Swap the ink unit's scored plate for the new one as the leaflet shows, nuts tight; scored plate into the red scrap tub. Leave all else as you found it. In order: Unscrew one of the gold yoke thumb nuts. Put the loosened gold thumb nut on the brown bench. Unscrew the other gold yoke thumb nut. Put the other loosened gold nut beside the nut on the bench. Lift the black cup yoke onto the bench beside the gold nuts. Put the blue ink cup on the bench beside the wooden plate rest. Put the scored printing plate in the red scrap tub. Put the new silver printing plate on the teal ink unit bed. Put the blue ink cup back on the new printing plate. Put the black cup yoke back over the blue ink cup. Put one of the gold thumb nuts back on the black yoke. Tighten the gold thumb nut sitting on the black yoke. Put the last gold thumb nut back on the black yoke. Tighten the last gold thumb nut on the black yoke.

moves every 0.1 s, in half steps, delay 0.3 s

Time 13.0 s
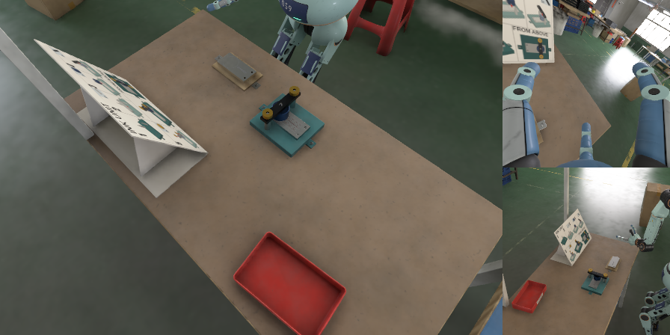C563 R467642470403526500501504600142t500418647i571541647m429541647e528542491

hold
B500501500
B501503500
B502506500
B502510500
B503514500
B504517500
B505519500
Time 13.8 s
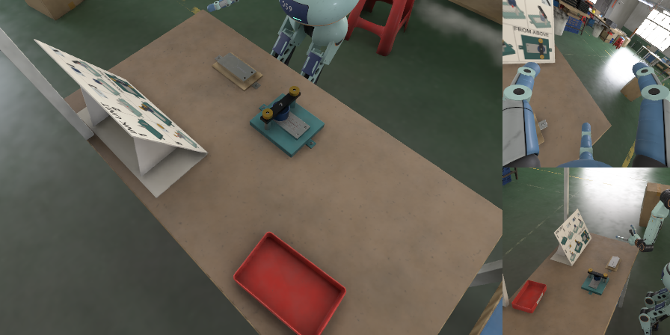C563 R468642468403526500501504600142t500418647i571541647m429541647e529542489

B505522500
B506524500
B507527500
B507529500
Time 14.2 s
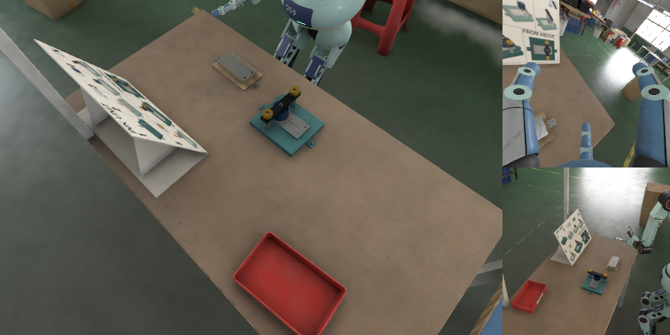C563 R472642462403526500501504600142t500418647i571541647m429541647e533542482

B508532500
B508534499
B508535499
B509536500
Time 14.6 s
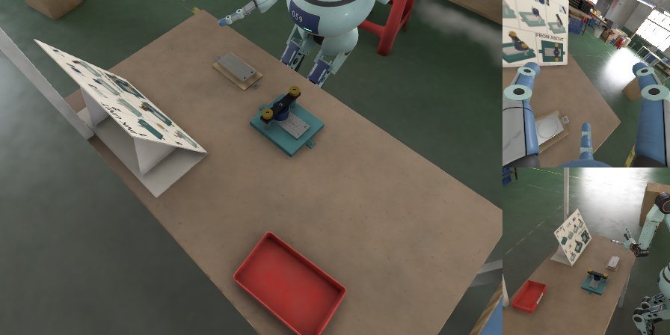C563 R479642450403526500501504600142t500418647i571541647m429541647e540542470

B509537500
B509538500
B510539500
B510540500
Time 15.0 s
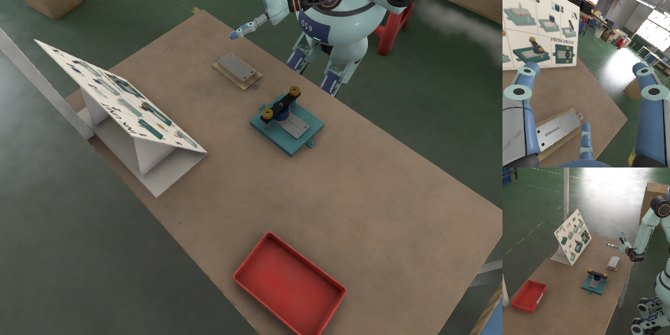C563 R487642435403526500502504600142t500418647i571541647m429541647e548542456

B510539500
B509539500
B509538500
B509537500
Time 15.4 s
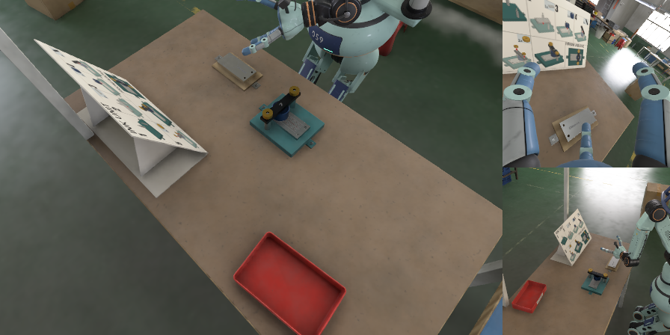C563 R494642422403526500502504600142t500418647i571541647m429541647e556542441

B509536500
B509535499
B508534499
B507531500
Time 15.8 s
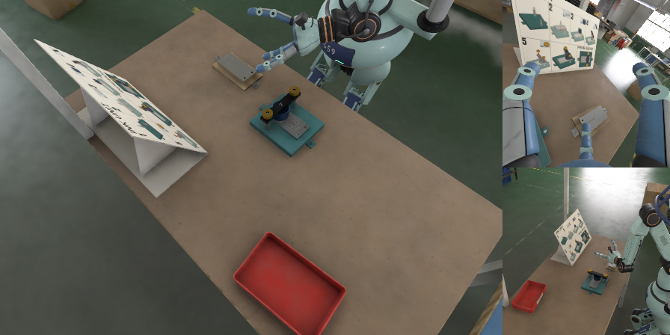C563 R504642405403526500502504600142t500418647i571541647m429541647e565542426

B507529500
B507528500
B506525500
B506522500
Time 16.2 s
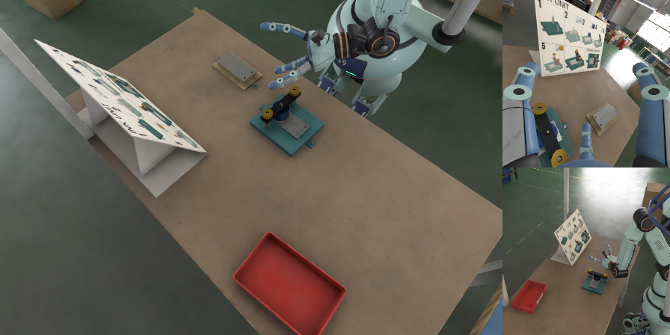C563 R511642393403526501502504600142t500418647i571541647m429541647e572542414

B505519500
B504516500
B503513500
B502511500
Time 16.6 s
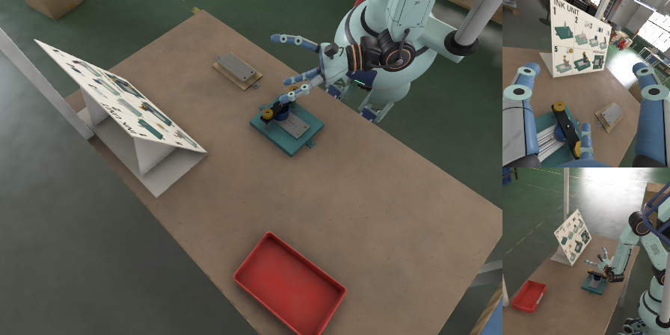C563 R516642385403526501502504600142t500418647i571541647m429541647e576542405

B502508500
hold
hold
hold
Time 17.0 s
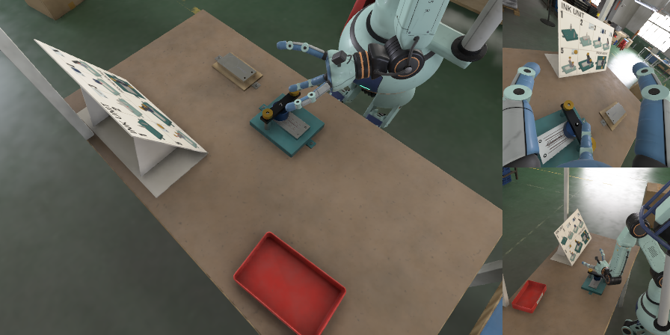C563 R518642380403526501502504600142t500418647i571541647m429541647e579542400

hold
hold
hold
hold
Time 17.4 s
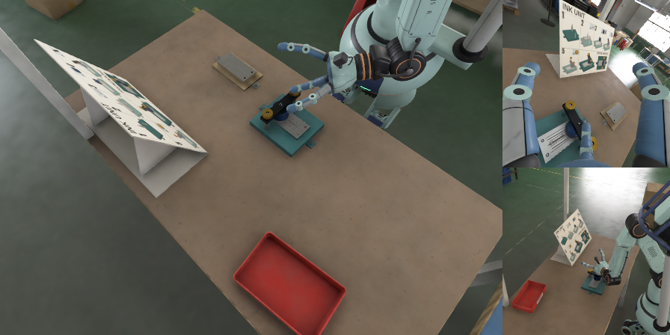C563 R518642380403526501502504600142t500418647i571541647m429541647e579542400

R499498506458516493500t500505500i495497500m505497500
R497498510415532488500t500512500i490494500m510494500
R497496512402540487500t500511500i490494500m510494500
R497496512402542487500t500509499i491495499m509495499
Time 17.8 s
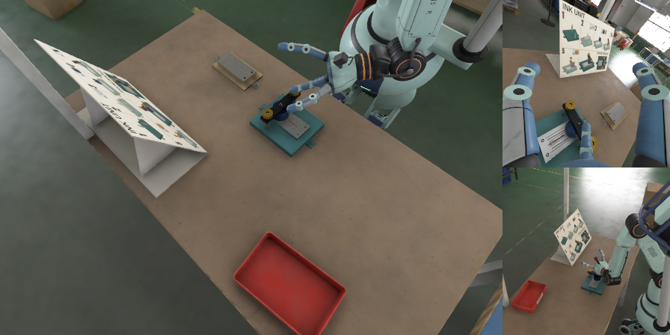C563 R518642380404526501503508600142t500418647i571541647m429541647e579541402

R497498510400546489500t500506500i491495500m509495500
R498498511403548489500t500505500i490495500m510495500
R497498512403552492500t500506500i490494500m510494500
R497498512405556492500t500507500i490494500m510494500
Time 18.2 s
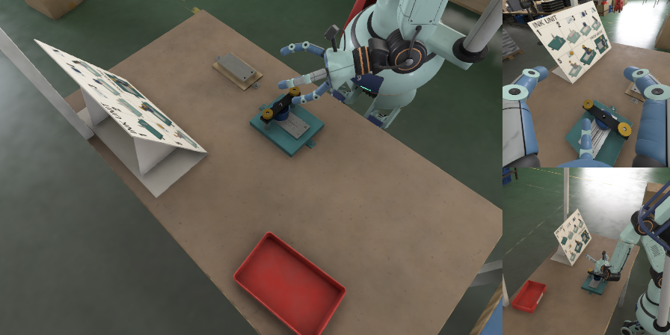C563 R518642383408539507536575555115t500433647i556532647m444532647e580537410

R497498510408558493500t500508500i490494500m510494500
R497498510409560494500t500508500i490494500m510494500
R495500511409564494500t500508500i490494500m510494500
R495500511412566495500t500509500i489494500m510494500
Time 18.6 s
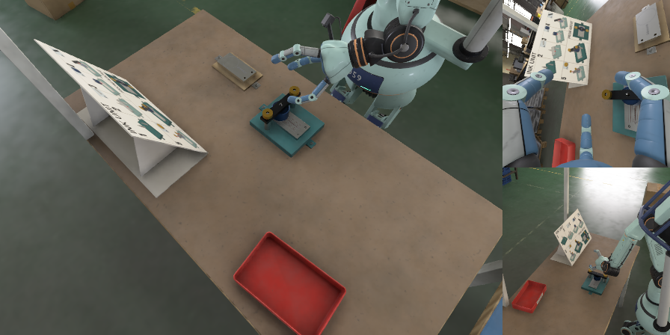C563 R517641385413549510547587485094t500440647i546526647m454526647e582533417

R495500511415570495500t500509500i489494500m511494500
R497500510416572497500t500511500i495497500m505497500
R495500511419576497500t500512500i495497500m505497500
R497502512420578496500t500512500
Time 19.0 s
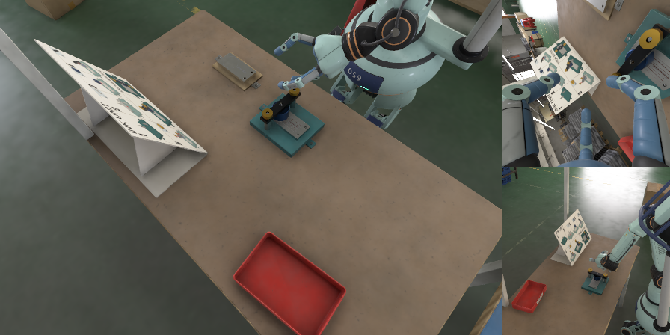C563 R517642388423562514519544412065t500452647i532518647m468518647e583531423

R495502511422582498500t500504499i493496498m507496498
R495502511424584498500t500516495i477487490m523487490
R495504511429586497500t500506499i494497498m506497498
R495504511433588497500t500515496i487493494m513492494
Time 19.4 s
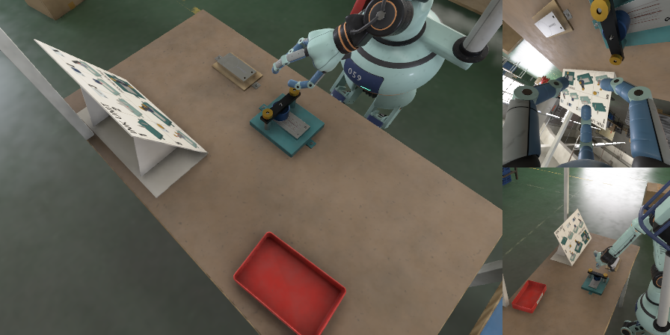C563 R516643390433572516462486409048t500465647i526515647m473515647e584530428

R497504510436590497500t500495503i513507505m487507505
R497504510436592497500
R495506511440596496500
R495506511445598496500
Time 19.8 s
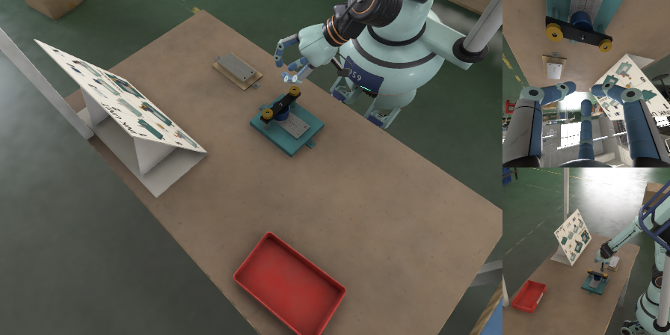C563 R516644392445582517418452468021t500477644i514508642m486508642e584530430

R495508511446602494500t500499500
R495508511451602494500i501501500
R495508511457602492500
R495508511459604491500
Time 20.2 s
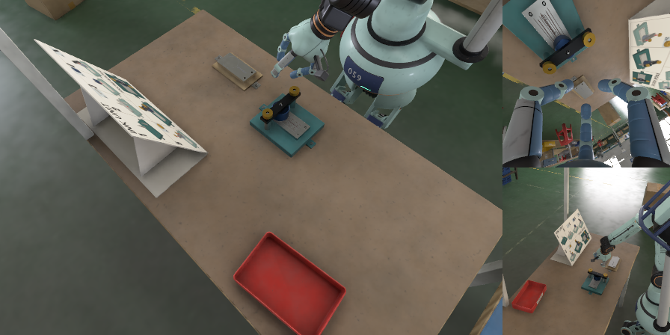C563 R516645394458589515421456542045t500469647i526515647m473515647e584530431

R495510511462608488500
R495510511465608486500
R495512511471608484500
R494512509476610480500
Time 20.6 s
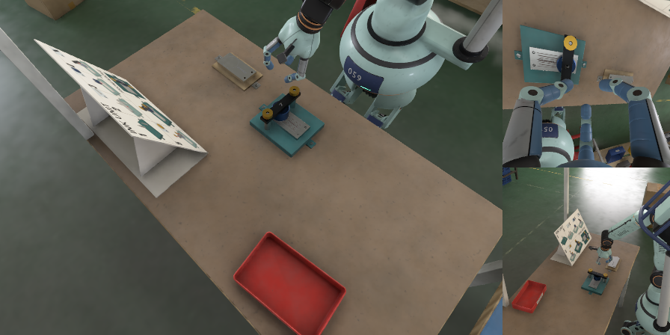C563 R515648397477597510488487598046t500469647i527516647m473515647e581530431

R496512508481598481500
R496512508487582482500
R498506504493546490500
R501502502498514497500
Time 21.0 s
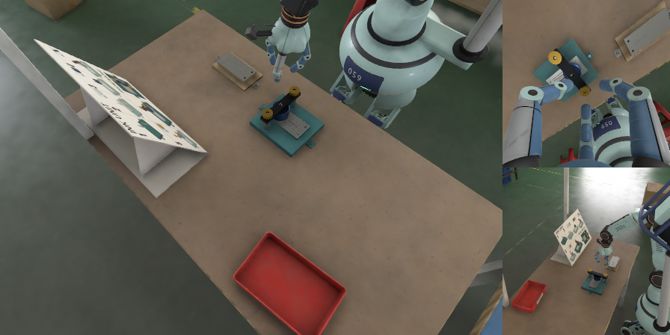C563 R515650399495600502563501578046t500469647i527516647m473515647e576532429

hold
hold
hold
R500500500500500500500
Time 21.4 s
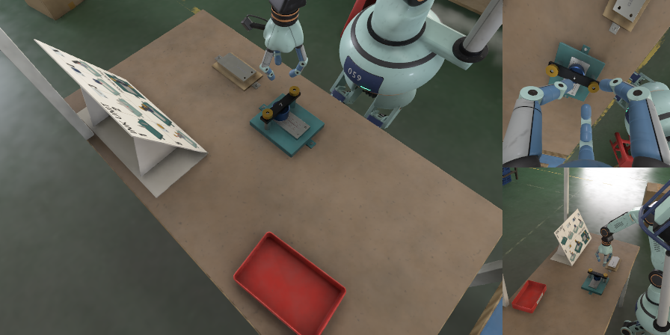C563 R515651399500600500577500563046t500469647i527516647m473515647e574532429

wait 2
R516518501500498500500
R532538504500496500500
R538548505500496500500
R535552504500496500500
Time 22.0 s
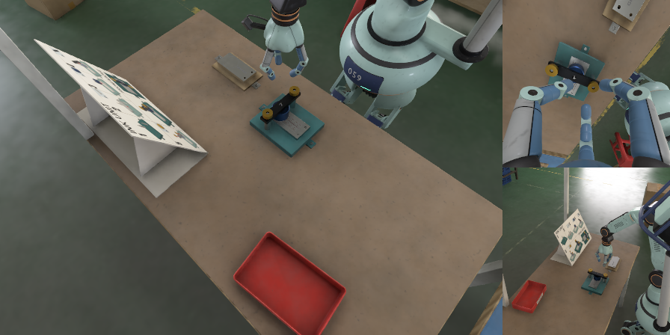C563 R517654399500600500577500564046t500469647i527516647m473515647e574532428

R528554502
R521552502500498500500
R511546502
R506538501
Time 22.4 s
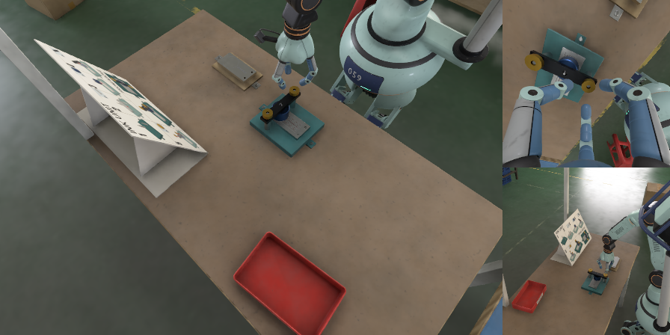C563 R524664400500600500575500566046t500469647i527516647m473515647e571534426

R503522500
hold
hold
R500500500
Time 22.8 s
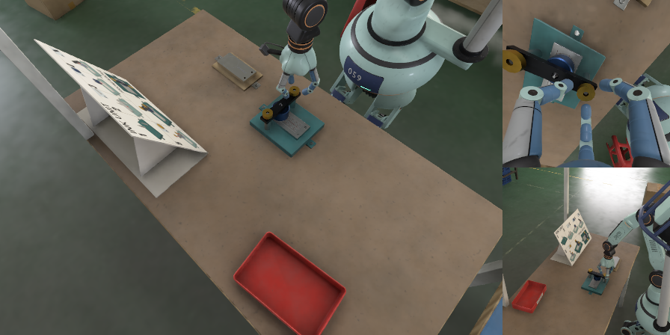C563 R525672400500600500575500566046t500469647i527516647m473515647e566536423

Rt500506500i495497500m505497500
Rt500512500i490494500m511494500
Rt500509500i492495500m508496500
Rt500505498i494496498m506497498
Rt500509495i488493494m512494494
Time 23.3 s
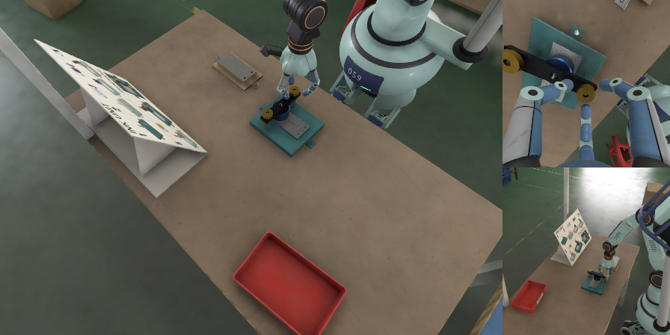C563 R525672400500600500575500566036t500475647i523513647m477513647e566536423

Rt500513494i485491492m516491492
Ri486492493
Rt500509496i490495495m511493494
R500498500500492500500
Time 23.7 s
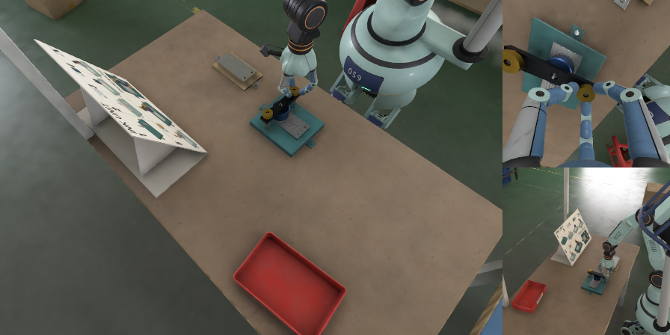C563 R525672400500600500575500566024t500479646i517509645m483510646e566536423

R500498500500450500500
R500498500500404500500
R500498500500384500500t500510496i489494495m513493494
R500498500500382500500t500511496i488493494m515492493
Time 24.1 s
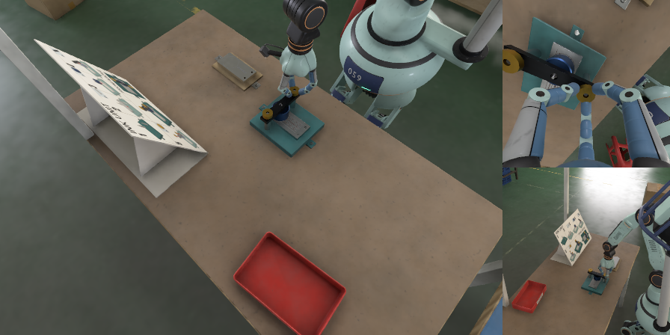C563 R525672400500600500564500577023t500480646i516509645m482510646e566536423

R501498502500382500500t500513494i486492492m516491491
R501498502498380501500t500514494i485491492m517491491
R501498502498382501500
R501498502501382502500
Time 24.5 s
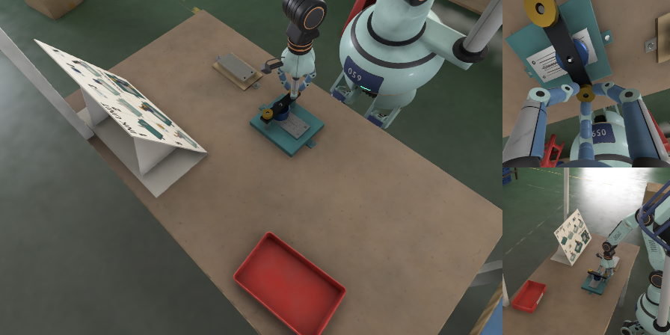C563 R525672400501600500481500598023t500479646i517509645m483509646e566536423

R501498502501380502500
R501498502500380500500
R501498502500380500500i483493491m515490491
R501498502500380500500
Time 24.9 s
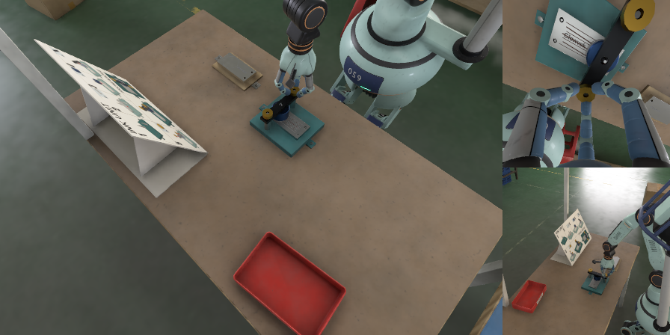C563 R525672400500600500418500557023t500480646i517508645m484510646e566536423

R498498501500382500500
R498498501500380500500
R498498501500382500500
R498498501500380500500
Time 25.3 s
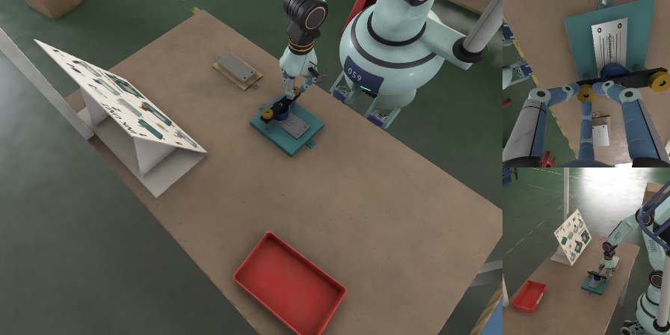C563 R526672400500600500405500470023t500480646i517509645m483510646e566536423

R498498501501382502500
R498498501500380503500
R498498501500380500500
R498498501500382500500
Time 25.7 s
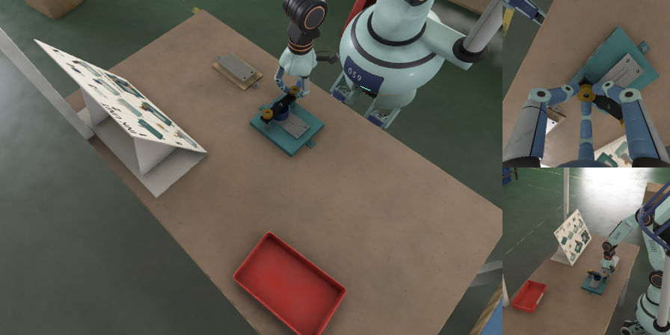C563 R526672400501600500463500407023t500480646i517510645m483510646e566536423

R499498498500380500500
R500498500500380500500
R500498500500380500500
R500498500498380501500
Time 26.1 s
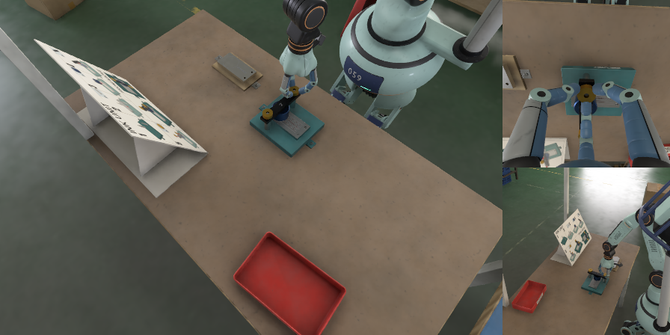C563 R526672400501600500549500413023t500481646i516510645m483510646e566536423

R500498500498380501500
R500498500501388502500
R500498500501430502500
R502498499500476500500t500512494i485491491m517489490
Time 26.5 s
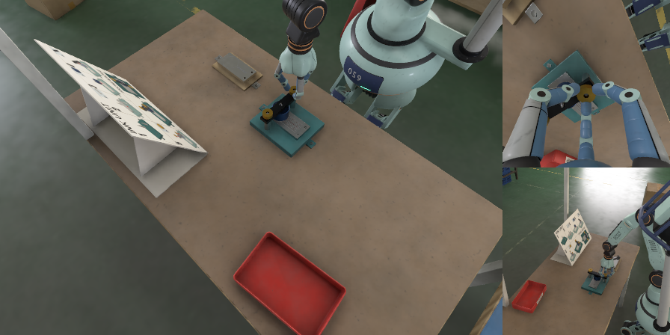C563 R525671400501600500600499495023t500481646i516510645m482510646e566536423

Rt500510496i487492493m515491492
Rt500508497i490494495m512493494
Rt500507498i492495496m509494496
Rt500503499i497498499m503498499
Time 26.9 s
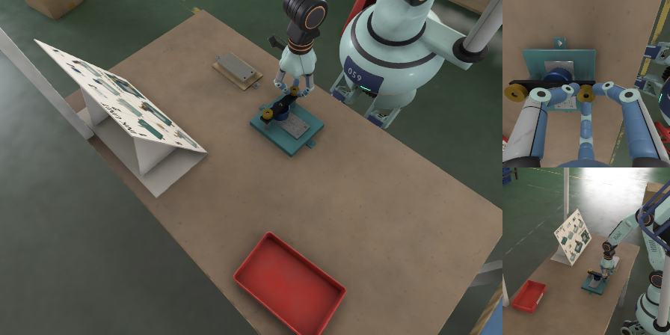C563 R525671400500600500596500526023t500480646i516509645m482510646e566536423

Rt500500499i500501500m499500500
Rt500497500i502502500m497502500
R500500500500508500500t500497499i502502499
R500500500500548500500
R500500500500594500500
R500500500500616500500
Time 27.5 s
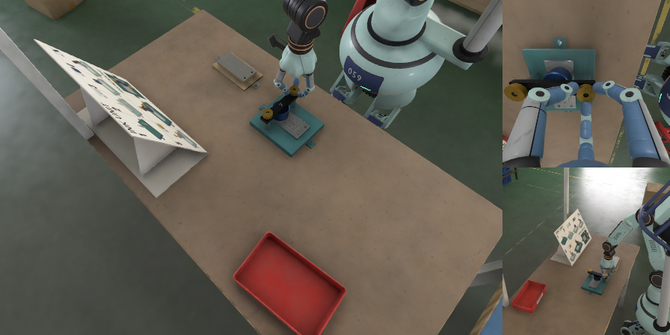C563 R526671400500600500597500525028t500477646i518510646m480511646e567536423

R500500500500618500500t500500501i501501501
R500500500500620500500t500499501i502501501m499501500
R500500500499620498500i502501501
R500500500499618498500t500499500i502501501
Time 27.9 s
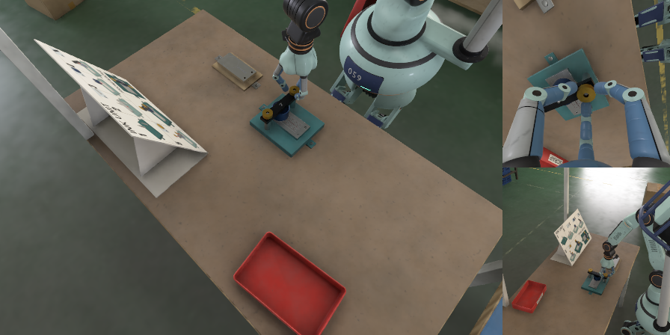C563 R525671400500600500586500449031t500476646i519512645m479512646e567536423

R500500500500620500500
R500502500500620500500t500499500m499500500
R500502500500618500500
R500500500499620498500
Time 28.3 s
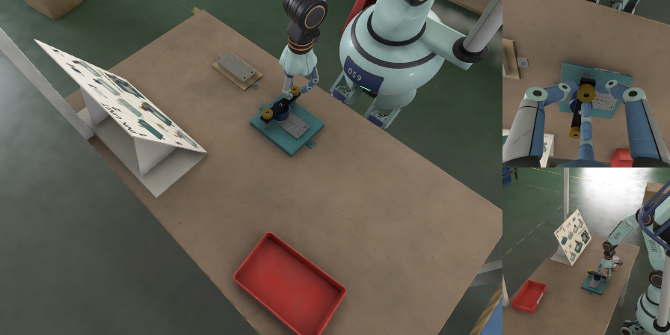C563 R525671400500600500524500403034t500475646i521513646m478513646e567536423

R500500500499618498500
R500500500500620500500
R500500500502620499500
R500500500499620498500
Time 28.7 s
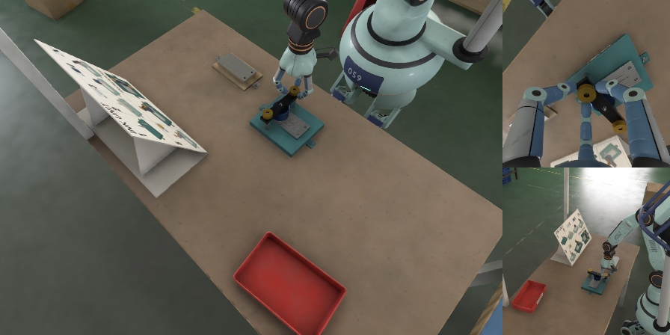C563 R525671400500600500439500420035t500474646i522513646m478513646e566536423

R500500500500618500500
R500500500500618500500
R500500500500620500500
R500500500500618500500
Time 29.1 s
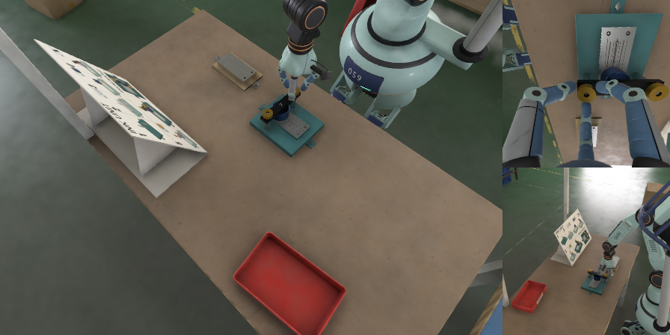C563 R525672400500600500400500508035t500474646i522513646m477513646e566536423

R500500500500620500500
R500500500500620500500
R500500500500620500500
R500500500500618500500
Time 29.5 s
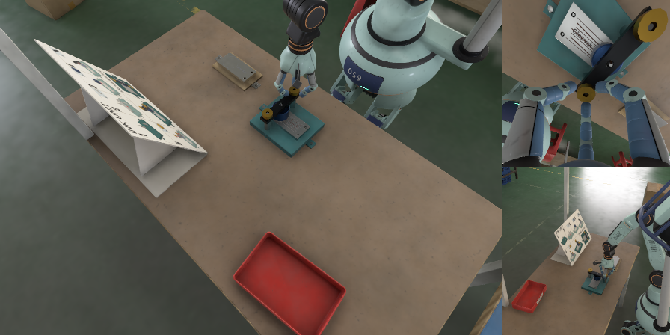C563 R525672400500600500435500576035t500474646i522513646m477513646e566536423

R500500500500618500500
R500500500500620500500
R500500500500610500500
R500500500500568500500
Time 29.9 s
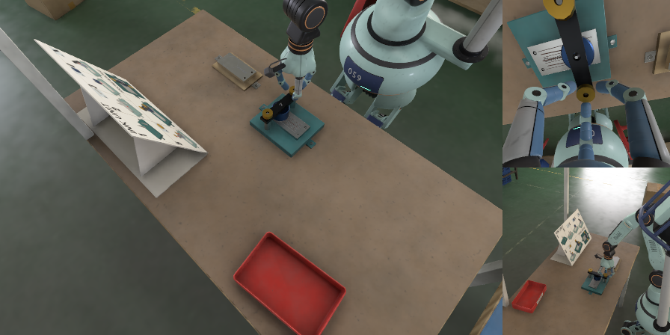C563 R525672400500600500520500598035t500474646i522513646m477513646e566536423

R500500500500524500500
hold
hold
Rt500504500i496497500m504498500
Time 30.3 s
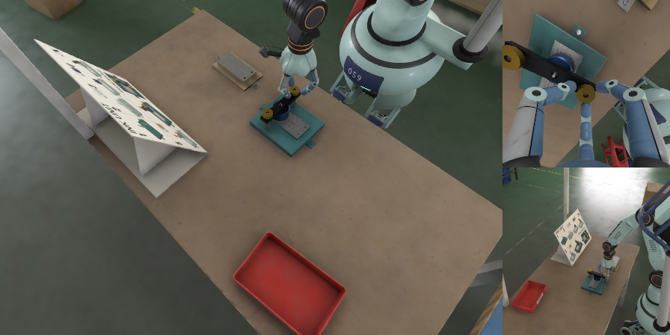C563 R525672400500600500575500566035t500474646i522513646m478513646e566536423

hold
Rt500504500i496497500
Rt500504500i497498500m504498500
Rt500501499i497499498m502499499
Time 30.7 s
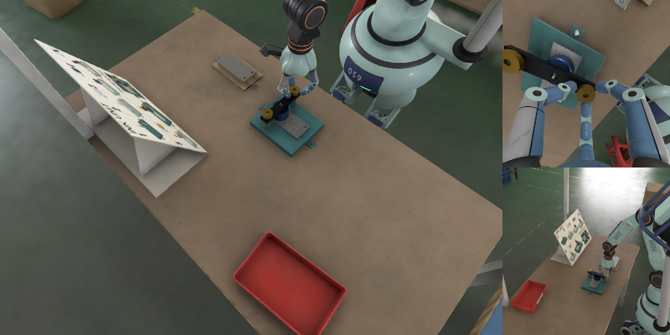C563 R525672400500600500575500567029t500477646i519511647m480511646e566536423

R500500500500492500500t500506497i490495495m509495496
R500500500500450500500t500512494i484491491m516491491
R500500500500406500500t500514494i482489490m518490490
R500500500500386500500i484489491m517491491
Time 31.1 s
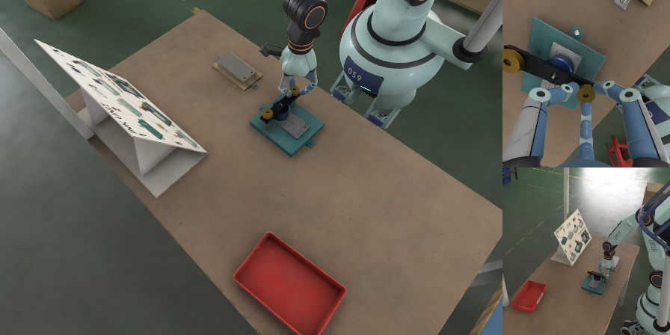C563 R525672400500600500573500568025t500479646i517510646m482510646e566536423

R500498500500380500500
R500498500500382500500
R500500500498380501500
R502500499498380501500
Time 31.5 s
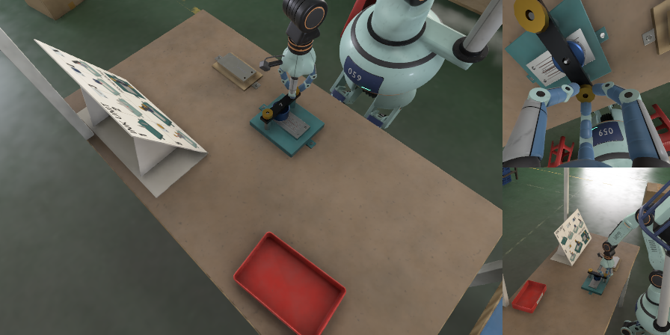C563 R525672400500600500492500600023t500480646i516510646m483509645e566536423

R502498499500380500500
R501498502500380500500
R501500502500382500500
R501500502501382502500
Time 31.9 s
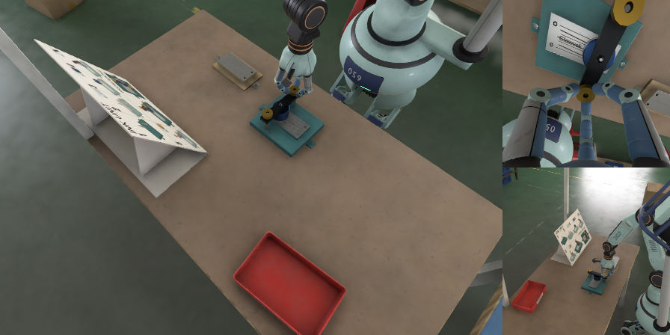C563 R525672400500600500417500556023t500480645i516510646m483510645e566536423

R501498502501380502500
R501498502500380500500
R501500502500380500500
R501500502500382500500t500512494i484488490m515490491
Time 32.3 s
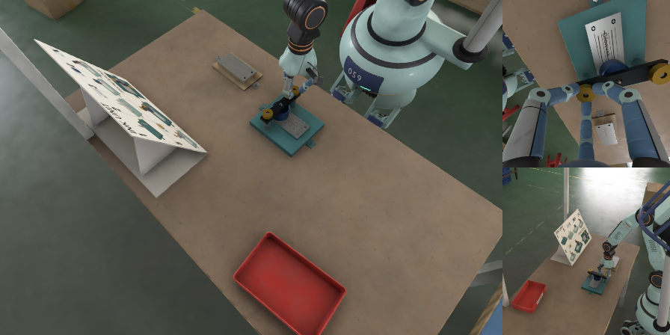C563 R525672400500600500405500470023t500480646i517510646m484510645e566536423

R501498502500382500500
R500498503501380502500
R500500503501380502500
R500498503500380500500
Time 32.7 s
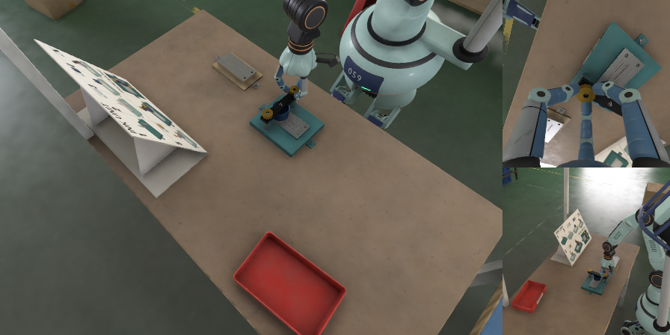C563 R526672400500600500463500407023t500481645i517510646m483510645e566536423

R498498501500380500500
R498500501501380502500
R498498501501380502500
R498498501500380500500
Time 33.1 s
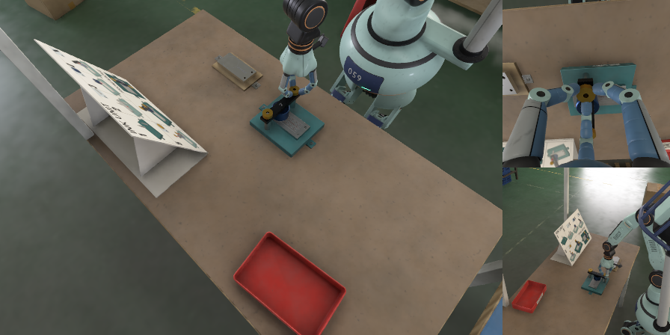C563 R526672400501600500549500413023t500481645i516510646m483510645e566536423

R498498501500380500500
R498498501498380501500
R498498501498388501500
R498498501501432502500
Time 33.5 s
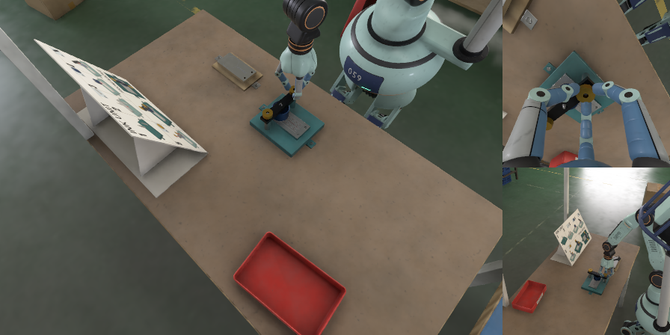C563 R526671400501600500599499485023t500480645i516510646m483510645e566536423

R499500498501474502500
Ri485487491
R498498501
hold
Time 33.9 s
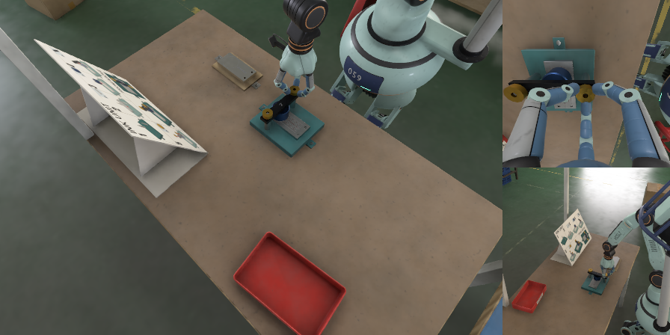C563 R526671400500600501596500527023t500480645i516510646m483510645e566536423

Rt500509496i489491493m512492494
Rt500503499i496497498m504497498
Rt500499500i501501500m499501500
Rt500497500i503501500m498502500
R499500498500510500500i502501500m498501500
R500500500499550498500
R500500500499594498500
R500500500500616500500
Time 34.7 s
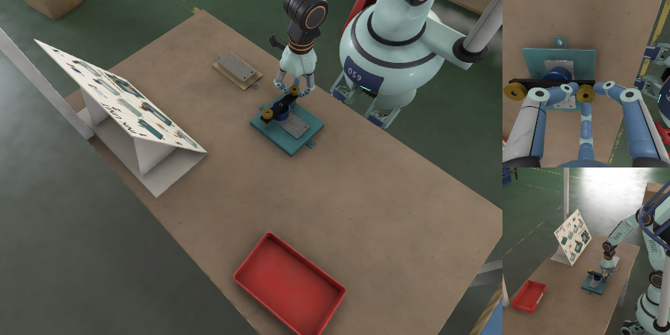C563 R525671400500600500597500525029t500477646i519511646m480512646e567536423

R500500500500618500500i502501500
R500500500500618500500t500499500m499501500
R500500500500618500500i502501500
R500502500502620499500
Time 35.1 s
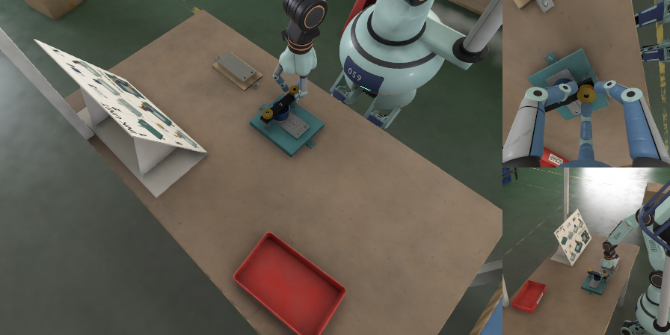C563 R525671400500600500591500458030t500477646i519511646m480512646e567536423

R500502500499618498500t500499500m499501500
R500500500499618498500t500499501
R500500500500620500500t500499501i501501501m499500501
R500500500500618500500t500499501
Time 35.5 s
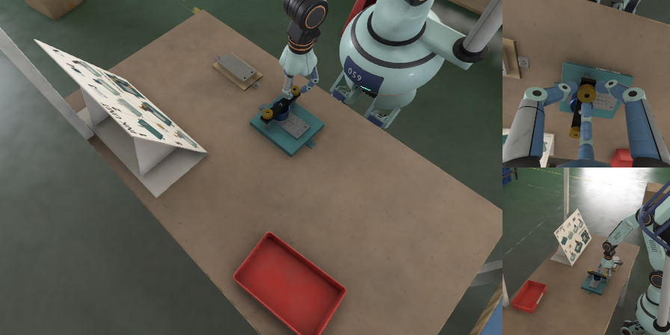C563 R525672400500600500514500401033t500476646i521512646m479513646e566536423

R500500500500620500500i501500500
R500500500499620498500
R500500500499620498500
R500500500500620500500
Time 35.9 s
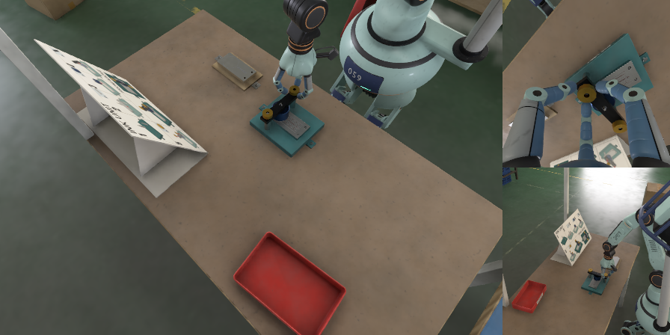C563 R525671400500600500432500427035t500474647i522513647m478513647e566536423

R500500500500620500500
R500500500500618500500
R500500500499618498500
R500500500499620498500
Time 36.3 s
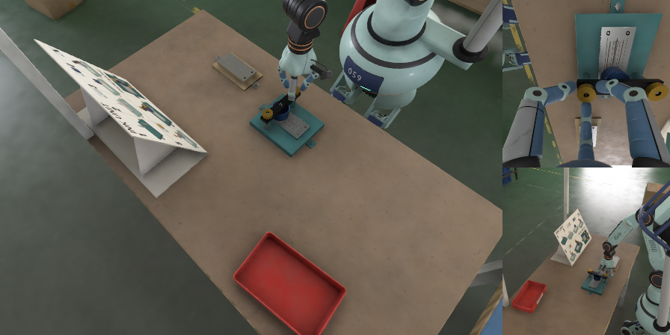C563 R525671400500600500400500497035t500474647i522513646m478513647e566536423

R500500500500620500500
R500500500500618500500
R502500499500618500500
R500500500500620500500
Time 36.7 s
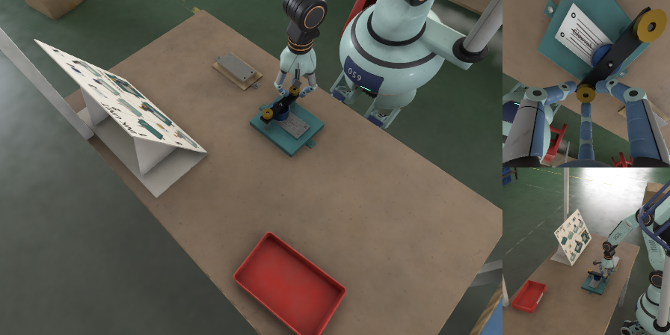C563 R525671400500600500436500577035t500474647i523513646m478513647e566536423

R500500500500618500500
R500500500500620500500
R500502500500610500500
R500502500500568500500
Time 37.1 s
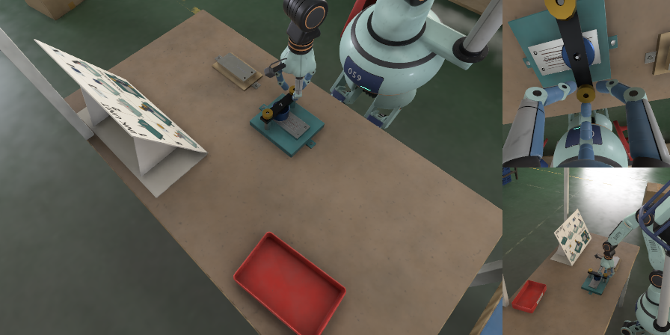C563 R525671400500600500530500595035t500474647i523513646m478513647e566536423

R500500500499526498500
hold
hold
Rt500505500i496498500m505497500
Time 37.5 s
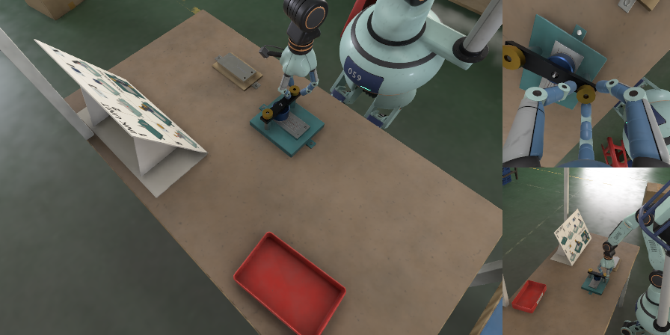C563 R525672400500600500574500567035t500474647i523513646m478513647e566536423

hold
Rt500506500i496498500m505497500
Ri496498500m501499499
Rt500505498i495498498m507496497
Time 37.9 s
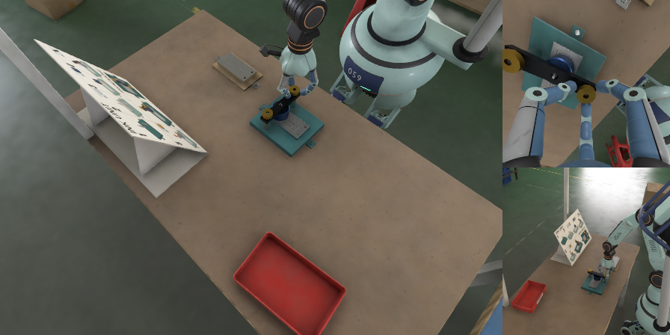C563 R525672400500600499574500567029t500478647i520511646m481511647e566536423

R501500502500492500500t500507496i493496496m510494495
R501500502501452502500t500508496i491495495m512493494
R500500500501406502500t500510495i490494495m514493493
R500498500500386500500t500511495i489493494m516493492
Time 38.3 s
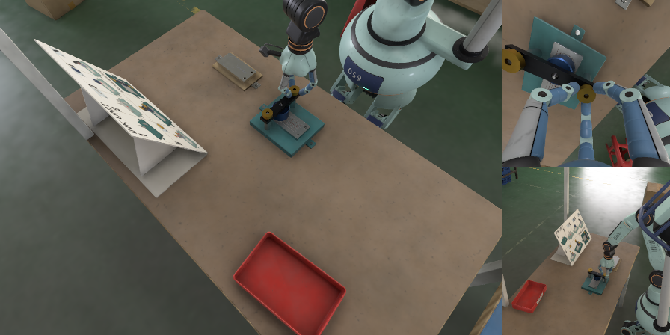C563 R525672400500600499574500568025t500480647i517510646m482510647e566536423

R500498500500382500500t500512494i487492493m517492491
R500498500500382500500t500513494i486491492m519491490
R501498502500380500500t500514493i485491491
R498498501500382500500m519491490
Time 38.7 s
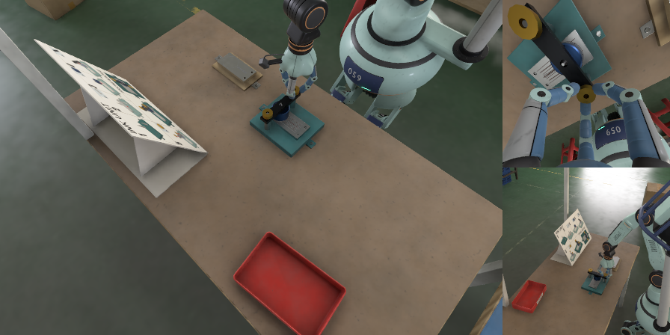C563 R525672400500600500504500600023t500480646i517510645m482509646e566536423

R498498501500380500500i484491491
R500498500500382500500
R500498500498382501500
R498498501498380501500
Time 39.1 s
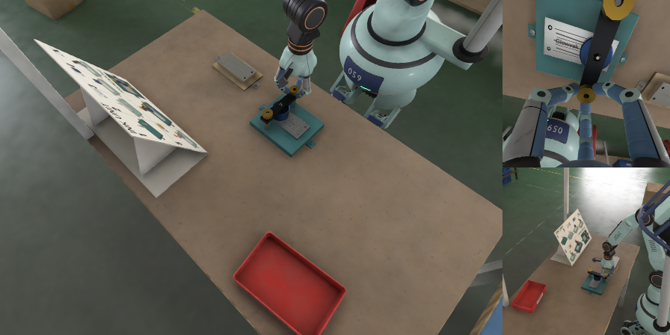C563 R526672400501600500432500573023t500480646i517509645m483509646e566536423

R498498501500380500500
R500498500501382502500
R500498500500380500500
R500498500500380500500
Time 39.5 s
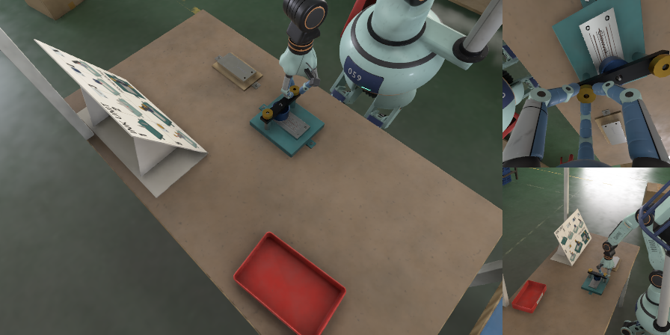C563 R526672400500600500400500493023t500481646i517510645m483509646e566536423

R500498500500380500500
R500498500500380500500
R500498500500380500500
R500498500500382500500
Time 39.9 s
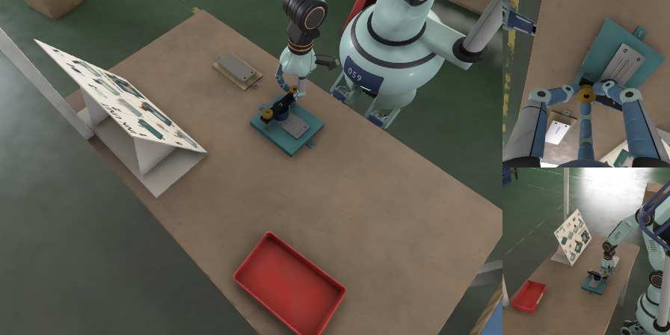C563 R525672400500600500452500412023t500481646i517510645m483509646e566536423

R500498500501382502500i485490491m519492490
R500498500501382502500
R500498500500380500500
R501498502500380500500
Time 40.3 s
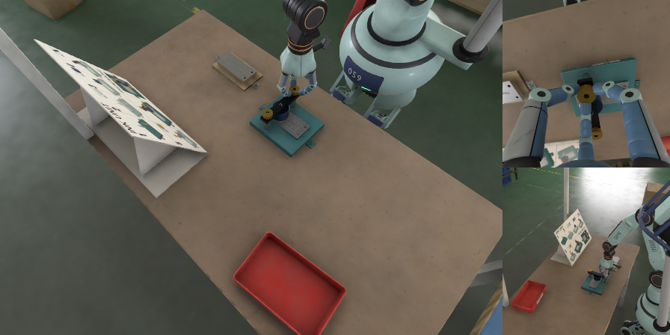C563 R525672400500600500539500408023t500481646i517510645m483509646e566536423

R501498502500382500500
R501498502500380500500
R501498502500390500500
R501498502500432500500
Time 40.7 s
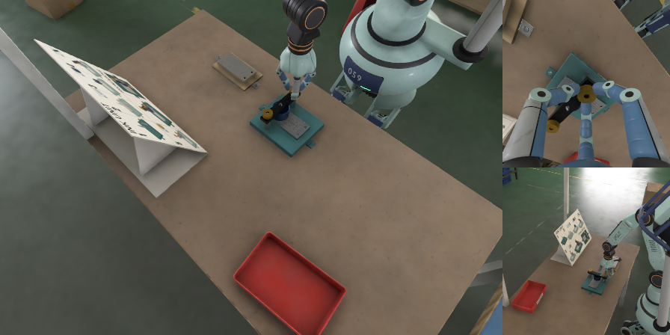C563 R525672400500600500596500473023t500481646i517510645m483509646e566536423

R501498502500474500500
hold
hold
Rt500510496i488492494m515494493
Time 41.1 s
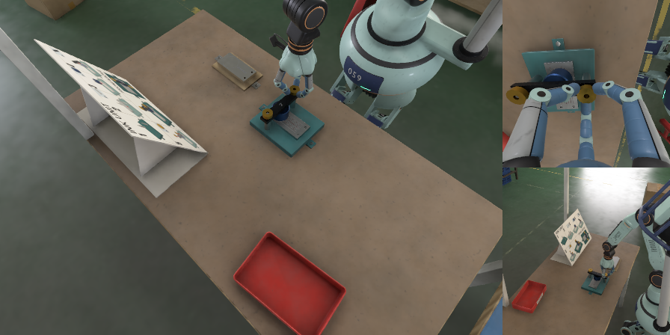C563 R525672400500600500597500526023t500481646i517509645m483509646e566536423

Rt500503499i496497498m505498498
Rt500499500i501501500m499500500
R500498503500510500500t500497500i503502500m497502500
R500500500500550500500t500497500i503502500
R500500500500594500500i502501500
R500500500500616500500m498501500
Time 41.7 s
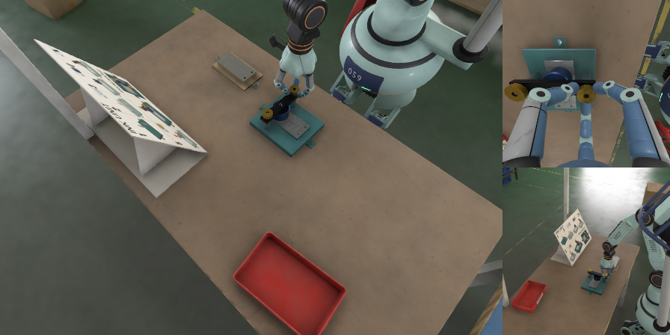C563 R525671400500600500597500523027t500478646i519510646m481510647e566536423

R500500500500618500500t500499500i501501501m498501500
R500500500500618500500t500499500
R500500500500618500500t500498500i501501501m499501500
R500500500500618500500i501501500
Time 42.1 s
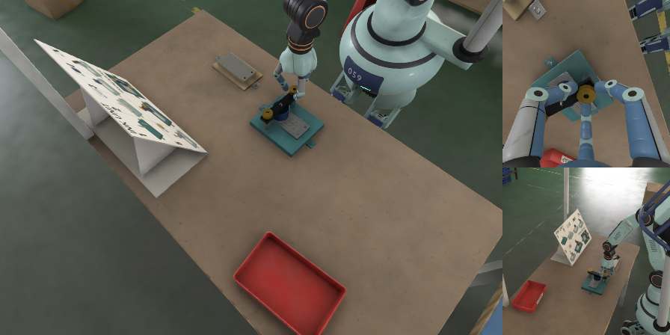C563 R525671400500600500578500438032t500476646i521512646m479512646e567536423

R500500500499618498500
R500500500499618498500
R500500500500620500500
R500500500500620500500
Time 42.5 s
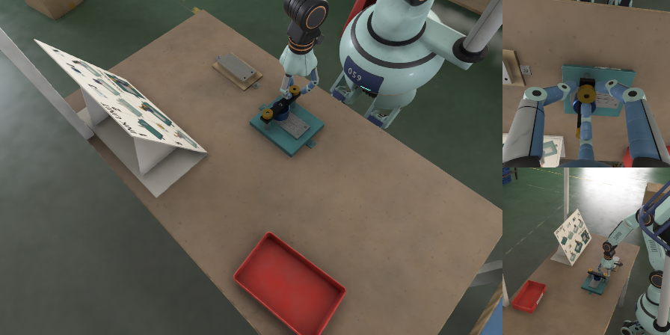C563 R525671400500600500501500400035t500474646i522513646m478513646e567536423

R500500500499620498500
R500500500499618498500
R500502500500620500500
R500502500500620500500
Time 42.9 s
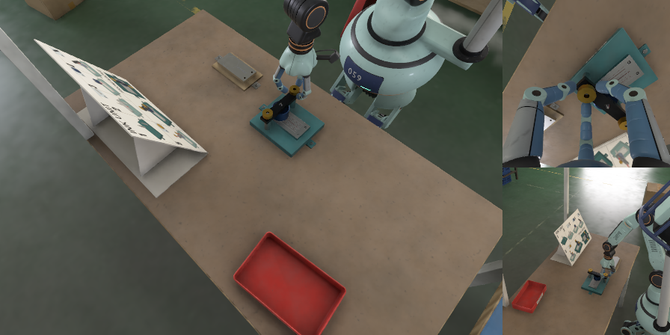C563 R525671400500600500430500428035t500474646i522513646m478513646e567536423

R500500500500620500500
R500500500500618500500
R500500500500618500500
R500500500500620500500
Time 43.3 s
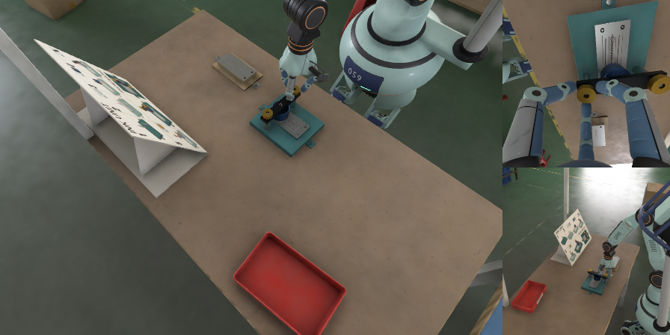C563 R525672400500600500402500521035t500474646i522513646m478513646e566536423

R500500500500618500500
R500500500500620500500
R500500500500618500500
R500500500500620500500
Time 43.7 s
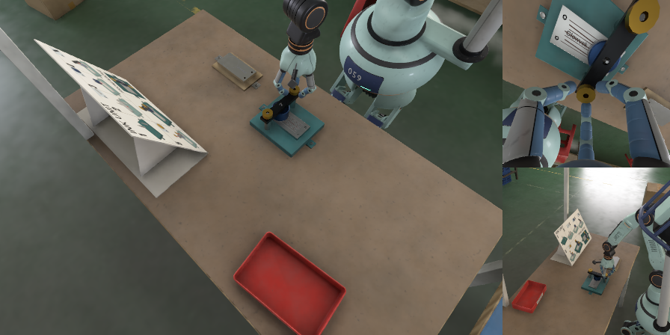C563 R525672400500600501446500584035t500474646i522513646m478513646e566536423

R500500500500620500500
R500500500500620500500
R500500500500612500500
R500500500500568500500
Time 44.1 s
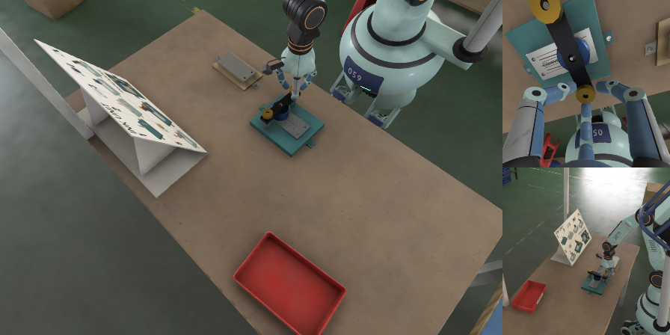C563 R525672400501600500542499591035t500474646i522513646m478513646e566536423

R500500500500524500500
hold
hold
R500500500501500502500t500504500i496498500m504498500
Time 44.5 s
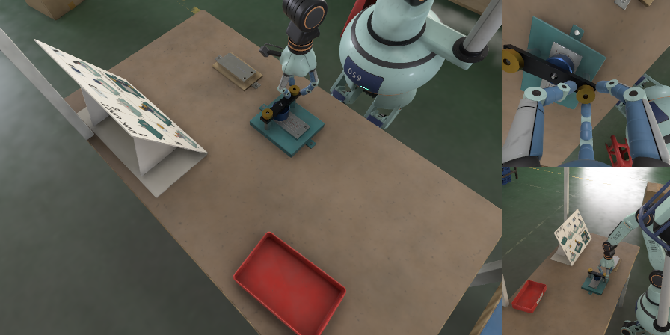C563 R525672400501600500575500566035t500474646i522513646m478513646e566536423

hold
R502500499500500500500t500504500i496498500m504498500
Rt500504500i496498500m504498500
R500500500t500503499i495497498m505497498
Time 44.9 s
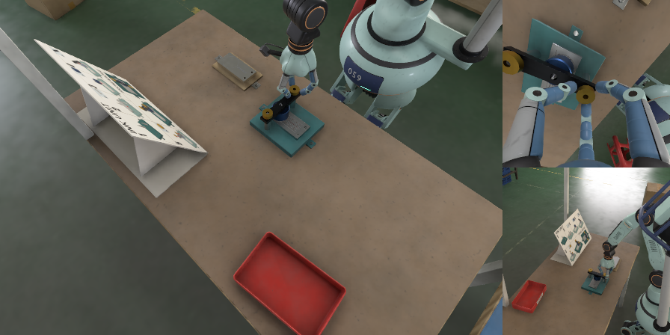C563 R525672400500600501575500566030t500477646i520512646m480512647e566536423

R500500500500492500500t500508497i490494495m510494495
R500500500500450500500t500510495i487492493m513492493
R500500500500406500500i488493494
R500500500500384500500i488492493m513493493
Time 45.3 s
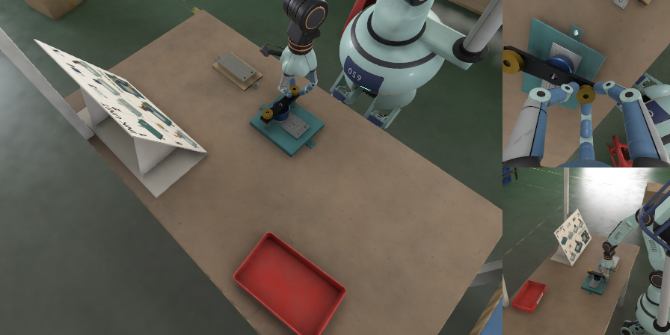C563 R526672400500600500574500567025t500479646i517510646m483510646e566536423

R500498500500382500500t500511495i486491492m515492492
R500498500500380500500t500512494i484491491m517491491
R500498500500380500500t500513494i484491491m517491490
R501498502500380500500
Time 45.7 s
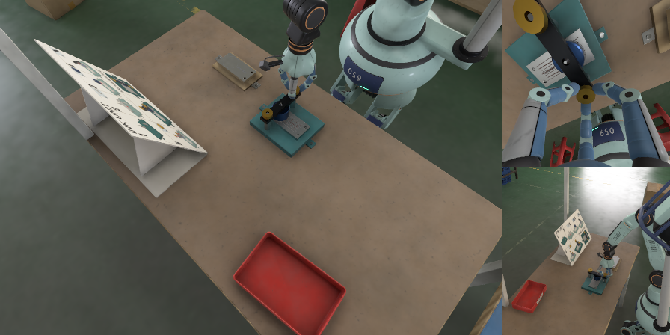C563 R525672400500600500505500600023t500480646i517510646m483509646e566536423

R501498502500380500500
R501498502500380500500
R501498502500382500500
R501498502500382500500
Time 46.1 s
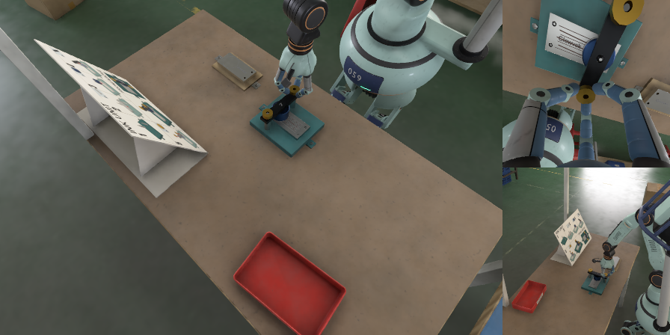C563 R525672400500600500418500557023t500480646i517510646m483510645e566536423

R501498502500380500500
R501498502500380500500
R501498502500380500500
R500498503501380502500
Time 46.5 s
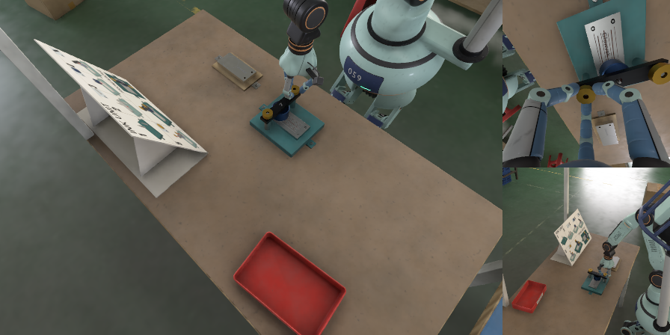C563 R525672400500600500404500472023t500480646i517510646m483510646e566536423

R500498503501380502500
R498498501500382500500
R498498501500380500500
R498498501501380502500
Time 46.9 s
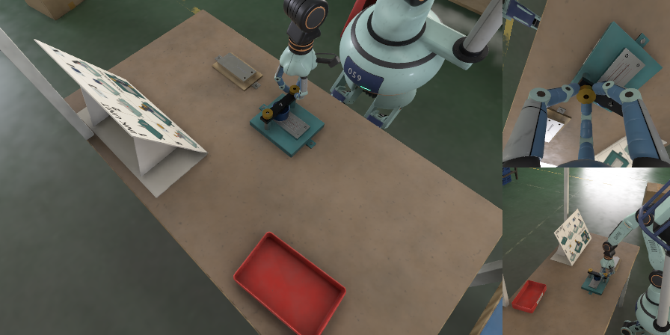C563 R526672400500600500463500407023t500481645i517510646m483510646e566536423

R498498501501382502500
R498498501501382502500
R498498501500380500500
R500498500500382500500
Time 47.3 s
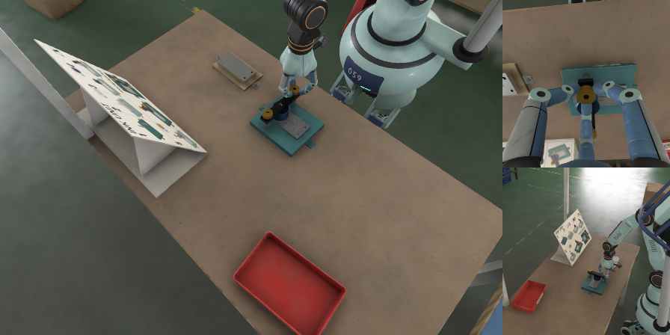C563 R526672400500600500538500408023t500481645i517510646m483510646e566536423

R500498500501382502500
R500498500501380502500
R500498500500388500500
R500498500500432500500
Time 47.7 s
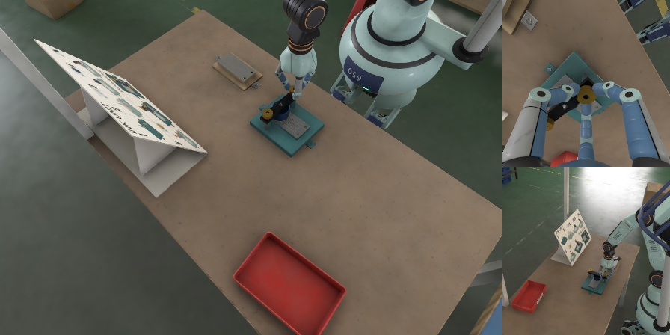C563 R526672400500600500599500484023t500481645i517510645m483510646e566536423

R500498500500476500500
Rt500510496i486492493m515492493
Rt500508497i489494495m512493495
Rm512493494
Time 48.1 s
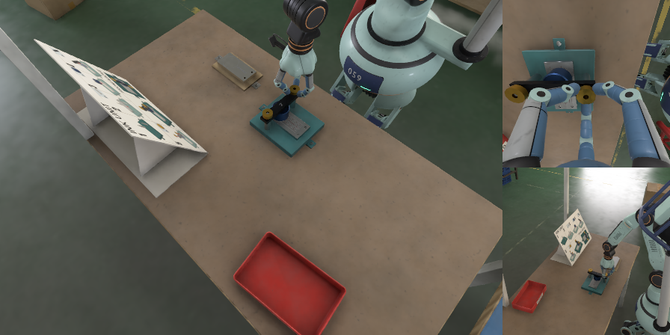C563 R525671400500600500597500526023t500481645i517510645m483510646e566536423

hold
Rt500504498i494497497m506497497
Rt500501500i499500500m501500500
Rt500498500i502501500m498501500
Rt500496500i503502500m497502500
R500500500500522500500
R500500500500564500500m498501500
R500500500500594500500t500499500i502501500m498501500
R500500500500604500500t500499500
R500500500500606500500
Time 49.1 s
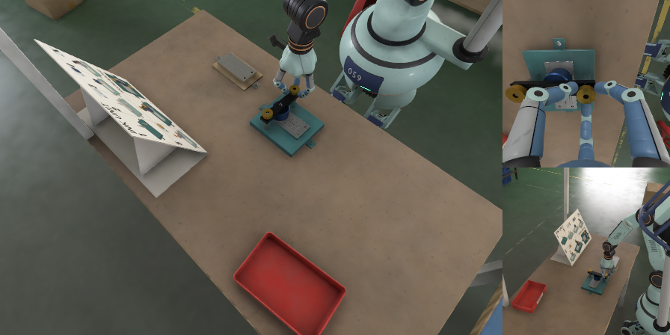C563 R525671400500600500600500504032t500476646i520512646m479512646e567536423

R500500500500604500500i501500500
R500500500500604500500t500499500
R500500500500606500500
R500500500499604498500
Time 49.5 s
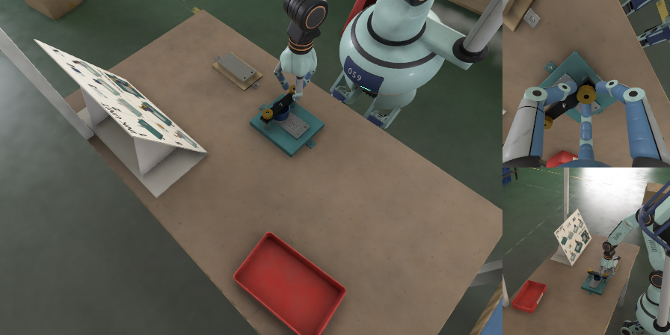C563 R525671400500600500579500439034t500475646i521513646m478513646e567536423

R500500500499604498500
R500500500500606500500
R500500500500604500500
R500500500500606500500
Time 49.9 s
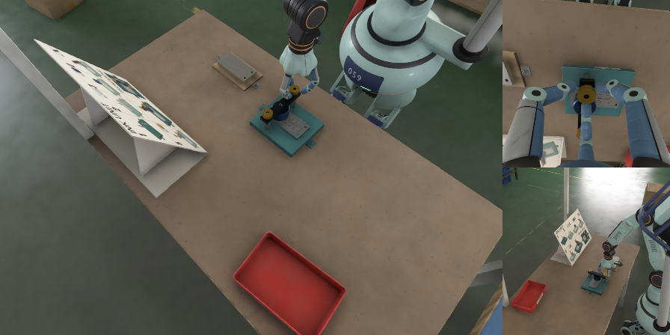C563 R526671400500600500513500401035t500474646i522513646m478513646e567536423

R500500500500606500500
R500500500500580500500
R500500500498540501500
hold
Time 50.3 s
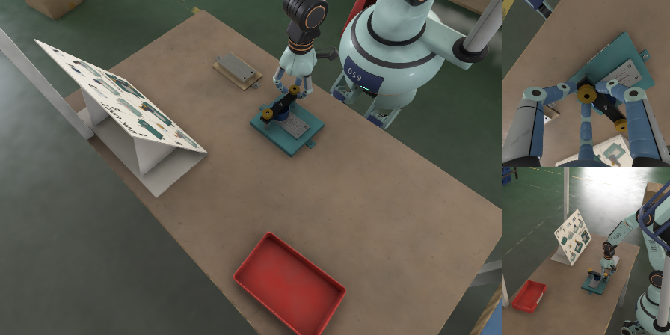C563 R525671400500600501431500428035t500474646i522513646m478513646e567536423

hold
Rt500504500i497498500m504498500
hold
Rt500504500m504498500
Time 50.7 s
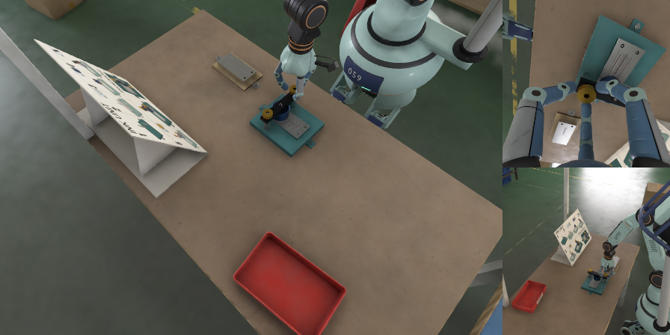C563 R525671400499600500419500441035t500474646i522513646m478513646e567536423

Rt500504500i497498500m504498500
Ri497498500
R500500500502494499500t500501499i498498499m503498498
R500500500502456499500t500506497i492495496m509495495
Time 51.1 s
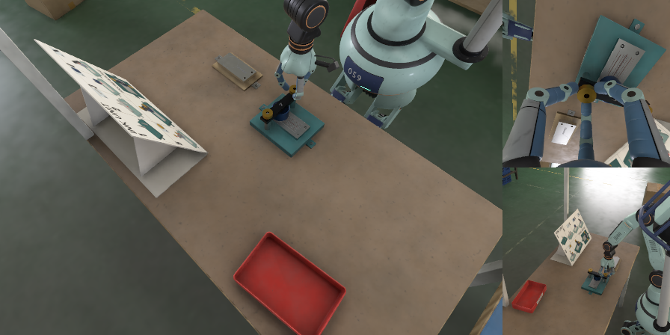C563 R525671400500600500419500441028t500478646i519511646m481511646e567536423

R500500500500416500500t500511495i486492492m515491492
R500498500500398500500t500512495i484490491m517491491
R500498500500396500500t500512494i484489490m518491490
R502498499500394500500i484489491
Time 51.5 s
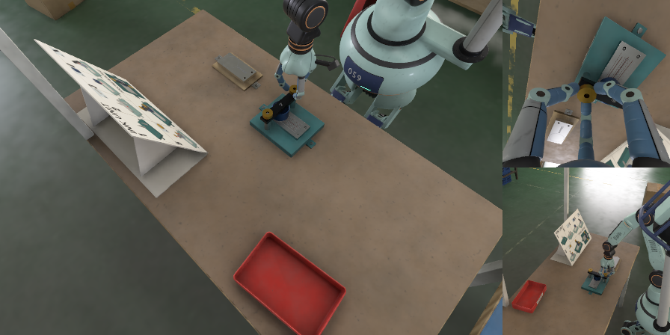C563 R525671400500600500435500424024t500480645i518511646m482509646e567536423

R502496499500394500500
R501496502500394500500t500511495m518492491
R501496502500394500500
R501494502501396502500
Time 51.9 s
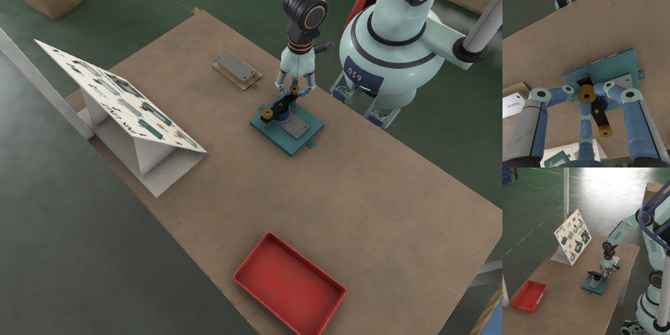C563 R525671400500600500518500402023t500481645i517511645m483509646e567536423

R501494502501394502500i485488491m519493490
R501494502500394500500
R501494502500394500500
R501496502500394500500
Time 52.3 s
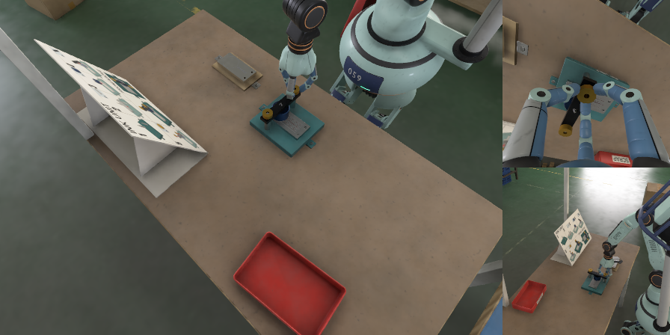C563 R525671400500600500577500436023t500481645i517511645m482509646e567536423

R501498502500400500500
R500498503500438500500
R500498503500478500500
hold
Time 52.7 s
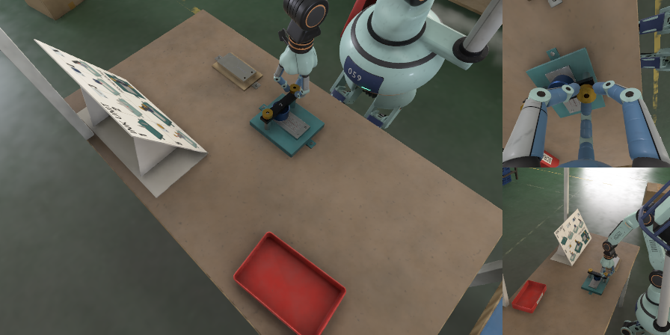C563 R526671400500600500600500510023t500481645i518510645m484509645e567536423

hold
R502474499500506500500
R505450494500518500500i483491491m517493492
R519454479500550500500t500510496i485493493m513494494
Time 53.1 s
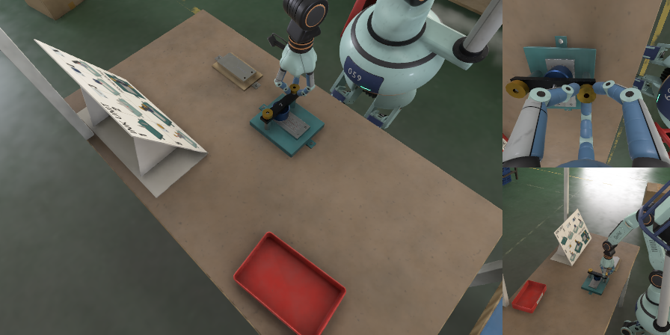C563 R526670400500600500596500528023t500481645i518509645m484509645e567536423

R533472461500584500500t500508496i486494493m511495495
R541488451500602500500t500510496i484493492m513494494
R541496451500606500500t500511495i482491491m515493493
R541500451499610498500t500512495i481491490m516492492
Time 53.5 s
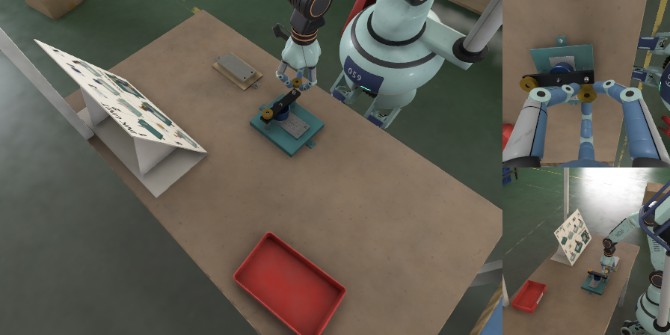C563 R530662395500600500600500492023t500481645i519510646m484510645e575533427

R542500449499610498500
R542500449499608498500
R542500449499610498500
R542504452499608498500
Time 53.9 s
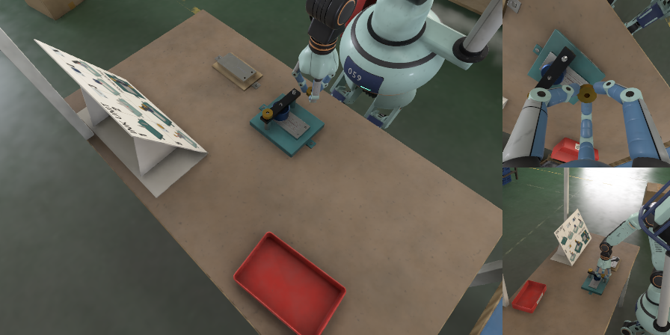C563 R538661385499600501564501423023t500481645i518510646m484510646e577532424

R541512451499608498500
R542528449499610498500
R540544453497602500500
R531566465497580500500
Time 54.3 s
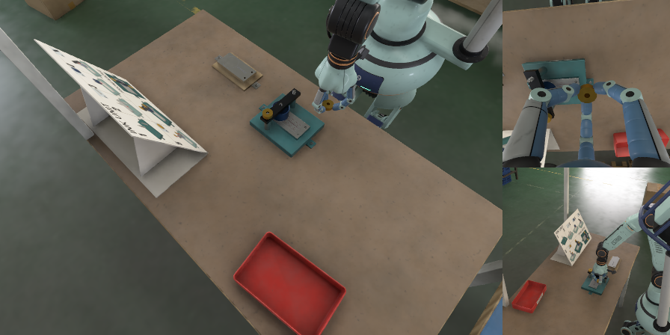C563 R546662375499600501498501400023t500481645i518510646m484510646e577534420

R519584479499554498500
R509592489499528498500
R502586496
R498566501
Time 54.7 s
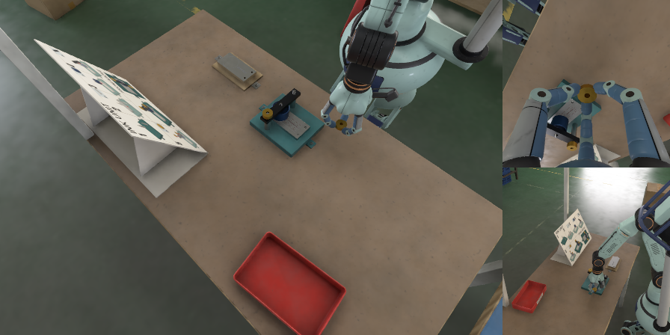C563 R554674366499600501436500423023t500481645i518510646m484510646e573540407

R500548503
R501524502
R500506500
Rt500509496i484492492m513494494
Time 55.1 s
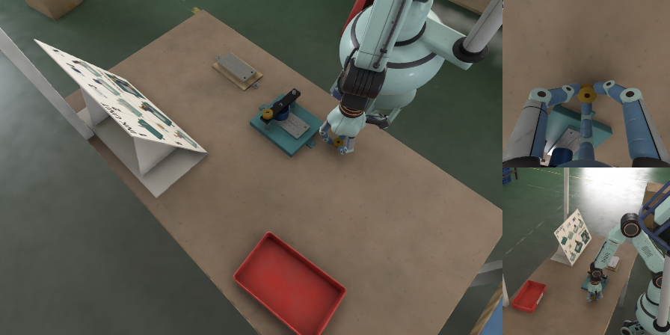C563 R554690365500600501431501428023t500481645i518510646m484510646e567549396

Rt500507497i486494493m510495495
Rt500505497i489495495m508496496
Rt500502499i496498499m503499499
Rt500499500i501500500m500501500
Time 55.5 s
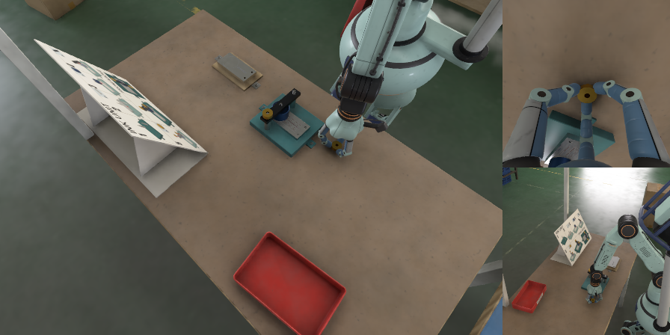C563 R554692365500600500431500428023t500481645i518510646m484510646e567549395

Rt500497500i503502500m498502500
R500496500t500496500i504503500m496502500
R500468500t500490500i508505500m490505500
R500436500t500492501i506504500m492504500
R497410502500506500500
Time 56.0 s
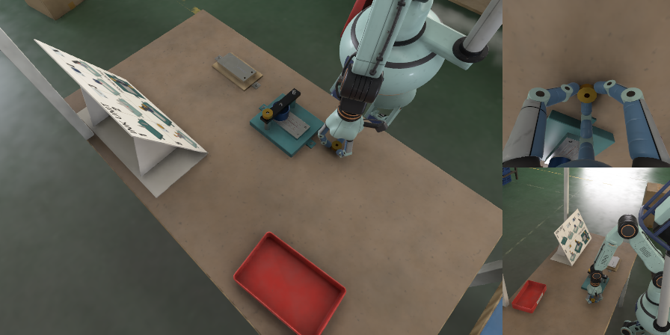C563 R554692365500600500431500428029t500478646i521512646m482511646e567549395

R491398504500518500500
R473406507500550500500t500499500
R455426513502582499500
R445450516502600499500
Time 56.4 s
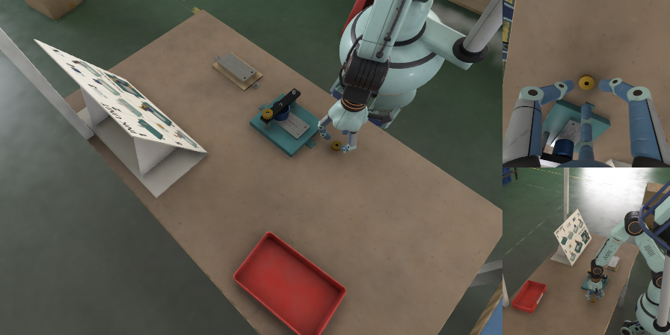C563 R554677365500600500428500430045t500470646i527516646m474515646e574539409

R443472517502604499500
R443488517500606500500
R441496518500606500500
R441500518500606500500
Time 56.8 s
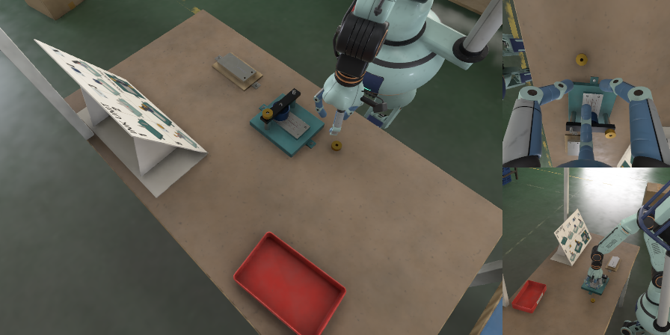C563 R544662368500600500401500485046t500469646i527516646m474515646e575535417

R440500516501606502500
R443500517501604502500
R443500517500606500500
R441500518500608500500
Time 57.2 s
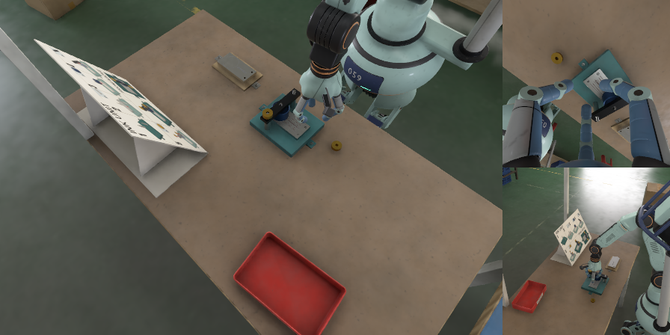C563 R530661373500600500427500568046t500469646i527516646m474515646e570537417

R443500520501606502500
R444500518501606502500
R445504516500604500500
R449524515500594500500
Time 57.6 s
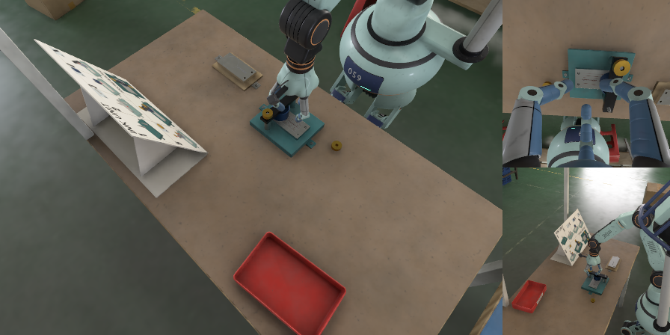C563 R517661377500600500499500600046t500469646i527516646m474515646e565539416

R458542513501578502500
R476548508501546502500
R492542503
R500526500
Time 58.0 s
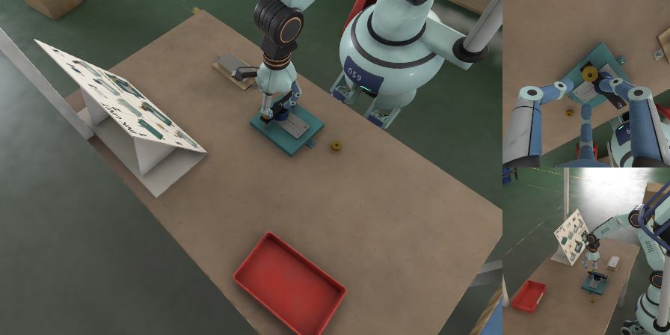C563 R508665380501600500558500581046t500469646i527516646m474515646e558543415

hold
R500500500500500500500
hold
R500500500
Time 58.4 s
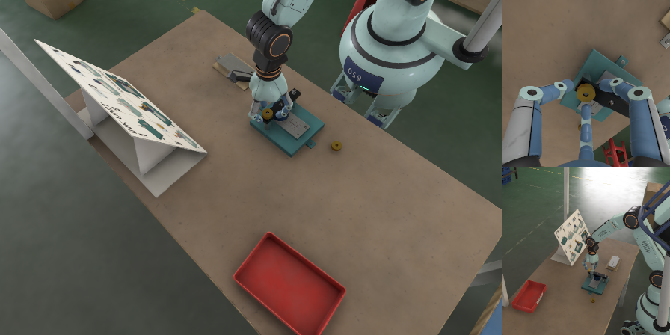C563 R505672380500600500569500573046t500469646i527516646m474515646e554546413

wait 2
Rt500511500i491495500m509495500
hold
Rt500510500i490494500m509495500
Rt500503499i496498499m504498499
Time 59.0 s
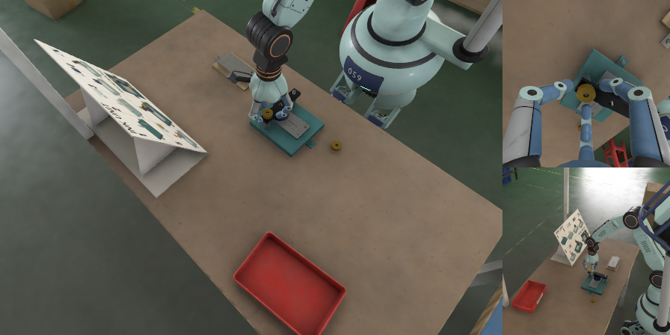C563 R506672380500600500569500573042t500472646i526515646m475515646e554546413

Rt500507497i492495496m508495496
Rt500512493i486492491m514491491
Rt500513493i485491491m515491491
R501498502500492500500i486492492
R501498502500450500500
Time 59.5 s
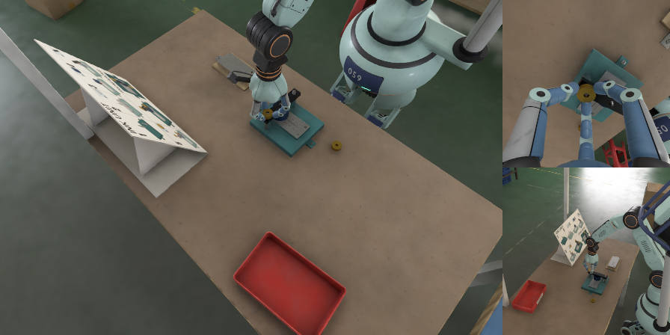C563 R505672380500600500569500573024t500479646i518510646m483510646e554546413

R500498500500406500500
R500498500500384500500m515494493
R500498500500380500500
R500496500500382500500
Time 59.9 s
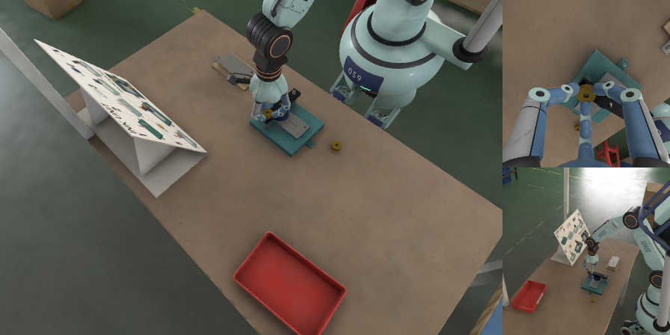C563 R505672380500600500539500592023t500480645i516510645m483508645e554546413

R500496500498380501500
R500498500498382501500t500512495i487490493m515494492
R500498500500382500500
R500496500500382500500
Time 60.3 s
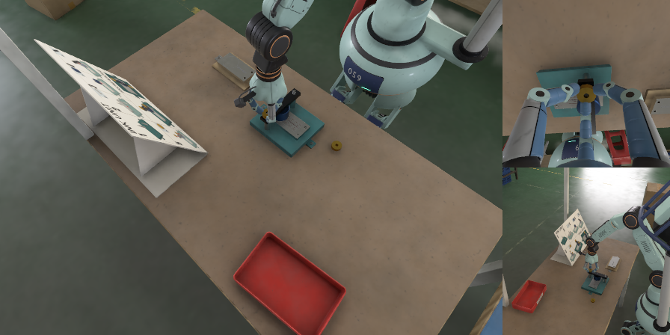C563 R505672380500600500452500588023t500480645i516511645m483509645e554546413

R500496500500380500500
R500498500500380500500
R500498500500380500500
R500496500500382500500
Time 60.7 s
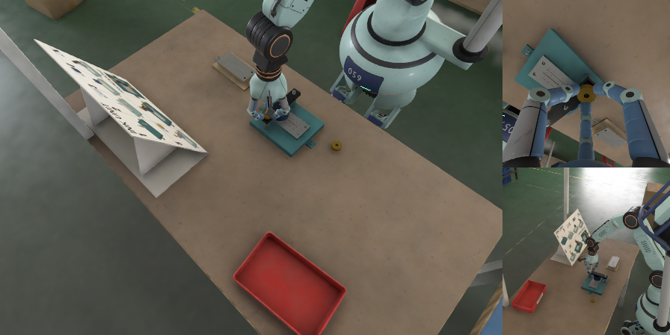C563 R506672380500600500404500529023t500480645i517511645m483509645e554546413

R502496499500380500500
R502498499500380500500t500511495i487489492m515494492
R502496499498380501500
R502496499498382501500
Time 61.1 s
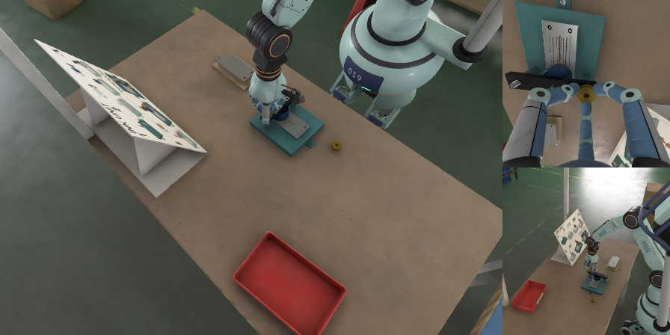C563 R505672380500600500425500434023t500480645i517510645m483509645e554546413

R502496499501380502500
R502496499501380502500
R503496500500380500500
R503496500500380500500
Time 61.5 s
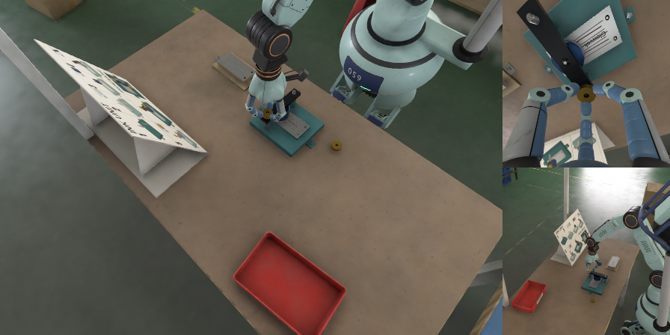C563 R505672380500600500504500400023t500480645i517510645m483509645e554546413

R503496500501380502500
R503496500501380502500
R501496502500380500500
R501496502500380500500
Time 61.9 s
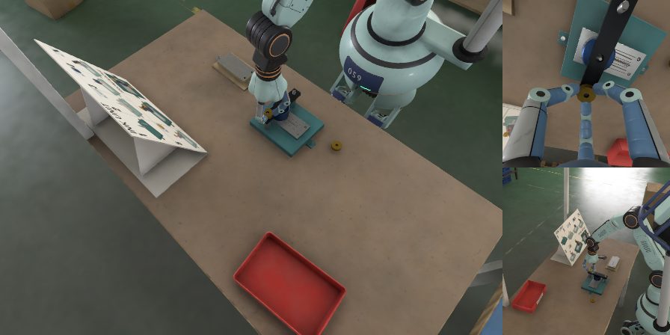C563 R505672380500600500574500433023t500480646i517510645m483509645e554546413

R501496502500390500500
R501496502500432500500
R501496502500474500500
hold
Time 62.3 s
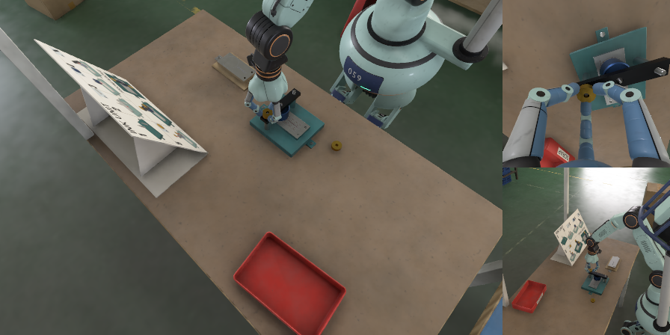C563 R505672380500600500599500515023t500480646i517510645m483509645e554546413

hold
Rt500509496i490492494m512496494
Rt500503499i497497499m504499499
Rt500499500i501501500m499501500
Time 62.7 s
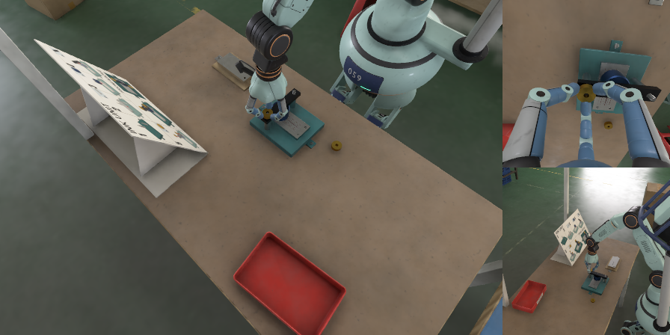C563 R505672380500600500594500535023t500480646i517510645m483509645e554546413

R501496502500508500500t500497500i503501500m498501500
R500498500500550500500
R500500500500594500500i501501500
R500500500500616500500
R500500500500618500500
R500500500499618498500
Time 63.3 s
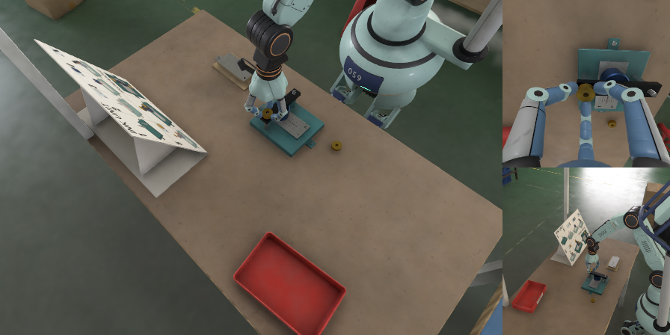C563 R505671380500600500600500510029t500477646i520511645m481510645e555546413

R500502500499620498500
R500502500500620500500t500499500i501501500m499501500
R500500500500618500500i502501500
R500500500499620498500m498501500
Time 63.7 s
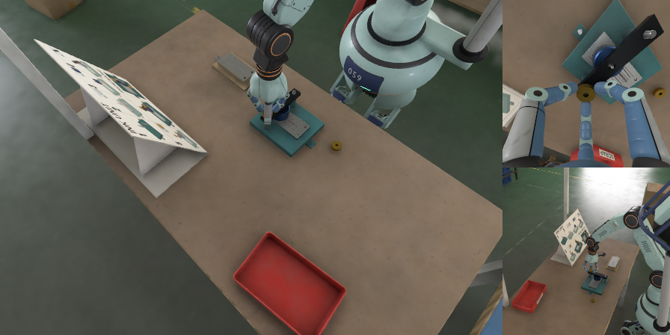C563 R506671380500600500562500422030t500476646i519512645m480511645e555546413

R500500500499620498500i502500501m498501501
R500500500500618500500t500499501i501500501
R500500500500620500500m499501501
R500500500499620498500
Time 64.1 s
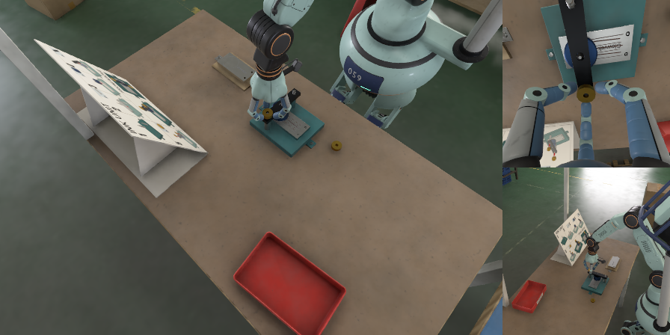C563 R506671380500600500488500401032t500475646i521512645m479512645e555546413

R500500500499618498500
R500500500500618500500i501501500
R500500500500618500500
R500500500499620498500
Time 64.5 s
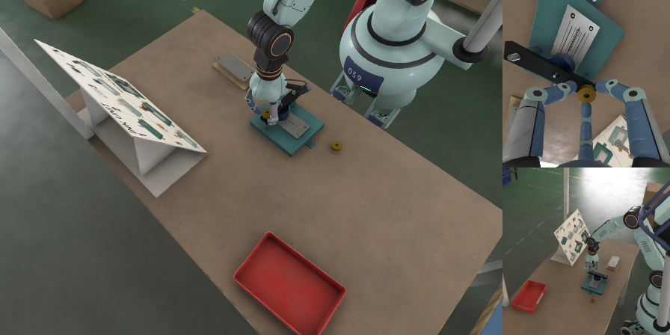C563 R506671380500600500415500447035t500474647i522512646m478513646e555546413

R500500500499620498500
R500500500500620500500
R500500500500620500500
R500500500500618500500
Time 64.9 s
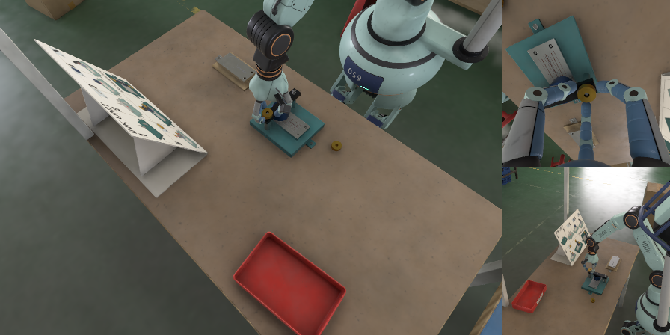C563 R506671380500600500410500543036t500474647i523513646m478513646e555546413

R500500500500618500500
R500500500499620498500
R500500500499620498500
R500500500500618500500
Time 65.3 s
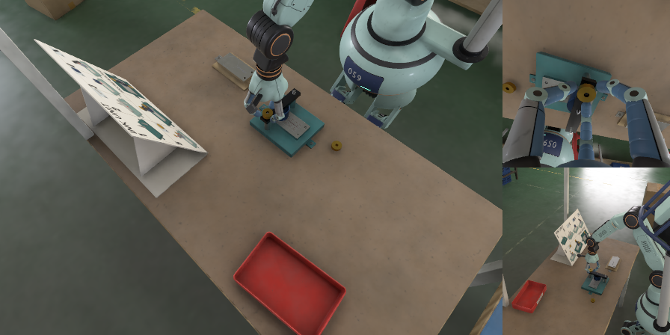C563 R506671380500600500467500594036t500474647i523513646m478513646e555546413

R500500500500610500500
R500500500500570500500
R500500500500524500500
hold
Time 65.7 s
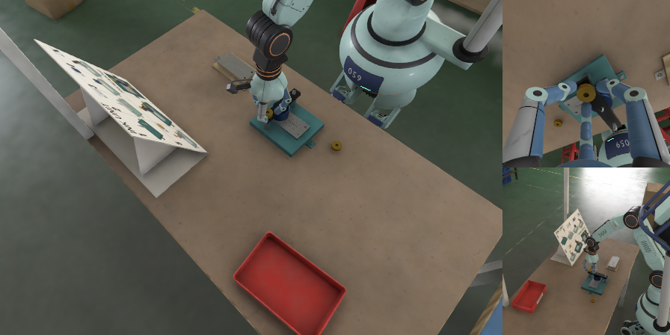C563 R506671380500600500561500580036t500474647i523513646m478513646e555546413

hold
Rt500506500i496498500m504498500
hold
Rt500506500i496498500m504498500
Rt500501499i496497500m504498500
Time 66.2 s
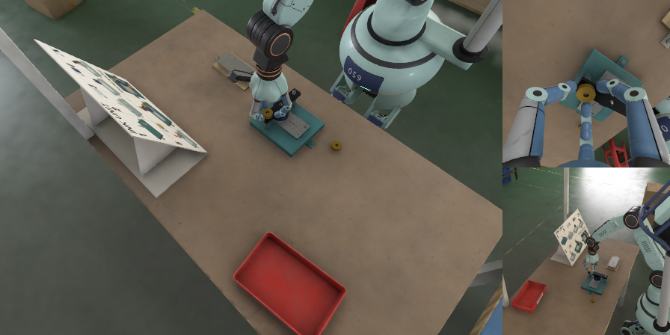C563 R506671380500600500569500573034t500476647i522513646m478513647e555546413

Rt500504498i497498499m503498499
R500502500500492500500t500508496i493495496m507496496
R500500500500452500500t500512495i488493494m512493494
R500500500500406500500t500512495i488493494m512493494
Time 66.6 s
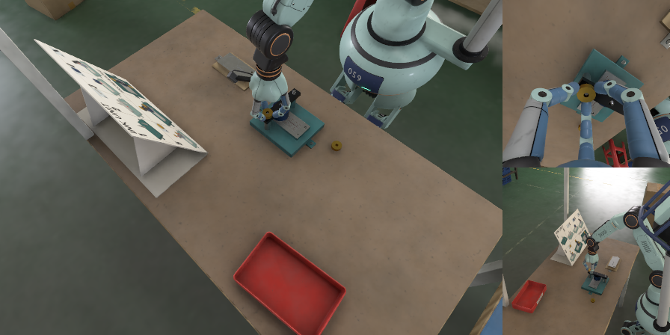C563 R505671380500600500569500573026t500479647i519511647m482511647e555546413

R500500500501384502500t500512495i487492493m513493493
R501498502501382502500t500513494i486491492m514492492
R501498502500382500500t500515493i484489491m516490491
R500500500500380500500
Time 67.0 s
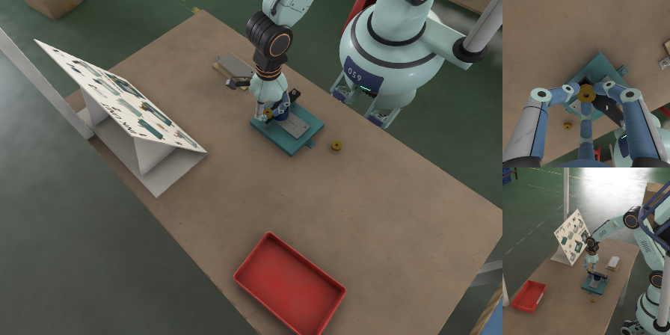C563 R505672380500600500528500596024t500481646i517511646m483510646e554546413

R500498500500380500500
R501498502500380500500
R501500502500380500500
R500498500501382502500
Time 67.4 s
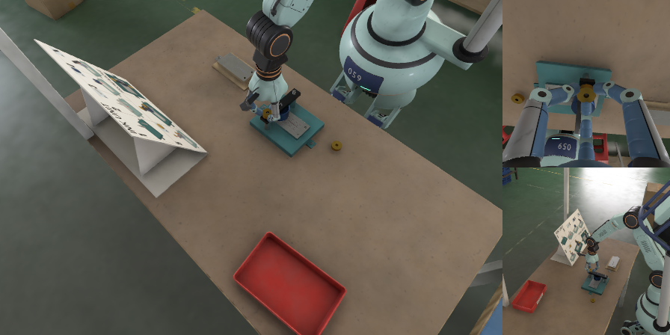C563 R505672380500600500434500575023t500481646i517510646m483510646e554546413

R500498500501382502500
R500498500500380500500
R500498500500382500500
R500498500500382500500
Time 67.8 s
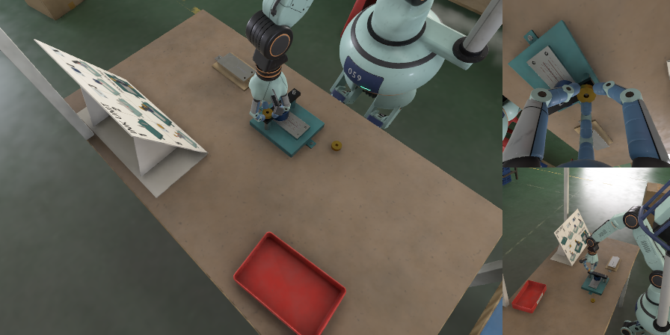C563 R505672380500600500400500495023t500481646i517510646m483510646e555546413

R500498500500380500500
R500498500500380500500
R500498500500382500500
R500498500501380502500
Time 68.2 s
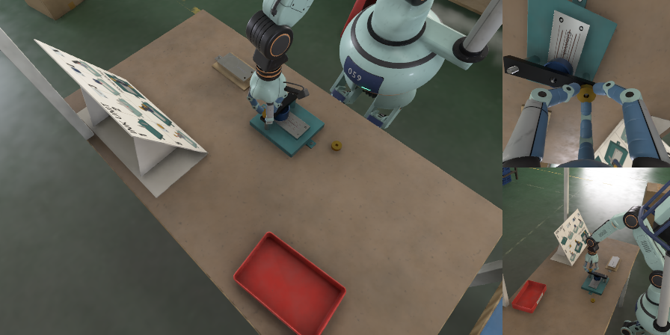C563 R505672380500600500433500426023t500481646i517510646m483510646e554546413

R500498500501380502500
R500498500500380500500
R500498500500382500500
R502498499500382500500
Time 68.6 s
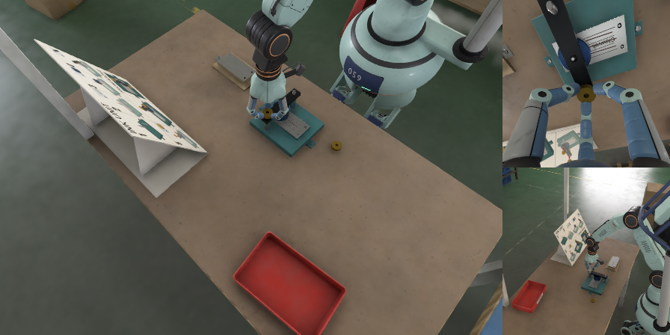C563 R505671380500600500516501401023t500481646i517510646m483510646e555546413

R502498499500380500500
R500498500500380500500
R500498500500382500500
R502498499500390500500
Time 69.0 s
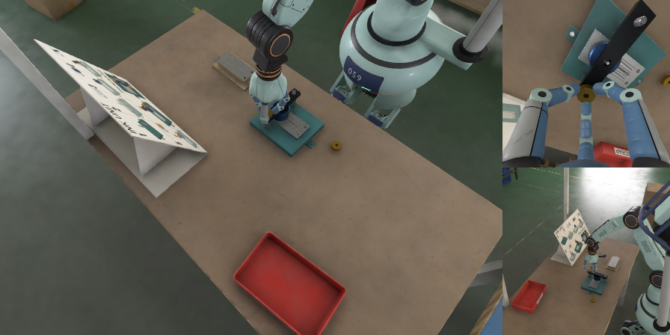C563 R505671380500600500587500450023t500481646i517510646m483509646e555546413

R502498499500430500500
hold
R503498500500496500500
hold
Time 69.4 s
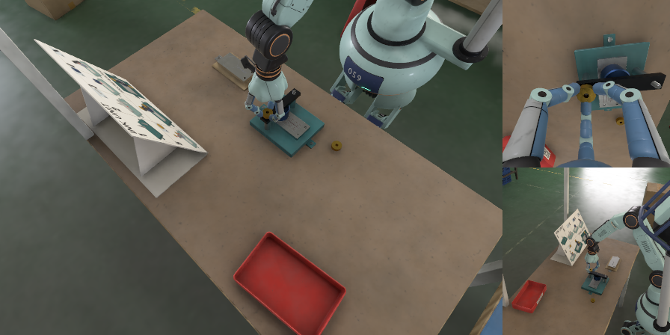C563 R505671380500600501594500533023t500481646i517510646m483509646e555546413

Rt500511495i488491493m513493493
Rt500504498i496497498m505498498
Rt500499500i501501500m499501500
R500500500t500497500i503502500m497502500
R500500500500508500500t500497500i503502500m496502500
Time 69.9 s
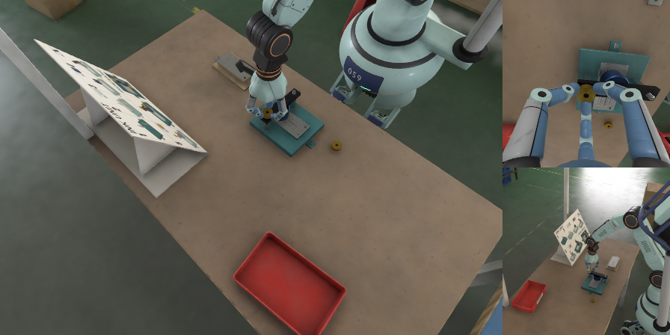C563 R505671380500600500594500535024t500480646i518510646m483509646e555546413

R500500500500550500500
R500500500500594500500t500498500
R500500500500614500500t500498500m499501500
R500500500500620500500i501500500
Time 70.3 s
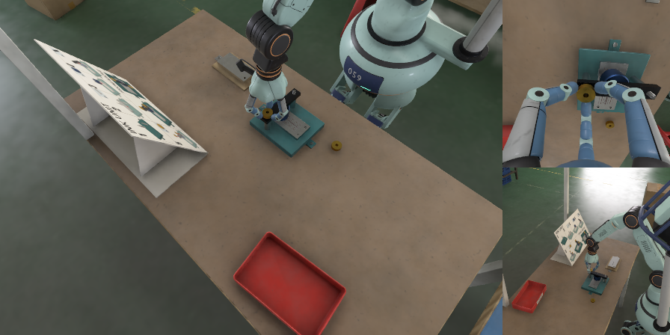C563 R506671380500600500598500519031t500476646i521512646m479511646e555546413

R500500500500620500500m499501501
R500500500500620500500
R500500500499618498500
R500500500499618498500i501501501
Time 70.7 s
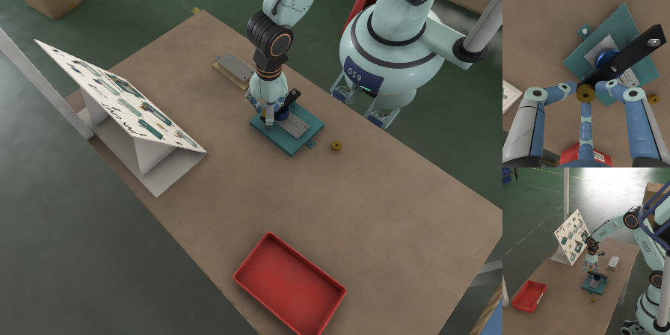C563 R506671380500600501570500429034t500475647i522512646m478513646e555546413

R500500500500618500500
R500500500500618500500
R500500500500620500500
R500502500500618500500
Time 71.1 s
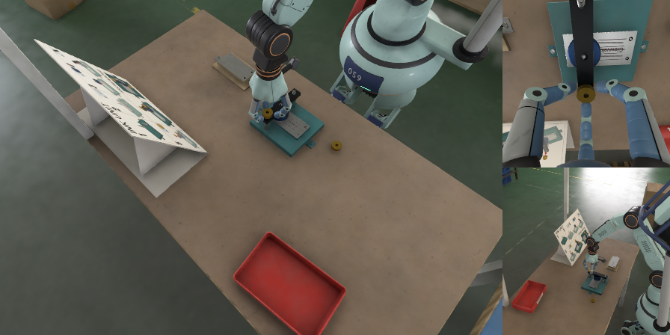C563 R506671380500600500488500401036t500475647i523513647m478513647e555546413

R500502500500618500500
R500500500499618498500
R500500500499620498500
R500500500500620500500
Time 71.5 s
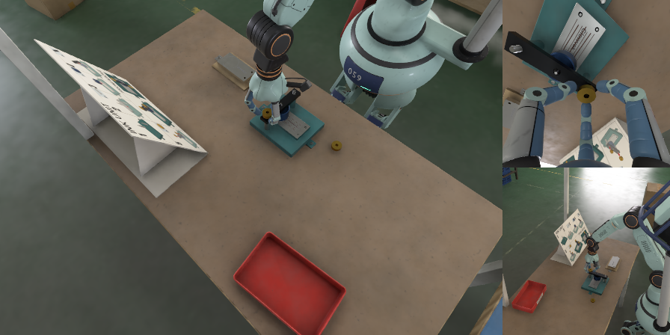C563 R506672380500600500416500446036t500475647i523513647m478513647e555546413

R500500500500620500500
R500500500500618500500
R500500500500620500500
R500500500500620500500
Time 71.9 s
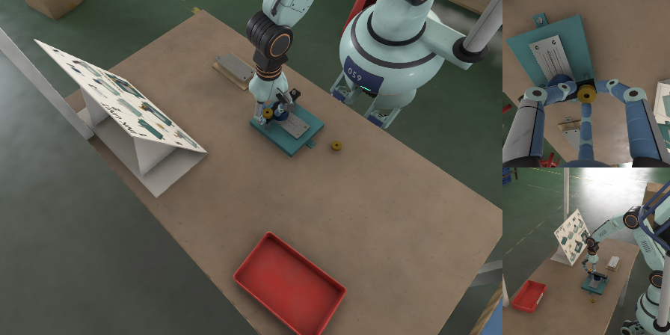C563 R506671380500600500402500522036t500475647i523513647m478513647e555546413

R500500500500618500500
R500500500500618500500
R500500500500620500500
R500500500500618500500
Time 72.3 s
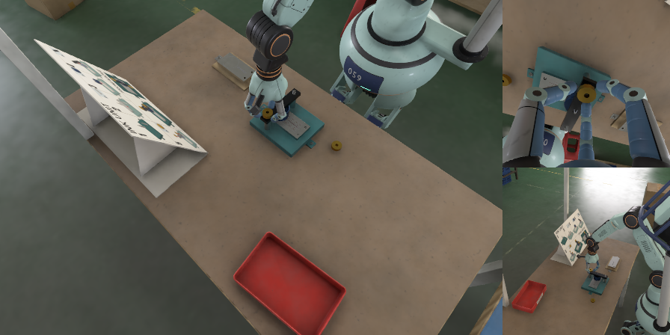C563 R506671380500600500456500590036t500475647i523513647m478513647e555546413

R500500500500620500500
R500500500500612500500
R500500500500570500500
R500500500500526500500
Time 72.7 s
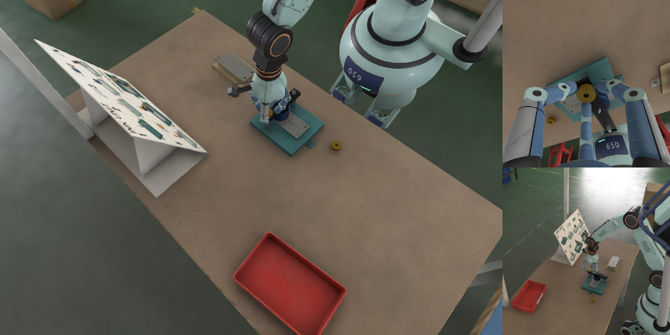C563 R506671380500600500543500590036t500475647i523513647m478513647e554546413

hold
hold
Rt500505500i495497500m505497500
hold
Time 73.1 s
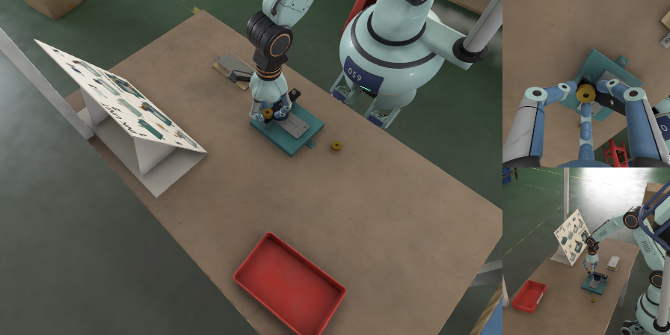C563 R505671380500600500569500572036t500475646i523513647m478513647e555546413

Rt500505500i495497500m505497500
Rt500502499i496498498m503498498
Rt500506497i492495496m508495496
R500500500500492500500t500510495i488493493m513493493
R500500500500450500500i488493494
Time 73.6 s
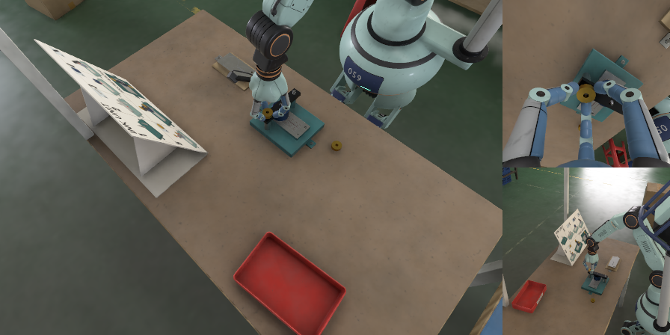C563 R505671380500600500569500573026t500479647i518511647m481511647e555546413

R500500500500406500500
R500498500500386500500t500510496i488492494m514493493
R500498500500380500500t500511495i486491492m515492492
R500498500498380501500t500513494i484490491m517490490
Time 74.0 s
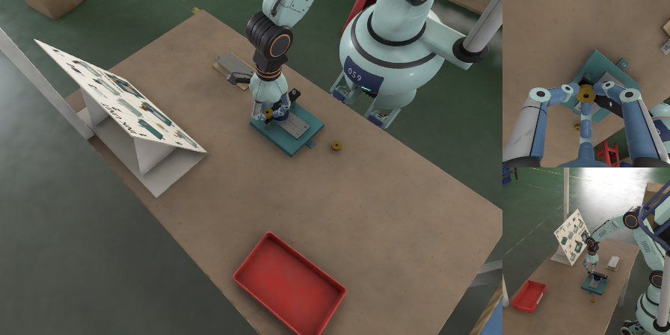C563 R506672380500600500548500587024t500480646i517510646m483510646e554546413

R500498500498380501500i484489491m518490490
R500498500500382500500
R500498500500382500500
R502498499500380500500
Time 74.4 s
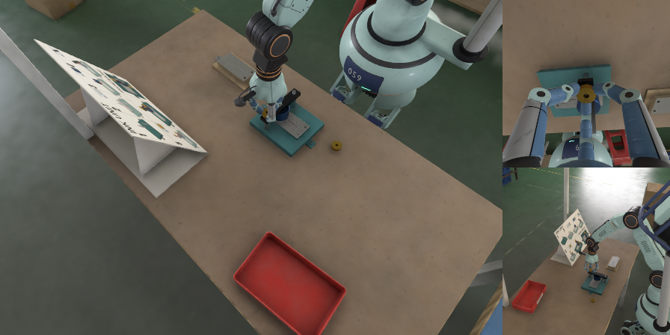C563 R505672380500600500462500592023t500481645i516510646m483510646e555546413

R502498499500380500500
R502498499500378500500
R502498499500380500500
R502498499500382500500
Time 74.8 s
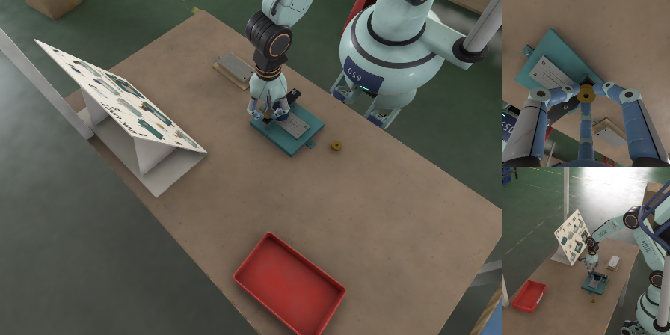C563 R505672380500600500404500529023t500481645i516510646m483510646e554546413

R502498499500380500500
R503498500500382500500
R503498500500382500500
R503498500500382500500
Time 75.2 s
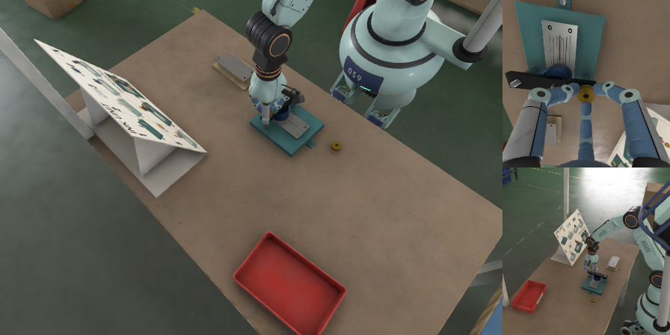C563 R505672380500600500425500434023t500481645i516510646m483509646e554546413

R503498500500378500500
R501498502500380500500t500513494i485488491m519491490
R501498502500382500500
R501498502501382502500
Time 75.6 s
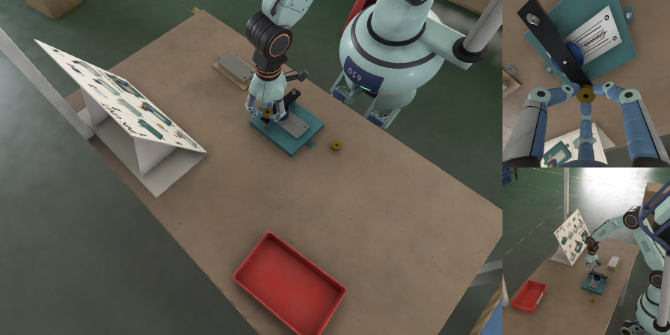C563 R505672380500600500494500400023t500481645i516510646m482509646e554546413

R501498502500380503500
R501498502500380500500
R501498502500380500500
R500498500500378500500
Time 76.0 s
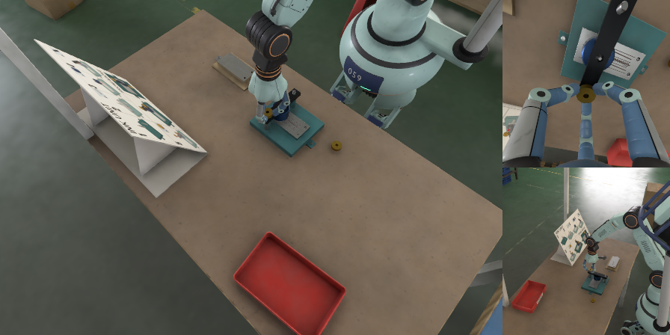C563 R505671380500600500574500432023t500481646i516510646m483510646e555546413

R501498502500386500500
R501498502500430500500
R500498500500474500500
Rt500511495i488490493m515492492
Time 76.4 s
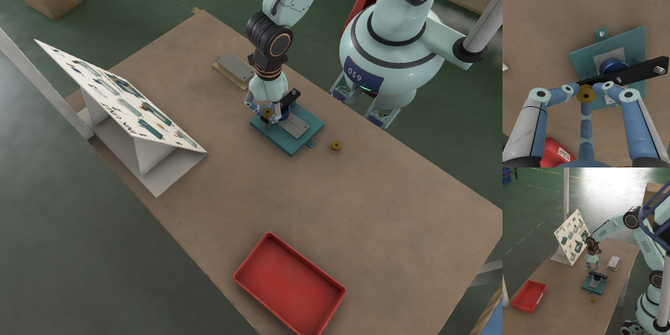C563 R506671380500600500599500515023t500480646i516510646m483510646e555546413

Rt500509496i491491495m512493494
hold
hold
Ri490492494
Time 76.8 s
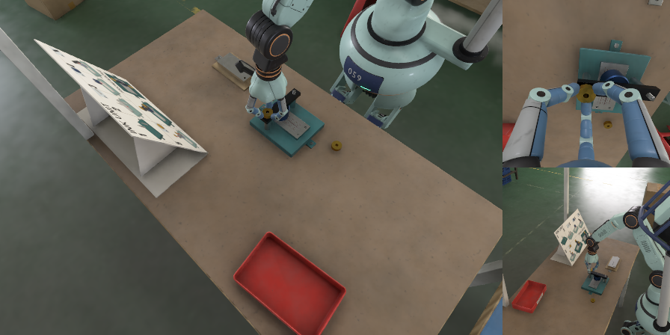C563 R506671380500600500593500536023t500480646i517510646m483510646e554546413

hold
R498498501
hold
Rt500510496i489491494m513493494
Rt500512495i487490493m515492492
Rt500506498i493495497m508496497
Rt500499500i500500501m500499500
Rt500498500i502501500m498501500
Rt500496500i503501500m497502500
R500500500500528500500i503501499m498501499
R500500500500574500500t500499500
R501500502500606500500t500499500i502501500m499501500
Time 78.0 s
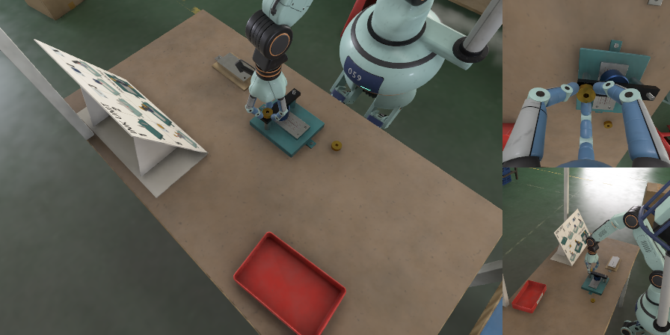C563 R505671380500600500594500535028t500478646i518511647m481511647e555546413

R501500502500618500500m498501500
R500500500500620500500t500499500i501501500
R499500498500620500500t500499500
R499500498499620498500m499501501
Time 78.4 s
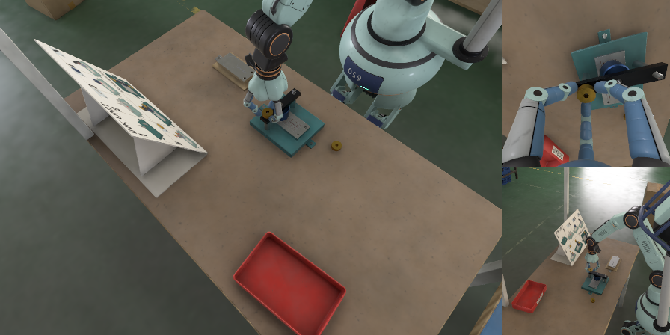C563 R505671381500600500597500478032t500476646i521512646m479512646e555545413

R502500499499620498500i501501501
R500500500500620500500
R500500500500620500500
R500500500499620498500
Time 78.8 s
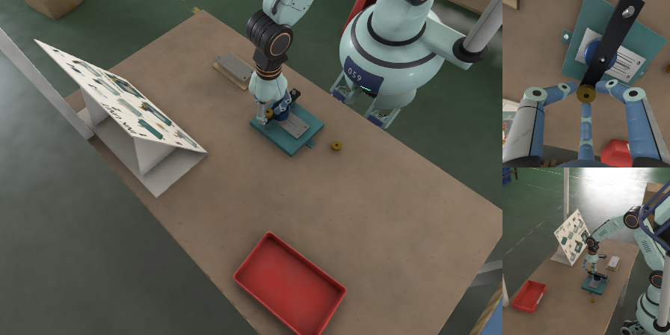C563 R505671380500600500544500410035t500475646i522512646m477513646e555545413

R500500500499620498500
R500500500500620500500
R500500500502620499500
R500500500499618498500
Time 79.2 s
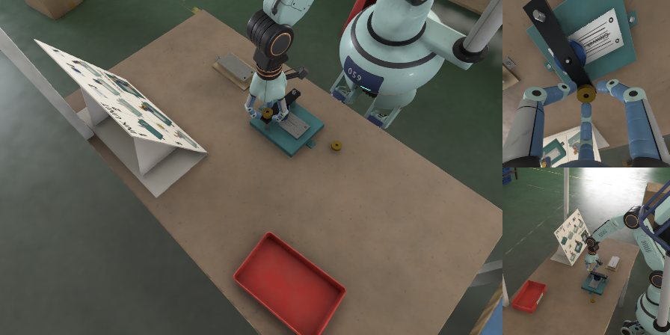C563 R505671380500600500447500415036t500475646i523513647m477513647e555545413

R500502500499618498500
R500500500500618500500
R500500500500618500500
R500500500500618500500
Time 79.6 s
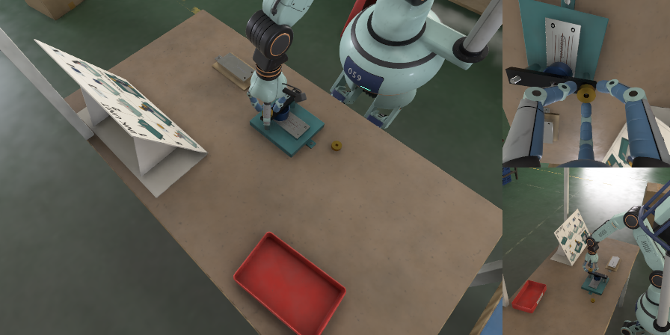C563 R505671380500600500401500489036t500475646i523513647m477513647e555546413

R500500500500618500500
R500500500500618500500
R501500502499620498500
R500500500499618498500
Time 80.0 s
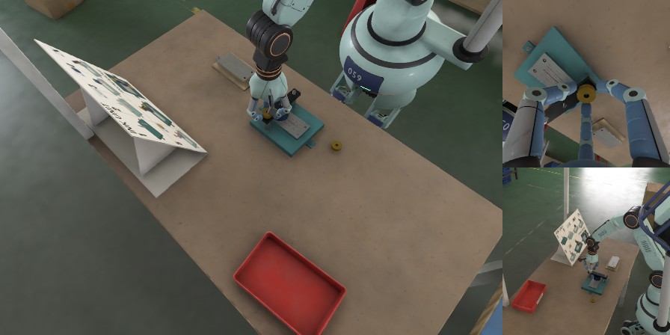C563 R505671380500600500429500570036t500475646i523513647m477513647e555546413

R500500500500620500500
R500502500500618500500
R500500500500620500500
R500500500500592500500
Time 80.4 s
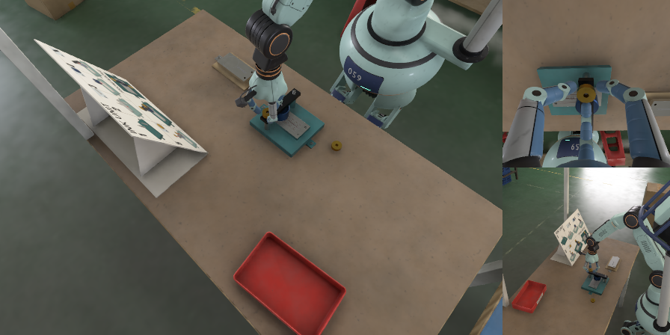C563 R505671380500600500499500600036t500475646i523513647m477513647e555546413

R500500500500544500500
hold
hold
hold
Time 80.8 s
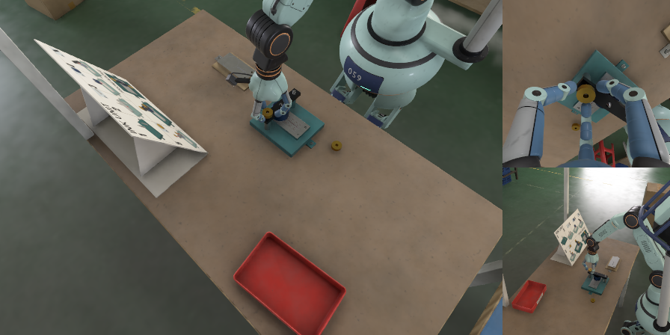C563 R505671380500600500569500573036t500475646i523513647m477513647e555546413

hold
hold
R500502500
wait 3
Rt500504501i495497500m505497500
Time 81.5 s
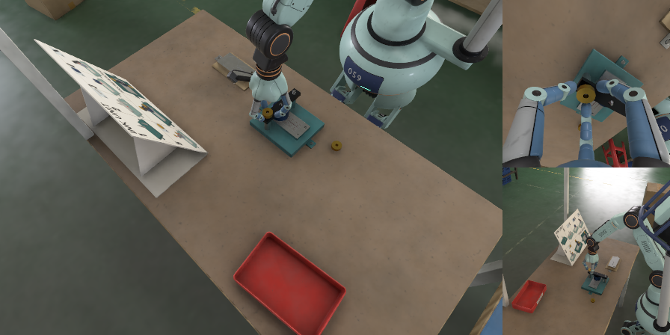C563 R505672380500600500569500573036t500475646i523513647m477513647e555546413

hold
Rt500504500i495497499m505497499
Rt500502499
Rt500506497i492495496m507496496
R500500500500492500500t500510496i488493494m512493494
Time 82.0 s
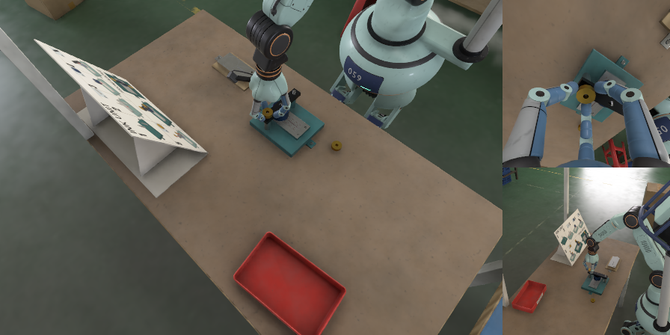C563 R505672380500600500569500573027t500478647i518511647m482511647e555546413

R502500499500452500500t500511495i487492493m513493493
R502498499500406500500
R500498500500384500500i487492493m513493493
R501498502501382502500t500512495i485491492m514492493
R501498502501380502500t500513494i483490490m516490491
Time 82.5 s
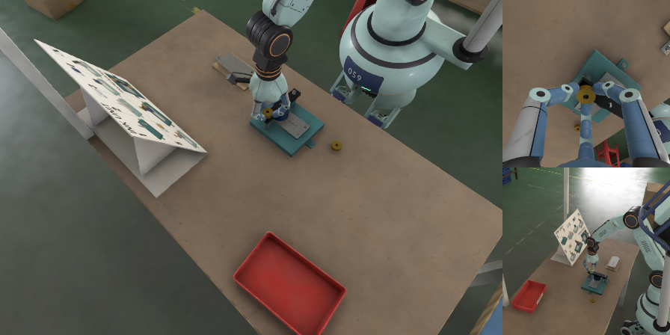C563 R505672380500600500549500587024t500479646i517510646m483510646e554546413

R502498499500380500500
R502498499500382500500m516491491
R501498502500380500500
R501498502500380500500
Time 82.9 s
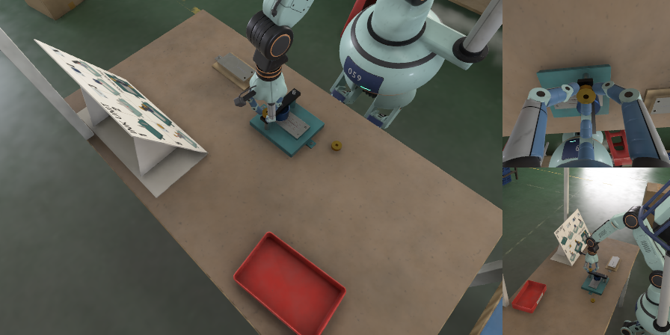C563 R505672380500600500463500593023t500480646i517510646m483509645e554546413

R501498502500380500500
R501498502500380500500
R501498502500382500500
R500498500500382500500
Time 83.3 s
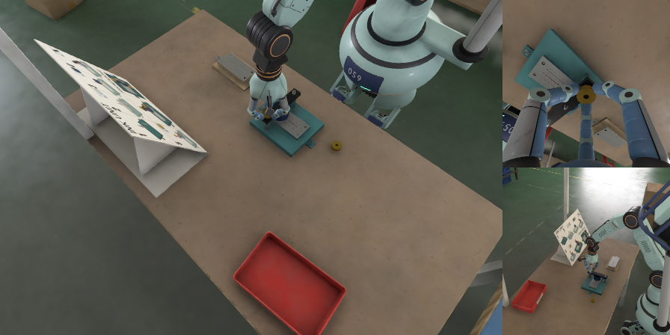C563 R505672380500600500402500517023t500480646i517510646m483510645e554546413

R500498500500382500500
R501498502500382500500
R501498502500382500500
R500498500501380502500
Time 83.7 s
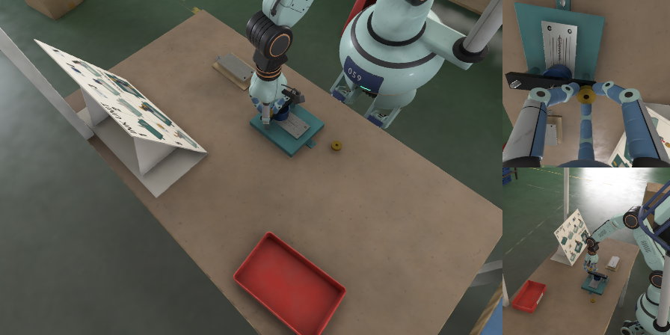C563 R505672380500600500425500434023t500480646i517510646m483510645e554546413

R500498500500380503500
R500498500500380500500
R500498500500380500500
R500498500500378500500
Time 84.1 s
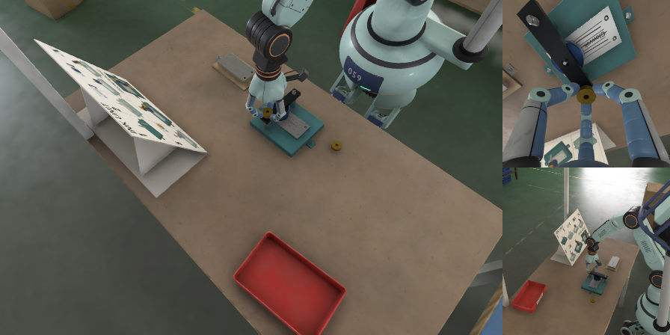C563 R505672380500600500493500400023t500480646i516510646m483510645e555546413

R500498500500382500500
R500498500500382500500
R500498500500382500500
R500498500498380501500
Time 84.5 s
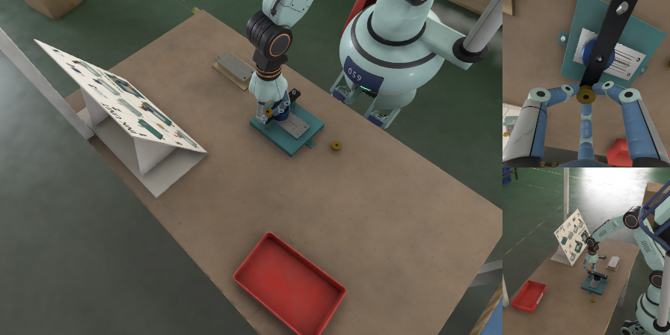C563 R505672380500600500574500433023t500480646i516510646m483510645e554546413

R502498499498390501500
R502498499501432502500
R500498500500474500500
hold
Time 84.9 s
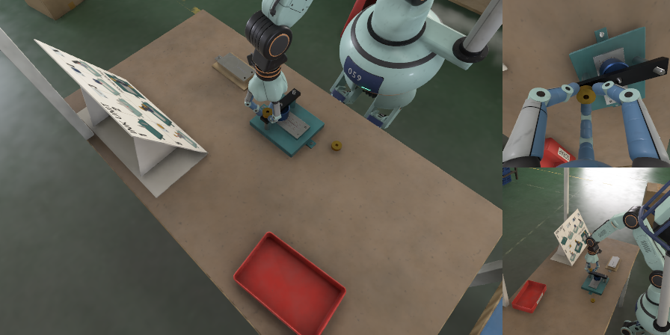C563 R505672380500600500597500524023t500480646i517509646m483510645e554546413

hold
Rt500510496i487493494m513493494
Rt500503499i496497498m504497498
Rt500499500i501500500m499500500
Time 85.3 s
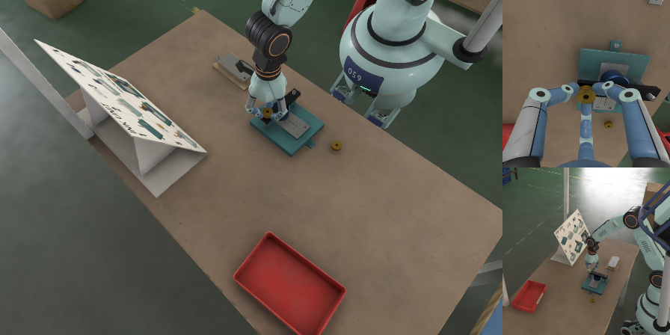C563 R505671380500600500594500534023t500480646i517510646m483510646e554546413

R502498499500508500500t500497500i503501500m497501500
R502498499500544500500t500497500i502501500m498502500
R500500500500582500500m498501500
R500500500500600500500
R500500500502602499500i501501500
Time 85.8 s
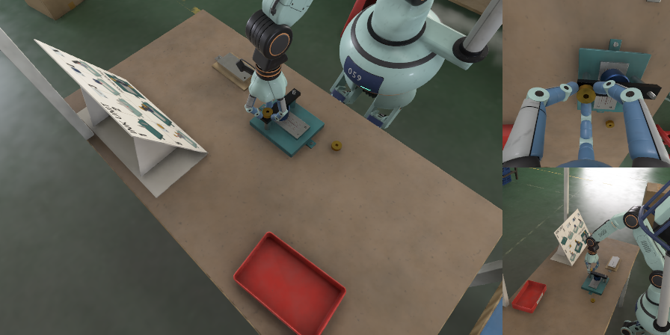C563 R506671380500600500599500512030t500476646i520511646m481511646e555546413

R500500500502602499500t500499500i502502500m499501500
R500500500500604500500m498501500
R500500500500604500500t500499500
R500500500500604500500i501501500
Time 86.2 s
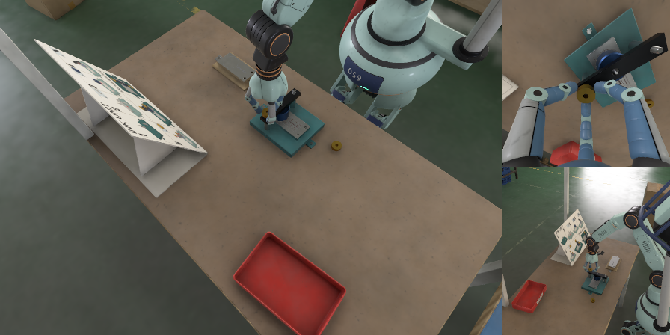C563 R505671380500600500585500448032t500476646i521512646m480512646e555546413

R500500500500602500500
R500500500499602498500
R500500500499604498500
R500500500500604500500t500499500
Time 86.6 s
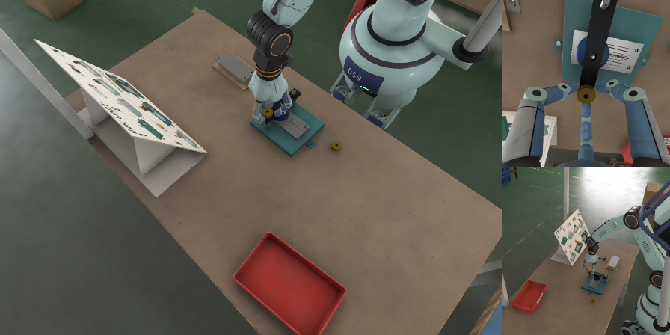C563 R505671380500600500524500403035t500475646i522513646m478512646e555546413

R500500500500602500500
R500500500500596500500
R500500500500560500500
hold
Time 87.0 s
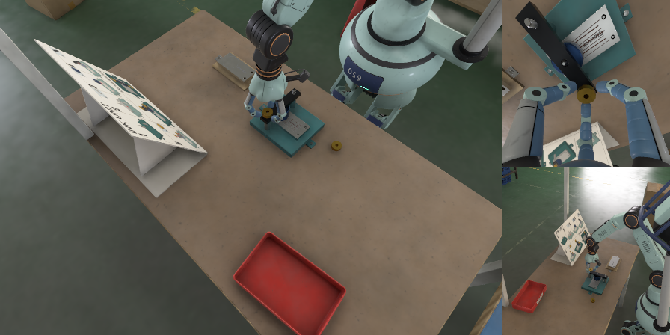C563 R506671380500600500442500419035t500474646i522513646m478512646e555545413

hold
R500500500500500500500
hold
hold
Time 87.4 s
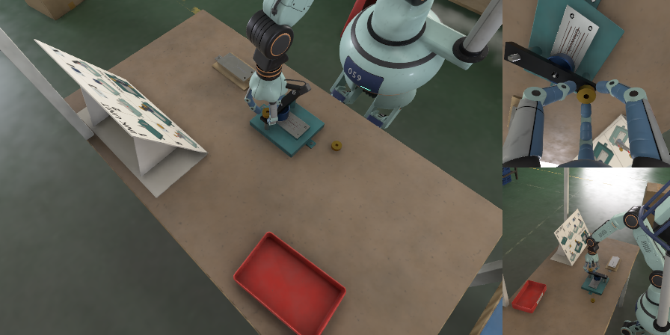C563 R505671380500600500428500431035t500474646i522513646m478512646e555545413

Rt500504500i497498500m503498500
hold
Rt500504500i497498500m503498500
Rt500504500i496498500m503498500
Rt500504500i496498500m504498500
R500500500500494500500t500502499i497498498m504498498
R500500500500458500500t500506497i492495495m509495495
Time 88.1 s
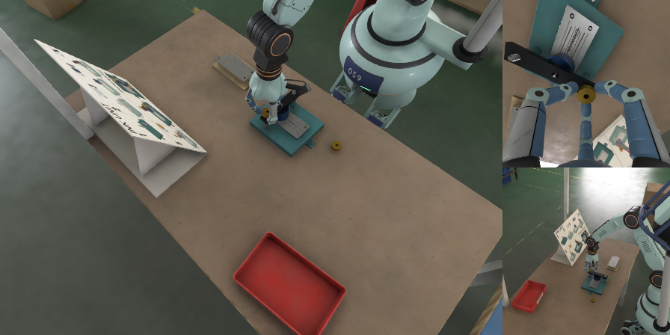C563 R505671380500600500428500431028t500478646i519511646m480511646e555546413

R500500500500418500500t500509495i488492493m513493493
R501498502500400500500t500509496i488492494m513493494
R501498502500396500500t500510495i487491493m515493493
R500496500500396500500t500511495i485489492m516491492
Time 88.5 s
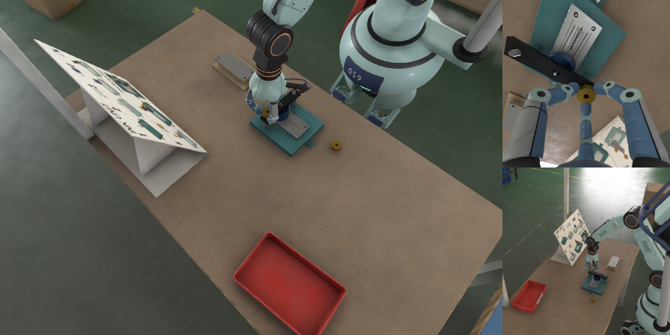C563 R505671380500600500453500412024t500480646i517511645m482510645e555546413

R500496500500396500500t500512494i485489491m517491491
R500496500500398500500
R500496500500396500500
R500494500500394500500
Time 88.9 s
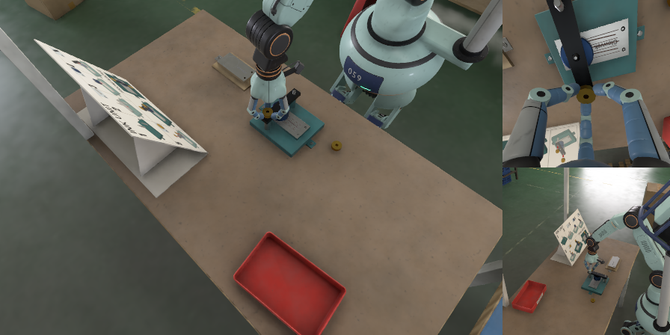C563 R505671380500600500519500402023t500481645i516511645m482509645e555546413

R501494502500394503500
R500494500500396503500
R500494500500396500500
R500494500500398500500
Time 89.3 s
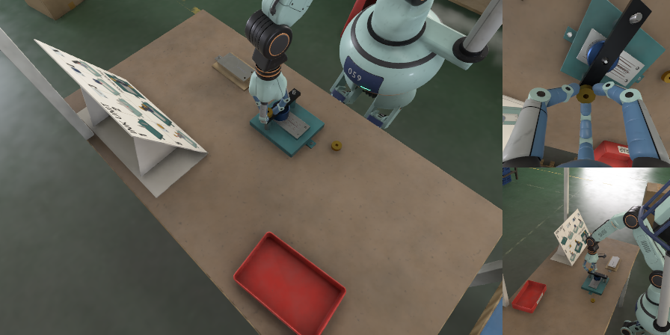C563 R505671380501600500583499444023t500481645i516510645m483509645e555545413

R501498502500404500500
R501500502500438500500i486489491
R500500500500478500500
Rt500510495i488491493m513493493
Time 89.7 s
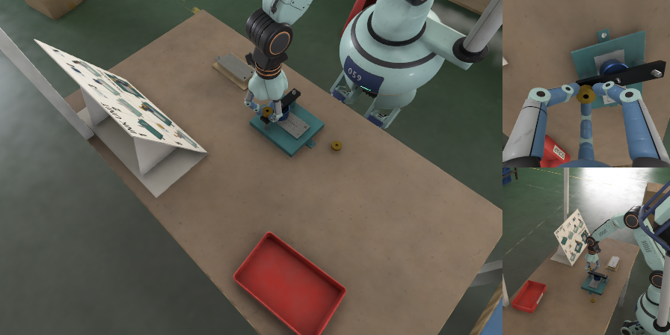C563 R505670380500600500598500518023t500480645i516510645m483510645e555545413

Rt500508496i491493495m510494495
R500496500
R502474499m509494495
R510454493500504500500
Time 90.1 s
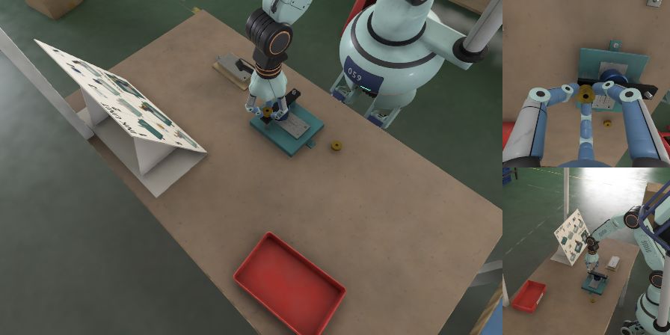C563 R505670380500600500593500535023t500480645i517509645m483510645e555545413

R536458474500520500500
R563470454500534500500
R578486441500542500500t500511496i488493494m511493495
R586496435500546500500t500512495i486492493m513492493
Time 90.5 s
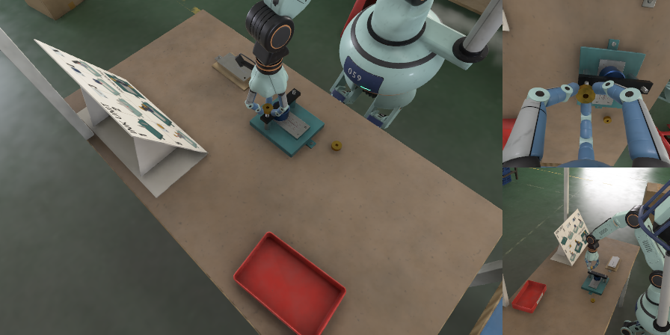C563 R509663378500600500596500529023t500479645i517509645m483509645e560542415

R587502436499548498500t500513494i485491492m514491492
R583508437499548498500t500513494
R576528442499544498500i485490492
R568550451500536497500
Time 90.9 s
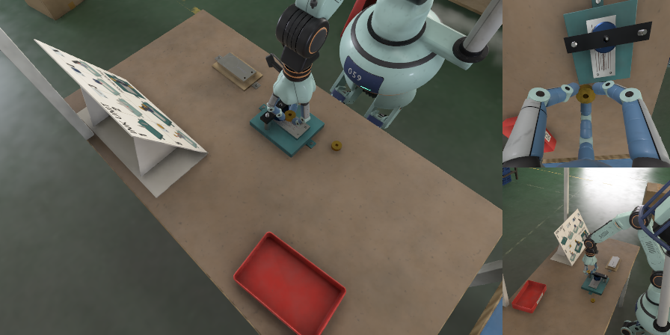C563 R524661366499600500600501501023t500480645i517509645m483509645e568539412

R545572467499524498500
R525584480499514498500
R510588493499508498500
R502584499
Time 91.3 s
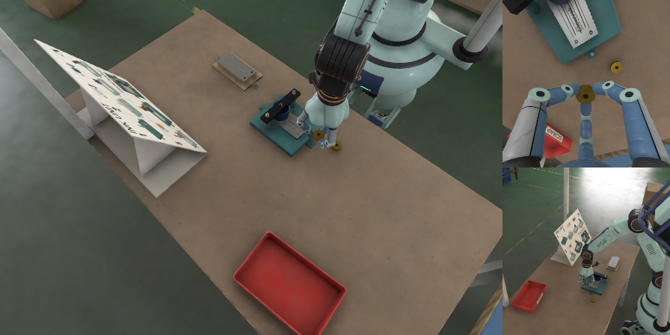C563 R540669355500600501596501471023t500480645i517509645m483509645e569544403

R501566502
R500546500
R500522500
Rt500509497i491493496m508493496
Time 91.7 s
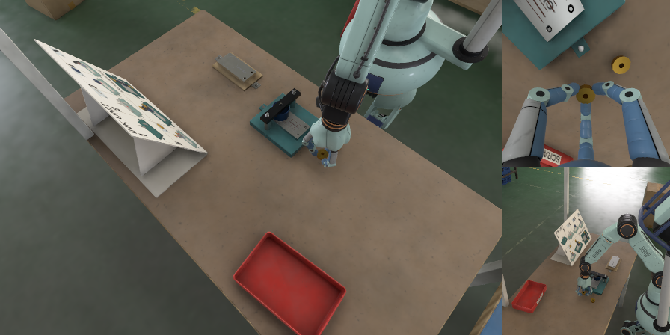C563 R542688353500600501594500467023t500480645i517509645m483509645e563553393

hold
Rt500509496i491493495
R500500500t500507497i493495496m507495497
Rt500503499i498498499m503499499
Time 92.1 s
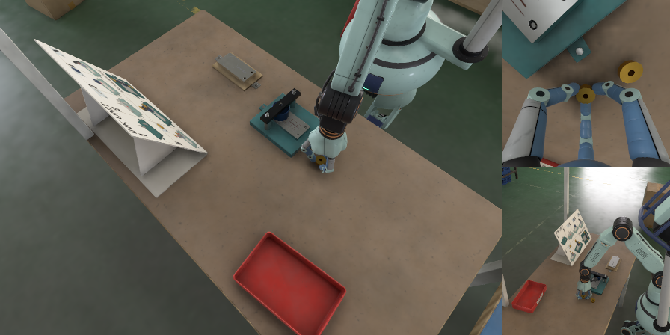C563 R542692353500600500594500467023t500479646i517509646m483509645e562555391

Rt500499500i501501500m499501500
Rt500497500i503502500m498502500
R500494500t500495500i504502500m496502500
R500466500t500490500i509505500m491505500
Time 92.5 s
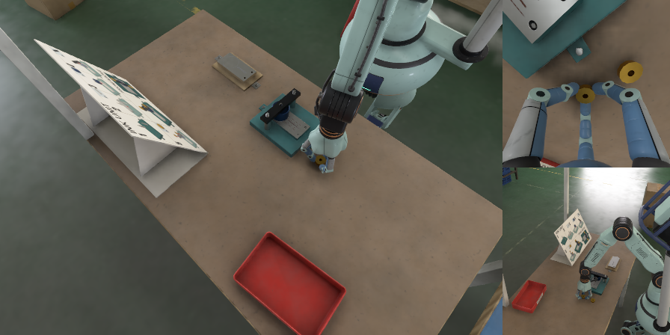C563 R542692353500600500594500467025t500479646i518510646m482509646e562555391

R498432501t500492500m493505500
R494408509500502500500i506504501m495504501
R487400519500506500500
R469414542500516500500
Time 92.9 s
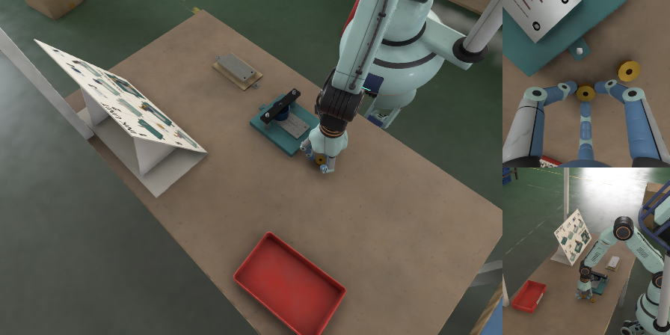C563 R542687353500600500594500467040t500471646i524513646m476513646e565550396

R452436567502524499500
R441466582502528499500
R436488589502532499500
R433498591502534499500
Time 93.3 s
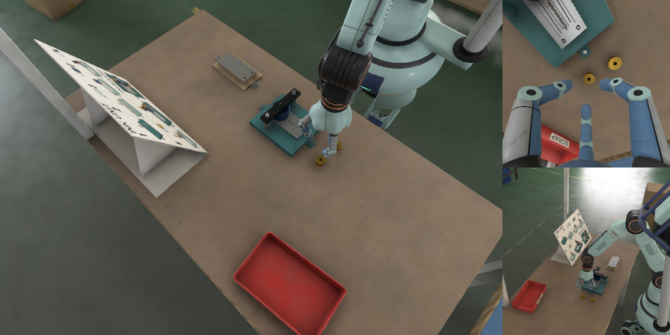C563 R537667360500600499591500459047t500468646i528516647m473516647e569540410

R434504590503532500500
R447526576501528502500
R460550557501522502500
R478556531
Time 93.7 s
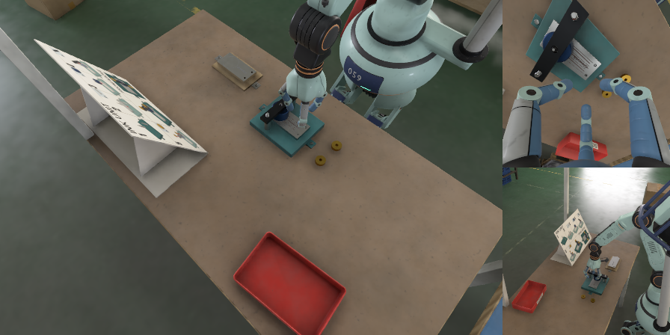C563 R522664382501600499577499436047t500468646i528516647m473516647e566538418

R493546510
R500526500
hold
hold
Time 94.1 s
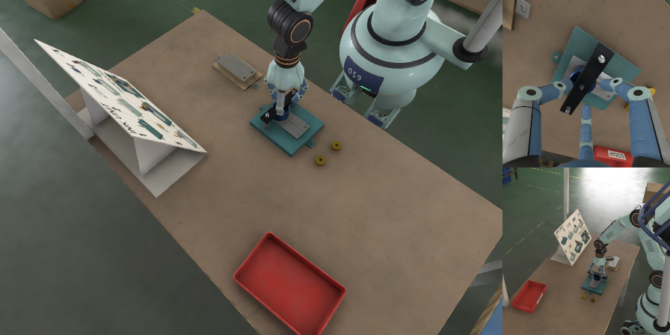C563 R517675389501600500570499429047t500468646i528516647m473516647e559542416

hold
Rt500511501i489494500m511494500
hold
Rt500512500i489494500m511494500
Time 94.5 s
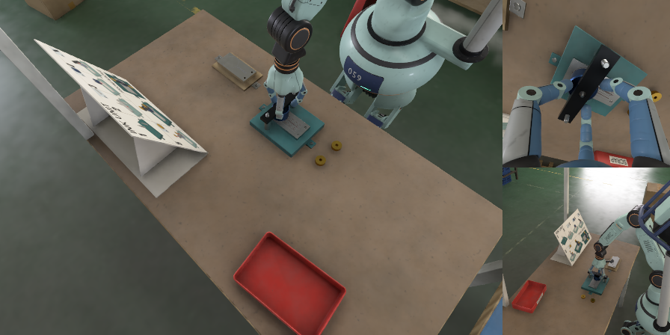C563 R517676389500600500570500429047t500469646i528516647m473516647e558542416

Rt500503498i498497498m502497498
Rt500506496i495495496m505495496
hold
Rt500507497
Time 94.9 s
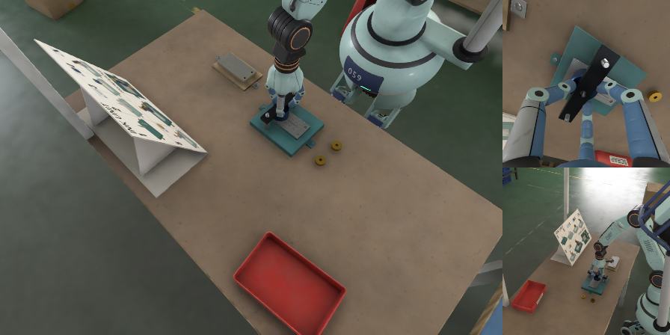C563 R517675389500600500570500429033t500473648i520514647m481513647e559542416

Rt500507498i496495498m505495498
Rt500508498i495495498m505495498
Rt500509497i494494497m506494497
Rt500510497i493494497m506493497
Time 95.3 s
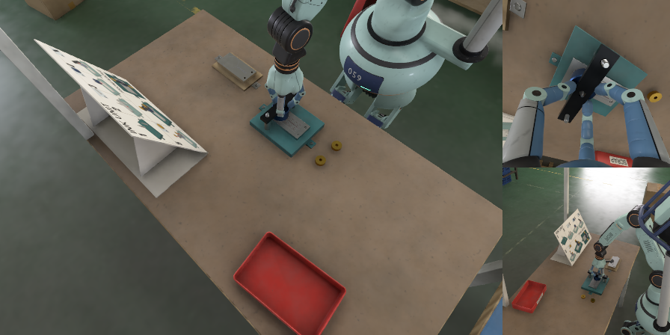C563 R517676389500600500571500429029t500474647i517512645m484512646e558542416

Rt500511496i493493496m507493496
Rt500512496i493492496m507492496
R500490500t500513495m508491495
R500470500t500514495i493491496
R502450496t500515494i493490495m508490495
R510442490t500516493i492490494m508490494
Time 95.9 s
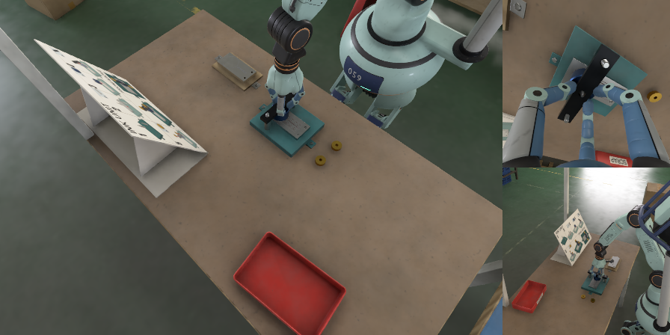C563 R517674389500600500571500429025t500475647i514512645m487511645e559542416

R530450473t500518492i492489494m508489494
R557472446
R575490426t500519492i492488494m508488494
R581498421t500518492i489490492m511489492
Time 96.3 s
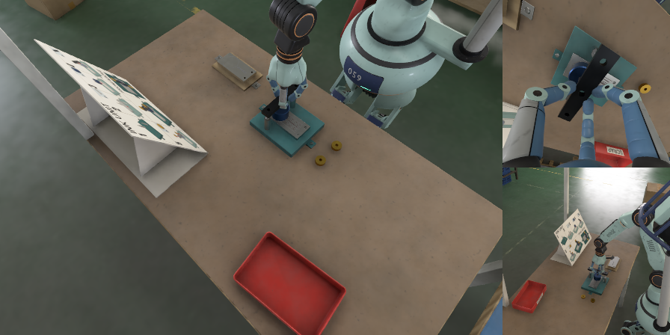C563 R520665386500600500571500429023t500474647i512511644m488511644e566537420

R581500421
R584500422
R582498423
R582498423i494490495m507490494
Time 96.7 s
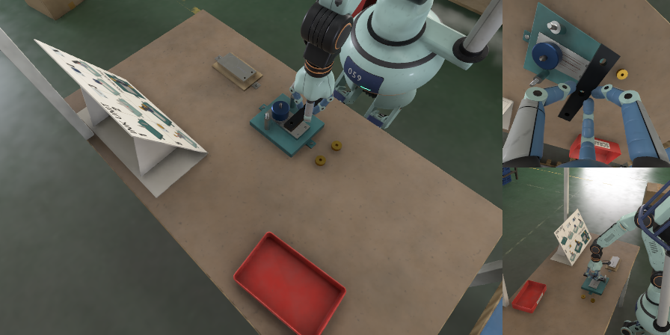C563 R538664368499600501571501429019t500474647i508511642m492511642e572537415

R577510426
R569528432
R556550444
R536572464
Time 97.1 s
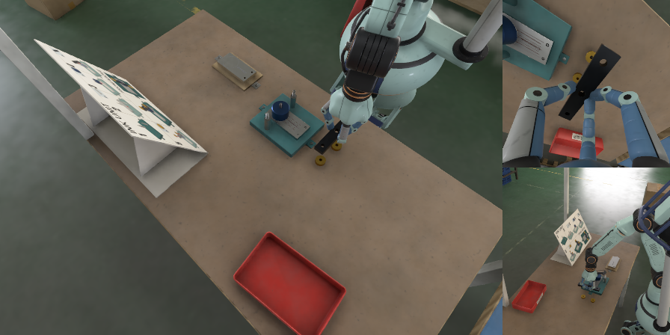C563 R555665352499600501570501429019t500474647i508511641m492511642e576539408

R517582483
R506584495
R500574500
R498556501
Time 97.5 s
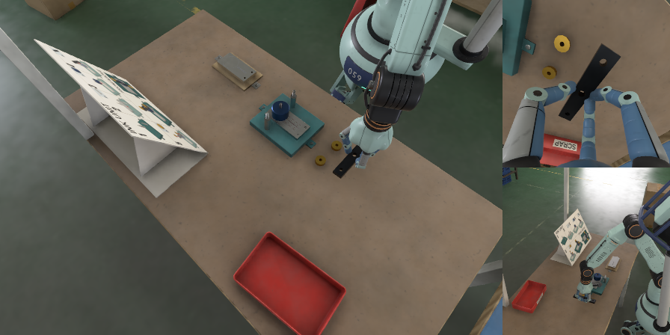C563 R562681345500600500571501429019t500474647i508511641m493511642e575547394

R500534503
R501514502
hold
hold
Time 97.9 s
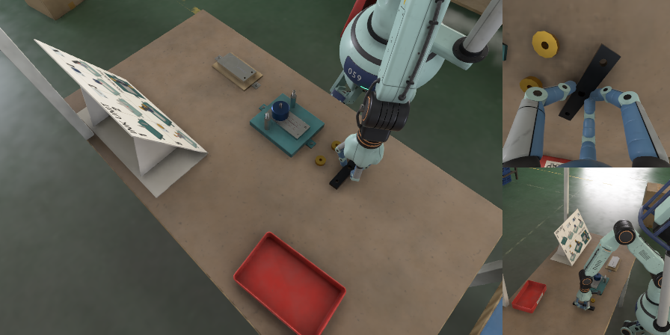C563 R562691345500600500571500429019t500474647i508511641m493511642e572554387

hold
R500500500500502500500t500509497i497495498m503495498
Rt500500501i499500500m501500500
Rt500498500i502501500m498501500
R498494501t500496500i504502500m496502500
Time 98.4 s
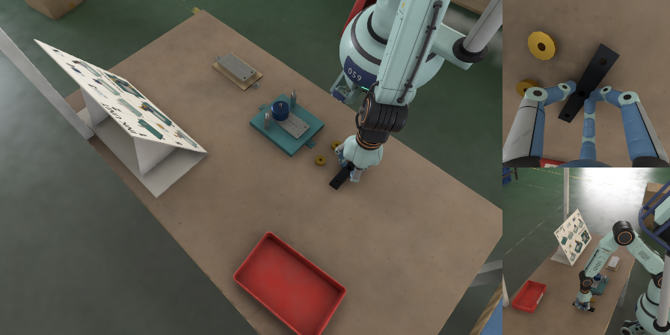C563 R562692345500600500570500428019t500474647i508511642m493511642e572554386

R498466501t500489499i514505502m485505502
R498430501t500484499i526509503m473510503
R493408510t500489500i522507504m477508504
R480400520t500495500i515504502m486504502
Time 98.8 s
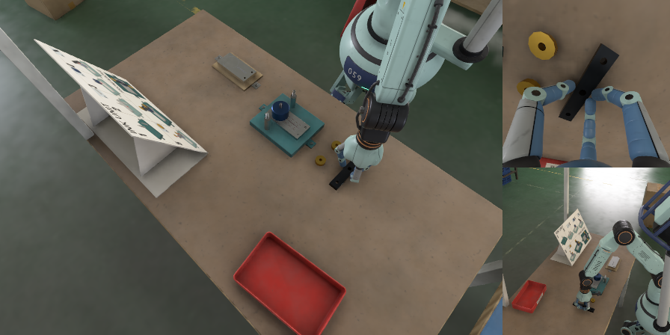C563 R562687345500600500570500429036t500466647i516515643m484515643e573552389

R458418541i506502501m494501501
R438440560i503501501
R424470573
R418488577m499500500
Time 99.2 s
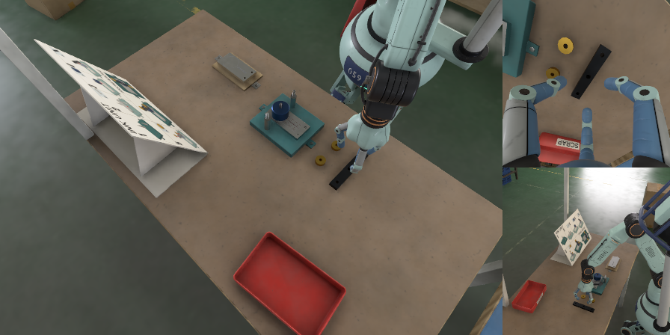C563 R557669350500600499570500428065t500458647i534521646m466521646e576541403

R414498580
R414502580
R414502580
R414500580
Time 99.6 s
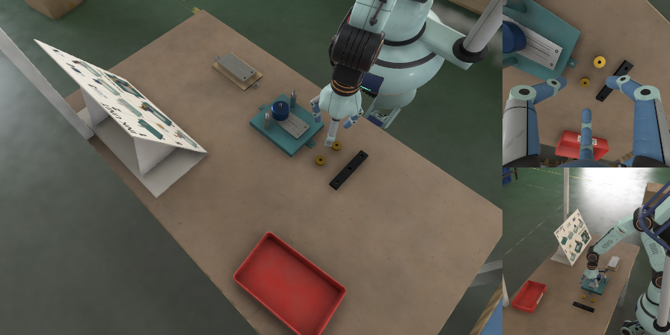C563 R538665368501600499570499429067t500458647i536521647m464521646e572537414

R423500574
R433502564
R449502549
R468502531
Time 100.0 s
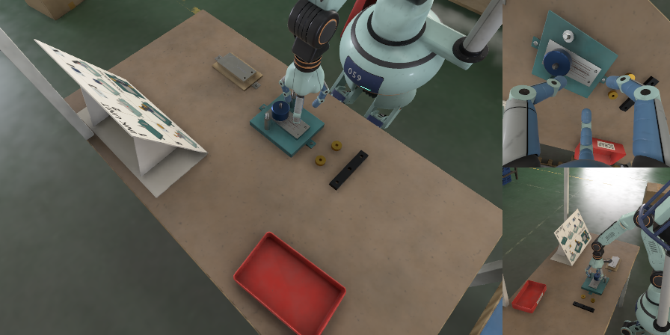C563 R521665385501600499570499428067t500458647i536521647m464521646e567537419

R485502513
R495500504
R500500500
hold
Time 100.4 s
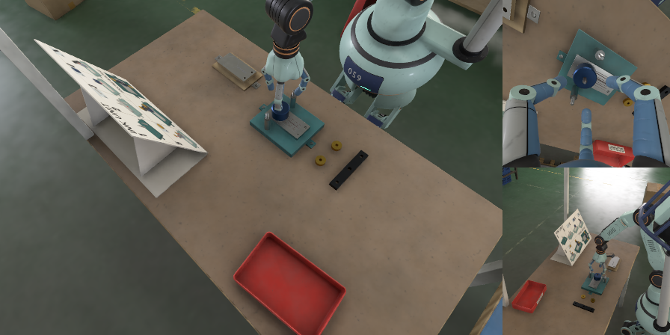C563 R515665390501600500570499428067t500458647i536521647m464521646e564538421

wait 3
R500524500500498500500
R500548500
R499556498
R500552500
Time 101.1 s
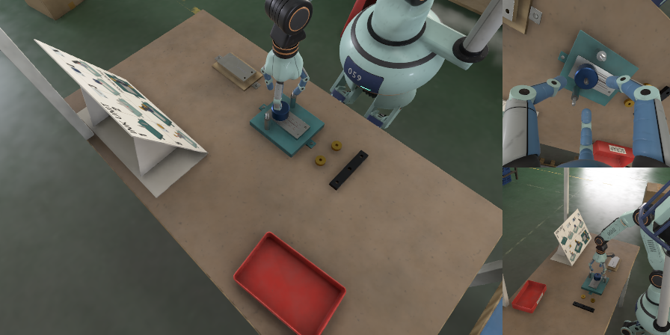C563 R516667390500600500570500429067t500458647i536521647m464521646e563539420

R501546502
R500538500
R500522500
R500506500
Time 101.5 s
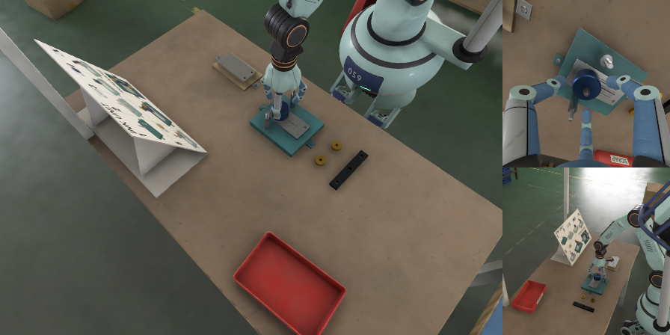C563 R515678390500600500571500429067t500458647i536521647m464521646e556544415

hold
hold
Rt500512500i490494500m510494500
hold
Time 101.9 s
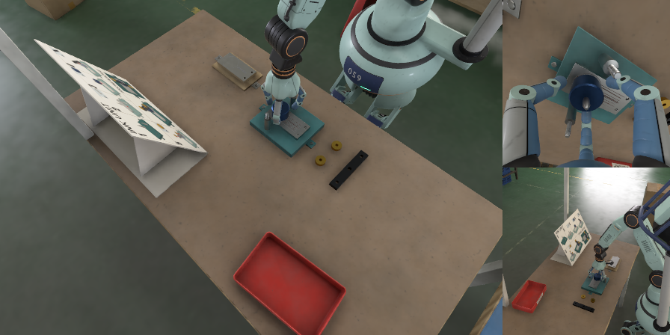C563 R515681390500600500571500429067t500458647i536521647m464521646e554545414

Rt500511500i490494500m510494500
Rt500503499i495497499m504497499
Rt500508497i491494496m509494496
Rt500513495i485491493m515491493
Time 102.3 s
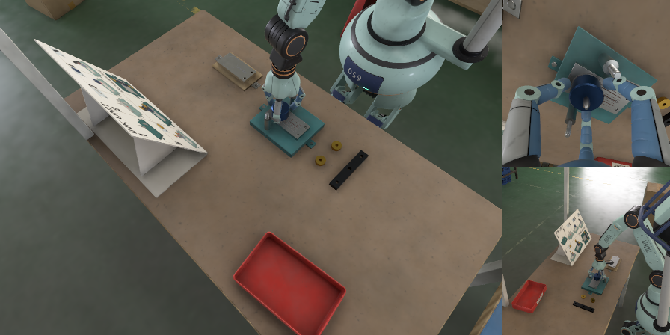C563 R515681390500600500570500429049t500468647i528517647m472517647e555545414

R498486501i485491493m516491493
R497460502m515491494
R480450517
R454460539
R426478551
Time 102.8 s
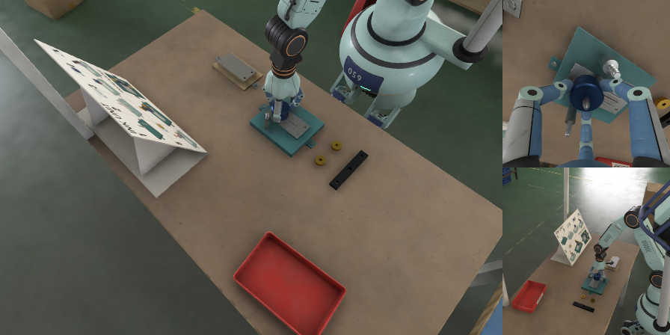C563 R515679390500600500570500429046t500469646i527515646m473516646e557543416

R408490550
R401502540
R400514526501500502500
R413536514
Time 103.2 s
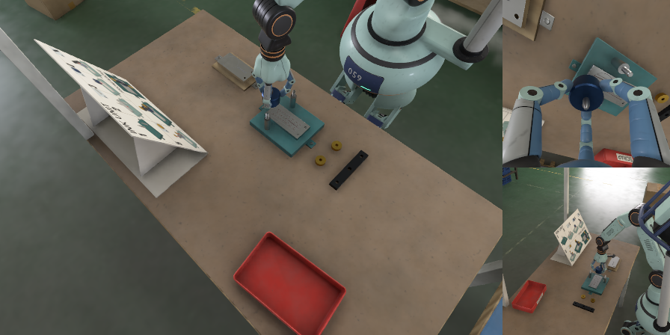C563 R501672400501600499571499429046t500469646i527515646m473516646e553544421

R442562505
R470572502
R488560501
R497538500
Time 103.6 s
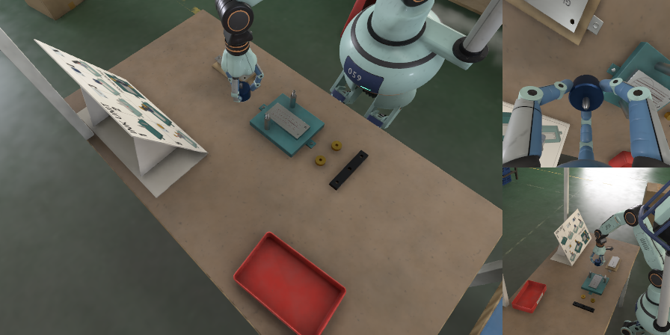C563 R484677404501600500571499429046t500469646i527515646m473516646e539554420

R502516499
hold
hold
hold
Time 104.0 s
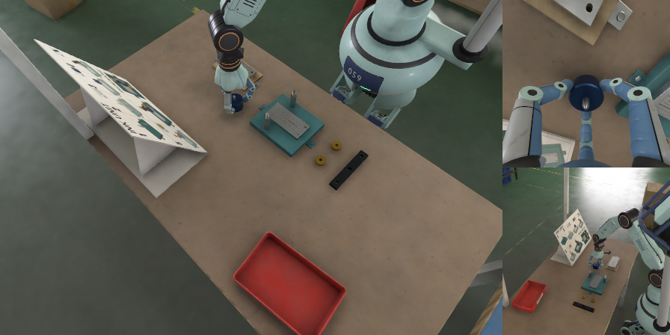C563 R481688404500600500571500429046t500469646i527515646m473516646e534559419

Rt500507498i493496498m507495498
Rt500500499i499500500m501500500
Rt500498500i502501500m498501500
R500494500t500496500i503502500m497502500
R500468500t500489500i509505500m491505500
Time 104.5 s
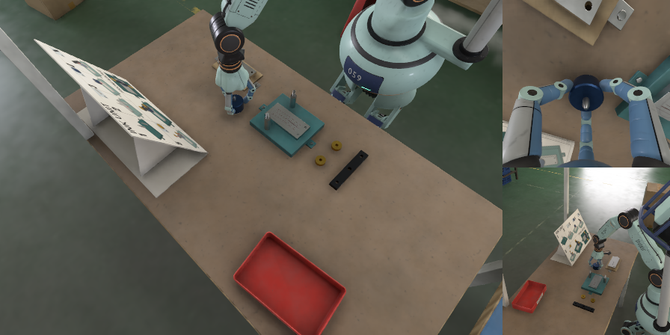C563 R481688404500600500571500429047t500469646i527516646m473516646e534559419

R504436499500506500500t500481500i517509500m484509500
R517414493500526500500i514508500
R530408483500550500500
R544428473499576498500t500498500
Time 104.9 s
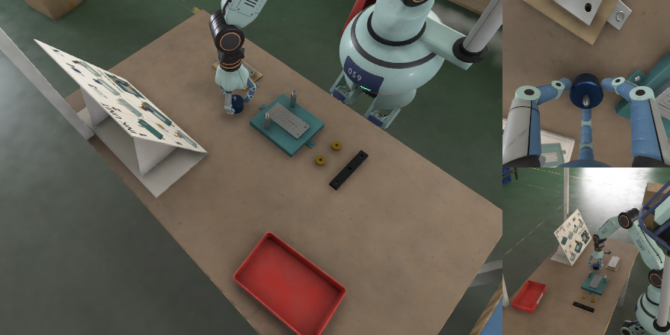C563 R482682404500600500569500428069t500456647i536521647m464521646e538555420

R554454466499596498500
R559478465500606497500
R559492465500606497500
R559498465499606498500
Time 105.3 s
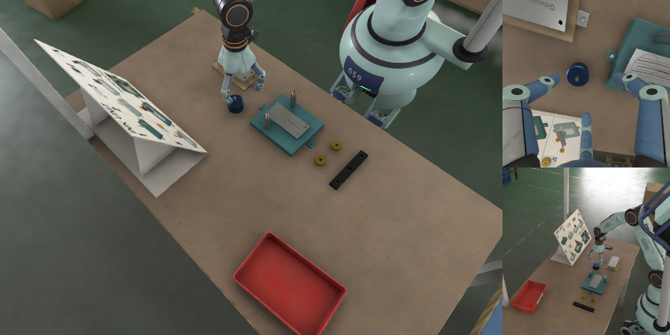C563 R491666398499600500522500403087t500448646i544526646m455526646e551545421

R559498465497604500500
R560500464499606498500
R560500464499606498500
R560500464498606497500
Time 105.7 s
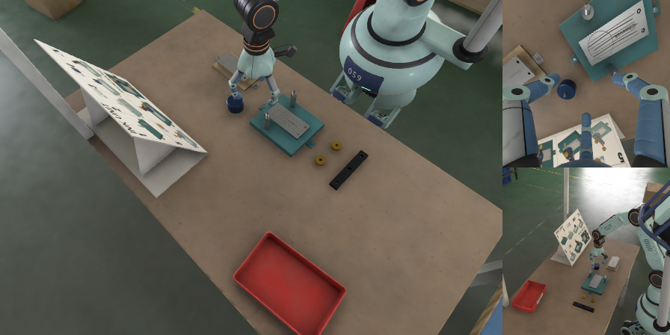C563 R502665392499600500454500411087t500448646i545526646m455526646e558541419

R559500465498606497500
R559500465499606498500
R559500465499604498500
R557500466499602498500
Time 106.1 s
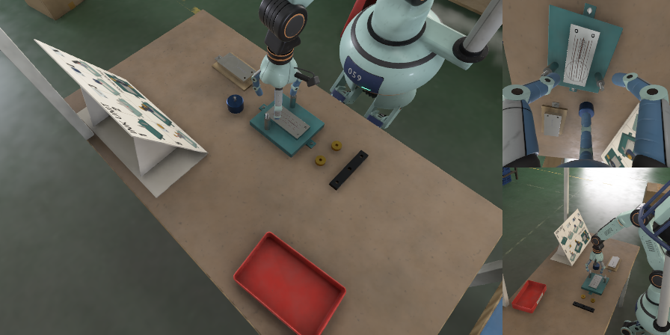C563 R515665384500600500404500470087t500448646i545526646m455526646e564539418

R552502470499594498500
R541506475499574498500
R528510484499550498500
R514508492500526500500
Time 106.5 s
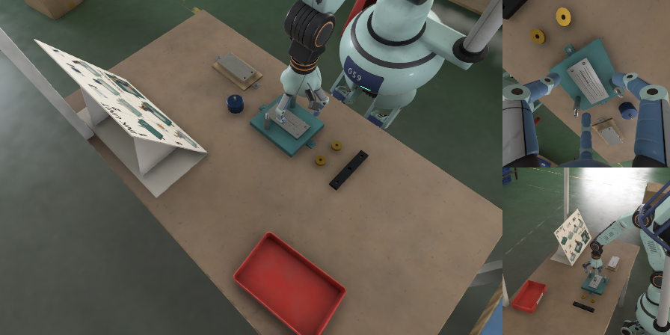C563 R529665376500600500415500553087t500448646i545526646m455526646e569538416

hold
hold
R500500500
hold
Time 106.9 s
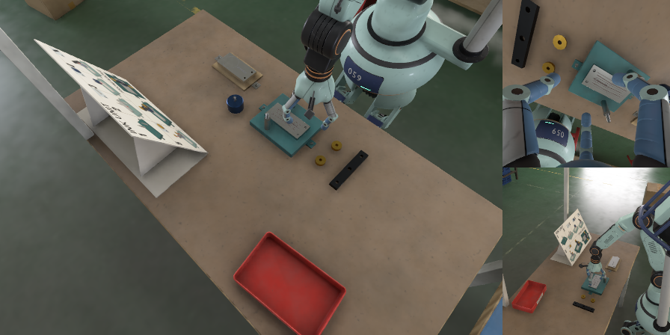C563 R532666373499600500430499571087t500448646i545526646m455526646e569538415

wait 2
R500532500
R499562498
R499574498
R500572500
R500562500
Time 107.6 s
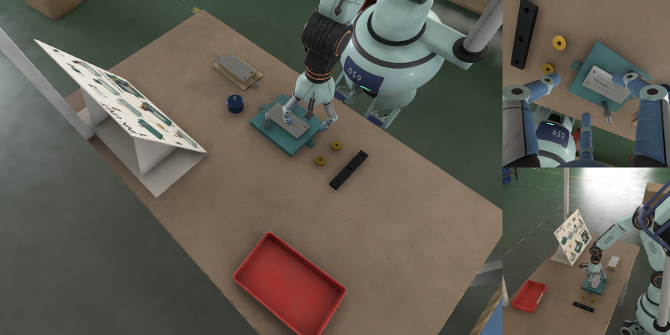C563 R532671373500600500429500571087t500448646i545526646m455526646e566541411

R500550500
R500528500
hold
Rm500500501
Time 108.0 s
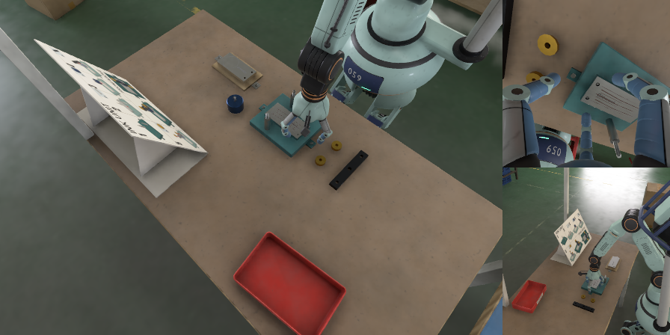C563 R532686373500600500429500571087t500448646i545526646m455526646e559548403

hold
Rt500506500i494497501m506497501
Rt500512500i489494501m511494501
Rt500512500
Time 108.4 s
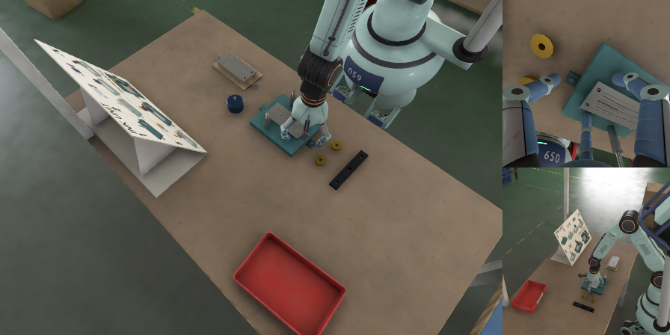C563 R532687373499600501429499571087t500448646i545526646m455526646e559548403

Rt500512500i489494500m511494500
Rt500512500i489494500m511494500
Rt500505500i489494500m511494500
Rt500505500i500500499m500501500
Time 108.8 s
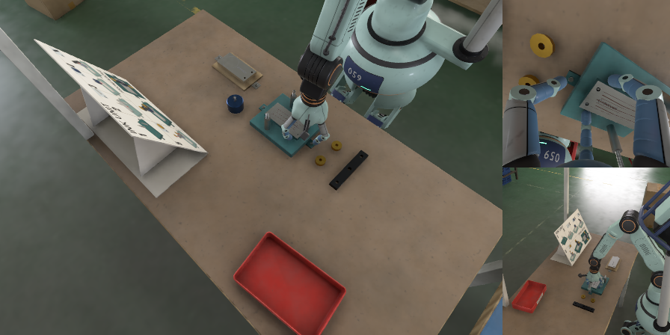C563 R532687373499600501429499571065t500464647i537521647m463521646e559548403

Rt500502499i495497498m505498499
Rt500509497i486492496m513493497
Rt500515494i476486492m523487493
Rt500518493i471484489m529484490
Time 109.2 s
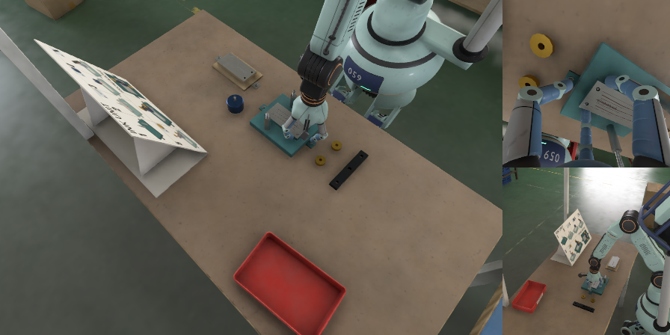C563 R532687373499600501429499571060t500470646i536521646m464521646e559548403

Rt500512495m528485490
Rt500505498
Rt500499500
Rt500499500
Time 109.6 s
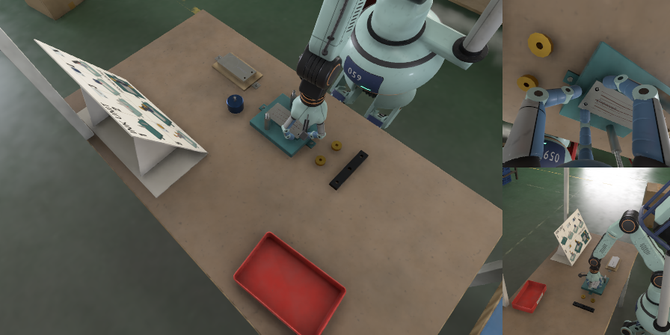C563 R531687374499600501429499571042t500488639i534516646m465517645e559548403

hold
R502506499
R497506502
R495504506
R493500508
R495494506
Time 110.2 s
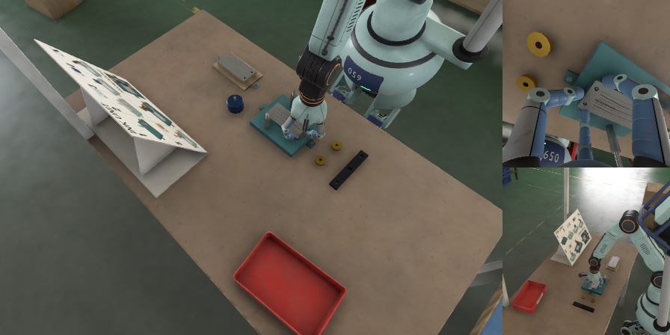C563 R531687374499600501429499571042t500488639i534513645m465514645e559548404

R497486502m527495491
R498480501
R498478501
R504480502
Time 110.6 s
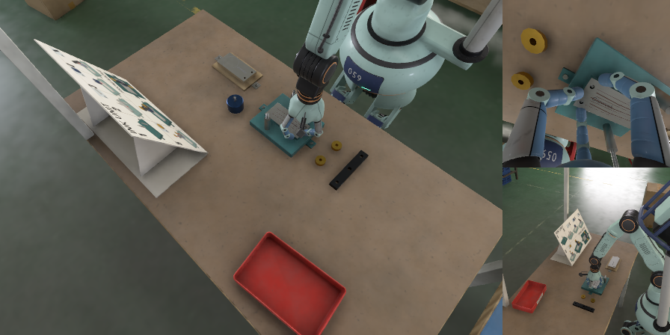C563 R530686375500600500429500571040t500487639i534509645m465509645e559547405

R510486503
R511492502t500500501
R510502500
R506510501500502500500
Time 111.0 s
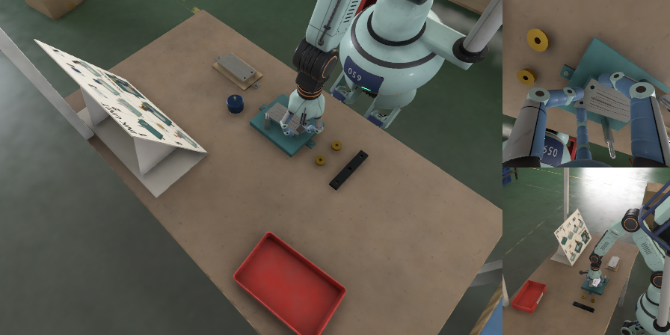C563 R530683376500600500429500571040t500487639i534509645m466510645e561545407

R504512502i472496491m527494491
R501508502t500502499
hold
R500500500
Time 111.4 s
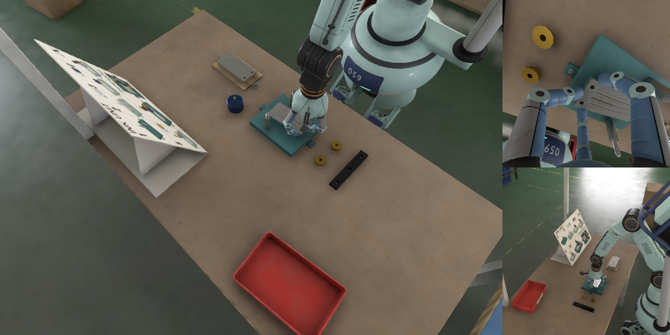C563 R532684376500600500430500571041t500486640i535509645m466511645e560546406

Rm526493491
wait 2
R500502500t500501499i480496494m518494494
Rt500501500i494499499m506498499
Rt500499500i501501500m499501500
Rt500497500i503502500m498502500
Rt500493501i504504500m496503500
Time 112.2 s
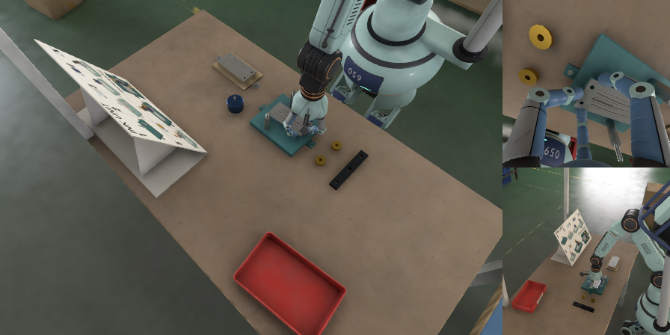C563 R532685376500600500430500571042t500486640i536509645m464511645e560546406

R498498501500498500500t500470506i515513501m486513501
R497482502500490500500t500460506i520520501m479519501
R495470504500476500500t500467504i512516501m486515501
R487474509497444500500t500482501i504508500m496507500
R479486513497416500500i499503500
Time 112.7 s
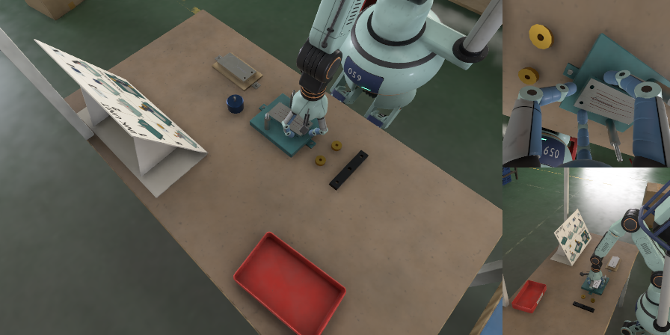C563 R532683376500600500426500567093t500452646i552525647m448526647e561545407

R475496513500404500500
R473500514500400500500t500499500m501500500
R473500517497400500500
R473500517496400501500
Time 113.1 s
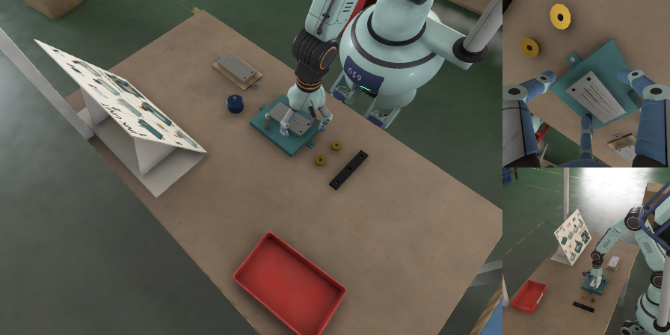C563 R528680378501600499402501521104t500441647i553530647m447529647e561544410

R475502516497408502500
R477506512498422501500
R484516509500446500500
R489526505500468500500
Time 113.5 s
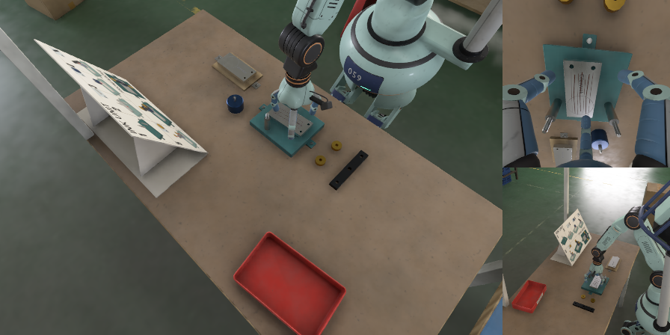C563 R522680382502600497413500450104t500441647i552530647m448530647e558544412

R495528504498486501500
R498526501
hold
R502504499
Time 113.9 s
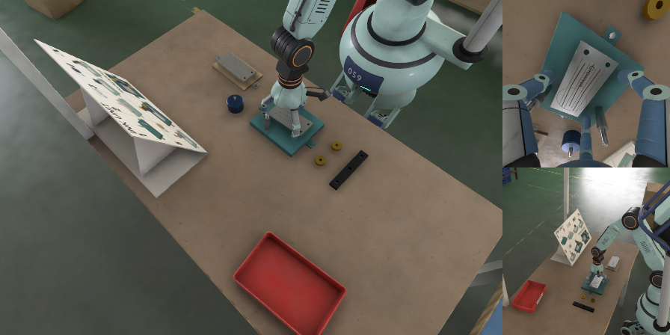C563 R520685383503600497430500428104t500441647i552530647m448530647e554547410

Rm500501500
Rm501501500
R500502500
hold
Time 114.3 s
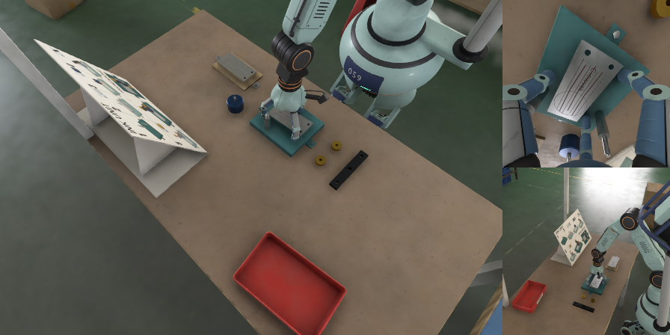C563 R520687383502600497430499428104t500441647i552530647m447530646e553548409

hold
Rt500511500i490494500m511494500
hold
Rt500509500i490494500m511494501
Rt500504500i490494500m511494501
Rt500491500i490494500m511494500
R502504499i501500500m510494500
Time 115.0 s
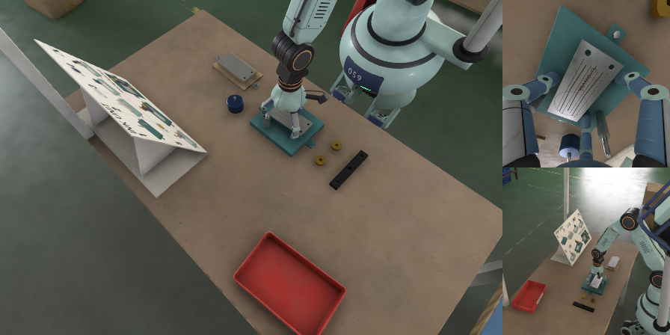C563 R520687383502600497430499428084t500450647i543525647m455526646e553548409

Rm510494500
Rm510494500
R503504500m511494500
Rt500506500i493497499m504497499
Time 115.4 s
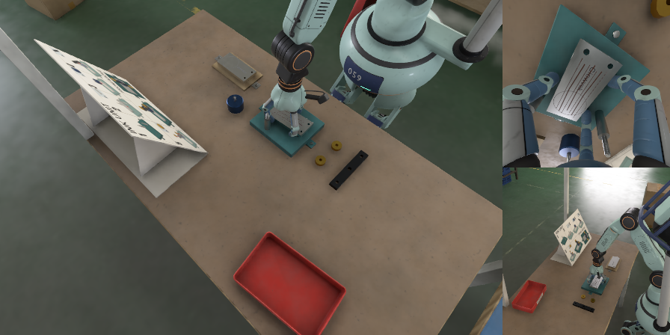C563 R520687383502600497430499428081t500443647i538522647m462522647e553548409

Rt500514499i484491497m510494496
Rt500519498i478487494m517489493
Rt500516498i482489495m517489494
Rt500521497i484487495m516486494
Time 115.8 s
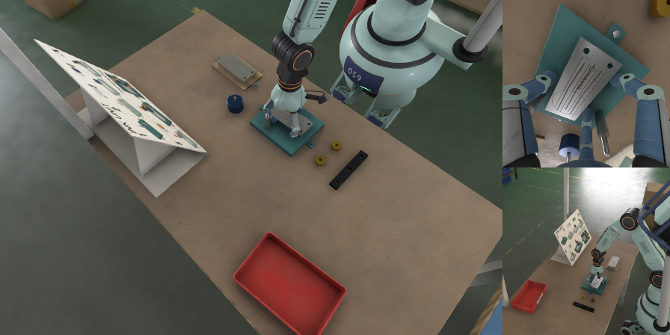C563 R520687383502600497430499428075t500445647i538522646m468520647e553548409

Rt500523496i490487496m511486495
Rt500521497i494487497m508485496
R500496500i495486497
R500476500m507484496
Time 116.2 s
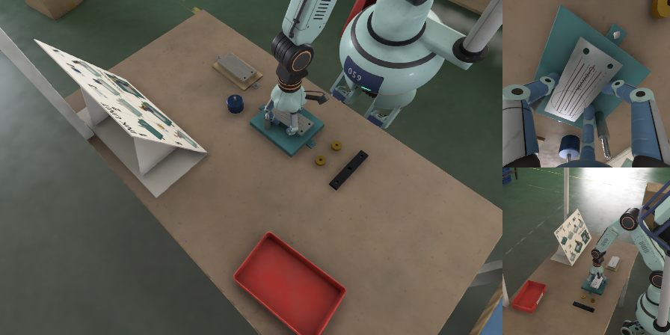C563 R520687383503600497430500428056t500449646i523519644m479518644e553549409

R500454500i495485496m506483495
R500436500
R500424500i496486496m505483495
R500422500
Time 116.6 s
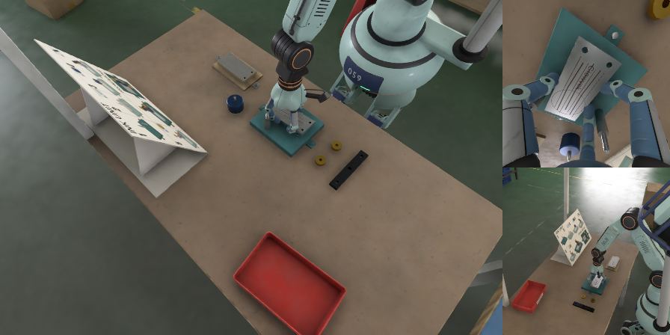C563 R520682383502600497430499428056t500448647i524517645m479517645e555546411

R501430494500494500500i497486497m504483496
R499442468500472503500
R497458438498448504500i498486497m503483495
R495476415498428504500
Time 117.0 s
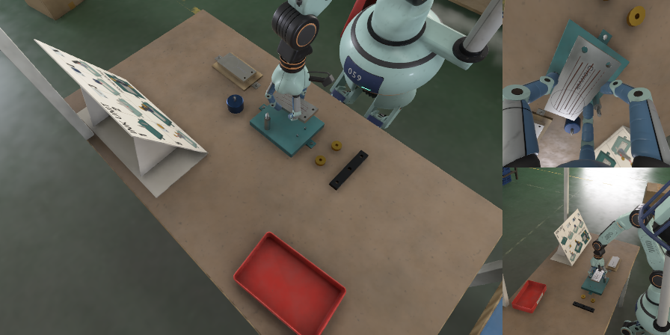C563 R520666382502600496433498425056t500447647i524517645m478516645e564539418

R495492405498418507500i500486497m503483495
R497496401497416510500
R498496402497414510500
R497496401497414510500
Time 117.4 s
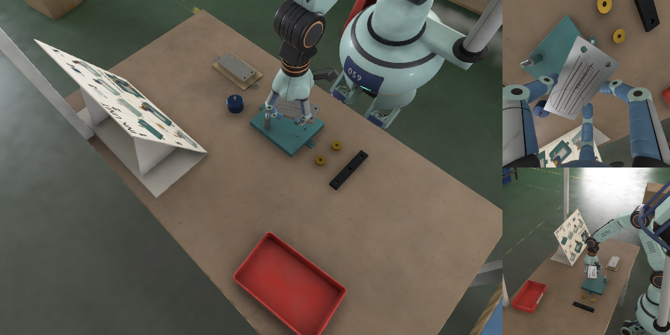C563 R519662366500600495475496403056t500447647i524516645m478515645e565540413

R497498401497414510500
R495498402498416511500
R496496399498414514500
R497496401498414514500
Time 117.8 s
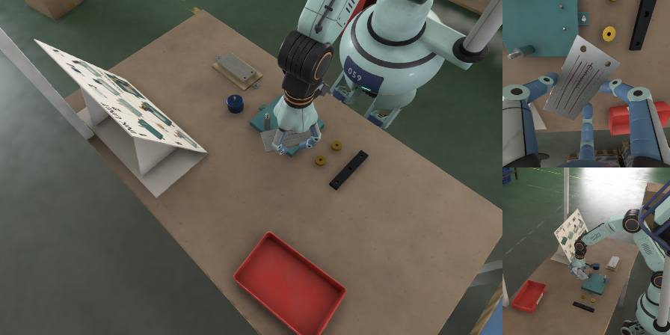C563 R518662344497600493539495408056t500446647i524515645m478515645e562547403

R497496404499416516500
R497494401499416516500
R497494401500416517500
R495494402501418519500
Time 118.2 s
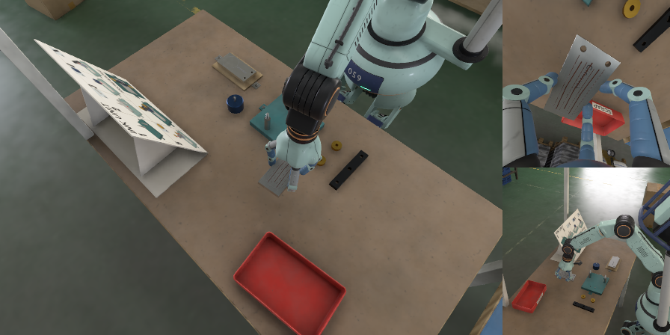C563 R517662320493599489591502458056t500446647i524515645m479515645e561555392

R495494402501418519500
R494494400501418519500
R497496401503418520500
R497498404502420523500
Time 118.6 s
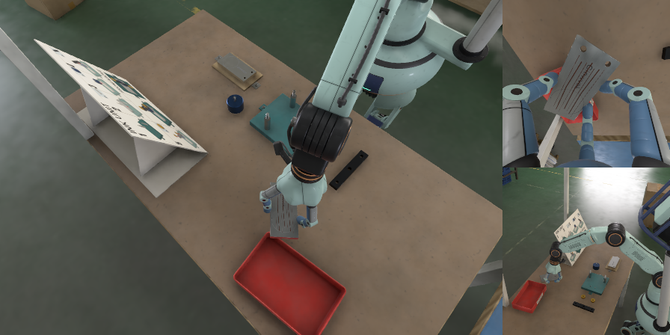C563 R516661301489598486599512511056t500446647i525515645m479515645e560567380

R497504411503426520500
R496518434502446516500
R496528461500468510500
R497518482499484506500
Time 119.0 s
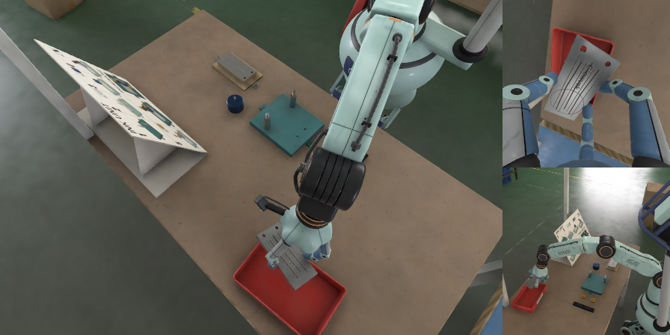C563 R515662278485597481569523569056t500446647i524515645m479515645e560587368

hold
hold
hold
hold
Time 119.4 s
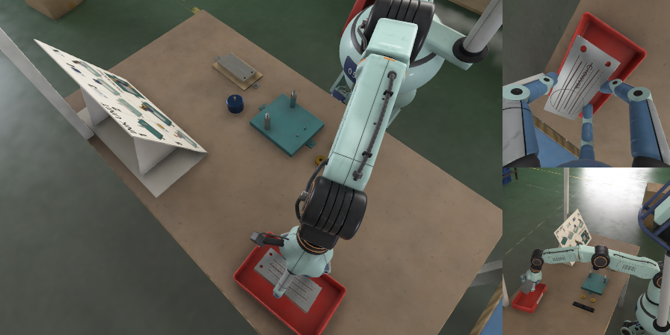C563 R514666274484597480560525576056t500446647i524515645m479515645e560596365

R500496500498500501500
hold
hold
Ri500486497m502484496
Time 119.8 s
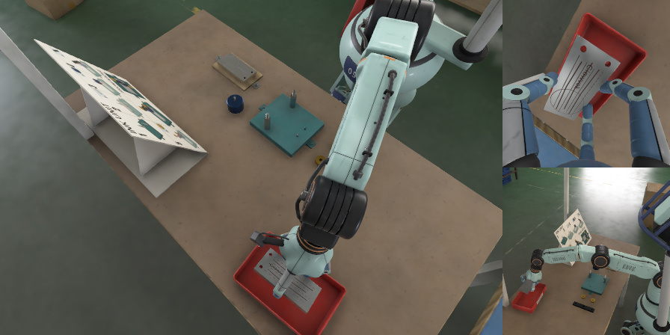C563 R514666274484597480560526576056t500446647i524515645m479515645e560596365

hold
R500500500
R500518497497500500500
R500536493495500496500
R499548491496498495500
R499548491498498497500
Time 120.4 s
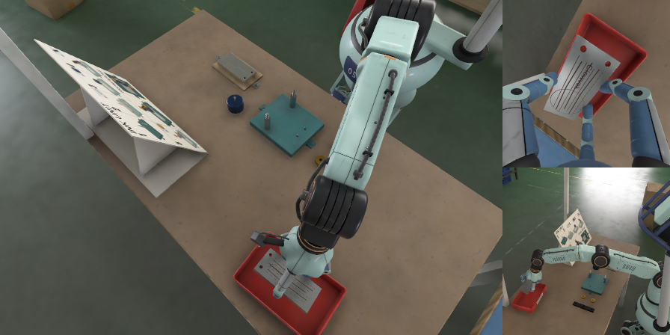C563 R514668274484597479560526575057t500446647i525515645m479515645e560596365

R501546494
R500540497497500500500
R500540500
R500538500
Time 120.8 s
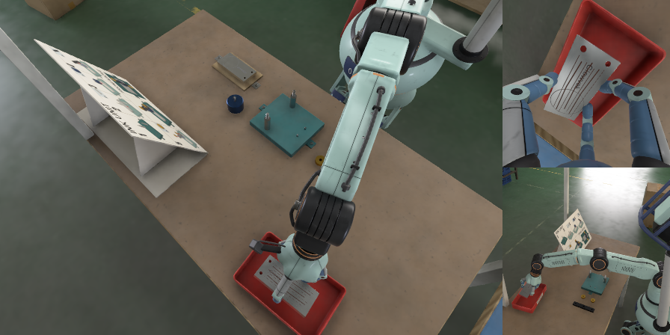C563 R514678272487597478560525576057t500446647i525515645m479515645e559605363

R500532500
R500524500
R500510500
Ri501487498m503484496
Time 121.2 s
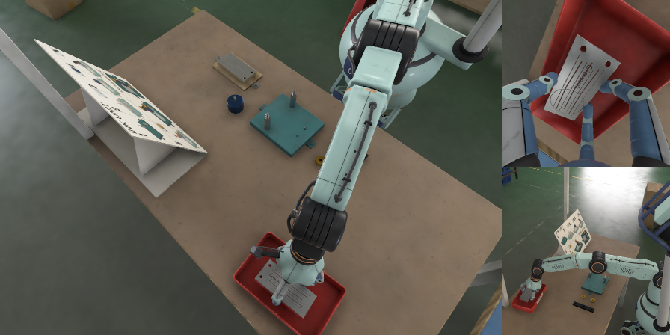C563 R514688272487597477560526576057t500446647i525515645m479515645e559609363

hold
hold
R500500500t500512499i499496499m503495498
Rt500499500i499500500m499500500
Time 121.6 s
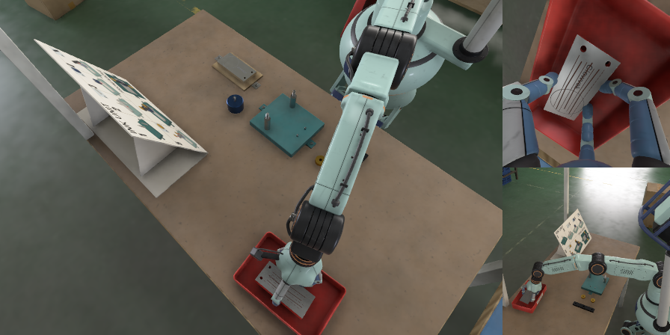C563 R514690272487597477560526575057t500446647i525515645m479515645e559610363

Rt500498500i502501500m498501500
Rt500496500i504502500m495501500
Rt500490500i515508501m485507501
R500496500t500488500i523513502m474513502
R500466500t500494500i524513501m477511501
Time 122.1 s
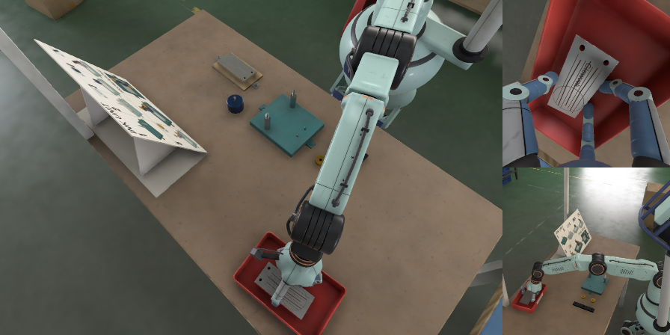C563 R514690272487596477560526575061t500444647i526516645m477517645e559610363

R500432503500502500500t500502500i522512500m485507500
R495404514498508497500t500507500i509505500m493503500
R492402530492516493500i501500500
R486430559486530488500i497498500
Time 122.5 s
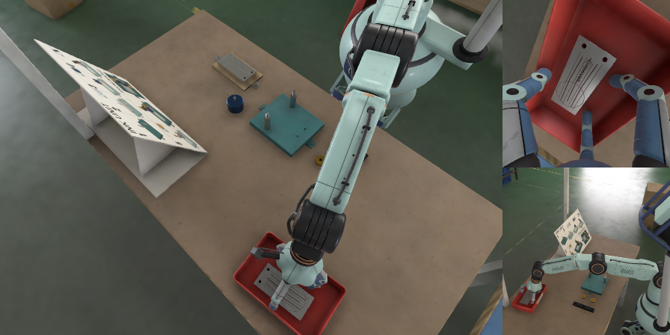C563 R514682272487596477561526575103t500435647i551530646m452528647e559605363

R481468586483542483500
R475482602481550477500
R477488611478554474500
R474488618479558471500
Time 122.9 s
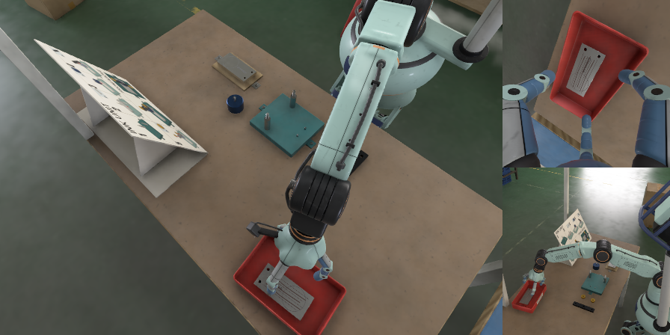C563 R511667284489595470577527557102t500441647i552530646m449530647e557578374

R474488620479556468500
R474490620480556465500
R474490618481554464500
R475492615483552463500
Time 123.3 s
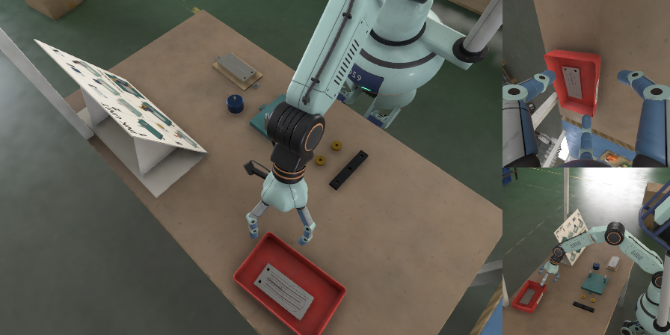C563 R506664308493590457598515516102t500441647i552530646m449530647e555559392

R474492618486554461500
R473494616491554460500
R473496616493552460500
R475498615499552461500
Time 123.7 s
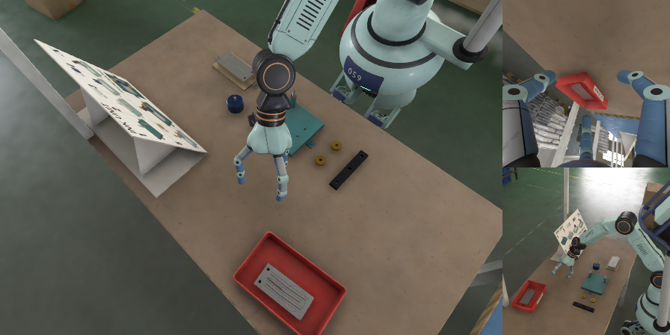C563 R501662334497585447596488475102t500441647i552530646m449530647e552550407

R476500614505552462500
R476504614510552463500
R474506613513552463500
R474508613517554465500
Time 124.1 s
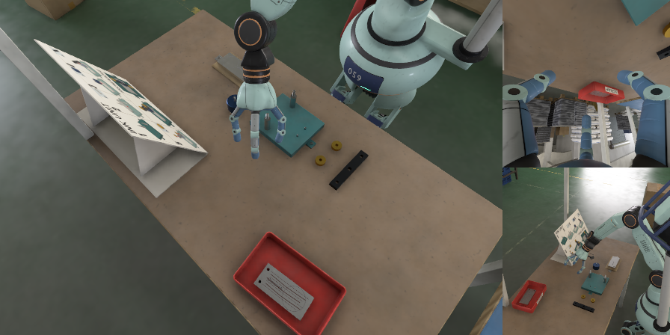C563 R496661359499584446571462440102t500441647i552530646m449530647e551546418

R474510613522556466500
R474512613528558470500
R474514613530558473500
R475514615532560476500
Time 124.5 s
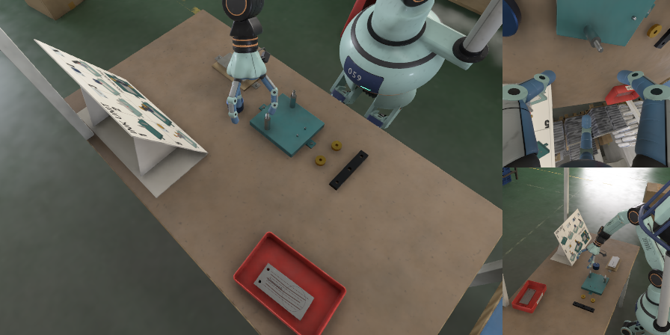C563 R492663381501588453535456417102t500441647i552530646m449530647e549545426

R474514613533560481500
R474514610533560484500
R474516613532564486500
R473516609533560491500
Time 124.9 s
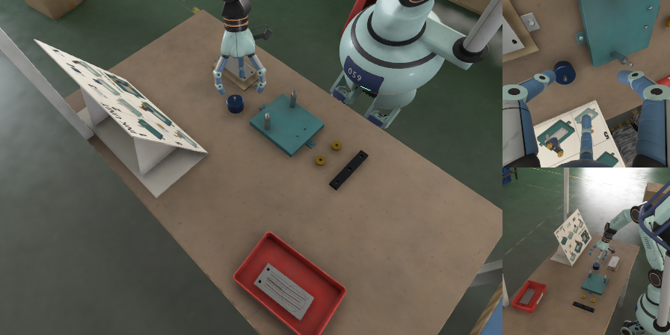C563 R487665406502596472487472405102t500441647i552530646m449530647e546545431

R476514599531556495500
R480510579525544497500
R486506552517530500500
R491504529510516500500
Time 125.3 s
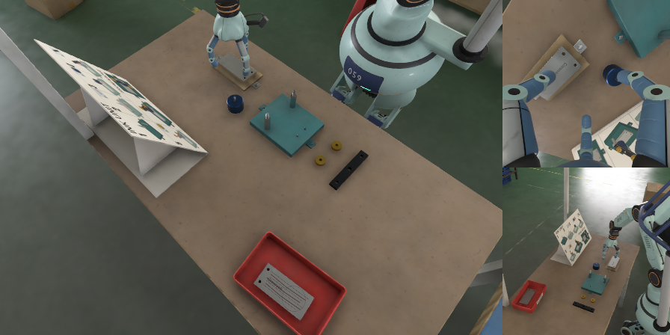C563 R482669431503600493444496417102t500441647i552530646m449530647e542547435

R495502511
R498502501503500500500
R499500498
hold
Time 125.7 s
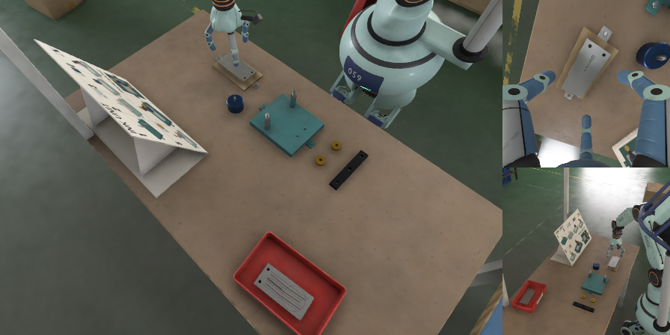C563 R479670441504600502429504430102t500441647i552530646m449530647e540549437

hold
hold
R499528498
R499558498
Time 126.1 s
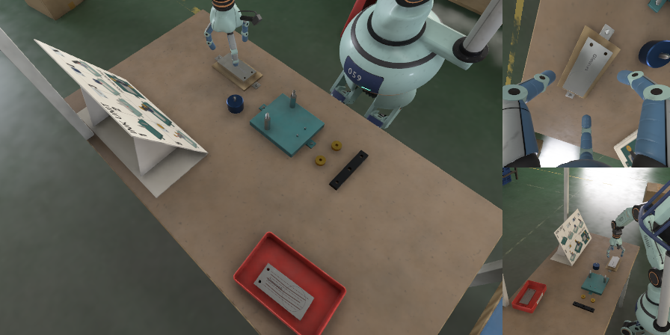C563 R479670441503600503429504430102t500441647i552530646m449530647e540549436

R499568498
R500564497
R502556499
R500548500
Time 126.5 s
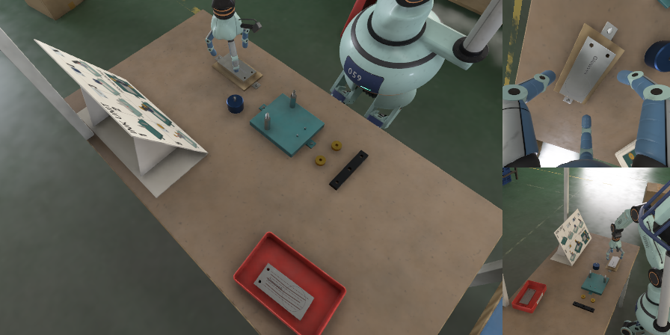C563 R479679441504600503429504430102t500441647i552530646m449530647e535553436

R500528500
hold
hold
Rt500505500i494497500m504497500
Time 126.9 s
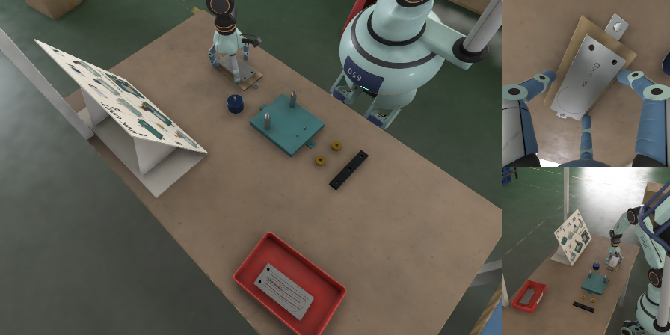C563 R479689441503600503429504430102t500441647i552530646m449530647e530559436

Rt500511500i489494500m509494500
Ri489494500m509494500
Rt500507500i489494500m510494500
Rt500504500i500499500m510494500
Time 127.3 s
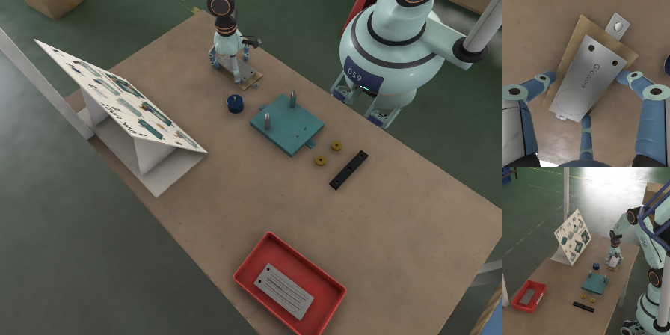C563 R479689441503600503429504430087t500448647i544526646m455526647e530559435

Rt500504500m510494500
Rt500498500m510493499
Rt500501500i499498500m500498499
Rt500508499i489493499m505494498
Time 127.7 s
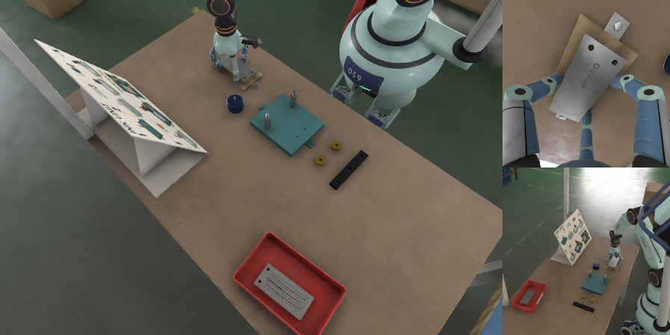C563 R479689440503600503429504430078t500452647i541525646m462524647e530559435

Rt500516497i481489496m512491496
Rt500520496i478486494m519487494
Rt500520496i486487496m516487495
Rt500523495i491485497m513485495
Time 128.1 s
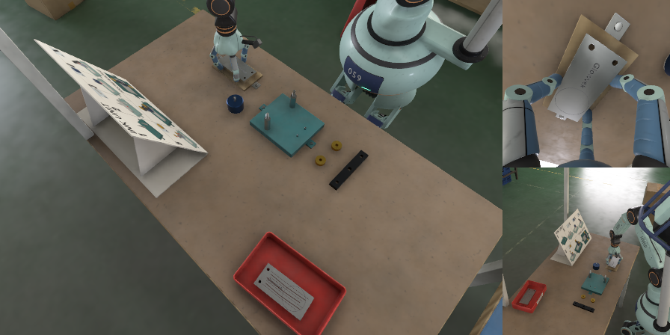C563 R479689441503600503429504430070t500452647i535523646m467522646e530559435

Rt500521496i493485497m508484496
R500494500i494484497
R500474500i494483497m507483496
R500450500
R502430499i494484496m505482496
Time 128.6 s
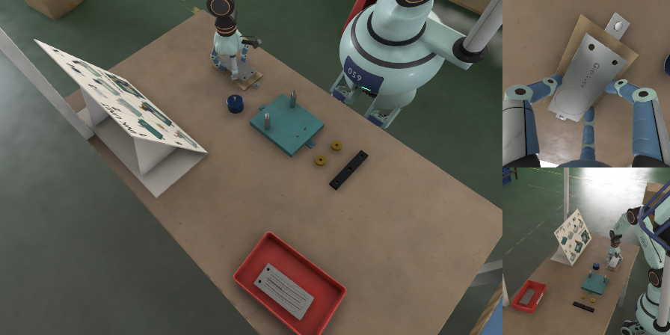C563 R479689440503600503429504430062t500452647i529522645m474521645e530558436

R504418495
R511416485i495484496m504483496
R520422470
R532436449i497484497m503483497
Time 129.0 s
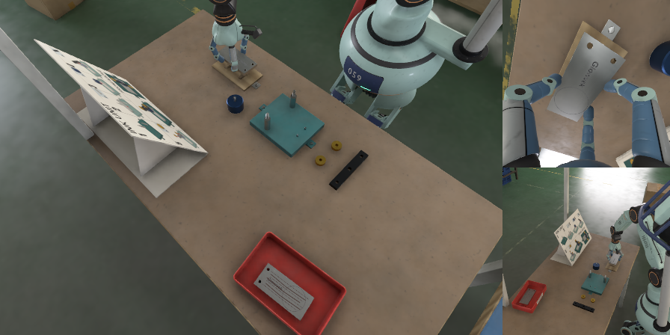C563 R480674440503600503429504430062t500451647i529520645m473520645e538551436

R542454432
R553476420i498483497m502483497
R556490414
R558494410
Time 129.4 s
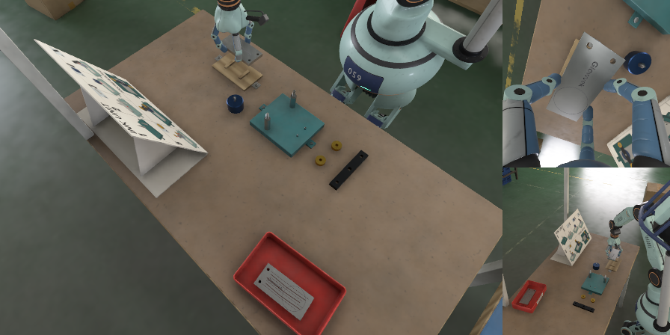C563 R486663430503600503429504430062t500450647i529520645m473519645e549543432

R560496412
R560498412
R558498410
R558498410
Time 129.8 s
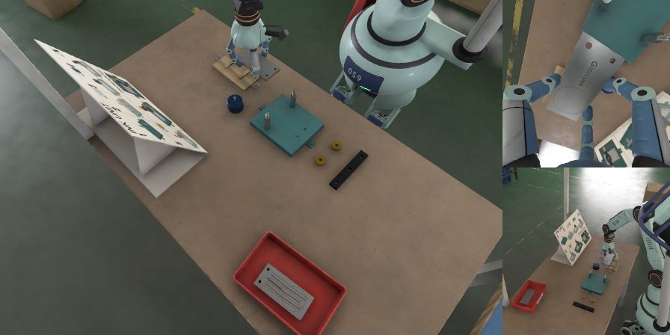C563 R500662409503600503429504430063t500450647i530519646m473519646e557540426

R558500413
R552512422
R541526438
R524542465
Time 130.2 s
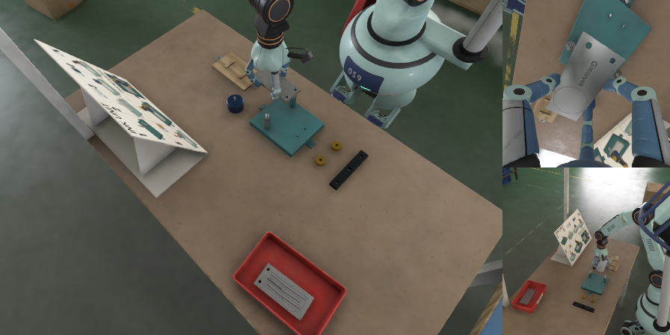C563 R511662392502600503429504430063t500450647i530519646m473519646e562539420

R507552490
R500556500
R498554501
R500544500
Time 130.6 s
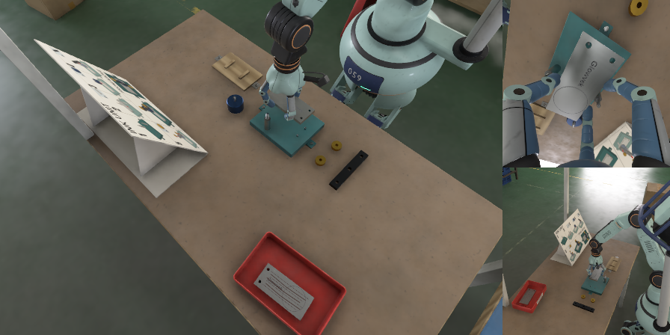C563 R517673383503600503429504430063t500450647i530519646m473518646e560542414

R500534500
R500518500
hold
hold
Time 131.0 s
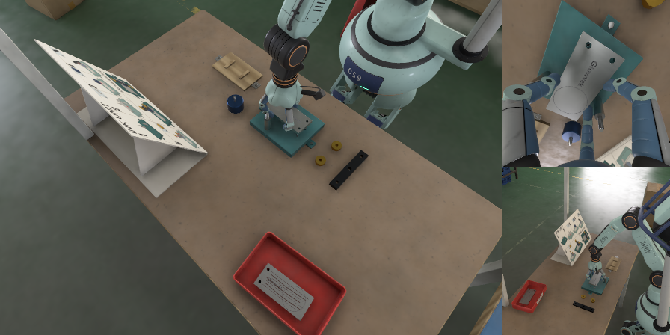C563 R517682383503600503429504430063t500450647i530519646m473518646e554547410

R501496502
hold
hold
hold
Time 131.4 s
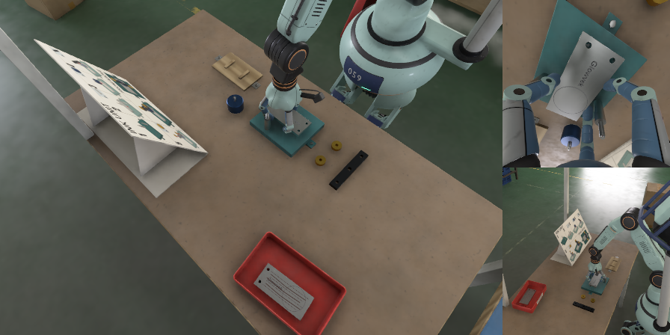C563 R517683383503600503429504430063t500450647i530519646m473518646e553548410

R500498500
R500502500500498497500
R498506501
R498506501499500498500
R498506501
R501506502
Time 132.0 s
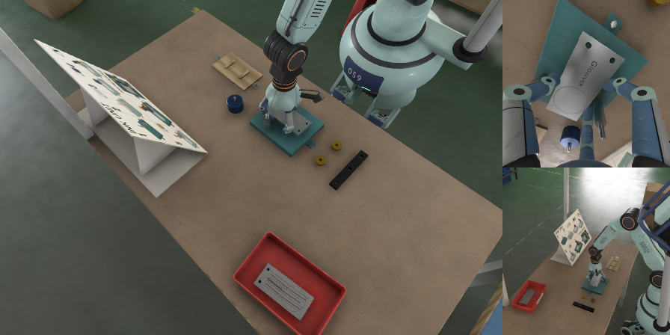C563 R516684383504600503429505429063t500450647i530519646m473518646e552549409

R501506502
R500506500
R500506500
R500508500
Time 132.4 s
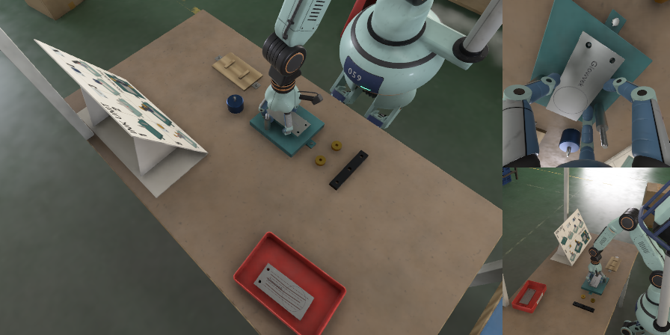C563 R516686384504600502429504429063t500450647i530519646m473518646e551550409

R501508502
R500496500
hold
hold
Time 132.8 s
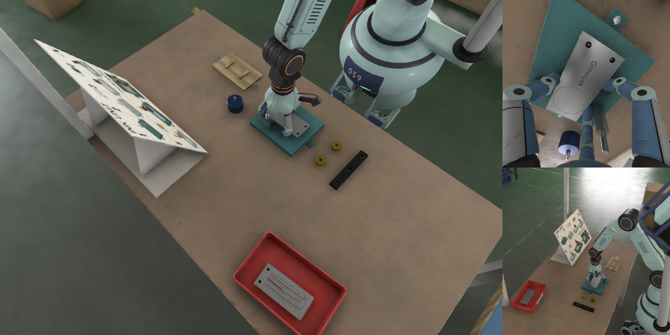C563 R516687384503600502429504430063t500449647i530518645m473518645e551551408

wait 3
R501498502t500521496i497488498m501487498
R501500502t500509499i499495499m501496499
Rt500499500i501500500m499500500
Rt500497500i503501500m497501500
Rt500496500i505502500m495502500
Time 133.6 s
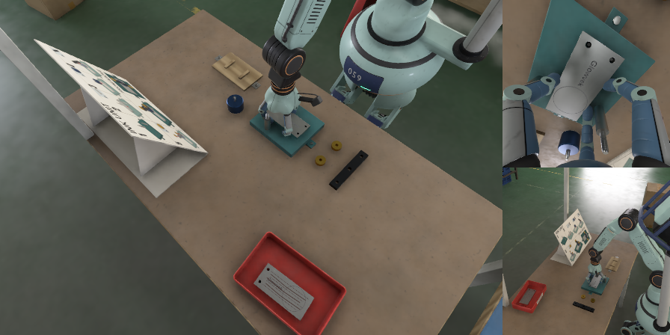C563 R516687384504600502429504429063t500449647i530519646m473518645e551550408

R500496500t500487500i520510501m477511501
R500470500t500486500i525512500m471514500
R500440500t500494500i517508500m480510500
R500416503500496500500t500503500i506502500m493503500
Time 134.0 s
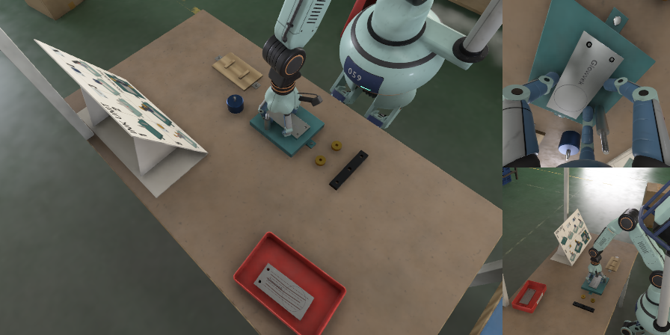C563 R516687384504600502429504429078t500442647i537523646m466522646e551550408

R492408506500488500500t500506499
R467430519497458500500i499499500m502498500
R440462534497424500500t500502500m501499500
R425486543497406500500
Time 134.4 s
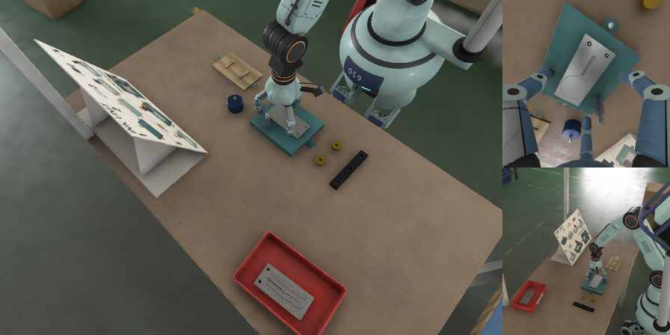C563 R516673384504600502431504428108t500437647i553531647m447531646e559542415

R421496545497400502500
R423500544497400502500
R423504544498400504500
R425510543498404504500
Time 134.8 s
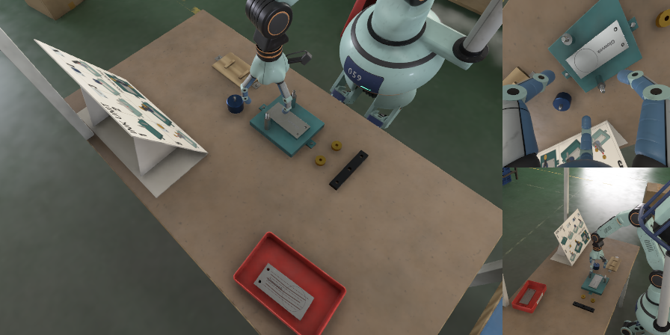C563 R503665391503600501481502402104t500440647i552530647m448530646e555542419

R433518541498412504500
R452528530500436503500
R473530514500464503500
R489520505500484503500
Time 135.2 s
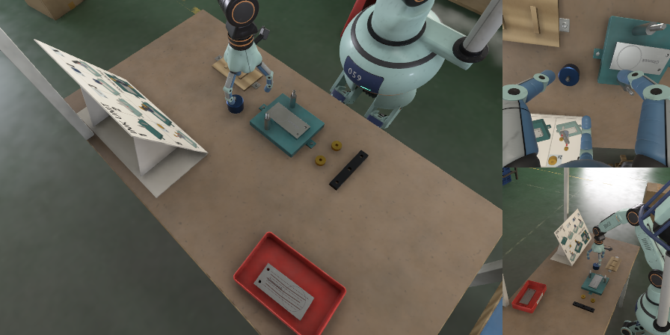C563 R485667402501600500558499418104t500440647i552530647m448530646e546547422

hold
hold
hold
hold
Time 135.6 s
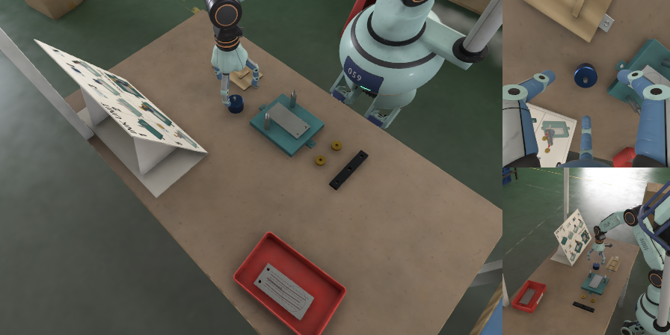C563 R482671404500600499571499429104t500440647i552530647m448530646e543550422

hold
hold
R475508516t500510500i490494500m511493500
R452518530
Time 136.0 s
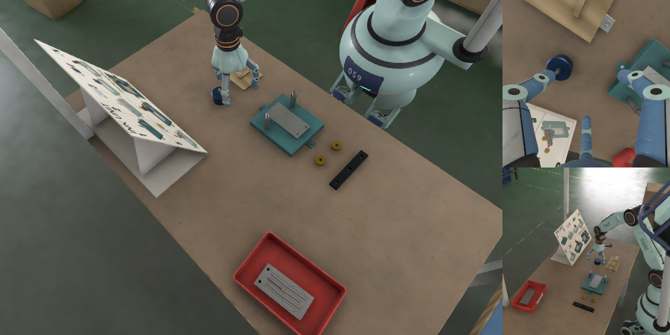C563 R482671404500600499571499429104t500440647i552530647m448530646e543550422

R449534532t500509500i489494500m511494500
R458544528t500505500i491495500m505498500
R474550519501500502500t500504500i495498500m504498500
R488550507t500503500i496498500m504497500
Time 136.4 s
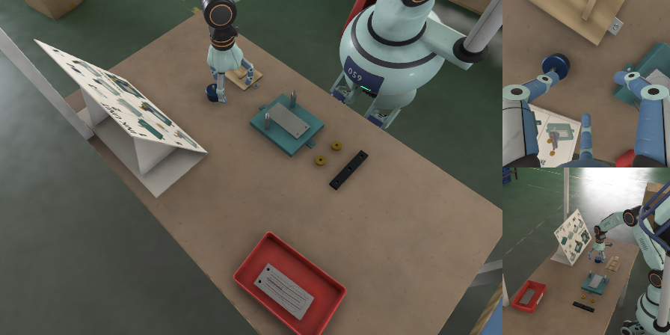C563 R474675409501600499571499429082t500450647i543524647m458524646e537555423

R494546502t500505500
R498540501t500502500i497498500
R504540499t500507500i490494498m509495499
Rt500512499i483490495m517491496
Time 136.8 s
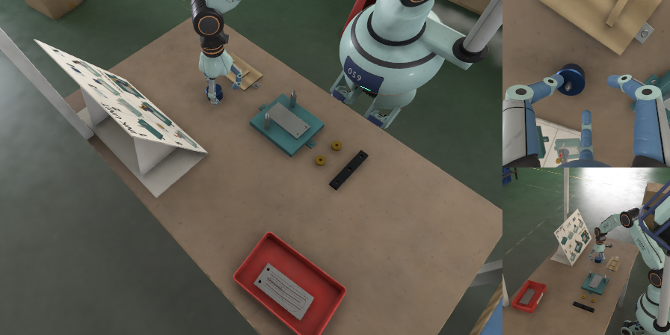C563 R470683411500600500571500429072t500455646i537522647m462522646e531561423

Rt500517498i481489494m520489494
Rt500500503i508505502m493504501
R509528496t500496504i516510504m484509504
R508510494
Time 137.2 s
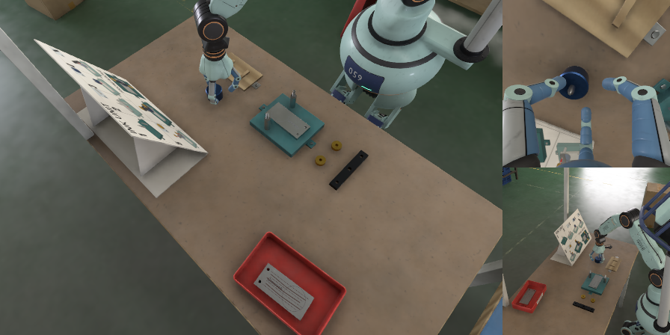C563 R469684412495600503570506429045t500459644i522512643m477513643e531561422

R504488499t500497504i508504501m493504501
R491472509
R479462515t500500501
R473474520t500501499
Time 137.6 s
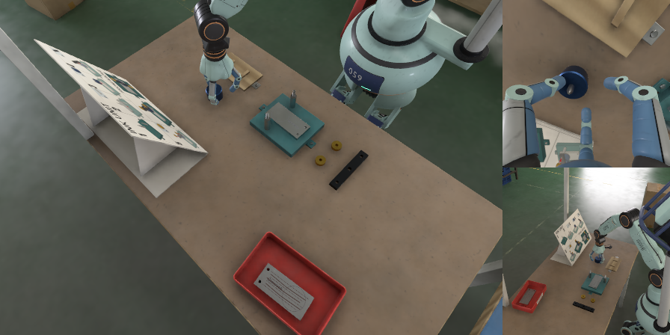C563 R470683411498600502571503429071t500455648i537522647m463522647e532560423

R471490518t500501498
R481500511
hold
hold
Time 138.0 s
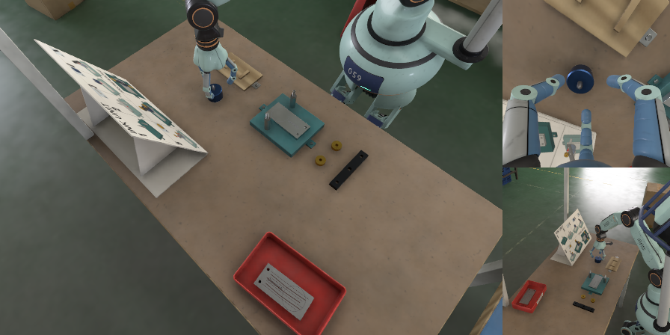C563 R466678415500600500571500429072t500455648i538522647m462522647e531560426

hold
hold
R503524498t500501500i499500500m501499500
R505546496t500506499i493496498m507496498
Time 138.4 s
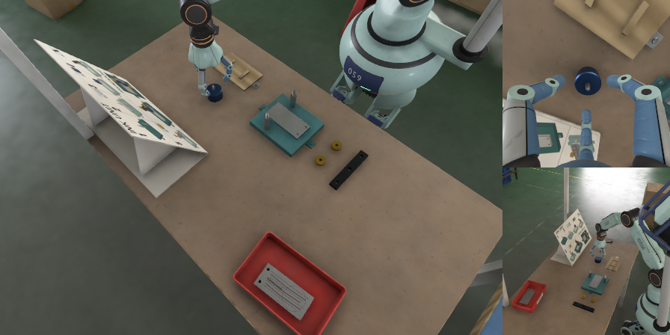C563 R464678416500600500571500429071t500456647i538522647m462522647e530561426

R505552496t500501500i499500500m501499500
R502542499t500501500
R500524500i502501501
hold
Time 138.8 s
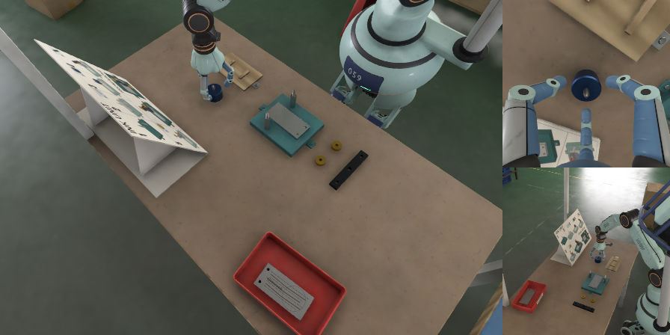C563 R465687415500600500571500429065t500459646i535520646m465520646e527565425

hold
hold
Rt500512500i489494500m511494500
hold
Rt500508500i493496500m507496500
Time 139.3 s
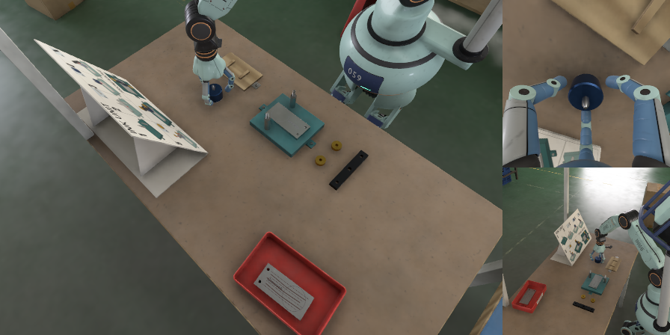C563 R465688415500600500571500429067t500458646i536521647m464521647e526566425

Rt500502499i496498498m504498498
Rt500507497i491494496m509495496
Rt500512495i485491493m515492493
R503482500m514492494
R504452499m513492495
R518430494
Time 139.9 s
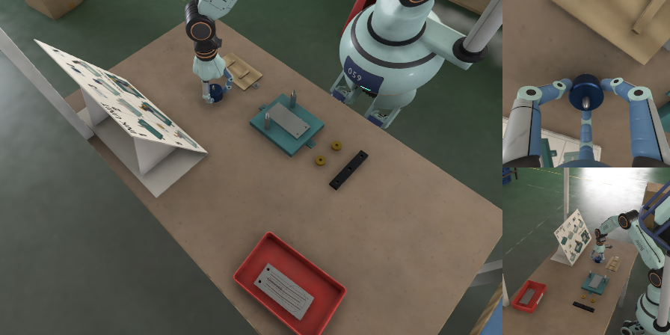C563 R465689415500600500571500429047t500468646i527516646m473515646e526566425

R539424486
R566442475i487491495
R590466467
R602486463
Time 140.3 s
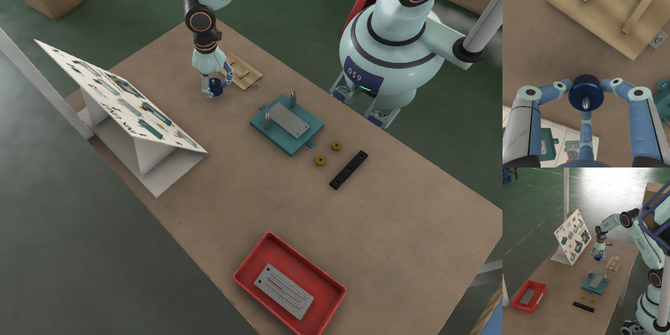C563 R469676414500600500570500429046t500468646i527516646m474515645e534557425

R605494461
R603498457
R597498454
R591500448
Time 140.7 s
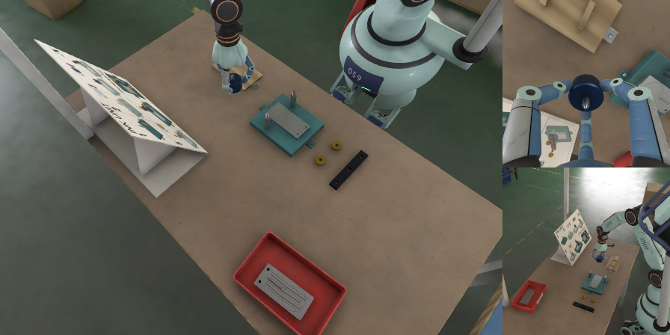C563 R490672406499600500571501429046t500468646i527516646m474515645e548546423

R583504444
R565516453
R541532468
R520538483
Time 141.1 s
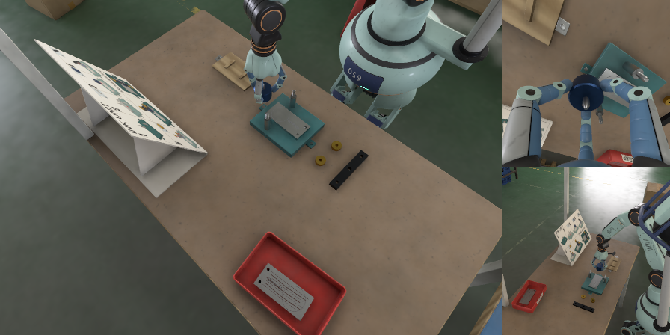C563 R510672395499600500571501429046t500468646i527516646m474515645e558541419

R508536494
R502524499
R500512500i487490495
hold
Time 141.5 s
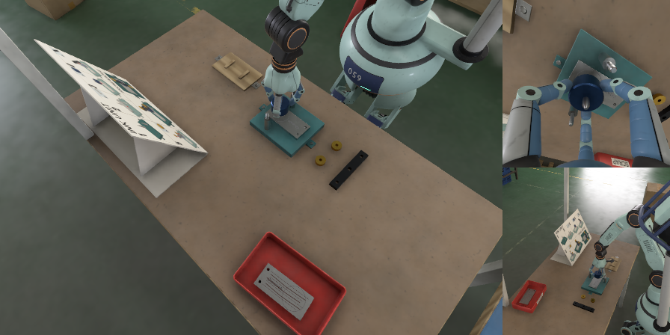C563 R515679390500600500571500429046t500468646i527516646m474515645e556544415

hold
hold
Rt500506499i493495498m506496498
Rt500501500i499500500m500500501
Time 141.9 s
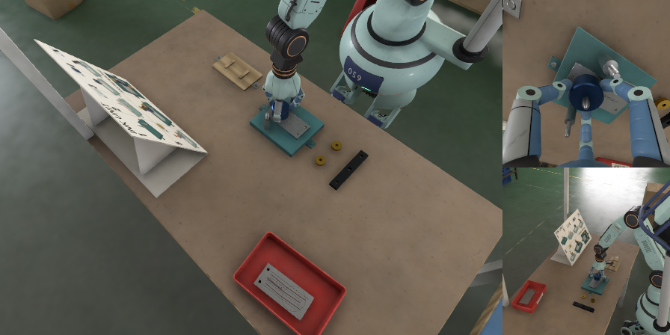C563 R516681390500600500571500429046t500468646i527515646m474515645e555545414

Rt500498500i502501500m498501500
R500494500t500496500i503502500m497502500
R500468500t500494500i506503500m494504500
R502440499t500495500m494504500
R517428485i504502500
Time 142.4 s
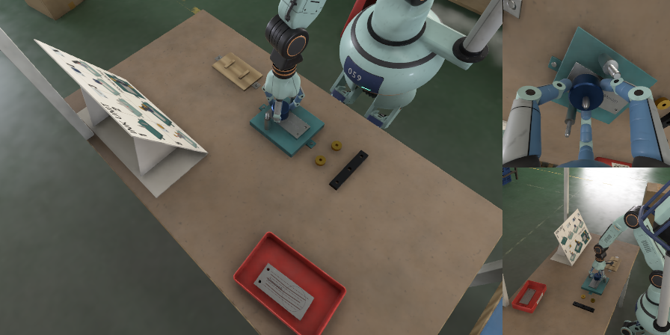C563 R516681390500600500571500429050t500466646i529517646m472516646e555545414

R534430468m498501500
R552456450
R569486435
R575500426
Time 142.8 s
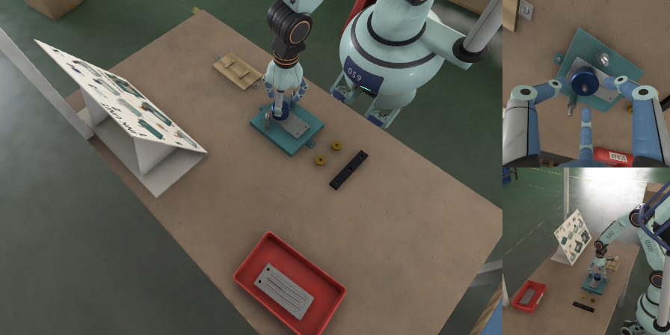C563 R518668388499600500571500429062t500461646i534519646m466520646e565538419

R576502427
R577502426
R577502426
R577500426
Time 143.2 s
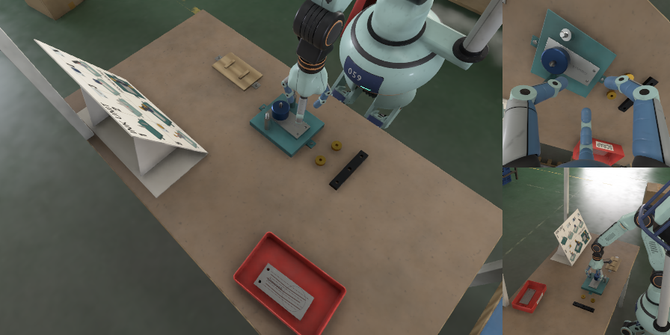C563 R534665372499600501571501429063t500460646i534520646m466520646e571537416

R577502426
R574506431
R567510436
R549516452498500497500
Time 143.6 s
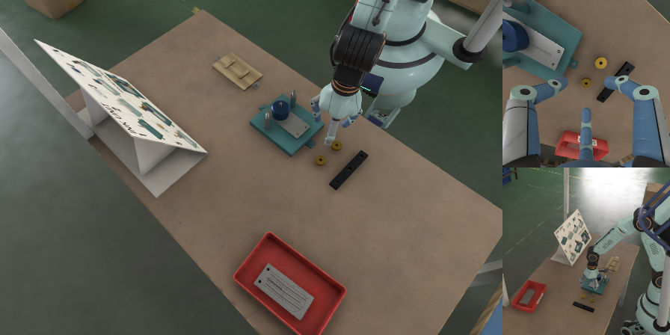C563 R549664358499600501571501429063t500460646i534520646m466520646e575538409

R530520470
R515514487
hold
hold
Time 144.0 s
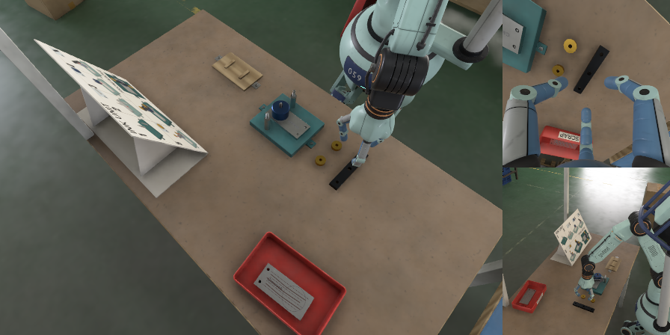C563 R562668346500600500571500429063t500460646i534520646m466520646e577541402

hold
hold
hold
hold
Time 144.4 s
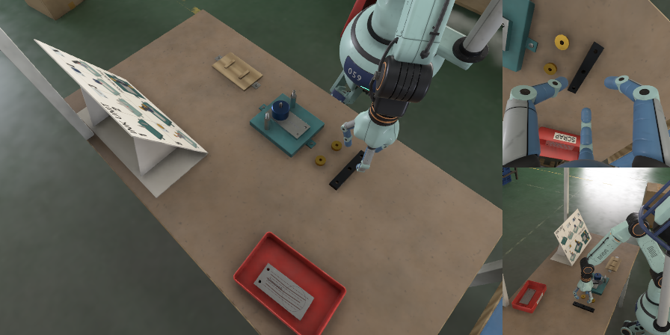C563 R562668345500600500571500429063t500460646i534520646m466520646e577542401

R498526501t500504500i496498500m504498500
R497552500
R499564498t500504500i496498500
R499564498t500504500i496498500m503498500
R500562500t500500501i499500500m501500500
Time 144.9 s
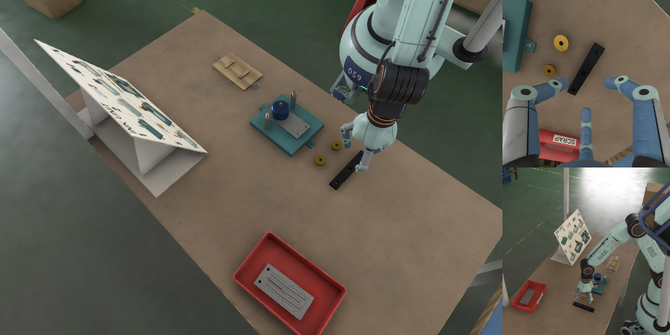C563 R562676345500600500571500429056t500464646i531518646m469518646e576544398

R500556500t500504499i494497499m505497499
R500548500t500502500i498499500m502499500
R500538500t500505499i495497499m505497499
R500522500t500499501i501500501m499500501
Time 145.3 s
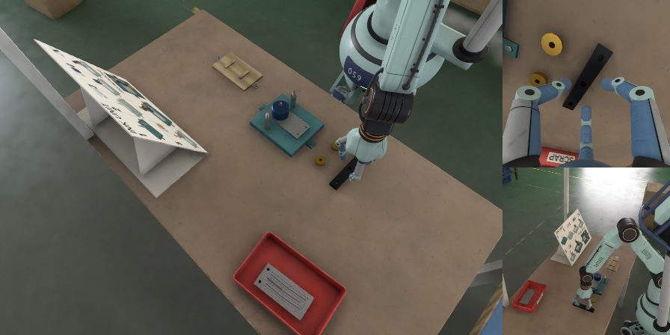C563 R562688345500600500571500429048t500467646i527516646m472516646e573551389

Rt500499501
Ri502501501m498501501
hold
Rt500505501i496498501m504498501
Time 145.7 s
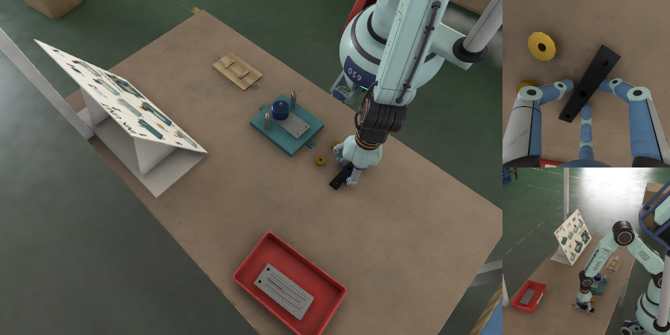C563 R562692345500600500571500429045t500469646i526515646m473516646e572554386

R500504500500500500500t500511500i491494500m510494500
R500504500t500512500i490494500
Rt500513499i488493499m500500499
Rt500506497i491495496m506495497
Rt500511494i484490492m513490493
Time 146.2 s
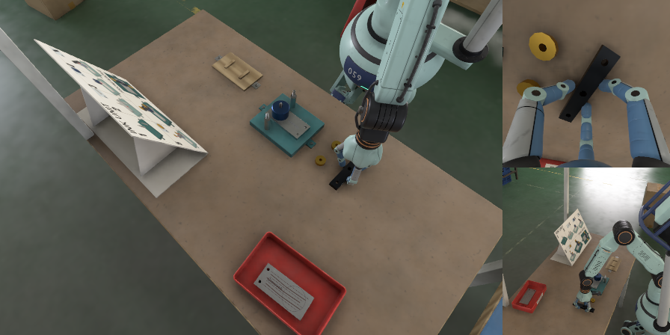C563 R562691345500600500571500429036t500475648i524514648m479514647e572554387

Rt500516491i478486487m520485489
Ri485487491m517486490
Rt500517493i492487494m511486493
Ri491488494m511488493
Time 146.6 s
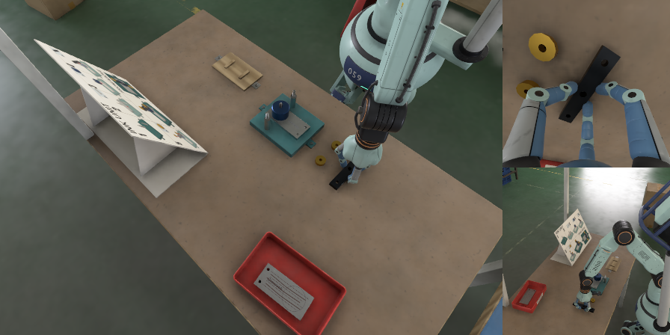C563 R562692345500600500570500429025t500476646i514513644m485513644e572554386

hold
R499498498
R499476498
R499450498
R498426501
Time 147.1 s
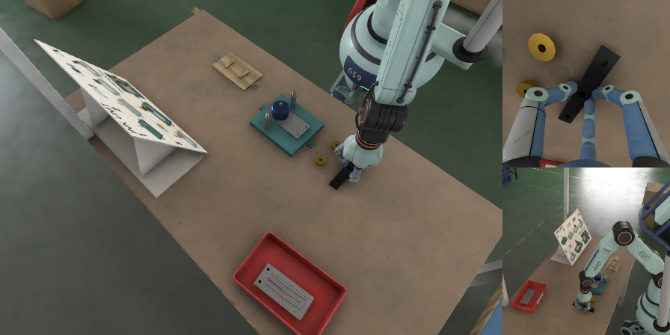C563 R562692345500600500570500429020t500476647i510512643m492512643e572554386

R498414504
R488412511
R475418523
R456434542
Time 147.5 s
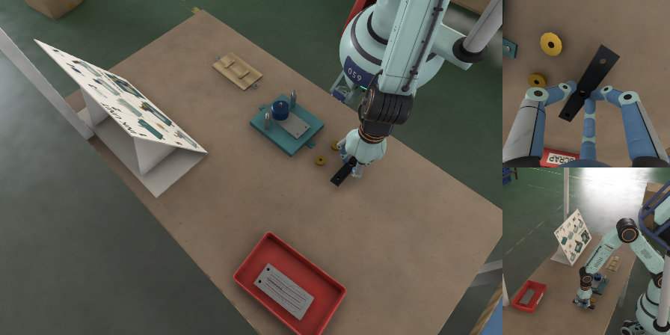C563 R561678345500600500570500429019t500475647i509511642m493512642e575546395

R439452559
R429476569
R421490572
R421498575
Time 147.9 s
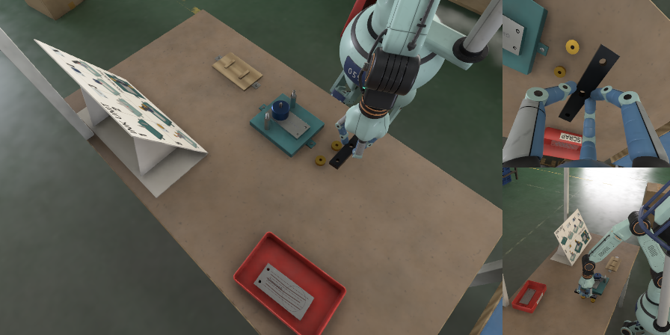C563 R555665352500600499571499429019t500475647i509511642m493512642e576538409

R419498576
R422500576
R421500575
R424500573
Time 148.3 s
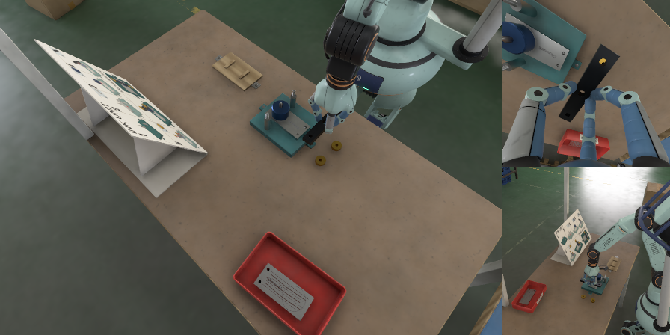C563 R538663368501600499570499429019t500475647i509511642m493511642e572536416

R431502565
R451516545m505489495
R473526527
R490518510
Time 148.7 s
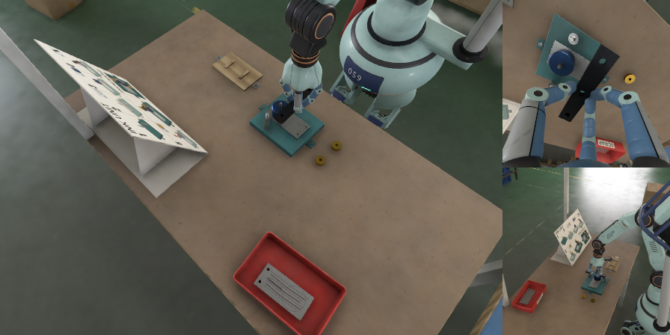C563 R522663384501600499570498429019t500475647i508511642m493511642e567537420

hold
R500500500
R500498500501500502500
R500498500
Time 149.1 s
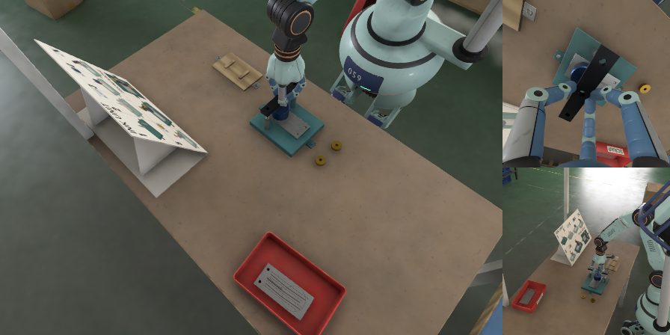C563 R517667389501600500571499429019t500475647i508511642m493511642e564538420

hold
hold
R501502502502500503500
R503506500504502509500
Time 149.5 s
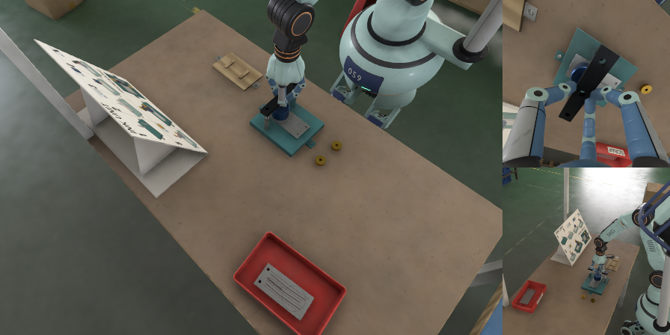C563 R517667389500600500570500429019t500475647i508511642m493511642e564538419

R503508500504502512500
R502508499504502512500
R503508500503502508500
R502508499
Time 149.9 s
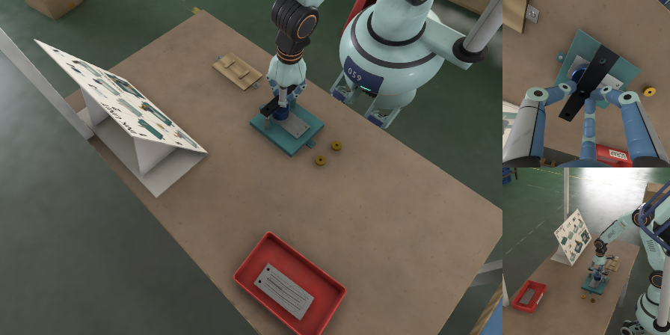C563 R517668389495600502570505429019t500475647i508511642m493511642e564538419

R500508500
R500510500
R501510502
R501510502
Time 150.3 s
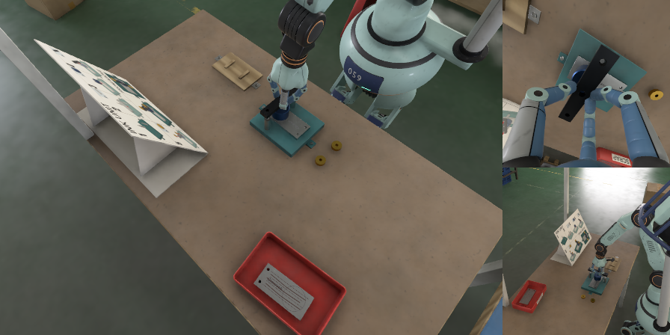C563 R517671389492600504569508428019t500475647i508511642m493511642e564539418

R500508500
R500508500
R500510503
R501510502
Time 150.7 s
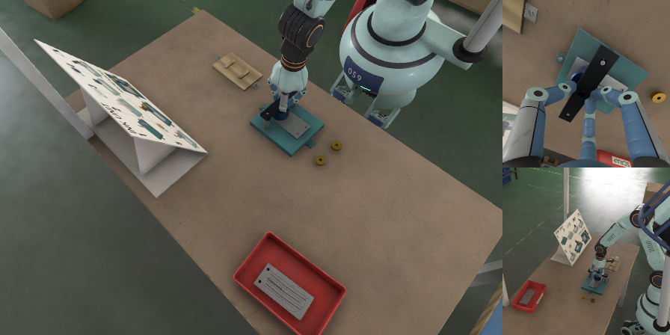C563 R517673389492600504569508428019t500475647i508511642m493511642e563540416

R501508502t500519491i495489495m505488494
R500508500
R500508500
hold
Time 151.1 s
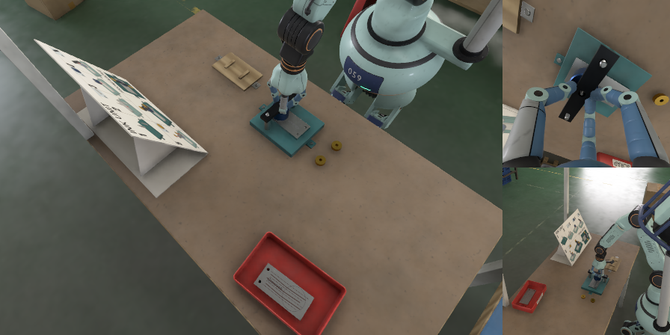C563 R517675389492600504569508428019t500475647i508512642m493512642e561541415

R500498500
hold
hold
hold
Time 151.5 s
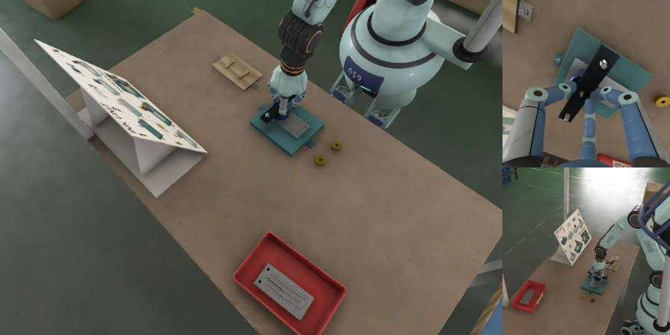C563 R517676389492600504569509428019t500475647i508511642m493512642e561541415

hold
Rt500519492i495488495m504487495
R501500502t500512495i496494497m504494497
Rt500502500i499499500m500499500
Rt500498500i502501500m499501500
Rt500496500i504502500m497502500
R500488500t500493499i510504501m489504501
R498458501t500493499i516505503m483505503
R511436495500490500500t500497500i514502504m485502504
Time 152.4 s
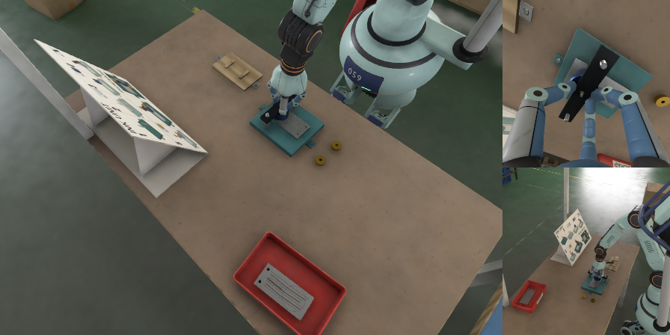C563 R517676389492600504569509428023t500472647i509513642m492513642e561541415

R540436476500468497500m490501503
R565456457502448493500i505500501
R582478446502434493500t500501500i503500501m497500501
R591494441502424493500
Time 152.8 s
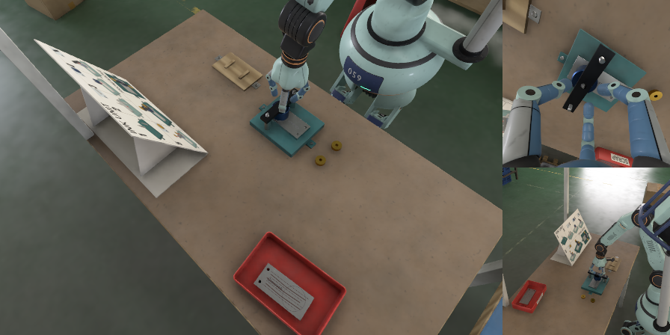C563 R519666388491600503573508433044t500467647i524516645m476516645e569536420

R594502442501422492500
R592510443500426490500
R584524446499432491500
R567538456498444494500
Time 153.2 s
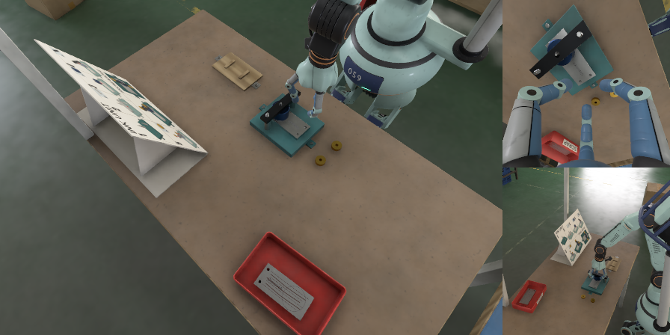C563 R537662377494600502597506478048t500468647i528516647m473516647e576534420

R542546472498464497500
R519542489498484497500
R506522498
R502506499
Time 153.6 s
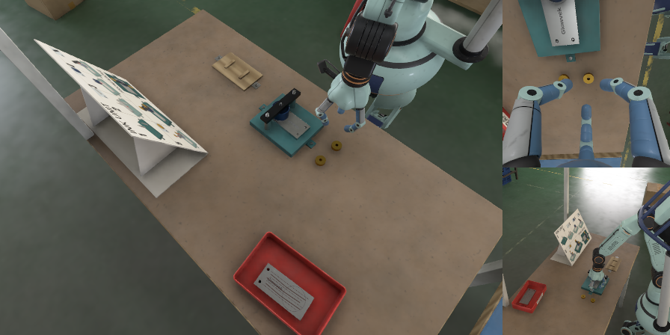C563 R554669366499600500597501525048t500468647i528516647m473516647e576537412

R500500500500500500500
hold
hold
hold
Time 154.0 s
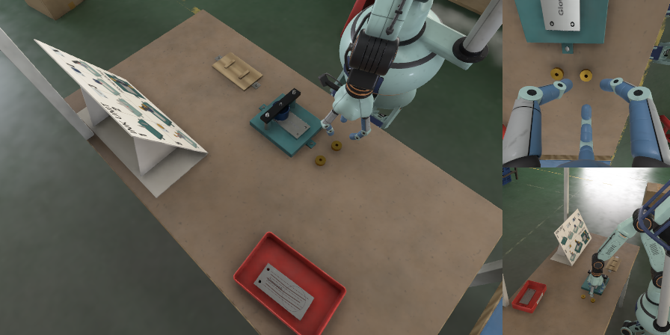C563 R554672366500600500596500527048t500468647i528516647m473516647e575538410

hold
R502530499t500502499i497498499m502498499
R500560497t500508498i491494497m509494497
R500570497t500504499i496497499m505497499
R499568498t500508497i490494496m511494496
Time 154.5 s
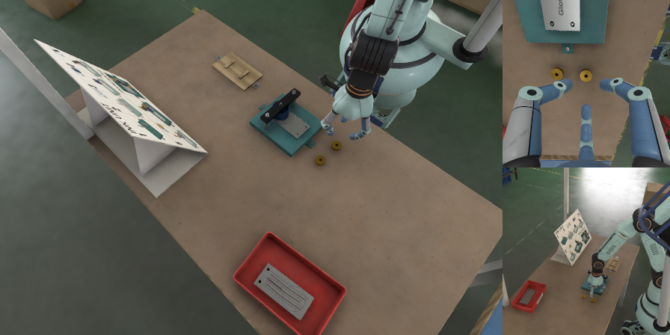C563 R554674366500600500596500527047t500468647i527516647m473516647e574539408

R500558500t500497502i504503502m496503502
R500546500t500496502i505503502
R500526500
hold
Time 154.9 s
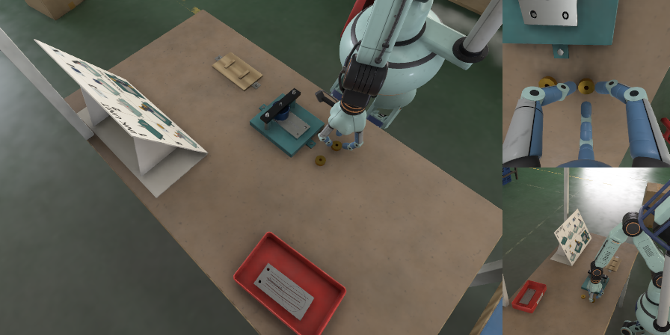C563 R554688365500600500596500527030t500475645i519511644m481511644e569547398

hold
hold
Rt500511500i491495500m509494500
Rt500504499i495497499m505497498
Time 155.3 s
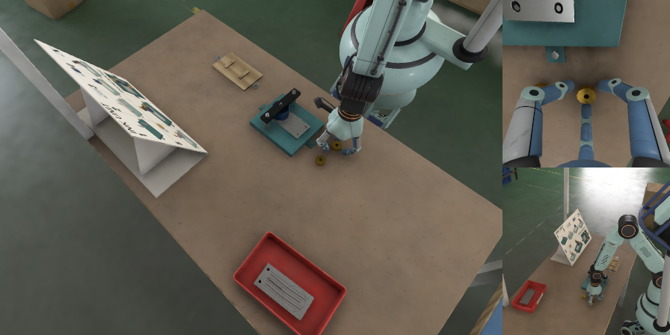C563 R554692365500600500596500527043t500470647i525515646m475515647e567549395

Rt500504500i497498500m504498500
Rt500505500i496498500m504497500
Rt500504500m503498500
Rt500504500i496498500m504498500
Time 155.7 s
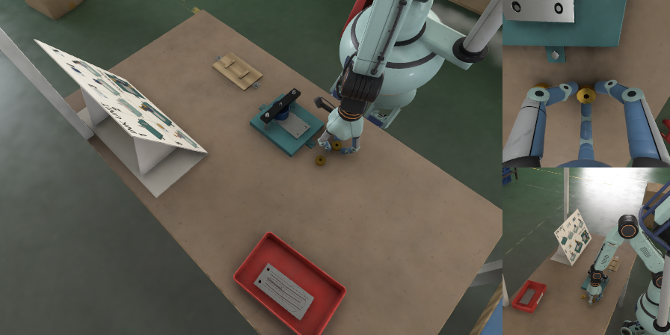C563 R554691365500600500596500527031t500476646i520512646m480512646e567549396

Rt500504498i494497497m506496497
Rt500510495i488493493m513492493
Rt500510495i488493493m514492493
hold
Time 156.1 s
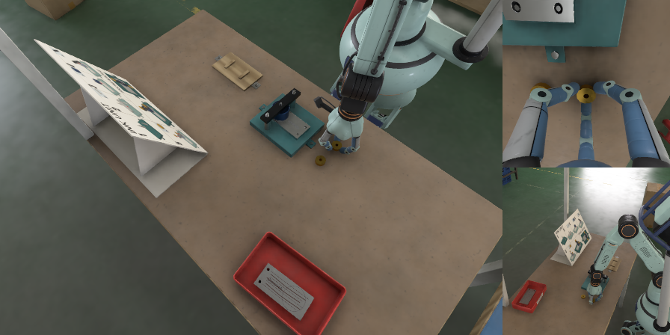C563 R554691365500600500596500527025t500480647i518511647m482511647e567549396

R500484500m513493494
R500452500
R498424501m512493494
R498406504
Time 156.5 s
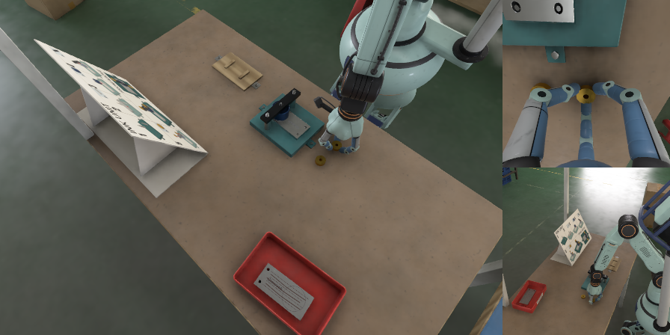C563 R554689365500600500596500527023t500481646i517510646m483510646e568548396

R489406515t500511495i487493493m514491492
R472414533t500512494i485492492m516490491
R453434554t500514493i484490491m518489490
R439460572
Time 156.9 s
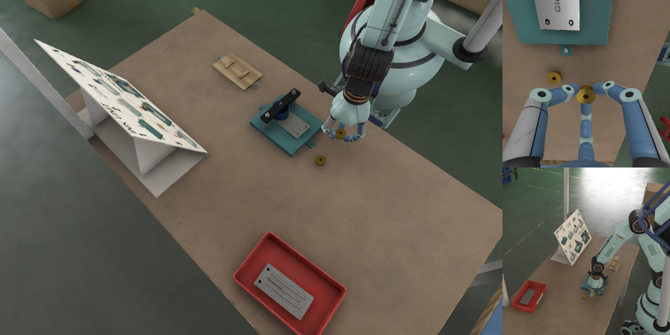C563 R552669367499600499596501527023t500481646i517510645m483510646e575538411

R430482583t500513494
R425494587
R425502587
R430506583501498502500
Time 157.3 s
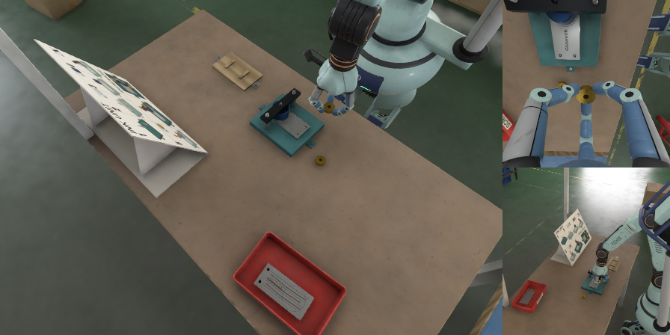C563 R539662384500600499596500527023t500481646i517510645m483510646e577533423

R442516567
R465532538
R485532516
hold
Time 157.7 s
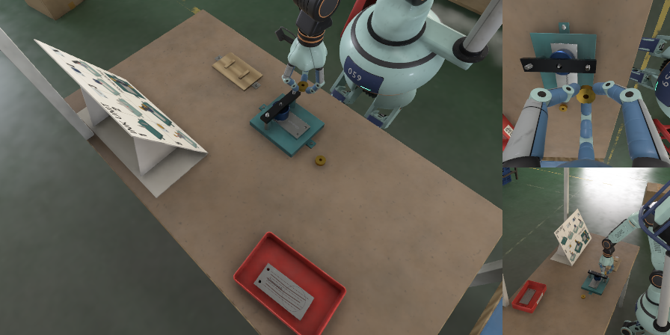C563 R527663398500600499596500528023t500481646i517510645m483510646e573533427

R500504503t500511495i487493493m514491492
Rt500509496i489494495m512492494
hold
hold
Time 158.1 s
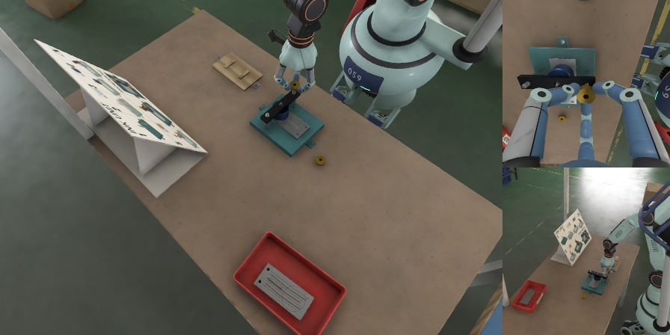C563 R525667400500600499596500528023t500481646i517510645m483510646e570534425

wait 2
R502502499
R502506499
R500510500
R500510500
R500510500
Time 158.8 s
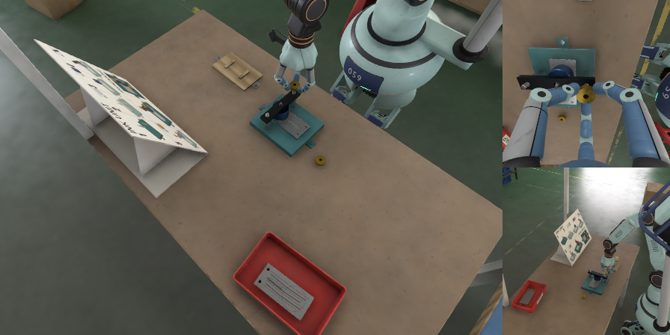C563 R525668400500600499596500528023t500481646i517510646m483510646e569535425

R502512499
R500512500
R500510500
R500506500
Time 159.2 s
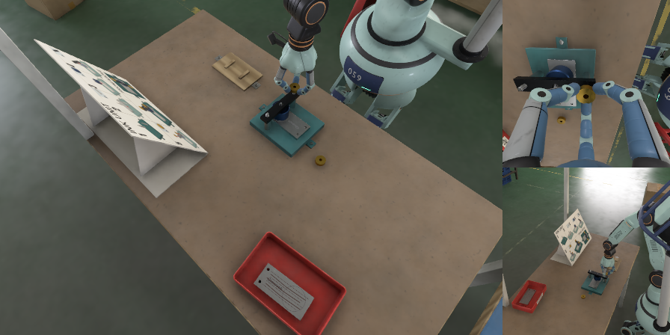C563 R525670400500600499596500528023t500481646i517510646m483510646e567536424

R500500500t500511495i487492493m514491492
Rm515490492
hold
hold
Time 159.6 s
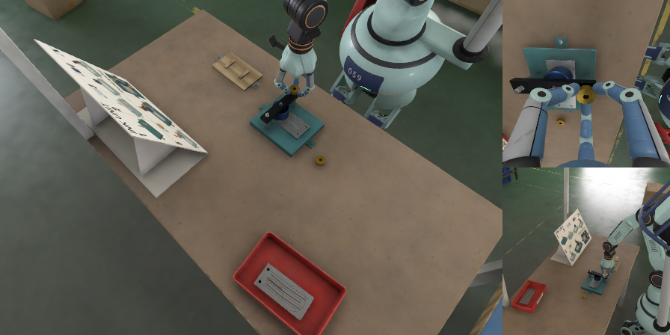C563 R525671400500600499596500528023t500481646i517510646m483510646e567536423

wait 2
R500500500500550500500
R500500500500600500500
R498500501500618497500t500512494i486492492m515490491
R498500501500618497500t500513494i484491492m517488490
R500502500500620500500
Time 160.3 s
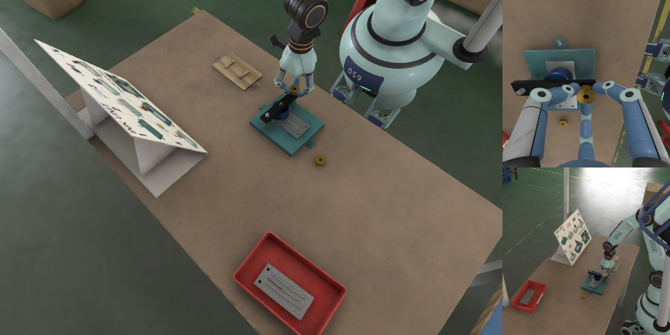C563 R526671400499600500600501492023t500481646i517510646m483510646e567536423

R500500500500620500500i484490491
R498500501499618498500
R498502501499620498500
R498502501500618500500
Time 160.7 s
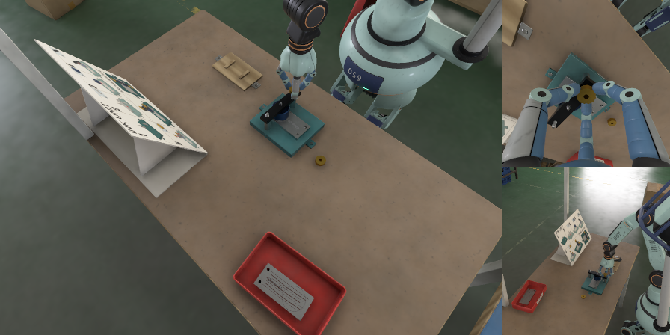C563 R526671400500600500556500417023t500481646i517510646m483510646e567536423

R498500501502618499500
R498500501499620498500
R498502501499620498500
R501502502500620500500i482492491m515487490
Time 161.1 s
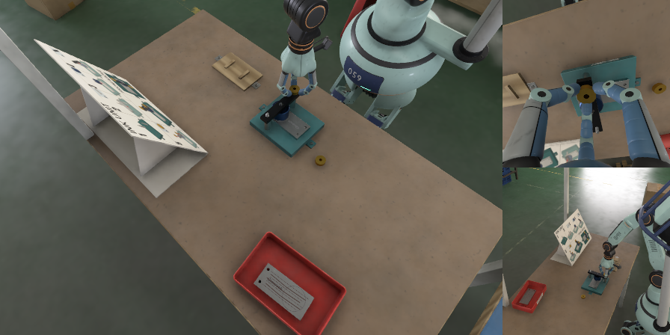C563 R525671400500600500470500404023t500481646i518509646m484511646e567536423

R501502502500620500500
R501502502499618498500
R498502501499618498500
R498502501500620500500m514486491
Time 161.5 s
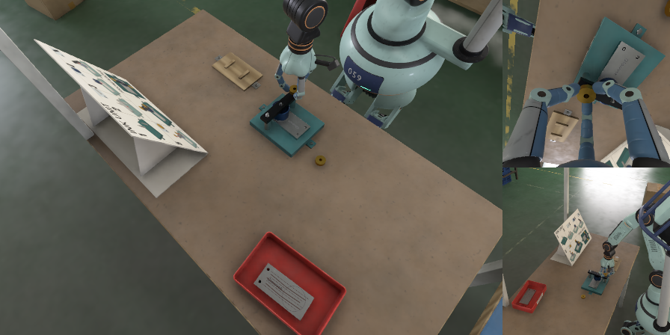C563 R525671400500600500407500464023t500481646i518510646m484510646e567536423

R500502500500620500500
R501502502500618500500
R501502502500620500500
R500502500499618498500
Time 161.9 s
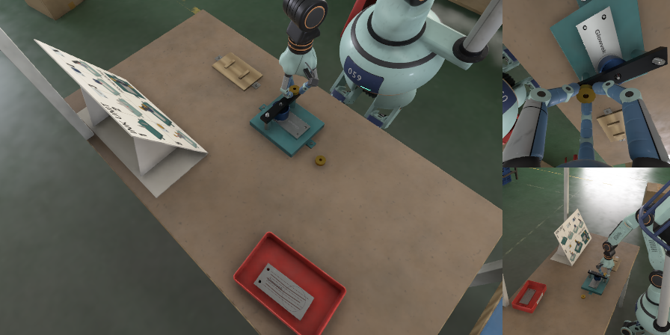C563 R525671400500600500408500540023t500480646i517509646m484510645e566536423

R500502500499618498500
R500502500502618499500
R500502500502618499500
R500502500500620500500i484491492
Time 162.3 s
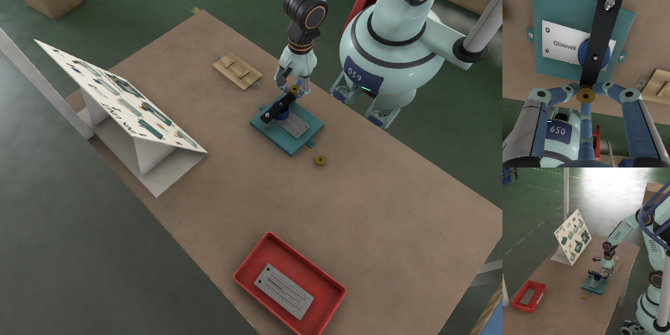C563 R525672400500600500486500599023t500480646i517509645m483509646e566536423

R500502500500612500500
R500502500500570500500
hold
R500502500501504502500
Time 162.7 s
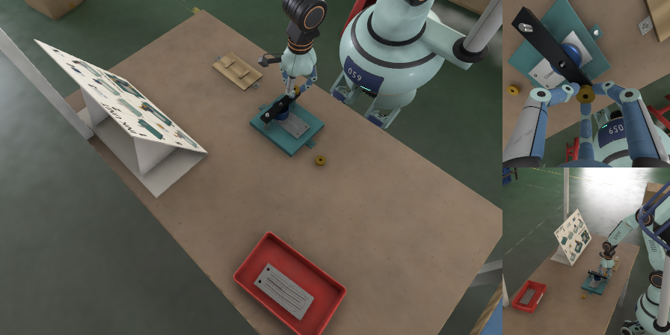C563 R526672400500600500559500581023t500480646i517509645m483509646e566536423

hold
hold
Rt500511495i488493494m512491493
Rt500504498i496498498m504497498
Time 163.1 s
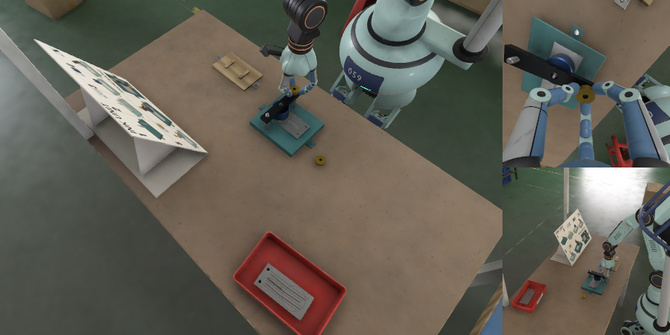C563 R526672400500600500575500566023t500480646i517509646m483509646e566536423

Rt500499500i501501500m499500500
R500502500502490499500t500497500i503502500m498501500
R500502500502450499500t500496500i503502500m497501500
R499502498500404500500m498501500
R499500498500384500500t500499500
R500500500500382500500t500499500i501501500m499502500
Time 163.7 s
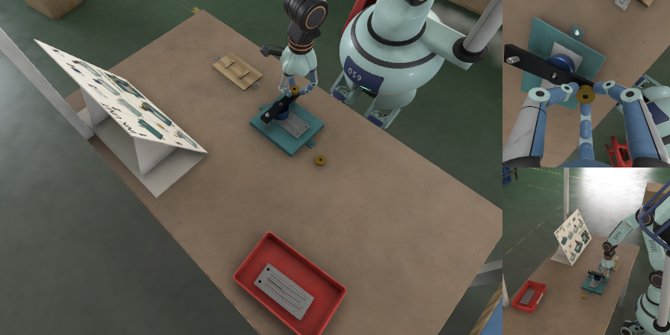C563 R526672400500600501563499577029t500477646i519511646m480510646e566536423

R498498501499380498500i501501500m499502500
R498498501499382498500i502501501
R500500500498382501500
R500500500498382501500
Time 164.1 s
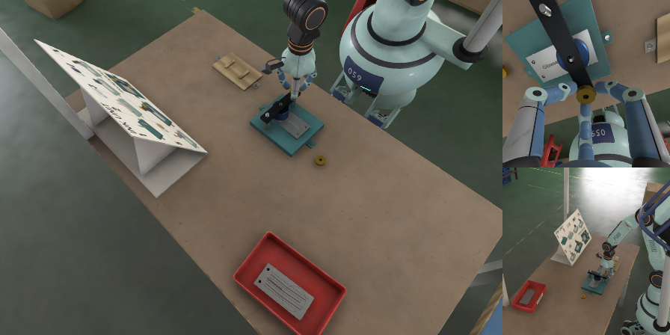C563 R525672400501600501480500598033t500475646i521512646m479512646e566536423

R500498500500380500500m499500500
R500498500500382500500t500499501
R500500500500380500500
R500500500500380500500
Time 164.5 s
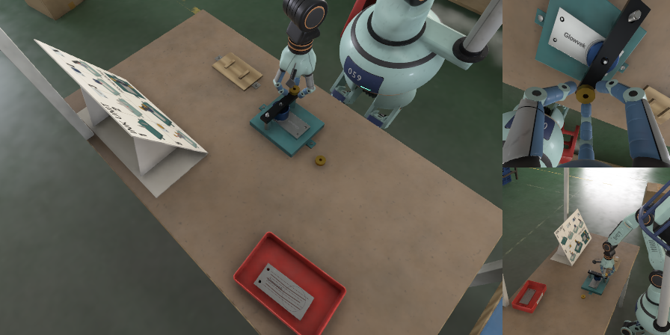C563 R525672400500600500417500556035t500475646i522513647m478513646e566536423

R500500500500380500500
R500498500500380500500
R500498500500382500500
R500498500500382500500
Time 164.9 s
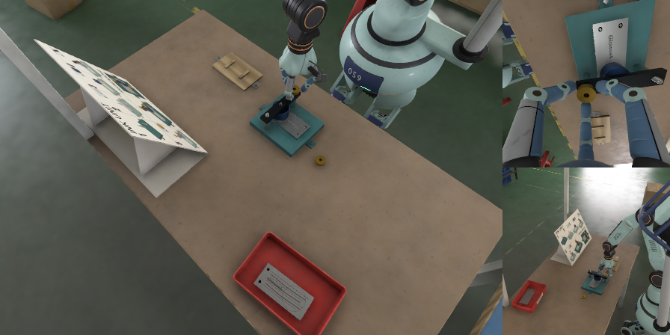C563 R525671400501600500409501459036t500474647i522513647m477512646e566536423

R498500501500382500500
R498500501500380500500
R500500500498380501500
R500498500498382501500
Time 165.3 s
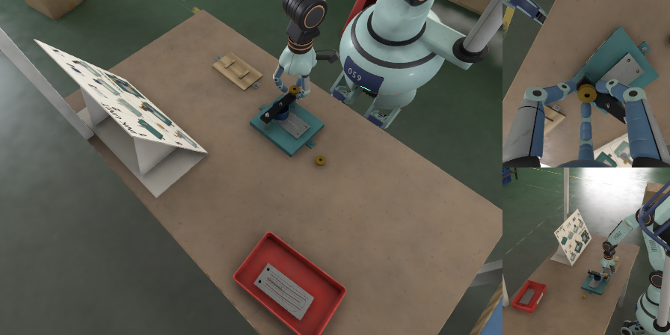C563 R525671400501600500464501407036t500474647i522513647m477512646e566536423

R500498500501380502500
R500500500501380502500
R500500500500382500500
R500498500500382500500
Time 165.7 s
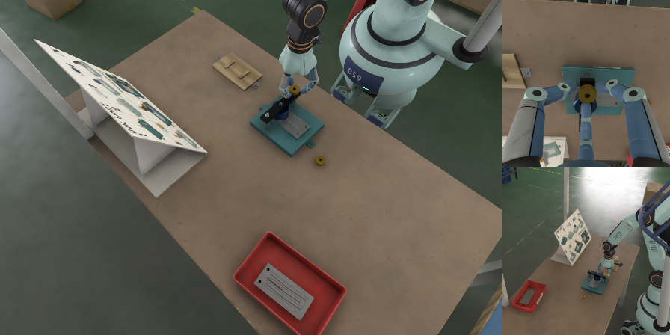C563 R525671400500600500560500420036t500474647i522513647m477512646e567536423

R500498500500382500500
R500500500500390500500
R500500500500430500500
R500500500500474500500
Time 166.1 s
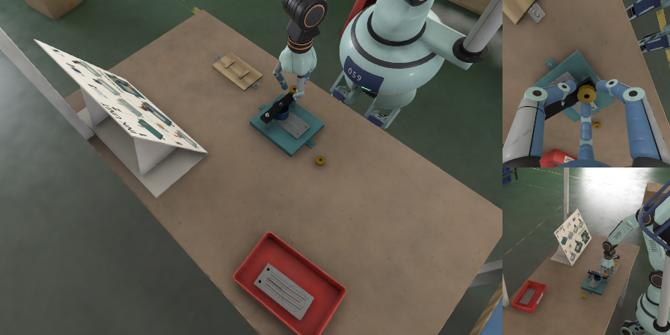C563 R525671400500600500600500496036t500474647i522513647m477512646e567536423

hold
hold
Rt500506500i495498500m504498501
hold
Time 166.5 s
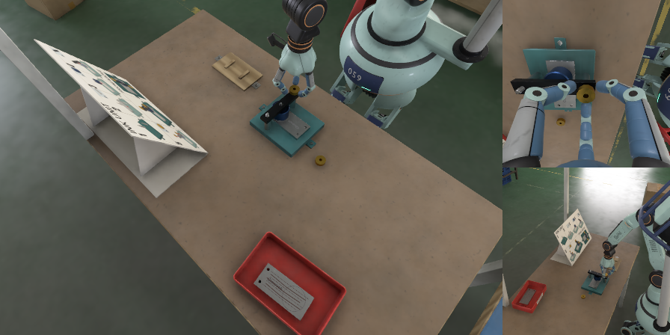C563 R525671400501600500596499528036t500474647i522513647m477512646e567536423

Rt500506500i495497500m504498500
Rt500502499i498499499m503499499
Rt500506497i494496497m508496496
R500500500500508500500t500509496i491494495m512493494
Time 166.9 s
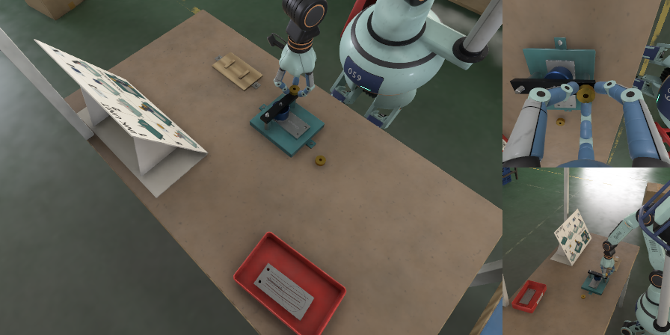C563 R525671400501600500596499527027t500479647i518510647m480511647e567536423

R500500500500550500500t500509496i490494495m512493494
R500498500500594500500t500510495i489494494m513492493
R500498500500614500500t500510495i488495494m513490493
R500498500500618500500t500511495i485494493m514489492
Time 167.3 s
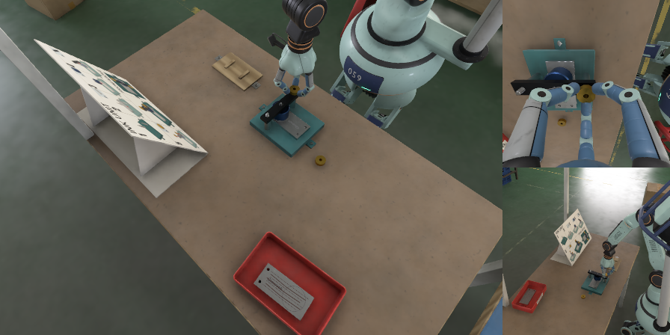C563 R525671400501600500600499502023t500481646i517508646m482512646e567536423

R498498501500618500500t500512494i483493491m516488490
R497498500500620500500t500513494m517487490
R497498500500620500500i482493491
R497498500500620500500m516486490
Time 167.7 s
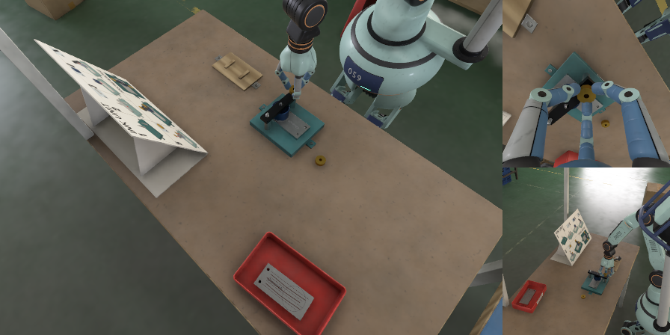C563 R525671400500600500573500432023t500482646i517509645m483512646e567536423

R497498500500620500500
R497498500500618500500
R496498501500620500500
R496498501500620500500i481494490
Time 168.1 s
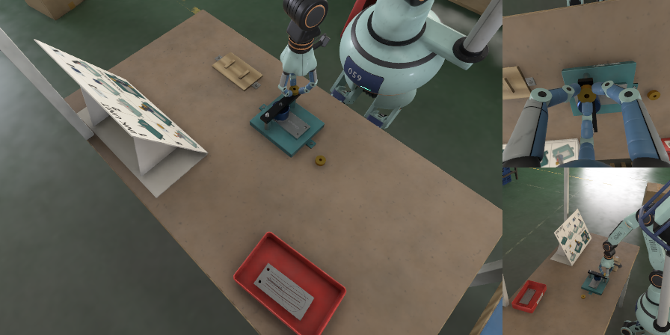C563 R526671400500600500481500402022t500482646i517508646m483512646e567536423

R496498501500620500500
R497498502500620500500i480495490m514486491
R495498504500620500500
R495498504500620500500
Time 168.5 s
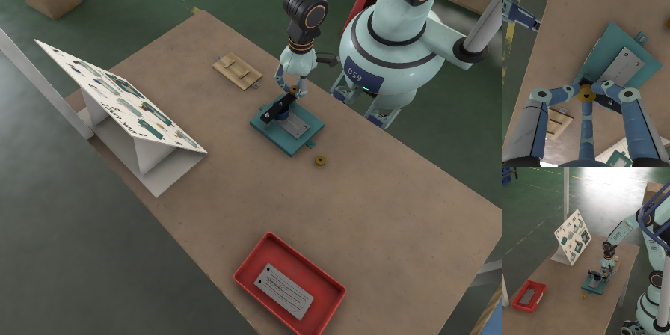C563 R526671400501600500417501444022t500481646i517508646m484511646e567536423

R498498504500620500500
R498498504500618500500
R498498504500618500500i481497490m514487491
R499498506500620500500
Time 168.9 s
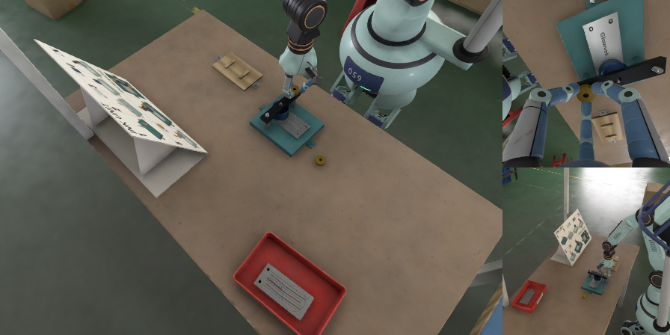C563 R525671400501600500405501530022t500480646i517508645m483510646e567536423

R501498504500620500500
R501498504500620500500
R501498504502618499500i483496492m516488491
R502498503502620499500
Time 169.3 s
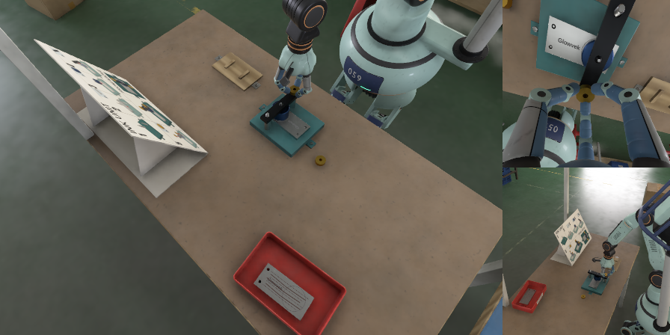C563 R525671400500600499465500594022t500480646i515508645m481509646e567536423

R501498502500618500500
R501498502500610500500m518489490
R501498502500570500500
R501498502500526500500
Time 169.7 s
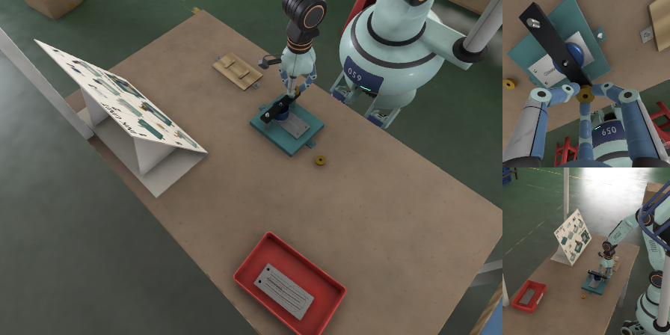C563 R525671400500600500559500581023t500481646i514509645m481509646e567536423

Rt500512495i487496494m515490492
Rt500509496i490498495m512491493
hold
Ri490497495m513492493
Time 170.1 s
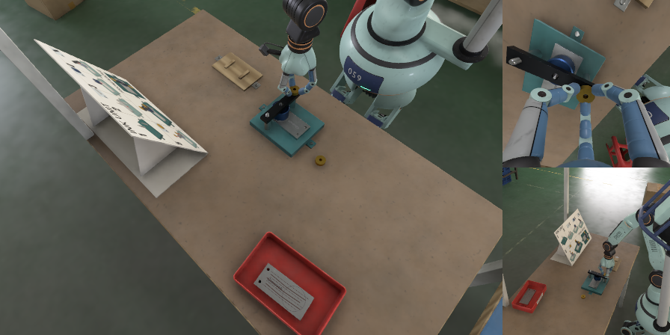C563 R525671400500600500575500567023t500481646i515510645m480509646e567536423

Rt500505498i495499498m507496497
Rt500501500i499500500m501500500
Rt500498500i502501500m498501500
R502500499t500496500i503502500m497502500
R502500499500474500500i503502500m497501500
R500500500500426500500m498501500
R500500500500394500500t500498500i503501500m500501500
R500500500501384502500i503501501
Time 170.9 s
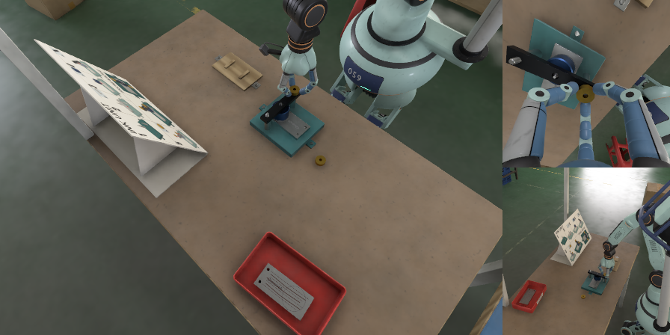C563 R525671400500600500569500572030t500476647i518511645m477511647e567536423

R500500500501380502500
R500500500500380500500i502501501m500501500
R500500500500382500500
R498500501500382500500
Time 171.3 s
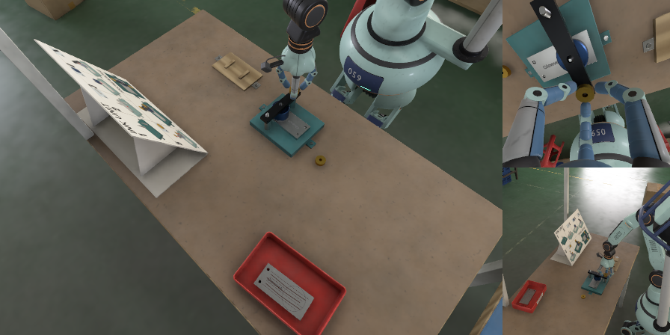C563 R525671400500600500481500598034t500475647i521512646m477512647e567536423

R500500500500382500500
R500500500500382500500
R500500500500382500500
R500500500500382500500
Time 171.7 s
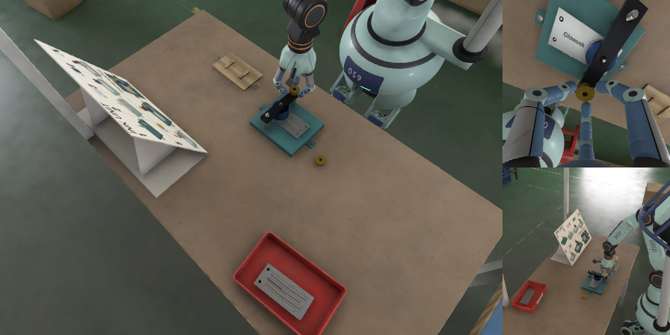C563 R525671400500600500417500556035t500475647i522513647m477513647e567536423

R499500498500380500500
R500500500500380500500
R500500500500380500500
R500500500501382502500
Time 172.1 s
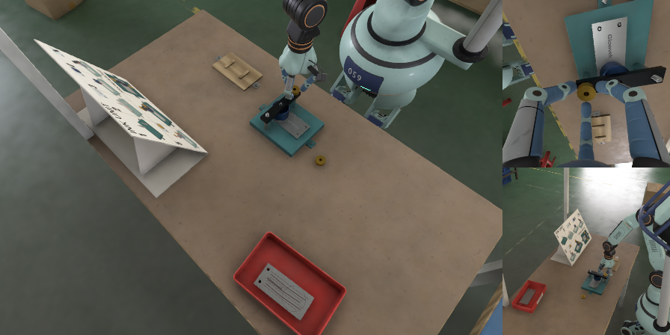C563 R525671400500600500404500471035t500475647i522513647m477513647e567536423

R500500500501382502500
R500500500500382500500
R500500500500382500500
R500500500500380500500
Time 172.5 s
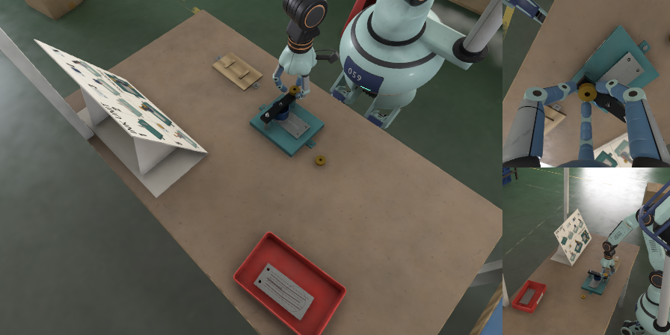C563 R525671400500600500473500404035t500475647i522513647m477513647e567536423

R500500500500380500500
R500500500500382500500
R500500500501380502500
R500500500501382502500
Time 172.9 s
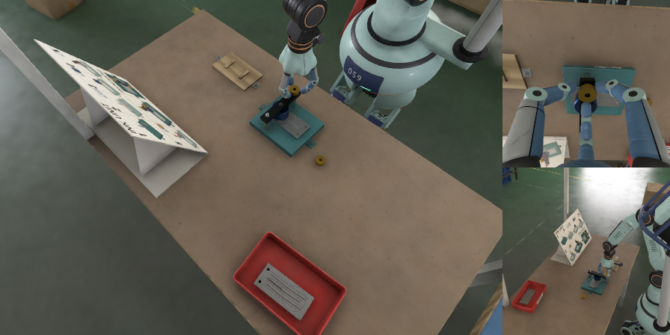C563 R525671400500600500549500413035t500475647i522513647m477513647e567536423

R500500500500382500500
R500500500500382500500
R500500500500408500500
R500500500500456500500
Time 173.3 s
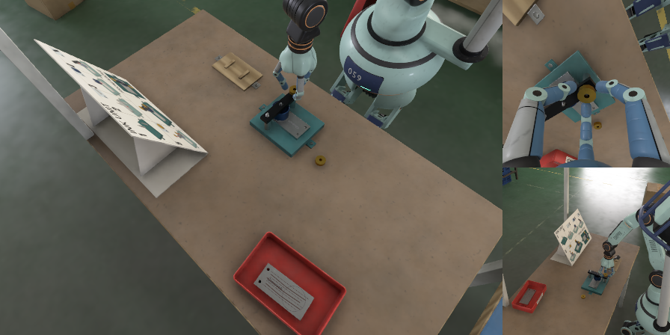C563 R525671400500600500599500484035t500475647i522513647m477513647e567536423

hold
hold
Rt500505500i496497500m505497500
hold
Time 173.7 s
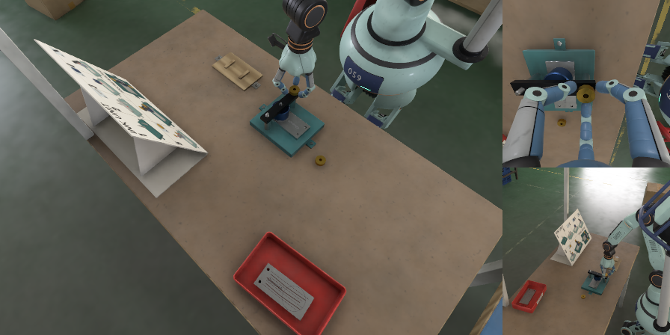C563 R525671400500600500597500526035t500475647i522513647m477513647e567536423

Rt500505500i496497500m505497500
Rt500501499i498499499m503498498
Rt500505498i493496497m509495496
R500500500500508500500t500507496i491495495m511494494
R500500500500550500500t500506497i493496496m510494495
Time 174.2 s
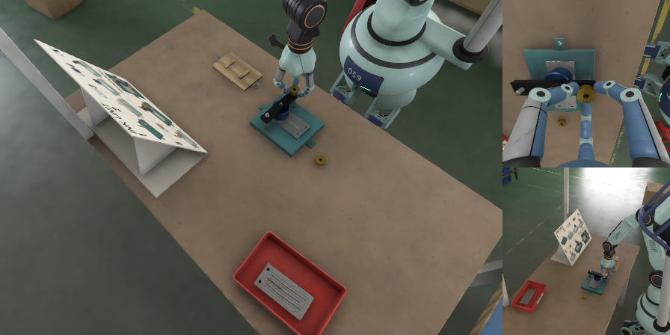C563 R525671400500600500597500525027t500479646i518510646m480511647e567536423

R498500501500594500500t500507497i491495496m511493495
R498498501500614500500t500508497i489495495m512491494
R498498501500620500500t500509496i487494493m514490492
R498498501500618500500t500510495i485492492m516488491
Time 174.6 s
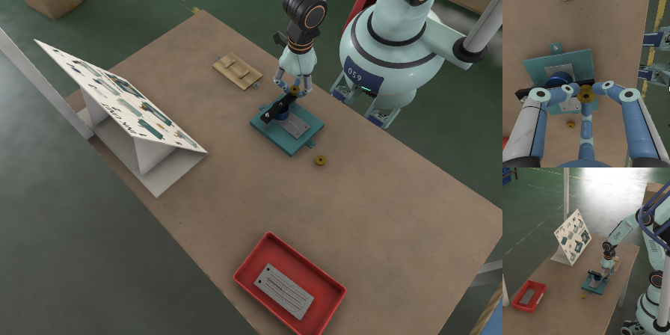C563 R525671400500600500598500478024t500481645i517509646m481512646e567536423

R498498501500620500500t500511495i483491491m518487490
R497498500500620500500m517487490
R497498500500620500500
R498498501500620500500
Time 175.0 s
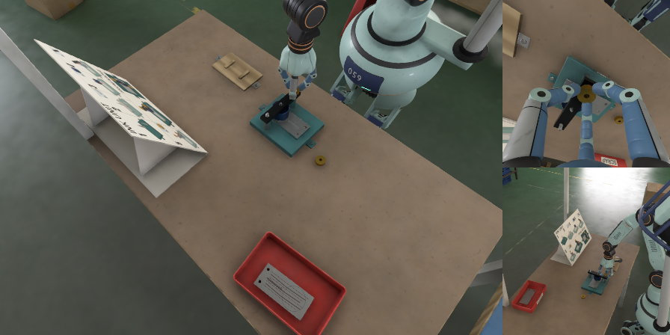C563 R525671400500600500554500416023t500482645i517510645m482512646e567536423

R497498502498620501500
R497498502498618501500
R497498502499618498500
R497498502499620498500i481493490m514487491
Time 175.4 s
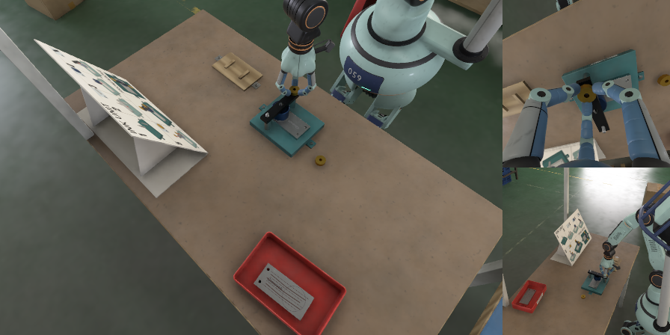C563 R526671400500600500468500405023t500481645i518509646m483511646e567536423

R497498502500618500500
R498498501500618500500
R498498501500618500500
R498498504500620500500
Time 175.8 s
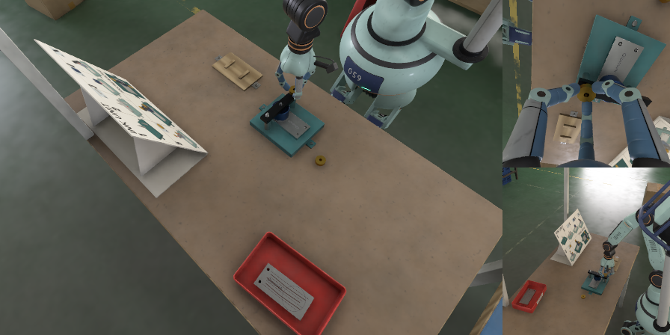C563 R525671400500600500406500466023t500480646i518508646m483510646e567536423

R500498503500620500500
R500498503499620498500t500514494i482495491
R500500503499618498500
R500498503500618500500
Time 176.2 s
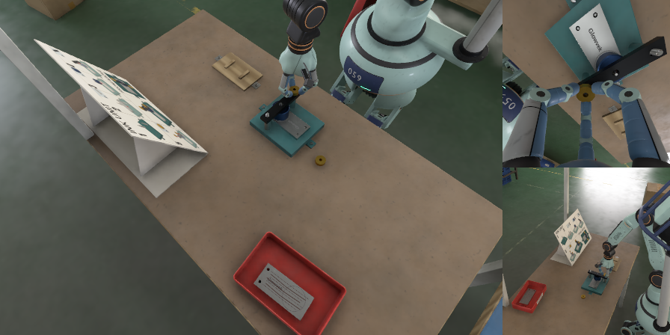C563 R525671400500600500415500552023t500480646i517508645m483510646e567536423

R500498503500618500500
R501500502500618500500i485493492
R501498502502618499500
R500498500502618499500
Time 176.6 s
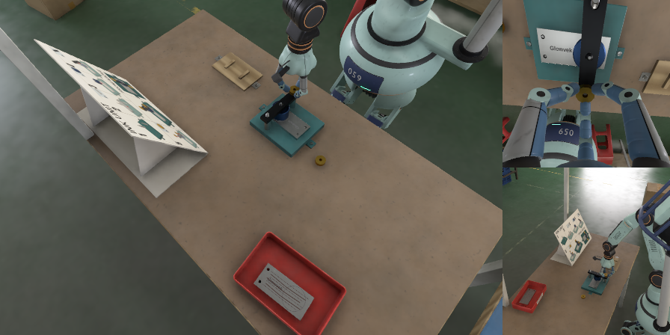C563 R525671400500600499487501599023t500480646i515509645m481509646e566536423

R500500500500612500500
R500498500500570500500
R500498500500526500500
Rt500511495i489493494m514491493
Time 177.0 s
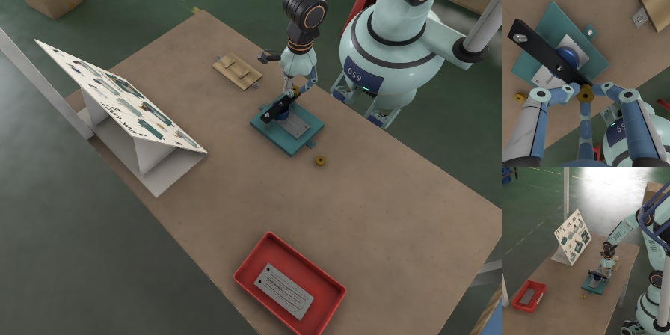C563 R525671400500600500567500574023t500480646i515510645m481509646e566536423

Rt500508496i492494495m512493494
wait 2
Rt500504498i495497498m506496497
Rt500500501i499500500m500499500
Rt500498500i502501500m498501500
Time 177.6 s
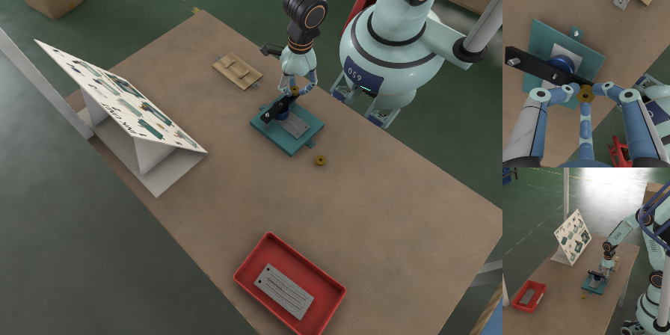C563 R525671400500600500575500566025t500479646i516510646m480510646e566536423

R500500500500492500500t500497500i503502500m497502500
R500500500500450500500
R500500500500406500500
R500500500500384500500t500498500i502501500m500501500
R500500500500382500500i503501501
R500500500500380500500
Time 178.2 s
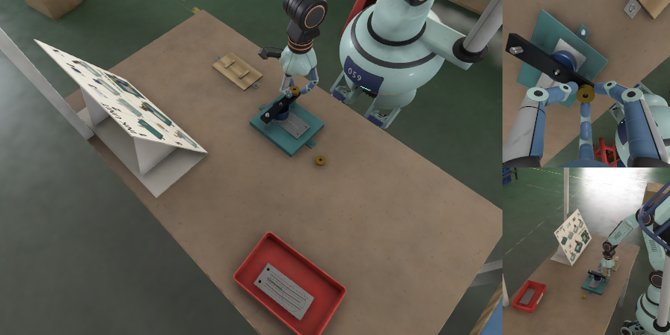C563 R525671400500600500537500593032t500476646i519512646m477512646e567536423

R500500500500380503500t500499501
R500500500500380503500
R500500500500380500500i501500500
R500500500500382500500
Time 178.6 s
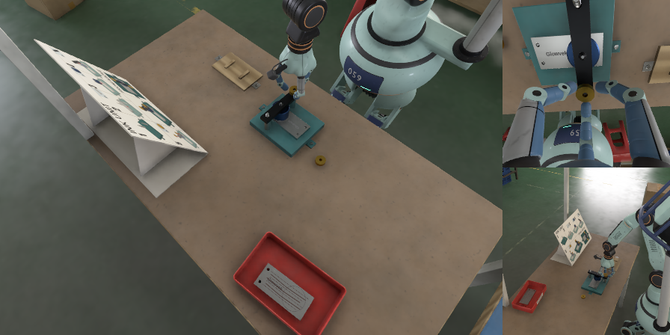C563 R525671400500600500461500592034t500475646i521513646m478513646e567536423

R498500501500382500500
R500500500501380502500
R500500500501382502500
R500500500500382500500
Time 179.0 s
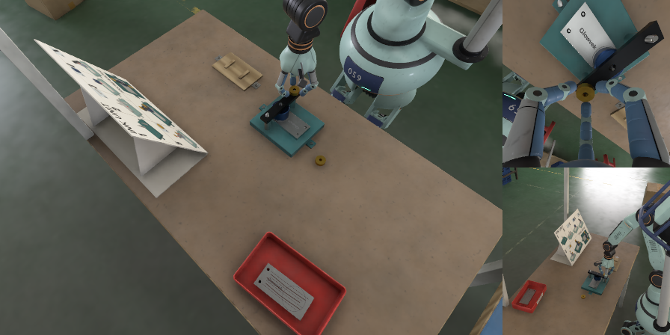C563 R525671400500600500401500515035t500474647i522513646m478513646e567536423

R500500500500380500500
R500500500501380502500
R500500500501380502500
R500500500500380500500
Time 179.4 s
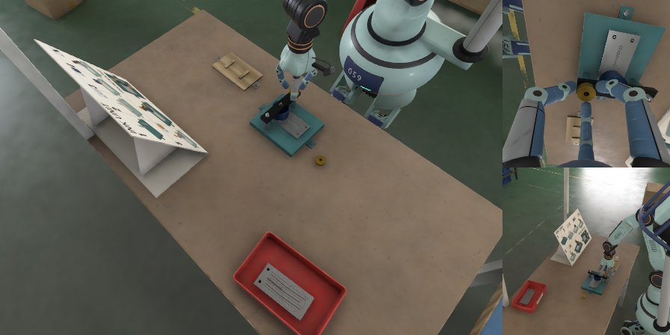C563 R525671400500600499419500441035t500474647i522513646m478513646e566536423

R500500500500382500500
R500500500501380502500
R500500500501380502500
R500500500501382502500
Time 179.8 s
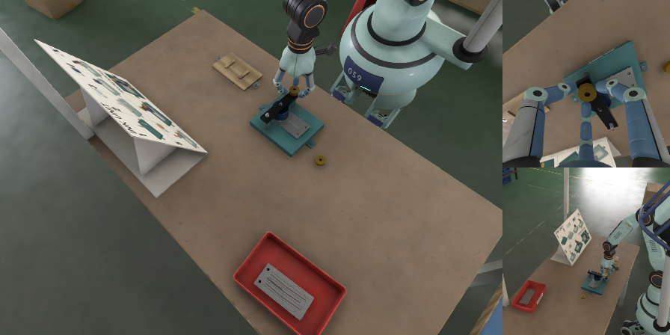C563 R525671400500600499507499400035t500474647i522513646m478513646e566536423

R500500500500382500500
R500500500500382500500
R500500500501380502500
R500500500501382502500
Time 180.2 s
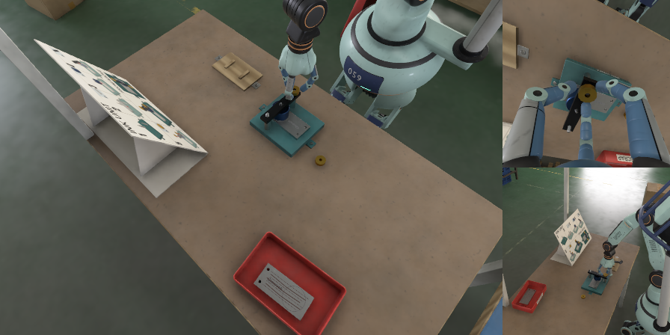C563 R525671400500600500575500434035t500474647i522513646m478513646e566536423

R500500500500390500500
R500500500500430500500
hold
hold
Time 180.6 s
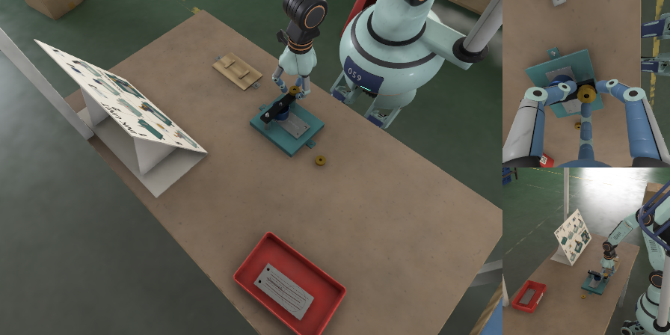C563 R525671400500600500599500516035t500474647i522513646m478513646e566536423

hold
Rt500506500i496498500m504498500
hold
Rt500506500i496498500m504498500
Rt500501500i499500500m501500500
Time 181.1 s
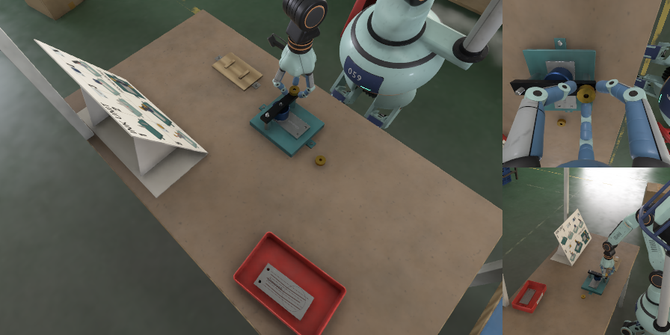C563 R525671400500600500597500526033t500476647i522512646m478512646e566536423

Rt500505497i495497497m506497497
R500500500500508500500t500507496i492496496m509495495
R500500500500550500500i493496497m509495496
R501500502499594498500t500507497i492496497m510494496
R501500502499614498500t500508497i490495496m511492495
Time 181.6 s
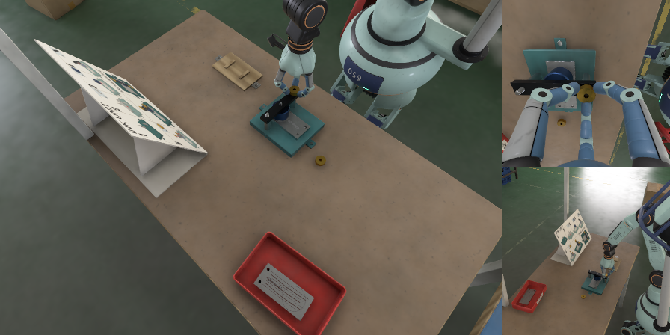C563 R525671400500600500597500524024t500481646i517510645m481511646e566536423

R500500500500618500500t500510496i488495495m512491494
R500500500500620500500t500511495i486494493m514489492
R500498500500620500500t500512494i484493492m516488491
R497500500499618498500t500513494i483493491m516488490
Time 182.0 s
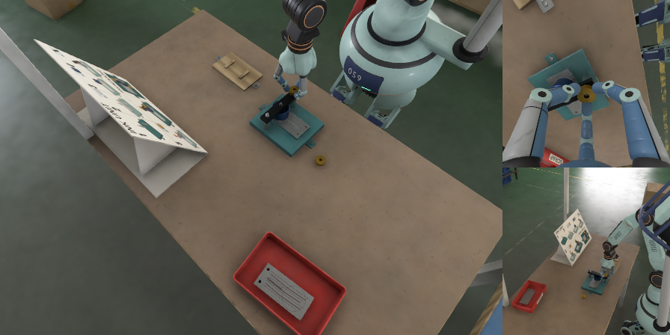C563 R525671400500600500591500458023t500482646i517509645m482512646e566536423

R497500500499618498500m516487490
R497498500500620500500i482493491
R497498500500618500500
R497500500499620498500
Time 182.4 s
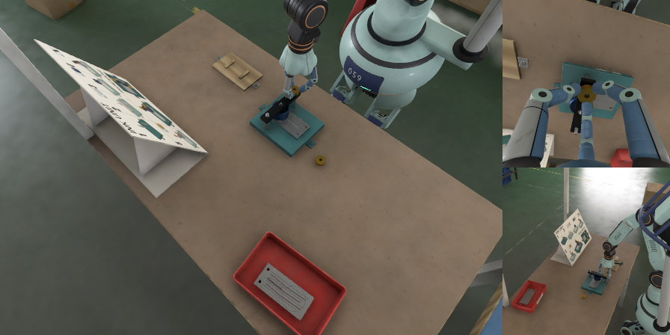C563 R526672400500600499524499403022t500482646i517509645m483511646e566536423

R496500501499618498500
R496498501500620500500
R496498501500618500500i481495491m514487491
R497500502500620500500
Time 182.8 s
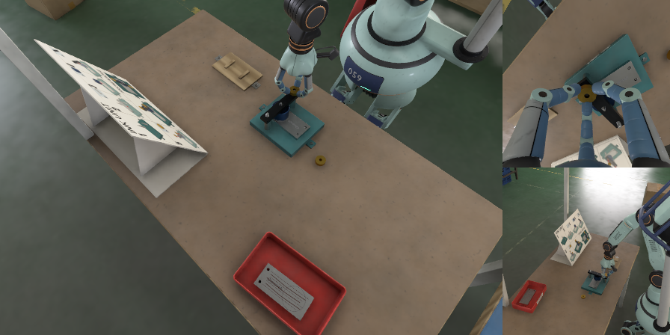C563 R526672400500600500430500428022t500482646i518508645m483511645e566536423

R495500504500620500500
R495500504499620498500
R498500504499620498500
R498500504500620500500
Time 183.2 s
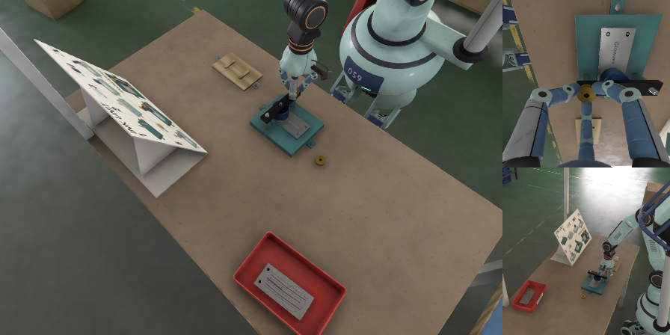C563 R526672400500600500400500509022t500481646i518508645m483510645e566536423

R498500504500620500500
R498500504500618500500
R501500504500618500500
R501500504500618497500i483496492
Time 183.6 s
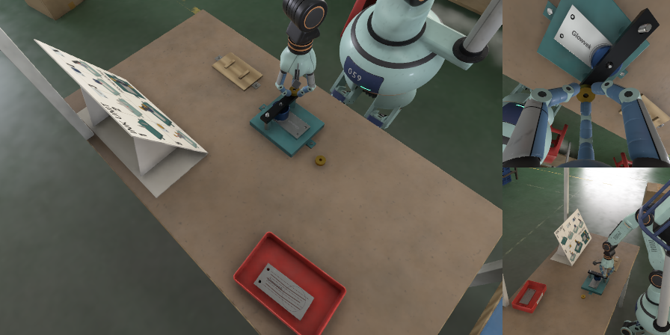C563 R525672400500600499436500577022t500481646i516508645m482509646e566536423

R501500504500620497500
R501500502500622500500
R501500502500610500500
R501498502502568499500
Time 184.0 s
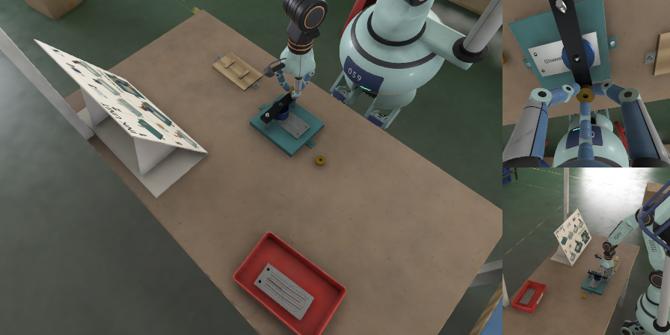C563 R525672400500600499520501598022t500481646i515509645m481509646e566536423

R501498502502524499500t500514493i485494492m518490490
R500500500500504500500t500512494i488496494m516492492
Rt500509496i491497496m513493494
Rt500507497i492497497m510494496
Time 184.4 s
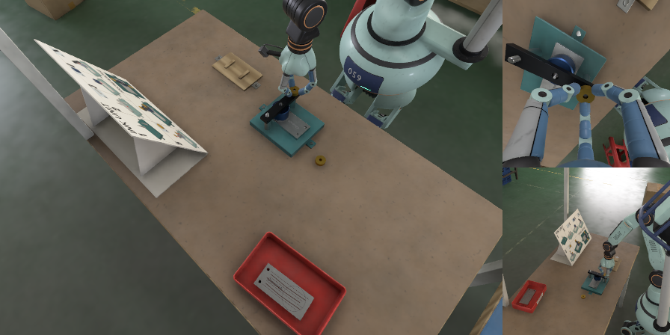C563 R525672400500600500575500566022t500481646i515509645m480509646e566536423

Rt500503499i497499499m504498499
Rt500499500i501500500m499500500
Rt500497500i502501500m497501500
R503500500500492500500t500496500i503502500m497501500
R500500500500452500500
R500500500500408500500m500500499
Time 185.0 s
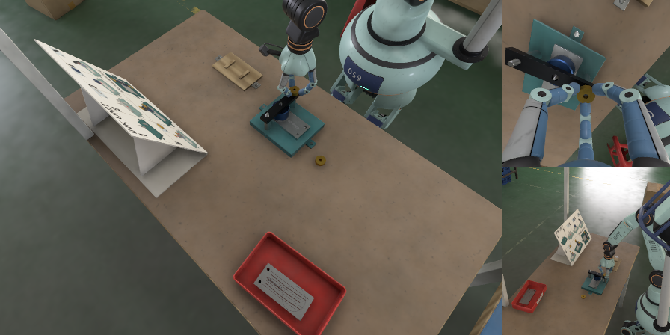C563 R525672400500600500575500566027t500479646i517510646m479510646e566536423

R500500500501386502500t500499500i501501500m501500500
R500500500501384502500t500498500i502501500m501501500
R500500500500384500500i503501500m500502500
R500500500500384500500i503501501m500502500
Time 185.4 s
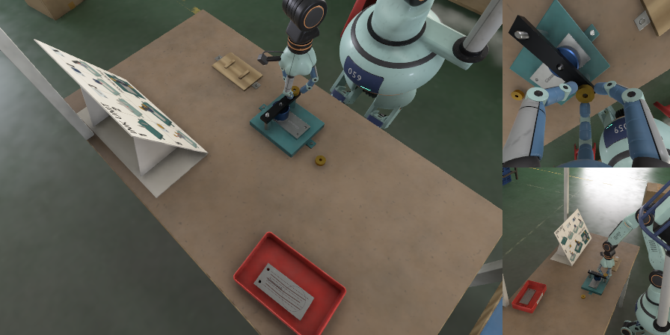C563 R525672400500600500516500599031t500476646i519512646m478511646e566536423

R500500500498384501500
R500500500500382500500
R500500500501380502500
R500500500500382500500
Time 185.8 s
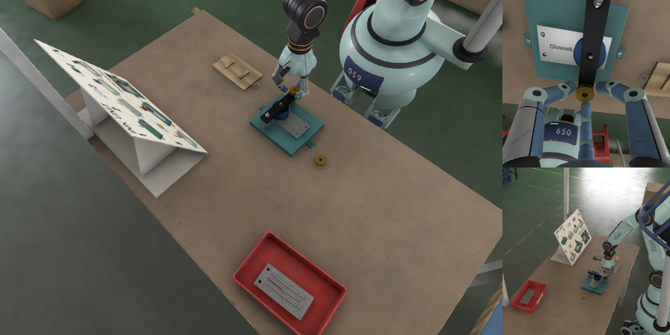C563 R525672400500600499435500576035t500474646i522513646m478513646e566536423

R500500500500384500500
R500500500500384500500
R500500500501384502500
R500500500500384503500
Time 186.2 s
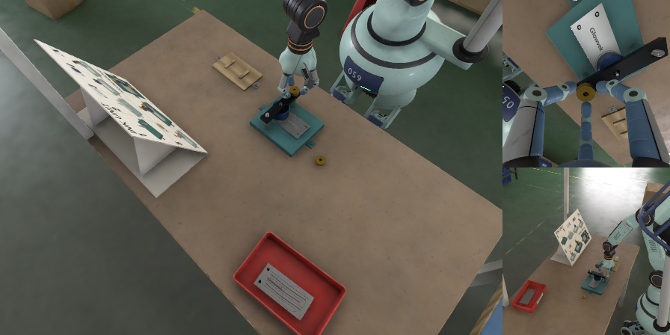C563 R525672400500600500400500508035t500474646i522513647m478513646e566536423

R500500500500382500500
R500500500500382500500
R500500500500382500500
R500500500501382502500
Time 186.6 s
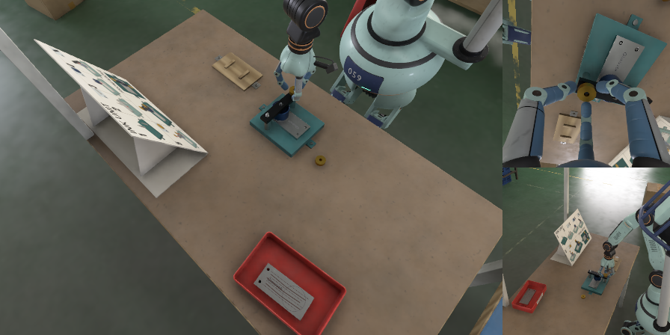C563 R525672400500600500430500428035t500474646i522513647m478513646e566536423

R500500500501384502500
R500500500501390502500
R500500500500430500500
hold
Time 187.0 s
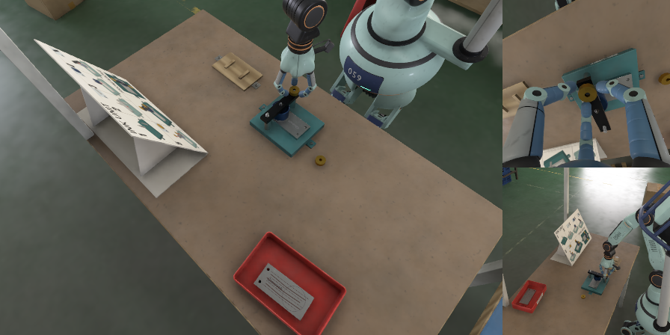C563 R525672400500600500521500402035t500474646i522513647m478513646e566536423

R500500500500496500500
hold
Rt500505500i496497500m503498500
hold
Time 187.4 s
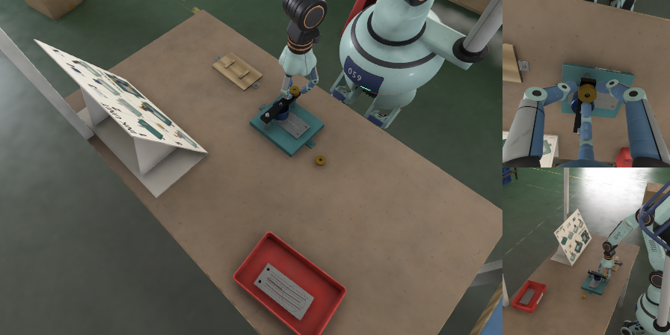C563 R525672400500600500541500409035t500474646i522513647m478513646e566536423

Rt500505500i496497500m504498500
Rt500503500i500499500m504498500
Rt500501500i497498499m502499500
Rt500506497i489494495m509495496
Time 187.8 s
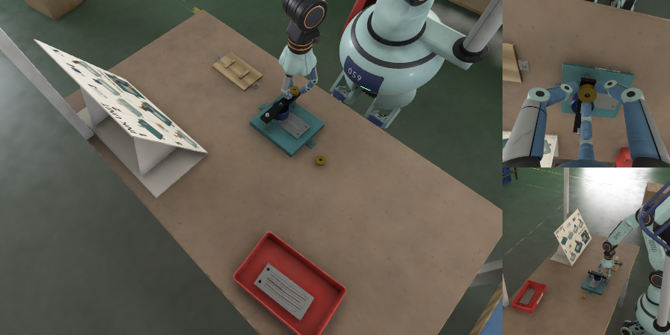C563 R525672400500600500541500409027t500480646i520511647m481511646e566536423

Rt500511495i483490492m515491492
Rt500512494i482490490m516491491
R498500501500506500500t500512494i482489489m517490490
R498500501500536500500t500514493i480488488m519489489
R498498501500566500500t500514493i478487487m520488488
R498498501500580500500t500516492i476487486m521486487
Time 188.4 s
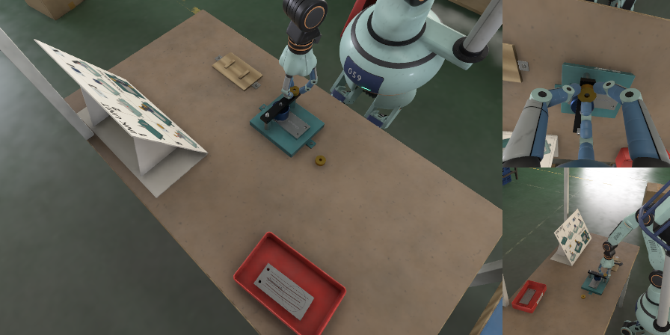C563 R525672400500600500536500407023t500482645i518510646m483511646e566536423

R500498500500586500500m520486487
R498498501500586500500
R498498501499586498500
R498498501499584498500
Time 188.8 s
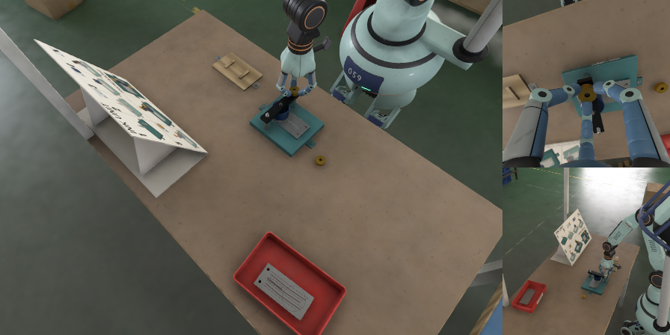C563 R525672400500600500477500403023t500482645i518510646m484511645e566536423

R498498501500584500500
R498498501500586500500
R498498501500584500500
R498498501500584500500m518486488
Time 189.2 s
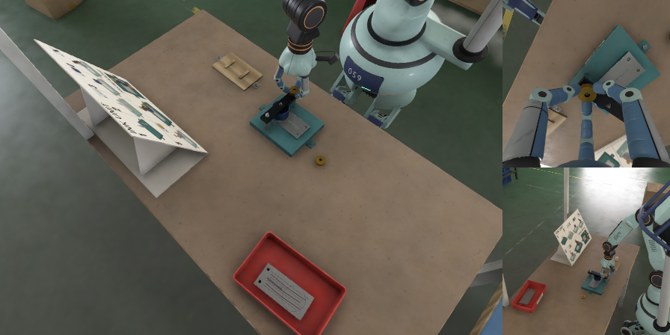C563 R525672400500600500424500435023t500482645i519509646m484511645e566536423

R497498500500584500500
R497498500500584500500
R498498501500584500500
R498498501498584501500i476490486
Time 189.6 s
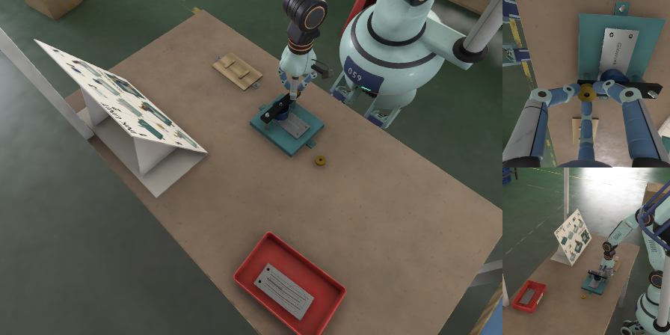C563 R525672400500600500400500492023t500481646i518509646m483510645e566536423

R498498501498586501500
R497498502500586500500
R497498502500584500500
R497498502500584500500
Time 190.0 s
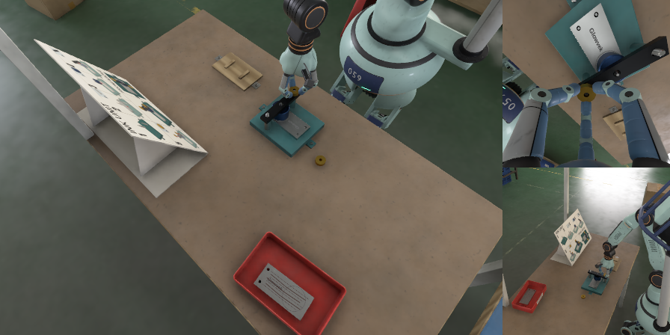C563 R526672400500600499411500546023t500481646i518509646m483509645e566536423

R497498502500584500500
R496498501500584500500
R496498501500586500500
R496498501500586500500t500518491i475493487m516485489
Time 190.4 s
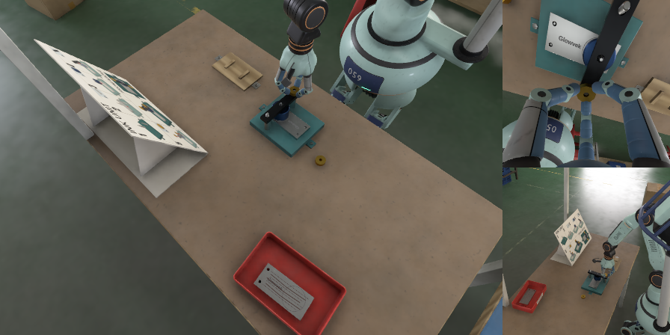C563 R526672400500600500462500592023t500481646i519507646m484510645e566536423

R494498502500582500500i474495487m515484489
R495498504500564500500
R500498503500542500500t500518491i476500489m516481488
R501498502500532500500i477502489m516479487
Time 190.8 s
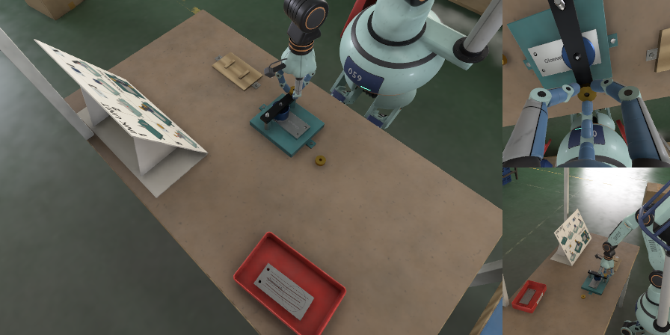C563 R525672400500600500515500599022t500481646i518503645m484512645e566536423

R501498502500530500500i476504489m515477487
R501498504500530500500i476505489m514475487
R500500500500494500500i475506489m512473487
hold
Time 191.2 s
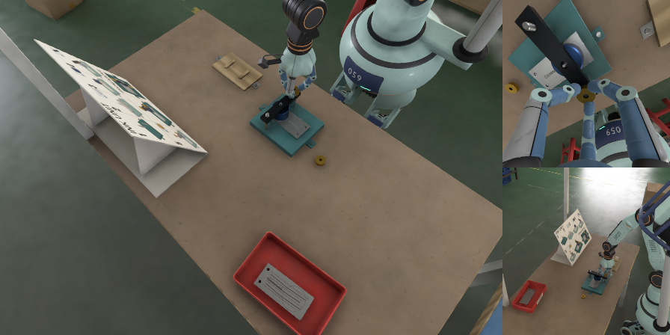C563 R525672400500600500541500591021t500482646i517501644m485515645e566536423

R501500502500494500500i475507490m512472487
R503500500
hold
Rt500513493i482503492m514481489
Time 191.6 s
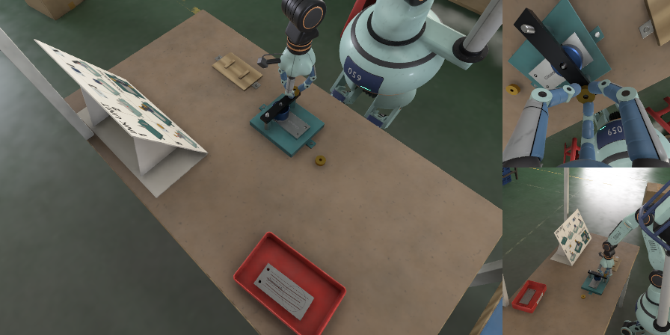C563 R525672400500600499538500593021t500482646i516503645m482512646e566537423

Rt500505498i494500498m505494497
Rt500499500i501501500m499501500
Rt500497500i502502500m497501500
R502494499500500500500t500495500i503504500m495502500
R502466493500488500500t500488500i510510501m489504500
R505440486500468500500i512512501m492502501
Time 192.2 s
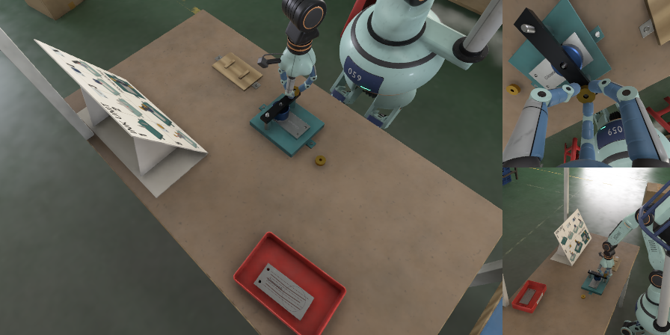C563 R525672400500600499538500592026t500480646i519503645m482514646e566536423

R512450472500432500500i507510501
R515476457500402500500i502505501
R517492448500388500500t500500501
R518498447500384500500
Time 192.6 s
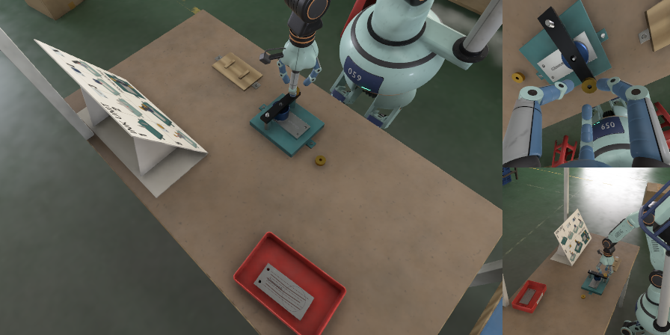C563 R527663397500600500512500599048t500468646i529515646m473517647e573533426

R520500449498384501500i499500500
R518500450498386501500
R518500450500386500500
R517500448500386500500
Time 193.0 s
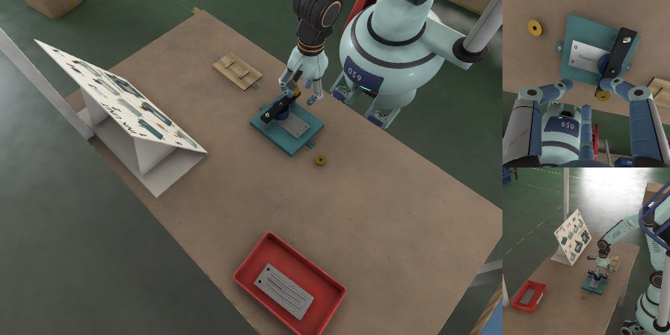C563 R530662386500600500433500574048t500468647i528516647m472516647e573534423

R518500447499384498500
R520500449499386498500
R519502451498386501500
R518502450498386501500
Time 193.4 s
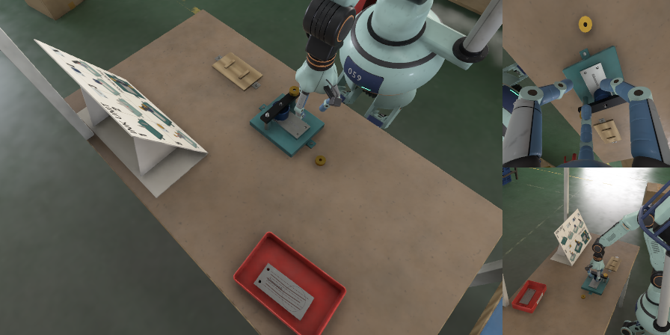C563 R534662374500600500400500496048t500468647i528516647m472516647e572536418

R518504450500386500500
R518508450500384500500
R518516450500386500500
R517526455500396500500
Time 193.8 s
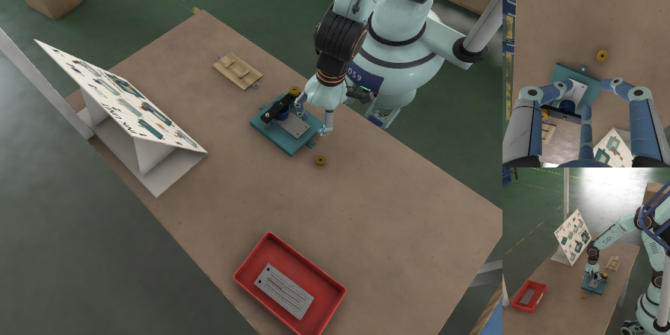C563 R538662364500600500438500422048t500468647i528516647m472516647e572538413

R512538466499422498500
R507542480499454498500
R503530490498478501500
R502510496498492501500
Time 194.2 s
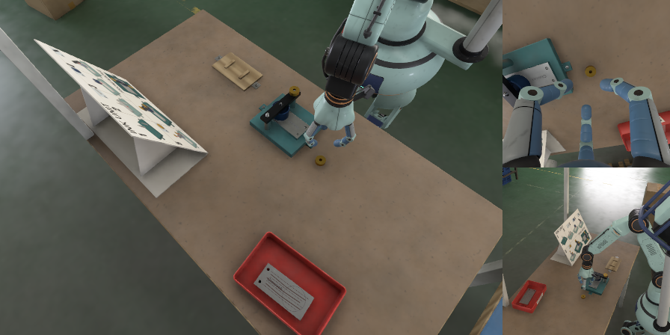C563 R541669354500600501511501401048t500468647i528516647m472516647e570542405

hold
hold
hold
hold
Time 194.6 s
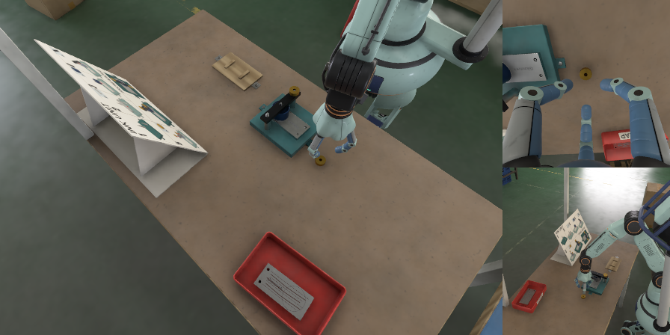C563 R542671353500600500518500402048t500468647i528516647m472516647e569544402

hold
R500530503t500503499i497498499m504498499
R500560503t500509498i490494497m510494497
R498570501t500504499i496497499m505497499
R498564501t500498501i501501501m498501501
R500558503
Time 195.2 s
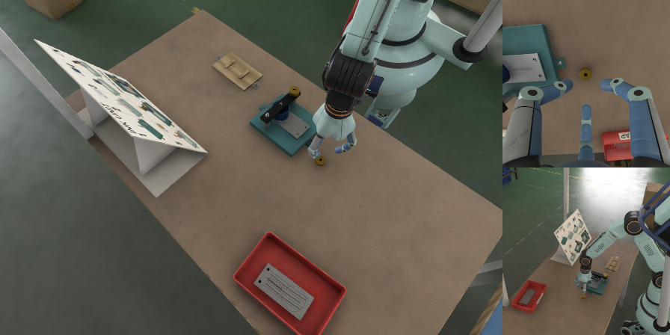C563 R542678353500600500517500402040t500472646i525514646m476514646e567547399

R501548502i503502501
R500526500t500499500
R500508500
hold
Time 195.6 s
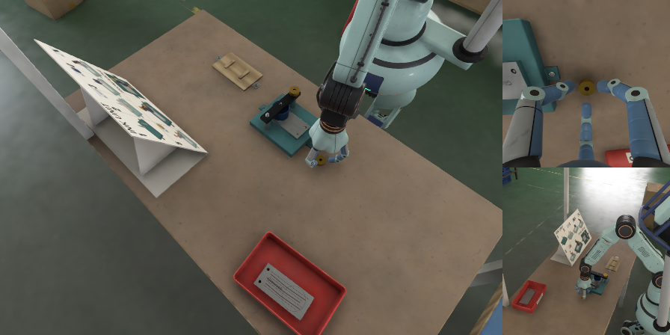C563 R541690353500600500517500402043t500470647i525515646m475515647e563554392

hold
R500500500t500506500i495497500m505497500
Rt500503499i498499499m502498499
Rt500507498i492495497m509495497
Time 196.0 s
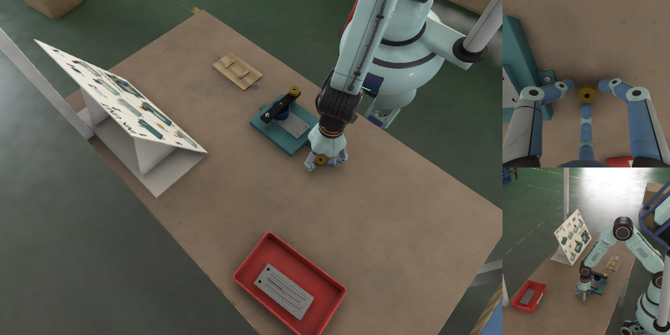C563 R541691353500600500518500402043t500470647i526515646m474515647e562554392

Rt500505500i496498500m504497500
Rt500503501i498499501
Rt500502501i499499502m502499501
Rt500504500i497498500m503498500
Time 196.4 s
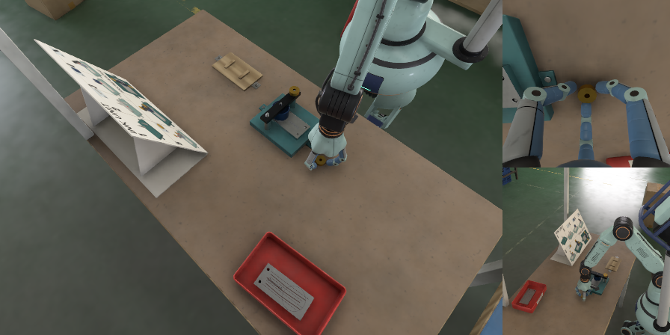C563 R541691353500600500518500402029t500478646i519512645m481511646e562554392

Rt500502500i498499500m501500500
Rt500505498i493496497m507496497
Rt500508496i489493494m512493494
R500496500t500510495i487492493m514492493
R500470500i488493494
R500442500m512494494
R498422501500498500500
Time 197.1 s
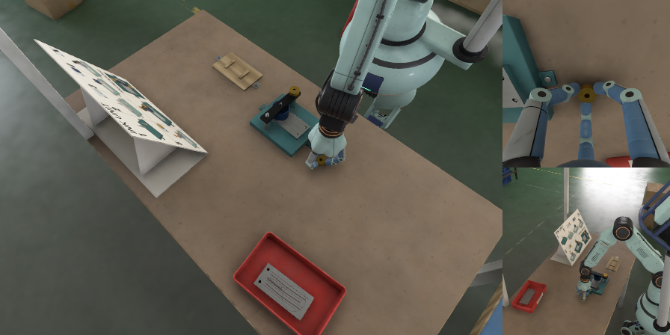C563 R541691353500600500518500402023t500481646i518510646m483509646e562554392

R495414504500492500500
R482414513500476500500t500510496i486492493m514493493
R466420525500456500500t500511495i484491492m516492492
R447438539502430499500t500512494i483490490m518491490
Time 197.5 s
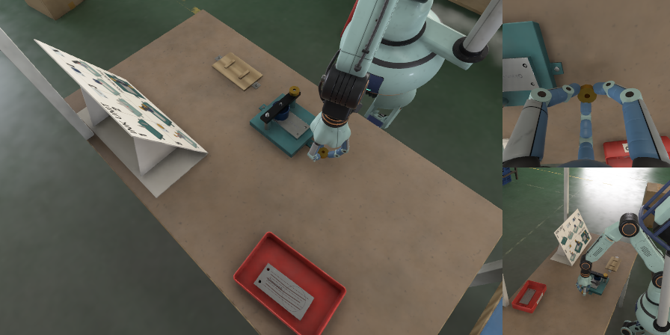C563 R541676354500600500520500402023t500481646i518510646m483509646e567545401

R434460548503410500500
R427482553501400502500
R427496556501398502500
R427500556501396502500
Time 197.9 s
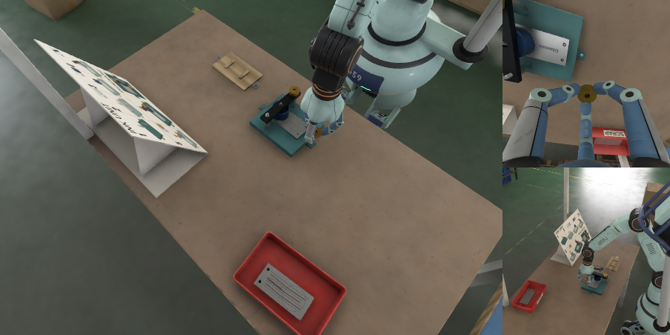C563 R531662361500600500564500423022t500481645i518510646m483509646e569540411

R426502554501396502500
R429506552500402503500
R438512548500414503500
R461522531501442502500
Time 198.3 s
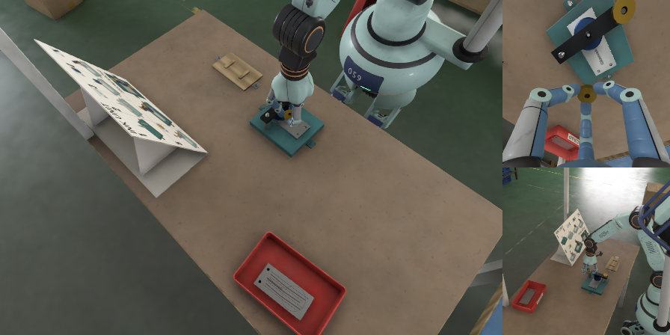C563 R515662373501600500599499489022t500481645i518510646m483509646e563541414

R481530514501472502500
R494522505501488502500
R498508501
hold
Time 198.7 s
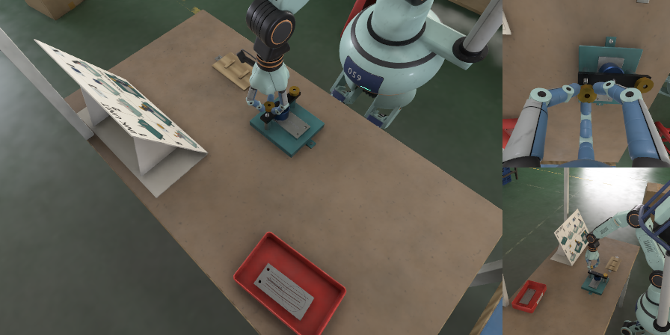C563 R506666380501600500594500534022t500481645i518510646m483509646e557543415

hold
hold
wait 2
R500502500
R500506497
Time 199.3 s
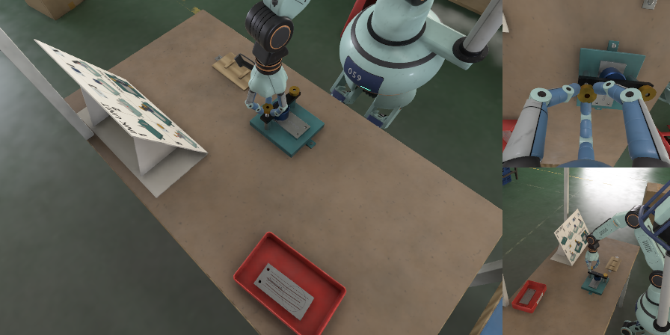C563 R505667381500600500594500535022t500481645i518510646m483509646e557544414

R499510496
R499510498
R500510500
R500510500m517493491
R500510500
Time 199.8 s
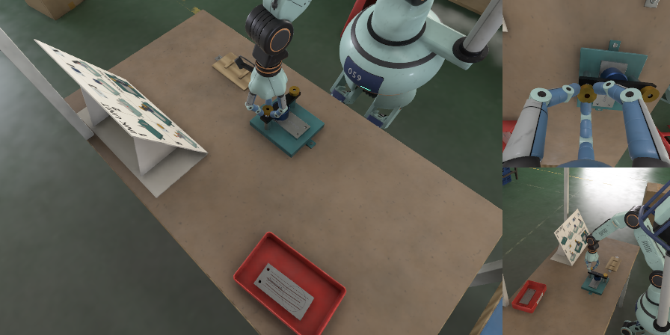C563 R505669380500600500594500535022t500481645i518510646m483509646e556545414

R500510500
R500508500
R500500500
hold
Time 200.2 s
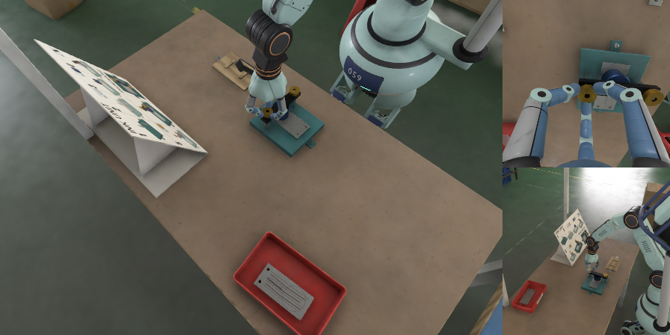C563 R505671380500600500594500535022t500482645i518510645m484509646e555546413

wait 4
R498500501500550500500
R498500501500600500500
R501500502500618500500i482492491m517492491
R501500502500618500500
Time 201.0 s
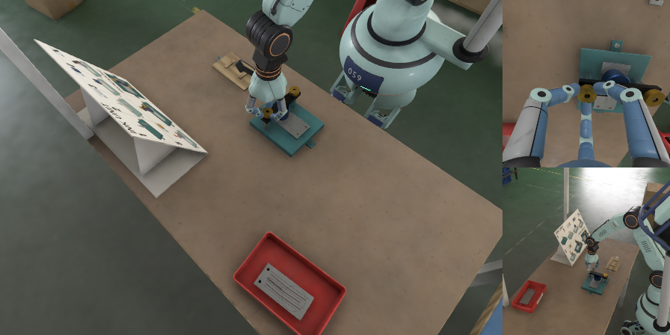C563 R505671380500600500595500531022t500481645i518510645m484509645e555546413

R500502500499618498500
R500502500499620498500
R500500500500620500500
R502502499500622500500
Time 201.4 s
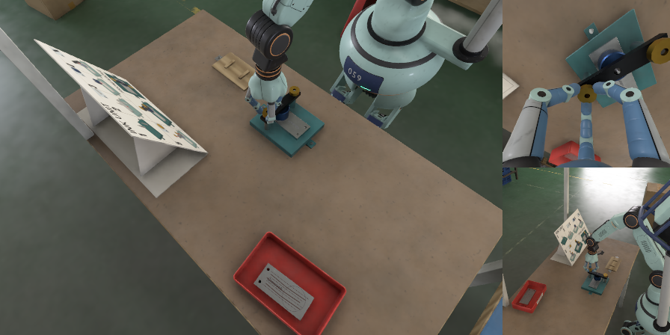C563 R505671380500600500578500437022t500481645i518510645m484510645e555546413

R502502499499620498500
R500500497499620498500
R500502497500620500500
R500502497500618500500
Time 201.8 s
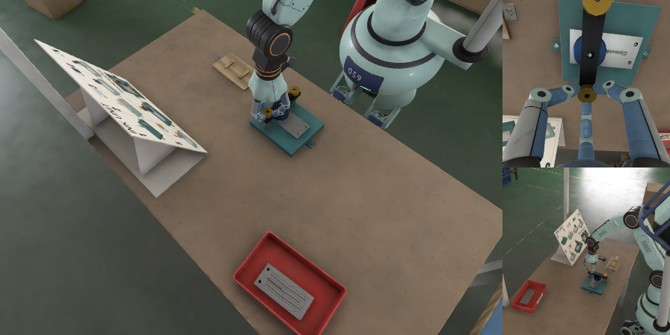C563 R505671380500600500511500401022t500481645i518510645m484509645e555546413

R500502497499620498500
R498502497499620498500
R498502497500620500500
R498502497500620500500
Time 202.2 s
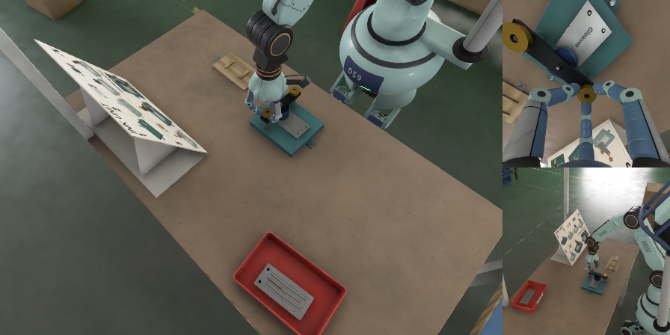C563 R505671381500600500429500429022t500481645i518510645m484509645e555546413

R498502497498620501500
R498502497498620501500
R498502497499618498500
R496502498499618498500
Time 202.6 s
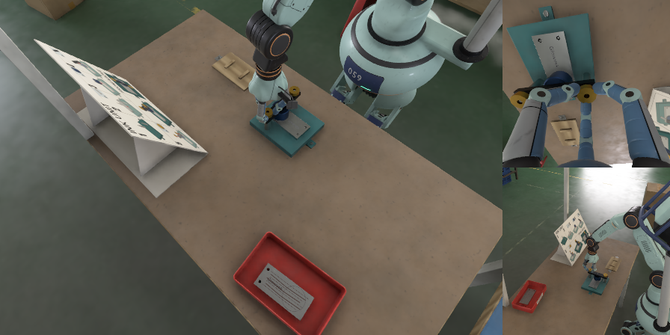C563 R506671380500600500403500523022t500481645i518510645m484509645e555546413

R496502498500620500500
R496502498500620500500
R497502500500620500500
R497502500500620500500
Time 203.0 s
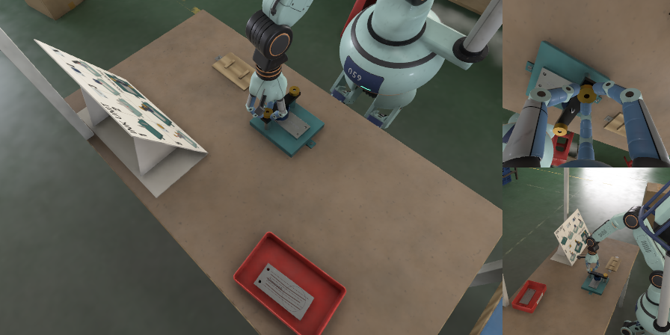C563 R506671380500600500456500590022t500481645i517510645m483509645e554546413

R497502500500620500500
R497502500500610500500
R498502501500570500500
R498502501500526500500
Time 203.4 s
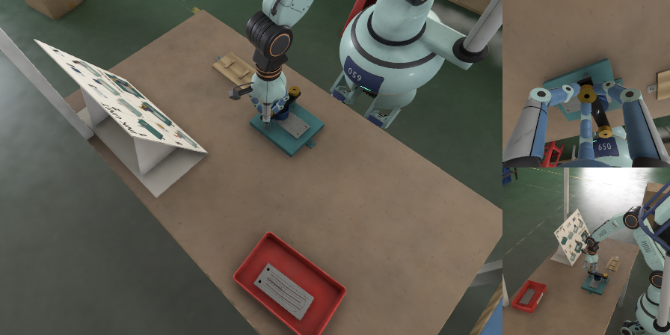C563 R505671380500600500544500590022t500481645i517510645m483509645e554546413

hold
hold
R500500500500500500500
hold
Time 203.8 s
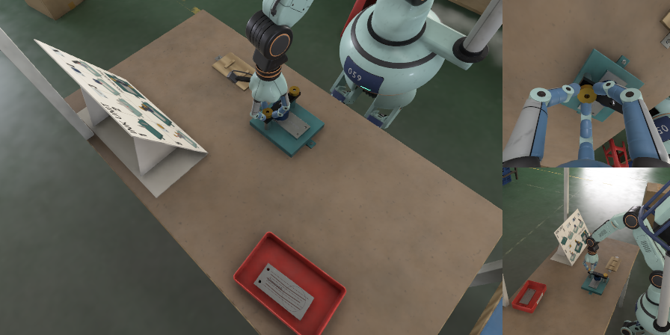C563 R505671380500600500570500572022t500481645i518510645m484509645e554546413

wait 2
R498502501t500508497i489495495m511495495
Rt500501499i498499499m502499499
Rt500498500i501501500m499501500
R498504501500490500500t500496500i503502500m497502500
R498502501500448500500
R500500500500406500500
R500498500500386503500
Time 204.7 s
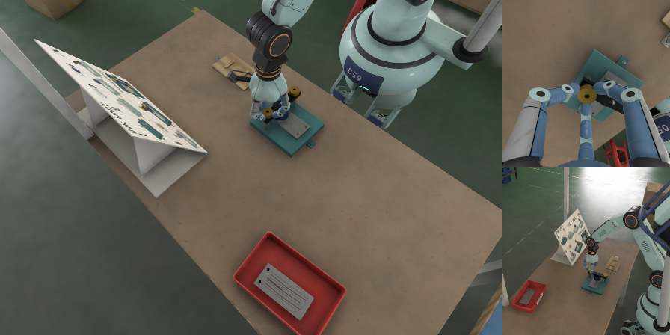C563 R505672380500600500567500574027t500479645i519511646m481510646e554546413

R500500500500382503500
R501500502500382500500t500499501m499501501
R500500500500380500500t500498501i501500501
R500498500500382500500m499501501
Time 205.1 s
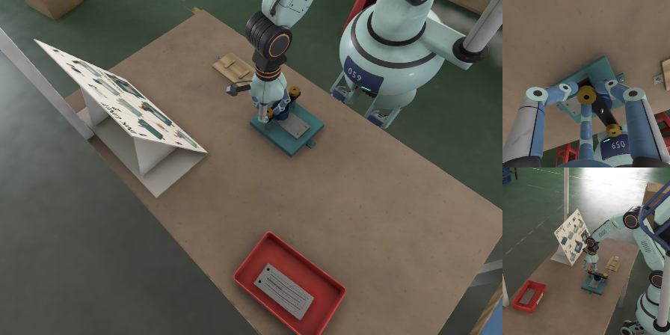C563 R505672380500600500495500600031t500477645i521512646m480511646e554546413

R500498500501380502500m499501500
R500498500501380502500t500499500i501501500
R500500500500380500500
R500500500500382500500m499500500
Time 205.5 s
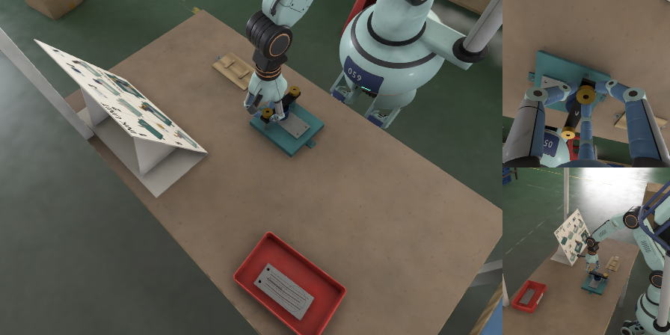C563 R505671380500600500419500559034t500475646i522512647m479513647e555546413

R501500502500382500500
R501498502500380500500
R498498501500380500500
R498500501501382502500
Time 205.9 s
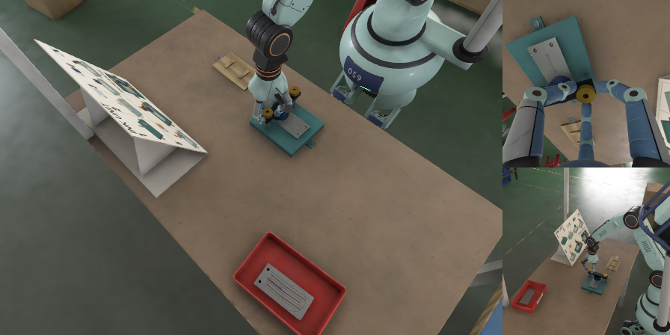C563 R505671380500600500401500484035t500474646i523513646m478513647e555546413

R500500500501380502500
R502498499500380500500
R500498500500382500500
R500500500500382500500
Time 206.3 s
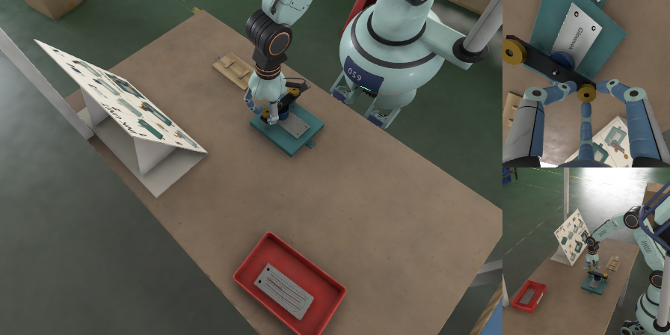C563 R505671381500600500451500413036t500474646i523513646m478513647e555545413

R500500500501380502500
R500500500501380502500
R501498502500380500500
R501498502500380500500
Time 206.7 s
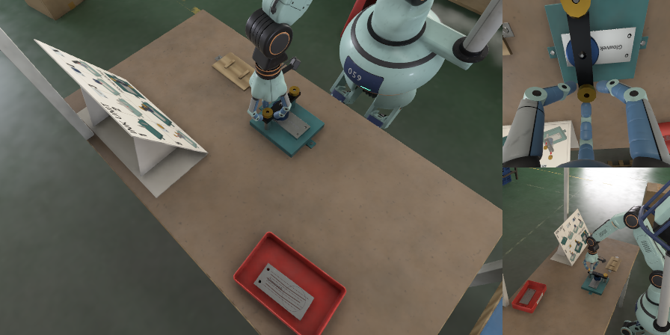C563 R505671380500600500537500407036t500474646i523513646m478513647e555545413

R500498500498380501500
R500500500498382501500
R500500500501388502500
R500500500501432502500
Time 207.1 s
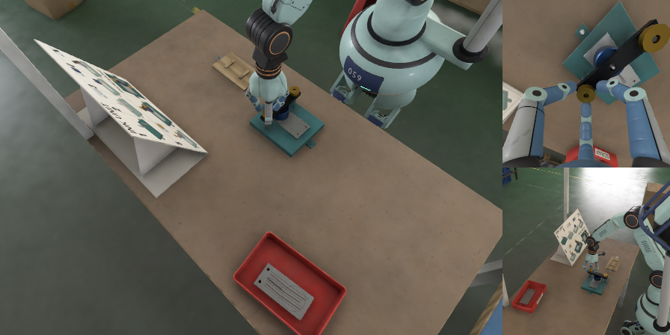C563 R505671381500600500598500482036t500474646i523513646m478513647e555545413

R500500500500476500500
R500500500500496500500
hold
Rt500504500i496498500m504498500
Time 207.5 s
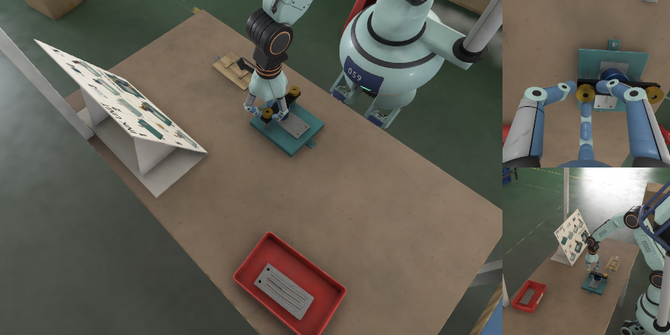C563 R505671381500600500594500535036t500474646i523513646m478513647e555545413

hold
Rt500504500i496498500m504498500
Rt500504500i496497500m504498500
Rt500503499i496498498m504498498
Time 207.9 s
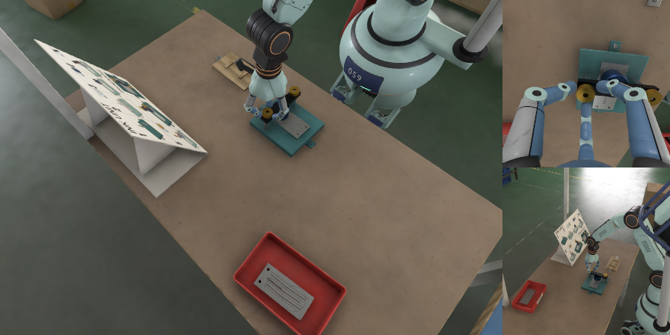C563 R505671381500600500594500535030t500477646i520512646m480512647e555545413

Rt500507497i491495496m510494495
R501500502500508500500t500508496i490494495m512493494
R500500500500550500500t500509496i489493495m513492494
R498498501499596498500t500510496m512492494
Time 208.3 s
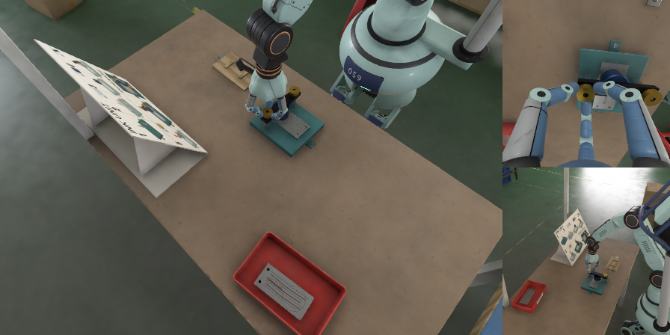C563 R505671381500600500594500535025t500480646i517510646m482510646e555545413

R498498501499616498500t500511495i487493493m513491492
R498498501500618500500t500512494i485492492m515489491
R498498501500618500500t500513494i484491491m517488490
R498498501500618500500
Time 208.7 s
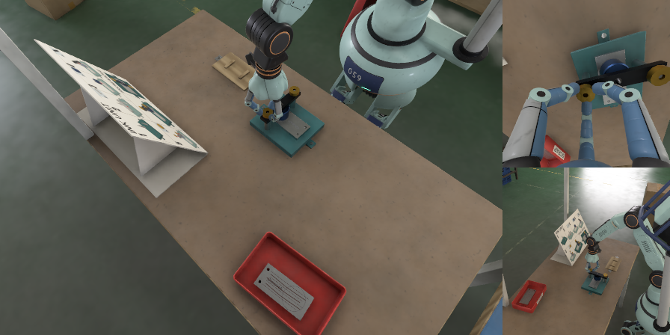C563 R505671380500600500594500466023t500481646i517510646m483511646e555545413

R500498503499620498500
R500498503499620498500i484490491m516487490
R498498501502620499500
R498498501502618499500
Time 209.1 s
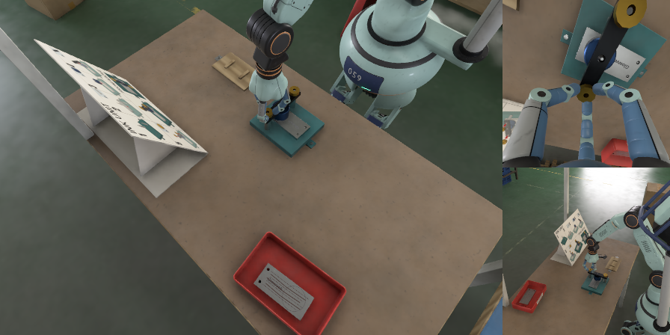C563 R506671380500600499543500410023t500481645i516510646m483511646e555545413

R500498503500618500500
R500498503499620498500
R500498503499618498500
R500498503500620500500
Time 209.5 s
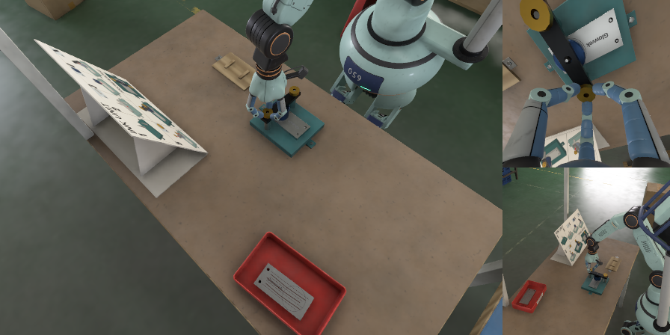C563 R505671380500600500447500415023t500481646i517510646m484511646e555545413

R500498503500620500500m514486490
R500498503500620500500
R500498503499618498500
R501498502499620498500
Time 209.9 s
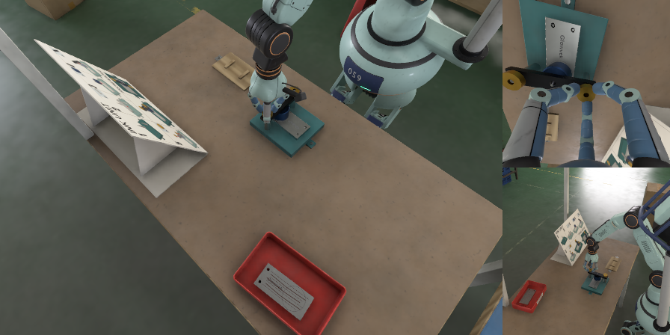C563 R505671380500600500401500490023t500481646i517510646m484511646e555545413

R502498503500620500500
R501498502500620500500
R501498502500620500500
R501498502499618498500
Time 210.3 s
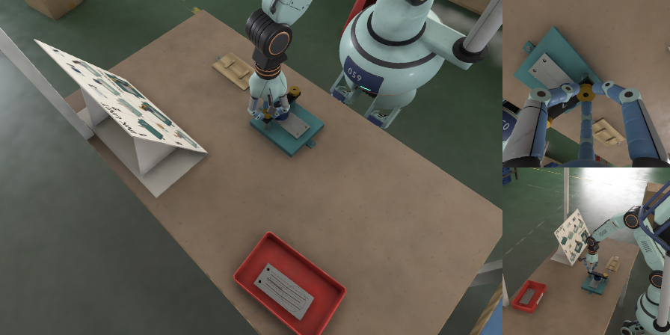C563 R505671381500600500430500571023t500480646i517509646m484510645e555545413

R501498502499618498500
R501498502502620499500
R500498500502620499500t500514493i484492491m514487491
R500498500500612500500
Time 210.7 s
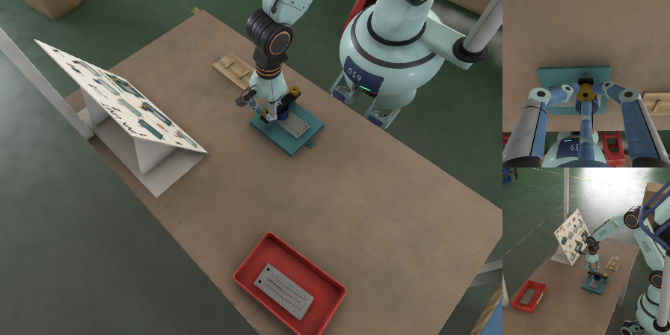C563 R505671381500600499512501599023t500480646i516509646m484509645e555545413

R500498500500570500500
R500498500500524500500
hold
hold
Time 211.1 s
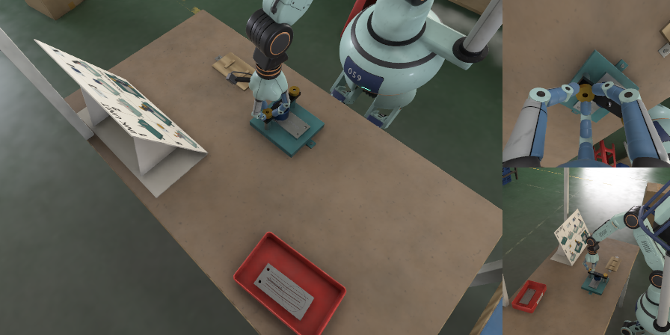C563 R505671381500600500568500574023t500480646i516509645m483509646e555545413

R500498500500500500500
hold
hold
R500496500
hold
Ri486491492m515488491
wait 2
Rt500507497i493495496m508494496
Rt500499500i499500500m501500500
Rt500498500i502501500m498501500
R500498500500492500500t500497500i503502500m497502500
R500500500500450500500
R500500500500406500500
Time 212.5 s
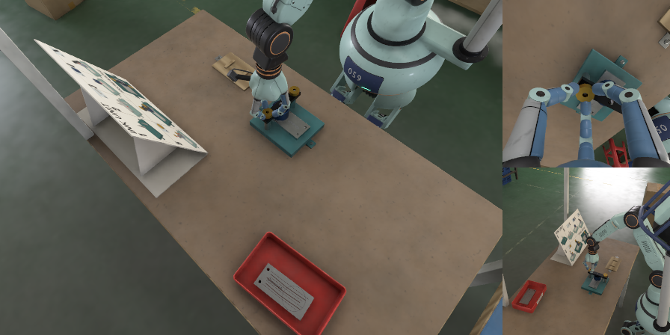C563 R505671381500600500569500572026t500478646i517511646m481510647e555545413

R500500500500386500500t500499500i502501500m498501500
R500500500500382500500t500499500i502501500
R500500500501382502500t500499500i502501500m499501500
R500500500501382502500i502501501m499501500
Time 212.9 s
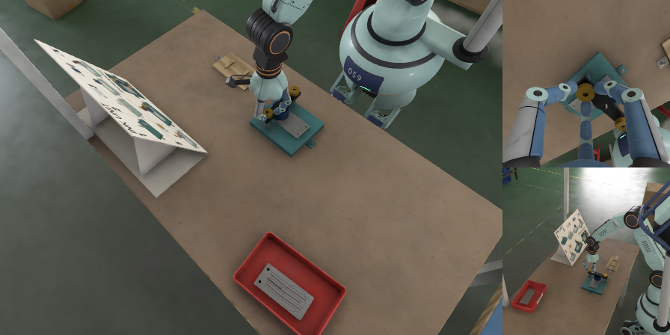C563 R505670381500600500528500596031t500476646i519512646m479511646e555545413

R500500500500380500500t500499500
R500500500500382500500
R500500500500380500500
R500500500500380500500
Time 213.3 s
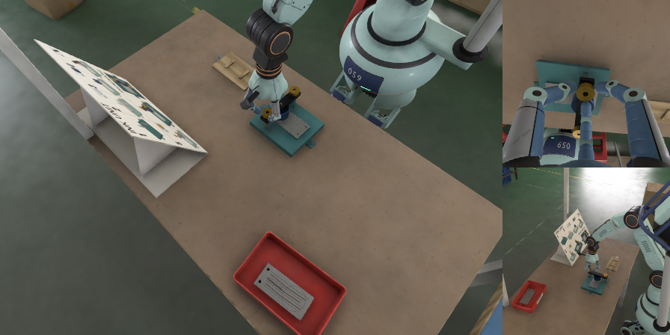C563 R505670381500600500443500582034t500475646i522513646m478512646e555545413

R500500500500382500500
R500500500500382500500
R500500500500382500500
R500500500500380500500
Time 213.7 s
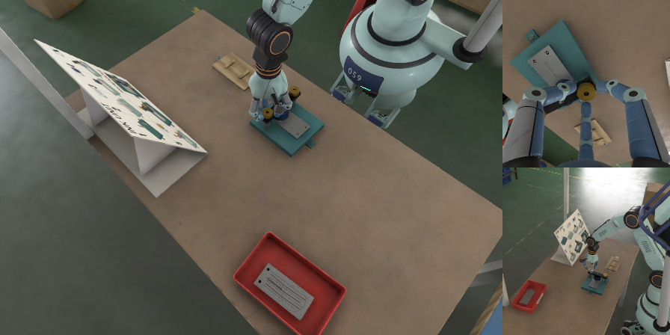C563 R505670381500600500400500506035t500474646i522513647m478513646e555545413

R500500500500382500500
R500500500501382502500
R500500500500380503500
R500500500500380500500
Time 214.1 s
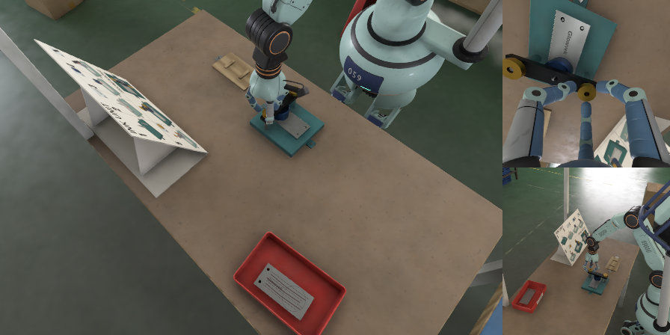C563 R505670381500600500432500426035t500474646i522513647m478513646e555545413

R500500500500380500500
R500500500500382500500
R501500502501380502500
R500500500501382502500
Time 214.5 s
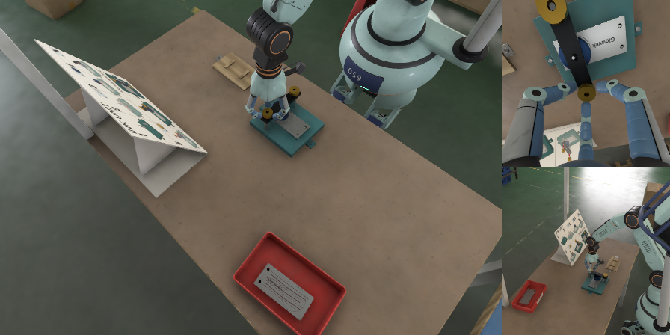C563 R505670381500600500515500401036t500474646i522513647m478513646e555545413

R500500500500380500500
R500500500500382500500
R500500500498380501500
R500500500498390501500
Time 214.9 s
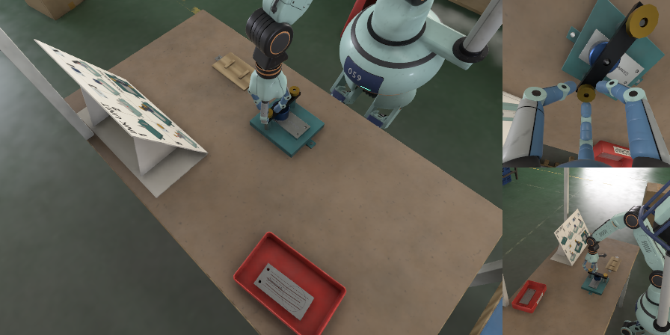C563 R505670381500600500586500450036t500474646i522513647m478513646e555545413

R500500500501430502500
R500500500501476502500
hold
hold
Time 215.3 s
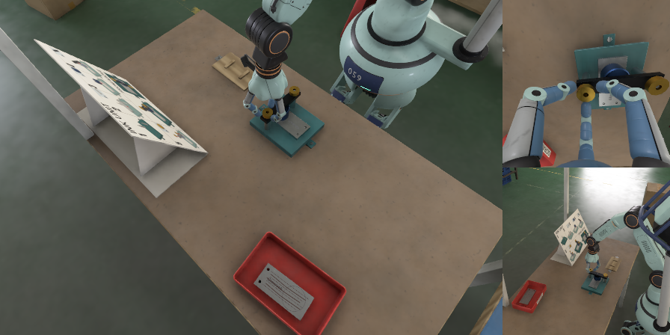C563 R505671381500600500595500530036t500474646i522513647m478513646e555545413

hold
hold
R500502500
hold
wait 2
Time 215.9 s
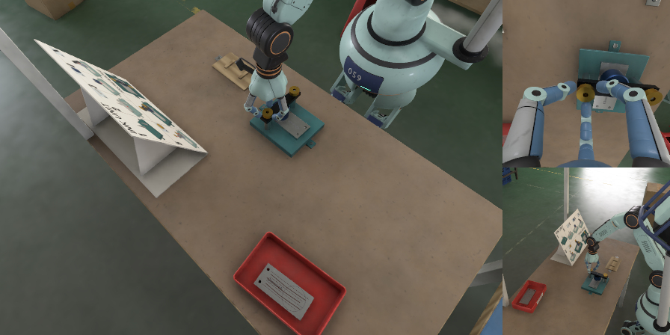C563 R505671381500600500594500534036t500474646i522513647m478513646e555545413

Rt500504500i496497500m504498500
hold
Rt500504500i496497500m504498500
Rt500504500i496498500m504498500
Rt500502500i497498499m503498499
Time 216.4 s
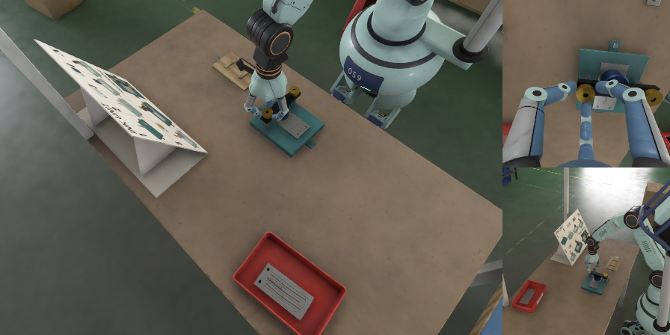C563 R505671381500600500594500534029t500477646i519511647m480511646e555545413

R500500500500508500500t500505498i493496496m508496496
R500500500499550498500t500508496i489494494m512493494
R500500500499594498500t500509495i488494493m512492493
R500500500500616500500t500509496i487494494m512491494
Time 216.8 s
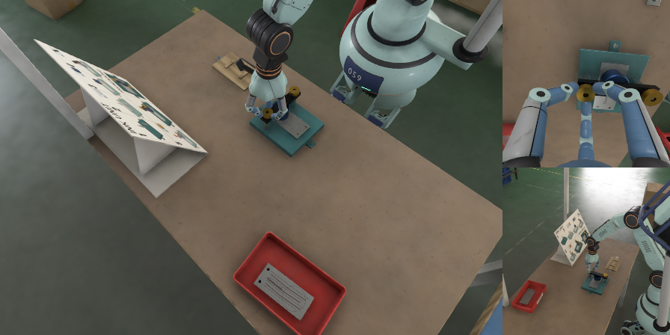C563 R505671381500600500595500532025t500479647i517509646m482511646e555545413

R500500500500618500500t500510495i485494492m514490492
R500498500499618498500t500511495i484493492m516489491
R500498500499620498500t500512494i483493491m516488490
R498500501502620499500
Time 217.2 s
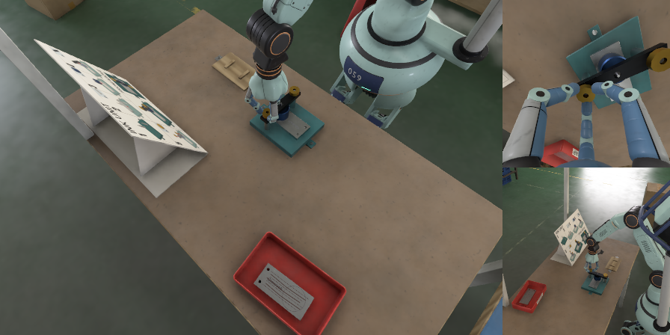C563 R506671381500600500590500456023t500480645i517508646m483511646e555545413

R498498501502620499500t500512495
R498498501499620498500
R498498501499618498500
R498498501500620500500
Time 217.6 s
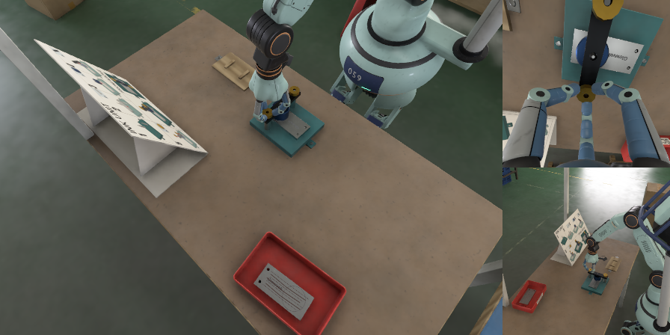C563 R506671380500600500510500401023t500481645i516509646m483511646e555545413

R498500501500620500500
R500498503499618498500i482493491m515487491
R500498503499620498500
R500500503502620499500
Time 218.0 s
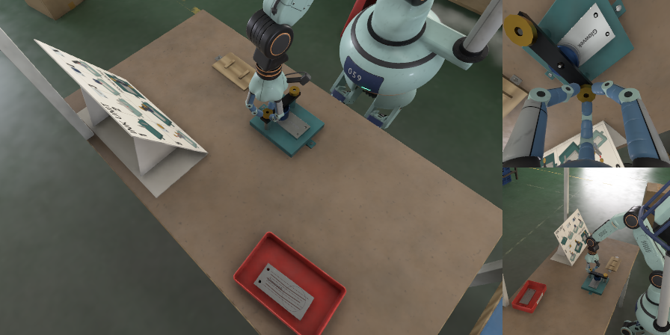C563 R506671380500600500437500422023t500481645i517508646m483511646e555545413

R500500503502620499500i481494491
R500498503499620498500
R501500504499620498500
R501500504500620500500
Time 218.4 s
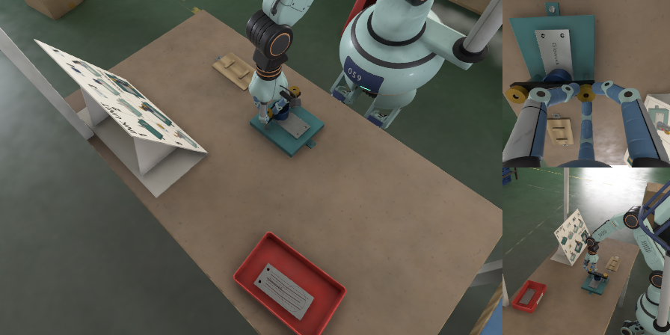C563 R505671380500600500400500500023t500480645i517508646m483511646e555546413

R501500504502618499500
R502500503500620497500
R502500503499620498500
R502500503500620500500
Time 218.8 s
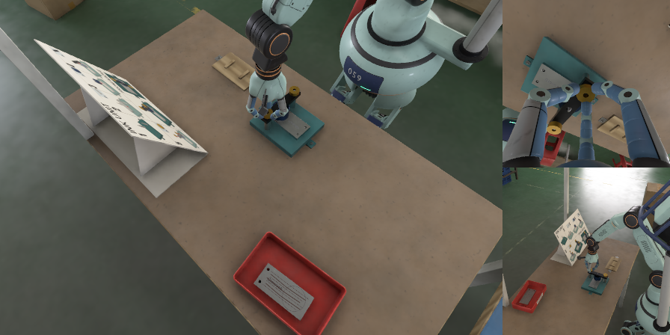C563 R505671380500600500447500585023t500480646i516508646m483510646e555546413

R502500503502618499500
R503500500502620499500i482496491
R503500500502610499500
R503500500499570498500
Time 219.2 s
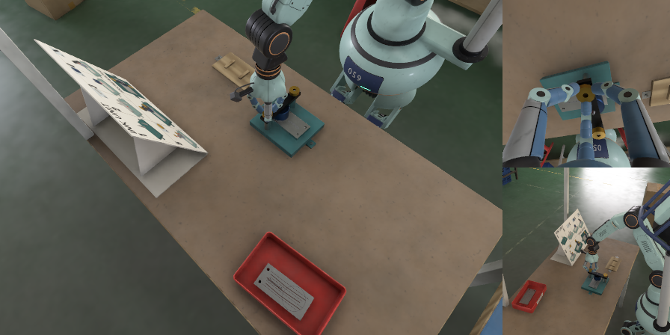C563 R505671381500600500533500594022t500480646i516508646m483510646e555545413

R503500500500524500500
R503500500500504500500
hold
hold
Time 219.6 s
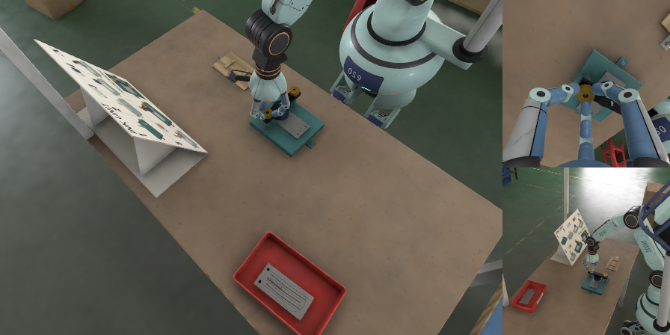C563 R505671381500600500569500572023t500480646i515509646m482510646e555545413

Rt500510496i487496494m512491493
Rt500503499i495499498m504497498
Rt500499500i501501500m499500500
R502500499500492500500t500497500i503502500m497501500
R502500499500450500500t500497500m497502500
R500500500500404500500m498501500
R500500500501386502500
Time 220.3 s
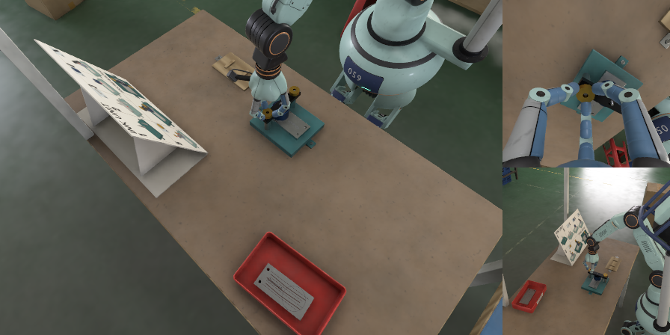C563 R505671381500600499568500574027t500478646i518510646m481511646e555545413

R500500500501382502500i503502500m499501500
R500500500500380500500
R500500500500380500500t500499500
R500500500500382500500
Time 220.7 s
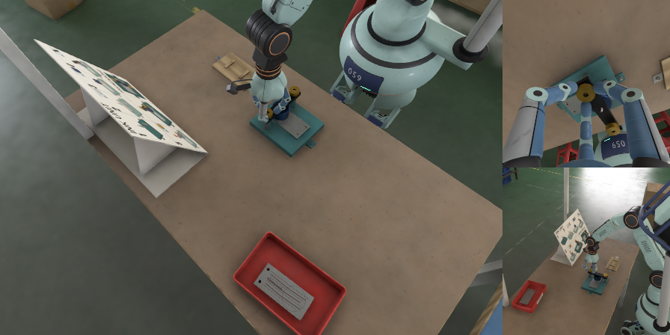C563 R505671381500600500496500600031t500476646i519511646m479512646e555545413

R500500500500380500500t500499500
R500500500498380501500i501500500
R501500502498382501500i501500501
R501500502500380500500
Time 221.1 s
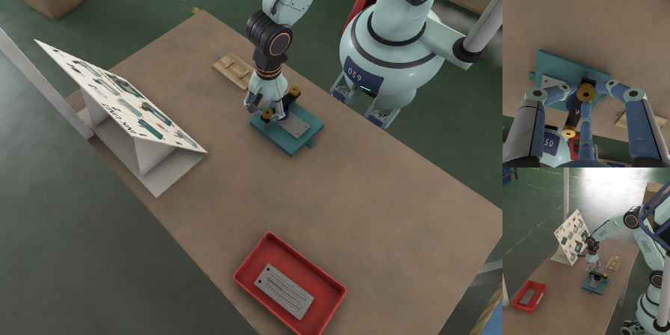C563 R505671380500600500419500558034t500475646i522513646m478512646e555546413

R500500500501380502500t500499500
R499500498501382502500
R500500500500380500500
R500500500500382500500
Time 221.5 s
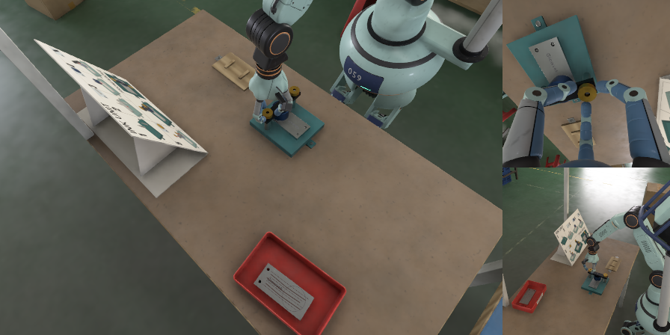C563 R506671381500600500404500474035t500475646i523513647m478512646e555545413

R500500500500382500500
R500500500500382500500
R500500500498382501500
R500500500498382501500
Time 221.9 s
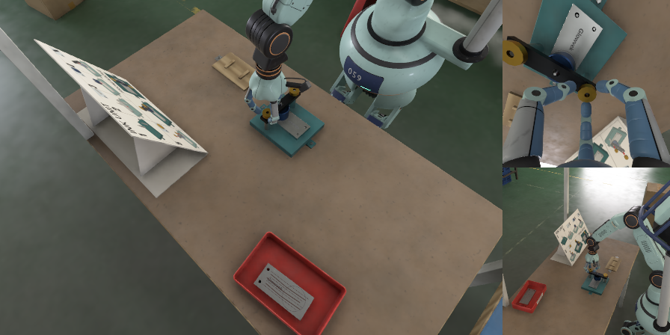C563 R505671381500600500451500413035t500474646i523513647m478512646e555545413

R500500500501380502500
R500500500501380502500
R500500500501382502500
R500500500498382501500
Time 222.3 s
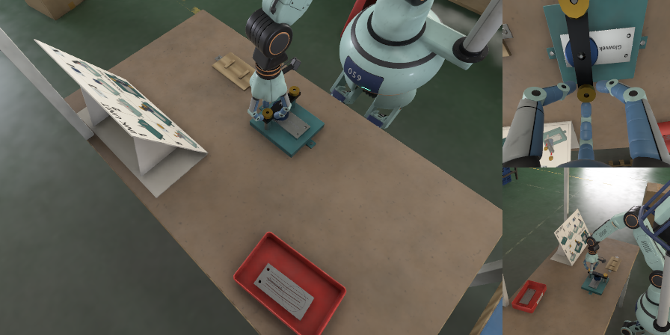C563 R505671381500600499536499407035t500474646i523513647m478512646e555545413

R500500500498380501500
R500500500501382502500
R500500500501388502500
R500500500500432500500
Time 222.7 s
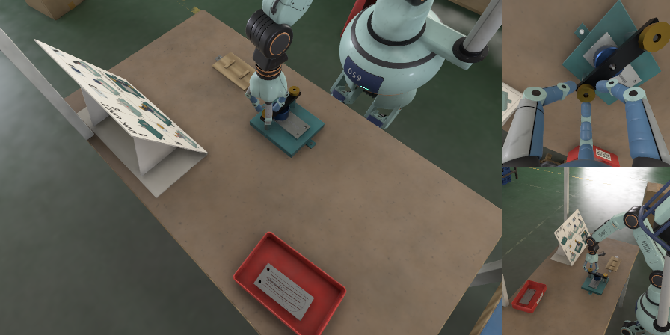C563 R506671381500600499595499470035t500474646i523513647m478512646e555545413

R500500500500476500500
hold
hold
Rt500504501i495498500m504498501
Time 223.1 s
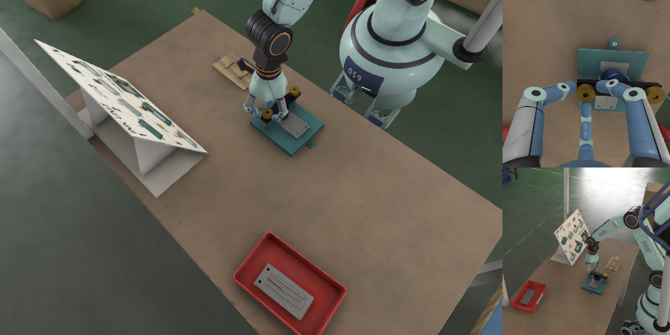C563 R505671381500600500594500534035t500474646i523513647m478512646e555545413

hold
Rt500505500i495497500m504498500
Rt500502499i498498499
Rt500506497i493496496m508495496
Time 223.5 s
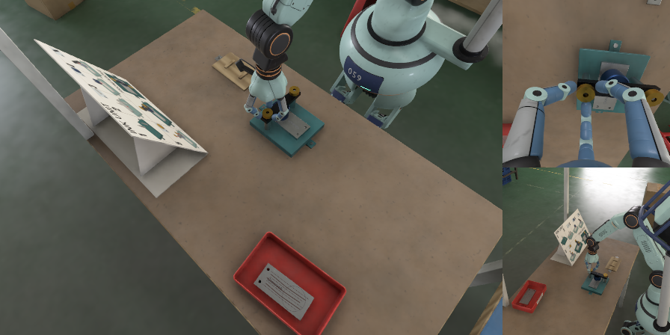C563 R505671381500600500594500534029t500477647i519511647m481511647e555545413

R498500501500510500500t500510496i488493494m513492494
R498500501500550500500t500510496i488493494m514492493
R500498500500594500500
R500498500499616498500t500510495i487493493m515491492
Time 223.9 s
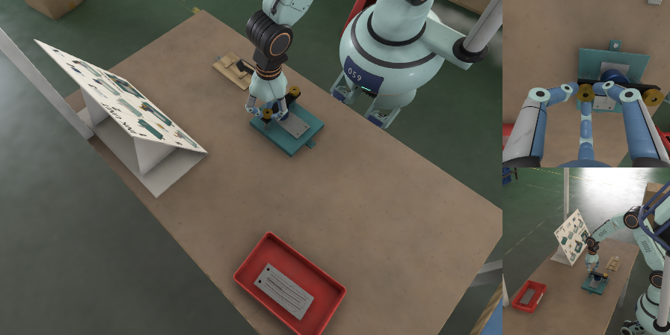C563 R505671381500600500595500531024t500479646i517510646m482511647e555546413

R498500501499618498500t500512495i485492492m516489491
R500500503500620500500t500513494i483491491m518488490
R501498502502620499500m518488489
R500498500500620497500i484490491
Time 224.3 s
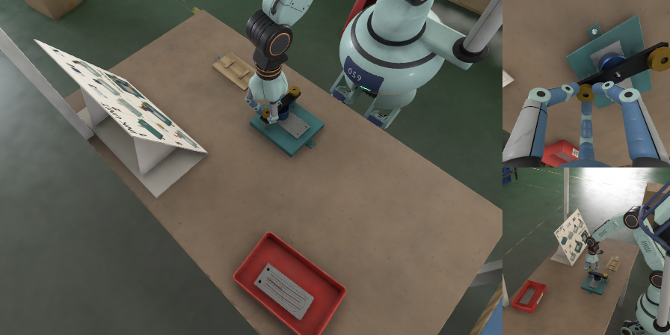C563 R505671380500600499589499455023t500480646i516510646m483511646e555546413

R498498501499620498500
R500498503500620500500
R500498503502620499500
R500498503500620497500
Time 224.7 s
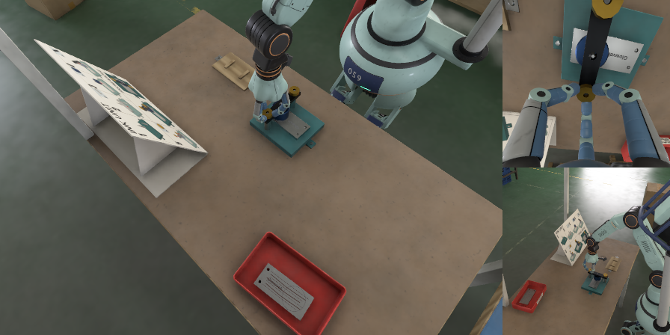C563 R505671380500600499521499402023t500481646i516510646m483511646e555546413

R501500502499618498500
R501498502500620500500
R501498502502620499500
R501500502502618499500
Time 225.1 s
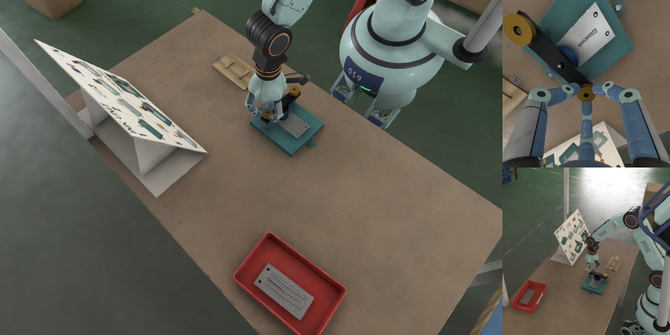C563 R505671380500600499428500430023t500481646i517510646m483511646e554546413

R501498502500620500500
R501498502500620500500i482491490m516487490
R501500502499620498500
R501498502499620498500
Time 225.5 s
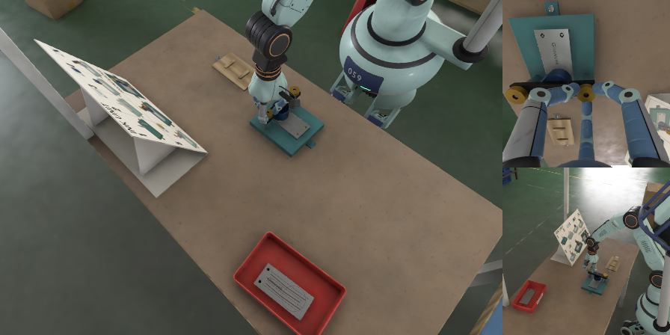C563 R505671380500600500401500512023t500480646i517509646m483511646e555546413

R501498502500620500500
R501500502500618500500
R501498502500618500500
R501498502500620497500
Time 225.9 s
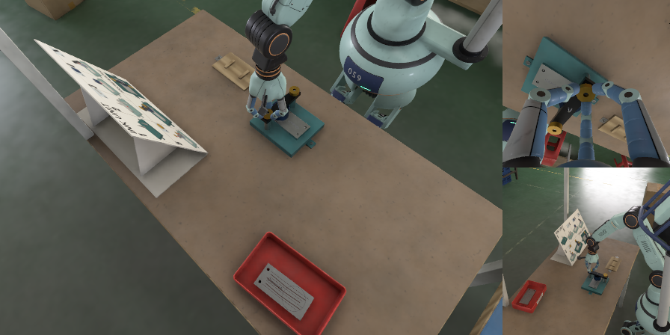C563 R505672381500600500439500579023t500480646i516509646m483510646e554546413

R500500500500620497500
R500498500500618500500
R500498500500610500500i484492491m517489490
R500498500500568500500
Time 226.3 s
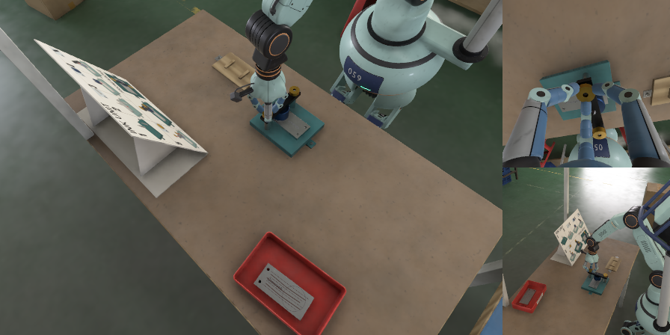C563 R505672381501600500535500594023t500480646i516509645m483509646e554546413

R500498500500526500500
Rt500511495i487493493m515491492
Rt500509496i490494495m512492494
hold
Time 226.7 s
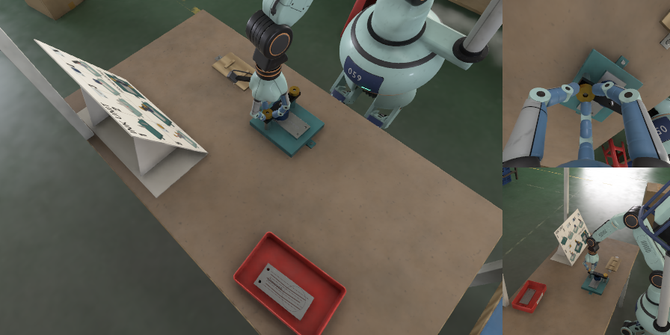C563 R505672381500600499570500572023t500480646i516510645m483510646e555546413

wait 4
Rt500505498i495497498m506496497
Rt500499500i499500500m501500500
Rt500498500i502501500m498501500
R500498500500492500500t500496500i503502500m497502500
R500498500500452500500
R500500500500406500500t500499500i502501500m498501500
R500500500501386502500t500499500i503501500
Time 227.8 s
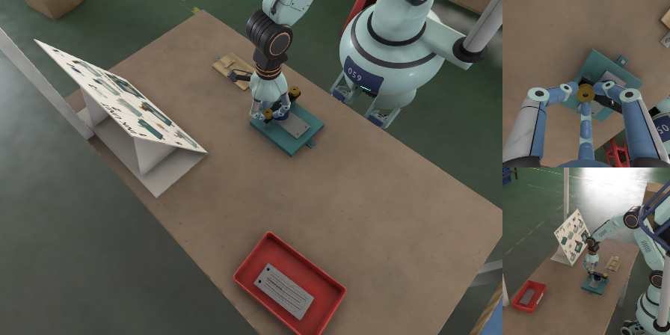C563 R505671381500600499565500576030t500476646i518511646m480511646e555545413

R500500500501384502500m499501500
R500500500500382500500
R500500500500380500500i501501501
R500500500500382500500
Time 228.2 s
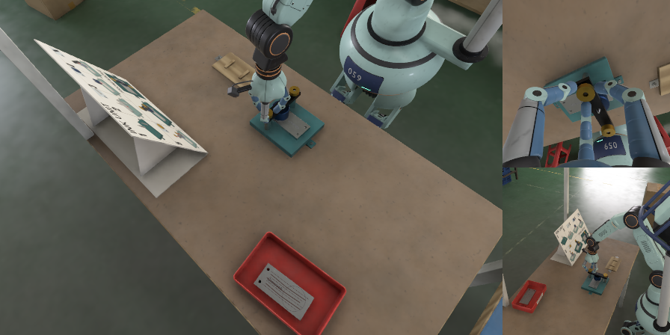C563 R505671381500600500487500599034t500475646i521512646m478512647e555545413

R501500502500384500500
R500500500498384501500
R500500500498382501500
R500500500500382500500
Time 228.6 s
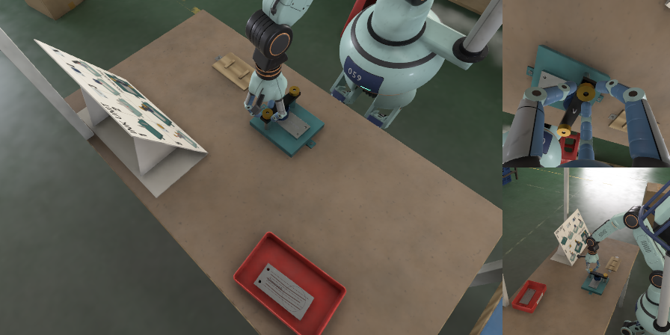C563 R505671381500600500415500552035t500475646i522513647m478513647e555546413

R500500500500382500500
R500500500501382502500
R498500501501382502500
R500500500500384500500
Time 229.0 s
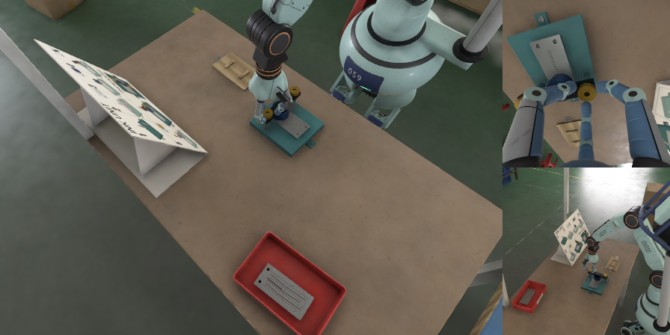C563 R505671381500600500403500477035t500475646i522513647m478513647e555545413

R500500500500384500500
R500500500500382500500
R500500500500382500500
R500500500498384501500
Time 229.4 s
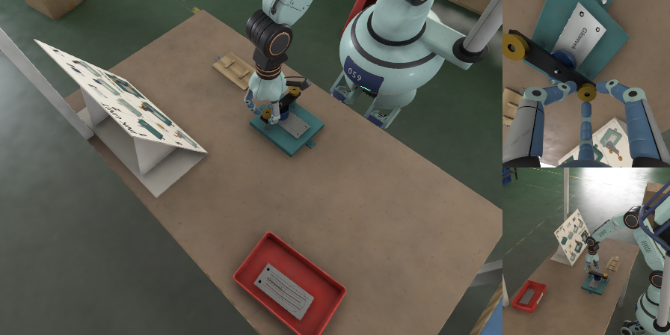C563 R505671381500600500456500410035t500475646i522513647m478513647e555545413

R500500500500390503500
R500500500501430502500
R500500500500476500500
R500500500500496500500
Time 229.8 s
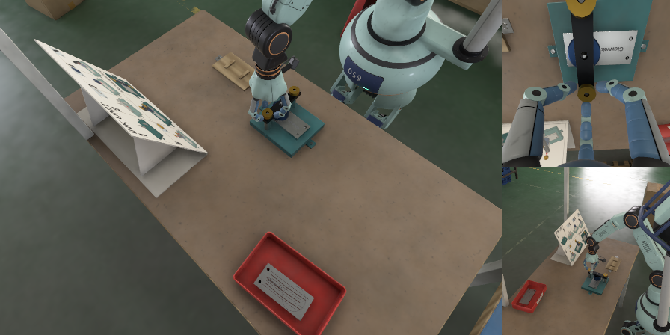C563 R505671381500600500546500411035t500475646i522513647m478513647e555545413

hold
hold
hold
hold
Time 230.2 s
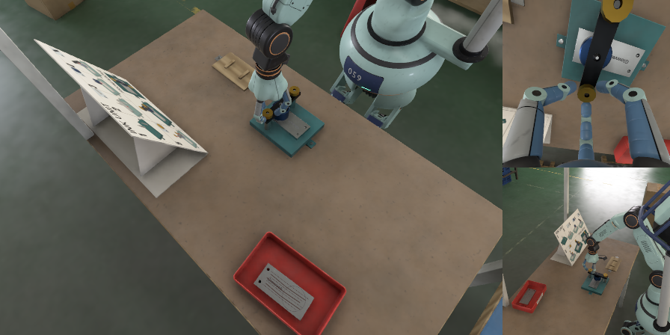C563 R505671381500600500550500413035t500475646i522513647m478513647e555545413

R500502500
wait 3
Rt500504501i495497500m504498500
hold
Rt500505500i495497500m504497500
Rt500502499i498498499m502499499
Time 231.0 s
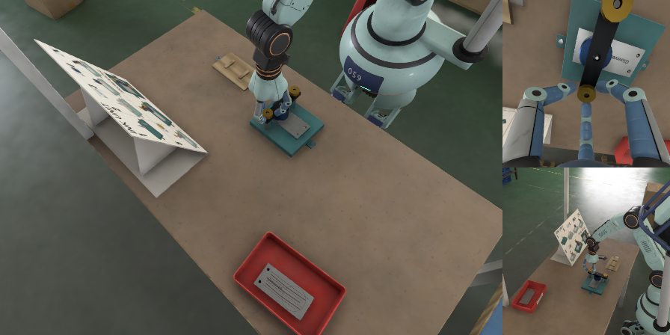C563 R505671381500600500550500413035t500475646i522513647m478513647e555546413

Rt500506497i492495496m507496496
Rt500511495i486492492m514492493
Rt500513494i483490490m517490491
R500500500500506500500t500513494i483490490m517490491
R500498500500534500500
R500498500500566500500i482491490m518490490
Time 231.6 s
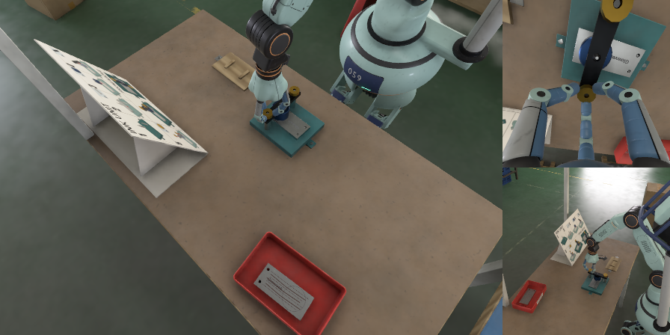C563 R505672381500600500550500413023t500481646i516510646m482510646e555546413

R500498500499582498500
R500498500499584498500i482493491m516489491
R498498501500582500500t500514493i480492489m518487489
R498498501500584500500t500516492i477490487m520486487
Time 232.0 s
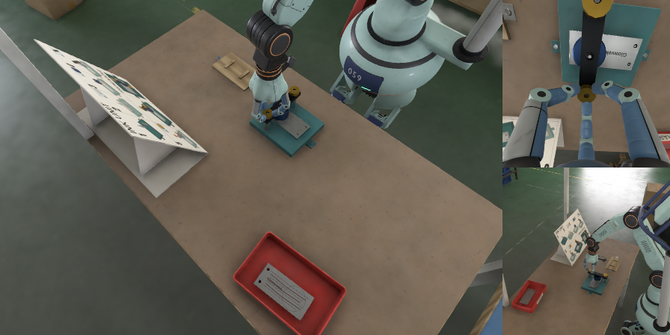C563 R506672381500600500518500402023t500481645i517508646m483511646e555546413

R498498501500586500500i476490486m521485487
R498498501499584498500
R498498501499584498500
R498498501502584499500
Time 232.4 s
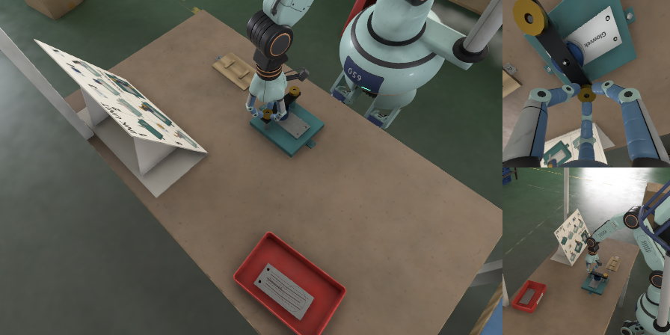C563 R506672381500600500449500414022t500482645i517508646m483511645e555546413

R498498501502584499500
R498498501500584500500i475491486m520485487
R500498503500584500500
R500498503500584500500
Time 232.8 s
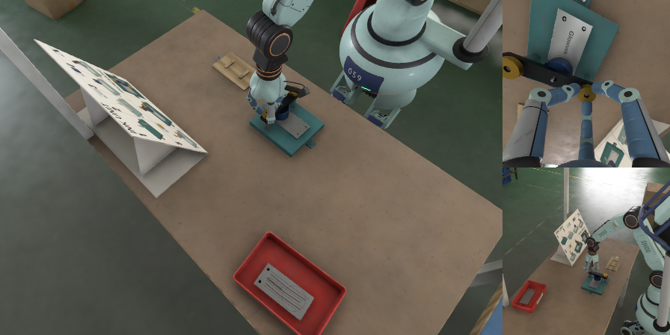C563 R506672380500600500408500460022t500481645i517508646m484511645e554546413

R500498503500584500500i474492486
R500498503500584500500
R500498503499582498500
R500498503499584498500
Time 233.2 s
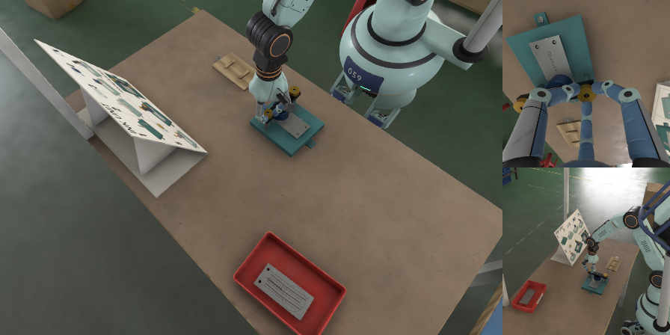C563 R506672380500600500403500523022t500481645i517508646m484510645e554546413

R500498503500586500500
R501498504500584500500
R501498504500584500500t500517492i474494486m520485487
R500498503502584499500
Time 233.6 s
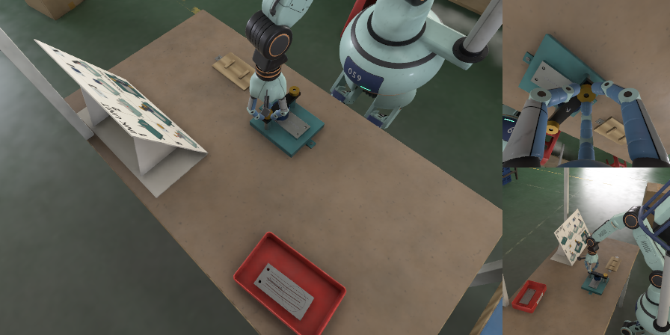C563 R505672380500600499434501575022t500481646i517508646m483510645e554546413

R500498503502584499500i473497486m518482487
R502498503500580500500i472499486m517480487
R502498503500562500500i472501486m516478487
R502498503499542498500i471503486m515476486
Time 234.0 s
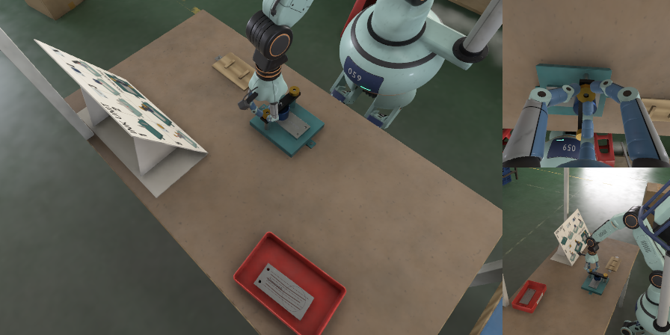C563 R505672380500600500484500599022t500482645i518504645m485513645e554546413

R501500502500498500500
Ri470506486m513474486
hold
Rt501516491m514473486
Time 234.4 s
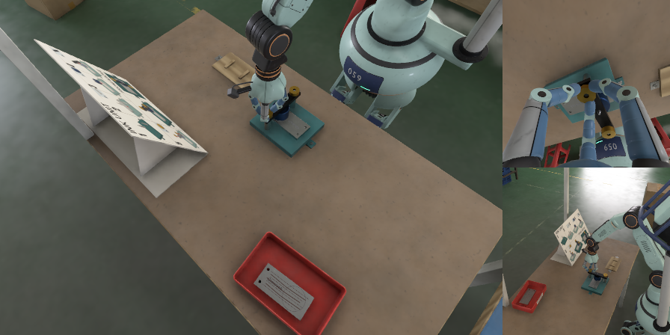C563 R505672380500600499521501598022t500481646i518503645m487515645e554546413

hold
Rt501515493i474502488m515476487
Rt500507497i488500495m508491495
Rt500499500i500501500m500501500
Rt500498500i502502500m498501500
R501498502t500496500i503503500m495501500
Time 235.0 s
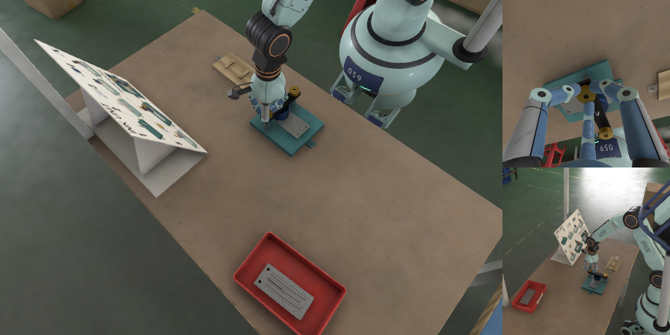C563 R505672380500600500514501599023t500481646i518503645m485515645e554546413

R501474502496496501500t500487500i511511500m486504500
R500440500491490501500t500473500i524519500m476509501
R500418503479476505500t500472501i525520501m475511501
R499414506464460509500i516513500m482507500
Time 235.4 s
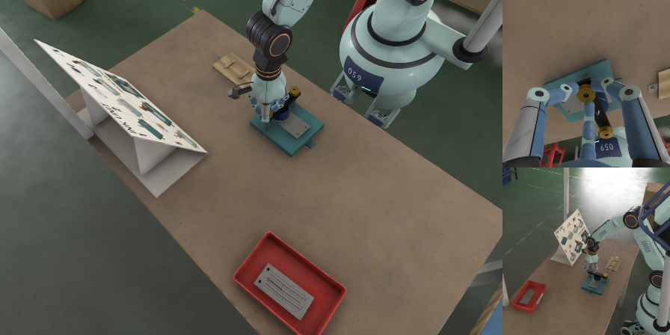C563 R505670380500600498513502599034t500475646i523507646m480517645e556545414

R499424506458452513500m491504500
R499436506456450517500m496501500
R499444506455450523500i500501500
R499448506457452529500
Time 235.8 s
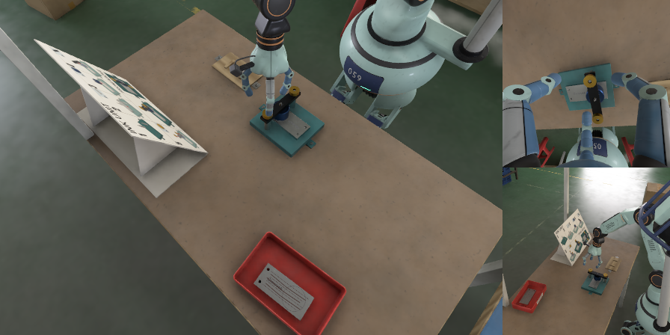C563 R505652380496597475487524596088t500448647i546526646m456526646e566536425

R498450504459456532500
R500454503462462530500
R498464501470470527500
R498476501480480520500
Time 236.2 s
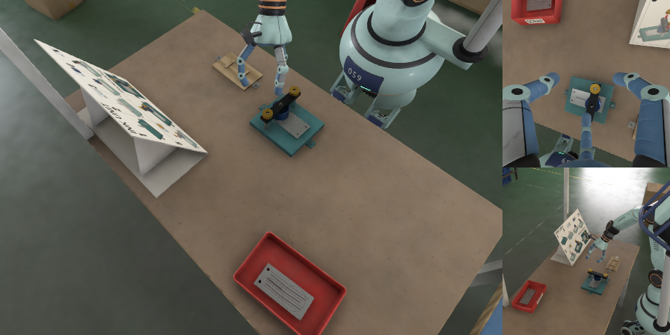C563 R505639380492580441445546570089t500447647i546527646m454526647e573532432

R500488500488488511500
hold
hold
hold
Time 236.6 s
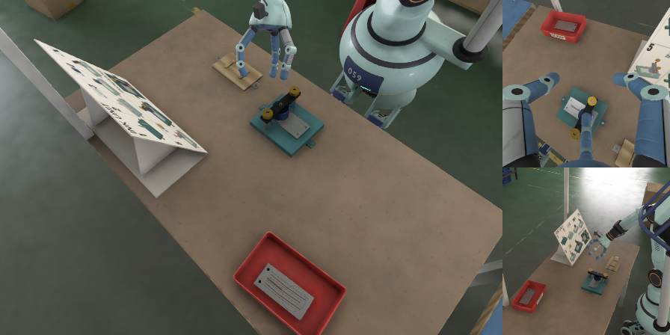C563 R505634380491571430431546556089t500447647i546527646m454526647e574531434

R500500500
hold
hold
hold
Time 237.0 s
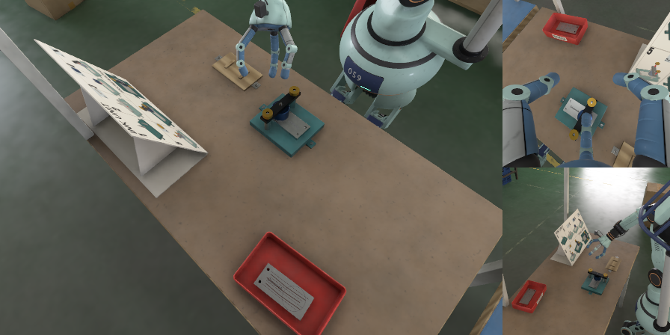C563 R505634380491571430431547555089t500447647i546527646m454526647e574532434

hold
hold
hold
hold
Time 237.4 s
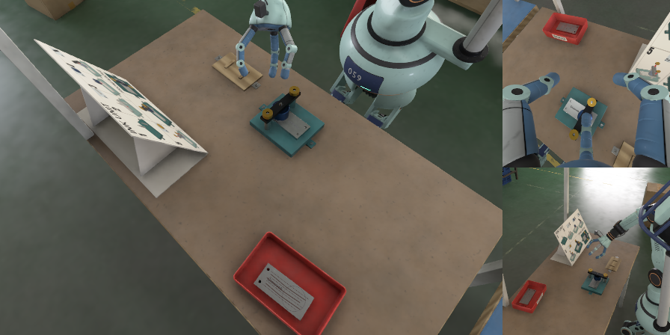C563 R505634380491571430431547555089t500447647i546527646m454526647e574532434

done
